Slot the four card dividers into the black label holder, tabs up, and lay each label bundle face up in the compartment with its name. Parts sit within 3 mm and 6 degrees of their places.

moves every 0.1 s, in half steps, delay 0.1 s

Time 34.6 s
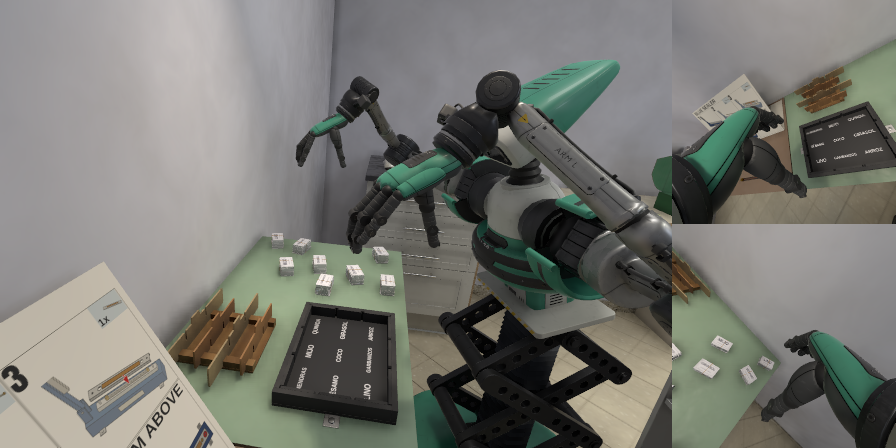C521 R494554504500600500401500486096t515488623i521606624m504606625r487607622l472604602e560552566 L525555373501600500599500513096t515512623i521394624m504394625r487393622l472396602e604553330

hold
R503494500 L501494501
R503482500e500492497 L503484500e497494500
R504468501e501480496 L504470501499500501500e496484502
R504456501500500503500e504470493 L506458500e494474503
R504450501e504462493 L504448501e493468507
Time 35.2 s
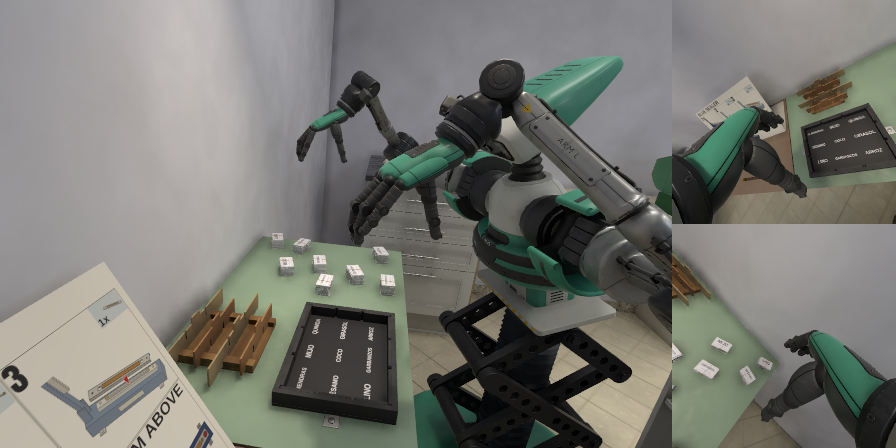C521 R494549504499600500401499486096t515488623i521606624m504606625r487607622l472604602e560550565 L525550373500600499599500513096t515512623i521394624m504394625r487393622l472396602e604551331

R503450500e504458493 L503450500e495466509
R500460500e505464494 L500460500500500500500e497470506
R499468499e507464495 L499466499e504470504
R500460500e510458498 L499460499e506462505
R501456501e511454497 L501456501e505458507
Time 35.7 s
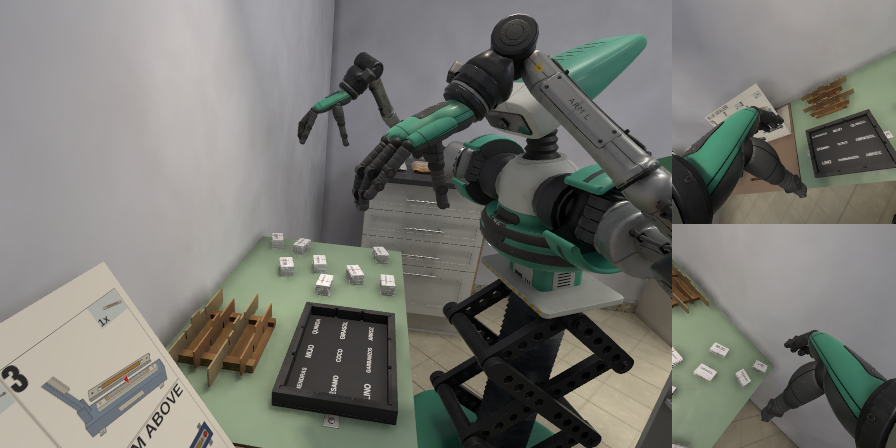C521 R495538504499600500401499486096t515488623i521606624m504606625r487607622l472604602e561540564 L526539373500600499599500513096t515512623i521394624m504394625r487393622l472396602e602543332

R501454501e511452497 L501454501e503458506
R500452500e510450495 L500454500e502458507
R499454499e508450494 L499454499e502458507
R499456499e508452497 L499456499e505456507
R500456500e508452497 L500454500e502456507
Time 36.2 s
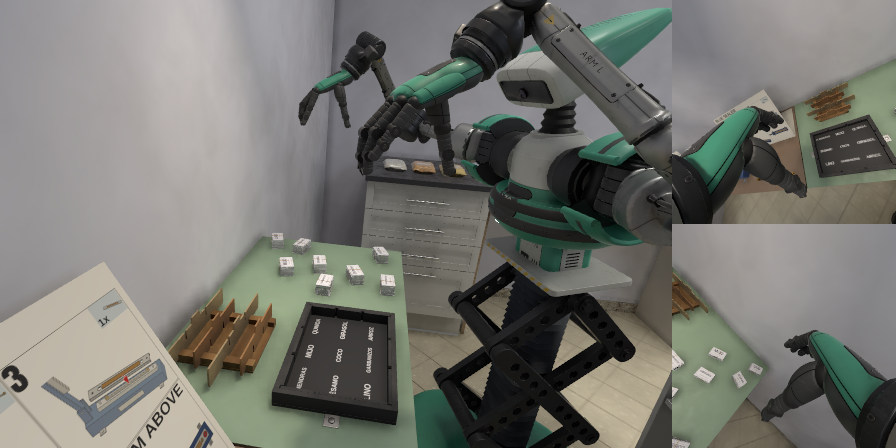C521 R495525504499600500401499486096t515488623i521606624m504606625r487607622l472604602e563528563 L526527373500600499599500513096t515512623i521394624m504394625r487393622l472396602e603532334

R500458500e508456497 L500458500e499462507
R499460499e505458494 L500460500e499466507
R497456500e505454494 L497456500e498462509
R497456500e507452495 L497456500e499460507
R500458500499500499500e506456497 L500458500e499462507
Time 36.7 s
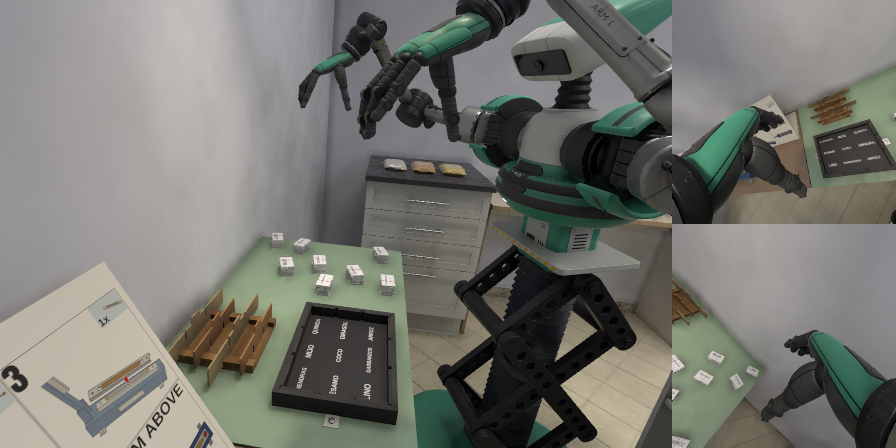C521 R494514504499600500401499486096t515488623i521606624m504606625r487607622l472604602e565516561 L526515373500600499599500513096t515512623i521394624m504394625r487393622l472396602e603522336

R500464500e506460497 L500464500e496468507
R497470500e504466498 L497470500e496474507
R497484500e506474500 L497482500500500497500e497484506
L497492500e496498504
hold
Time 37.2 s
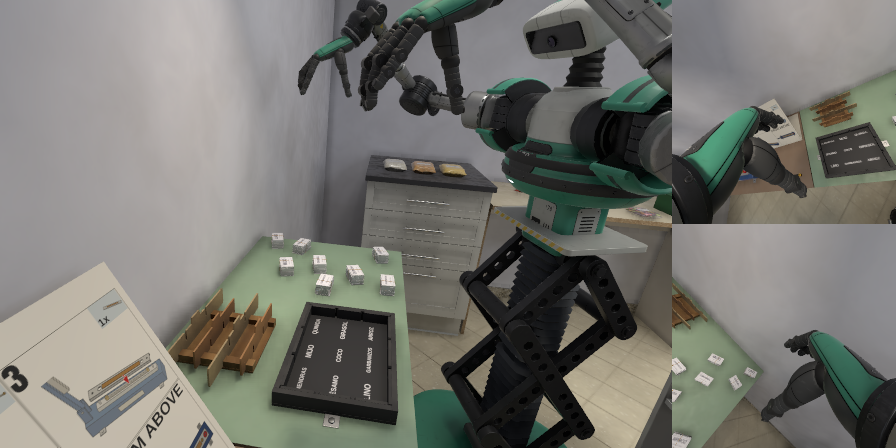C521 R494507504500600500401499486096t515488623i521606624m504606625r487607622l472604602e566506561 L525508373501600500599499513096t515512623i521394624m504394625r487393622l472396602e602514338

hold
hold
hold
B500501500
B503509497
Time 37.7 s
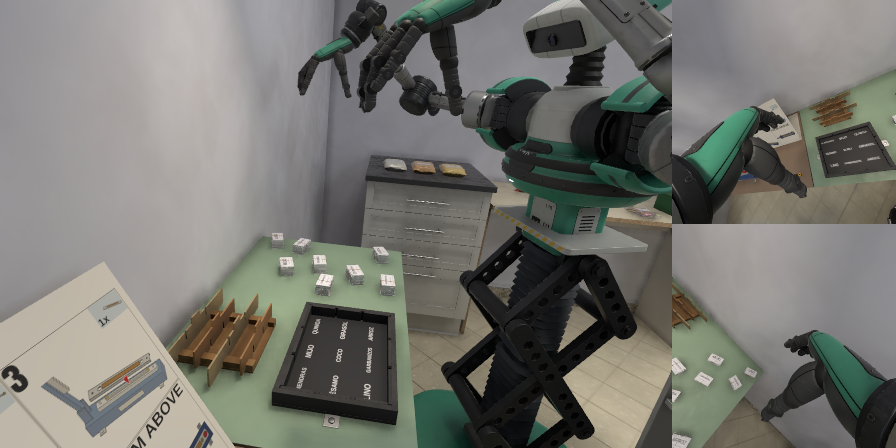C521 R494508504499600500401499486096t515488623i521606624m504606625r487607622l472604602e567506561 L525508373501600500599499513096t515512623i521394624m504394625r487393622l472396602e602515338

B507522491
B511536485
B514547482
B518555479
B519558477
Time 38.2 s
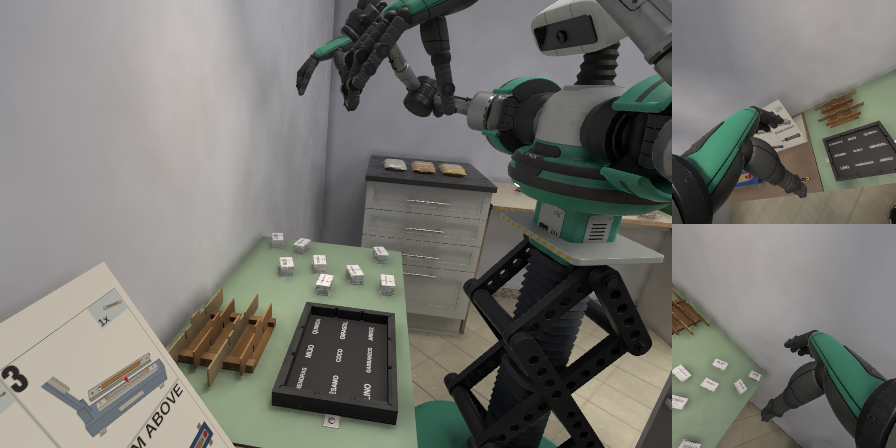C521 R493507494499600499400499491096t515488623i521606624m504606625r487607622l472604602e568506550 L519508362501600499600499509096t515512623i521394624m504394625r487393622l472396602e595515326

B518557478
B516551480
R502498507500500500500 B513541484
B509528489
B504514495
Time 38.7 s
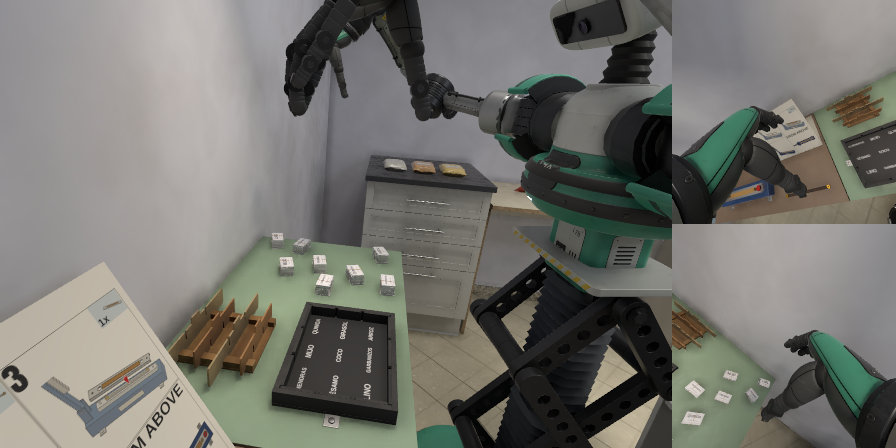C521 R490507476500600500400500498096t515488623i521606624m504606625r487607622l472604602e569506527 L507509342501600500600499502096t515512623i521394624m504394625r487393622l472396602e580515301

hold
L505494512499500501500
hold
hold
hold
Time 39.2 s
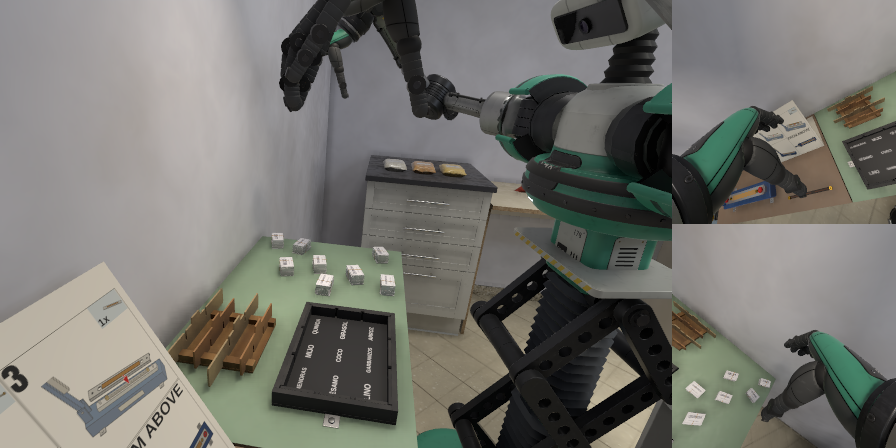C521 R491507477499600500400499498096t515488623i521606624m504606625r487607622l472604602e569506523 L506508343500600499600500501096t515512623i521394624m504394625r487393622l472396602e578515298

hold
hold
hold
hold
hold
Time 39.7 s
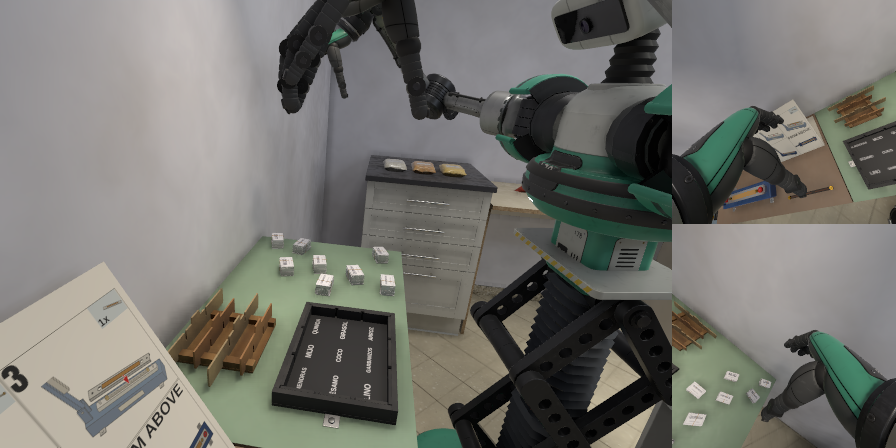C521 R491507476499600500400499498096t515488623i521606624m504606625r487607622l472604602e569506523 L506508342500600499600500501096t515512623i521394624m504394625r487393622l472396602e578515298

hold
Li501500500r500507501l500501501
Li502500500m501500500r500533498l501518507
Lm502500500r501561474l505549500
Li502500500r502553453l507562474
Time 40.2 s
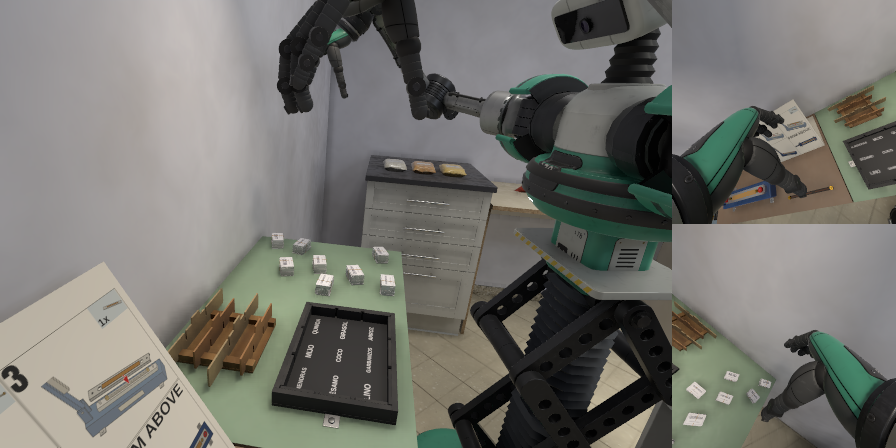C521 R491507476499600500400499498096t515488623i521606624m504606625r487607622l472604602e569506523 L506508342500600499600500501096t515512623i522395624m505394625r488418621l473408608e578515298

Lr500528452l505541454
Lr501506475l502514463
Ll500499481
Lr501500498l500499494
Rm500499500 Lr500500498
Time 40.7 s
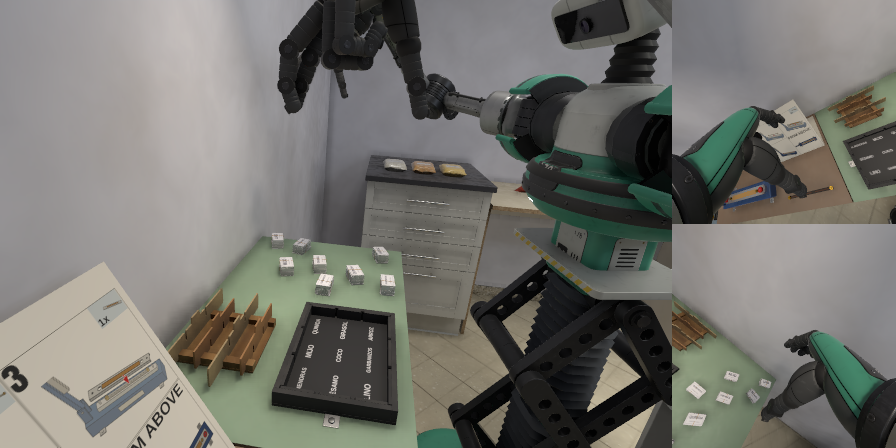C521 R491507476499600500400499498096t515488623i521606624m504606625r487607622l472604602e569506523 L506508342500600499600500501096t515512623i524395624m506394625r490460570l479461562e578515298

Ri498500500m500488501r500494501l500499500 Lr500500496l500500498
Ri496500500m500457488r500467498l502482507 Lr500500498
Ri495500500m502443464r502439474l505451500 Lr500500498
Rm502458455r502446453l507438474
Ri498500500m502482467r504472453l505458452
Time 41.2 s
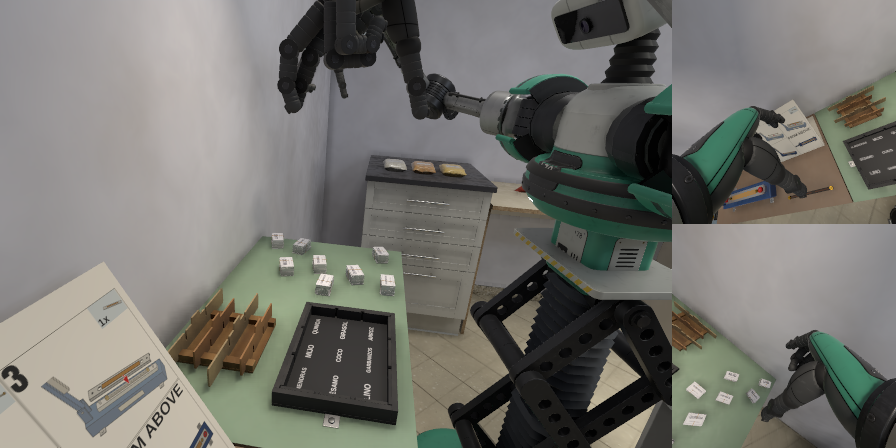C521 R491507476499600500400499498076t515488623i517605624m505552601r487554607l474566607e569506523 L506508342500600499600500501096t515512623i524395624m506394625r490460567l478461559e578515298

Rl503486463
Rm500498493r500499492l500502483
Rm500500496r500500498l500501496
R501510501t500505501i500495501m500500497r500501496l501500497 L496508504t500495501i500508501m500505500
R507528504t500510502i500490502 L487528518500502500500t500490501i500514501m500511500
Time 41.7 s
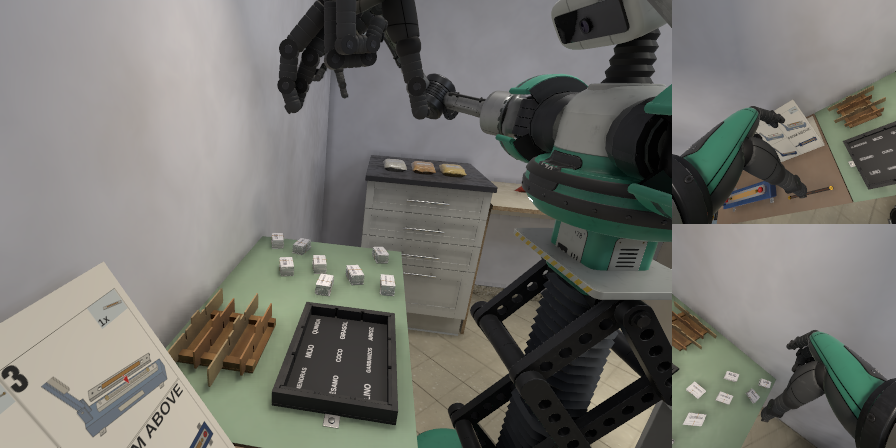C521 R491507476499600500400499498072t515488623i515605624m506543575r490540570l478539562e569506523 L506508342500600499600500501096t515512623i524395624m506394625r490460566l478461559e578515298

R515556511t500512501i500488501 L476554535t500489501i500514500m500512500
R522586517t500513500i500487500 L463578553500504503500t500487500i500511500m500512500
R526608518t500510500i500489500 L454594563500506503500t500488500i500512500m500512500
R528616520500498500500t500511500i500489500 L451602566500506503500t500488500i500513500m500512500
R529616518t500505500i500495500 L451604566502504504500t500487500i500512500m500512500
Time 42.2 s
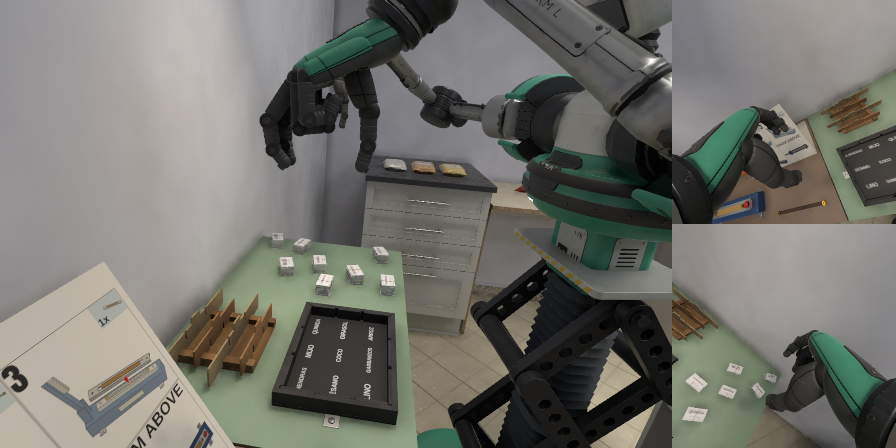C521 R495527479499600500400499498044t515506625i515586625m506543574r490540566l479539560e578513530 L498526354500600500600500498063t515493624i524418625m506413625r490460566l478461559e575521301

R529616518t500503500i500496500 L451604566502504504500t500489500i500512500m500512500
R529614518t500503500 L451604566502506504500t500490500i500512500m500512500
R529616518500498497500t500501500i500497500 L451604566499506504500t500491500i500512500m500512500e475536537
R528612517t500509499i500490499m500500498r500500498l500501498 L451604566499504504500t500490500i500506500m500512500
R525604517t500499500i499500500m501500500r500500499l500500499 L450602568500504506500t500490500i500504500m500505500
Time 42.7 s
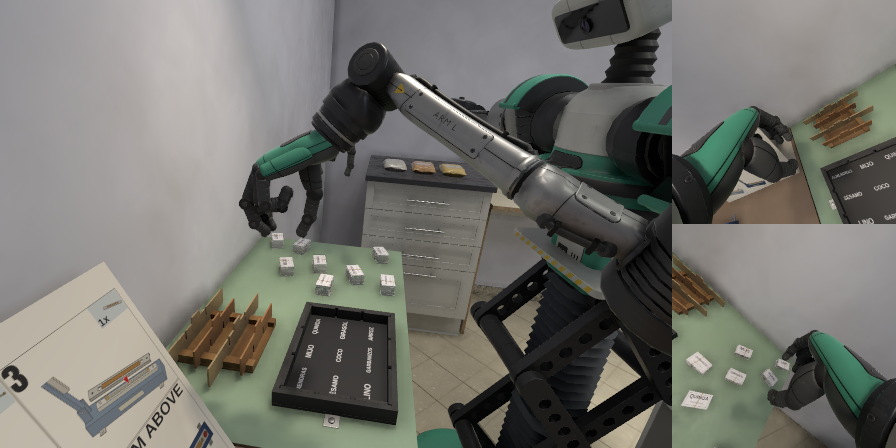C521 R503557484500600500400500496034t515512625i515579625m506543574r490540566l479539560e593519538 L485553371497600500600503493027t515477624i524437626m506433626r490460566l478461559e569531309

R522586514t499500500m500500501 L451604566502506504500t500499500
R515560511t500498500m500500501r500500501l500500501 L449604565502506504500t500493498i499506498m500505498r500499499
R509536505i500502500 L451604563502504504500t500499500i500501500m500502500r500499500
L451604561500504506500t500498500i500501500m500501500
L450600552t501490498i499504499m500504499r500500498l501500499e481528563
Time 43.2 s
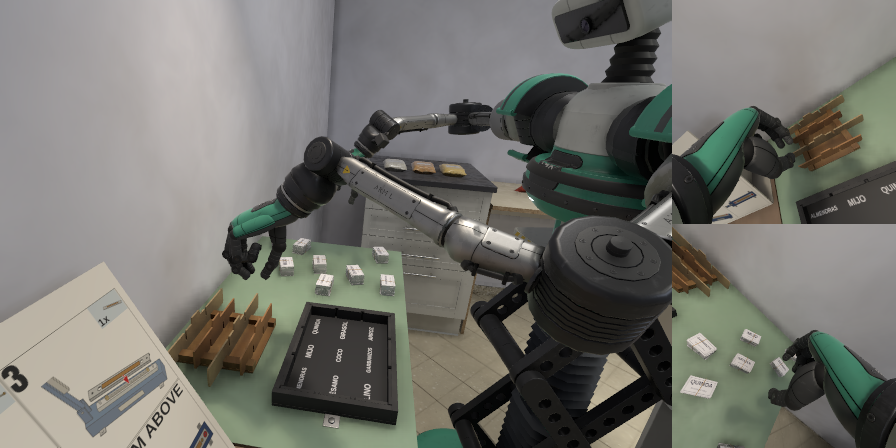C521 R507574487500600500400500496033t515514624i515580625m506543574r490540566l479539560e600520540 L473580388495600501599505488013t515469624i524441625m506439625r490459566l478461559e562542323

L451596539500502503500t500500501i500499500m501500500r500501500l501500500e482520562
L456580522t500501501
L467560510m500498501r500500501l500500501
L479536502
L490516499500500503500i500499500
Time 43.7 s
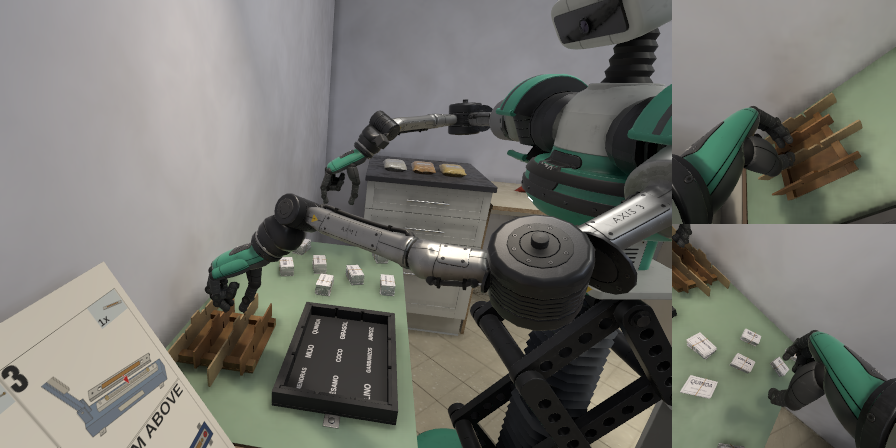C521 R507574487500600500400500496033t515514624i515580625m506543574r490540566l479539560e600520540 L463600396494600501599506487013t515467625i524440625m506439625r490460566l479461559e557547338

hold
R501500501
hold
hold
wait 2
L506516503
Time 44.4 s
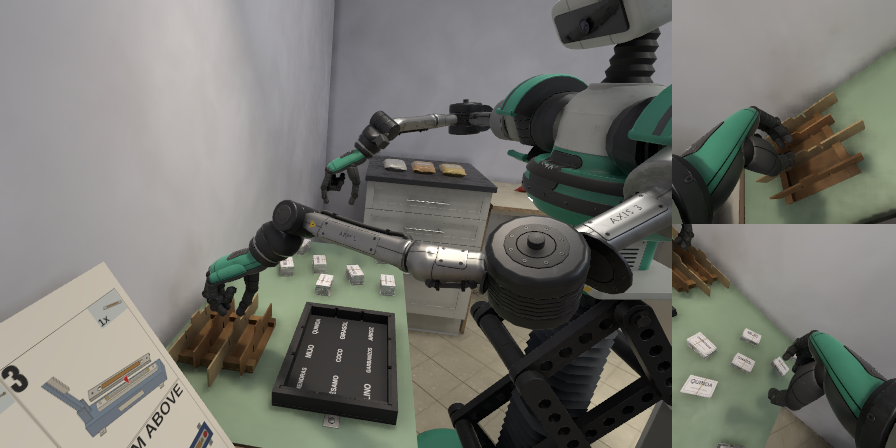C521 R507574487500600500400500496033t515514624i515580625m506543574r490540566l479539560e600520540 L462601396493600501599507487013t515467625i524439625m506439625r490460566l479461560e557548340

L510532507
L510542507
L503538503
L500524500
hold
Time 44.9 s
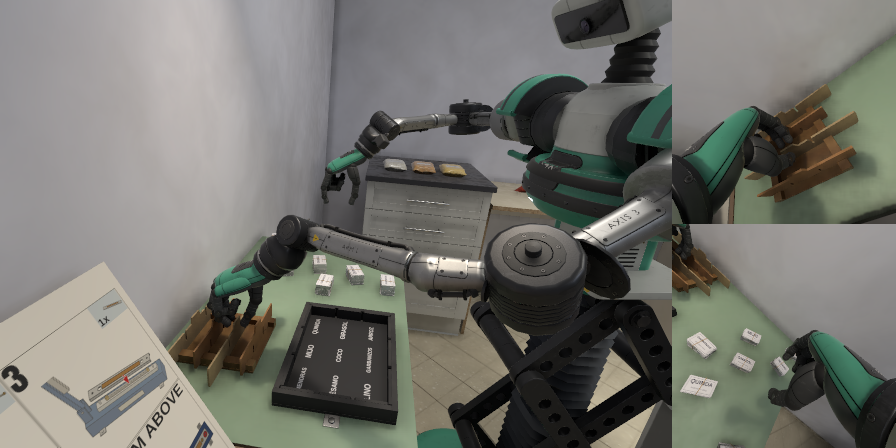C521 R507574487500600500400500496033t515514624i515580625m506543574r490540566l479539560e600520540 L463609396493600501599507487013t515467625i524439625m506439625r490460566l479461560e559550341

hold
hold
Lt500494500i500504500m500505500
hold
Lt500494500i500504500m500505500
Lt500494500i500505500m500505500
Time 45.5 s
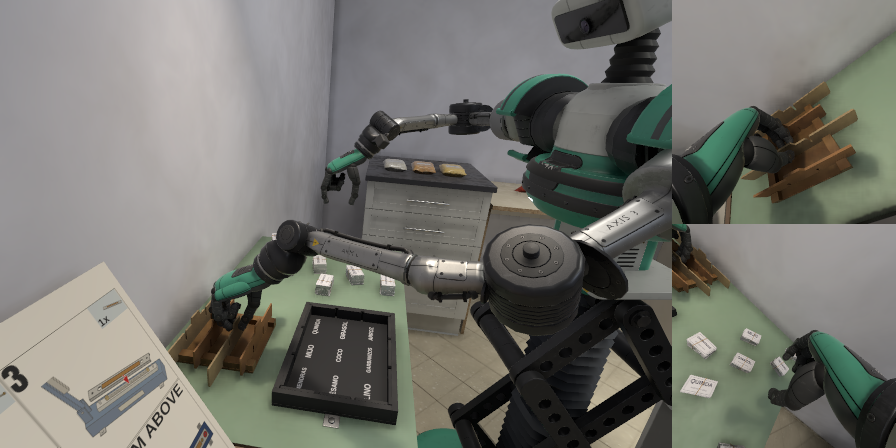C521 R507574487500600500400500496033t515514624i515580625m506543574r490540566l479539560e600520540 L463610397493600501599507487004t515462625i524443625m506444625r490460566l479461560e559551342

Lm500505500
Lt500499499i500505500m500501499
Lt500494497i499501499m500503498
Lt501486495i499504498m500505497r500500498l500500498
Lt502480493i498506497m499508496r500500497
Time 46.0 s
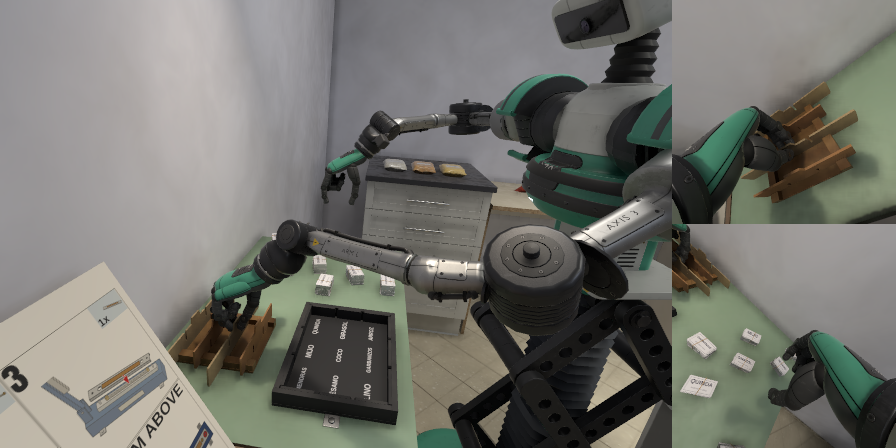C521 R507574487500600500400500496033t515514624i515580625m506543574r490540566l479539560e600520540 L463610397493600501599507487000t515461625i524446625m506446625r490460566l479461560e559551342

Li498508497m499509496r500500497l501500497
Lr500500497
L500498500r500500497l501499498
L501484499r500500497l501500498
L503462500r500500497l500500498
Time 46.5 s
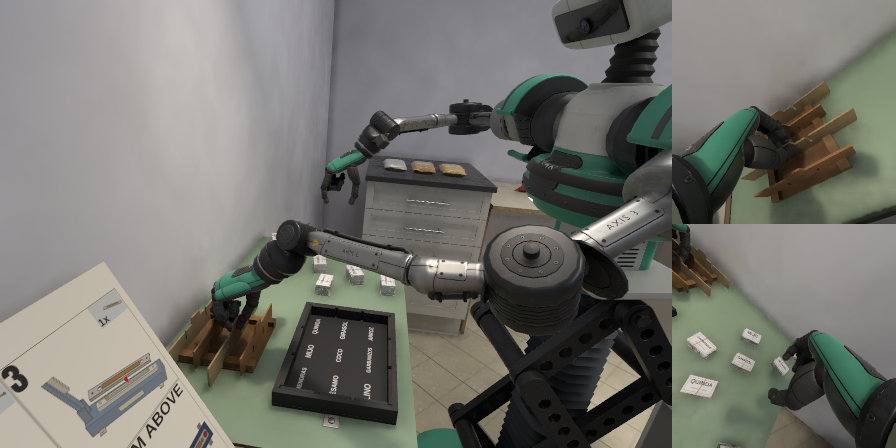C521 R507574487500600500400500496033t515514624i515580625m506543574r490540566l479539560e600520540 L463610397493600501599507487000t515459624i523446625m506446626r490460561l479460556e559551342

L510438498
L524420497r500499497l500500498e501478460
L555430493e514486440
L594464488e536504425
L624494482r499499499l500499499e554516417
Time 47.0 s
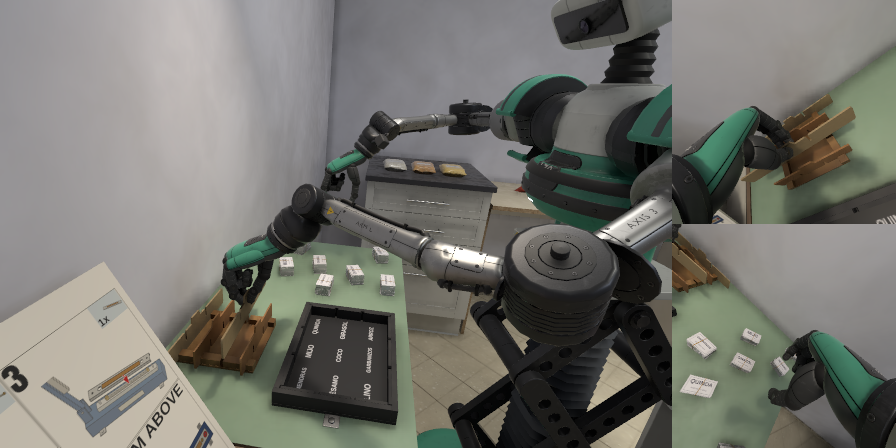C521 R507574487500600500400500496033t515514624i515580625m506543574r490540566l479539560e600520540 L471594396492600501599508487000t515459624i523446625m506446626r490459558l479460553e559547333

L632502482e560514422
L629508482e559510432
L620514484r500499499l500499499e555508442
L590526490e545508459
L548536495
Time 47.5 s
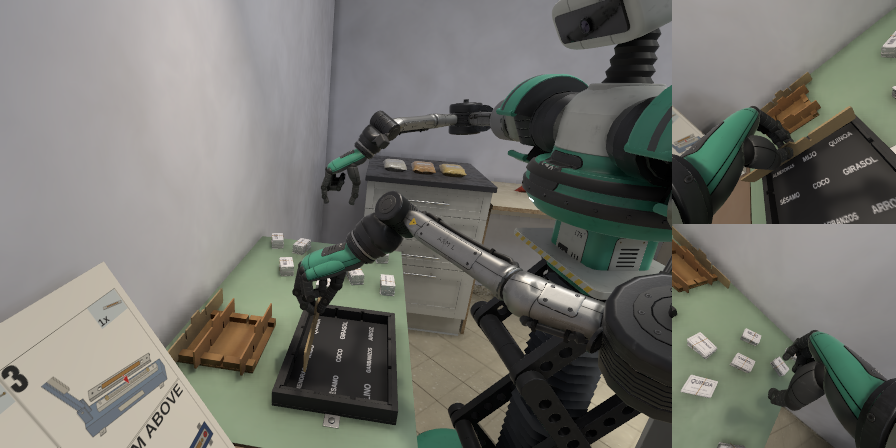C521 R507574487500600500400500496033t515514624i515580625m506543574r490540566l479539560e600520540 L502596391492600501599508487000t515459624i523446625m506446626r490458556l478459551e574551314

L515532498
L503520500499500499500
hold
hold
L501498499
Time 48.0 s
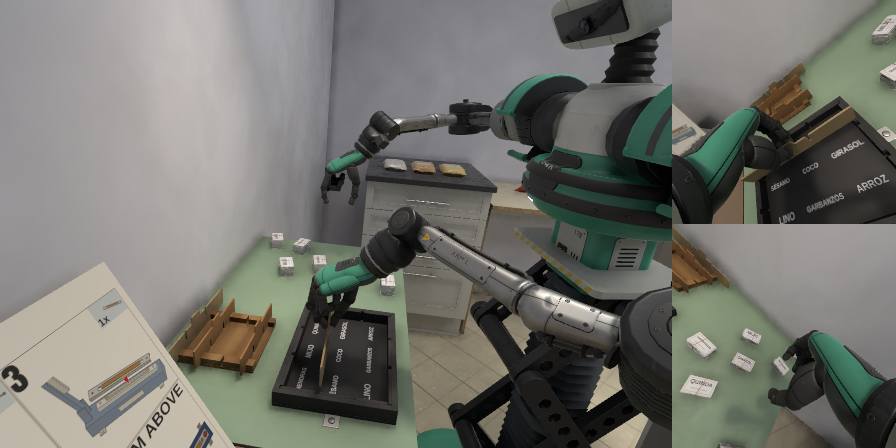C521 R507574487500600500400500496033t515514624i515580625m506543574r490540566l479539560e600520540 L506601391493600501599507487000t515459624i523446625m506446626r490458556l478458551e578552312

hold
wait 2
L500502500500502500500
L501506499500506503500
L503510497500506506500
L503512497502504504500
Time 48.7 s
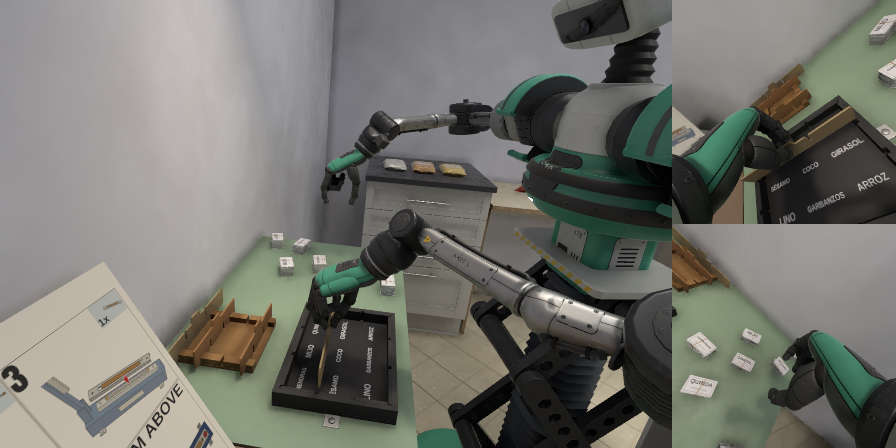C521 R507574487500600500400500496033t515514624i515580625m506543574r490540566l479539560e600520540 L506602391492600501598508484000t515459624i523446625m506446626r490458556l478458551e578552312

L501512499
L500512500
L501512501
L501512501
L500510500
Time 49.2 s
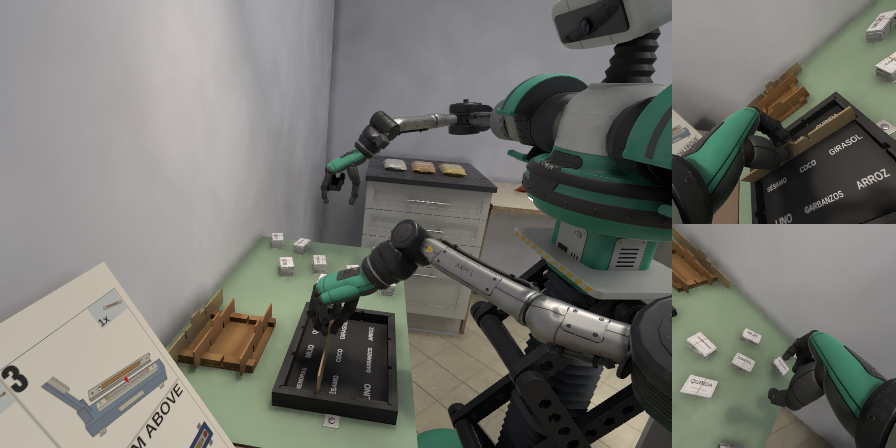C521 R507574487500600500400500496033t515514624i515580625m506543574r490540566l479539560e600520540 L507605390491600502598509483000t515459624i523446625m506446626r490458556l478458551e580553311

L499510499
L499512499
L500514497
L500514497t501484493r500499500
L501514496
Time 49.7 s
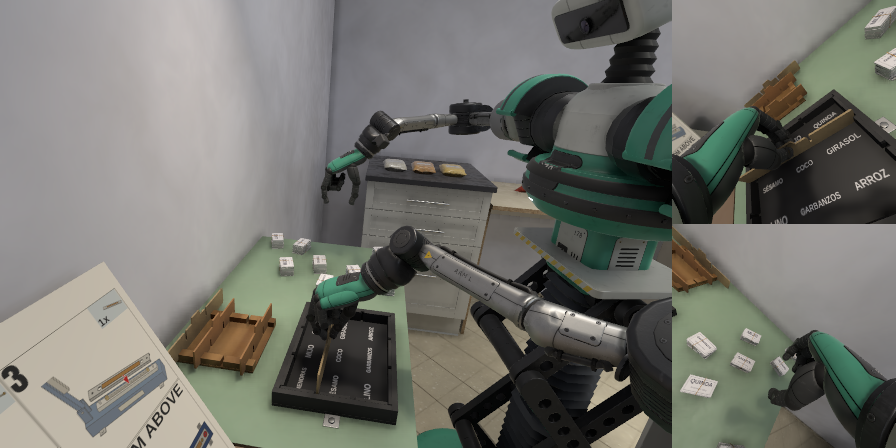C521 R507574487500600500400500496033t515514624i515580625m506543574r490540566l479539560e600520540 L506608391490600502598510483000t515459624i523445625m506446626r490458556l478458551e580554312

L500510500
hold
hold
hold
Lt501490497i499505498m500505497
Lt500498500i500501500m500501500
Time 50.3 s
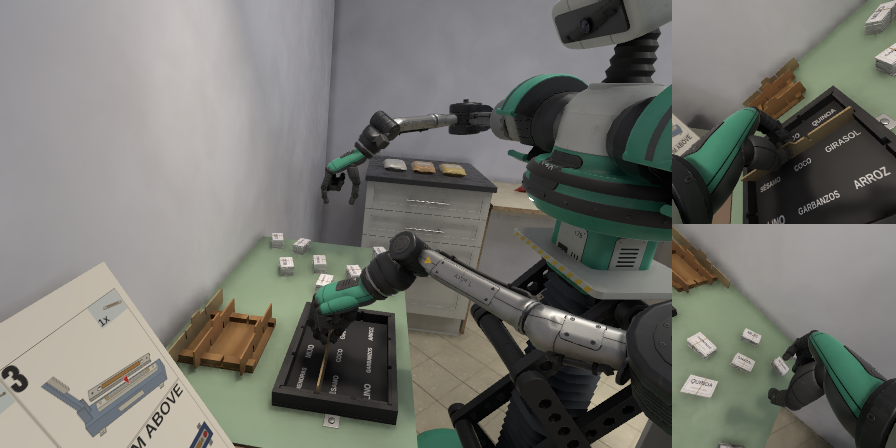C521 R507574487500600500400500496033t515514624i515580625m506543574r490540566l479539560e600520540 L506609391491600502598510483000t515459624i523446625m506446625r490457556l478458551e580555312

Lt500501500i500499500m500499500
Lt500501500i500498500m500498500
Lt500502500i500498500m500498500
Lt500502500i500497500m500498500
Lt500505500i500495500m500495500r500501502l500501501
Lt500505500i500497500r500503504l500501503
Li500498500r500502506
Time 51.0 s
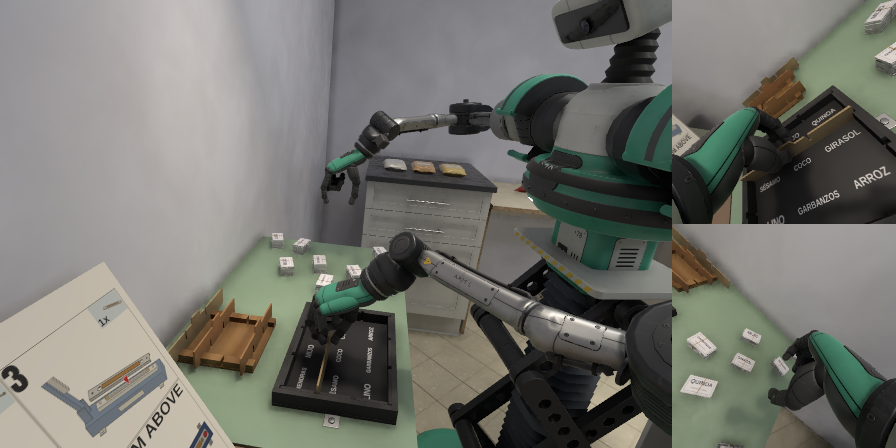C521 R507574487500600500400500496033t515514624i515580625m506543574r490540566l479539560e600520540 L506610391491600502598510483007t515463625i523441626m506442626r490457557l478459551e580555312

Lr500501503l501501505
Lr500500502
Lr500500502l500500503
L500492500l500500502
L500470500r500500502
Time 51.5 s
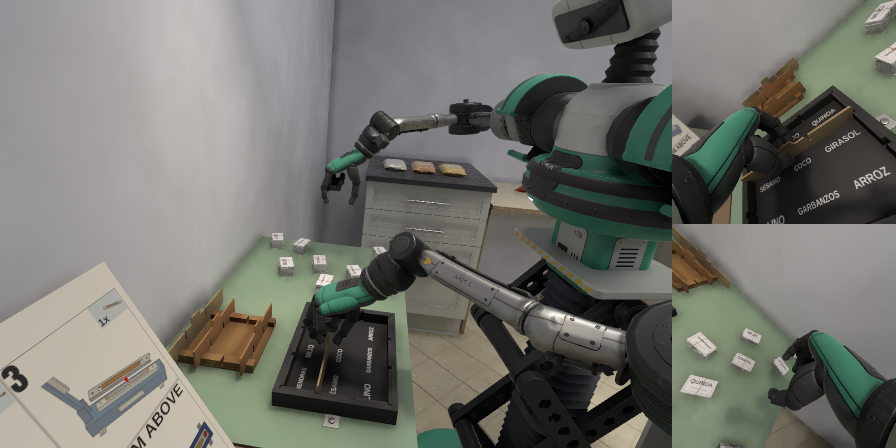C521 R507574487500600500400500496033t515514624i515580625m506543574r490540566l479539560e600520540 L506609391491600502598510483013t515467625i523439626m506439626r490460562l478460557e580555312

L489450501500500503500r500500502
L458444505500500506500r500500502l501500501
L423454511502498510500e462488525
L395474515504498514500r500500501e454494539
L383492516502498518500e454500550
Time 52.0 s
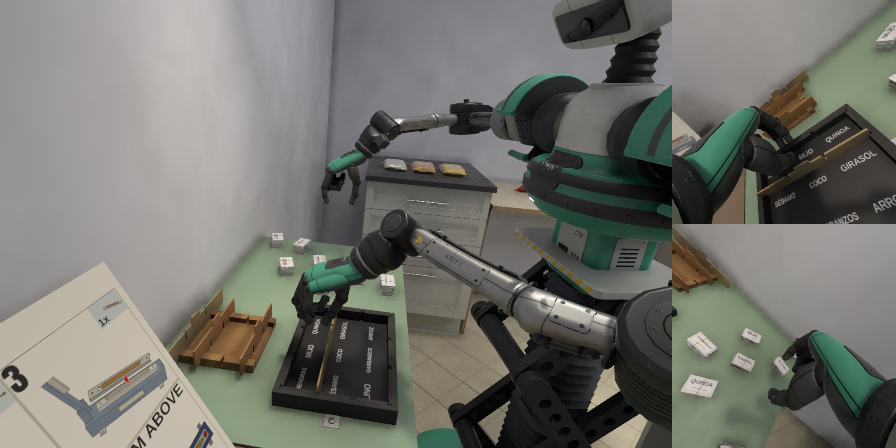C521 R507574487500600500400500496033t515514624i515580625m506543574r490540566l479539560e600520540 L498599392487599502598513484013t515467625i523439626m506439626r490460565l479460559e576552314

L380500516502498518500
L380500516502498518500
L380500516504498520500
L383502516504498520500l500501500
L390502514502498518500
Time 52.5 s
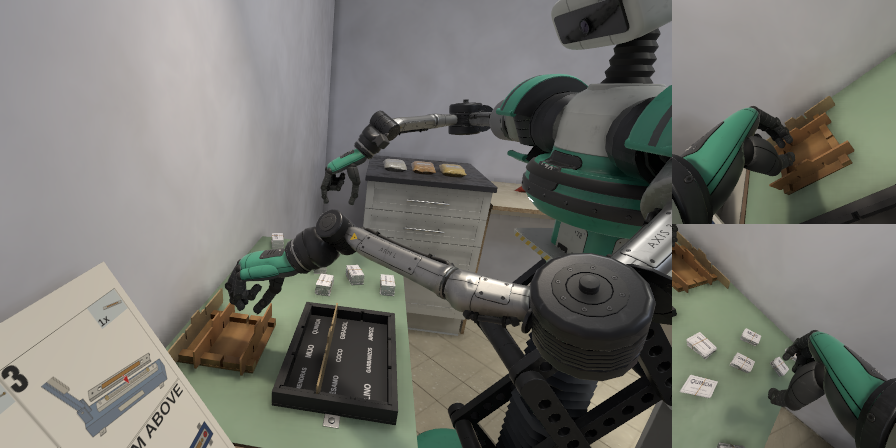C521 R507574487500600500400500496033t515514624i515580625m506543574r490540566l479539560e600520540 L467598396473596504595528486013t515467625i523439626m506439626r490460566l479460559e564553330

L406506512502498515500e464482575
L432508509
L461510505
L485506502500500503500
hold
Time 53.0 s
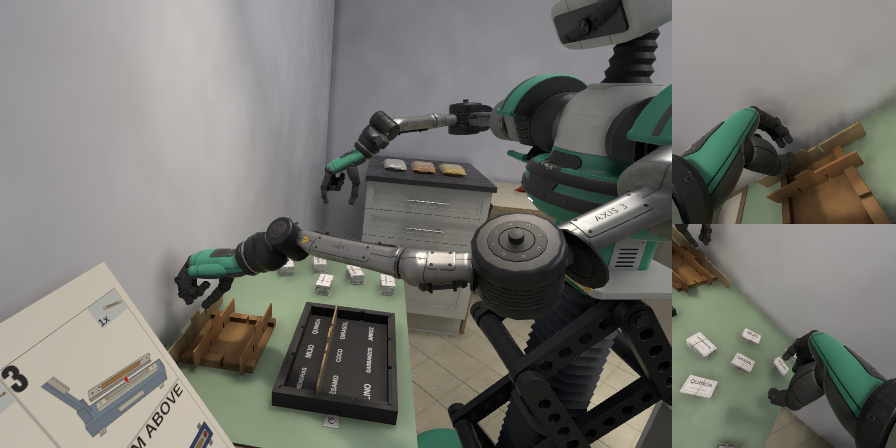C521 R507574487500600500400500496033t515514624i515580625m506543574r490540566l479539560e600520540 L446600399464593505592536487013t515467625i523439626m506439626r490460566l479461559e556549347

hold
hold
hold
hold
hold
L496518502500500497500
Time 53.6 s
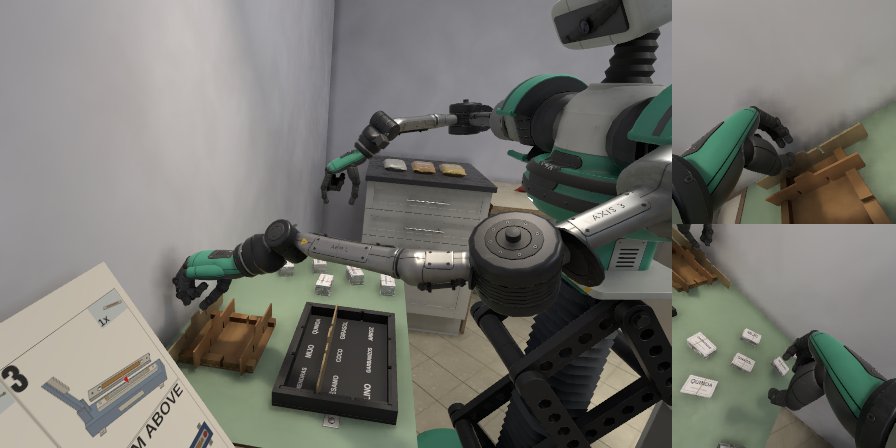C521 R507574487500600500400500496033t515514624i515580625m506543574r490540566l479539560e600520540 L445600399463593505592537487013t515467625i523439626m506439626r490460566l479461559e556549347

L493534505500500492500
L494542503
L499534501
L501524499
hold
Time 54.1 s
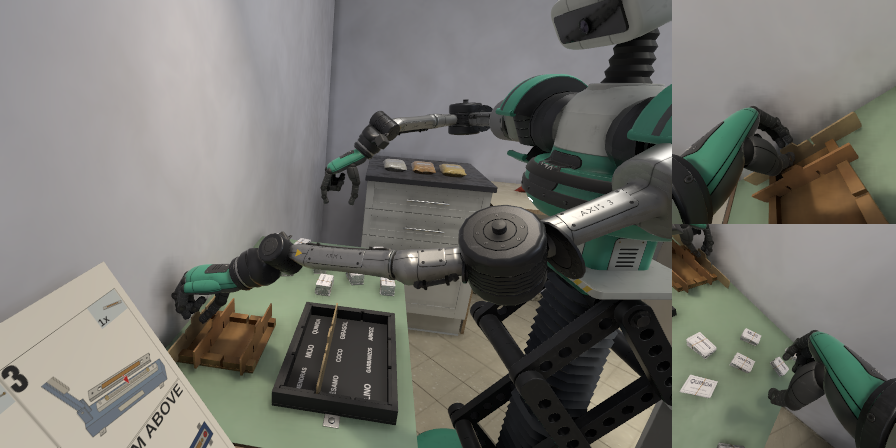C521 R507574487500600500400500496033t515514624i515580625m506543574r490540566l479539560e600520540 L444608400467594505593534487013t515467625i523439626m506439626r490460566l479461559e556549353

hold
hold
Lt500496500i500503500m500504500
Lt500494500i500505500m500506500
Lt500494500i500506500m500506500
Lt500494500i500506500m500506500
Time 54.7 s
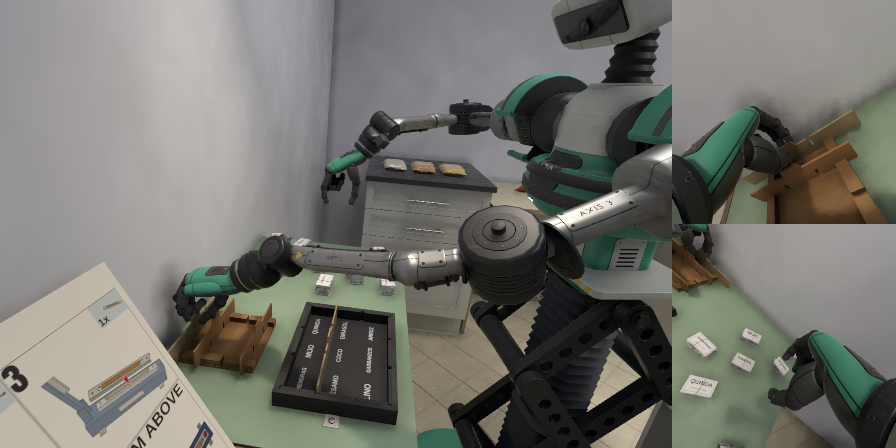C521 R507574487500600500400500496033t515514624i515580625m506543574r490540566l479539560e600520540 L444609399467594505593534487007t515464625i524442626m507442626r490460566l479461559e556549354

Lt500495500i500506500m500505500
L500498500t500493498i499503499m499503498
L500496500t501486494i498505497m499505496r500500497l500499498
L500478500t502480492i498507496m499508495l501500497
L503454500t502482492r500500497l501499497
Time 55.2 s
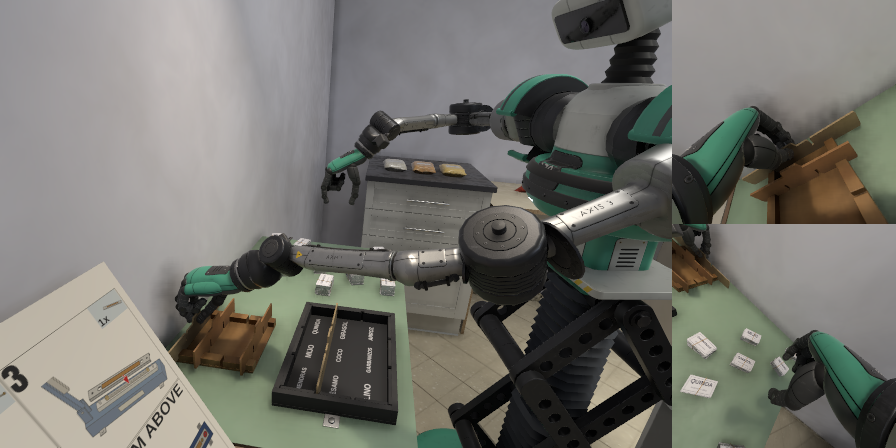C521 R507574487500600500400500496033t515514624i515580625m506543574r490540566l479539560e600520540 L445609399467594505593534487000t515460625i523446626m506446626r490460565l479461559e556549354

L510428498i499509496m499510495r500500497l501499497
L524420497499500499500t502483493r500500497
L562442491498500496500m500509496r500500497l500500498e517498421
L598476487498500493500i498508497r500500497l500500498e536514406
L621498483500500492500e548520406
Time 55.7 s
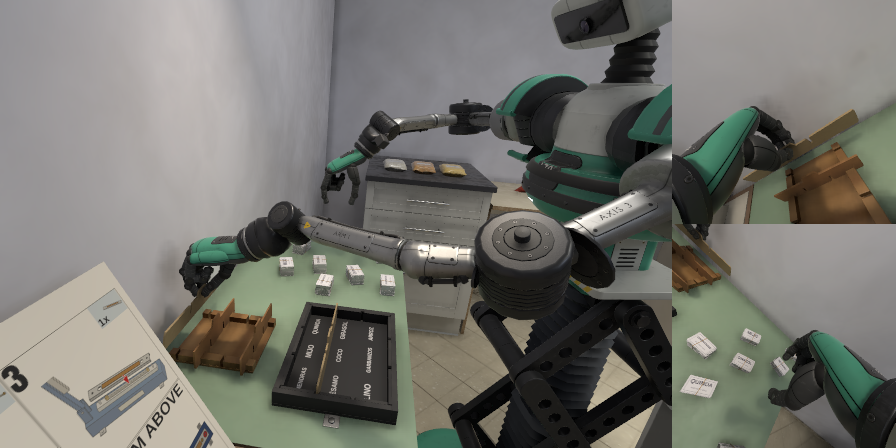C521 R507574487500600500400500496033t515514624i515580625m506543574r490540566l479539560e600520540 L450593399467594504593533487000t515459624i524447625m506446625r490460560l479460554e557548341

L624502482501500490500r500499498l500499498e551518417
L624502482499500489500e551512425
L624504485498500490500e550508432
L624504485498500490500r499499499l500499499e551502438
L624504482498500490500e549498442
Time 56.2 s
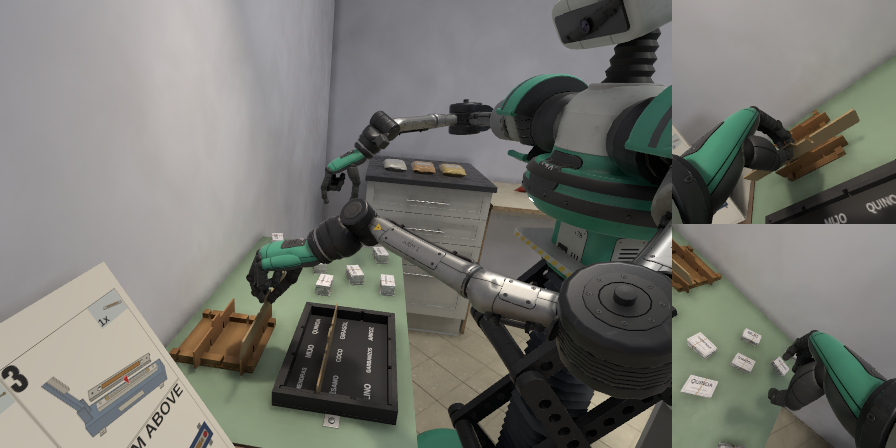C521 R507574487500600500400500496033t515514624i515580625m506543574r490540566l479539560e600520540 L481593394473596504595527488000t515459624i524447625m507446625r490459557l479459552e570552320

L624502482499500489500
L622506484499502489500r500499499
L611510484498502490500
L594518488497500492500
L559528494
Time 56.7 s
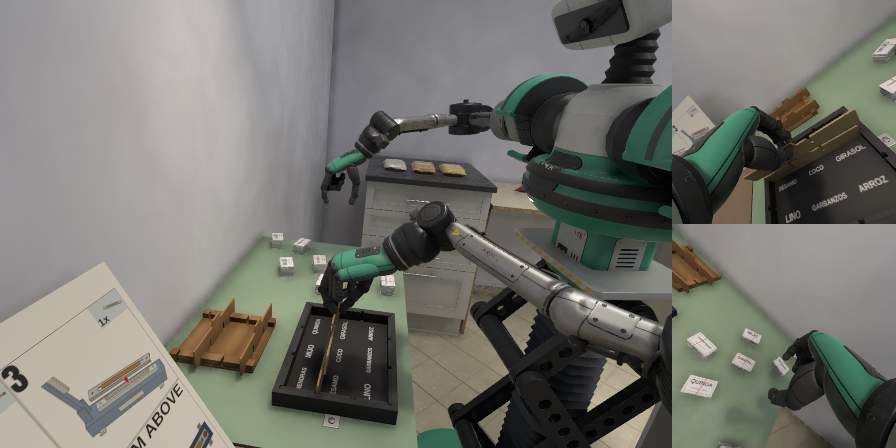C521 R507574487500600500400500496033t515514624i515580625m506543574r490540566l479539560e600520540 L512593390480598504597520487000t515459624i524447625m507446625r490458556l478458551e584551307

L524534497
L504526498
R499500499
hold
hold
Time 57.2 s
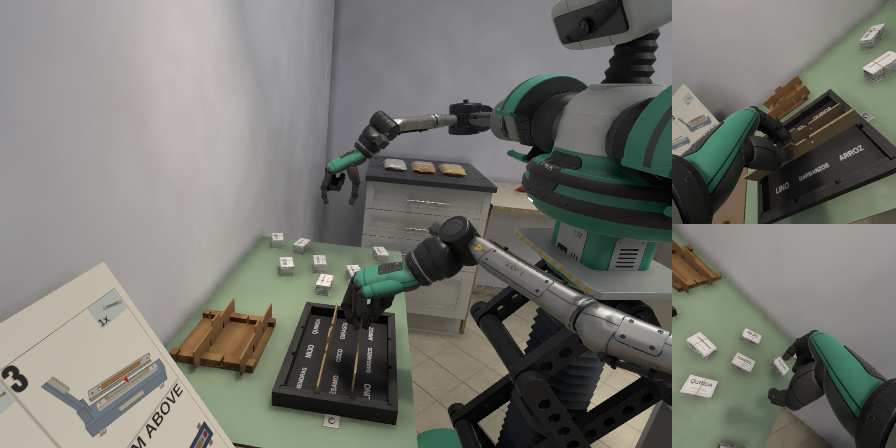C521 R507574487500600500400500496033t515514624i515580625m506543574r490540566l479539560e600520540 L520599389482598503598518487000t515459624i524447625m507446625r490458556l478458551e588553305

hold
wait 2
L500502500
L500506503497498497500
L500510503496498496500
L499510501496498496500t503482493i497508497r500499500
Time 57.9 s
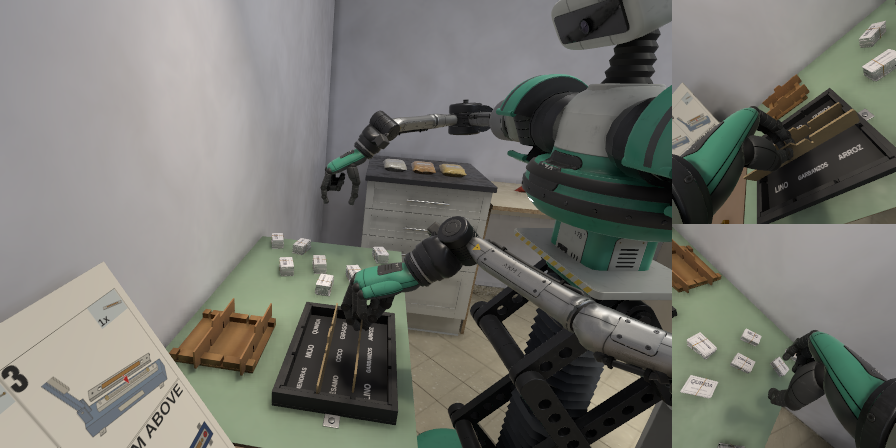C521 R507574487500600500400500496033t515514624i515580625m506543574r490540566l479539560e600520540 L520600389483599501598517488000t515459624i524447625m507446625r490458556l478458551e587553305

L499512501
L500512500499500499500e494498503
L500512500
L500510500
L501512501
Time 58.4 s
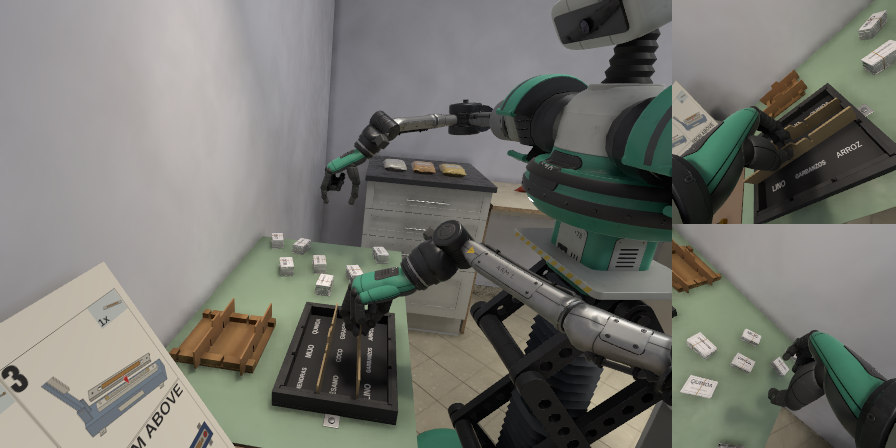C521 R507574487500600500400500496033t515514624i515580625m506543574r490540566l479539560e600520540 L520603389485599499598515488000t516459624i523446625m507447625r490457556l478458551e586553307

L503516500
L500498500
hold
hold
hold
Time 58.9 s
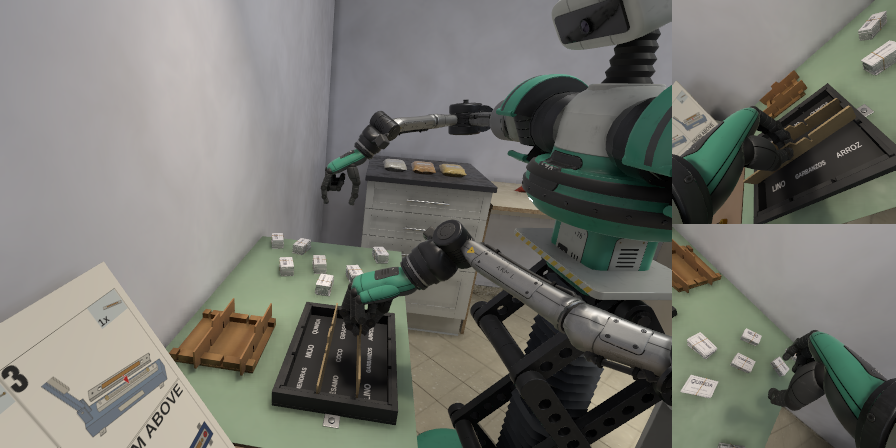C521 R507574487500600500400500496033t515514624i515580625m506543574r490540566l479539560e600520540 L520603389485599499598515488000t516459624i523446625m507447625r490457556l478458551e586554307

hold
hold
L501492499
L501486499
L501486499
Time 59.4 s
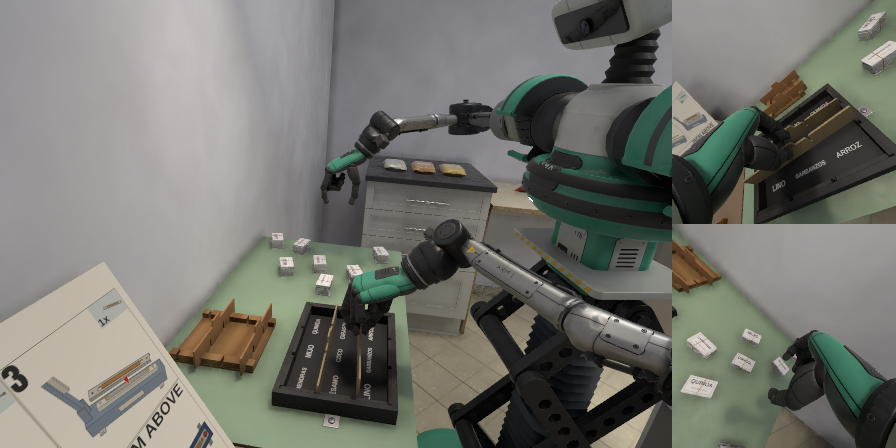C521 R507574487500600500400500496033t515514624i515580625m506543574r490540566l479539560e600520540 L520602389485599499598515488000t516459624i523446625m507447625r490457556l478458551e586554307

hold
L500498500
hold
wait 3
L500500500500504500500
L500502500500510497500
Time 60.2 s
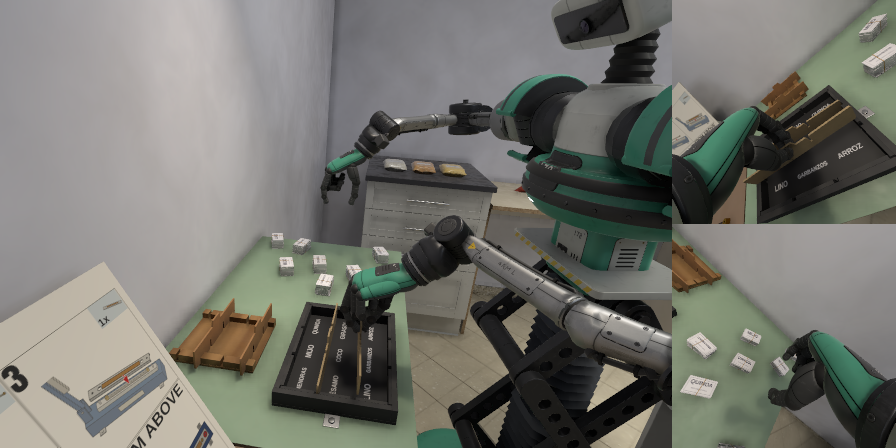C521 R507574487500600500400500496033t515514624i515580625m506543574r490540566l479539560e600520540 L520601389485599499598515488000t516459624i523446625m507447625r490457556l478458551e586553307

L501506499498510496500
L500510500499506499500t501483494
L500512500500502500500
L501512501
L501512499
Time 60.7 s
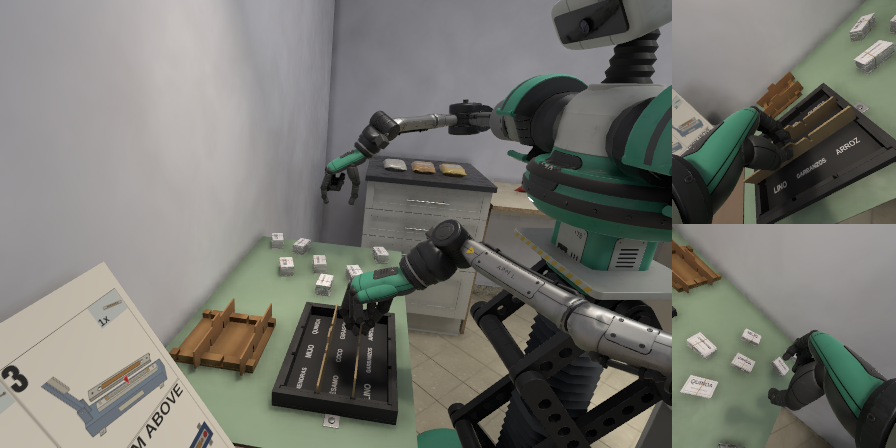C521 R507574487500600500400500496033t515514624i515580625m506543574r490540566l479539560e600520540 L520603389486599500597513482000t515459624i523446625m507447626r490457556l478458551e586552306

L500512500
L500512500
L500512500
L500512500
L499512499
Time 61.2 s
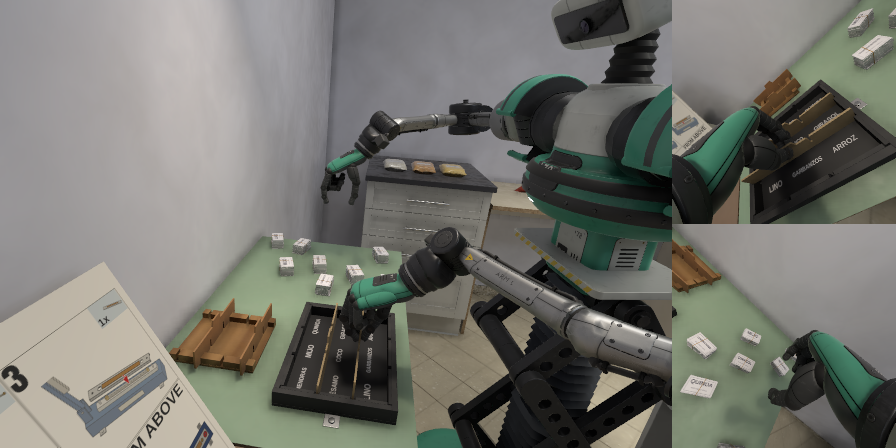C521 R507574487500600500400500496033t515514624i515580625m506543574r490540566l479539560e600520540 L520606389487599500597513482000t515459624i523446625m507447626r490457556l478458551e587554306

L500512497
L501510499
L501508501
hold
hold
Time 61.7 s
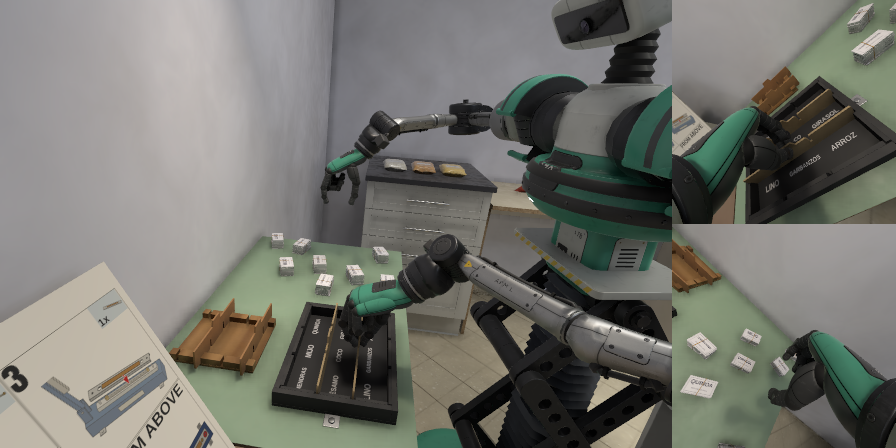C521 R507574487500600500400500496033t515514624i515580625m506543574r490540566l479539560e600520540 L520608389486599500597514482000t515459624i523446625m507447626r490457556l478458551e587554307

L500500500
hold
hold
hold
hold
L500500500
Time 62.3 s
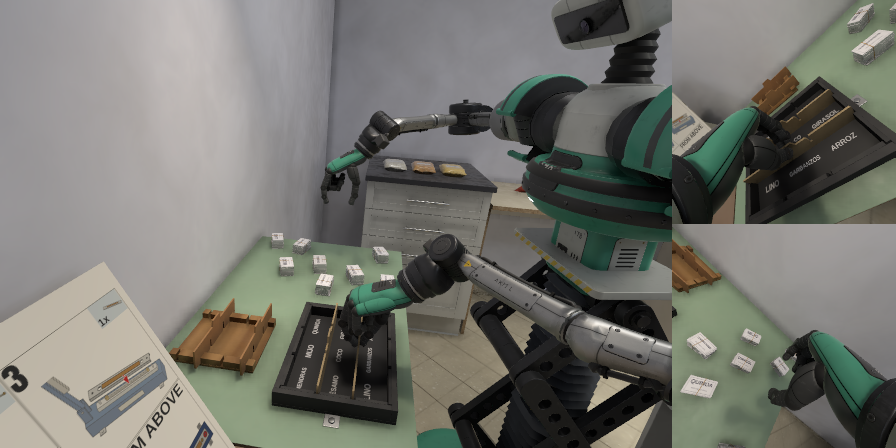C521 R507574487500600500400500496033t515514624i515580625m506543574r490540566l479539560e600520540 L520608389486599500597513482000t515459624i523446625m507447626r490457556l478458551e587554307

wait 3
Lt501489496i499505498m499506497
Lt500498500i500501500m500501500
Lt500501500i500499500m500499500
Lt500501500i500498500m500498500
Lt500502500i500498500m500498500
Lt500502500i500497500m500498500
Lt500506500i500494500m500494500r500501502l500501502
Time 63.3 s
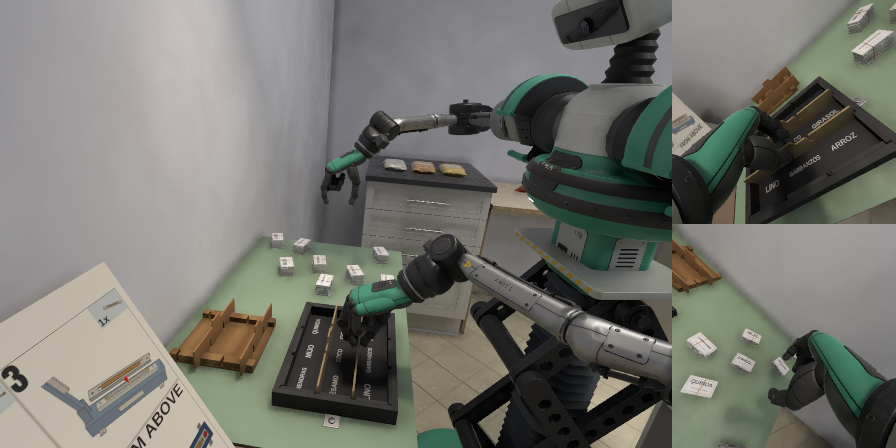C521 R507574487500600500400500496033t515514624i515580625m506543574r490540566l479539560e600520540 L520608389486599500597513482003t515461625i523443626m507444626r490457556l478458551e587554307

Li500496499m500495499r500503504l501502503
Li500498500r500502506l501502506
Lr500501505
L500492500r500500504l500500503
L500474500l500500502
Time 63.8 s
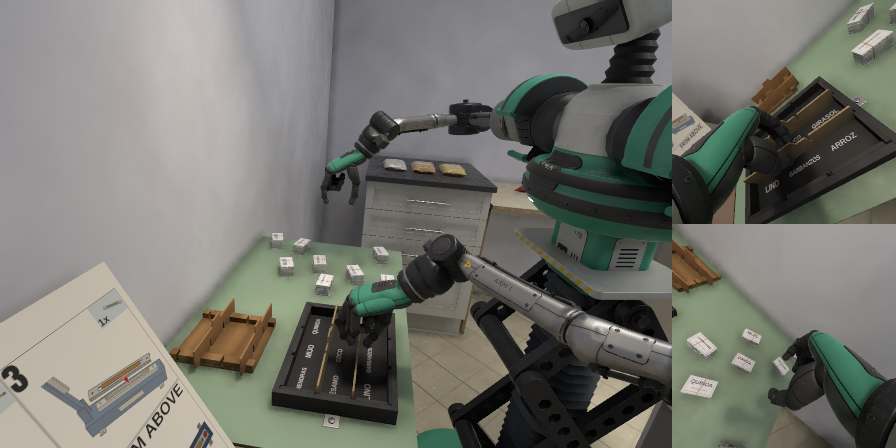C521 R507574487500600500400500496033t515514624i515580625m506543574r490540566l479539560e600520540 L520608389486599500597513482013t515467625i523439626m507439625r490460562l479461557e587554307

L489458501r500500502l500500502
L456450506500498497500r500500502
L423456511501498496500
L396474514501498496500
L385492514501496496500e439496553
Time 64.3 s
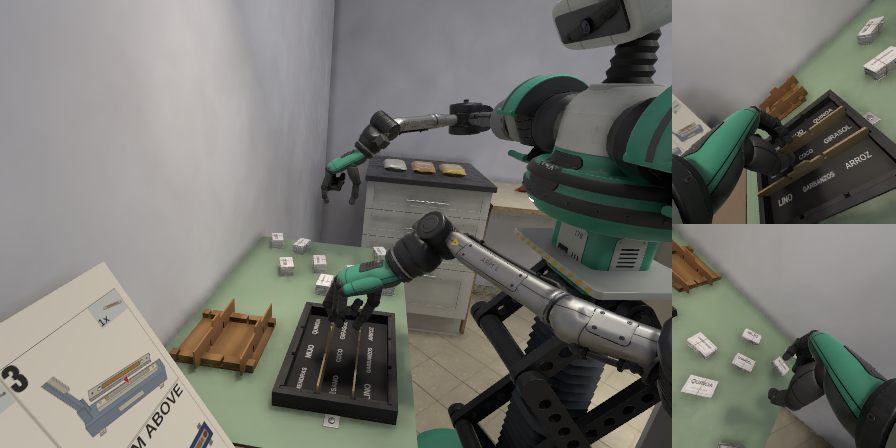C521 R507574487500600500400500496033t515514624i515580625m506543574r490540566l479539560e600520540 L512599390488599500598512483013t515467625i523439626m507439625r490460566l479460559e582553309

L379498515503496494500e436492558
L382498515504496496500
L393502514503496497500
L411506512
L437512507500498500500
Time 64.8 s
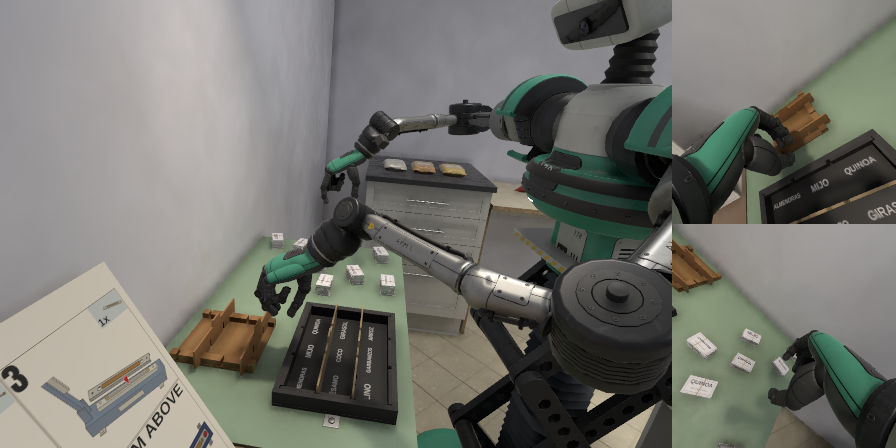C521 R507574487500600500400500496033t515514624i515580625m506543574r490540566l479539560e600520540 L483599394493600501599507486013t515467625i523439626m507439625r490460566l479460559e566551325

L465514503
L486510501
hold
hold
hold
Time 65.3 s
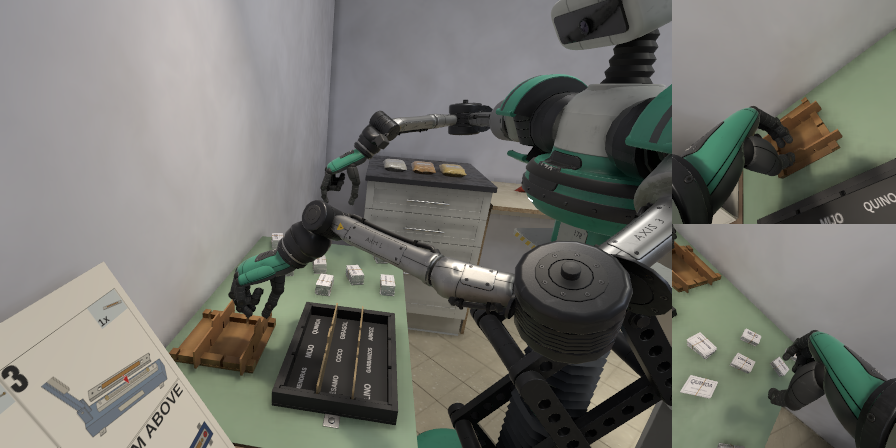C521 R507574487500600500400500496033t515514624i515580625m506543574r490540566l479539560e600520540 L473601395494600501599506487013t515467625i523439626m507439625r490460566l479460559e562551331

hold
hold
hold
L499518499
L499536499
L500542500
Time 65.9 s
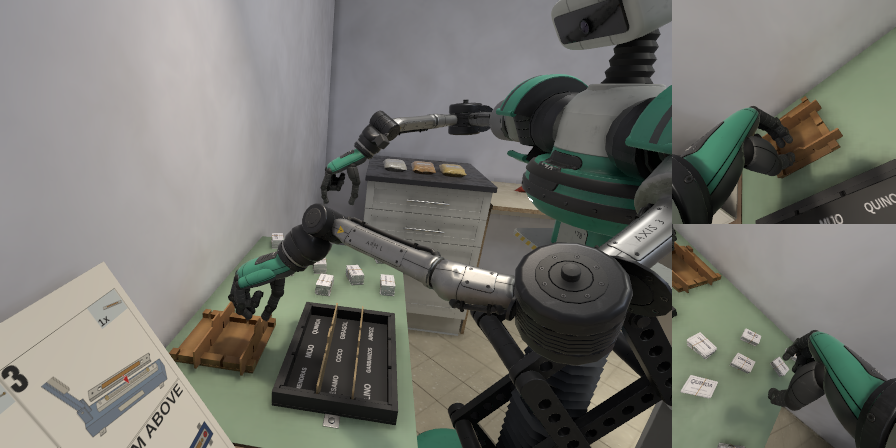C521 R507574487500600500400500496033t515514624i515580625m506543574r490540566l479539560e600520540 L473604395494600501599507487013t515467625i523439626m507439625r490460566l479460559e563551331

L500534500
L500522500
hold
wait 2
Lt500493500i500506500m499505501
hold
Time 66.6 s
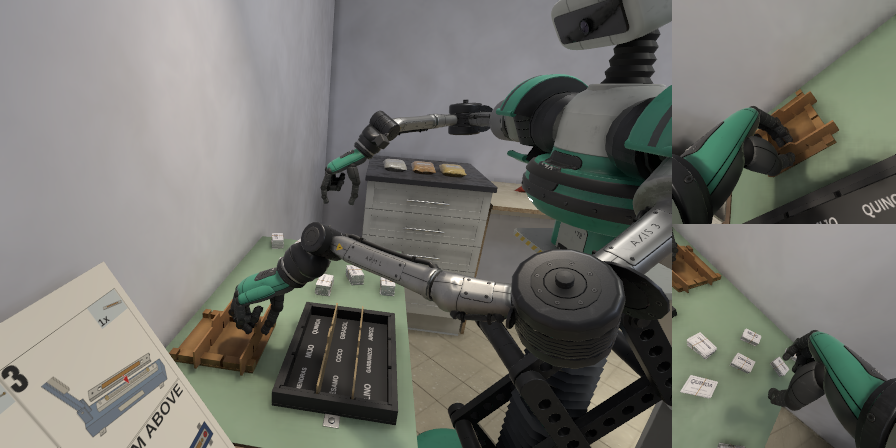C521 R507574487500600500400500496033t515514624i515580625m506543574r490540566l479539560e600520540 L473610395493600501599507487013t515467625i523439626m507439625r490460566l479460559e564554333

Lt500493500i500506500m500505500
Lt500494499i500506499m500506499
Lt500497499i500502499m500502499
Lt501491497i499504498m500503498r500500499l500500499
L501486501t502484494i498506498m499505497r500500497l500500497
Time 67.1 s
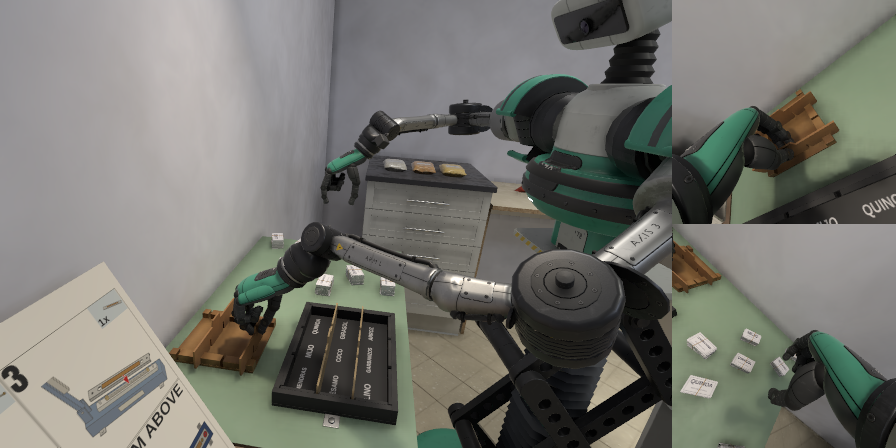C521 R507574487500600500400500496033t515514624i515580625m506543574r490540566l479539560e600520540 L473610395493600501599507487000t515461625i524446626m506445626r490460566l479460559e564554333

L503466500t502481493i498508497m499508496e495484488
L506442500500504503500i498509496r500500497l501499498
L513424501500510500500r500500497l501499498
L527430503500526500500l501499498
L544458505500550500500r500500497l500500498
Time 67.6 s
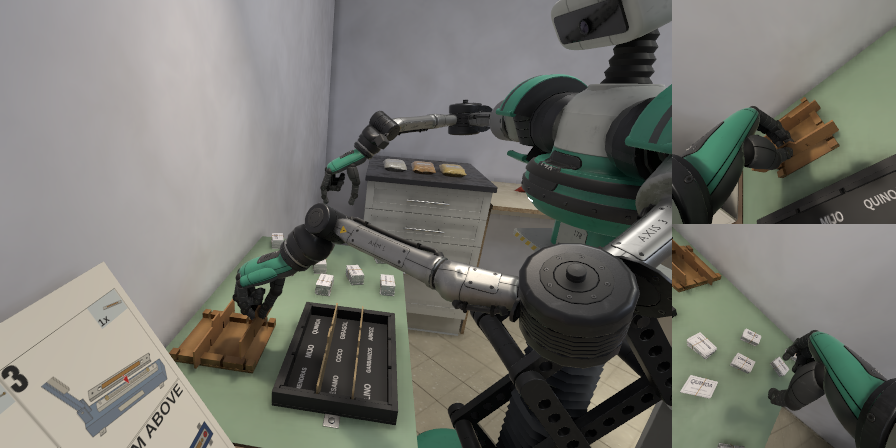C521 R507574487500600500400500496033t515514624i515580625m506543574r490540566l479539560e600520540 L474599395492600501598508484000t515458624i523446625m506445625r490460562l479460556e563550329

L555486504500566500500
L560496505501570499500r500499497l500500498
L560500505501572499500
L558500507500572500500
L558500507500572500500r499499498l500499498
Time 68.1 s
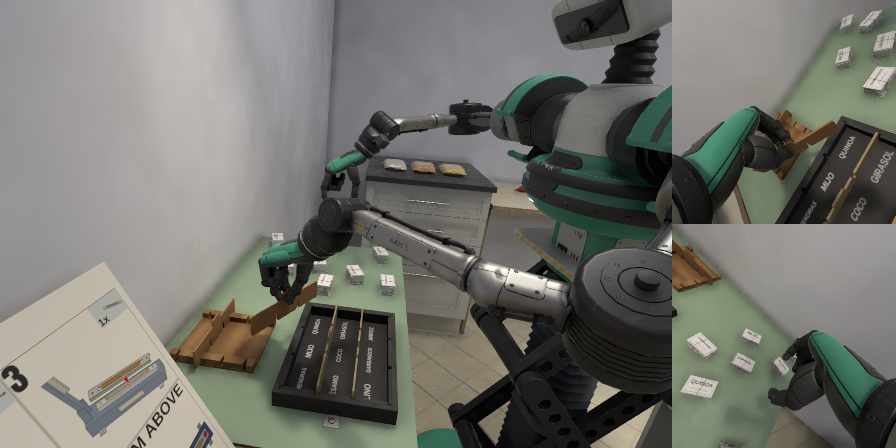C521 R507574487500600500400500496033t515514624i515580625m506543574r490540566l479539560e600520540 L488594397494600504577507436000t515458624i523446625m506445625r490459558l479459553e568546318

L560500508501572499500e505488486
L561500507501572499500
L560500508501572499500
L558502507501570499500
L556504507501566499500
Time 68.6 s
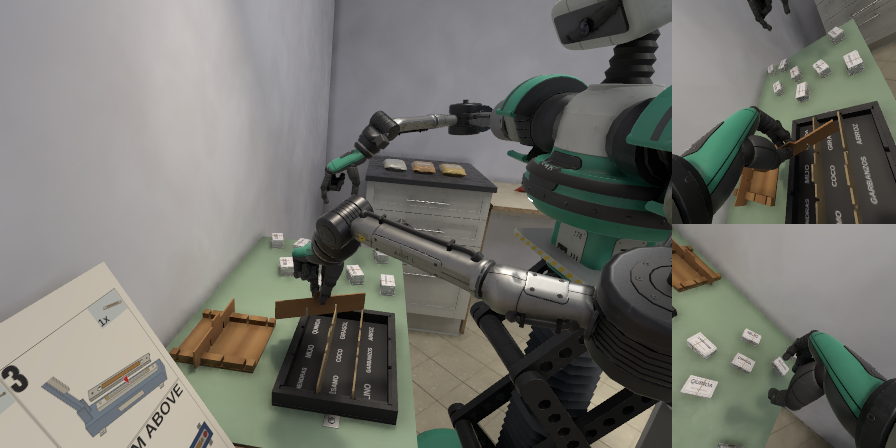C521 R507574487500600500400500496033t515514624i515580625m506543574r490540566l479539560e600520540 L503594398497600507524507403000t515458624i523446625m506445625r490458556l478458551e570544314

L547510505501552499500
L536520502500530497500
L521522500500514497500
hold
L503504500
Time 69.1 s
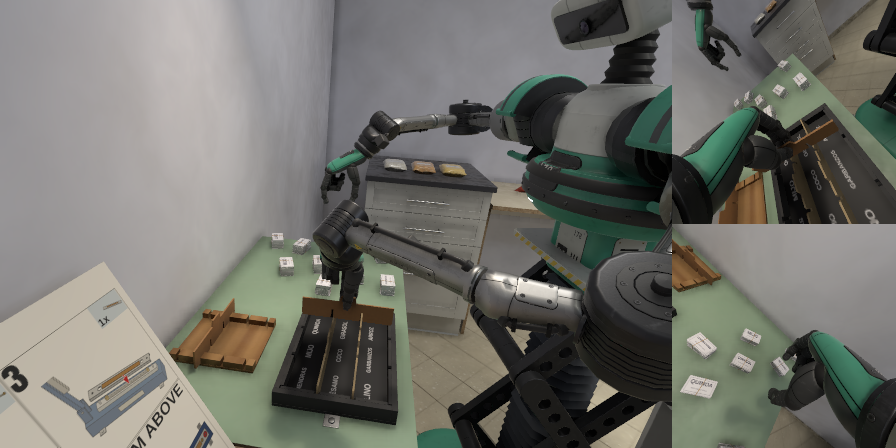C521 R507574487500600500400500496033t515514624i515580625m506543574r490540566l479539560e600520540 L514597399501600508487508401000t515458624i523446625m506445625r490458556l478458551e569547316

hold
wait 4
L499500499
L499506499500498500500
L498510496
L500512497
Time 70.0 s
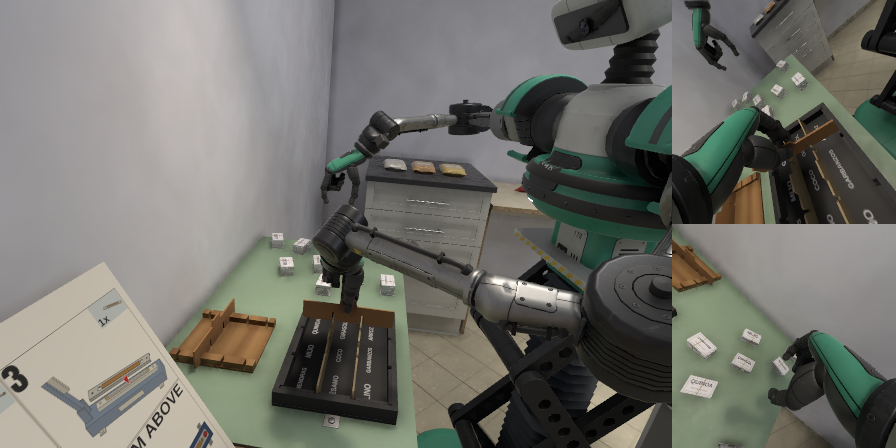C521 R507574487500600500400500496033t515514624i515580625m506543574r490540566l479539560e600520540 L514599399501600508487508401000t515458624i523446625m506445625r490458556l478458551e570547316

L500510497
L500512500
L500512500
L500512500
L500512500
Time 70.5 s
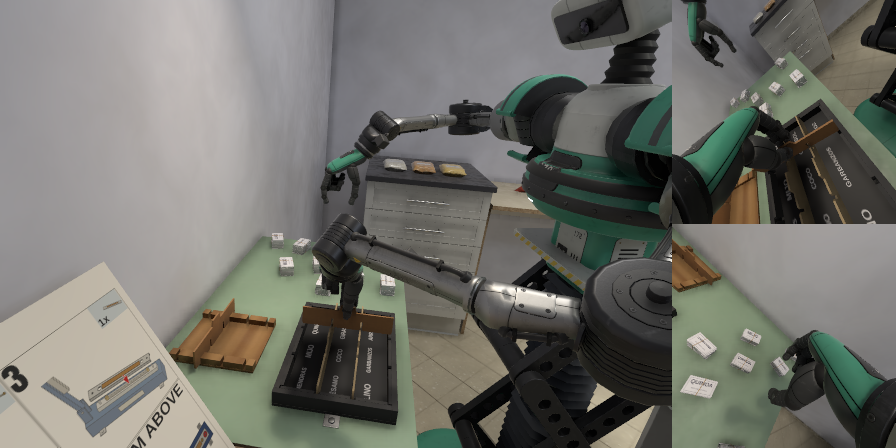C521 R507574487500600500400500496033t515514624i515580625m506543574r490540566l479539560e600520540 L514602399501600508487508401000t515458624i523446625m506445625r490458556l478458551e570548317

L500512500501500501500
L500512500
L501510499
L500510500
L500512500
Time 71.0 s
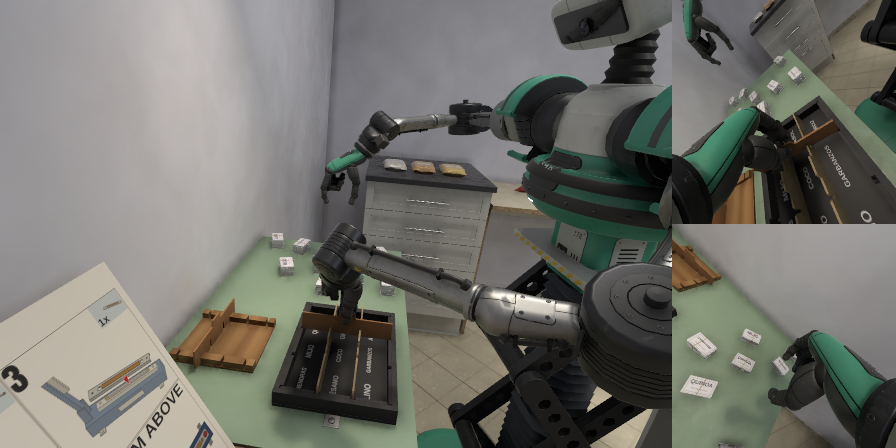C521 R507574487500600500400500496033t515514624i515580625m506543574r490540566l479539560e600520540 L514605399501600509487509401000t515458624i523446625m506445625r490458556l478458551e571550317

L500512500
L501512499
L500512500
L500512500
L500510500
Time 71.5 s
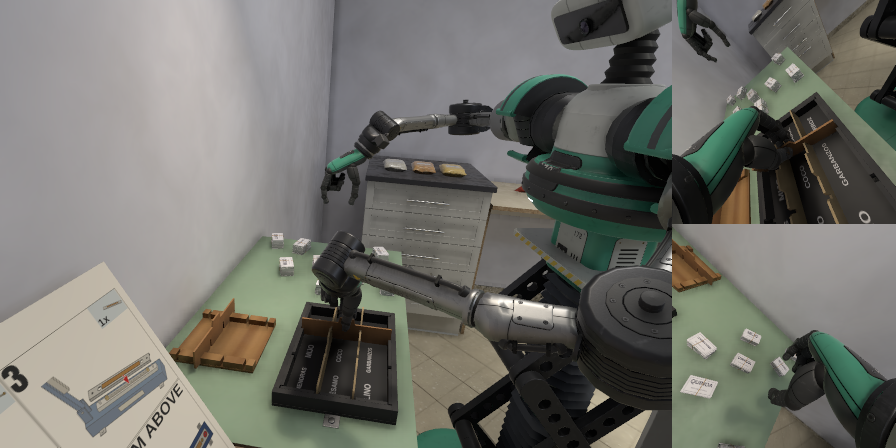C521 R507574487500600500400500496033t515514624i515580625m506543574r490540566l479539560e600520540 L514608399501600509487509401000t515458624i523446625m506445625r490458556l478458551e571551318

L500510500
L500508500
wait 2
Lt500491497i499505498m500504498
Lt501500500i500501500m500501500
Lt500501500i500499500m500499500
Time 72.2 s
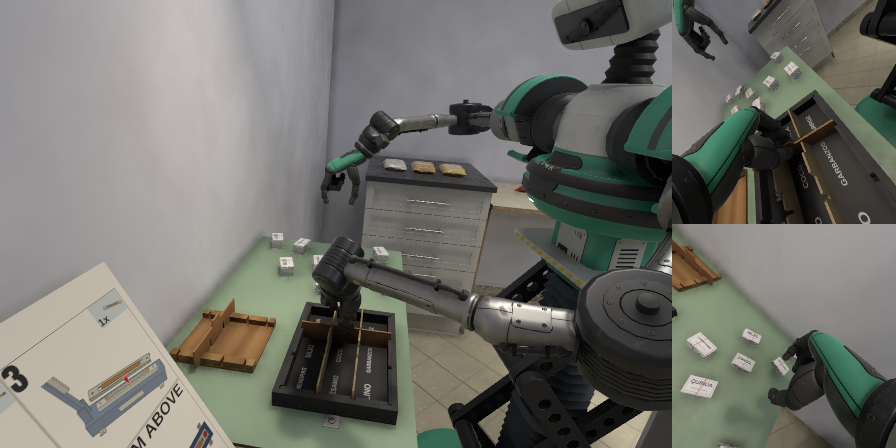C521 R507574487500600500400500496033t515514624i515580625m506543574r490540566l479539560e600520540 L514610399501600509487509401000t515458624i523445625m506445625r490458556l478458551e571552318

Lt500501500i500498500m500498500
Lt500502500i500498500m500498500
L500502500t500502500i500497500m500497500
Lt500507500i500495500m500495500r500500503l500501503
Li500496500m500497500r500501503
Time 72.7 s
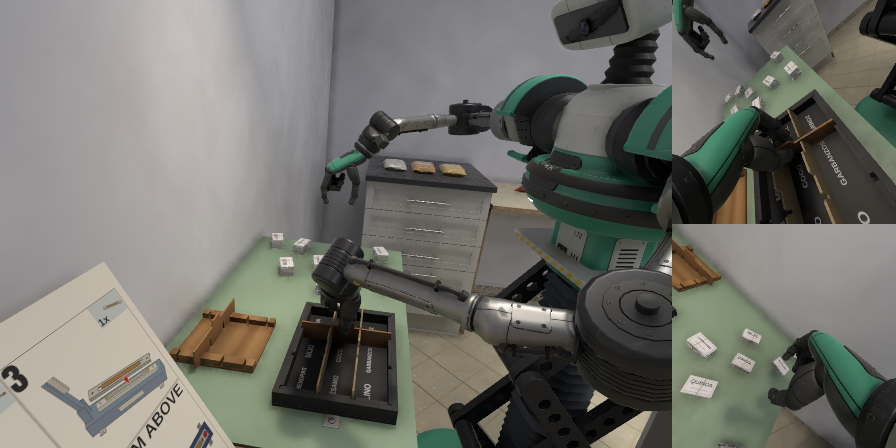C521 R507574487500600500400500496033t515514624i515580625m506543574r490540566l479539560e600520540 L514610399501600509487509401004t515462625i523443625m506442625r490458556l478458551e571552319

Li500498500r500501507l501502506
hold
L500486500l500500503e497488494
L500462500r500500502l500500502
L484444499500486500500r500500502
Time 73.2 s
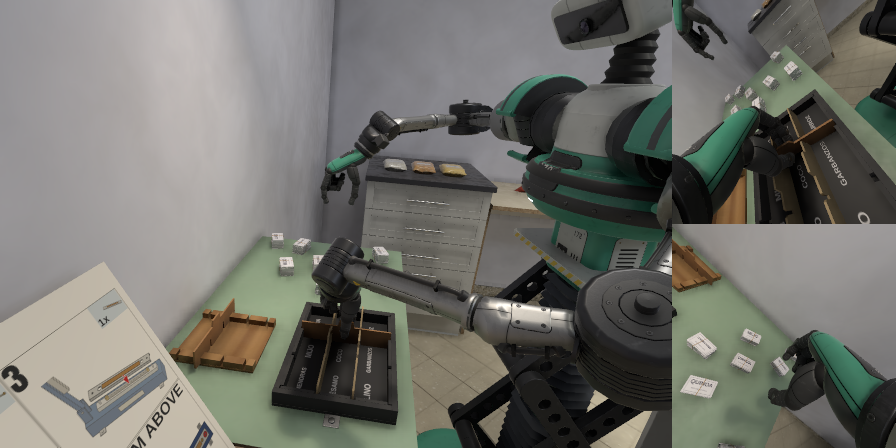C521 R507574487500600500400500496033t515514624i515580625m506543574r490540566l479539560e600520540 L514610399501600509487509401013t515467625i523439625m506439625r490459563l478460557e571551318

L455444499499462499500
L426458498499442499500r500500502l501500501
L412480499500432500500
L406494499500426500500
L405500498500424500500
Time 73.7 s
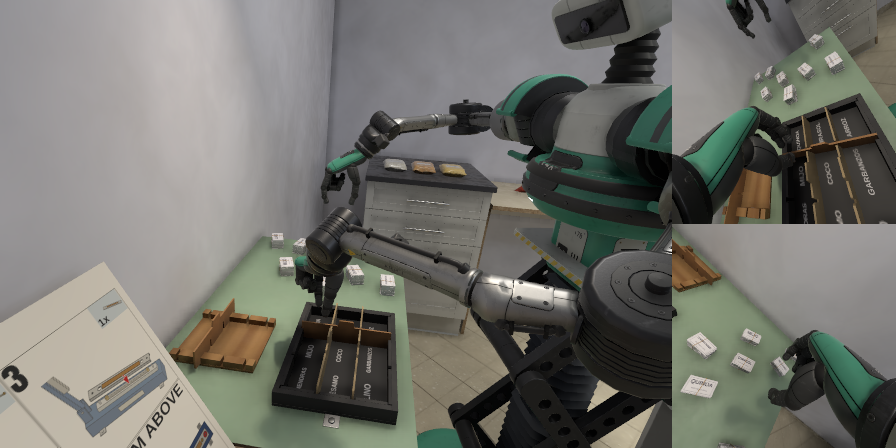C521 R507574487500600500400500496033t515514624i515580625m506543574r490540566l479539560e600520540 L501599398499600508523508403014t515468625i523439625m506439625r490459566l479461559e569547317

L404498499500424500500
L404500499499424501500
L405500501499424501500
L405500501499424501500
L405502501499426501500e463492574
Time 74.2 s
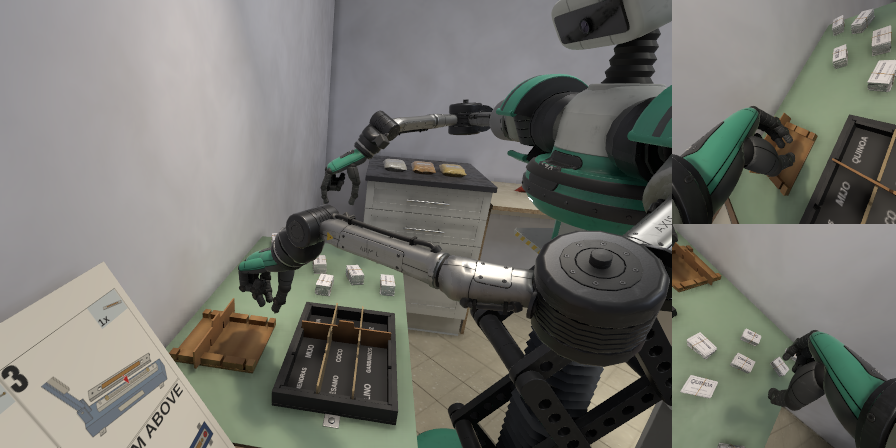C521 R507574487500600500400500496033t515514624i515580625m506543574r490540566l479539560e600520540 L476599398496600505578506438014t515468625i523439625m506439625r490459566l479461559e562546326

L408502500497430503500e462486587
L422508500497444503500
L443514500497466503500
L466516499499486501500
L486510498499496501500
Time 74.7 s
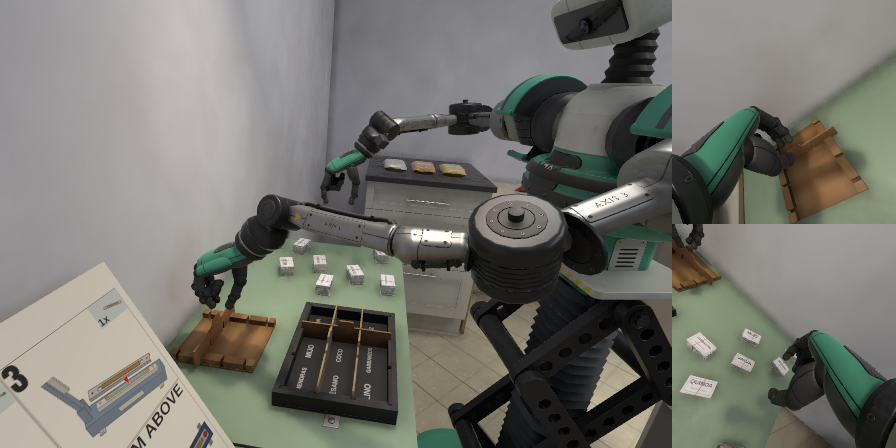C521 R507574487500600500400500496033t515514624i515580625m506543574r490540566l479539560e600520540 L455600398494600501599506484014t515468625i523439625m506439625r490459566l479461559e553543347

hold
hold
hold
hold
hold
hold
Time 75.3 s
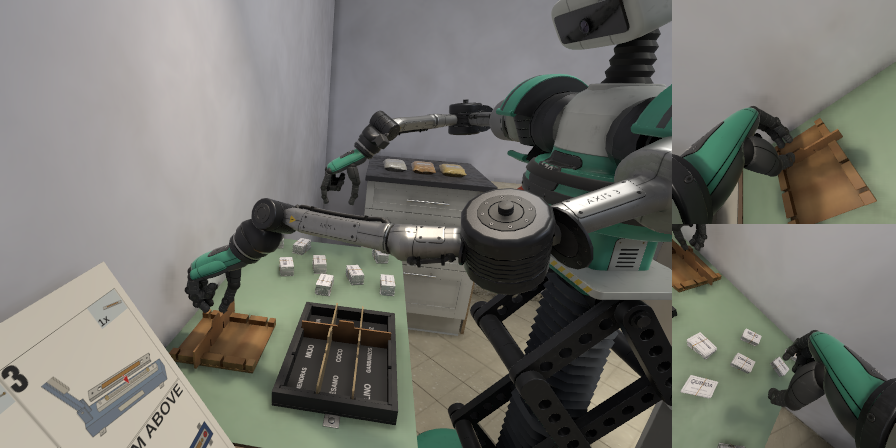C521 R507574487500600500400500496033t515514624i515580625m506543574r490540566l479539560e600520540 L453602398493600501599507486014t515468625i523439625m506439625r490459566l479461559e553543349

L500518500
L500534500
L500542500
L500536500
L501522499
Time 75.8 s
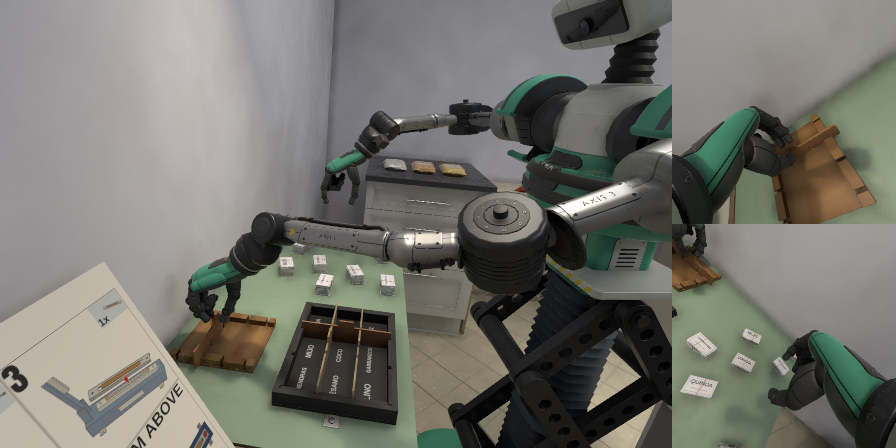C521 R507574487500600500400500496033t515514624i515580625m506543574r490540566l479539560e600520540 L453608398493600501599507486014t515468625i523439625m506439625r490459566l479461559e553544352

hold
hold
L500500500
hold
Lt500494500i500505500m500505500
hold
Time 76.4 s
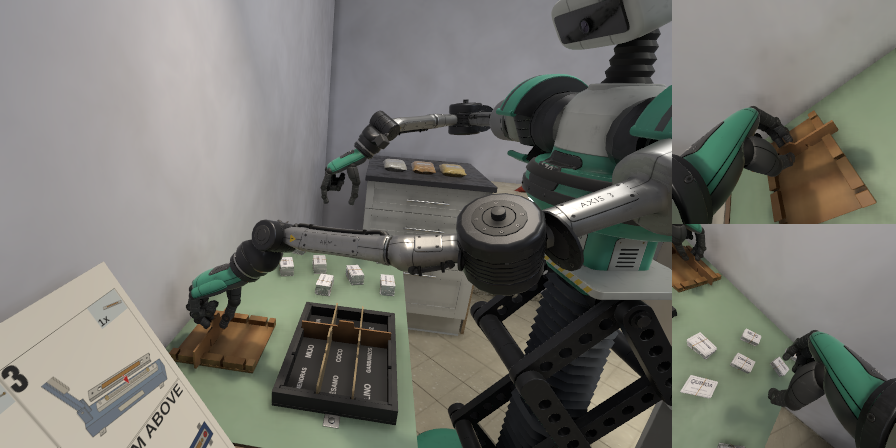C521 R507574487500600500400500496033t515514624i515580625m506543574r490540566l479539560e600520540 L453610398493600501599507486014t515468625i523439625m506439625r490459566l479461559e554545353

Lt500494500i500505500m500505500
Lt500494500i500505500m500505500
Lt500495500i500505500m500505500
Lt500496498i500502499m500502499
Lt501489496i499503498m500504497r500500498l500500499
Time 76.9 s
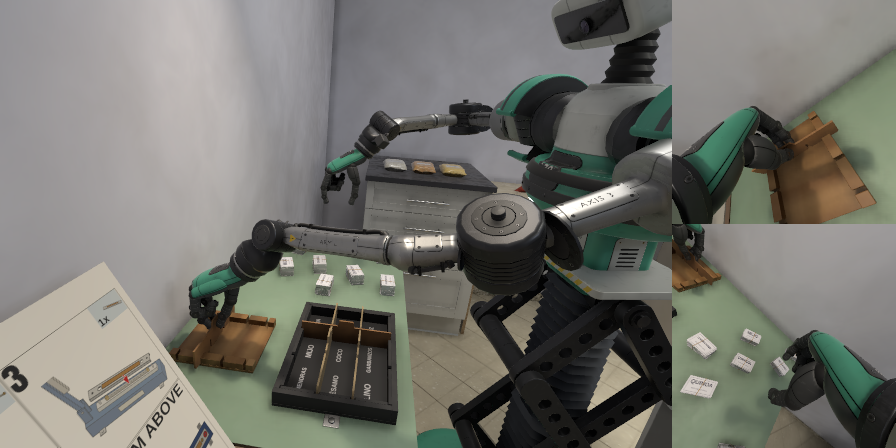C521 R507574487500600500400500496033t515514624i515580625m506543574r490540566l479539560e600520540 L453610398493600501599507486000t515461626i524446626m506446626r490459566l479461559e554545353

Lt502482493i498506497m500506496r500500497l500500497
Lt502481493i498508497m499508496r500500497
L500498500r500500497l501500497
L500484500r500500497
L503464500r500500497l501499498
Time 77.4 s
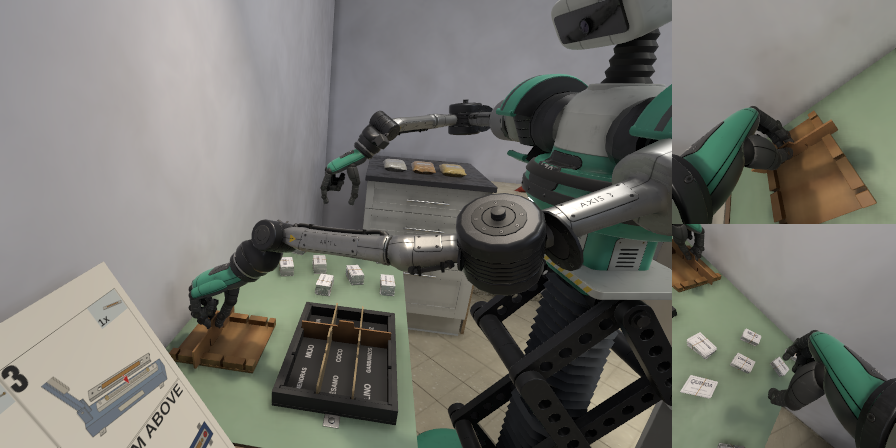C521 R507574487500600500400500496033t515514624i515580625m506543574r490540566l479539560e600520540 L453610398493600501599507486000t515459624i524446625m506446625r490459563l479461556e554545353

L507440498500502500500r500500497l500500498
L515422495500508500500
L533430490500526500500t502483493r500499497l500500498e508484426
L563460481500550500500
L582488472500566500500
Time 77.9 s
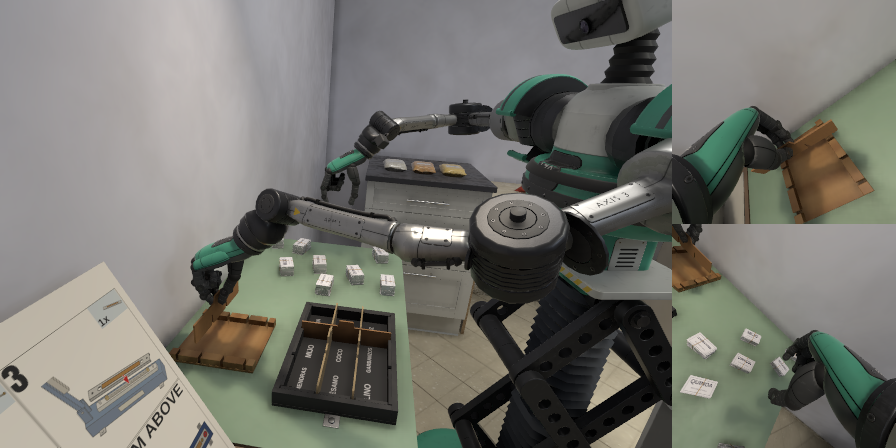C521 R507574487500600500400500496033t515514624i515580625m506543574r490540566l479539560e600520540 L457596397493600501597507479000t515459624i524446625m505446625r490459559l479460553e554542342

L589500470501572499500r500499498l500499499
L589502470501572499500
L589502473501574499500
L589500473501574499500
L589500473501574499500
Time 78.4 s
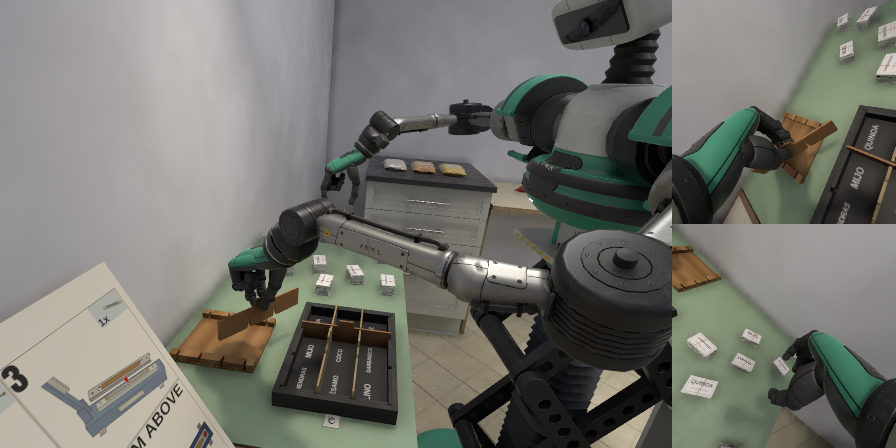C521 R507574487500600500400500496033t515514624i515580625m506543574r490540566l479539560e600520540 L478594390494600505568507427000t515459624i524446625m505446625r490458556l478459552e565544320

L588502471500574497500
L588502471500574497500
L586502473501570499500e519496479
L581504476501566499500e516494482
L566510481501552499500
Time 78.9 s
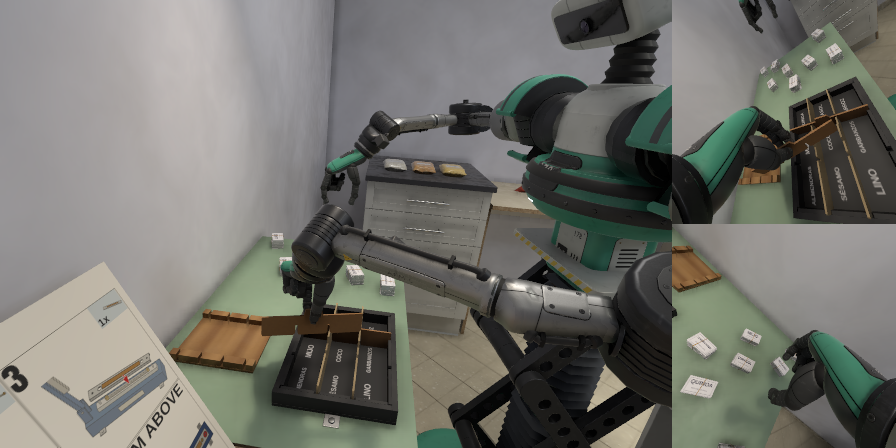C521 R507574487500600500400500496033t515514624i515580625m506543574r490540566l479539560e600520540 L501594383498600507511507401000t515459624i524446625m505446625r490458556l478459551e572544311

L546522488500530497500
L525522493
L510514498
hold
hold
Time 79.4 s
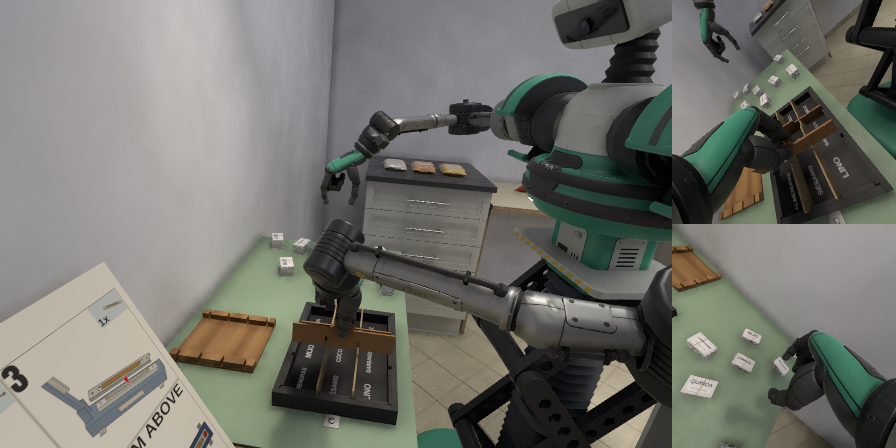C521 R507574487500600500400500496033t515514624i515580625m506543574r490540566l479539560e600520540 L512598380500600507487507401000t515459624i524446625m505446625r490458556l478459551e575544309

hold
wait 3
L501502499501502499500
L500506497
L498510496501502499500
L500512497501502499500
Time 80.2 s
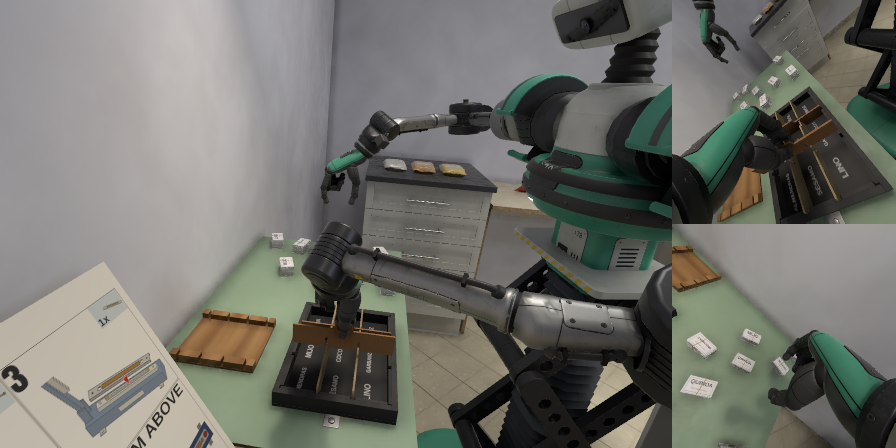C521 R507574487500600500400500496033t515514624i515580625m506543574r490540566l479539560e600520540 L511599380501600508486508401000t515459624i524446625m505446625r490458556l478459551e575545309

L501512499
L501512499
L500512500
L500512500
L500510500i498509496m500509495r499499500l500499499
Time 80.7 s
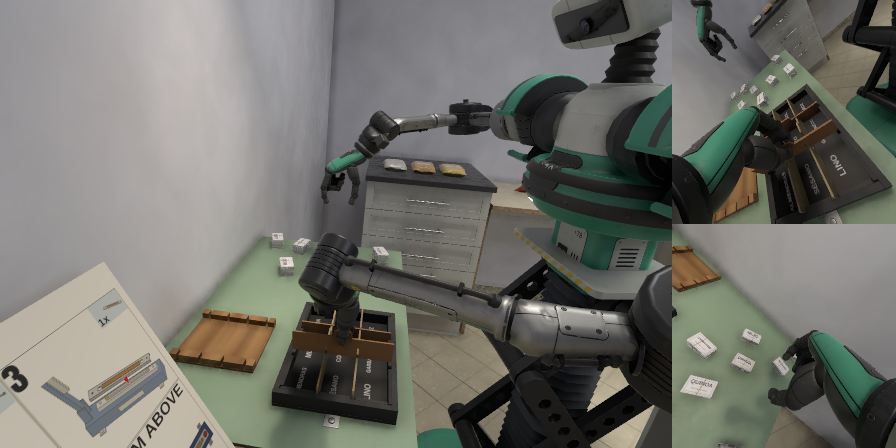C521 R507574487500600500400500496033t515514624i515580625m506543574r490540566l479539560e600520540 L511602379502600508486509401000t515459624i524446625m505446625r490458556l478459551e575546310

L500510500
L500512500
L500512500
L500512500
L500510500
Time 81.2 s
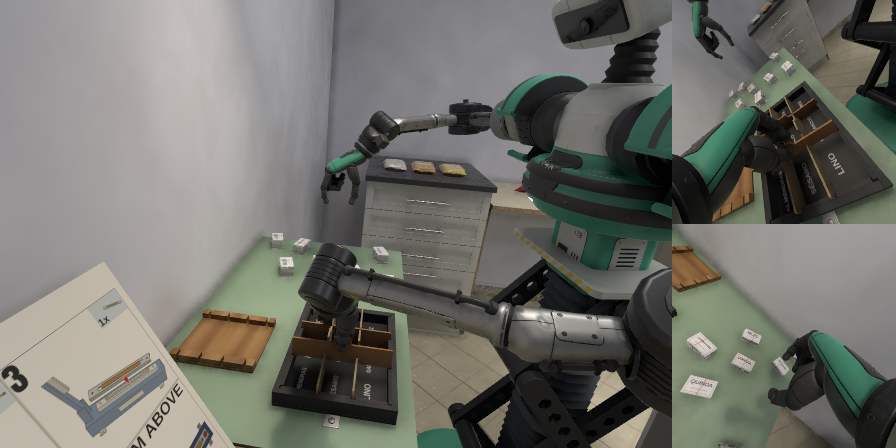C521 R507574487500600500400500496033t515514624i515580625m506543574r490540566l479539560e600520540 L511605379502600508486509401000t515459624i523446625m506446625r489457556l478458551e575547311

L500512500
L500512500
L501512499
L501510499
L500512500
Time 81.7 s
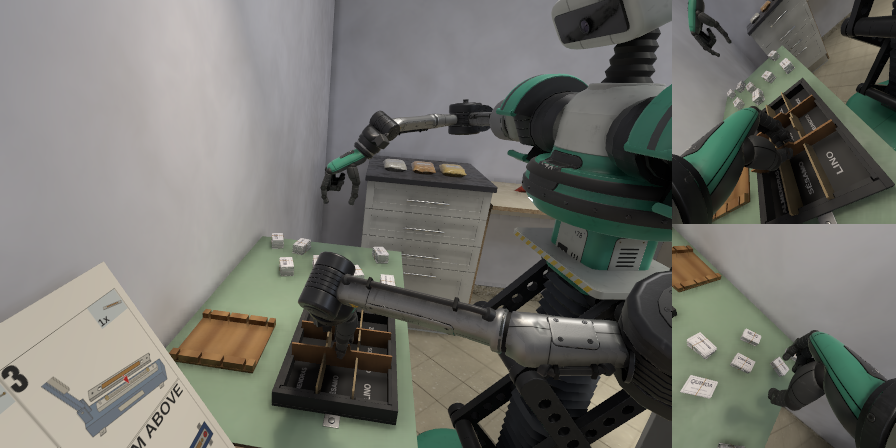C521 R507574487500600500400500496033t515514624i515580625m506543574r490540566l479539560e600520540 L511608380502600509486509401000t515459624i523446625m506446625r489457556l478458551e575548312

L500512500
L500510500
hold
hold
L500500500
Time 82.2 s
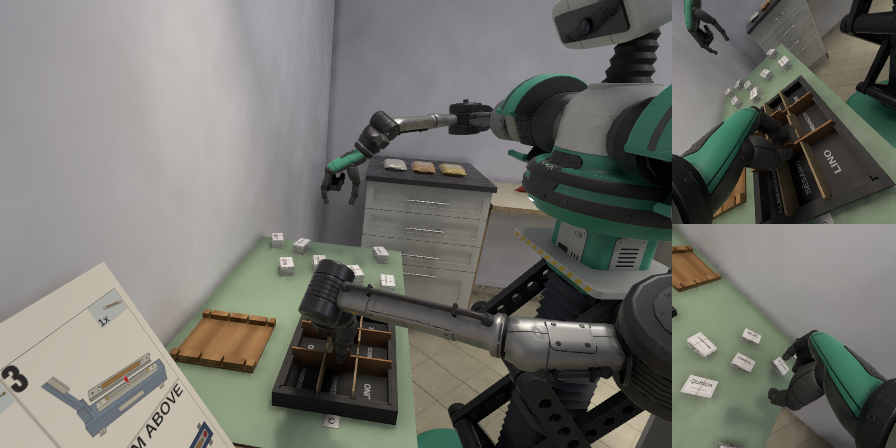C521 R507574487500600500400500496033t515514624i515580625m506543574r490540566l479539560e600520540 L511610380502600509486509401000t515459624i523446625m506446625r489457556l478458551e575549312

hold
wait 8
Re501514499
hold
R500500500e504526498
Re504528498
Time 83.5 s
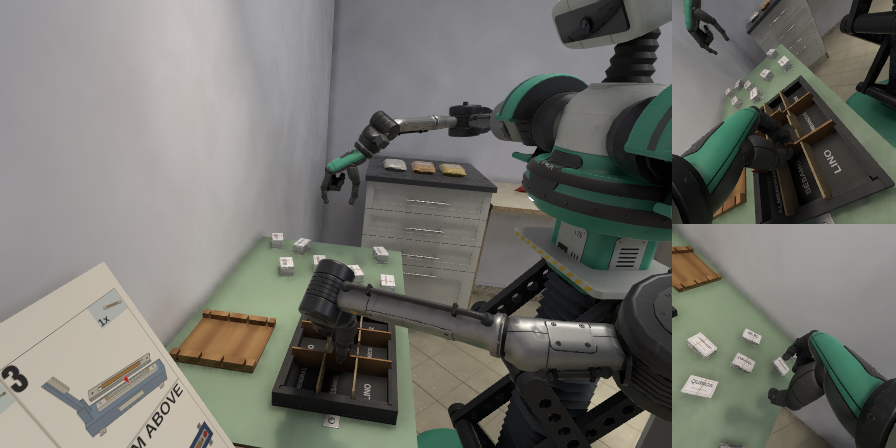C521 R507575487500600500400500496033t515514624i515580625m506543574r490540566l479539560e600522540 L511610380502600508486509401000t515459624i523446625m506446625r489457556l478458551e575549312

Re503528497
Re501526496
Re503530494
Re504538493
Re499542489
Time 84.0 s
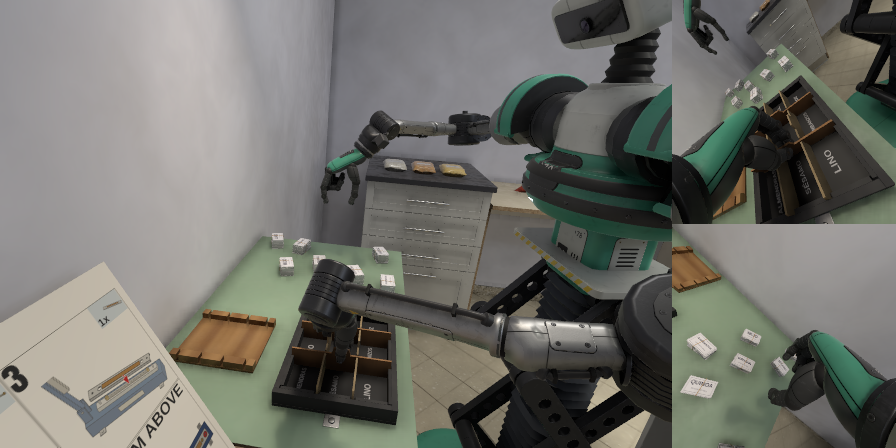C521 R507574487500600500400500497033t515514624i515580625m506543574r490540566l479539560e600529539 L511610380502600508486509401000t515459624i523446625m506446625r489457556l478458551e575549312

Re502552486
R499498499e503560481
Re502566474
R500498500e500570467
Re499572462 Lt502485495i499507498m500507497
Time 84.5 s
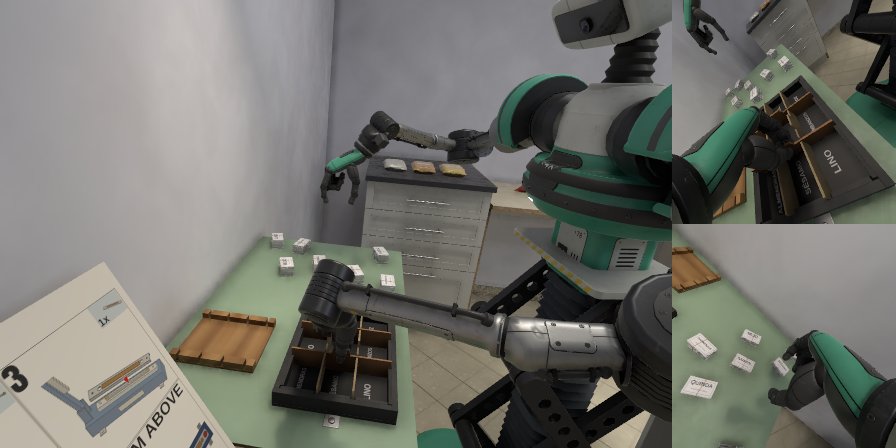C521 R507574487500600499400500497033t515514624i515580625m506543574r490540566l479539560e601542535 L511610380502600508486509401000t515459624i523446625m506446625r489457556l478458551e575549312

R510510492499500501500e510556471 Lt501494498i499503499m500503499
R525524482493502502500e525532487 Lt500501500i499500500m499500500
R545542465486504501500e548522498 Li500499500m499499500
R561556453480508501500e568524494 Lt500501500i500498500m500498500
R568568446477508501500e580530486 Lt500502500i500498500m500498500
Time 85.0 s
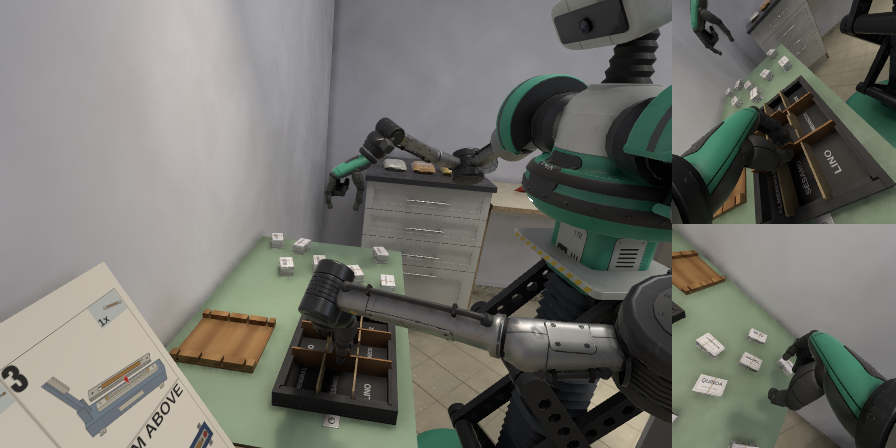C521 R512579483500600494400499498033t515514624i515580625m506543574r490540566l479539560e606555529 L511610380502600509486509401001t515461625i523445625m506445625r489457556l478458551e575549312

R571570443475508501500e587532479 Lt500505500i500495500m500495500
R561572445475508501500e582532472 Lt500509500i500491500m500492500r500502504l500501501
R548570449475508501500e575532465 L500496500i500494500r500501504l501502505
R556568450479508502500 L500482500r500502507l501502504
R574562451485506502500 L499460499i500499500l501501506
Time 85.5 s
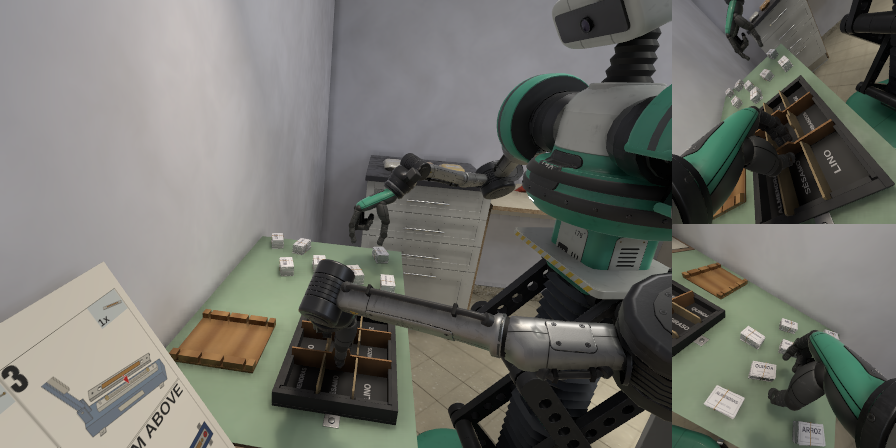C521 R528597468497596473400498506033t515514624i515580625m506543574r490540566l479539560e627563523 L512610380502600508486509401017t515469625i523437625m506437625r490459559l478459552e575549312

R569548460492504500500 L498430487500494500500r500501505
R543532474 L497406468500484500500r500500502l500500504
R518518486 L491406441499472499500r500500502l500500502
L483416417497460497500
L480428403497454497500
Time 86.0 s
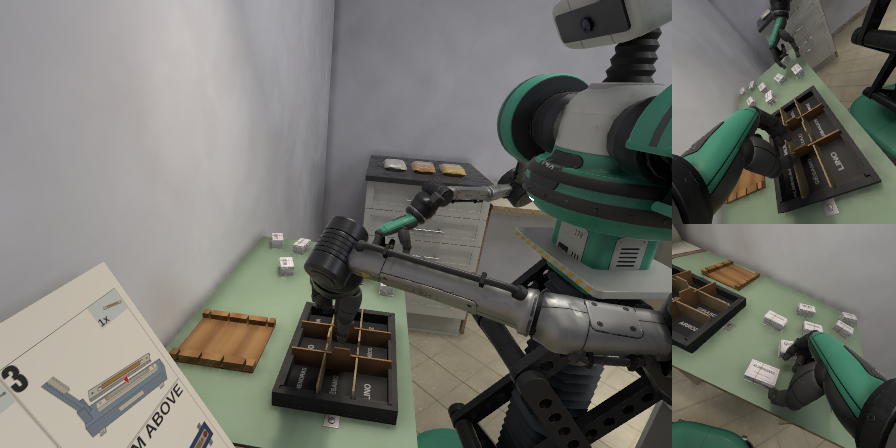C521 R541608460495594466400498509033t515514624i515580625m506543574r490540566l479539560e641564517 L510592373501600508496508400020t515470625i523436625m506436625r490460565l478461559e578542305

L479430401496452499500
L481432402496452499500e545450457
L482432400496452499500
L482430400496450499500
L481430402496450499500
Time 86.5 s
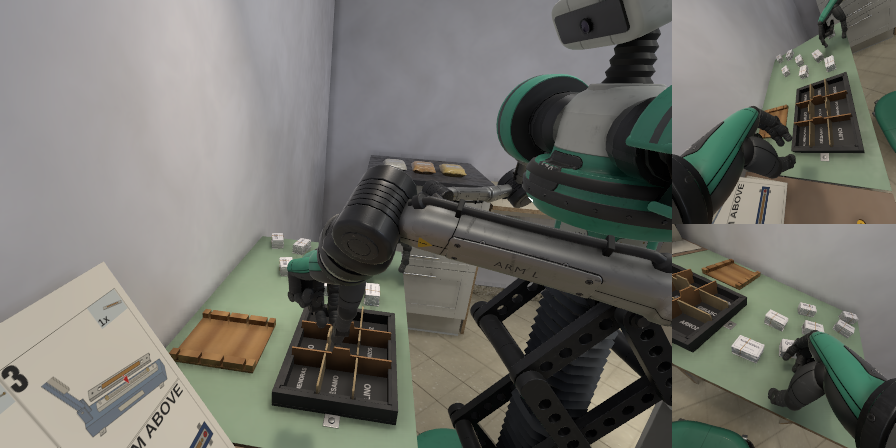C521 R541608459495594466400498509033t515514624i515580625m506543574r490540566l479539560e641565517 L505574348500600505538504408020t515470625i523436625m506436625r490460566l478461560e590531294

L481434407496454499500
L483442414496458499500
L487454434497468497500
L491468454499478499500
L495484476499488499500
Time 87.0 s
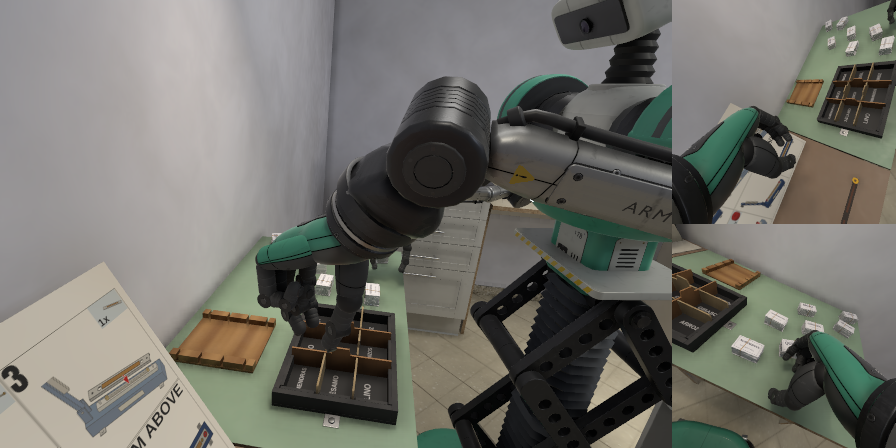C521 R541608459495594466400498509033t515514624i515580625m506543574r490540566l479539560e641565517 L500559325500600501570501429020t515470625i523436625m506436625r490460566l478461560e597523290

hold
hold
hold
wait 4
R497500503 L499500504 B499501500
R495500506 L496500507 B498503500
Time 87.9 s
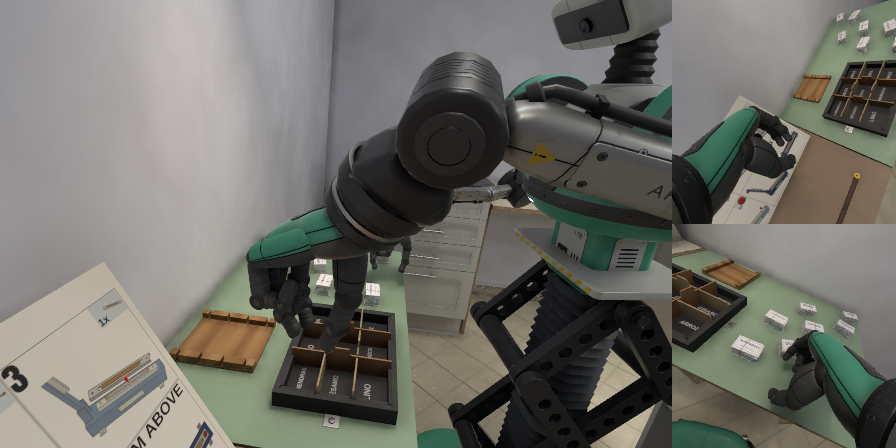C521 R541608459495594466400498509033t515514624i515580625m506543574r490540566l479539560e641565517 L500557322500600501574500432020t515470625i523436625m506436625r490460566l478461560e597523289

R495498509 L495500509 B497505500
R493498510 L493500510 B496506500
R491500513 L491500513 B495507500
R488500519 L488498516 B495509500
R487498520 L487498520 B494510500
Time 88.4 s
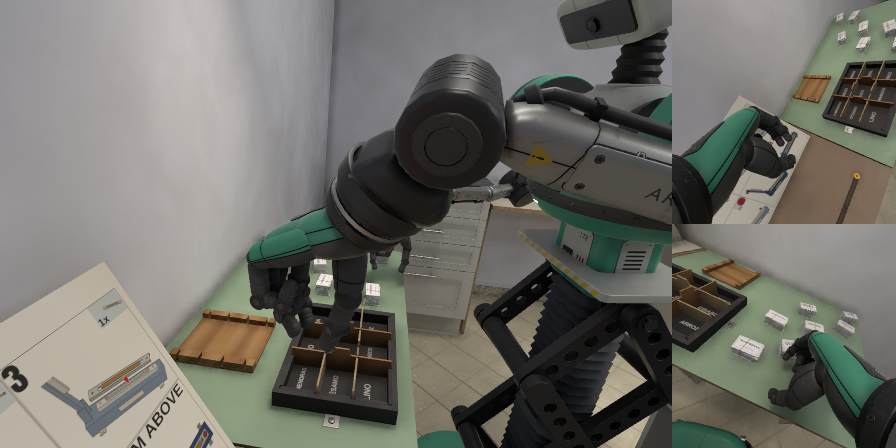C521 R541608459495594466400498509033t515514624i515580625m506543574r490540566l479539560e642564516 L500557322500600501574500432020t515470625i523436625m506436625r490460566l478461560e596523288

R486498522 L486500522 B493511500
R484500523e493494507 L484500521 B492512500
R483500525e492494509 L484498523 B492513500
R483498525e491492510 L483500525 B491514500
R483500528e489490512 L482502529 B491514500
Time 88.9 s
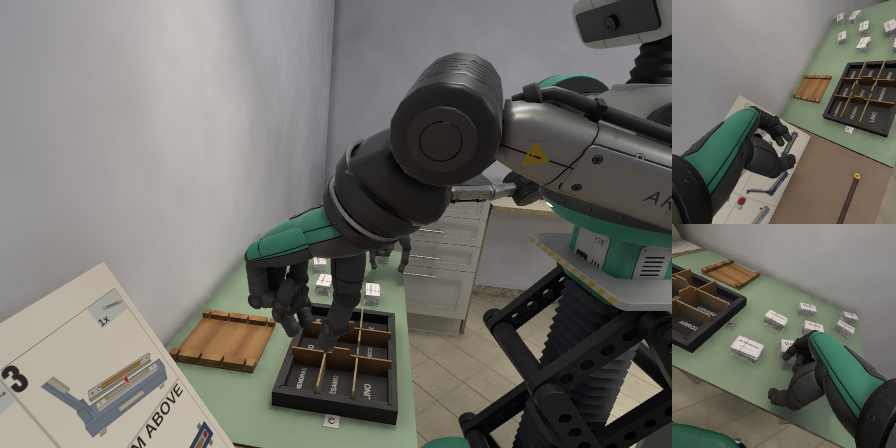C521 R540608460495594466400498509033t515514624i515580625m506543574r490540566l479539560e643562513 L500557322501600501574500432020t515470625i523436625m506436625r490460566l478461560e595525284

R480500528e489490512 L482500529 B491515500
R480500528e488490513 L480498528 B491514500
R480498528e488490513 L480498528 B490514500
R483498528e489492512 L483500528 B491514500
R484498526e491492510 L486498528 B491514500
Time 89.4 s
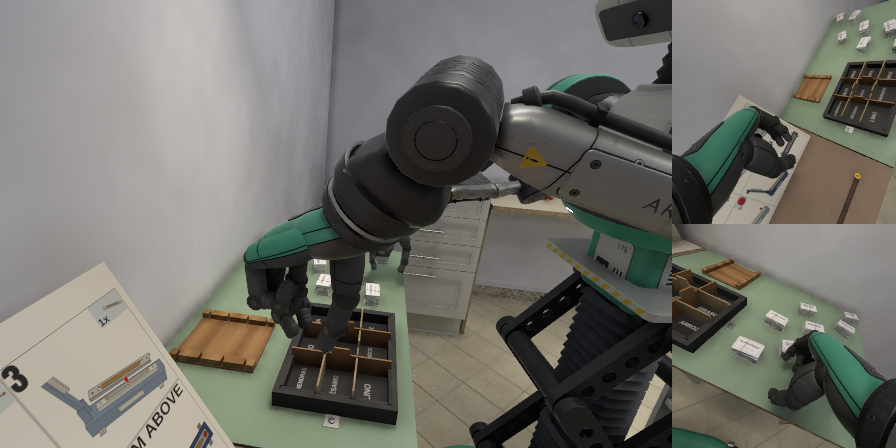C521 R540608460495594466400498509033t515514624i515580625m506543574r490540566l479539560e645559509 L499557322501600501574500432020t515470625i523436625m506436625r490460566l478461560e594527281

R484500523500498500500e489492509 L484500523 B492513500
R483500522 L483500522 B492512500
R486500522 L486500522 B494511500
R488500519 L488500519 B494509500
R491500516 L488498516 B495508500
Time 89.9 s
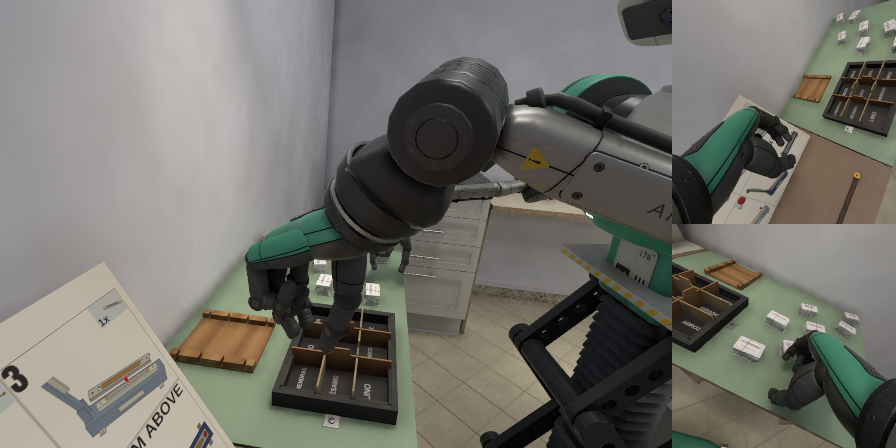C521 R540608459496594466400498508033t515514624i515580625m506543574r490540566l479539560e646557505 L500557322501600501574500432020t515470625i523436625m506436625r490460566l478461560e593527278

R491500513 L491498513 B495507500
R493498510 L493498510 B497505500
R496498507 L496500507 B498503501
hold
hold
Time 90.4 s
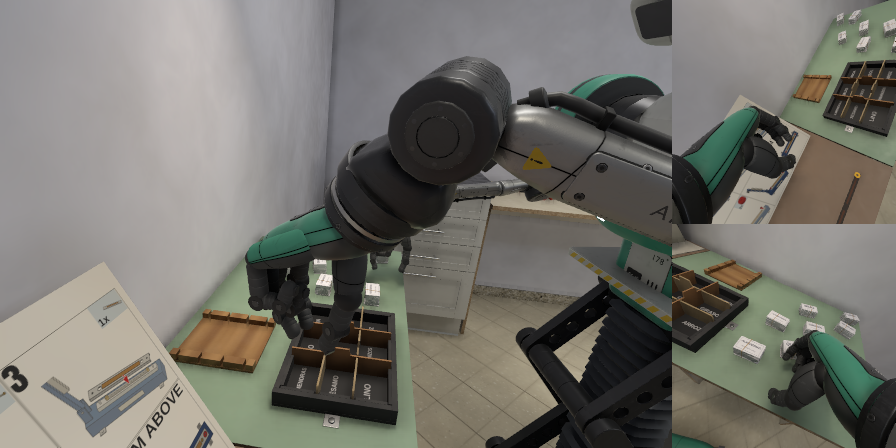C521 R541608459495594466400498508033t515514624i515580625m506543574r490540566l479539560e647556503 L500557322500600501574500432020t515470625i523436625m506436625r490460566l478461560e593528276

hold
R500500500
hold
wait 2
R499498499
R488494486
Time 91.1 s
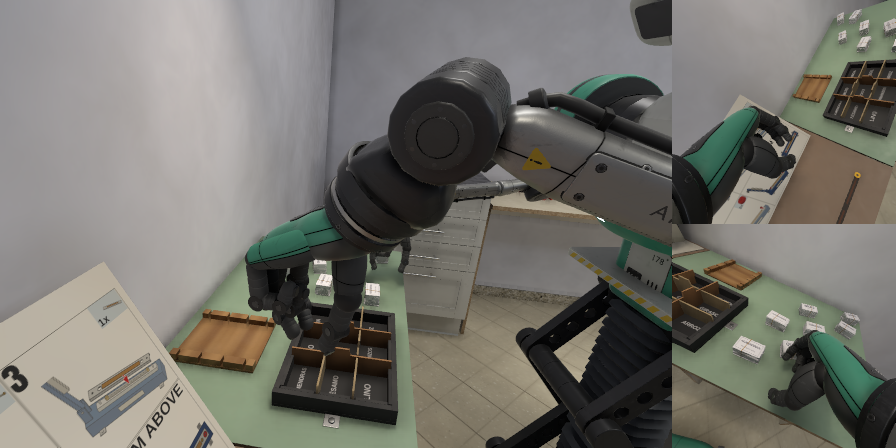C521 R540608459496594466400498508033t515514624i515580625m506543574r490540566l479539560e647556503 L500557322500600500574500433020t515470625i523436625m506436625r490460566l478461560e593528276

R474488472
R461492457499498499500
R455502448
R461512457
R474516472
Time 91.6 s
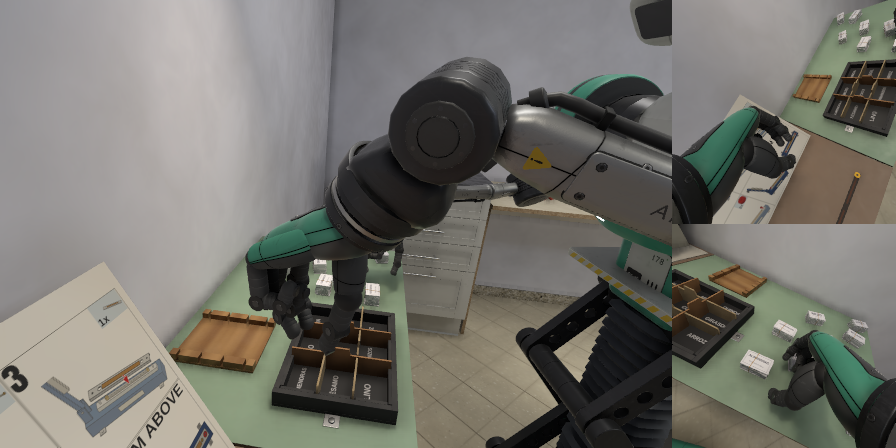C521 R533607451497594466400499507033t515514624i515580625m506543574r490540566l479539560e637561500 L500557322500600500574500433020t515470625i523436625m506436625r490460566l478461560e593528276

R489512488
hold
hold
hold
hold
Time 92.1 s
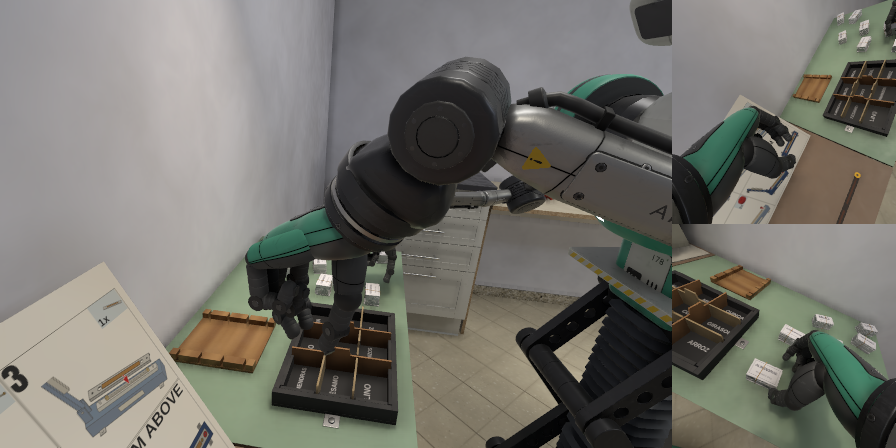C521 R530609447497594466400499507033t515514624i515580625m506543574r490540566l479539560e634564498 L500557322500600500574500433020t515470625i523436625m506436625r490460566l478461560e593528276

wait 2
R503510500500504500500t500505500i500495500e507510490
R504518501500506500500e511514485
R504522501500506500500t500505500i501495500
R501518501t500504500i500494500
R500512500t500504500
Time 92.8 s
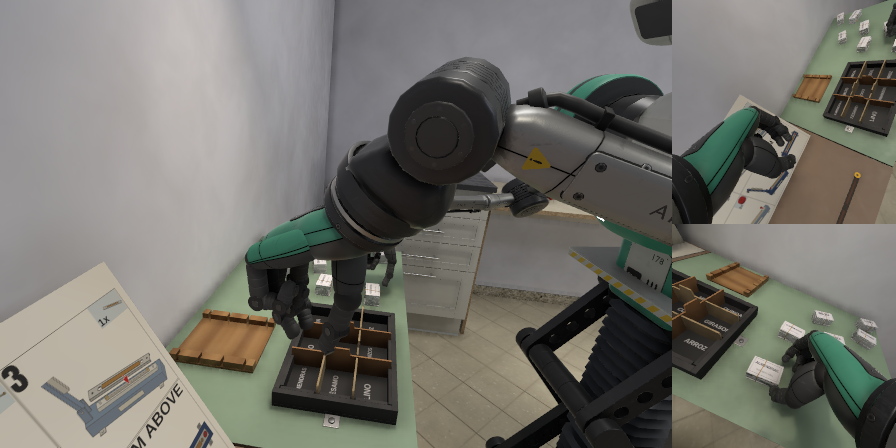C521 R530612447496594466401499510026t515518624i515576626m506543574r490540566l479539560e635566496 L500557322500600500574500433020t515470625i523436625m506436625r490460566l478461560e593528276

R500504500t500504500i500495500
Rt500504500i500494500
Rt500504500i500494500
Rt500504500i500497500
Rt500504499i501495499r500500499
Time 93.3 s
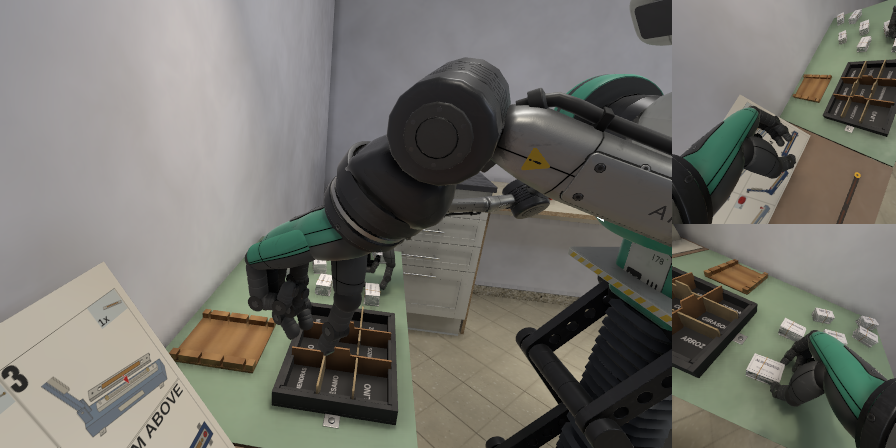C521 R530614447496594466401499511018t515523625i515568626m506543574r490540566l479539560e636566495 L500557322500600500574500433020t515470625i523436625m506436625r490460566l478461560e593528276

Rt500509498i501490497m500500497r500500497l500500498
Rt501513497i502486496l501500497
R500496500m500500497r500500497
R500478500t501514497m500500497r500500497l501501497
R500454497m500500497r500500497
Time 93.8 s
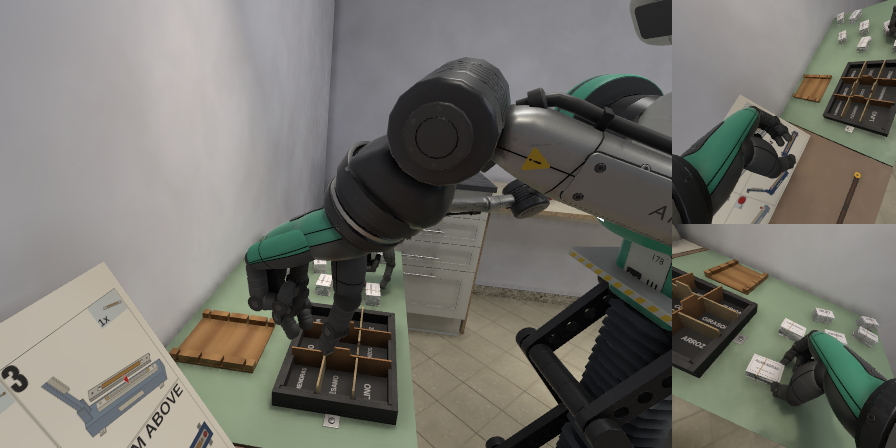C521 R530613447496594466401499511016t515524624i516567625m506543571r490540563l479539557e636566495 L500557322500600500574500433020t515470625i523436625m506436625r490460566l478461560e593528276

R492432485503500497500m500500497r500500497l500500498
R484422467504502496500m500500497r500500497l500500498e454506494
R470428438505504494500e426524468
R459442414508504491500m500500497r500501498l500501498e401532446
R447460401511506491500e386530427
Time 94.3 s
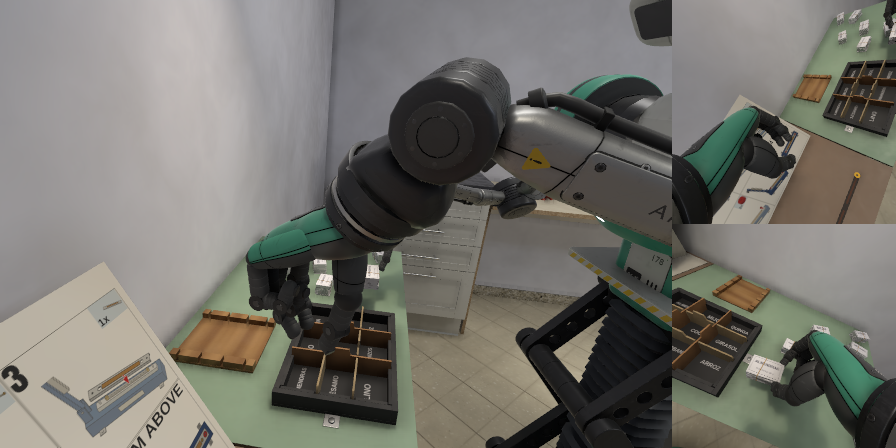C521 R526597438498595469401502512016t515524624i516567625m506543566r490540559l479540553e627567494 L500557322500600500574500433020t515470625i523436625m506436625r490460566l478461560e593528276

R445478394511506491500
R445492388511506491500m500501498r500501499l500501499e383492429
R445496388509506490500e378462444
R445498391509506490500e378442447
R445500391509506490500m500501500r499501499l500500499e385432436
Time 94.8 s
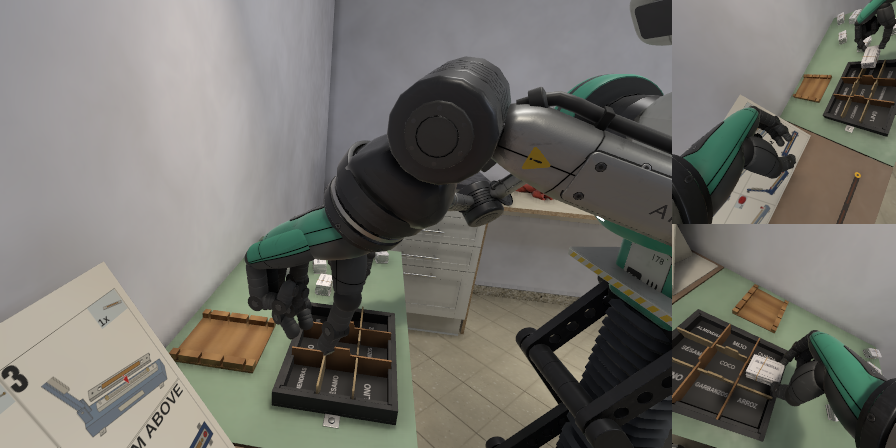C521 R512593410506597478402510518017t515524624i516567625m506544563r490542557l478542552e597568476 L500557322500600500574500433020t515470625i523436625m506436625r490460566l478461560e593528276

R445500391511506491500e393422422
R445500391511506491500e405416409
R448502396508504491500e421418402
R456504409507504493500e443424402
R467508435e466444424
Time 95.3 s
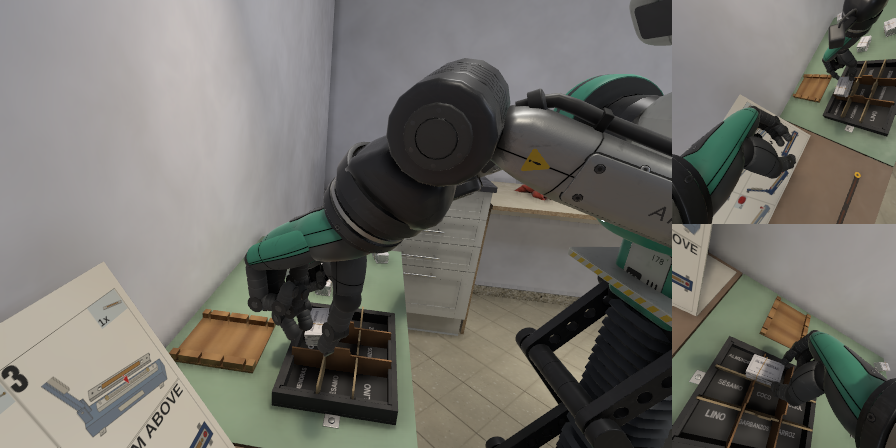C521 R499593384514598488404516523017t515524624i516567625m506545563r490542556l478542551e571548455 L500557322500600500574500433020t515470625i523436625m506436625r490460566l478461560e593528276

R478510459500502497500e485466448
R492510482e495486476
R498506493e498496496
R500500500499500501500
hold
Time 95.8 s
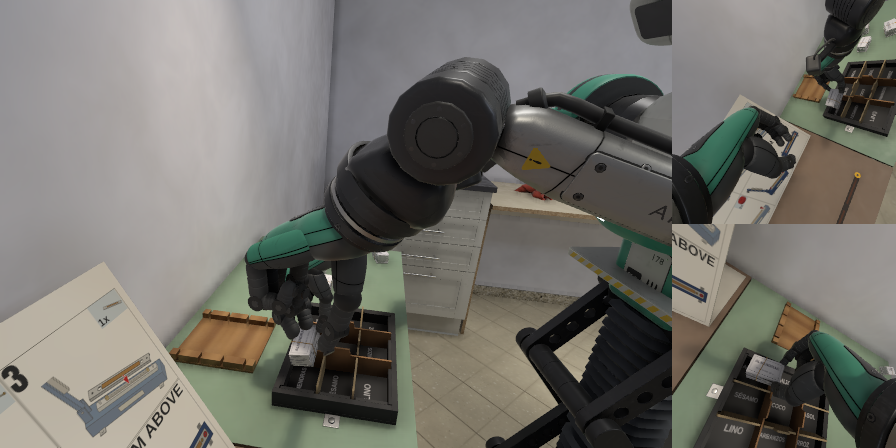C521 R495595376515598489405517525017t515524624i516567625m506545563r490542556l478542551e566539443 L500557322500600500574500433020t515470625i523436625m506436625r490460566l478461560e593528276

hold
hold
hold
R503516500500500503500
R503532500t502514497r500501499
R501546501
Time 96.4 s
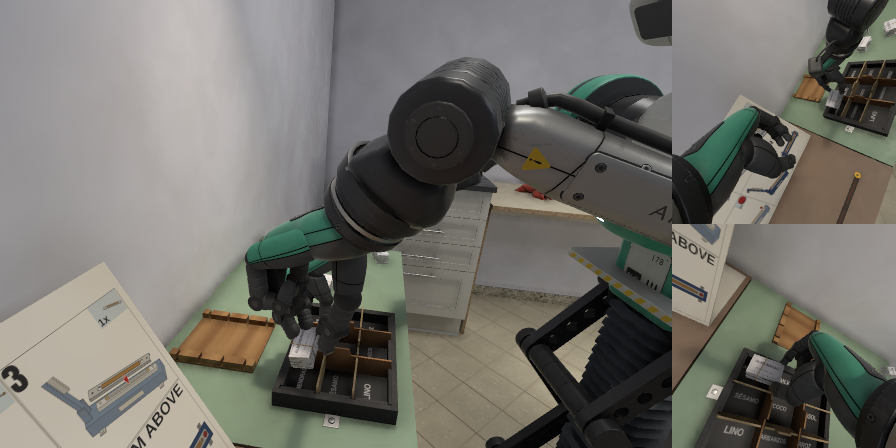C521 R495597376514598489404516525017t515524624i516567625m506545563r490542556l478542551e566540443 L500557322500600500574500433020t515470625i523436625m506436625r490460566l478461560e593528276

R501548501
R500542500
R501528499
R501514499
R500506497
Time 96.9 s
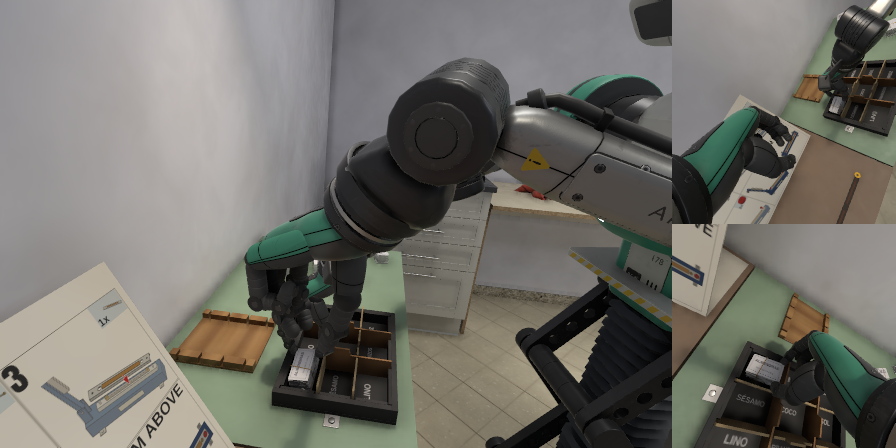C521 R495607376514598489404516525017t516524624i516567625m506545563r490543556l478542551e567544441 L500557322500600500574500433020t515470625i523436625m506436625r490460566l478461560e593528276

R499502499
hold
hold
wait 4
Rt501507499i501494499
R501498499t501500500i500499500
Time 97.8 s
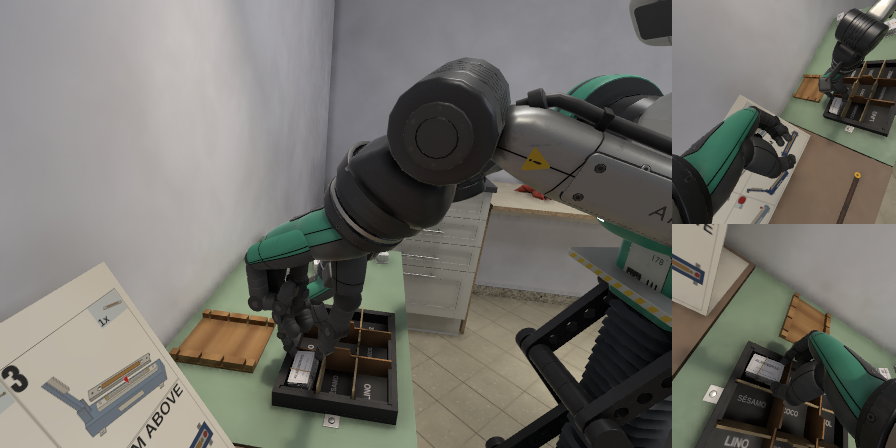C521 R495607376514598489404516525017t516524624i516567625m506545563r490543556l478542551e568544441 L500557322500600500574500433020t515470625i523436625m506436625r490460566l478461560e593528276

R500496497t500499500i500501500
Rt500498500i500501500
Ri500502500
R501494499t500498500i500503500
R500474503t499494500i500508500m500499504r500498504l501499503
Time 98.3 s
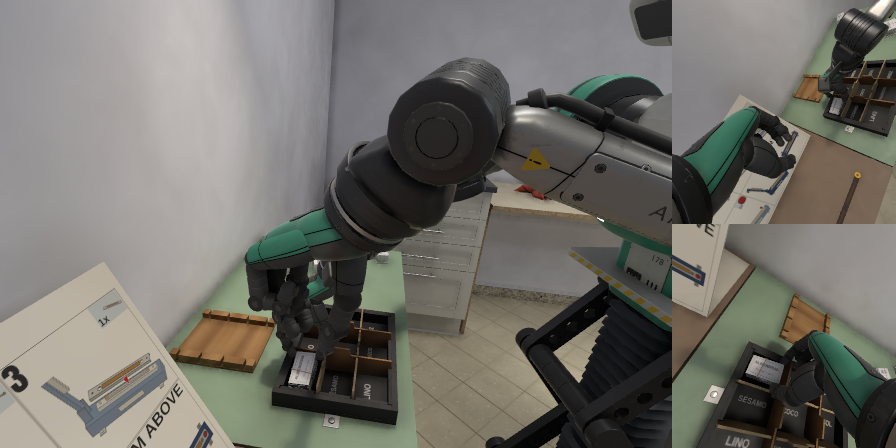C521 R495607375514598489404516525021t516521625i516570626m506545563r490543556l478542551e567544440 L500557322500600500574500433020t515470625i523436625m506436625r490460566l478461560e593528276

R499456516501502501500t499495500m500500506l500499503
R493460556503504503500m500500506r500498507l501498506
R488476597502506504500m500500506l500499503e506500580
R484492625502508504500m500499505r500500504e513506596
R481500631502508504500r500500502l500500502e520504594
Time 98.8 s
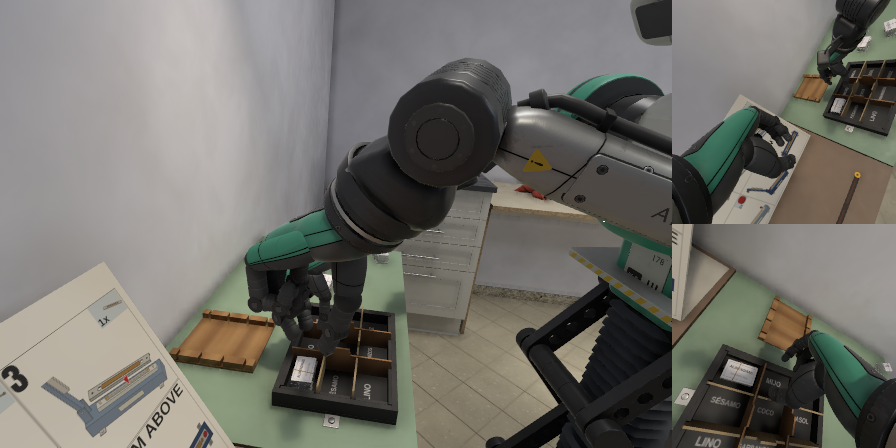C521 R493599389511599490405513528029t515516625i516577626m506544571r490540563l478539556e567542451 L500557322500600501574500433020t515470625i523436625m506436625r490460566l478461560e593528276

R481506631502508504500r500500502
R481504628502506504500m500500501r500500502
R483504630502508504500l501500502
R481502631502508504500
R481504631502508504500
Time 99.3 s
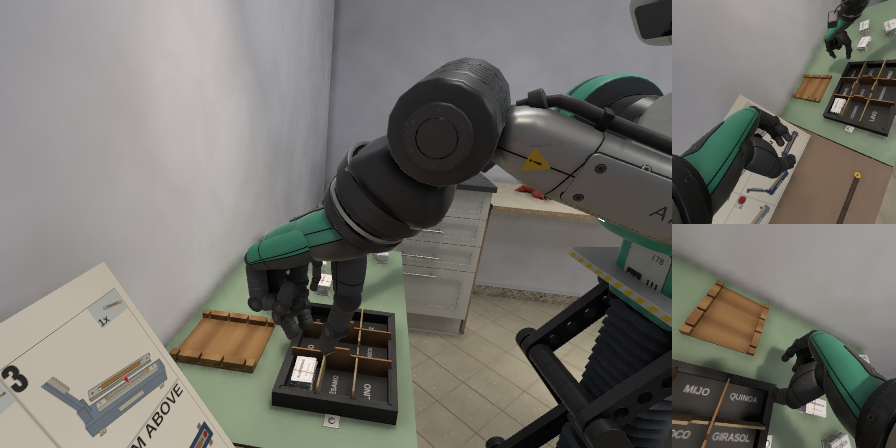C521 R488600423506599491407509535029t515516625i516577626m506544574r490540566l478539559e573541473 L500557322500600501574500433020t515470625i523436625m506436625r490460566l478461560e593528276

R483504630503508506500
R483504630503508506500
R481504628502508507500
R480504630500508506500
R480504630502508504500
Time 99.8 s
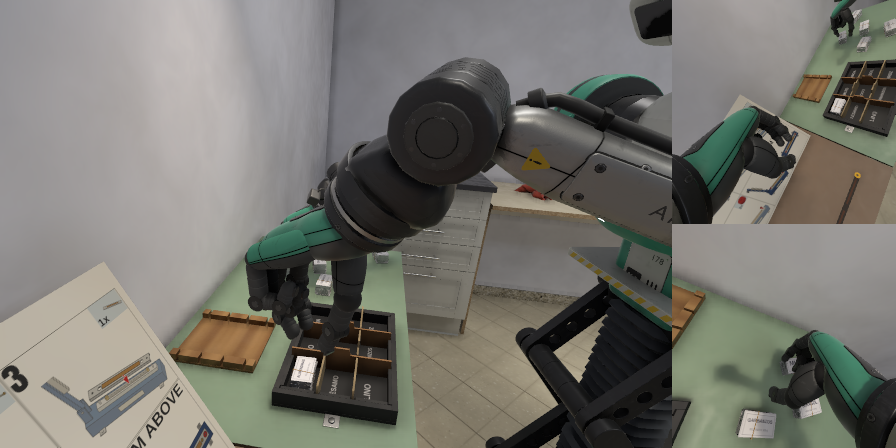C521 R483602456501600492409504541029t515516625i516577626m506544574r490540566l479539559e581539487 L500557322500600501574500433020t515470625i523436625m506436625r490460566l478461560e593528276

R480502630503508506500
R481504626502508507500
R483512620502506507500
R483520606502504504500
R484524577
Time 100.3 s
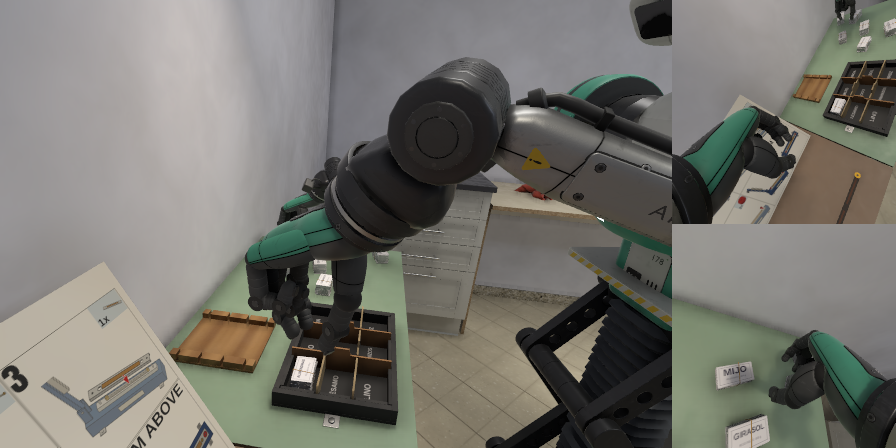C521 R477604489496600493412499547029t515516625i516577626m506544574r490541566l479539559e584537492 L500557322500600500574500433020t515470625i523436625m506436625r490460566l478461560e593528276

R488524546501502501500
R494516519
hold
hold
hold
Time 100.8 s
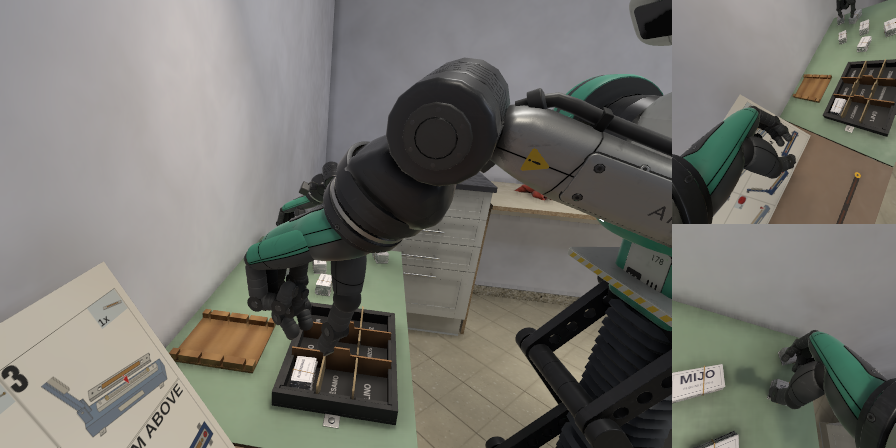C521 R475608497495600494412499548029t515516625i516577626m506544574r490541566l479539559e582538489 L500557322500600500574500433020t515470625i523436625m506436625r490460566l478461560e593528276

R500500500
hold
hold
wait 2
R511492515500492500500t500498500i500502500
R523486531500484500500t500497500i500503500
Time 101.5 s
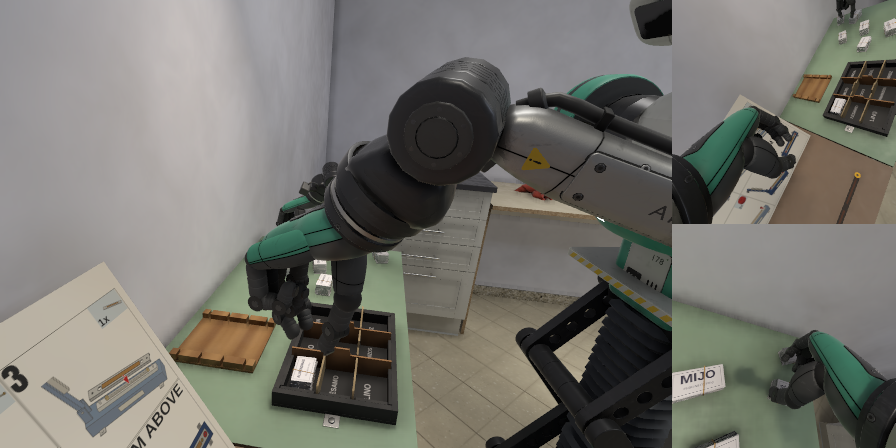C521 R475608497495600494412499547030t515516625i516577626m506544574r490541566l479539559e582538489 L500557322500600500574500433020t515470625i523436625m506436625r490460566l478461560e593528276

R537490552500478500500
R543500557500476500500
R536510549
R523516531500494500500
R509512514
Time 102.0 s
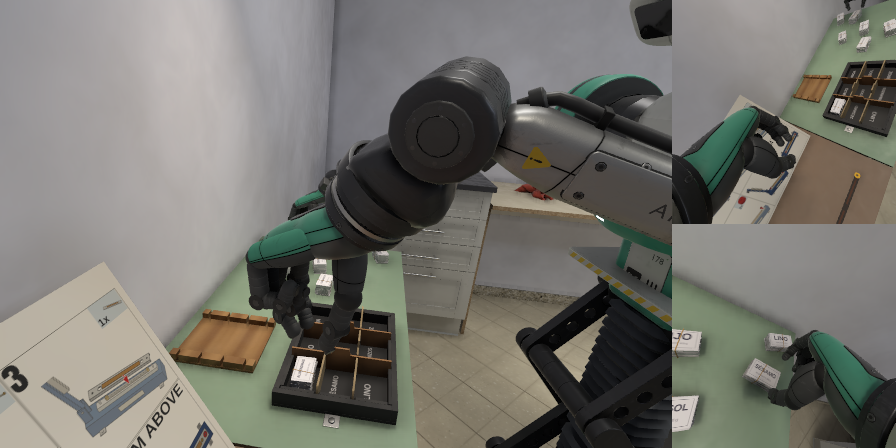C521 R484608509496600494406498533033t515513625i515580626m506544574r490541566l479539559e590537498 L500557322500600500574500433020t515470625i523436625m506436625r490460566l478461560e593528276

hold
hold
R501500499
hold
hold
hold
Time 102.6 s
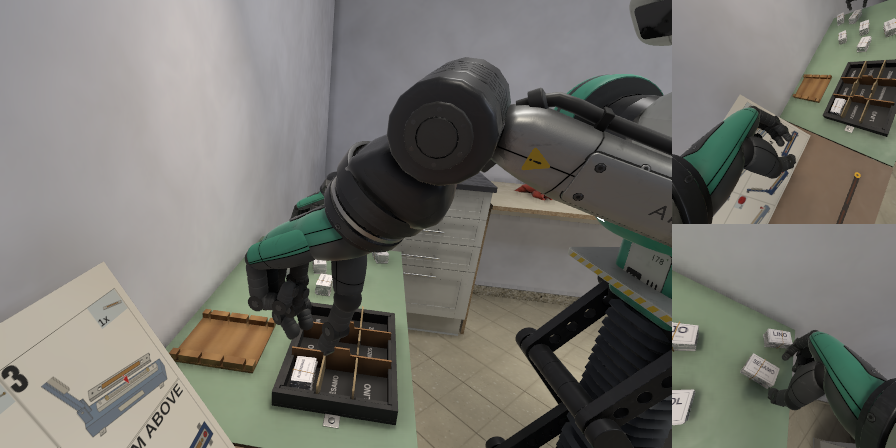C521 R485609510496600494406499533034t515513625i515580626m506544574r490541566l479539559e591537498 L500557322500600500574500433020t515470625i523436625m506436625r490460566l478461560e593528276

R501508499499502501500t500506500i500495500
R506518497499506501500
R506522497i500495500
R503518500t500504500i500494500
Rt500504500i500494500
Rt500504500i500494500
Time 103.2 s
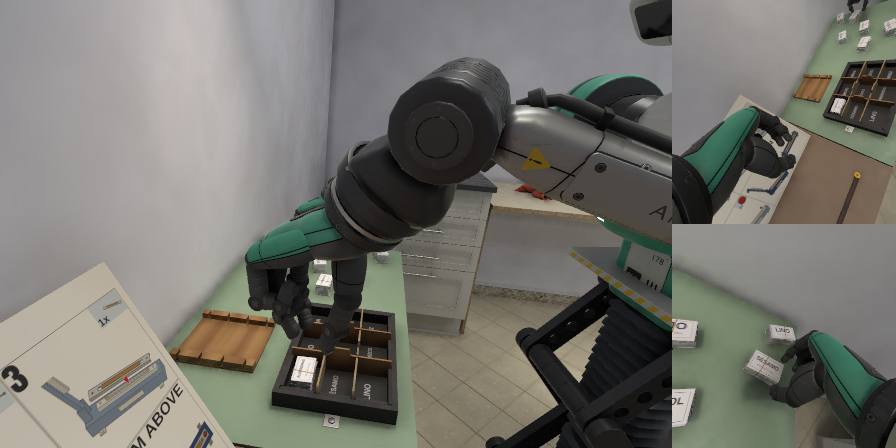C521 R485613510496600494406498535024t515520625i516573626m506544574r490541566l479539559e591539498 L500557322500600500574500433020t515470625i523436625m506436625r490460566l478461560e593528276

Rt500505500i500494500
Rt500505500i500493500
Rt500502499i500496499
R500500500t500507498i501492497m500500498r500500499l500500499
Rt501513497i502488496m500500497r500500497l500500497
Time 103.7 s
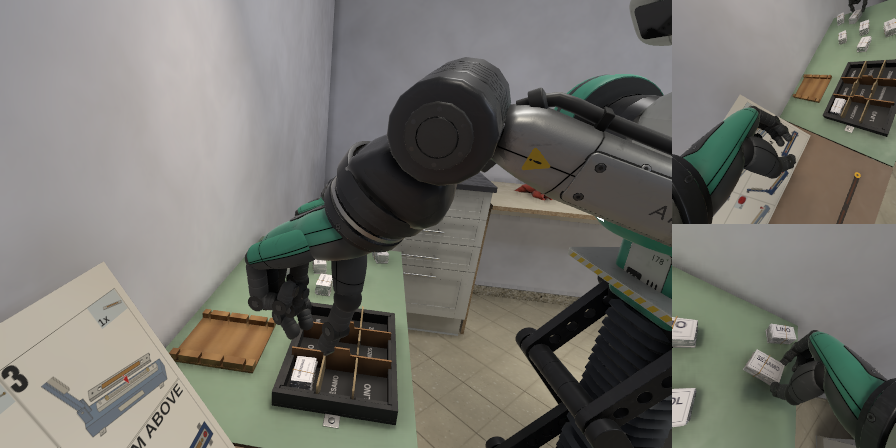C521 R485613510496600494406498535018t515523625i515568626m506544574r490541566l479539559e591539498 L500557322500600500574500433020t515470625i523436625m506436625r490460566l478461560e593528276

Rt501515497i502487497m500500497l501500497
R501496499t501514497i501488497m500500497r500500497
R501476499m500500497r500500497l501501498
R503452497i501487496m500500497l500500498
R506436473501500499500m500500497r500500497l500500498
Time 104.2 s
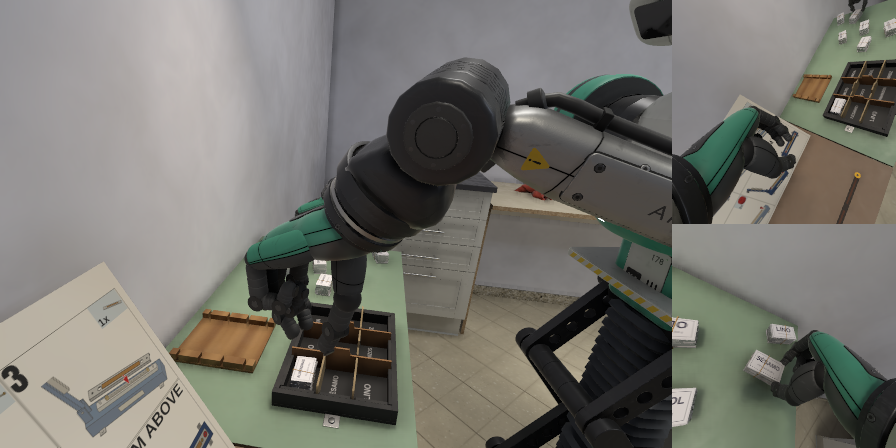C521 R485612510496600494406498535017t515524624i515567626m507544570r490540562l479540556e592538498 L500557322500600500574500433020t515470625i523436625m506436625r490460566l478461560e593528276

R510436444503498497500m500500497l500500498
R515452409507496495500m500500497r500501497l500501498
R518472387510496495500
R520482373510494495500m500500497r500501498l500501498
R520484373507494495500
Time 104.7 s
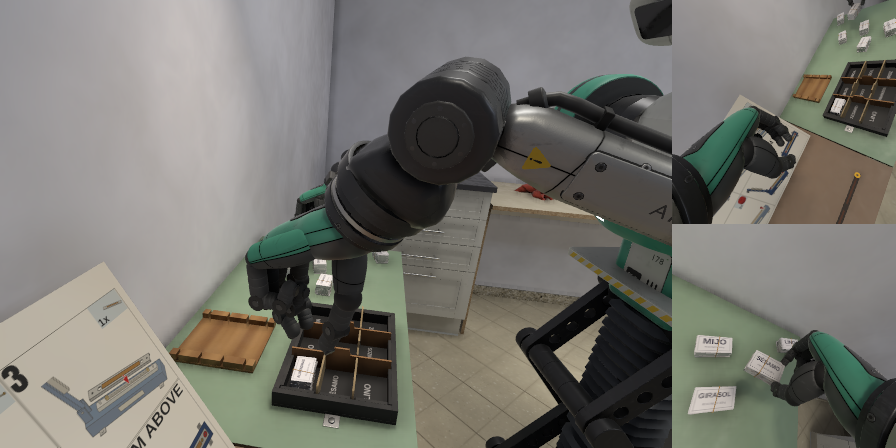C521 R488599494498600498406498533017t515524624i515567625m507544565r490541558l478541553e595533503 L500557322500600500574500433020t515470625i523436625m506436625r490460566l478461560e593528276

R520484373507494495500
R520484373508494494500m500501499r500501499l500501499
R520484373508494494500
R520484373510494495500
R520484373510494495500
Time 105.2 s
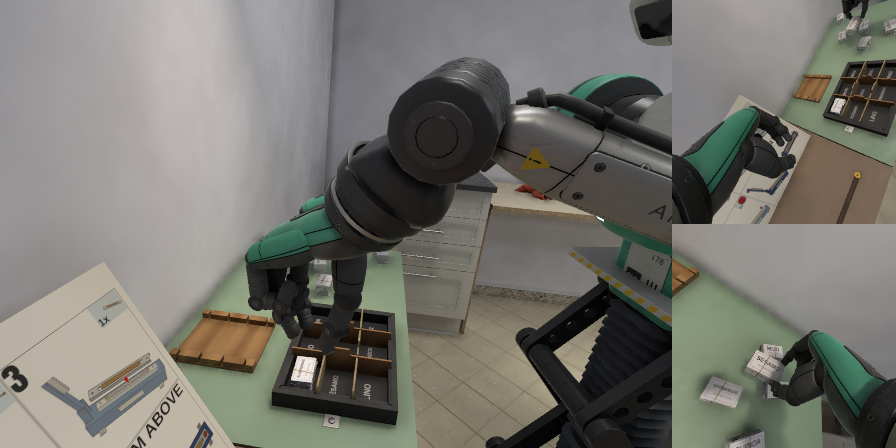C521 R494595461501600505404500529017t515524624i515567625m507545562r490542556l478542551e589535498 L500557322500600500574500433020t515470625i523436625m506436625r490460566l478461560e593528276

R519486374508494494500
R521490376508494494500e453518436
R522494374510494495500
R522496374510494495500
R520496373508494497500
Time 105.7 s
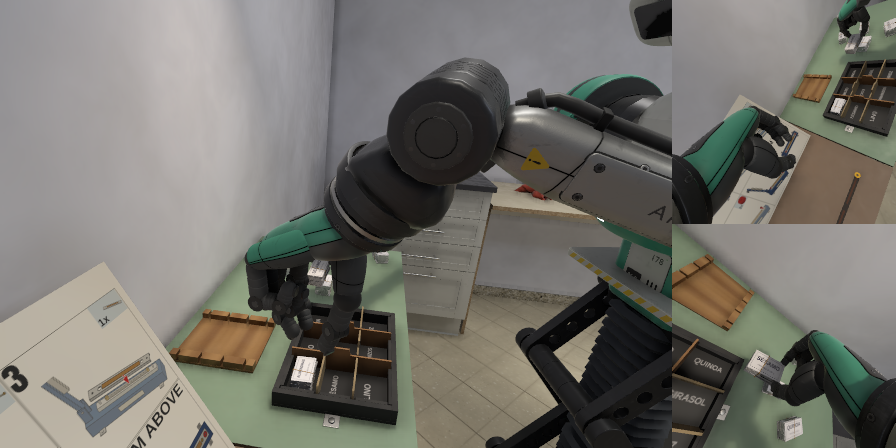C521 R499592429505599514403502524017t515524624i515567625m507545562r490542556l478542551e577539483 L500557322500600500574500433020t515470625i523436625m506436625r490460566l478461560e593528276

R520498373508492497500
R523500373510492495500e458486400
R522498374510494495500e461468394
R521498376510494495500e470472387
R521500381507494495500e483480388
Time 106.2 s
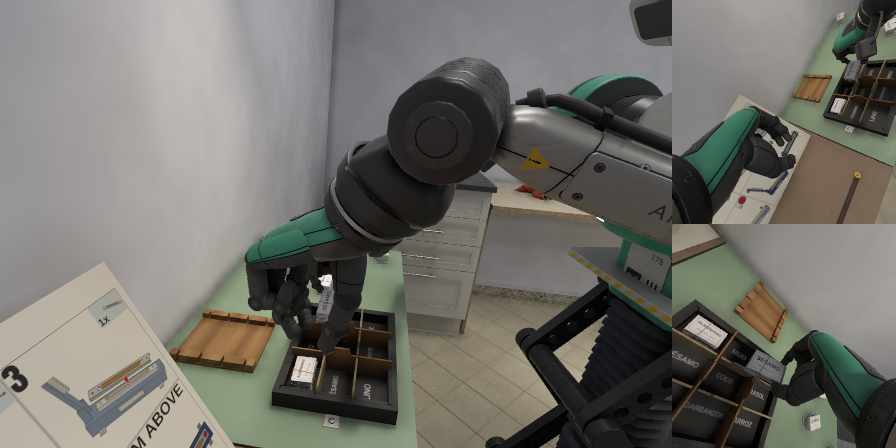C521 R505592397507597522402503518017t515524624i515567625m507545562r490542556l478542551e566537458 L500557322500600500574500433020t515470625i523436625m506436625r490460566l478461560e593528276

R519504393506494497500e490478394
R514508421504496498500e499482421
R509512451
R503508479
hold
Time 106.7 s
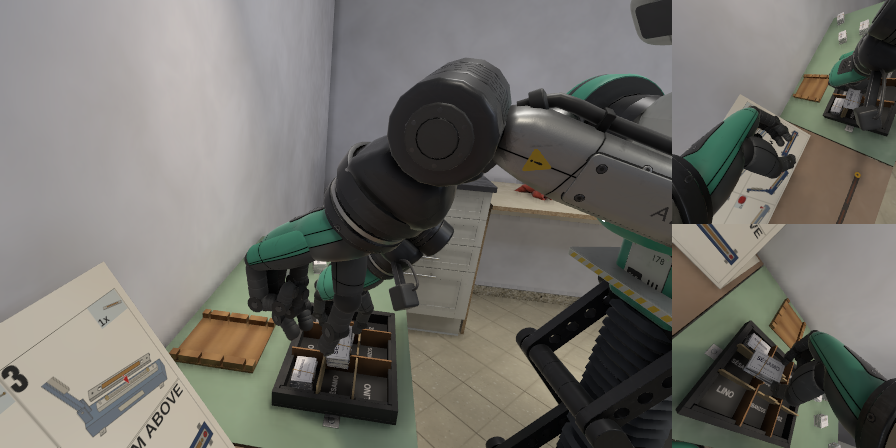C521 R509593373509596528401505515017t515524624i515567625m507545562r490542556l478542551e564533434 L500557322500600500574500433020t515470625i523436625m506436625r490460566l478461560e593528276

hold
R501500501
hold
Rt500513497r499501499
hold
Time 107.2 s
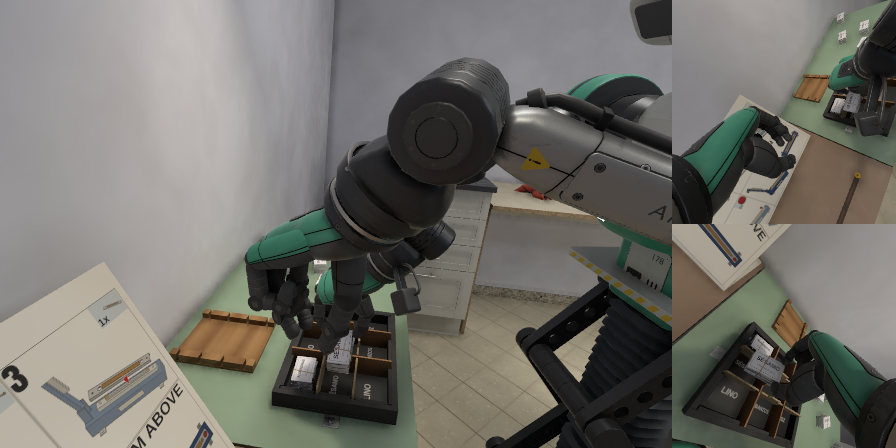C521 R509593373509596528401505515017t515524624i515567625m507545562r490542556l478542551e564533434 L500557322500600500574500433020t515470625i523436625m506436625r490460566l478461560e593528276

hold
R500516500503498500500
R500534500504496501500
R500548500
R500548500500498500500
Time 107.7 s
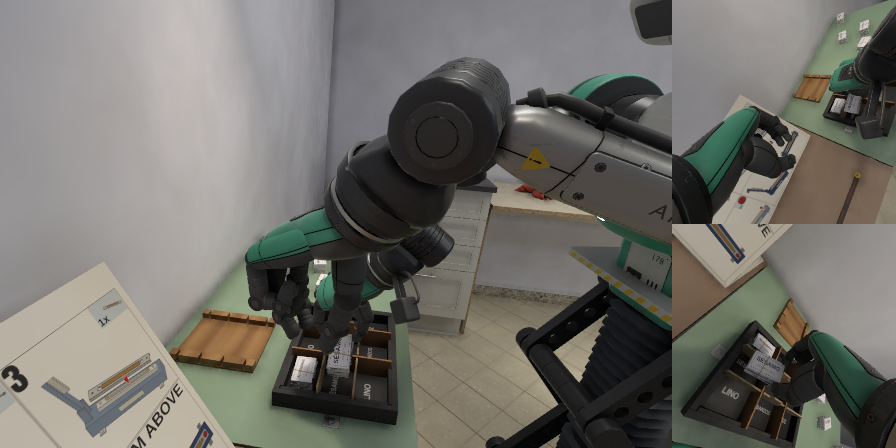C521 R509597373508595529401504513017t515524624i515567625m507545562r489543556l478542550e565534433 L500557322500600500574500433020t515470625i523436625m506436625r490460566l478461560e593528276

R500540500500498500500
R500528500
R500514497
R500508497
hold
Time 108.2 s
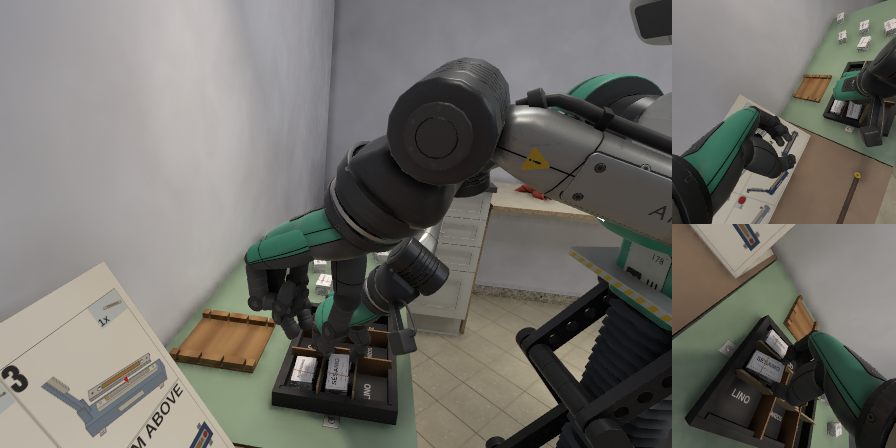C521 R509606373508595530401504512017t515524624i515567625m507545562r489543556l478542550e566538431 L500557322500600500574500433020t515470625i523436625m506436625r490460566l478461560e593528276

hold
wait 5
R501498499t500507499i501494499
Rt499500500i500499500
R501496499t500499500i500501500
Rt500498500i500501500
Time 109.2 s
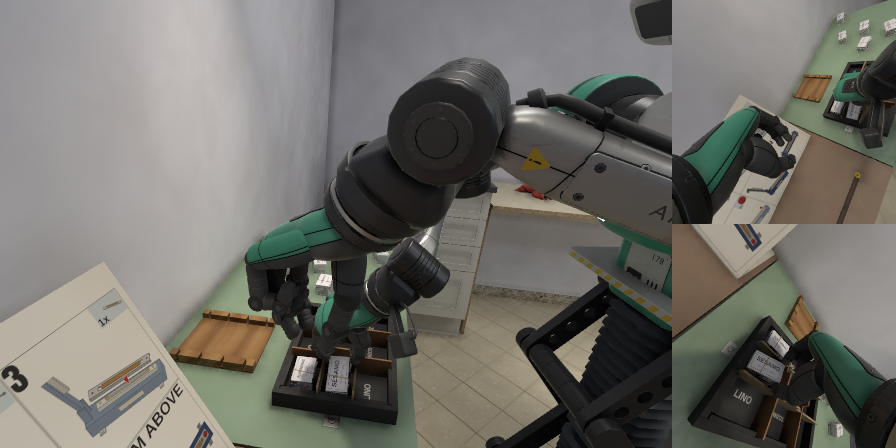C521 R509606372508595530401504512019t514523625i515568626m507545562r489543556l478542550e567538430 L500557322500600500574500433020t515470625i523436625m506436625r490460566l478461560e593528276

R500498497t500498500i500502500
R500496497t500498500i500503500
R500484500t500493500i500509500m500499504r500499504l501498503
R500468506t501492500i500510500m500498507l500499503
R500450506t501494500m500499508r500498507l501498506
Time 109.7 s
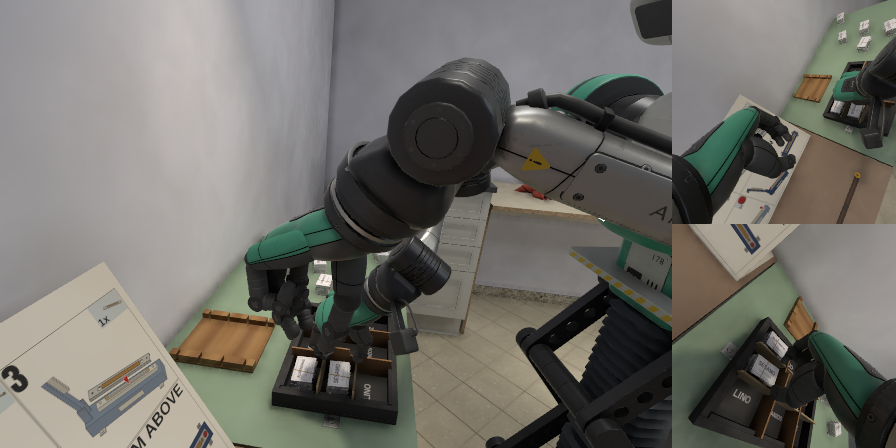C521 R509604372508595530401504512028t514517625i515575626m507544565r490542558l478541552e566537430 L500557322500600500574500433020t515470625i523436625m506436625r490460566l478461560e593528276

R501440501m500500506l500499503
R501448501m500500505r500501503
R500464500r500500502l500500502
R501482499r500500502
hold
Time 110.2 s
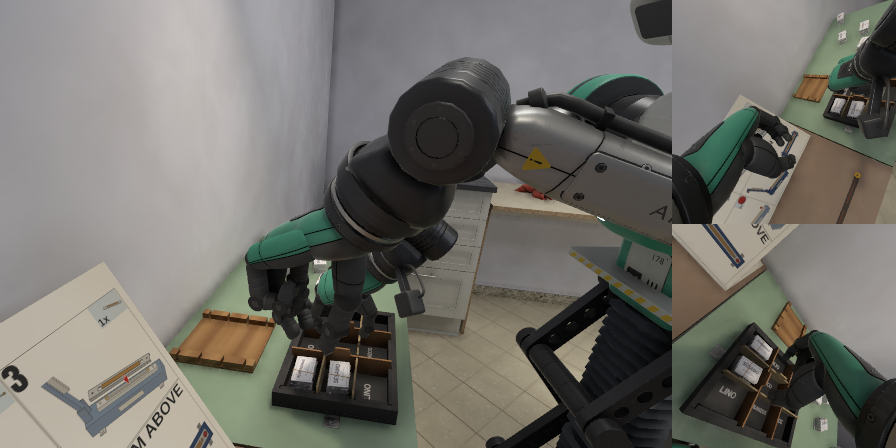C521 R509592372507595530401504512034t515513625i515580626m507543574r490541564l478540557e564532433 L500557322500600500574500433020t515470625i523436625m506436625r490460566l478461560e593528276

Rr500499501l501500502
Rr500499501
B500499501
B502494509
B506485525
B510474542
B514465556
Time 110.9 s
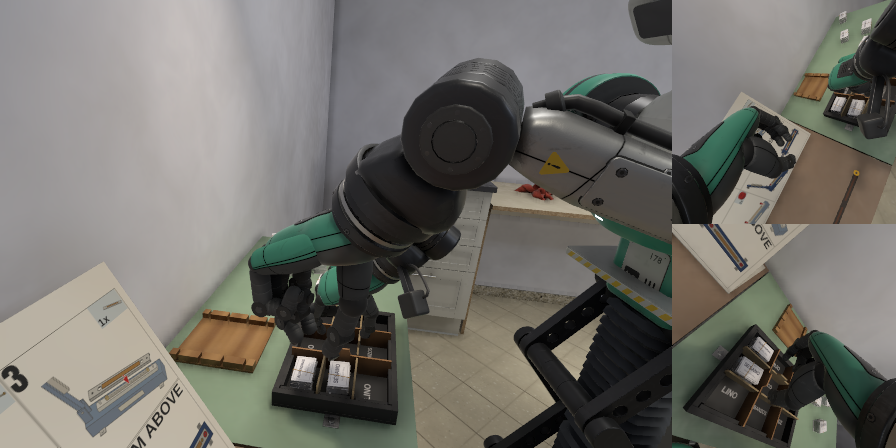C521 R509592370507595530400504509034t515513625i515580626m507543574r490540566l479540559e562531434 L501557319500600501576500435020t515470625i523436625m506436625r490460566l478461560e595528278

B517459565
B518456570
R497500500 B517457568
Re501508501 B515462562
B512470549
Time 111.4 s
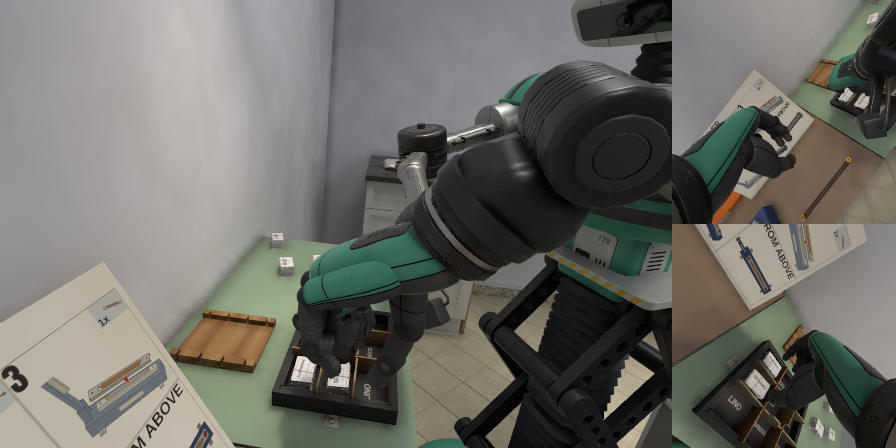C521 R506592362500595531401504487034t515513625i515580626m507543574r490540566l479540559e544531434 L510557311500600500588500453020t515470625i523436625m506436625r490460566l478461560e612528290

B508479533
B504490515
hold
hold
hold
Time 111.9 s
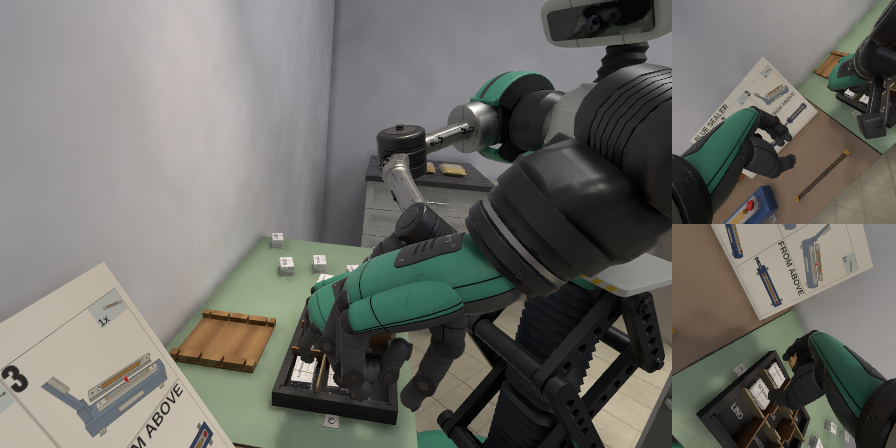C521 R506592357497595530403504477034t515513625i515580626m507543574r490540566l479540559e536532433 L515557306500600500593500463020t515470625i523436625m506436625r490460566l478461560e618528296

hold
hold
hold
hold
hold
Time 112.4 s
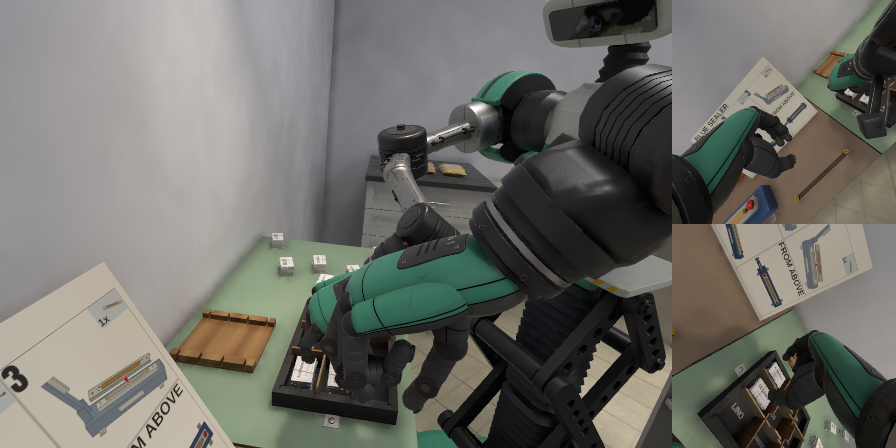C521 R506592357497595530403504477034t515513625i515580626m507543574r490540566l479540559e536532433 L515557306500600500593500463020t515470625i523436625m506436625r490460566l478461560e618528296

hold
hold
R494500524
R486502552
R476504586497500500500
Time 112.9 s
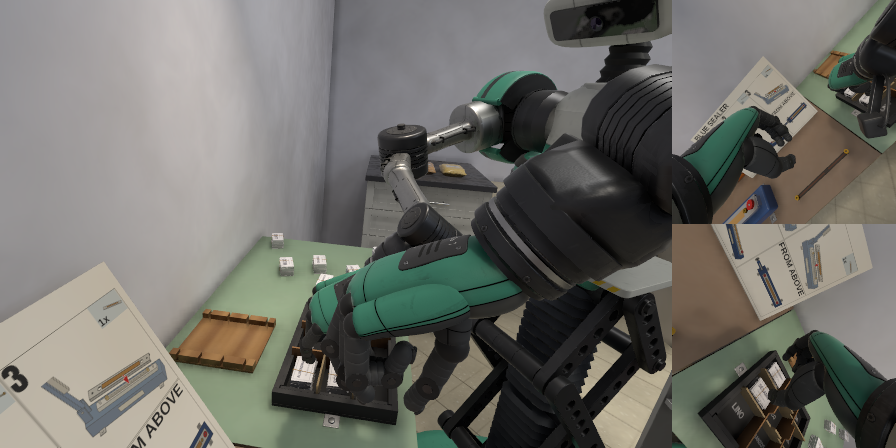C521 R506592358497595531403504477034t515513625i515580626m507543574r490540566l479540559e536532435 L515557306500600501593500463020t515470625i523436625m506436625r490460566l478461560e618528296

R472506609
R468506625497502500500
R467506626e482500624
R467506626499502501500
R468508625
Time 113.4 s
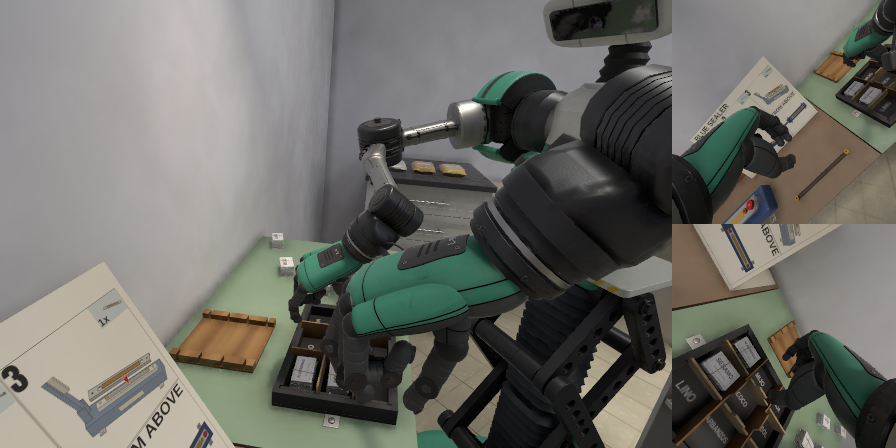C521 R498594385496596528403503477034t515513625i515580626m507543574r490540566l479540559e528532462 L515557306500600501593500463020t515470625i523436625m506436625r490460566l478461560e618528296

R468508625499500499500
R468508625499500499500
R468508625497502500500
R468508625
R467508623
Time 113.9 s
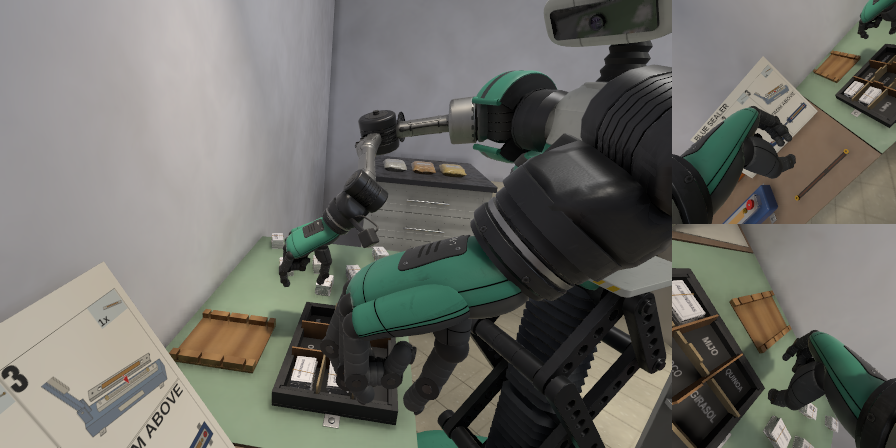C521 R490596417496596526403502477034t515513625i515580626m507543574r490540566l479540559e531529493 L515557306500600501593500463020t515470625i523436625m506436625r490460566l478461560e618528296

R468506622497500500500
R468506622
R468506625
R468508625499502501500
R467508623496502502500
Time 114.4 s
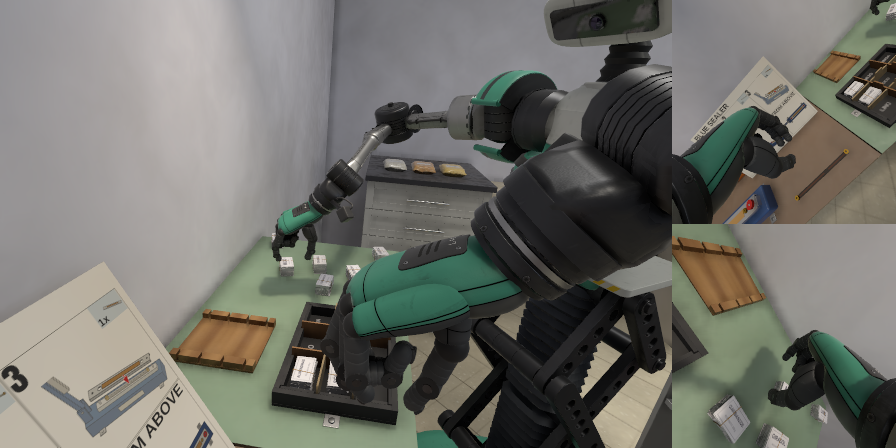C521 R481598449496597525403501478034t515513625i515580626m507543574r490540566l479540559e544524516 L515557306500600501593500463020t515470625i523436625m506436625r490460566l478461560e618528296

R467508623
R467506623
R467506623499500501500
R467508623496500502500
R468508625
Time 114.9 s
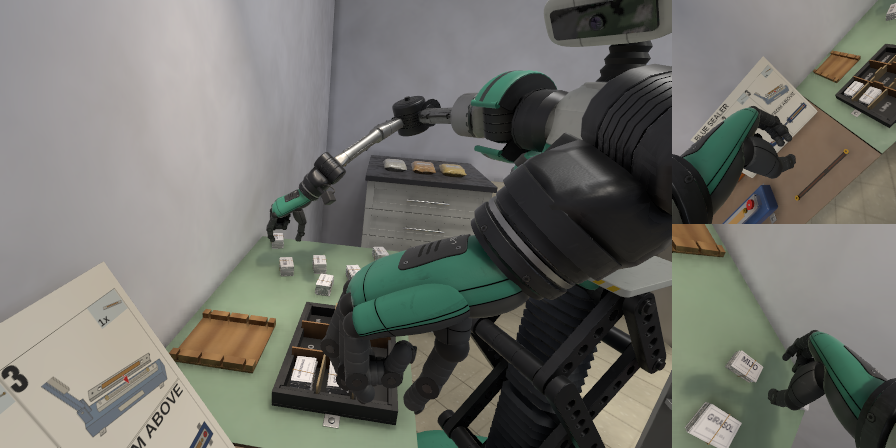C521 R472600481495597523402500478034t515513625i515580626m507543574r490540566l479540559e558520528 L515557306500600501593500463020t515470625i523436625m506436625r490460566l478461560e618528296

R468508622497502500500
R470514613499502501500
R472520599
R480526573499500501500
R487524545
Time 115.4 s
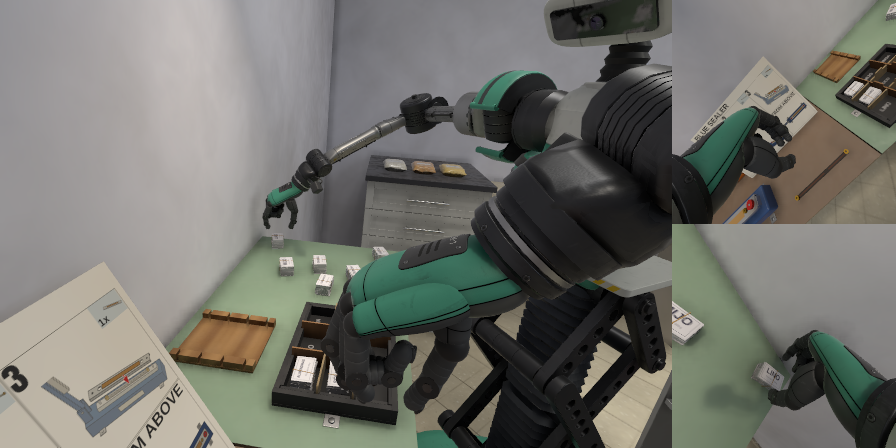C521 R464604511495598521402499479034t515513625i515580626m507543574r490540566l479540559e562518532 L515557306500600501593500463020t515470625i523436625m506436625r490460566l478461560e618528296

R494516519
hold
hold
hold
hold
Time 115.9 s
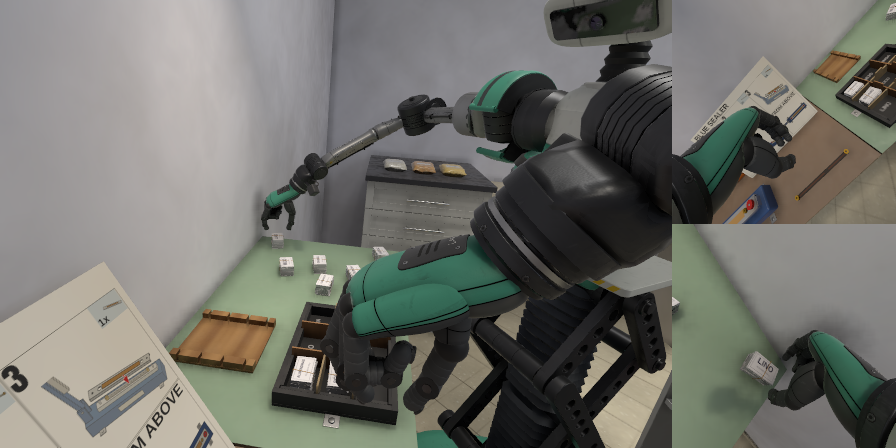C521 R463607516494598520402499479034t515513625i515580626m507543574r490540566l479540559e561519531 L515557306500600501593500463020t515470625i523436625m506436625r490460566l478461560e618528296

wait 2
R499512504t500505500i500495500
R498524509500502500500
R496528507t500505500i500494500
R497522503t500505500i500494500
R500514500t500504500i500494500
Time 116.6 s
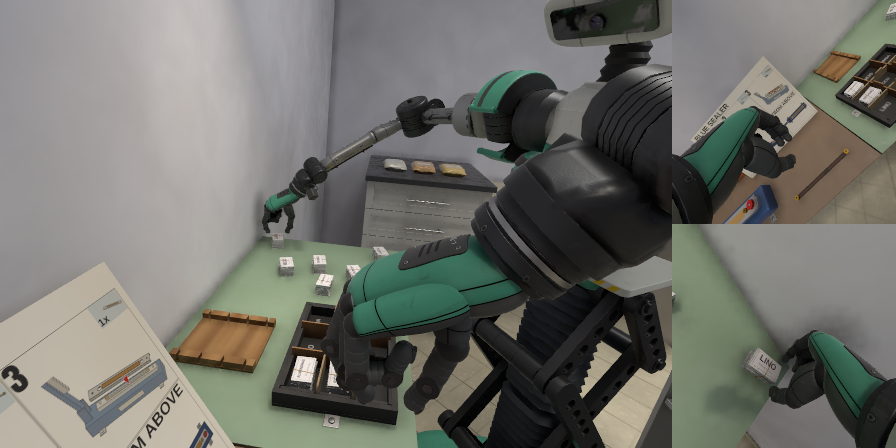C521 R462611518495598520402499480027t515517625i515575626m507543574r490540566l479540559e560521530 L515557306500600501593500463020t515470625i523436625m506436625r490460566l478461560e618528296

Rt500504500i500494500
R500500500t500505500i500494500
Rt500505500i501494500
Rt500502499i501497499
Rt500506498i501493498m499500499r500500499l500500499
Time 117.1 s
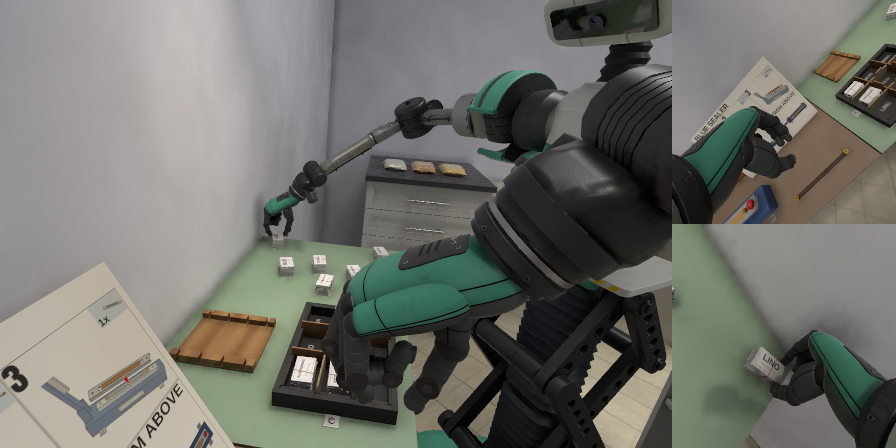C521 R462613518495598520402499480018t515523625i515568626m507543574r490540566l479540559e559522529 L515557306500600501593500463020t515470625i523436625m506436625r490460566l478461560e618528296

Rt500511497i501488496m500500497r500500497l500500497
Rt501514497i502487496
R500494500i502487497m500500497r500500497l501501497
R501474499m500500497r500500497
R504450498i501488497m500500497l501501498
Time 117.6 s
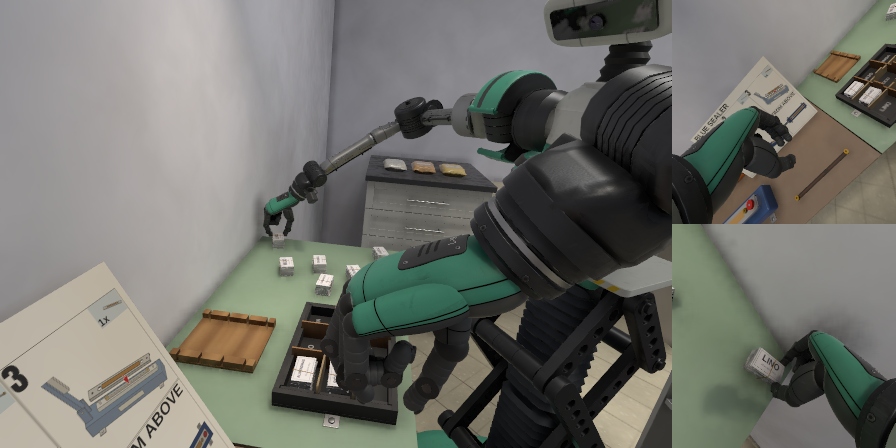C521 R462613518495598520402499480017t515523624i516566625m507543571r490540563l479540556e559521529 L515557306500600501593500463020t515470625i523436625m506436625r490460566l478461560e618528296

R507422495m500500497r500500497l500500498
R513408485501500499500
R526424451503502500500m500500497r500501497l500500498
R537454415504504501500
R544480389507506501500m500500497r500501498l500501498
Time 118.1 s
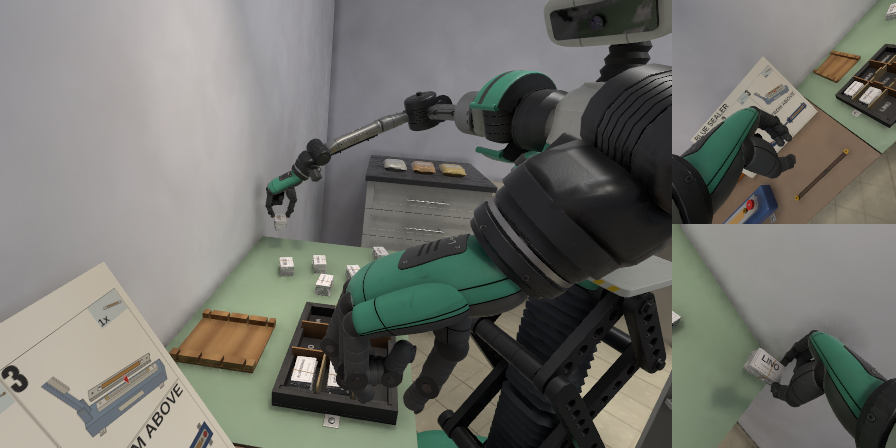C521 R465595514495598521402499480017t515523624i515566625m507543566r490540559l478541553e566516534 L515557306500600501593500463020t515470625i523436625m506436625r490460566l478461560e618528296

R546494383507508501500
R549500380507506501500
R548500381506506503500m500502499r500501499
R548498381506506503500e452516473
R548500381507506501500
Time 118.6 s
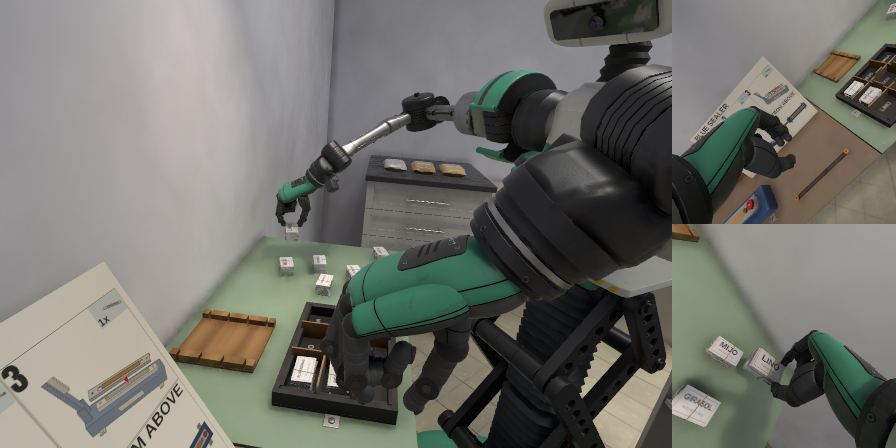C521 R477593484494596527401498486017t515523624i515566625m507544563r490541557l478542551e562518532 L515557306500600501593500463020t515470625i523436625m506436625r490460566l478461560e618528296

R546496380509506502500r500502499
R549500380507506501500
R548498381507506501500
R546498383507506501500
R549500383507504501500
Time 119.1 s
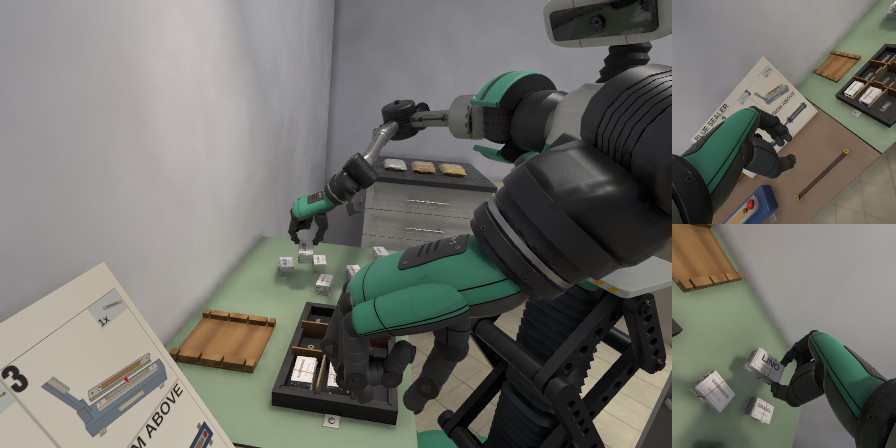C521 R489592454493594533400496491018t515523624i515566625m507545563r490543556l478542551e546524518 L515557306500600500593500463020t515470625i523436625m506436625r490460566l478461560e618528296

R549500383507504501500e435524393
R548500381507506501500e440516381
R546498380506506503500e445496367
R549498380506506503500e453472355
R548498381507506501500e464454346
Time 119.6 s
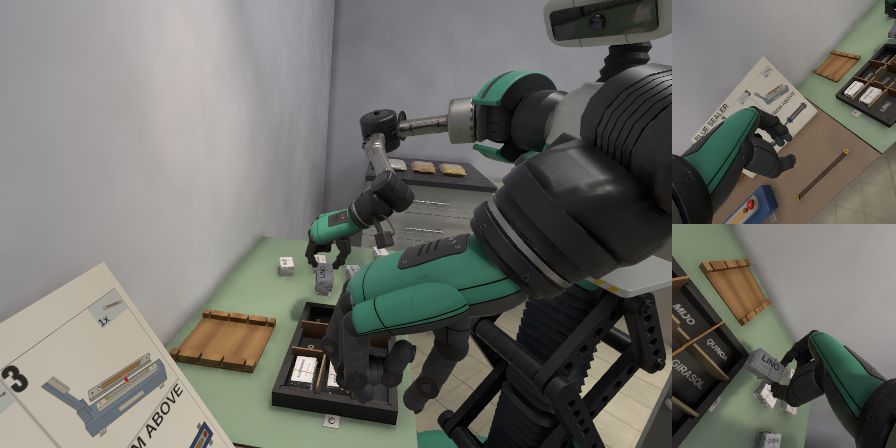C521 R502592423493592539400495496018t515523624i515566625m507545563r490543556l478542551e530529490 L515557306500600500593500463020t515470625i523436625m506436625r490460566l478461560e618528296

R548498381507506501500e484466348
R548498381507506501500
R548498381506504503500
R548500384506504503500
R545500390506504503500
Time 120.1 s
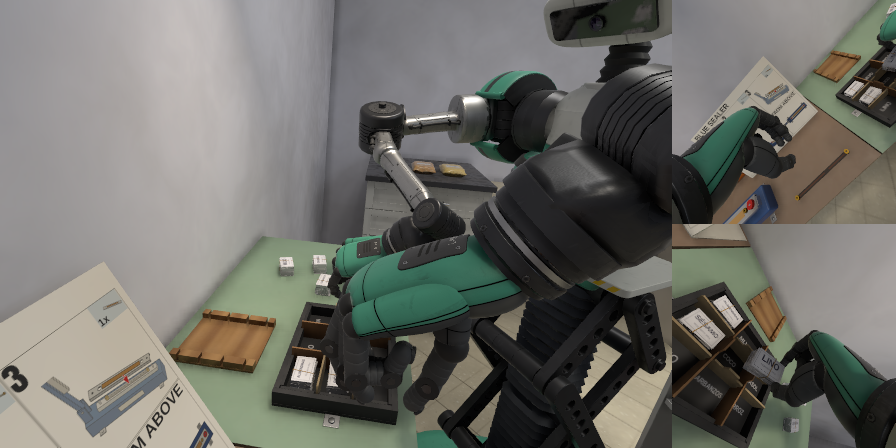C521 R514592393494589545400492501018t515523624i515566625m507545563r490543556l478542551e528524452 L515557306500600500593500463020t515470625i523436625m506436625r490460566l478461560e618528296

R542502400504504501500e550528397
R532508426e545540430
R520514454e532540462
R507510480499500501500e516524485
hold
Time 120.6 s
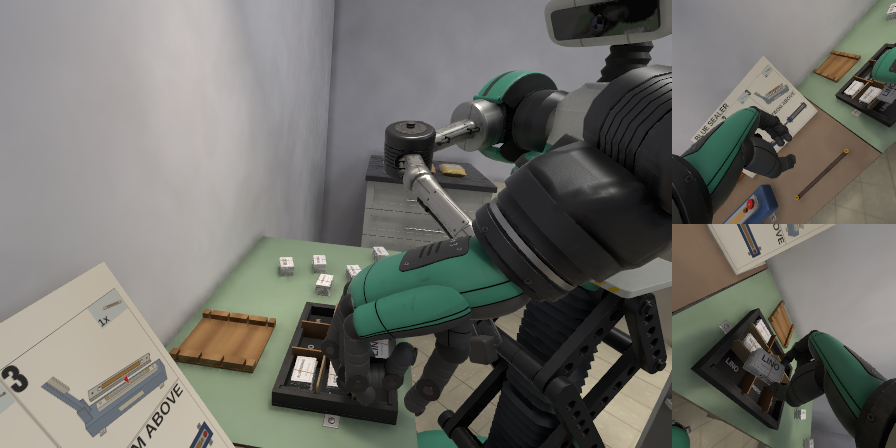C521 R523593371494587549400491504018t515523624i515566625m507545563r490543556l478542551e539531429 L515557306500600501593500463020t515470625i523436625m506436625r490460566l478461560e618528296

hold
hold
hold
hold
hold
R499518504500498503500t503513497
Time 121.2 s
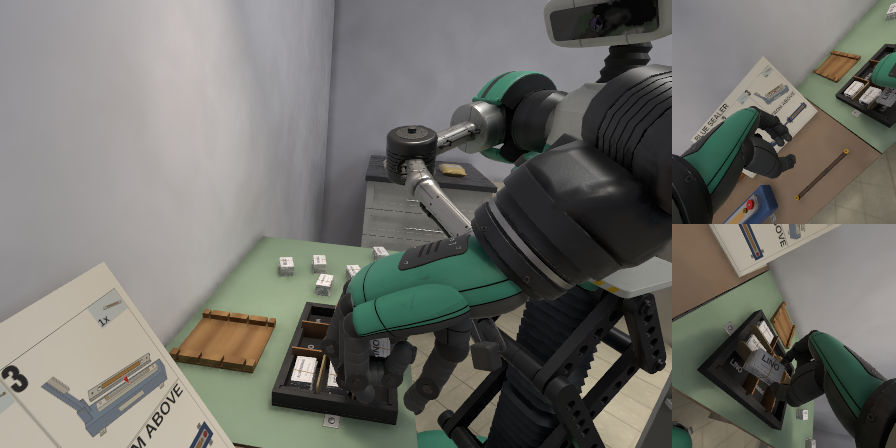C521 R523594370494587548400491504018t515523624i515566625m507545563r490543556l478542551e539533429 L515557306500600501593500463020t515470625i523436625m506436625r490460566l478461560e618528296

R497536506502498504500e508526500
R499550504e516540501
R500550500e517538496
R500542500t500513497
R500530500
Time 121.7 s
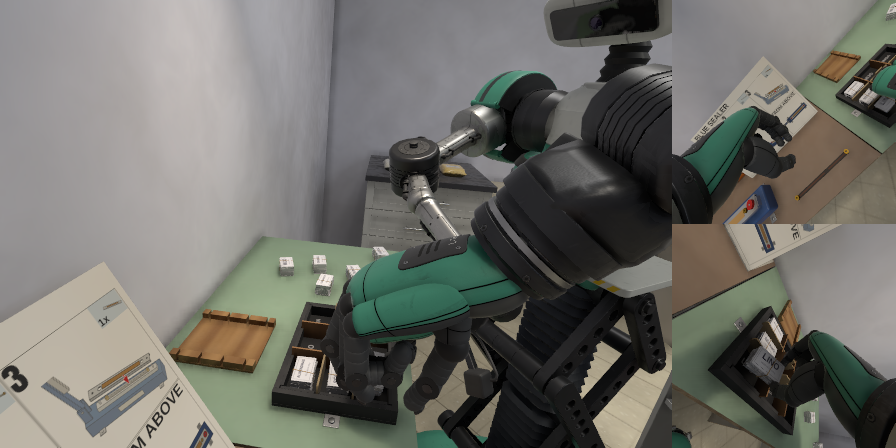C521 R523604371492587549401489503018t517523624i515566625m507545563r490543556l478542551e542539429 L515557306500600501593500463020t515470625i523436625m506436625r490460566l478461560e618528296

R500514497
R500506497
R501502499
hold
hold
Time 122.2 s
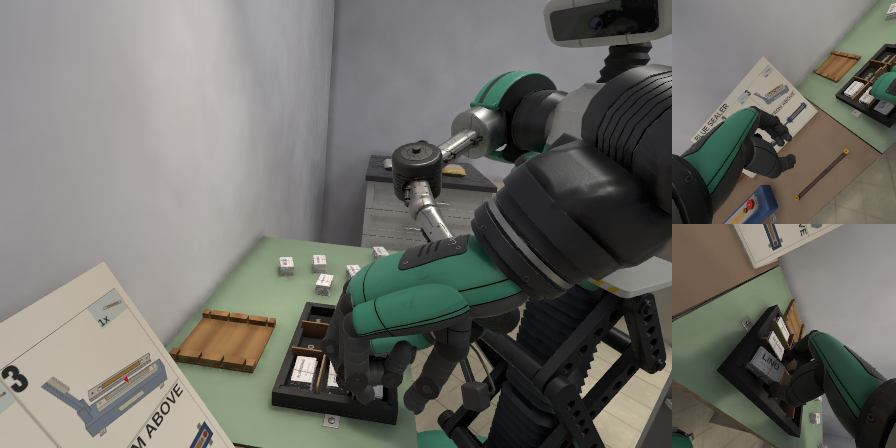C521 R523607371492587549401489503018t517523624i515566625m507545563r490543556l478542551e543541428 L515557306500600501593500463020t515470625i523436625m506436625r490460566l478461560e618528296

hold
hold
Rt499513497
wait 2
Rt500506499i501493498
R500498497t501500500i500499500
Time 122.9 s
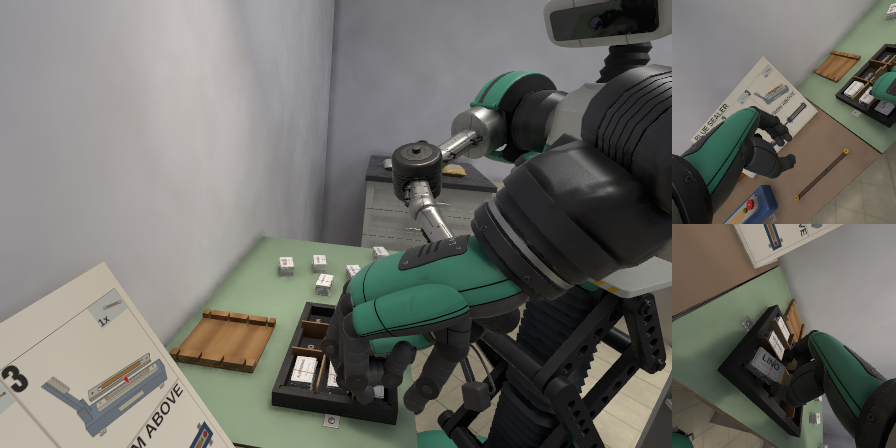C521 R523607371492587549401489503018t515523624i515566625m507545563r490543556l478542551e543541428 L515557306500600501593500463020t515470625i523436625m506436625r490460566l478461560e618528296

Rt501499500i500501500
R500496497t501499500i500502500
Rt500498500i500502500
R500494500t500497500i500502500
R500478503t500492500i500510500m500499504r500498504l500499501
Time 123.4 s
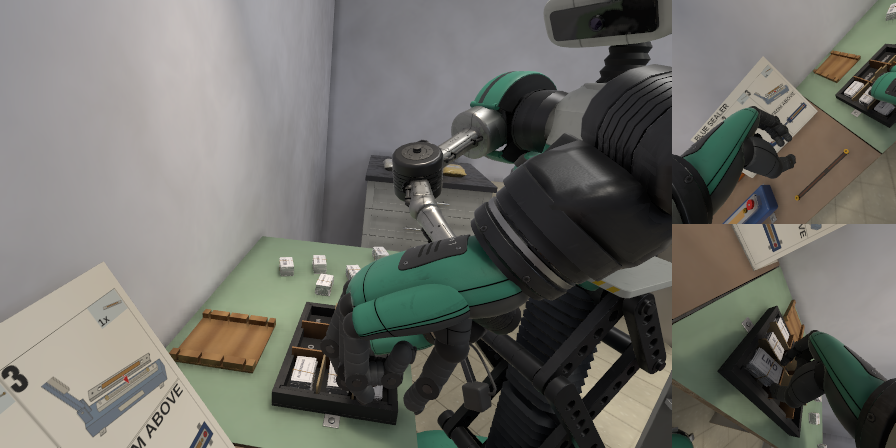C521 R523606370492587549401489503022t516521624i515569626m507545563r490543556l478542551e543540427 L515557306500600501593500463020t515470625i523436625m506436625r490460566l478461560e618528296

R499462513t499492500i500511500m500498507l501498505
R491460546494502500500t499495500m500498507r500498507l500499504
R480470582490504499500m500500506l500499503e439456580
R472484609489506498500m500500505l500500502e435432595
R471496619490506496500r500500502e446430602
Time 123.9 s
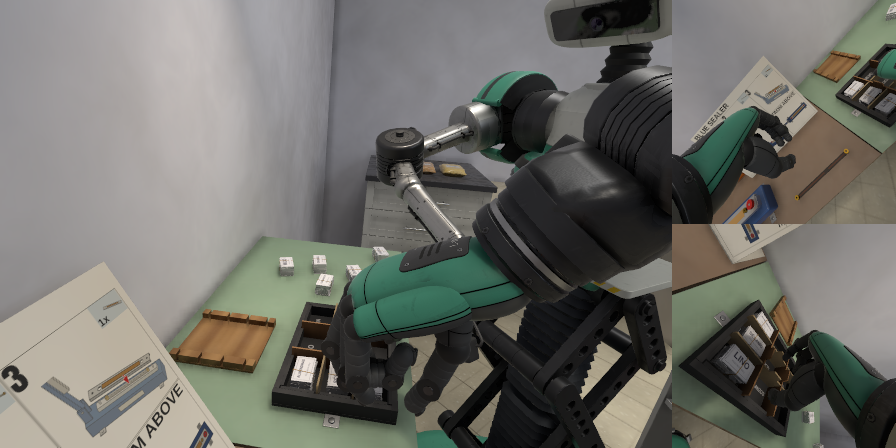C521 R520599381492589544401489504034t515513624i515580626m507543572r490541563l478540556e535535437 L515557306500600501593500463020t515470625i523436625m506436625r490460566l478461560e618528296

R474504622488506495500r500500502l501500502e459450614
R474506622488506495500r500500502e472472626
R471504622487508496500l500500502
R471504622487508496500
R472506620487506496500
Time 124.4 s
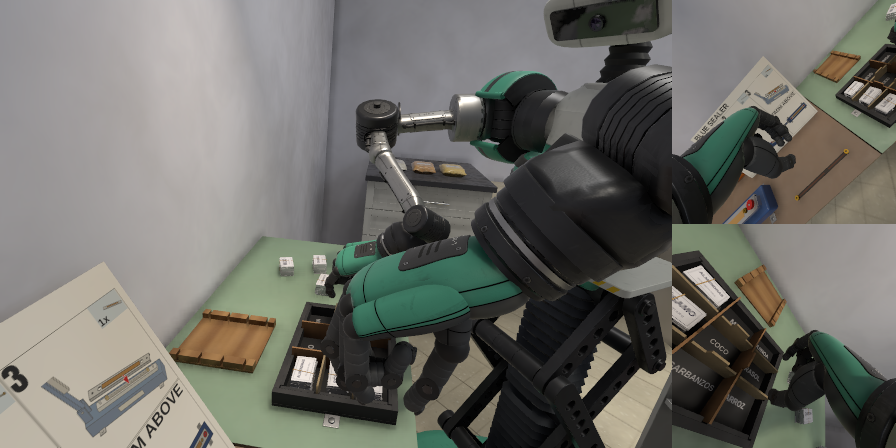C521 R513600412497594534401493511034t515513624i515580626m507543574r490541565l479540559e526523467 L515557306500600501593500463020t515470625i523436625m506436625r490460566l478461560e618528296

R473504619487506496500
R473504619487506496500l501499501
R472506618487506496500
R474514606490504496500
R476520592493504499500
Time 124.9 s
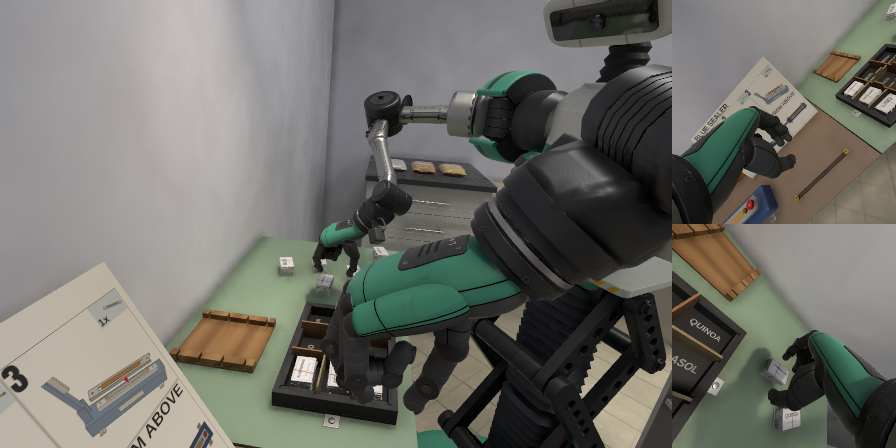C521 R506602442502597523401498516034t515513624i515580626m507543574r490541566l479539560e533519502 L515557306500600501593500463020t515470625i523436625m506436625r490460566l478461560e618528296

R484524566
R491522540
R495514517500500500500
hold
hold
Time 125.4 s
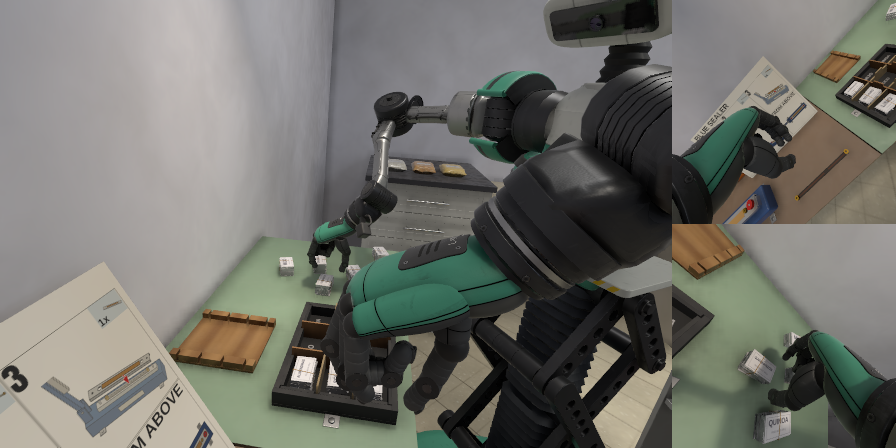C521 R502607454503598520401499517034t515513624i515580626m507543574r490541566l479539560e542519514 L515557306500600501593500463020t515470625i523436625m506436625r490460566l478461560e618528296

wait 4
R499512501t500505500i500495500
R500526503
R500530503t500505500i500495500
R500524500t500504500i500494500
Rt500504500i500494500
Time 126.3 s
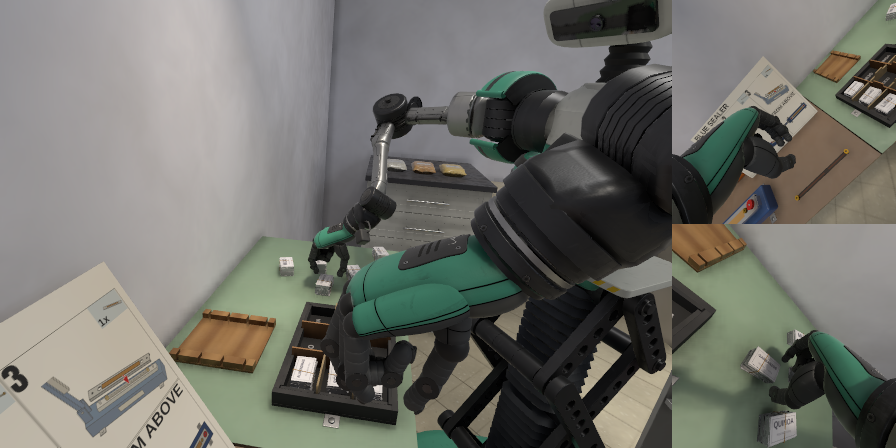C521 R502611455503598521402499517027t515517624i515575626m507543574r490541566l479539560e541521513 L515557306500600501593500463020t515470625i523436625m506436625r490460566l478461560e618528296

R500504500t500504500i500494500
Rt500504500i500494500
Rt500504500i500494500
Rt500501500i500498500
Rt500504499i501494498l500500499
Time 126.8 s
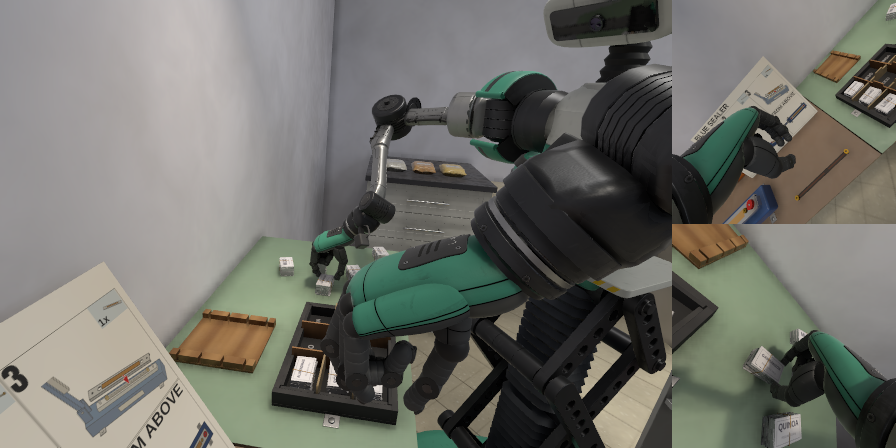C521 R502613455502598521401499517018t515522625i515568626m507543574r490541566l479539560e541521513 L515557306500600501593500463020t515470625i523436625m506436625r490460566l478461560e618528296

Rt501509498i502489497m500500497r500500498l500500498
Rt501513497i502486496r500500497l501500497
R501496501i502488497m500500497
R501478501t501514497i502487496m500500497r500500497l501500497
R503454497501500501500m500500497r500500497
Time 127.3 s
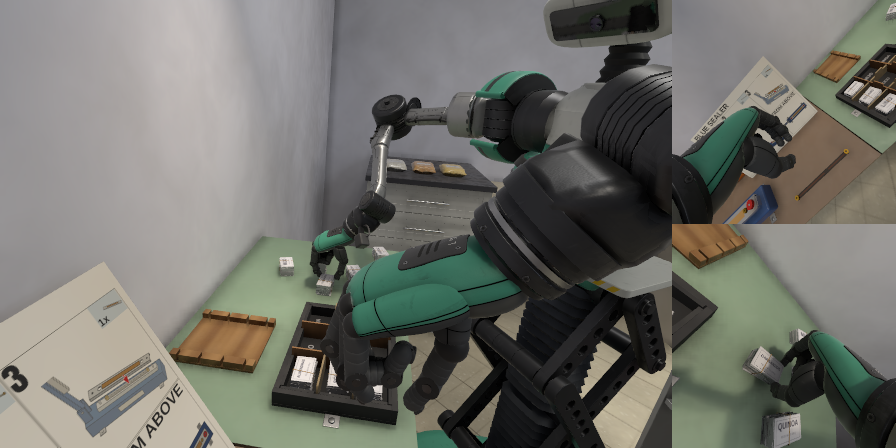C521 R502612455503598521401499517017t515523624i516566625m507543571r491540563l480539557e541521513 L515557306500600501593500463020t515470625i523436625m506436625r490460566l478461560e618528296

R507434480502500504500m500500497l500500497
R518426459505498507500m500500497r499500497
R529436429508494510500e461482448
R538450405511492512500t501513497i501488497m500500497r500501497l500501498
R543466390511490515500
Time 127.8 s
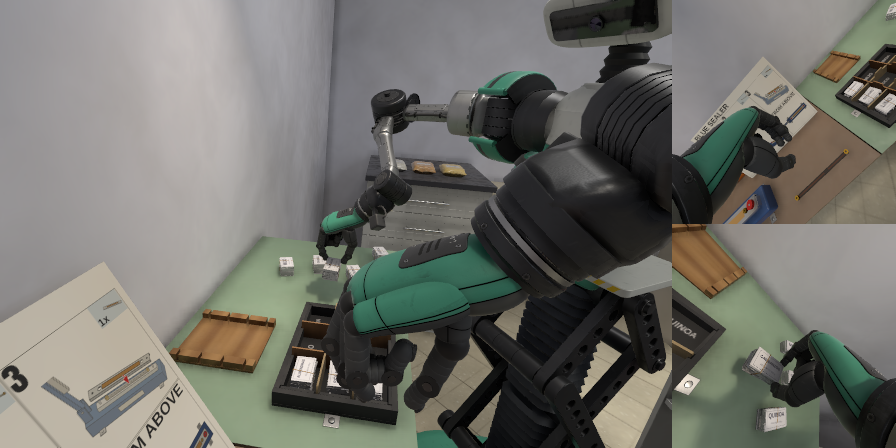C521 R506597444496597524401492515017t515523624i516566625m507543566r490540559l479539553e539517510 L515557306500600500593500463020t515470625i523436625m506436625r490460566l478461560e618528296

R545478387511490515500
R547490386511490515500m500501498r499501499l500501499e451492348
R548496384511490515500e466468323
R547498386512490516500e488454311
R548500387511490515500r500502499l500501499e511458321
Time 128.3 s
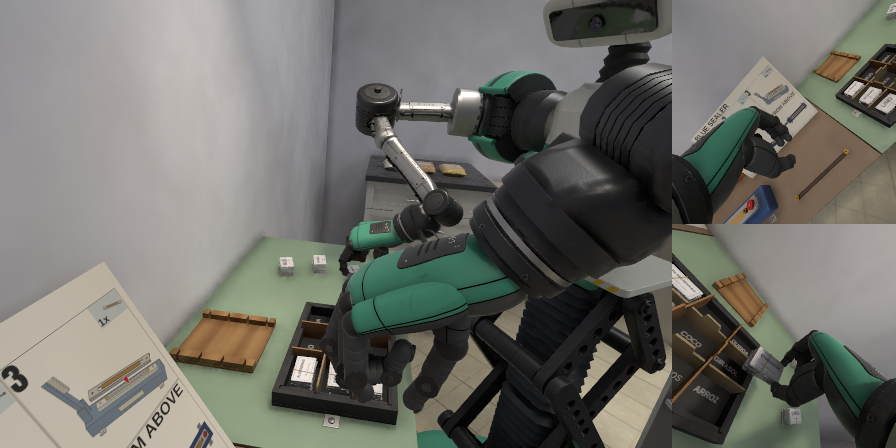C521 R518592415480593532403477505017t516523624i515566625m507544563r490542557l478541551e525515475 L515557306500600500593500463020t515470625i523436625m506436625r490460566l478461560e618528296

R544502394509490514500e529480343
R539504406508492512500
R529510432505494507500
R519512458
R507508480500498500500
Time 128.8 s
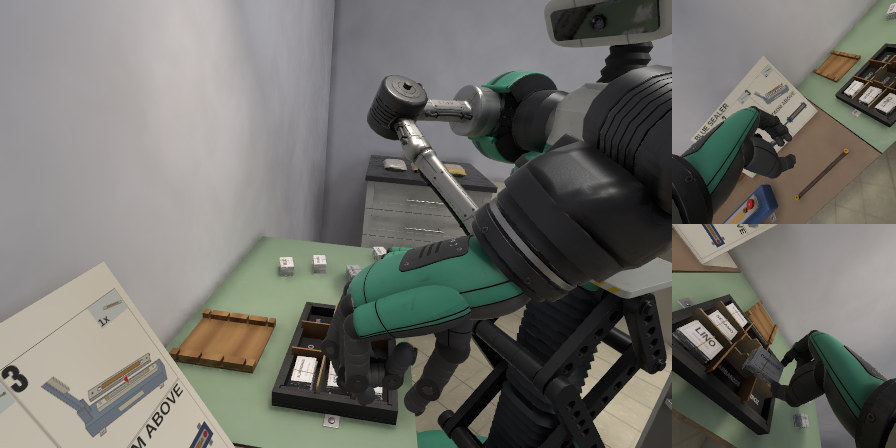C521 R527594392468587537406467497017t516523624i515566625m507544563r490543556l478542550e531512439 L515557306500600501593500463020t515470625i523436625m506436625r490460566l478461560e618528296

hold
hold
hold
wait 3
R500516500501498501500
R501534501
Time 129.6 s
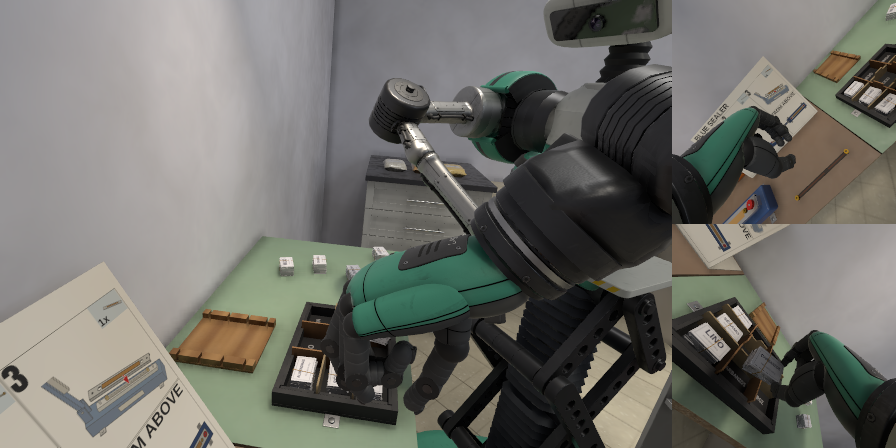C521 R527594391468588537406467496017t516523624i515566625m507544563r490543556l478542550e532513436 L515557306500600501593500463020t515470625i523436625m506436625r490460566l478461560e618528296

R501548501501498501500
R500550500
R500540500e505534494
R500528500e503530500
R499516499e501518501
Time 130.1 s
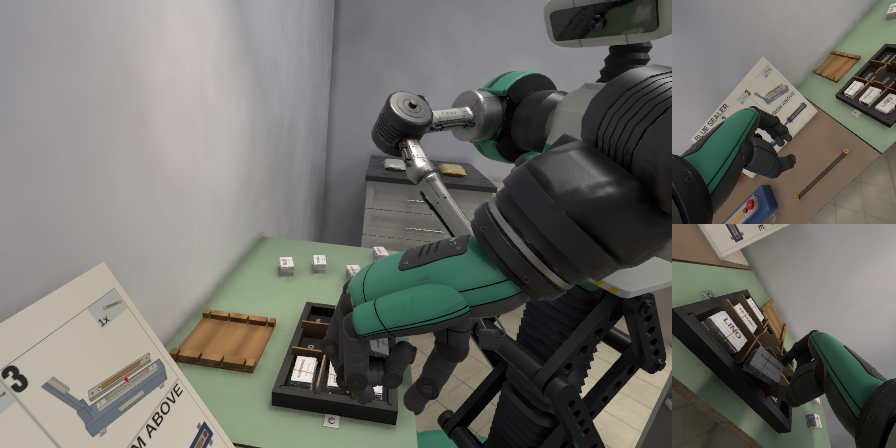C521 R527605391467587537406467494017t516523624i515566625m507544563r490543556l478542550e534520434 L515557306500600501593500463020t515470625i523436625m506436625r490460566l478461560e618528296

Re501510501
R500502497
hold
hold
hold
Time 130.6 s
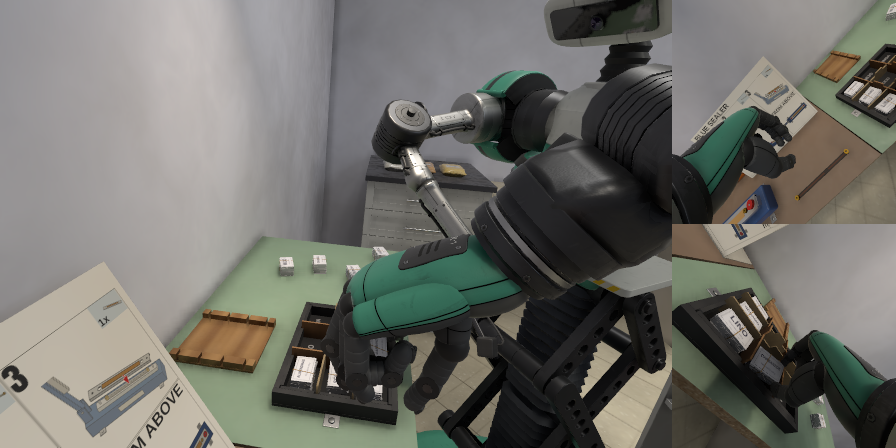C521 R527607390467587537406467495017t516523624i515566625m507544563r490543556l478542550e534523434 L515557306500600501593500463020t515470625i523436625m506436625r490460566l478461560e618528296

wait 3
Rt500507499i501493499
R500498500t500499500i500499500
Ri500501500
R500496497t500499500i500501500
Rt500499500i500502500
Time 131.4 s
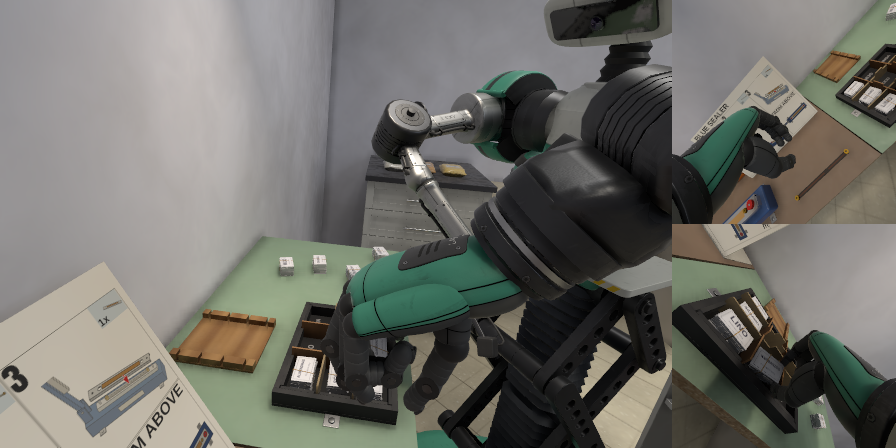C521 R527607390467587537406467494020t515521624i515567626m507544563r490543556l478542550e534523434 L515557306500600501593500463020t515470625i523436625m506436625r490460566l478461560e618528296

R501494499t500497500i500503500
R503478503t500492500i500510500m500499504r500498504l500499503
R502460510t500492500i500511499m500498507r500499503
R482458541494498495500t500495500m499499508r500498507l501498506
R460470574487494491500m499500506r500499504l501499503
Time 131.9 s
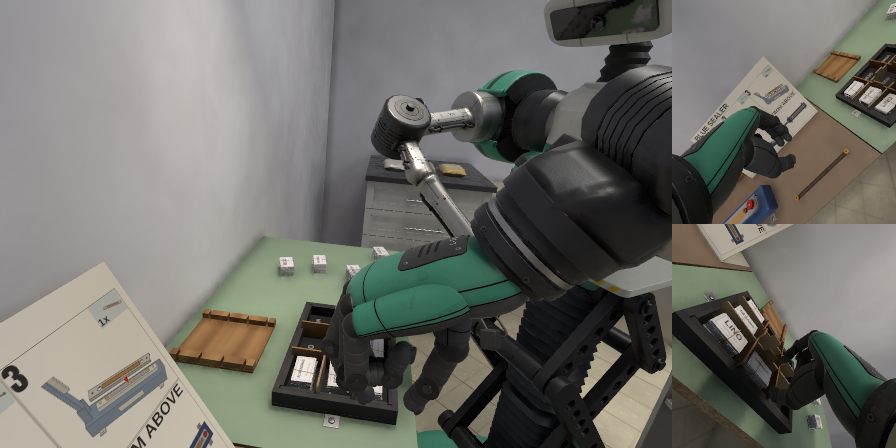C521 R527603391467587537406467494030t515515624i515577626m507543567r490542559l478541553e533520435 L515557306500600501593500463020t515470625i523436625m506436625r490460566l478461560e618528296

R441486598480492487500m500501504r500500504
R436498607478490486500m500501503r500500502l500500502
R435504608479490484500r500500502
R436504607479490484500r500500502
R435504605479490484500r500500502l500500502e530482675
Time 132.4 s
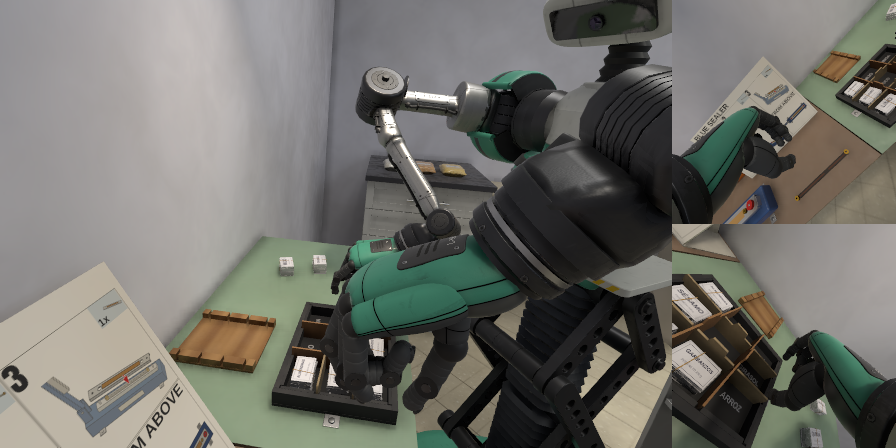C521 R513600413475595521403476492034t515513624i515580625m506544574r490541564l478539558e525506468 L515557306500600501593500463020t515470625i523436625m506436625r490460566l478461560e618528296

R435504605478490486500r500499501e557516694
R433504607478490486500e586544697
R433508610478490486500e610560677
R429504611480492487500l501500500e616554640
R429506611480492487500e606542601
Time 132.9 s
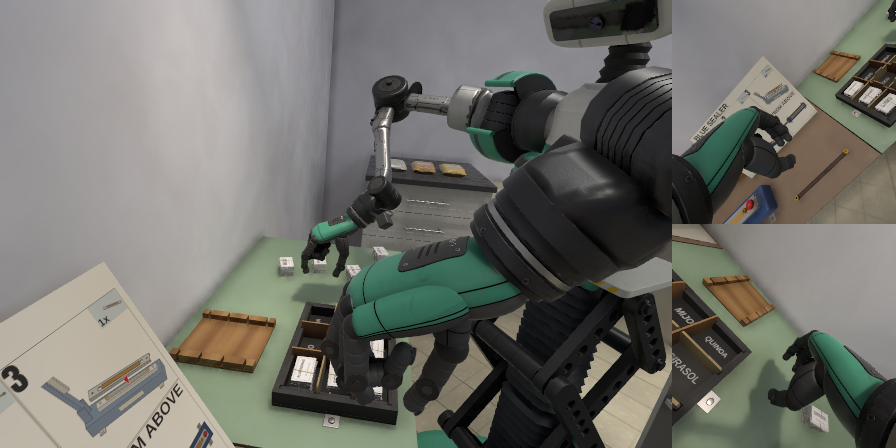C521 R497601439488599501402488485034t515513624i515580625m506544574r490540566l478539559e542511514 L515557306500600501593500463020t515470625i523436625m506436625r490460566l478461560e618528296

R429506611480490487500e584528565
R431508610480490487500
R436514601481492488500
R442520585485494492500
R459524560493496496500
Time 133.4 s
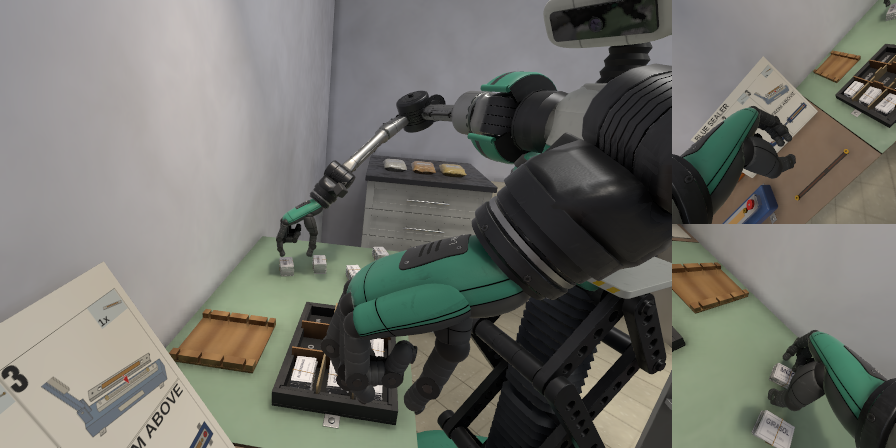C521 R480604467501599483402498479034t515513624i515580625m506544574r490540566l479539559e560517530 L515557306500600501593500463020t515470625i523436625m506436625r490460566l478461560e618528296

R476522535
R491512516500500500500
R497504506
hold
hold
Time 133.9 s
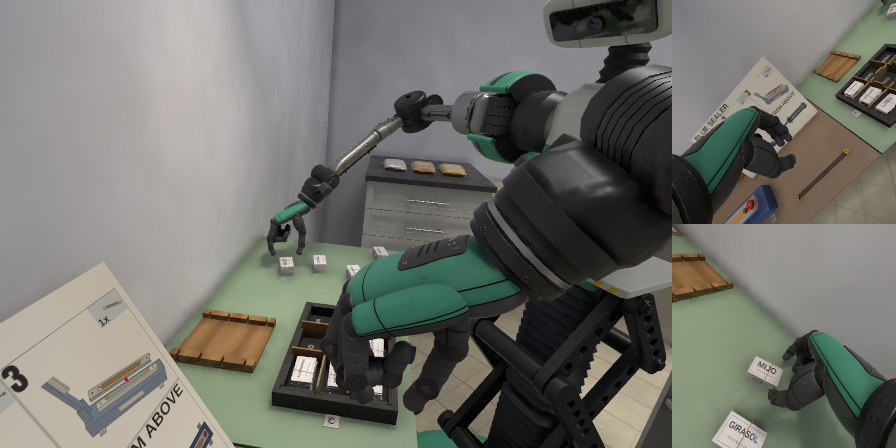C521 R474608476503598480403498477034t515513624i515580625m506544574r490540566l479539559e558517529 L515557306500600501593500463020t515470625i523436625m506436625r490460566l478461560e618528296

hold
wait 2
R499510501t500505500i501495500
R497520506
R497522506t500505500i500495500
R499518501t500504500i500496500
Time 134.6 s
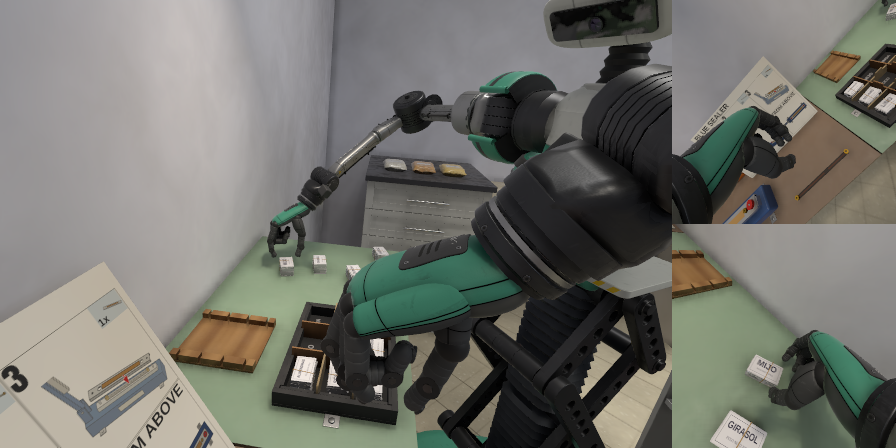C521 R474610476503598480403499477029t515516624i515577625m506544574r490540566l479539559e557518528 L515557306500600501593500463020t515470625i523436625m506436625r490460566l478461560e618528296

Rt500504500i500496500
R500504500t500504500
Rt500504500i500497500
Rt500504500i500497500
Rt500504500
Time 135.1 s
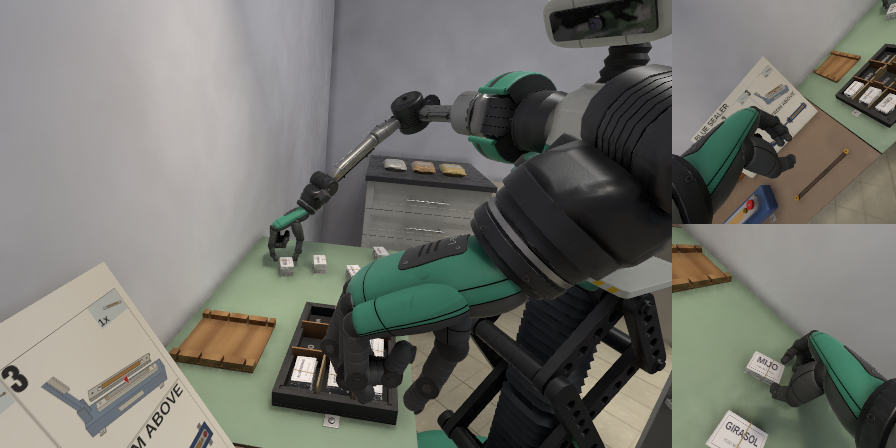C521 R474613476503598480403498477021t515522624i515572625m506544574r490540566l479539559e556518527 L515557306500600501593500463020t515470625i523436625m506436625r490460566l478461560e618528296

Rt500504500i500497500
Rt499500500i500501500
Rt500504499i500496499m500500499
Rt501509498i501491498m500500497r500500497l500500497
Rt501512497i501488498
R500496500m500500497r500500497
R503474500t501512497i501489498m500500497r500500497l501501498
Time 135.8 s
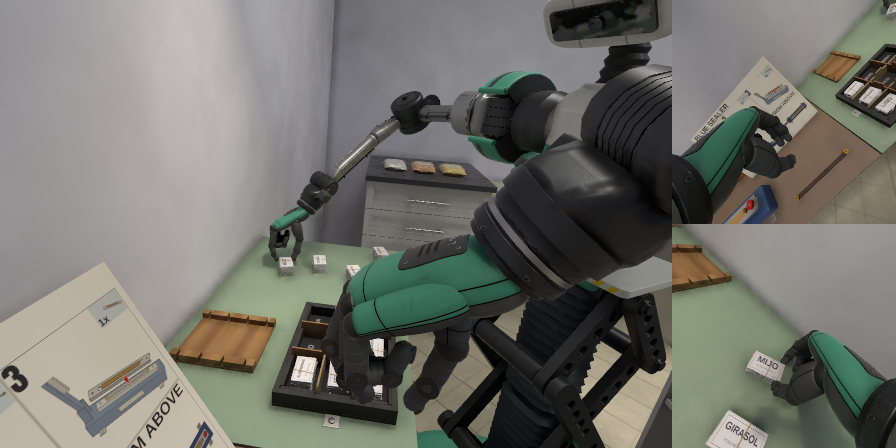C521 R474613476503598480403498477016t515526624i516569625m506544572r490540563l479539557e556518527 L515557306500600501593500463020t515470625i523436625m506436625r490460566l478461560e618528296

R504448498i501488497m500500497l501501498
R508420491499502499500m500500497r500500497l501501498
R513408477501504496500m500500497r500500497l500500498
R521426441502510491500
R526460402506516487500t500512497m500500497r500501498l500500498
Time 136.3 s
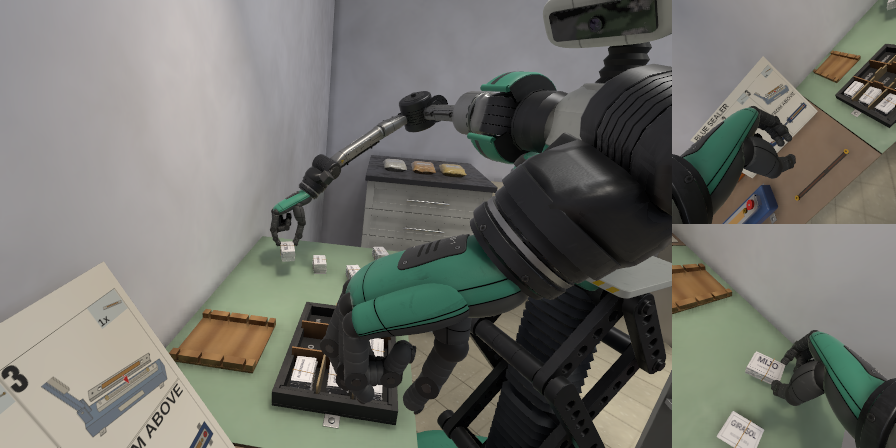C521 R475599475504598480402499479016t515526624i515569625m506544567r490540559l479540554e562517532 L515557306500600501593500463020t515470625i523436625m506436625r490460566l478461560e618528296

R529486378508520483500
R529494373509522481500
R532498372509522481500m500501498r499501499l500501499
R533496374508522483500
R533496377508522483500e420484406
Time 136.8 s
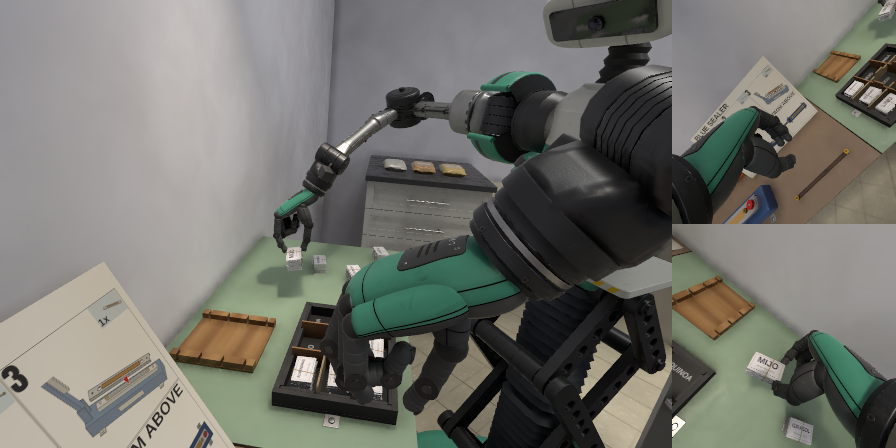C521 R483593446514598484401514497016t515526624i515569625m506544564r490541557l479541552e548514521 L515557306500600500593500463020t515470625i523436625m506436625r490460566l478461560e618528296

R533496377508522483500r500501499
R530496374508520483500
R532498375508520483500
R531498382509520484500
R529500394506518487500
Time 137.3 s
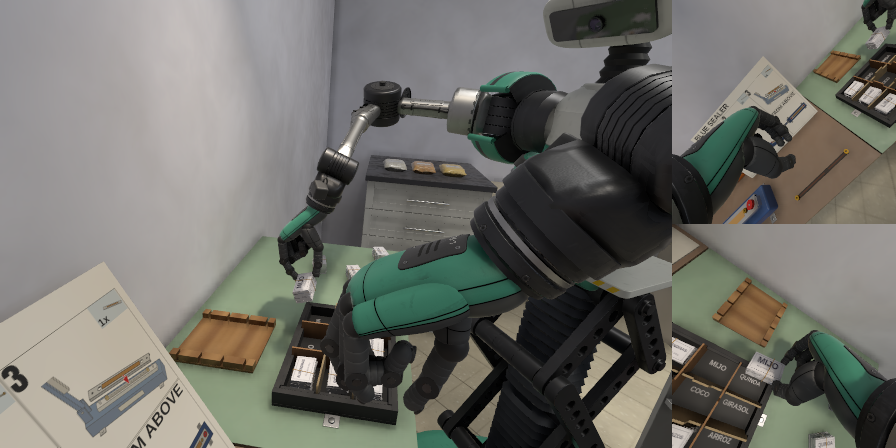C521 R492593414526596487406528517016t515526624i515569625m506545563r490542556l478541551e530512493 L515557306500600500593500463020t515470625i523436625m506436625r490460566l478461560e618528296

R520508421504510490500
R513512450501504496500
R506510478
hold
hold
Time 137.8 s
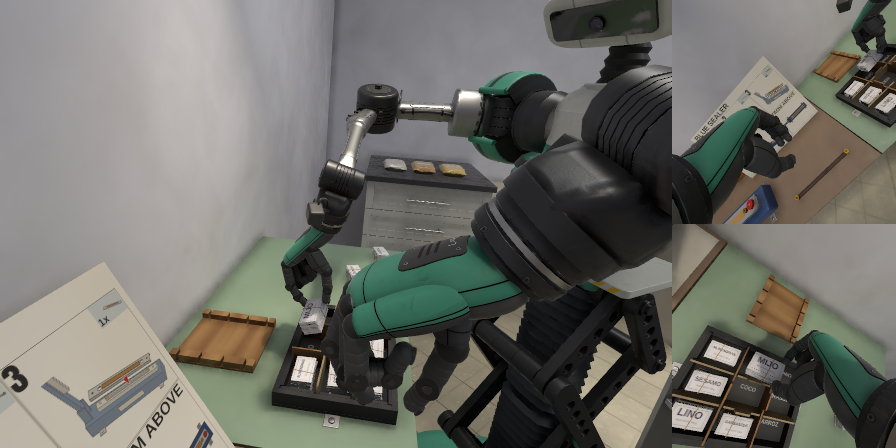C521 R497594395532594488410534526016t515526624i515569625m506545563r490542556l478541551e525515474 L515557306500600501593500463020t515470625i523436625m506436625r490460566l478461560e618528296

hold
hold
hold
hold
R500514500506502505500
R501532499510502509500
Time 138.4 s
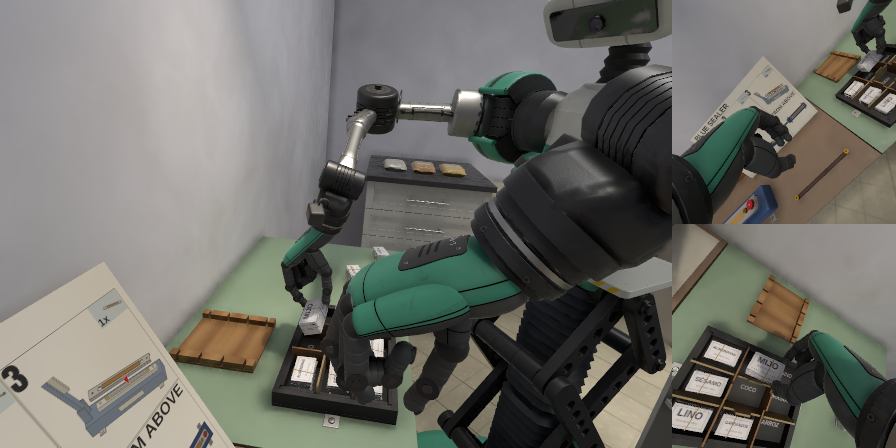C521 R497595395532594488410534526016t515526624i515569625m506545563r490542556l478541551e525515475 L515557306500600501593500463020t515470625i523436625m506436625r490460566l478461560e618528296

R503546497509502505500
R501550499
R499542501
R500528500e501506490
R501514499
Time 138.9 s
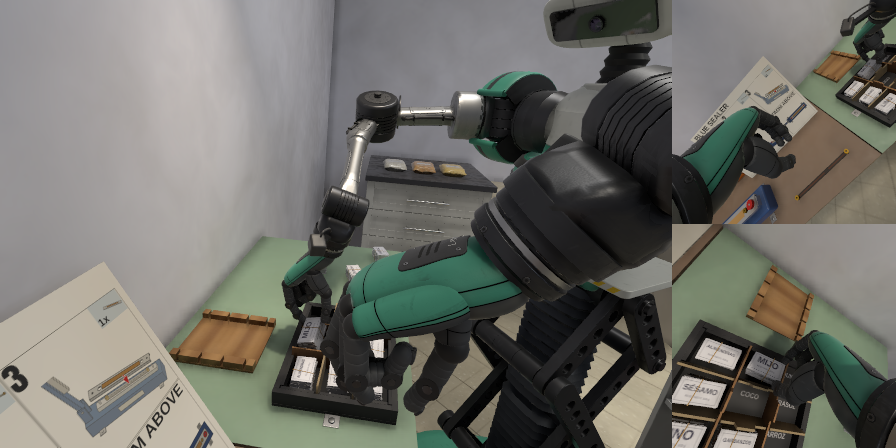C521 R497605395529596492409530529016t515526624i515569625m506545563r490542556l478541551e525519470 L515557306500600501593500463020t515470625i523436625m506436625r490460566l478461560e618528296

R503506497
hold
hold
hold
hold
hold
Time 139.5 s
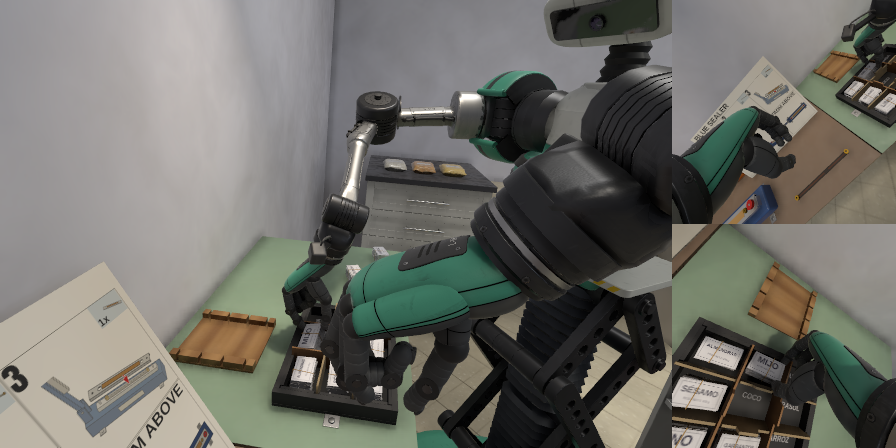C521 R497607395528596492409529529016t515526624i515569625m506545563r490542556l478541551e525519468 L515557306500600501593500463020t515470625i523436625m506436625r490460566l478461560e618528296

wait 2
Rt500506499i501494499
R499498499t501500500i500499500
R500498497t500499500i500501500
R500496497t500499500i500502500
Rt500498500i500502500
R500494500t500497500i500502500
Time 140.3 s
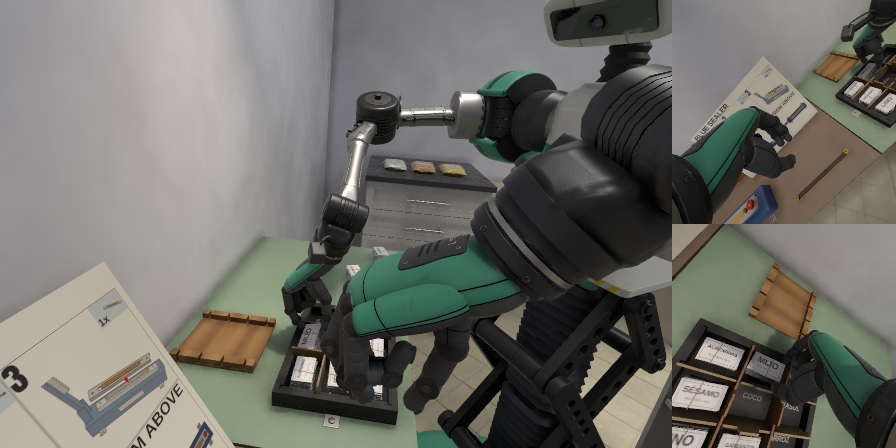C521 R497607394528596492409529529019t515524624i515571625m506545563r490542556l478541551e525519468 L515557306500600501593500463020t515470625i523436625m506436625r490460566l478461560e618528296

R499476504t500491500i500508500m500499504r500500503l500499502
R498458514499498501500t500491500m500499506r500499504l500498505
R508460551493490507500t500493500m500500506r500497504
R525474592488482513500i500502500m500500506r500499505
R536490619484478515500m500500505r500500504l501500502
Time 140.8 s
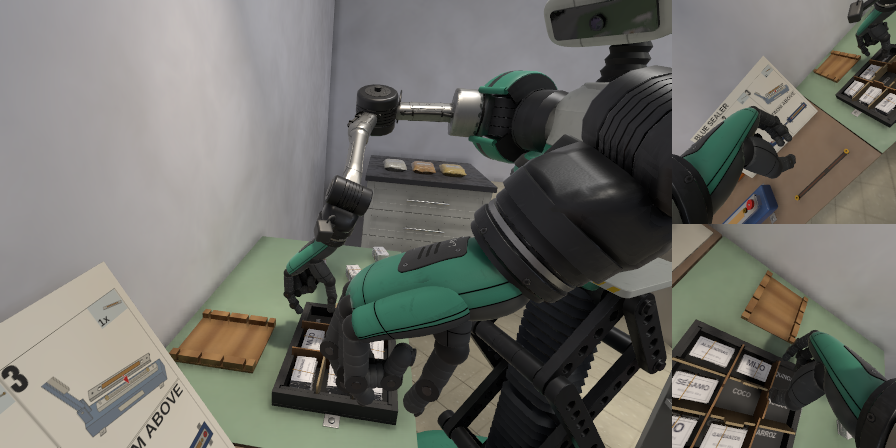C521 R497600401525596491407527524033t515514624i515579625m506544569r490540561l478539556e525515475 L515557306500600501593500463020t515470625i523436625m506436625r490460566l478461560e618528296

R540500625481476515500m500499504r500501503
R542506627482476514500r500500502l500500502
R542506624484476515500r500500502l500500502
R542506621482476516500m500500501
R542506624482476516500
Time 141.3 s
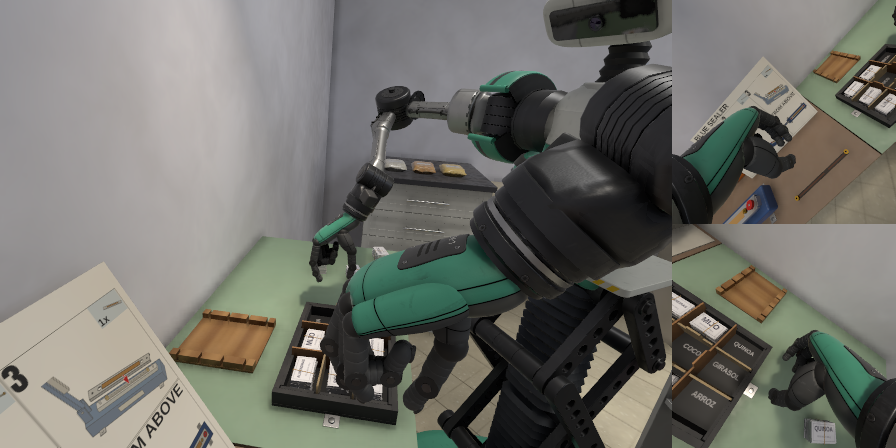C521 R507600433515597480401515500033t515514624i515580625m506543574r490540565l478539559e542515515 L515557306500600501593500463020t515470625i523436625m506436625r490460566l478461560e618528296

R540506625481476515500
R538508626482476514500
R533518616485480514500
R528528598489486512500
R519532568
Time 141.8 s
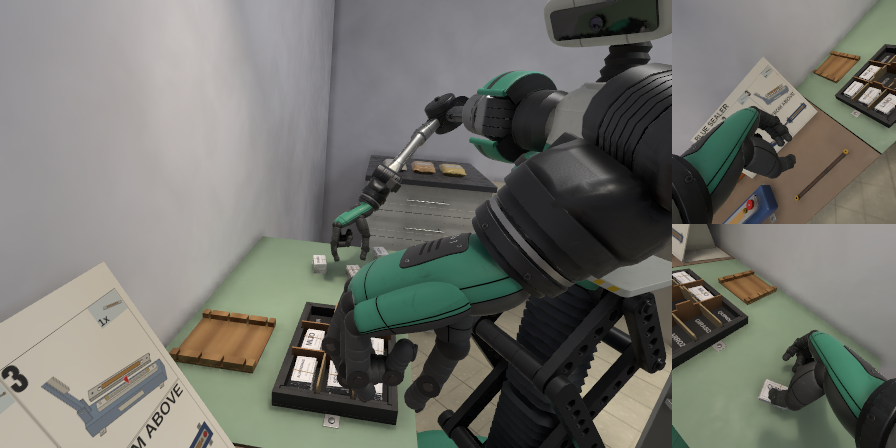C521 R517603463507595468402500478033t515513624i515580625m506543574r490541566l478539559e583518540 L515557306500600501593500463020t515470625i523436625m506436625r490460566l478461560e618528296

R511530542
R504520520
hold
hold
hold
hold
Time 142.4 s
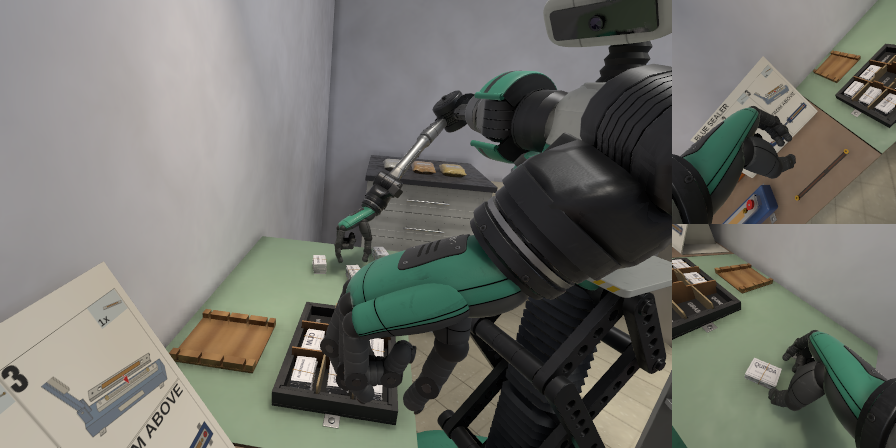C521 R519609471507594467403499477033t515513624i515580625m506543574r490541566l478539559e590516541 L515557306500600501593500463020t515470625i523436625m506436625r490460566l478461560e618528296

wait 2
R500510497t500505500i500495500
R500520497
R501524499t500505500i500495500
R500520500t500504500i500495500
R500512500t500504500i500495500
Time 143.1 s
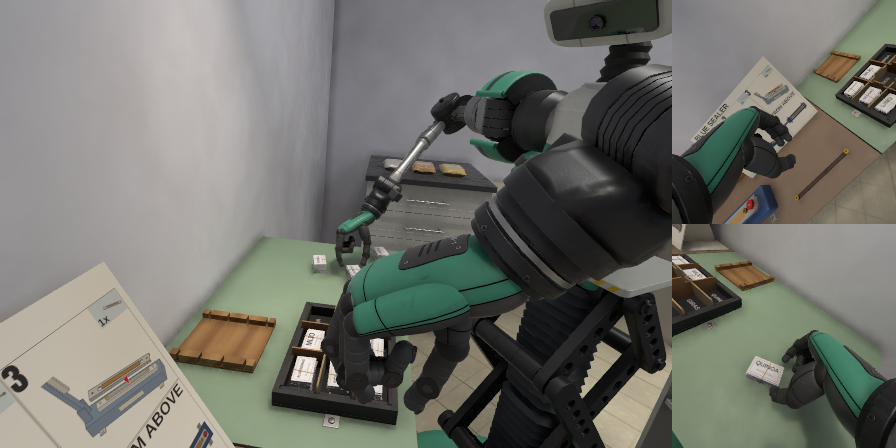C521 R519612470507594467403499477026t515518624i515575625m506543574r490541566l478539559e589517540 L515557306500600501593500463020t515470625i523436625m506436625r490460566l478461560e618528296

Rt500504500i500495500
Rt500504500i500495500
Rt500504500i500495500
Rt500504500i500494500
R500498500499500499500t500503499i500496499
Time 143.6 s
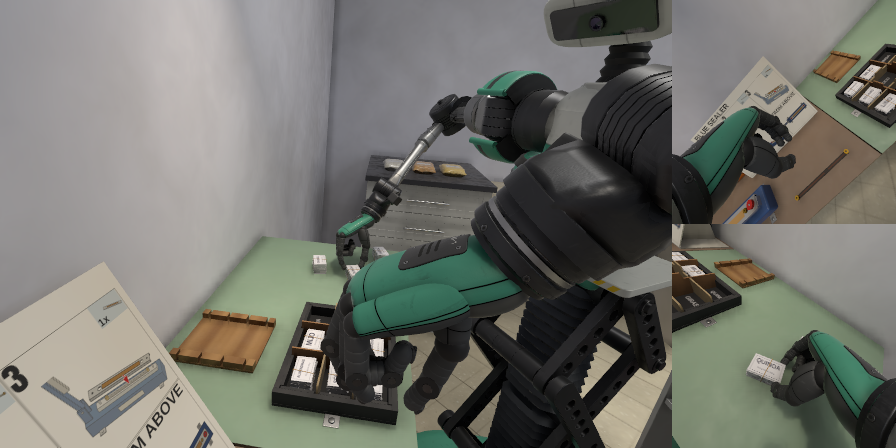C521 R519613470507594467403499477018t515523625i515569626m506543574r490541566l478539559e588518540 L515557306500600501593500463020t515470625i523436625m506436625r490460566l478461560e618528296

Rt501508498i502492497m500500498r500500498l501500499
Rt501513497i502487496m500500497r500500497l501500497
Ri502488497m500500497
Rm500500497r500500497l501500497
R501496501t501513497m500500497r500500497
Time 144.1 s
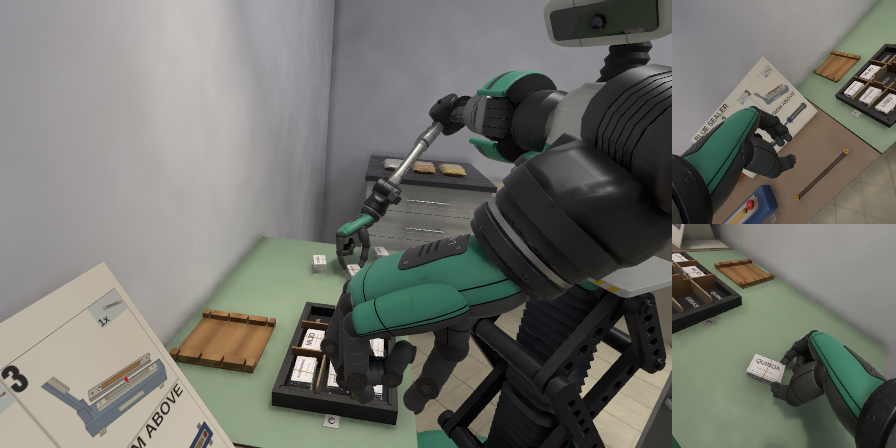C521 R519613470507594467403499477016t515524624i515567625m507543571r490540563l479539556e588518540 L515557306500600501593500463020t515470625i523436625m506436625r490460566l478461560e618528296

R501478501m500500497l500500498
R500454497m500500497r500500497l500500498
R493436475504504498500
R485432448508512494500m500500497r500501497l500501498
R467442417512518492500
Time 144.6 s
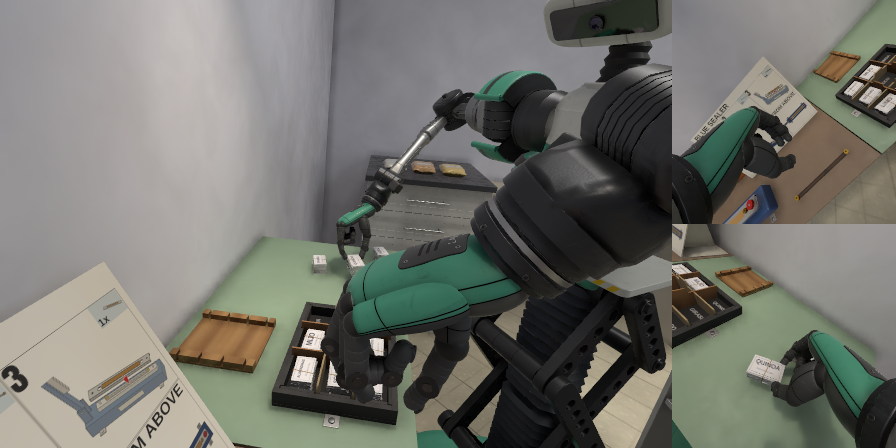C521 R518603467507595468402500479016t515524624i516567625m507543567r490540559l479540553e590515541 L515557306500600500593500463020t515470625i523436625m506436625r490460566l478461560e618528296

R455458395514524491500m500500497
R454466383517526491500m500501498r499501499l500501499
R464470381518528489500
R469476383518528489500
R466482383518530489500m500501499r500501499l500501499e350482367
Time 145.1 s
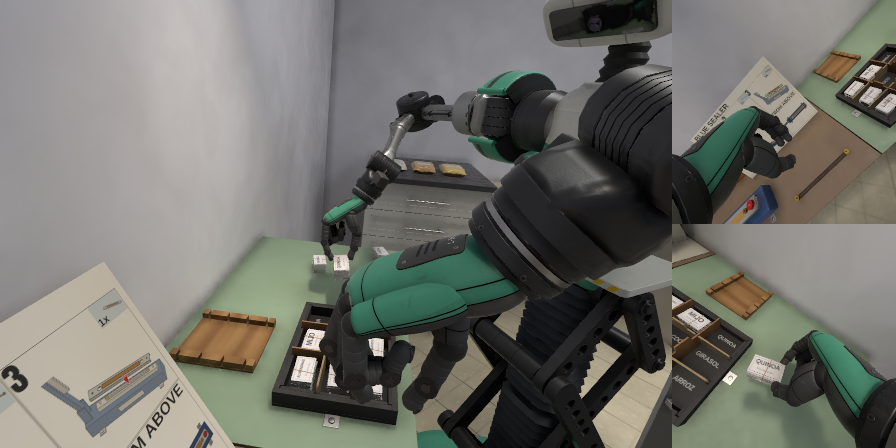C521 R508594440510597479401511502017t515524624i516567625m507544563r490542557l478541551e560517530 L515557306500600500593500463020t515470625i523436625m506436625r490460566l478461560e618528296

R465490387518528489500
R466498397517524491500
R479508422510516492500
R488512451506508497500
R495510479
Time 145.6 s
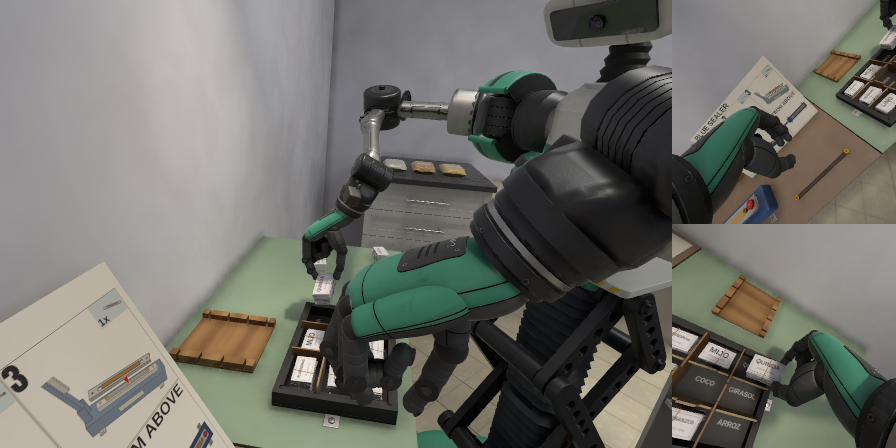C521 R501593415515598488404517524017t515524624i516567625m507545563r490543556l478542551e532515498 L515557306500600501593500463020t515470625i523436625m506436625r490460566l478461560e618528296

hold
hold
hold
hold
hold
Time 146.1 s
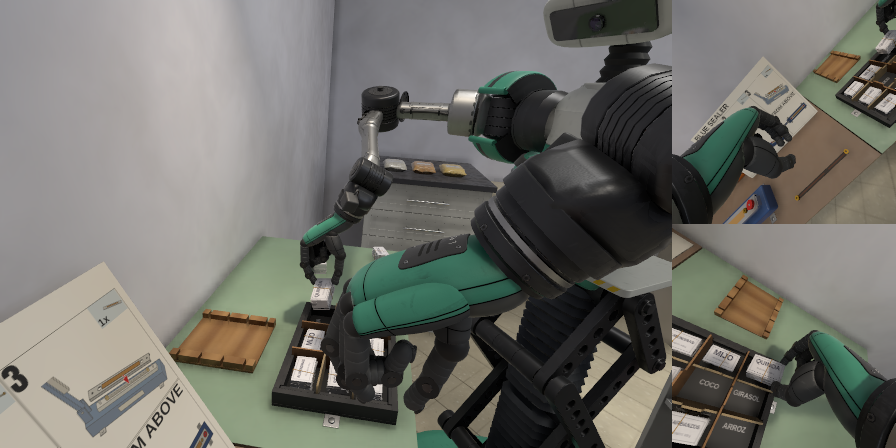C521 R500594414514598489404517524017t515524624i516567625m507545563r490543556l478542551e530515494 L515557306500600501593500463020t515470625i523436625m506436625r490460566l478461560e618528296

hold
R500516503499502501500
R500536503499502504500
R500552503500502503500t502512498
R499550501
R500542500
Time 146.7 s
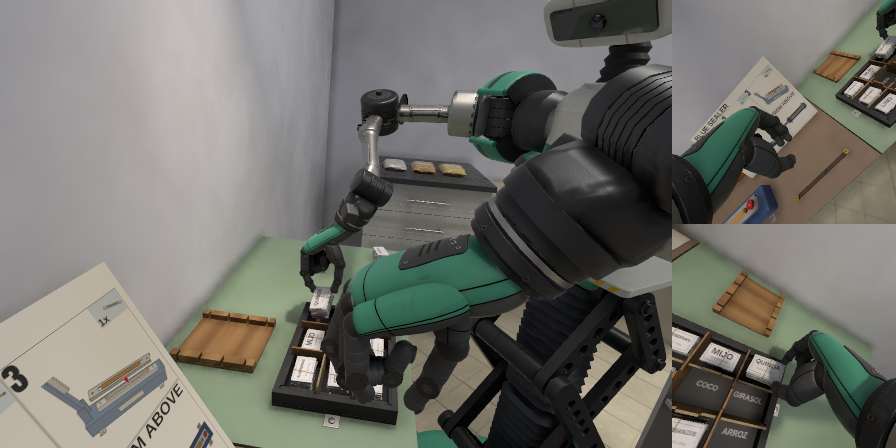C521 R500600414513599489404515525017t515524624i516567625m507545563r490543556l478542551e530518493 L515557306500600501593500463020t515470625i523436625m506436625r490460566l478461560e618528296

R500528497
R500514497
R500506494
hold
hold
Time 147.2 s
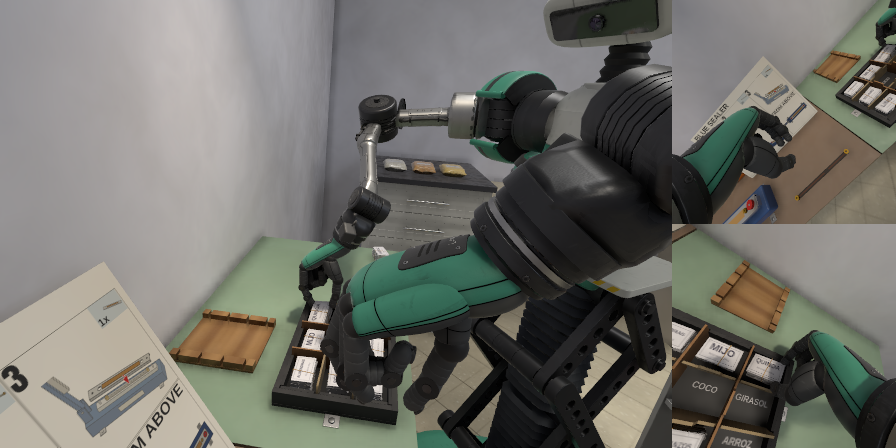C521 R500607414513599489404515525017t516524624i516567625m507545563r490543556l478542551e529521491 L515557306500600501593500463020t515470625i523436625m506436625r490460566l478461560e618528296

hold
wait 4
Rt500506499i500494499
R500498500t501500500i500499500
Rt500499500i500501500
R500496497t500498500i501501500
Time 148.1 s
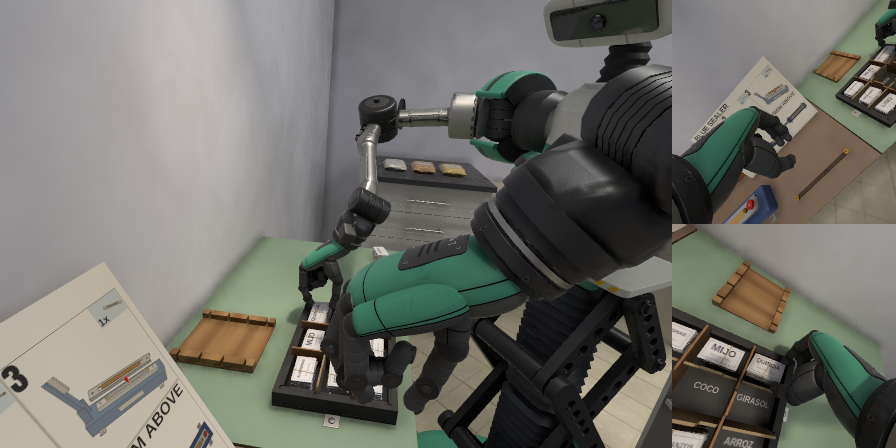C521 R500607413513599489404515525018t516524625i515568625m507545563r490543556l478542551e529521491 L515557306500600501593500463020t515470625i523436625m506436625r490460566l478461560e618528296

Rt500498500i501502500
R500494497t500498500i500503500
R502476504t500493500i500508500m500499504r500500503l500498503
R501456517499498501500t499492500i499509500m500498507r500499504l500499503
R497458560493492505500m500498507r500497504l501498505
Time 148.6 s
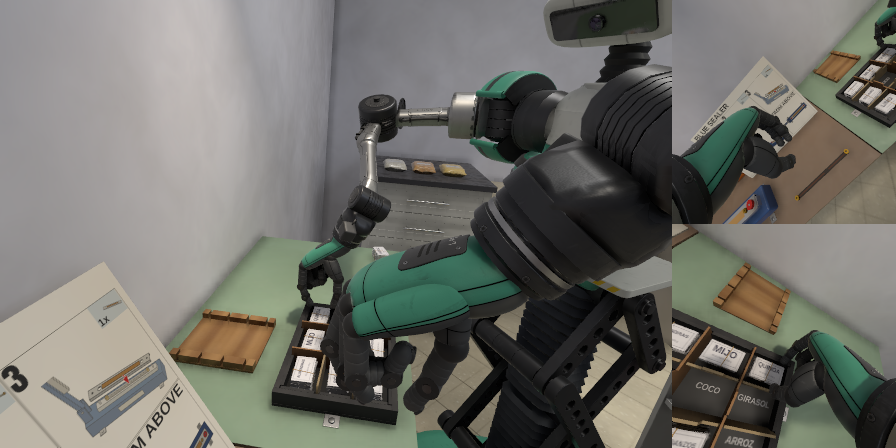C521 R500605413512599489404515525025t516519625i516573626m507545563r490542557l478542551e529520491 L515557306500600501593500463020t515470625i523436625m506436625r490460566l478461560e618528296

R495476604488484508500i500504500m500500506r500498505l501499504
R495494631485480511500m500500505r500499505l500500503
R496504636485478511500i500501500r500500504l500500503
R496508636485478511500
R494508635482478511500r500500502
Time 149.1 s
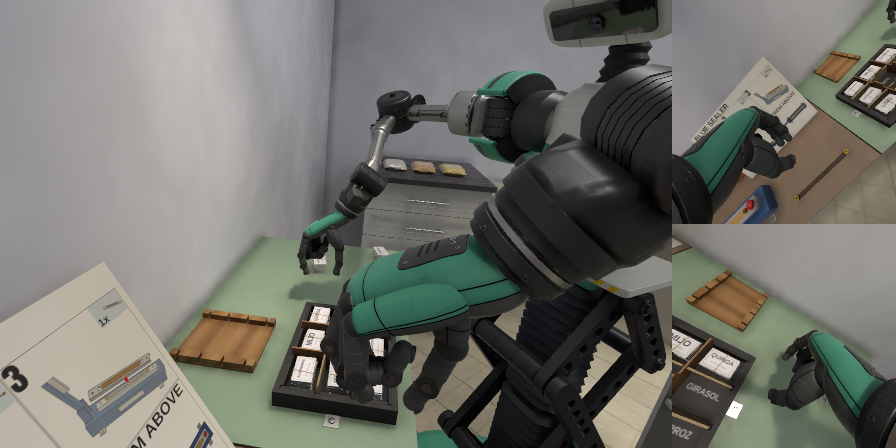C521 R498600438508598481401510511034t515513625i515580626m507543574r490540564l478540557e546518519 L515557306500600501593500463020t515470625i523436625m506436625r490460566l478461560e618528296

R494508635482480511500
R494510635485480511500l501499501
R495518625486482509500e591498531
R493526609489486506500e555496520
R493530577493492505500e522496506
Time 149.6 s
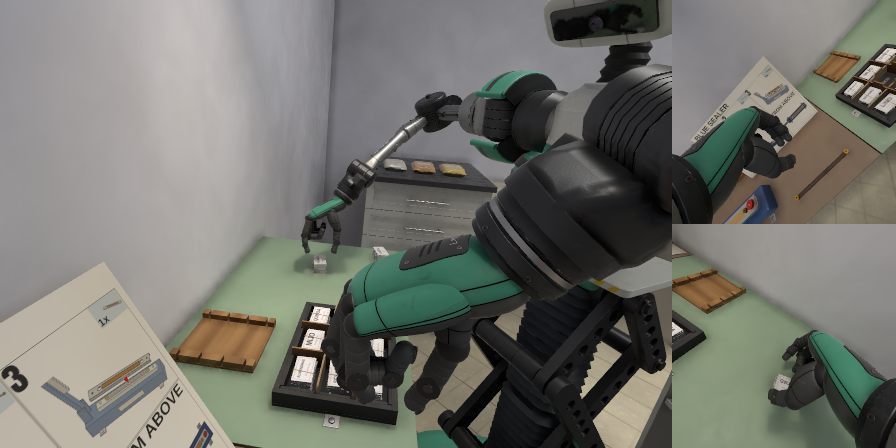C521 R497603471504595469400502492034t515513625i515580626m507543574r490540566l479539560e577517538 L515557306500600501593500463020t515470625i523436625m506436625r490460566l478461560e618528296

R494530546
R497520519
R499508507501500501500
R501500501
hold
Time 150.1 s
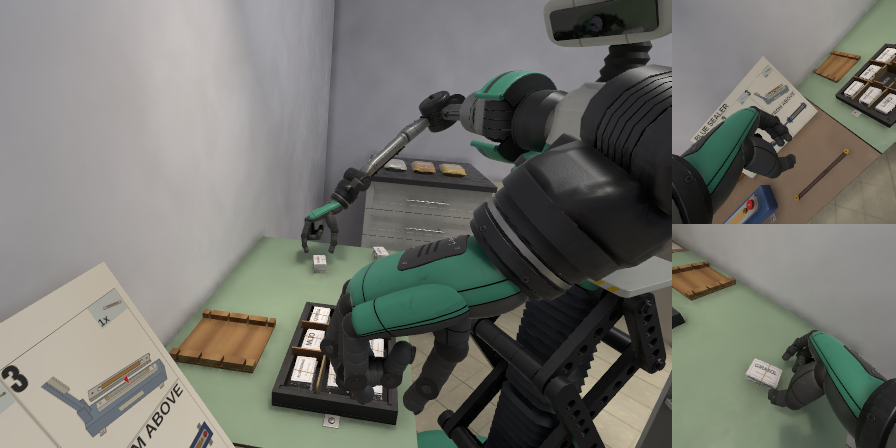C521 R496609483503594466401499488034t515513625i515580626m507543574r490540566l479539560e579516539 L515557306500600501593500463020t515470625i523436625m506436625r490460566l478461560e618528296

hold
hold
hold
R500510500t500505500i500495500
R503520500
R503522500t500505500i500495500
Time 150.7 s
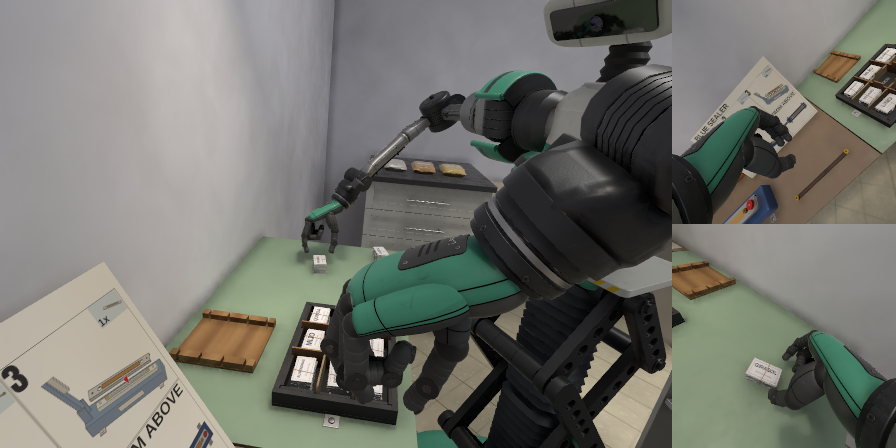C521 R496609483503594466401499488032t515514625i515579626m507543574r490540566l479539560e579516538 L515557306500600501593500463020t515470625i523436625m506436625r490460566l478461560e618528296

R500518500t500504500i500494500
Rt500504500
Rt500504500i500494500
Rt500505500i500494500
Rt500505500i500494500
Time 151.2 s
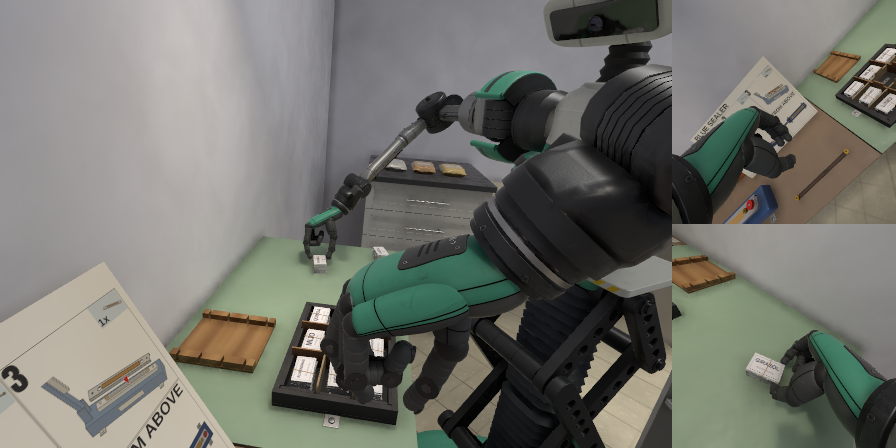C521 R496613483503594466401499488021t515521625i515570626m507543574r490540566l479539560e577517538 L515557306500600501593500463020t515470625i523436625m506436625r490460566l478461560e618528296

Rt500501500i500498500
Rt500505498i501494498r500500499l500500499
Rt500510498i501489497m500500497r500500497l500500498
Rt501514497i502487496l501500497
R500496500m500500497r500500497
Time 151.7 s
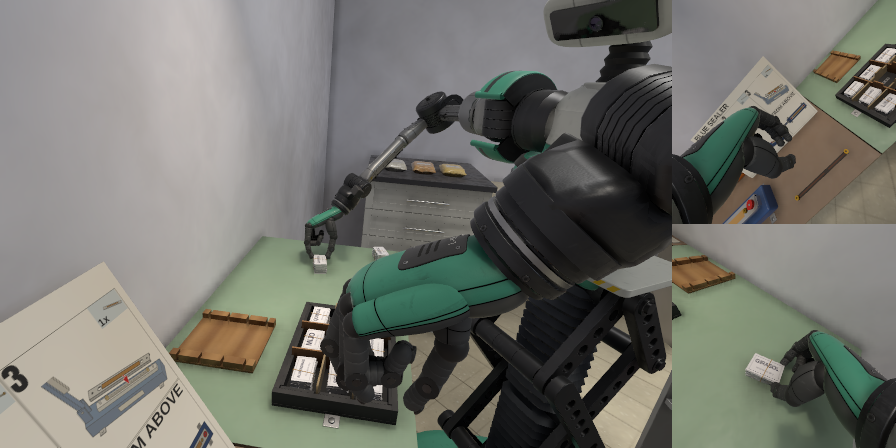C521 R496613483503594466401499488017t515523624i515567625m507543572r490540565l479539558e577517538 L515557306500600501593500463020t515470625i523436625m506436625r490460566l478461560e618528296

R500476500t501514497i502487497m500500497r500500497l501501497
R503454494m500500497r500500497
R509438473504502498500m500500497r500500497l500500498
R516434444508506497500m500500497r500500497l500500498
R521446411511508497500
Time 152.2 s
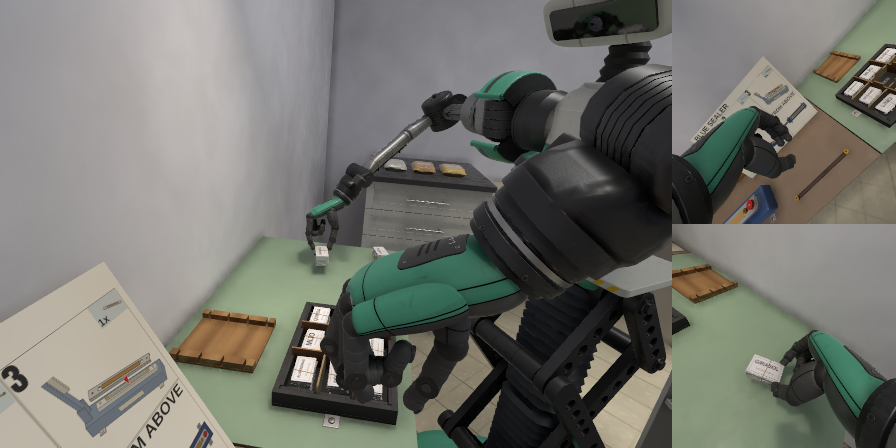C521 R497604480503595468401500489016t515524624i516567626m507543568r490540560l479539554e581516539 L515557306500600500593500463020t515470625i523436625m506436625r490460566l478461560e618528296

R525462388515510498500m500500497r500501498l500501498
R528474377518512498500
R528474377518514498500
R529474375517512496500t502514497m500501499r500501499l500501499
R531476377517512496500e367490415
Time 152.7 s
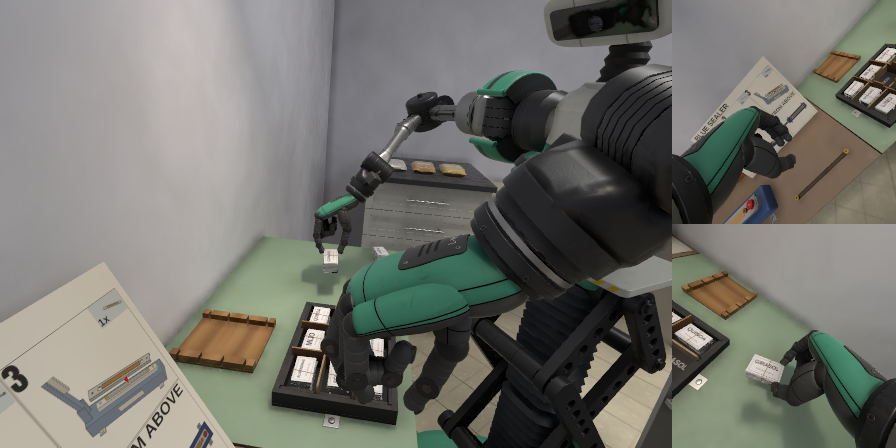C521 R504595451502598481400502500016t515524624i516567626m507543564r490540558l479541552e567517534 L515557306500600500593500463020t515470625i523436625m506436625r490460566l478461560e618528296

R531482377520512496500e363490389
R529488378521514498500m500501499r499501499e368488362
R531498382518514495500
R526502394517512496500
R521510420511506497500r500502499
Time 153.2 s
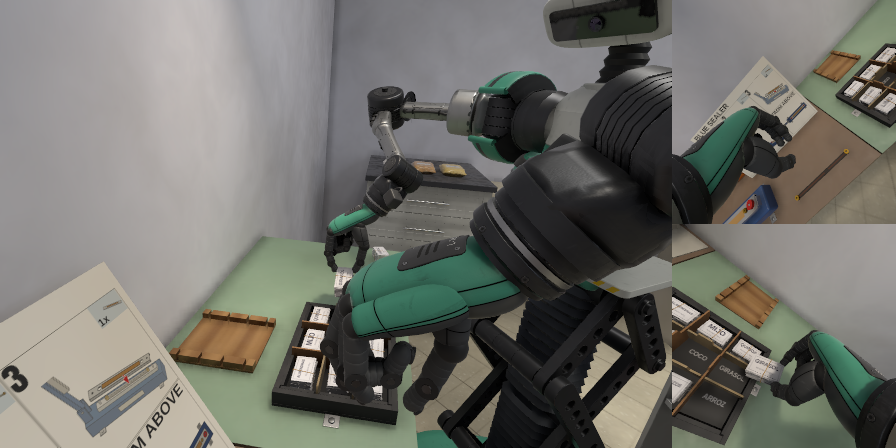C521 R511592420504600496401504512017t515524624i515567626m507545563r490542557l478541551e535515505 L515557306500600500593500463020t515470625i523436625m506436625r490460566l478461560e618528296

R514512448
R507508480
R503502494500500500500
hold
hold
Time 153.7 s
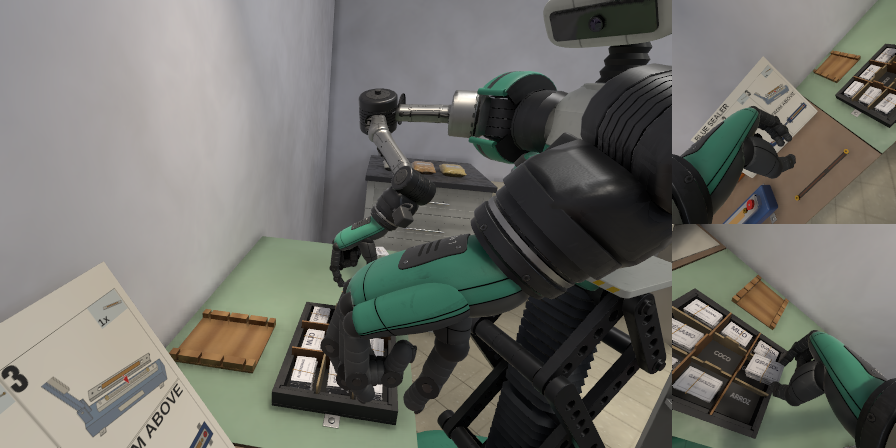C521 R514594411505600500401505514017t515524624i515567626m507545563r490543556l478541551e528517489 L515557306500600500593500463020t515470625i523436625m506436625r490460566l478461560e618528296

hold
hold
hold
R500516503500498503500
R500534506502498504500
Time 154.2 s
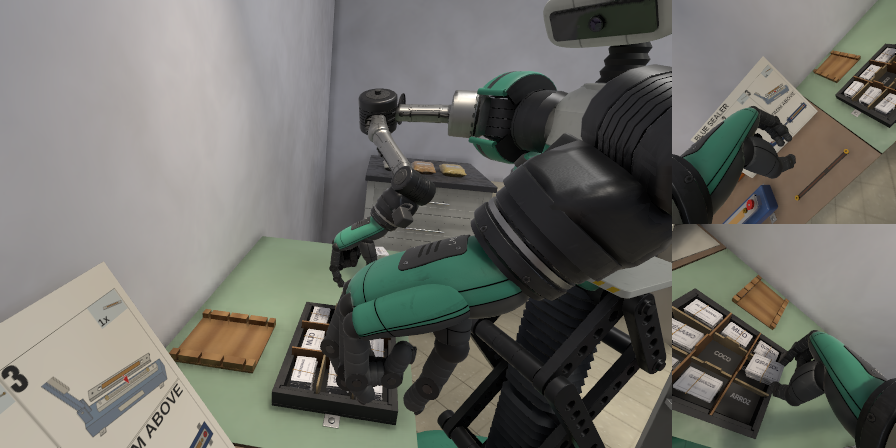C521 R514594411505600500401505514017t515524624i515567626m507545563r490543556l478541551e528517489 L515557306500600501593500463020t515470625i523436625m506436625r490460566l478461560e618528296

R500548503502498504500
R500550500
R500540500
R500526500
R500514497
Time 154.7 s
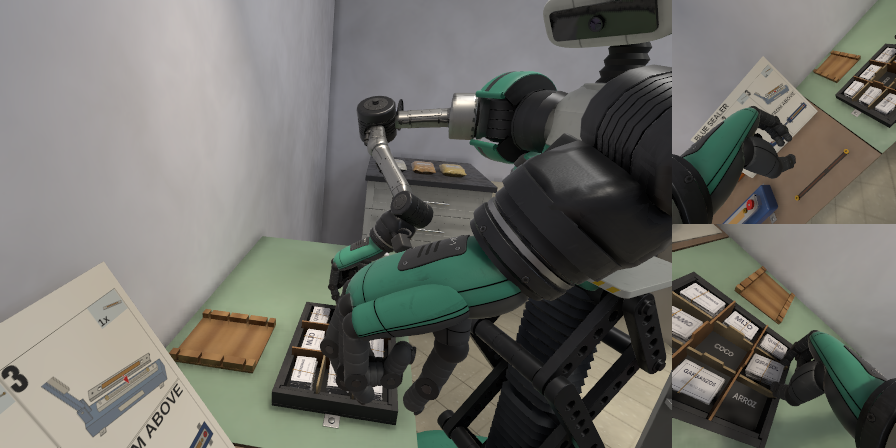C521 R514605412502600501401502513017t515524624i515567626m507545563r490543556l478541551e528522487 L515557306500600501593500463020t515470625i523436625m506436625r490460566l478461560e618528296

R500508494
hold
hold
hold
hold
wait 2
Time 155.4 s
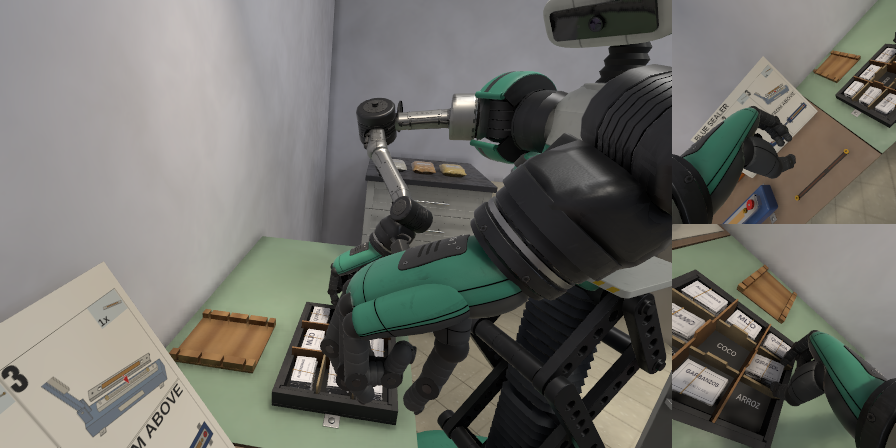C521 R514606411502600501401502513017t515524624i515567626m507545563r490543556l478541551e528523485 L515557306500600501593500463020t515470625i523436625m506436625r490460566l478461560e618528296

hold
Rt501507499i501493499
R501498499t499500500i500499500
R500498497t500499500i500501500
R500496497t500498500i500501500
Rt500498500i500502500
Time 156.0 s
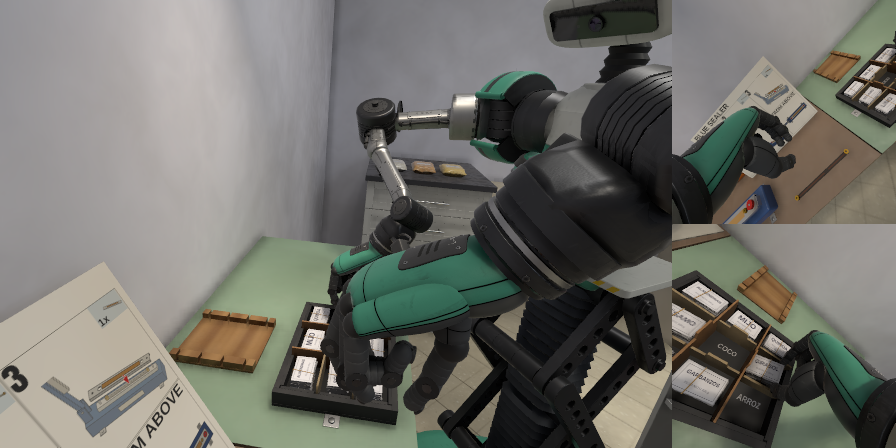C521 R514606411502600501401502513020t515522625i515568626m507545563r490543556l478541551e528523485 L515557306500600501593500463020t515470625i523436625m506436625r490460566l478461560e618528296

R500494500t500498500i500503500
R502476504t500493500i500509500m500499504r500498503l500500502
R505458518t500492500i500511500m500499506r500499503l500499503
R516464557497494500500t500494500m500500506r500498506l501498506
R525482595494490500500m499500506r500499504
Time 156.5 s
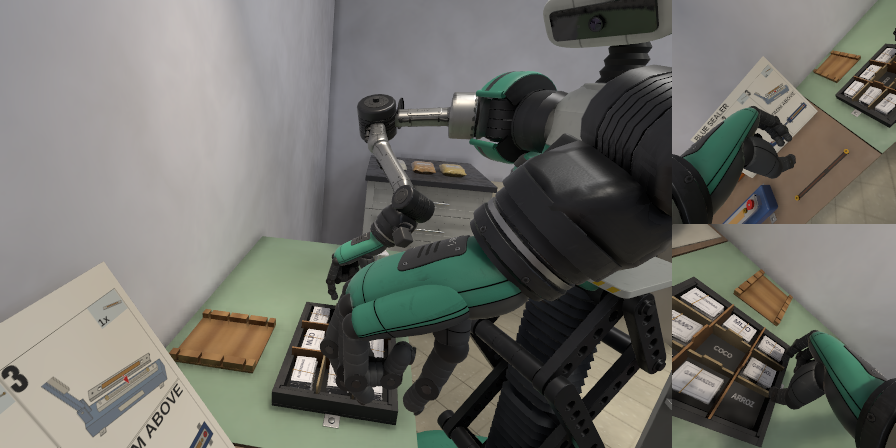C521 R514600413502600501401502513032t515514625i515579626m507544567r490542559l478541554e528521487 L515557306500600501593500463020t515470625i523436625m506436625r490460566l478461560e618528296

R513496611492488500500m499500505l500500503
R491504608490488502500m500499504r500500502l500500502
R470508611489488501500r500500502l500500502
R464508621489490501500r500500502
R475506641490490502500r500500502
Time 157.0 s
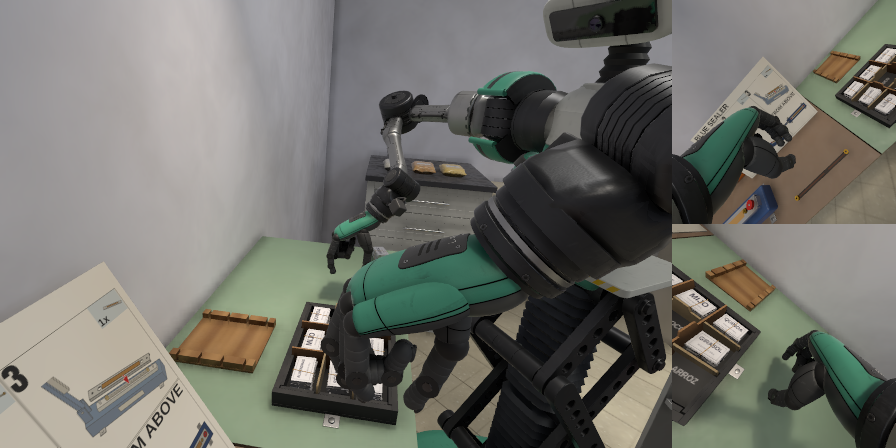C521 R513601441502600493400502502034t515513625i515581626m506543574r490541564l478539559e546518519 L515557306500600501593500463020t515470625i523436625m506436625r490460566l478461560e618528296

R495506660490490502500
R527506673492488500500r500499501
R558506674490488502500
R587506651492488503500e690446510
R604508624492490503500e645420488
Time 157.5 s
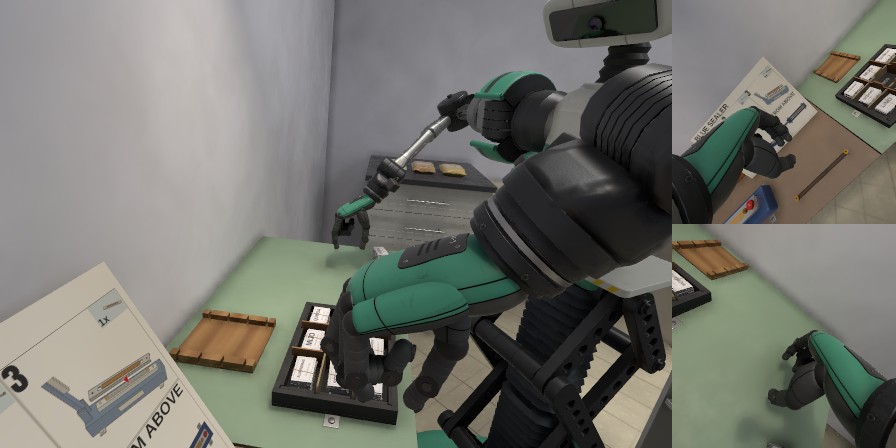C521 R518602482502599485400501491034t515513625i515581626m506543574r490540566l478539559e593515541 L515557306500600501593500463020t515470625i523436625m506436625r490460566l478461560e618528296

R601512588493490502500e591416480
R584520568494492500500
R553526548496494499500
R526528537
R507518519
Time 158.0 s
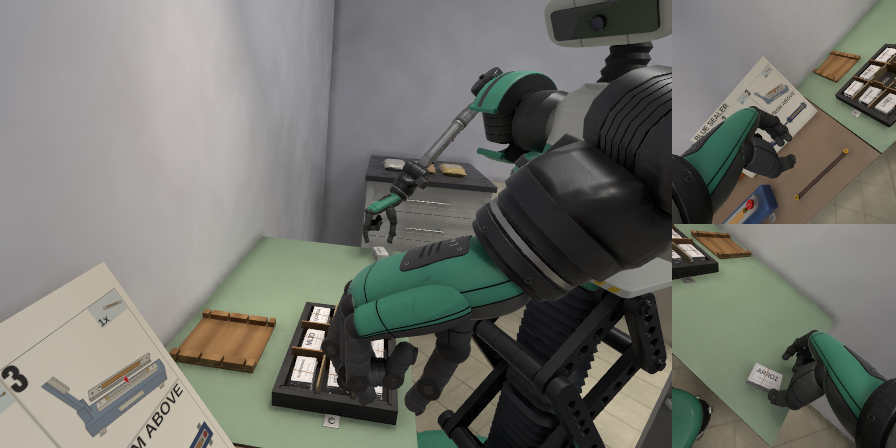C521 R539607502502598480401499484034t515513625i515581626m506543574r490540566l478539559e615498538 L515557306500600501593500463020t515470625i523436625m506436625r490460566l478461560e618528296

R502508507
hold
hold
hold
hold
hold
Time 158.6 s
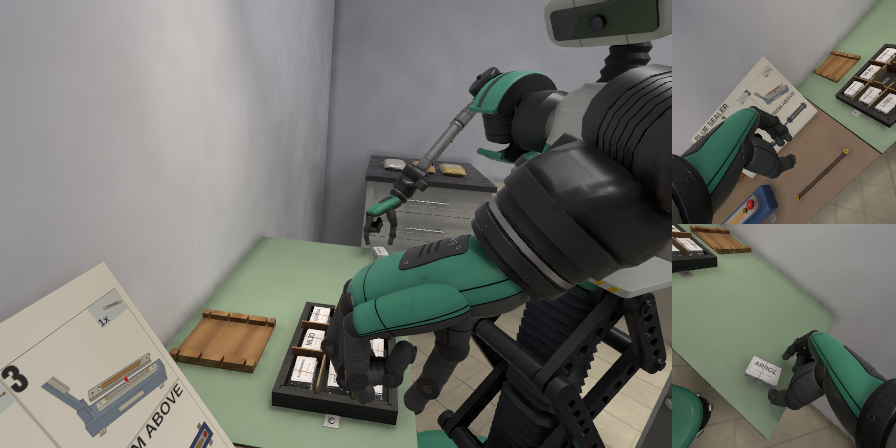C521 R540609503503598480401499484034t515513625i515581626m506543574r490540566l478539559e614498538 L515557306500600501593500463020t515470625i523436625m506436625r490460566l478461560e618528296

R500510500t500505500i500495500
R500518500
R500522500t500505500i500495500
R501518501t500504500i500493500
R501510501t500504500i500493500
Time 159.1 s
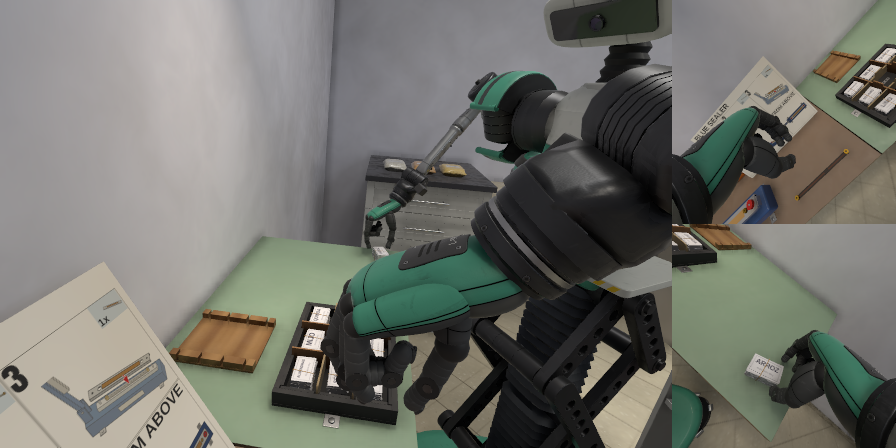C521 R540612503503598480401500484026t515518625i515575626m506543574r490540566l478539559e614502538 L515557306500600501593500463020t515470625i523436625m506436625r490460566l478461560e618528296

Rt500504500i500493500
R499500499t500505500i500493500
Rt500505500i500492500
R500500500t500502499i500496499
Rt501507498i501492497m500500499r500500499
Rt501512497i502488496m500500497r500500497l500500497
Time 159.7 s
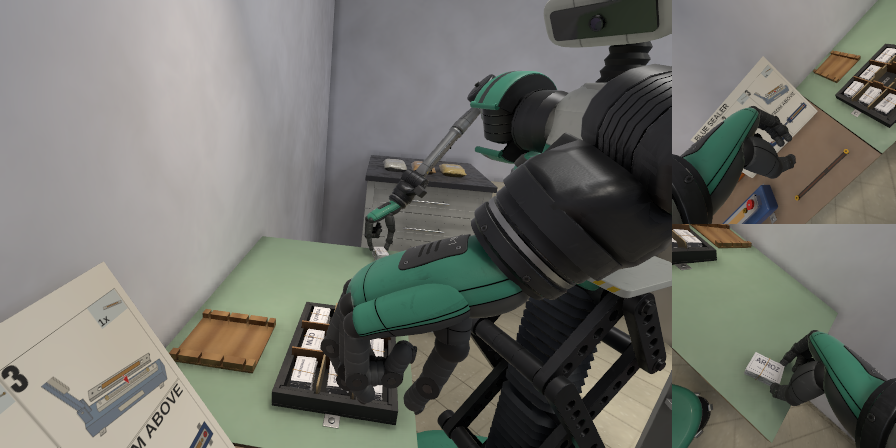C521 R540613503503598480401499484018t515522625i515566627m507543574r490540566l478539559e614503539 L515557306500600501593500463020t515470625i523436625m506436625r490460566l478461560e618528296

Rt501515497i502487496l501500497
R500494500m500500497r500500497
R500474500m500500497r500500497l501501498
R497450497m500500497l500500498
R480438490503500503500m500500497r500500497l500500498
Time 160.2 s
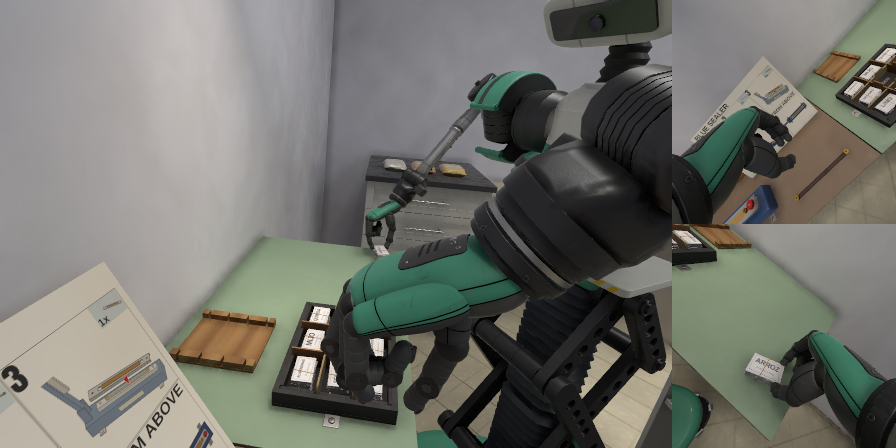C521 R540611504503598480401499484017t515523624i516565625m507543570r490540562l479540556e614501538 L515557306500600500593500463020t515470625i523436625m506436625r490460566l478461560e618528296

R456440474506502503500m500500497l500500498
R429456444509506502500m500500497r500501497l500501498
R409472415509508502500
R388480385510508504500m500501498l500501498
R378482363512508505500m500501498r500501499
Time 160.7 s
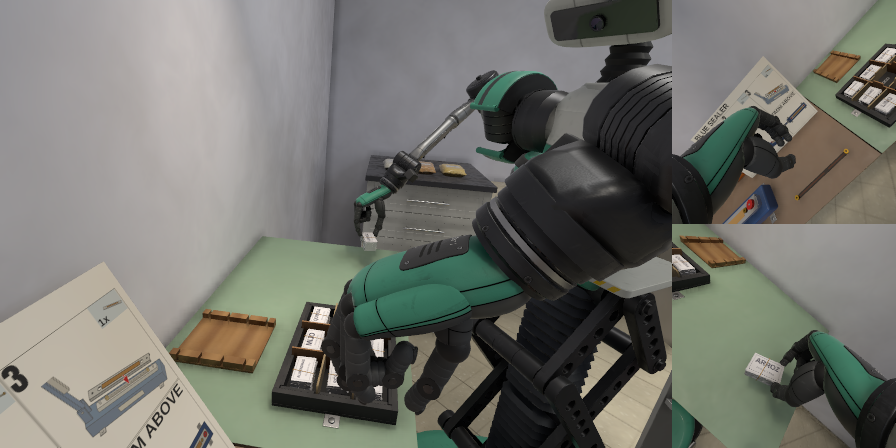C521 R526599493500599485401498488017t515523624i516565625m507543565r490541558l478541553e610503539 L515557306500600501593500463020t515470625i523436625m506436625r490460566l478461560e618528296

R403482339512508505500
R440484325510508504500
R478486318509508505500m500501499r499501499
R528484320510508507500e310510388
R572484331512508505500e332514361
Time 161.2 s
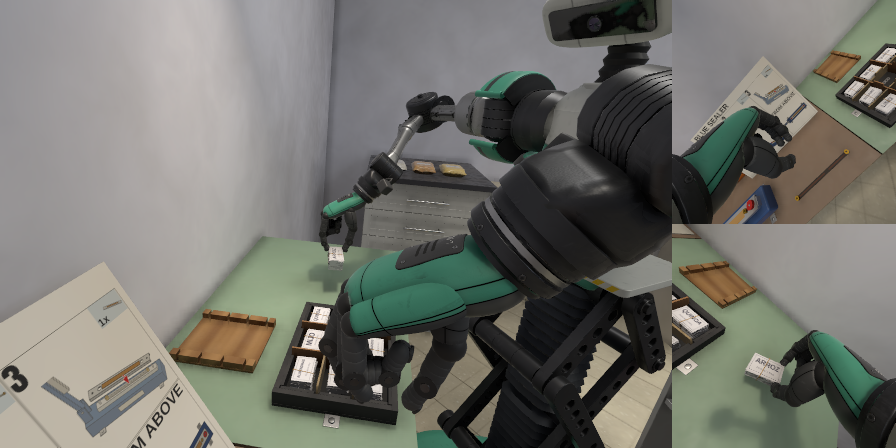C521 R506595453497600494400496494018t515523624i516565625m507545563r490542557l478541551e563518532 L515557306500600500593500463020t515470625i523436625m506436625r490460566l478461560e618528296

R590484358512508505500e365522351
R591490388513508504500
R571494416513508504500
R552502434511508502500e453516374
R527510446509506502500e467498400
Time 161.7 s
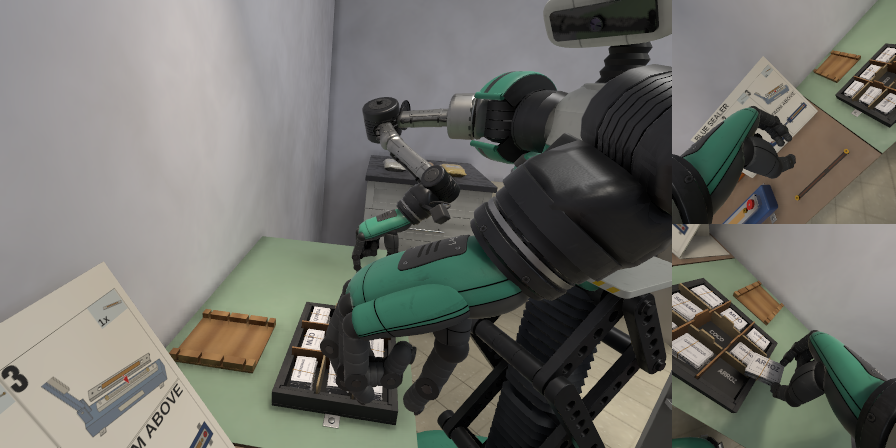C521 R525592419492600504400492501018t515523624i516565625m507545562r490542556l478541551e531523496 L515557306500600500593500463020t515470625i523436625m506436625r490460566l478461560e618528296

R506514457e479488427
R497510476e491490462
hold
hold
R501500501
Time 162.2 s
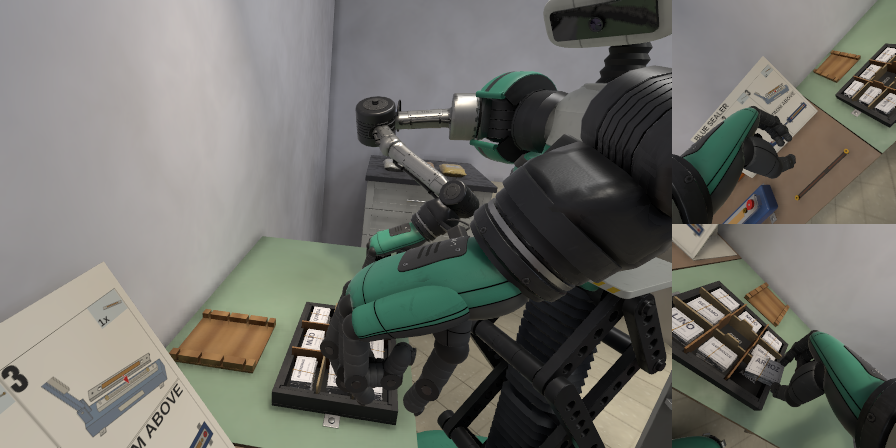C521 R528594410491599508401490504018t515523624i516565625m507545562r490542556l478541551e526522480 L515557306500600501593500463020t515470625i523436625m506436625r490460566l478461560e618528296

hold
hold
hold
R499516501503502500500
R499534504504502498500
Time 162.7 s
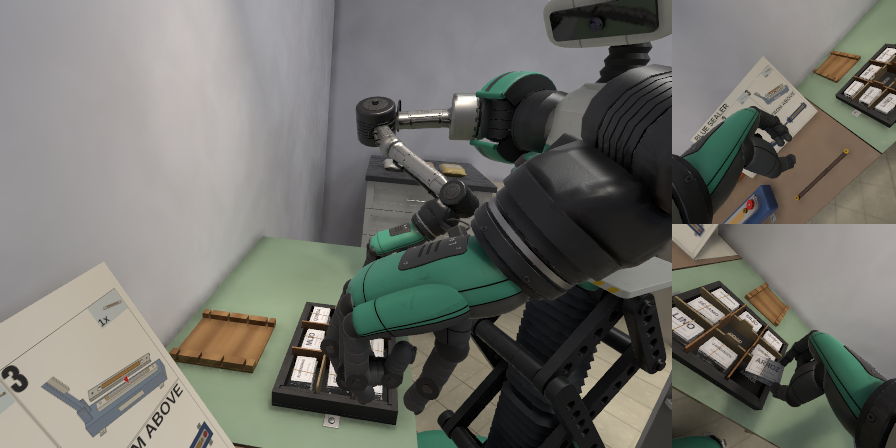C521 R528594410491599508401491504018t515523624i516565625m507545562r490542556l478541551e526522480 L515557306500600501593500463020t515470625i523436625m506436625r490460566l478461560e618528296

R500548503
R500550500
R500540500
R500526500
R500514497500500500500
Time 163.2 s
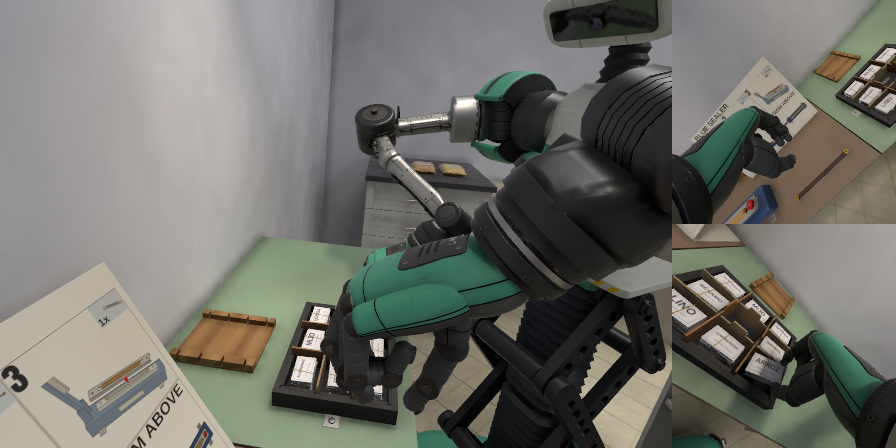C521 R528605410492599510400491504018t515523624i516565625m507545562r490542556l478541551e527527478 L515557306500600501593500463020t515470625i523436625m506436625r490460566l478461560e618528296

R500508494
hold
hold
hold
hold
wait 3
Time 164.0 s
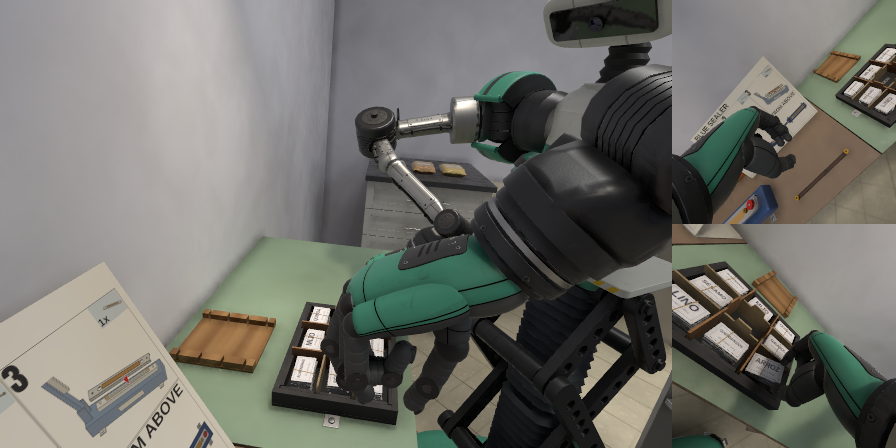C521 R528607409492599510400491504018t515523624i516565625m507545562r490542556l478541551e527528476 L515557306500600501593500463020t515470625i523436625m506436625r490460566l478461560e618528296

R499500499
R497500497
hold
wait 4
R501498499t501507499i500494499
Rt501500500i500499500
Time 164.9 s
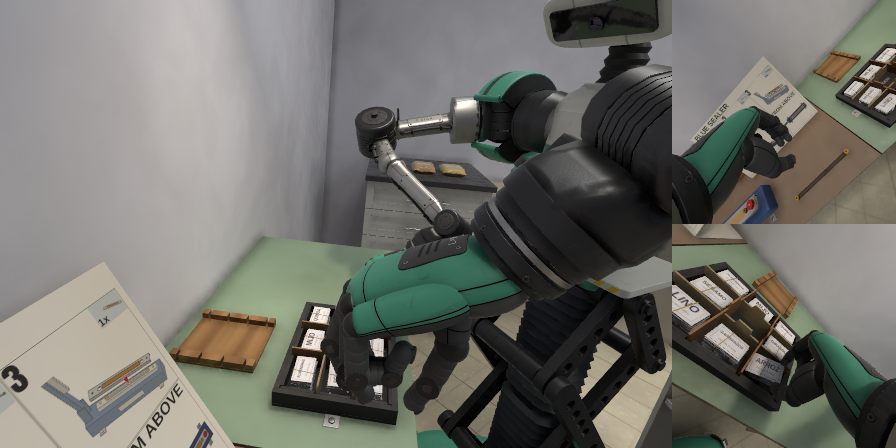C521 R527607409492599510400491504018t515523624i516565625m507545562r490542556l478541551e527528476 L515557306500600501593500463020t515470625i523436625m506436625r490460566l478461560e618528296

R500496497t500499500i500501500
Rt500498500i501501500
Rt500498500i501502500
R500494500t499497500i500502500
R501478501t500493500i500509500m500499504r500500503l500500502
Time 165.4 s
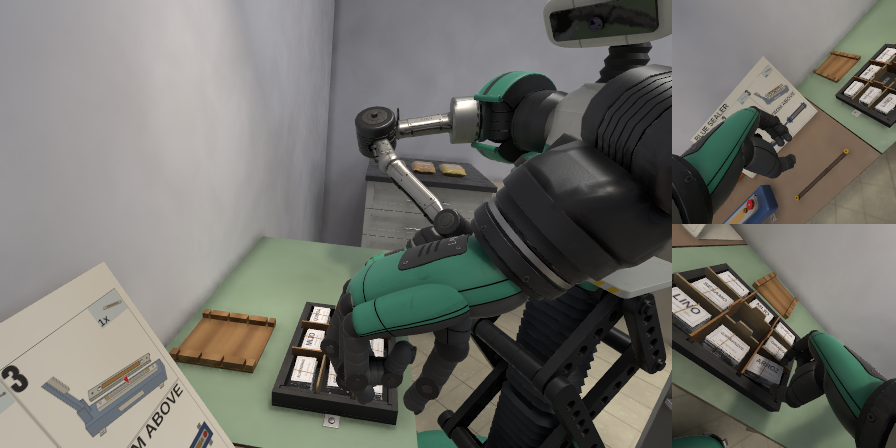C521 R527607409492599510400491504022t515520624i516568626m507545562r490542556l478541551e527528476 L515557306500600501593500463020t515470625i523436625m506436625r490460566l478461560e618528296

R499458507t500496500i499509500m500498507r500499504l500499503
R485432519497496497500t500499500m500498507r501497505l501498506
R472416531493492493500m499500506r500499505
R460414545488488492500m499500505r500500504l500500503
R454426550487488491500r500501503l500500502
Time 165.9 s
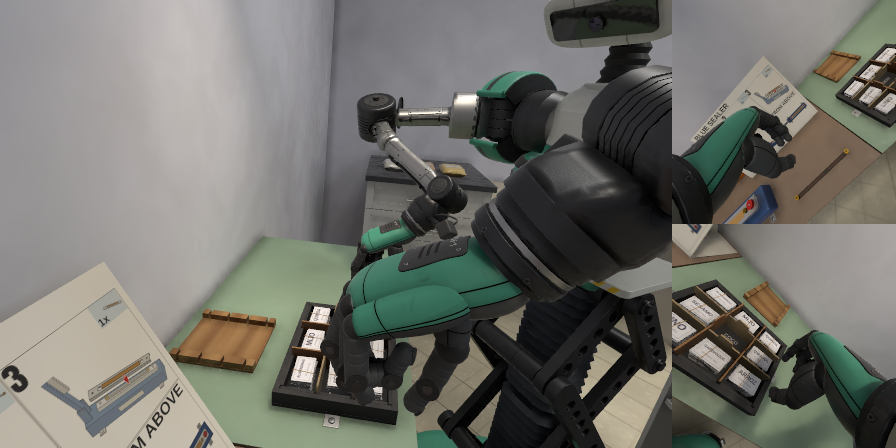C521 R524592413494600507400494501030t515516625i515577626m506544571r490540563l479539557e527520485 L515557306500600501593500463020t515470625i523436625m506436625r490460566l478461560e618528296

R462446542491490492500m500500502r500500502l500500502
R476466527494494495500r500500502
R488484511497496497500
R494494503
hold
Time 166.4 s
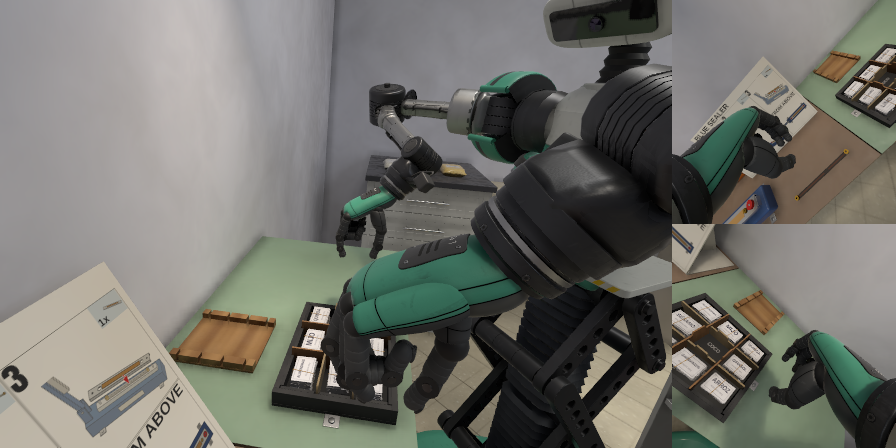C521 R517581420499600500400499494029t515516625i515578626m506543574r490540566l478539559e535513505 L515557306500600501593500463020t515470625i523436625m506436625r490460566l478461560e618528296

hold
R501500501
hold
hold
hold
hold
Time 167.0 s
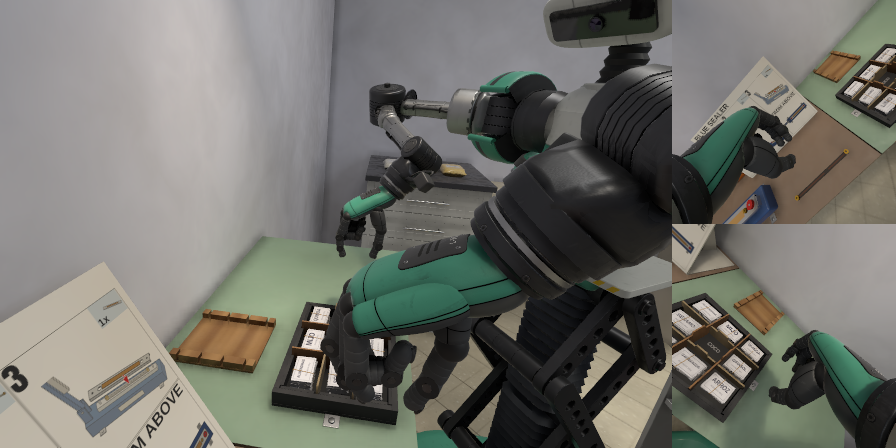C521 R517581420499600500400499494029t515516625i515578626m506543574r490540566l478539559e535513506 L515557306500600501593500463020t515470625i523436625m506436625r490460566l478461560e618528296

hold
hold
hold
hold
hold
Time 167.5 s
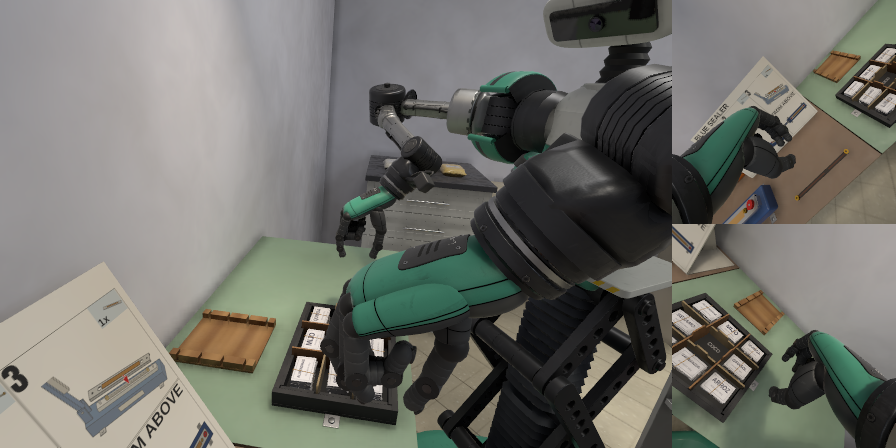C521 R517581420499600500400499494029t515516625i515578626m506543574r490540566l478539559e535513505 L515557306500600501593500463020t515470625i523436625m506436625r490460566l478461560e618528296

done
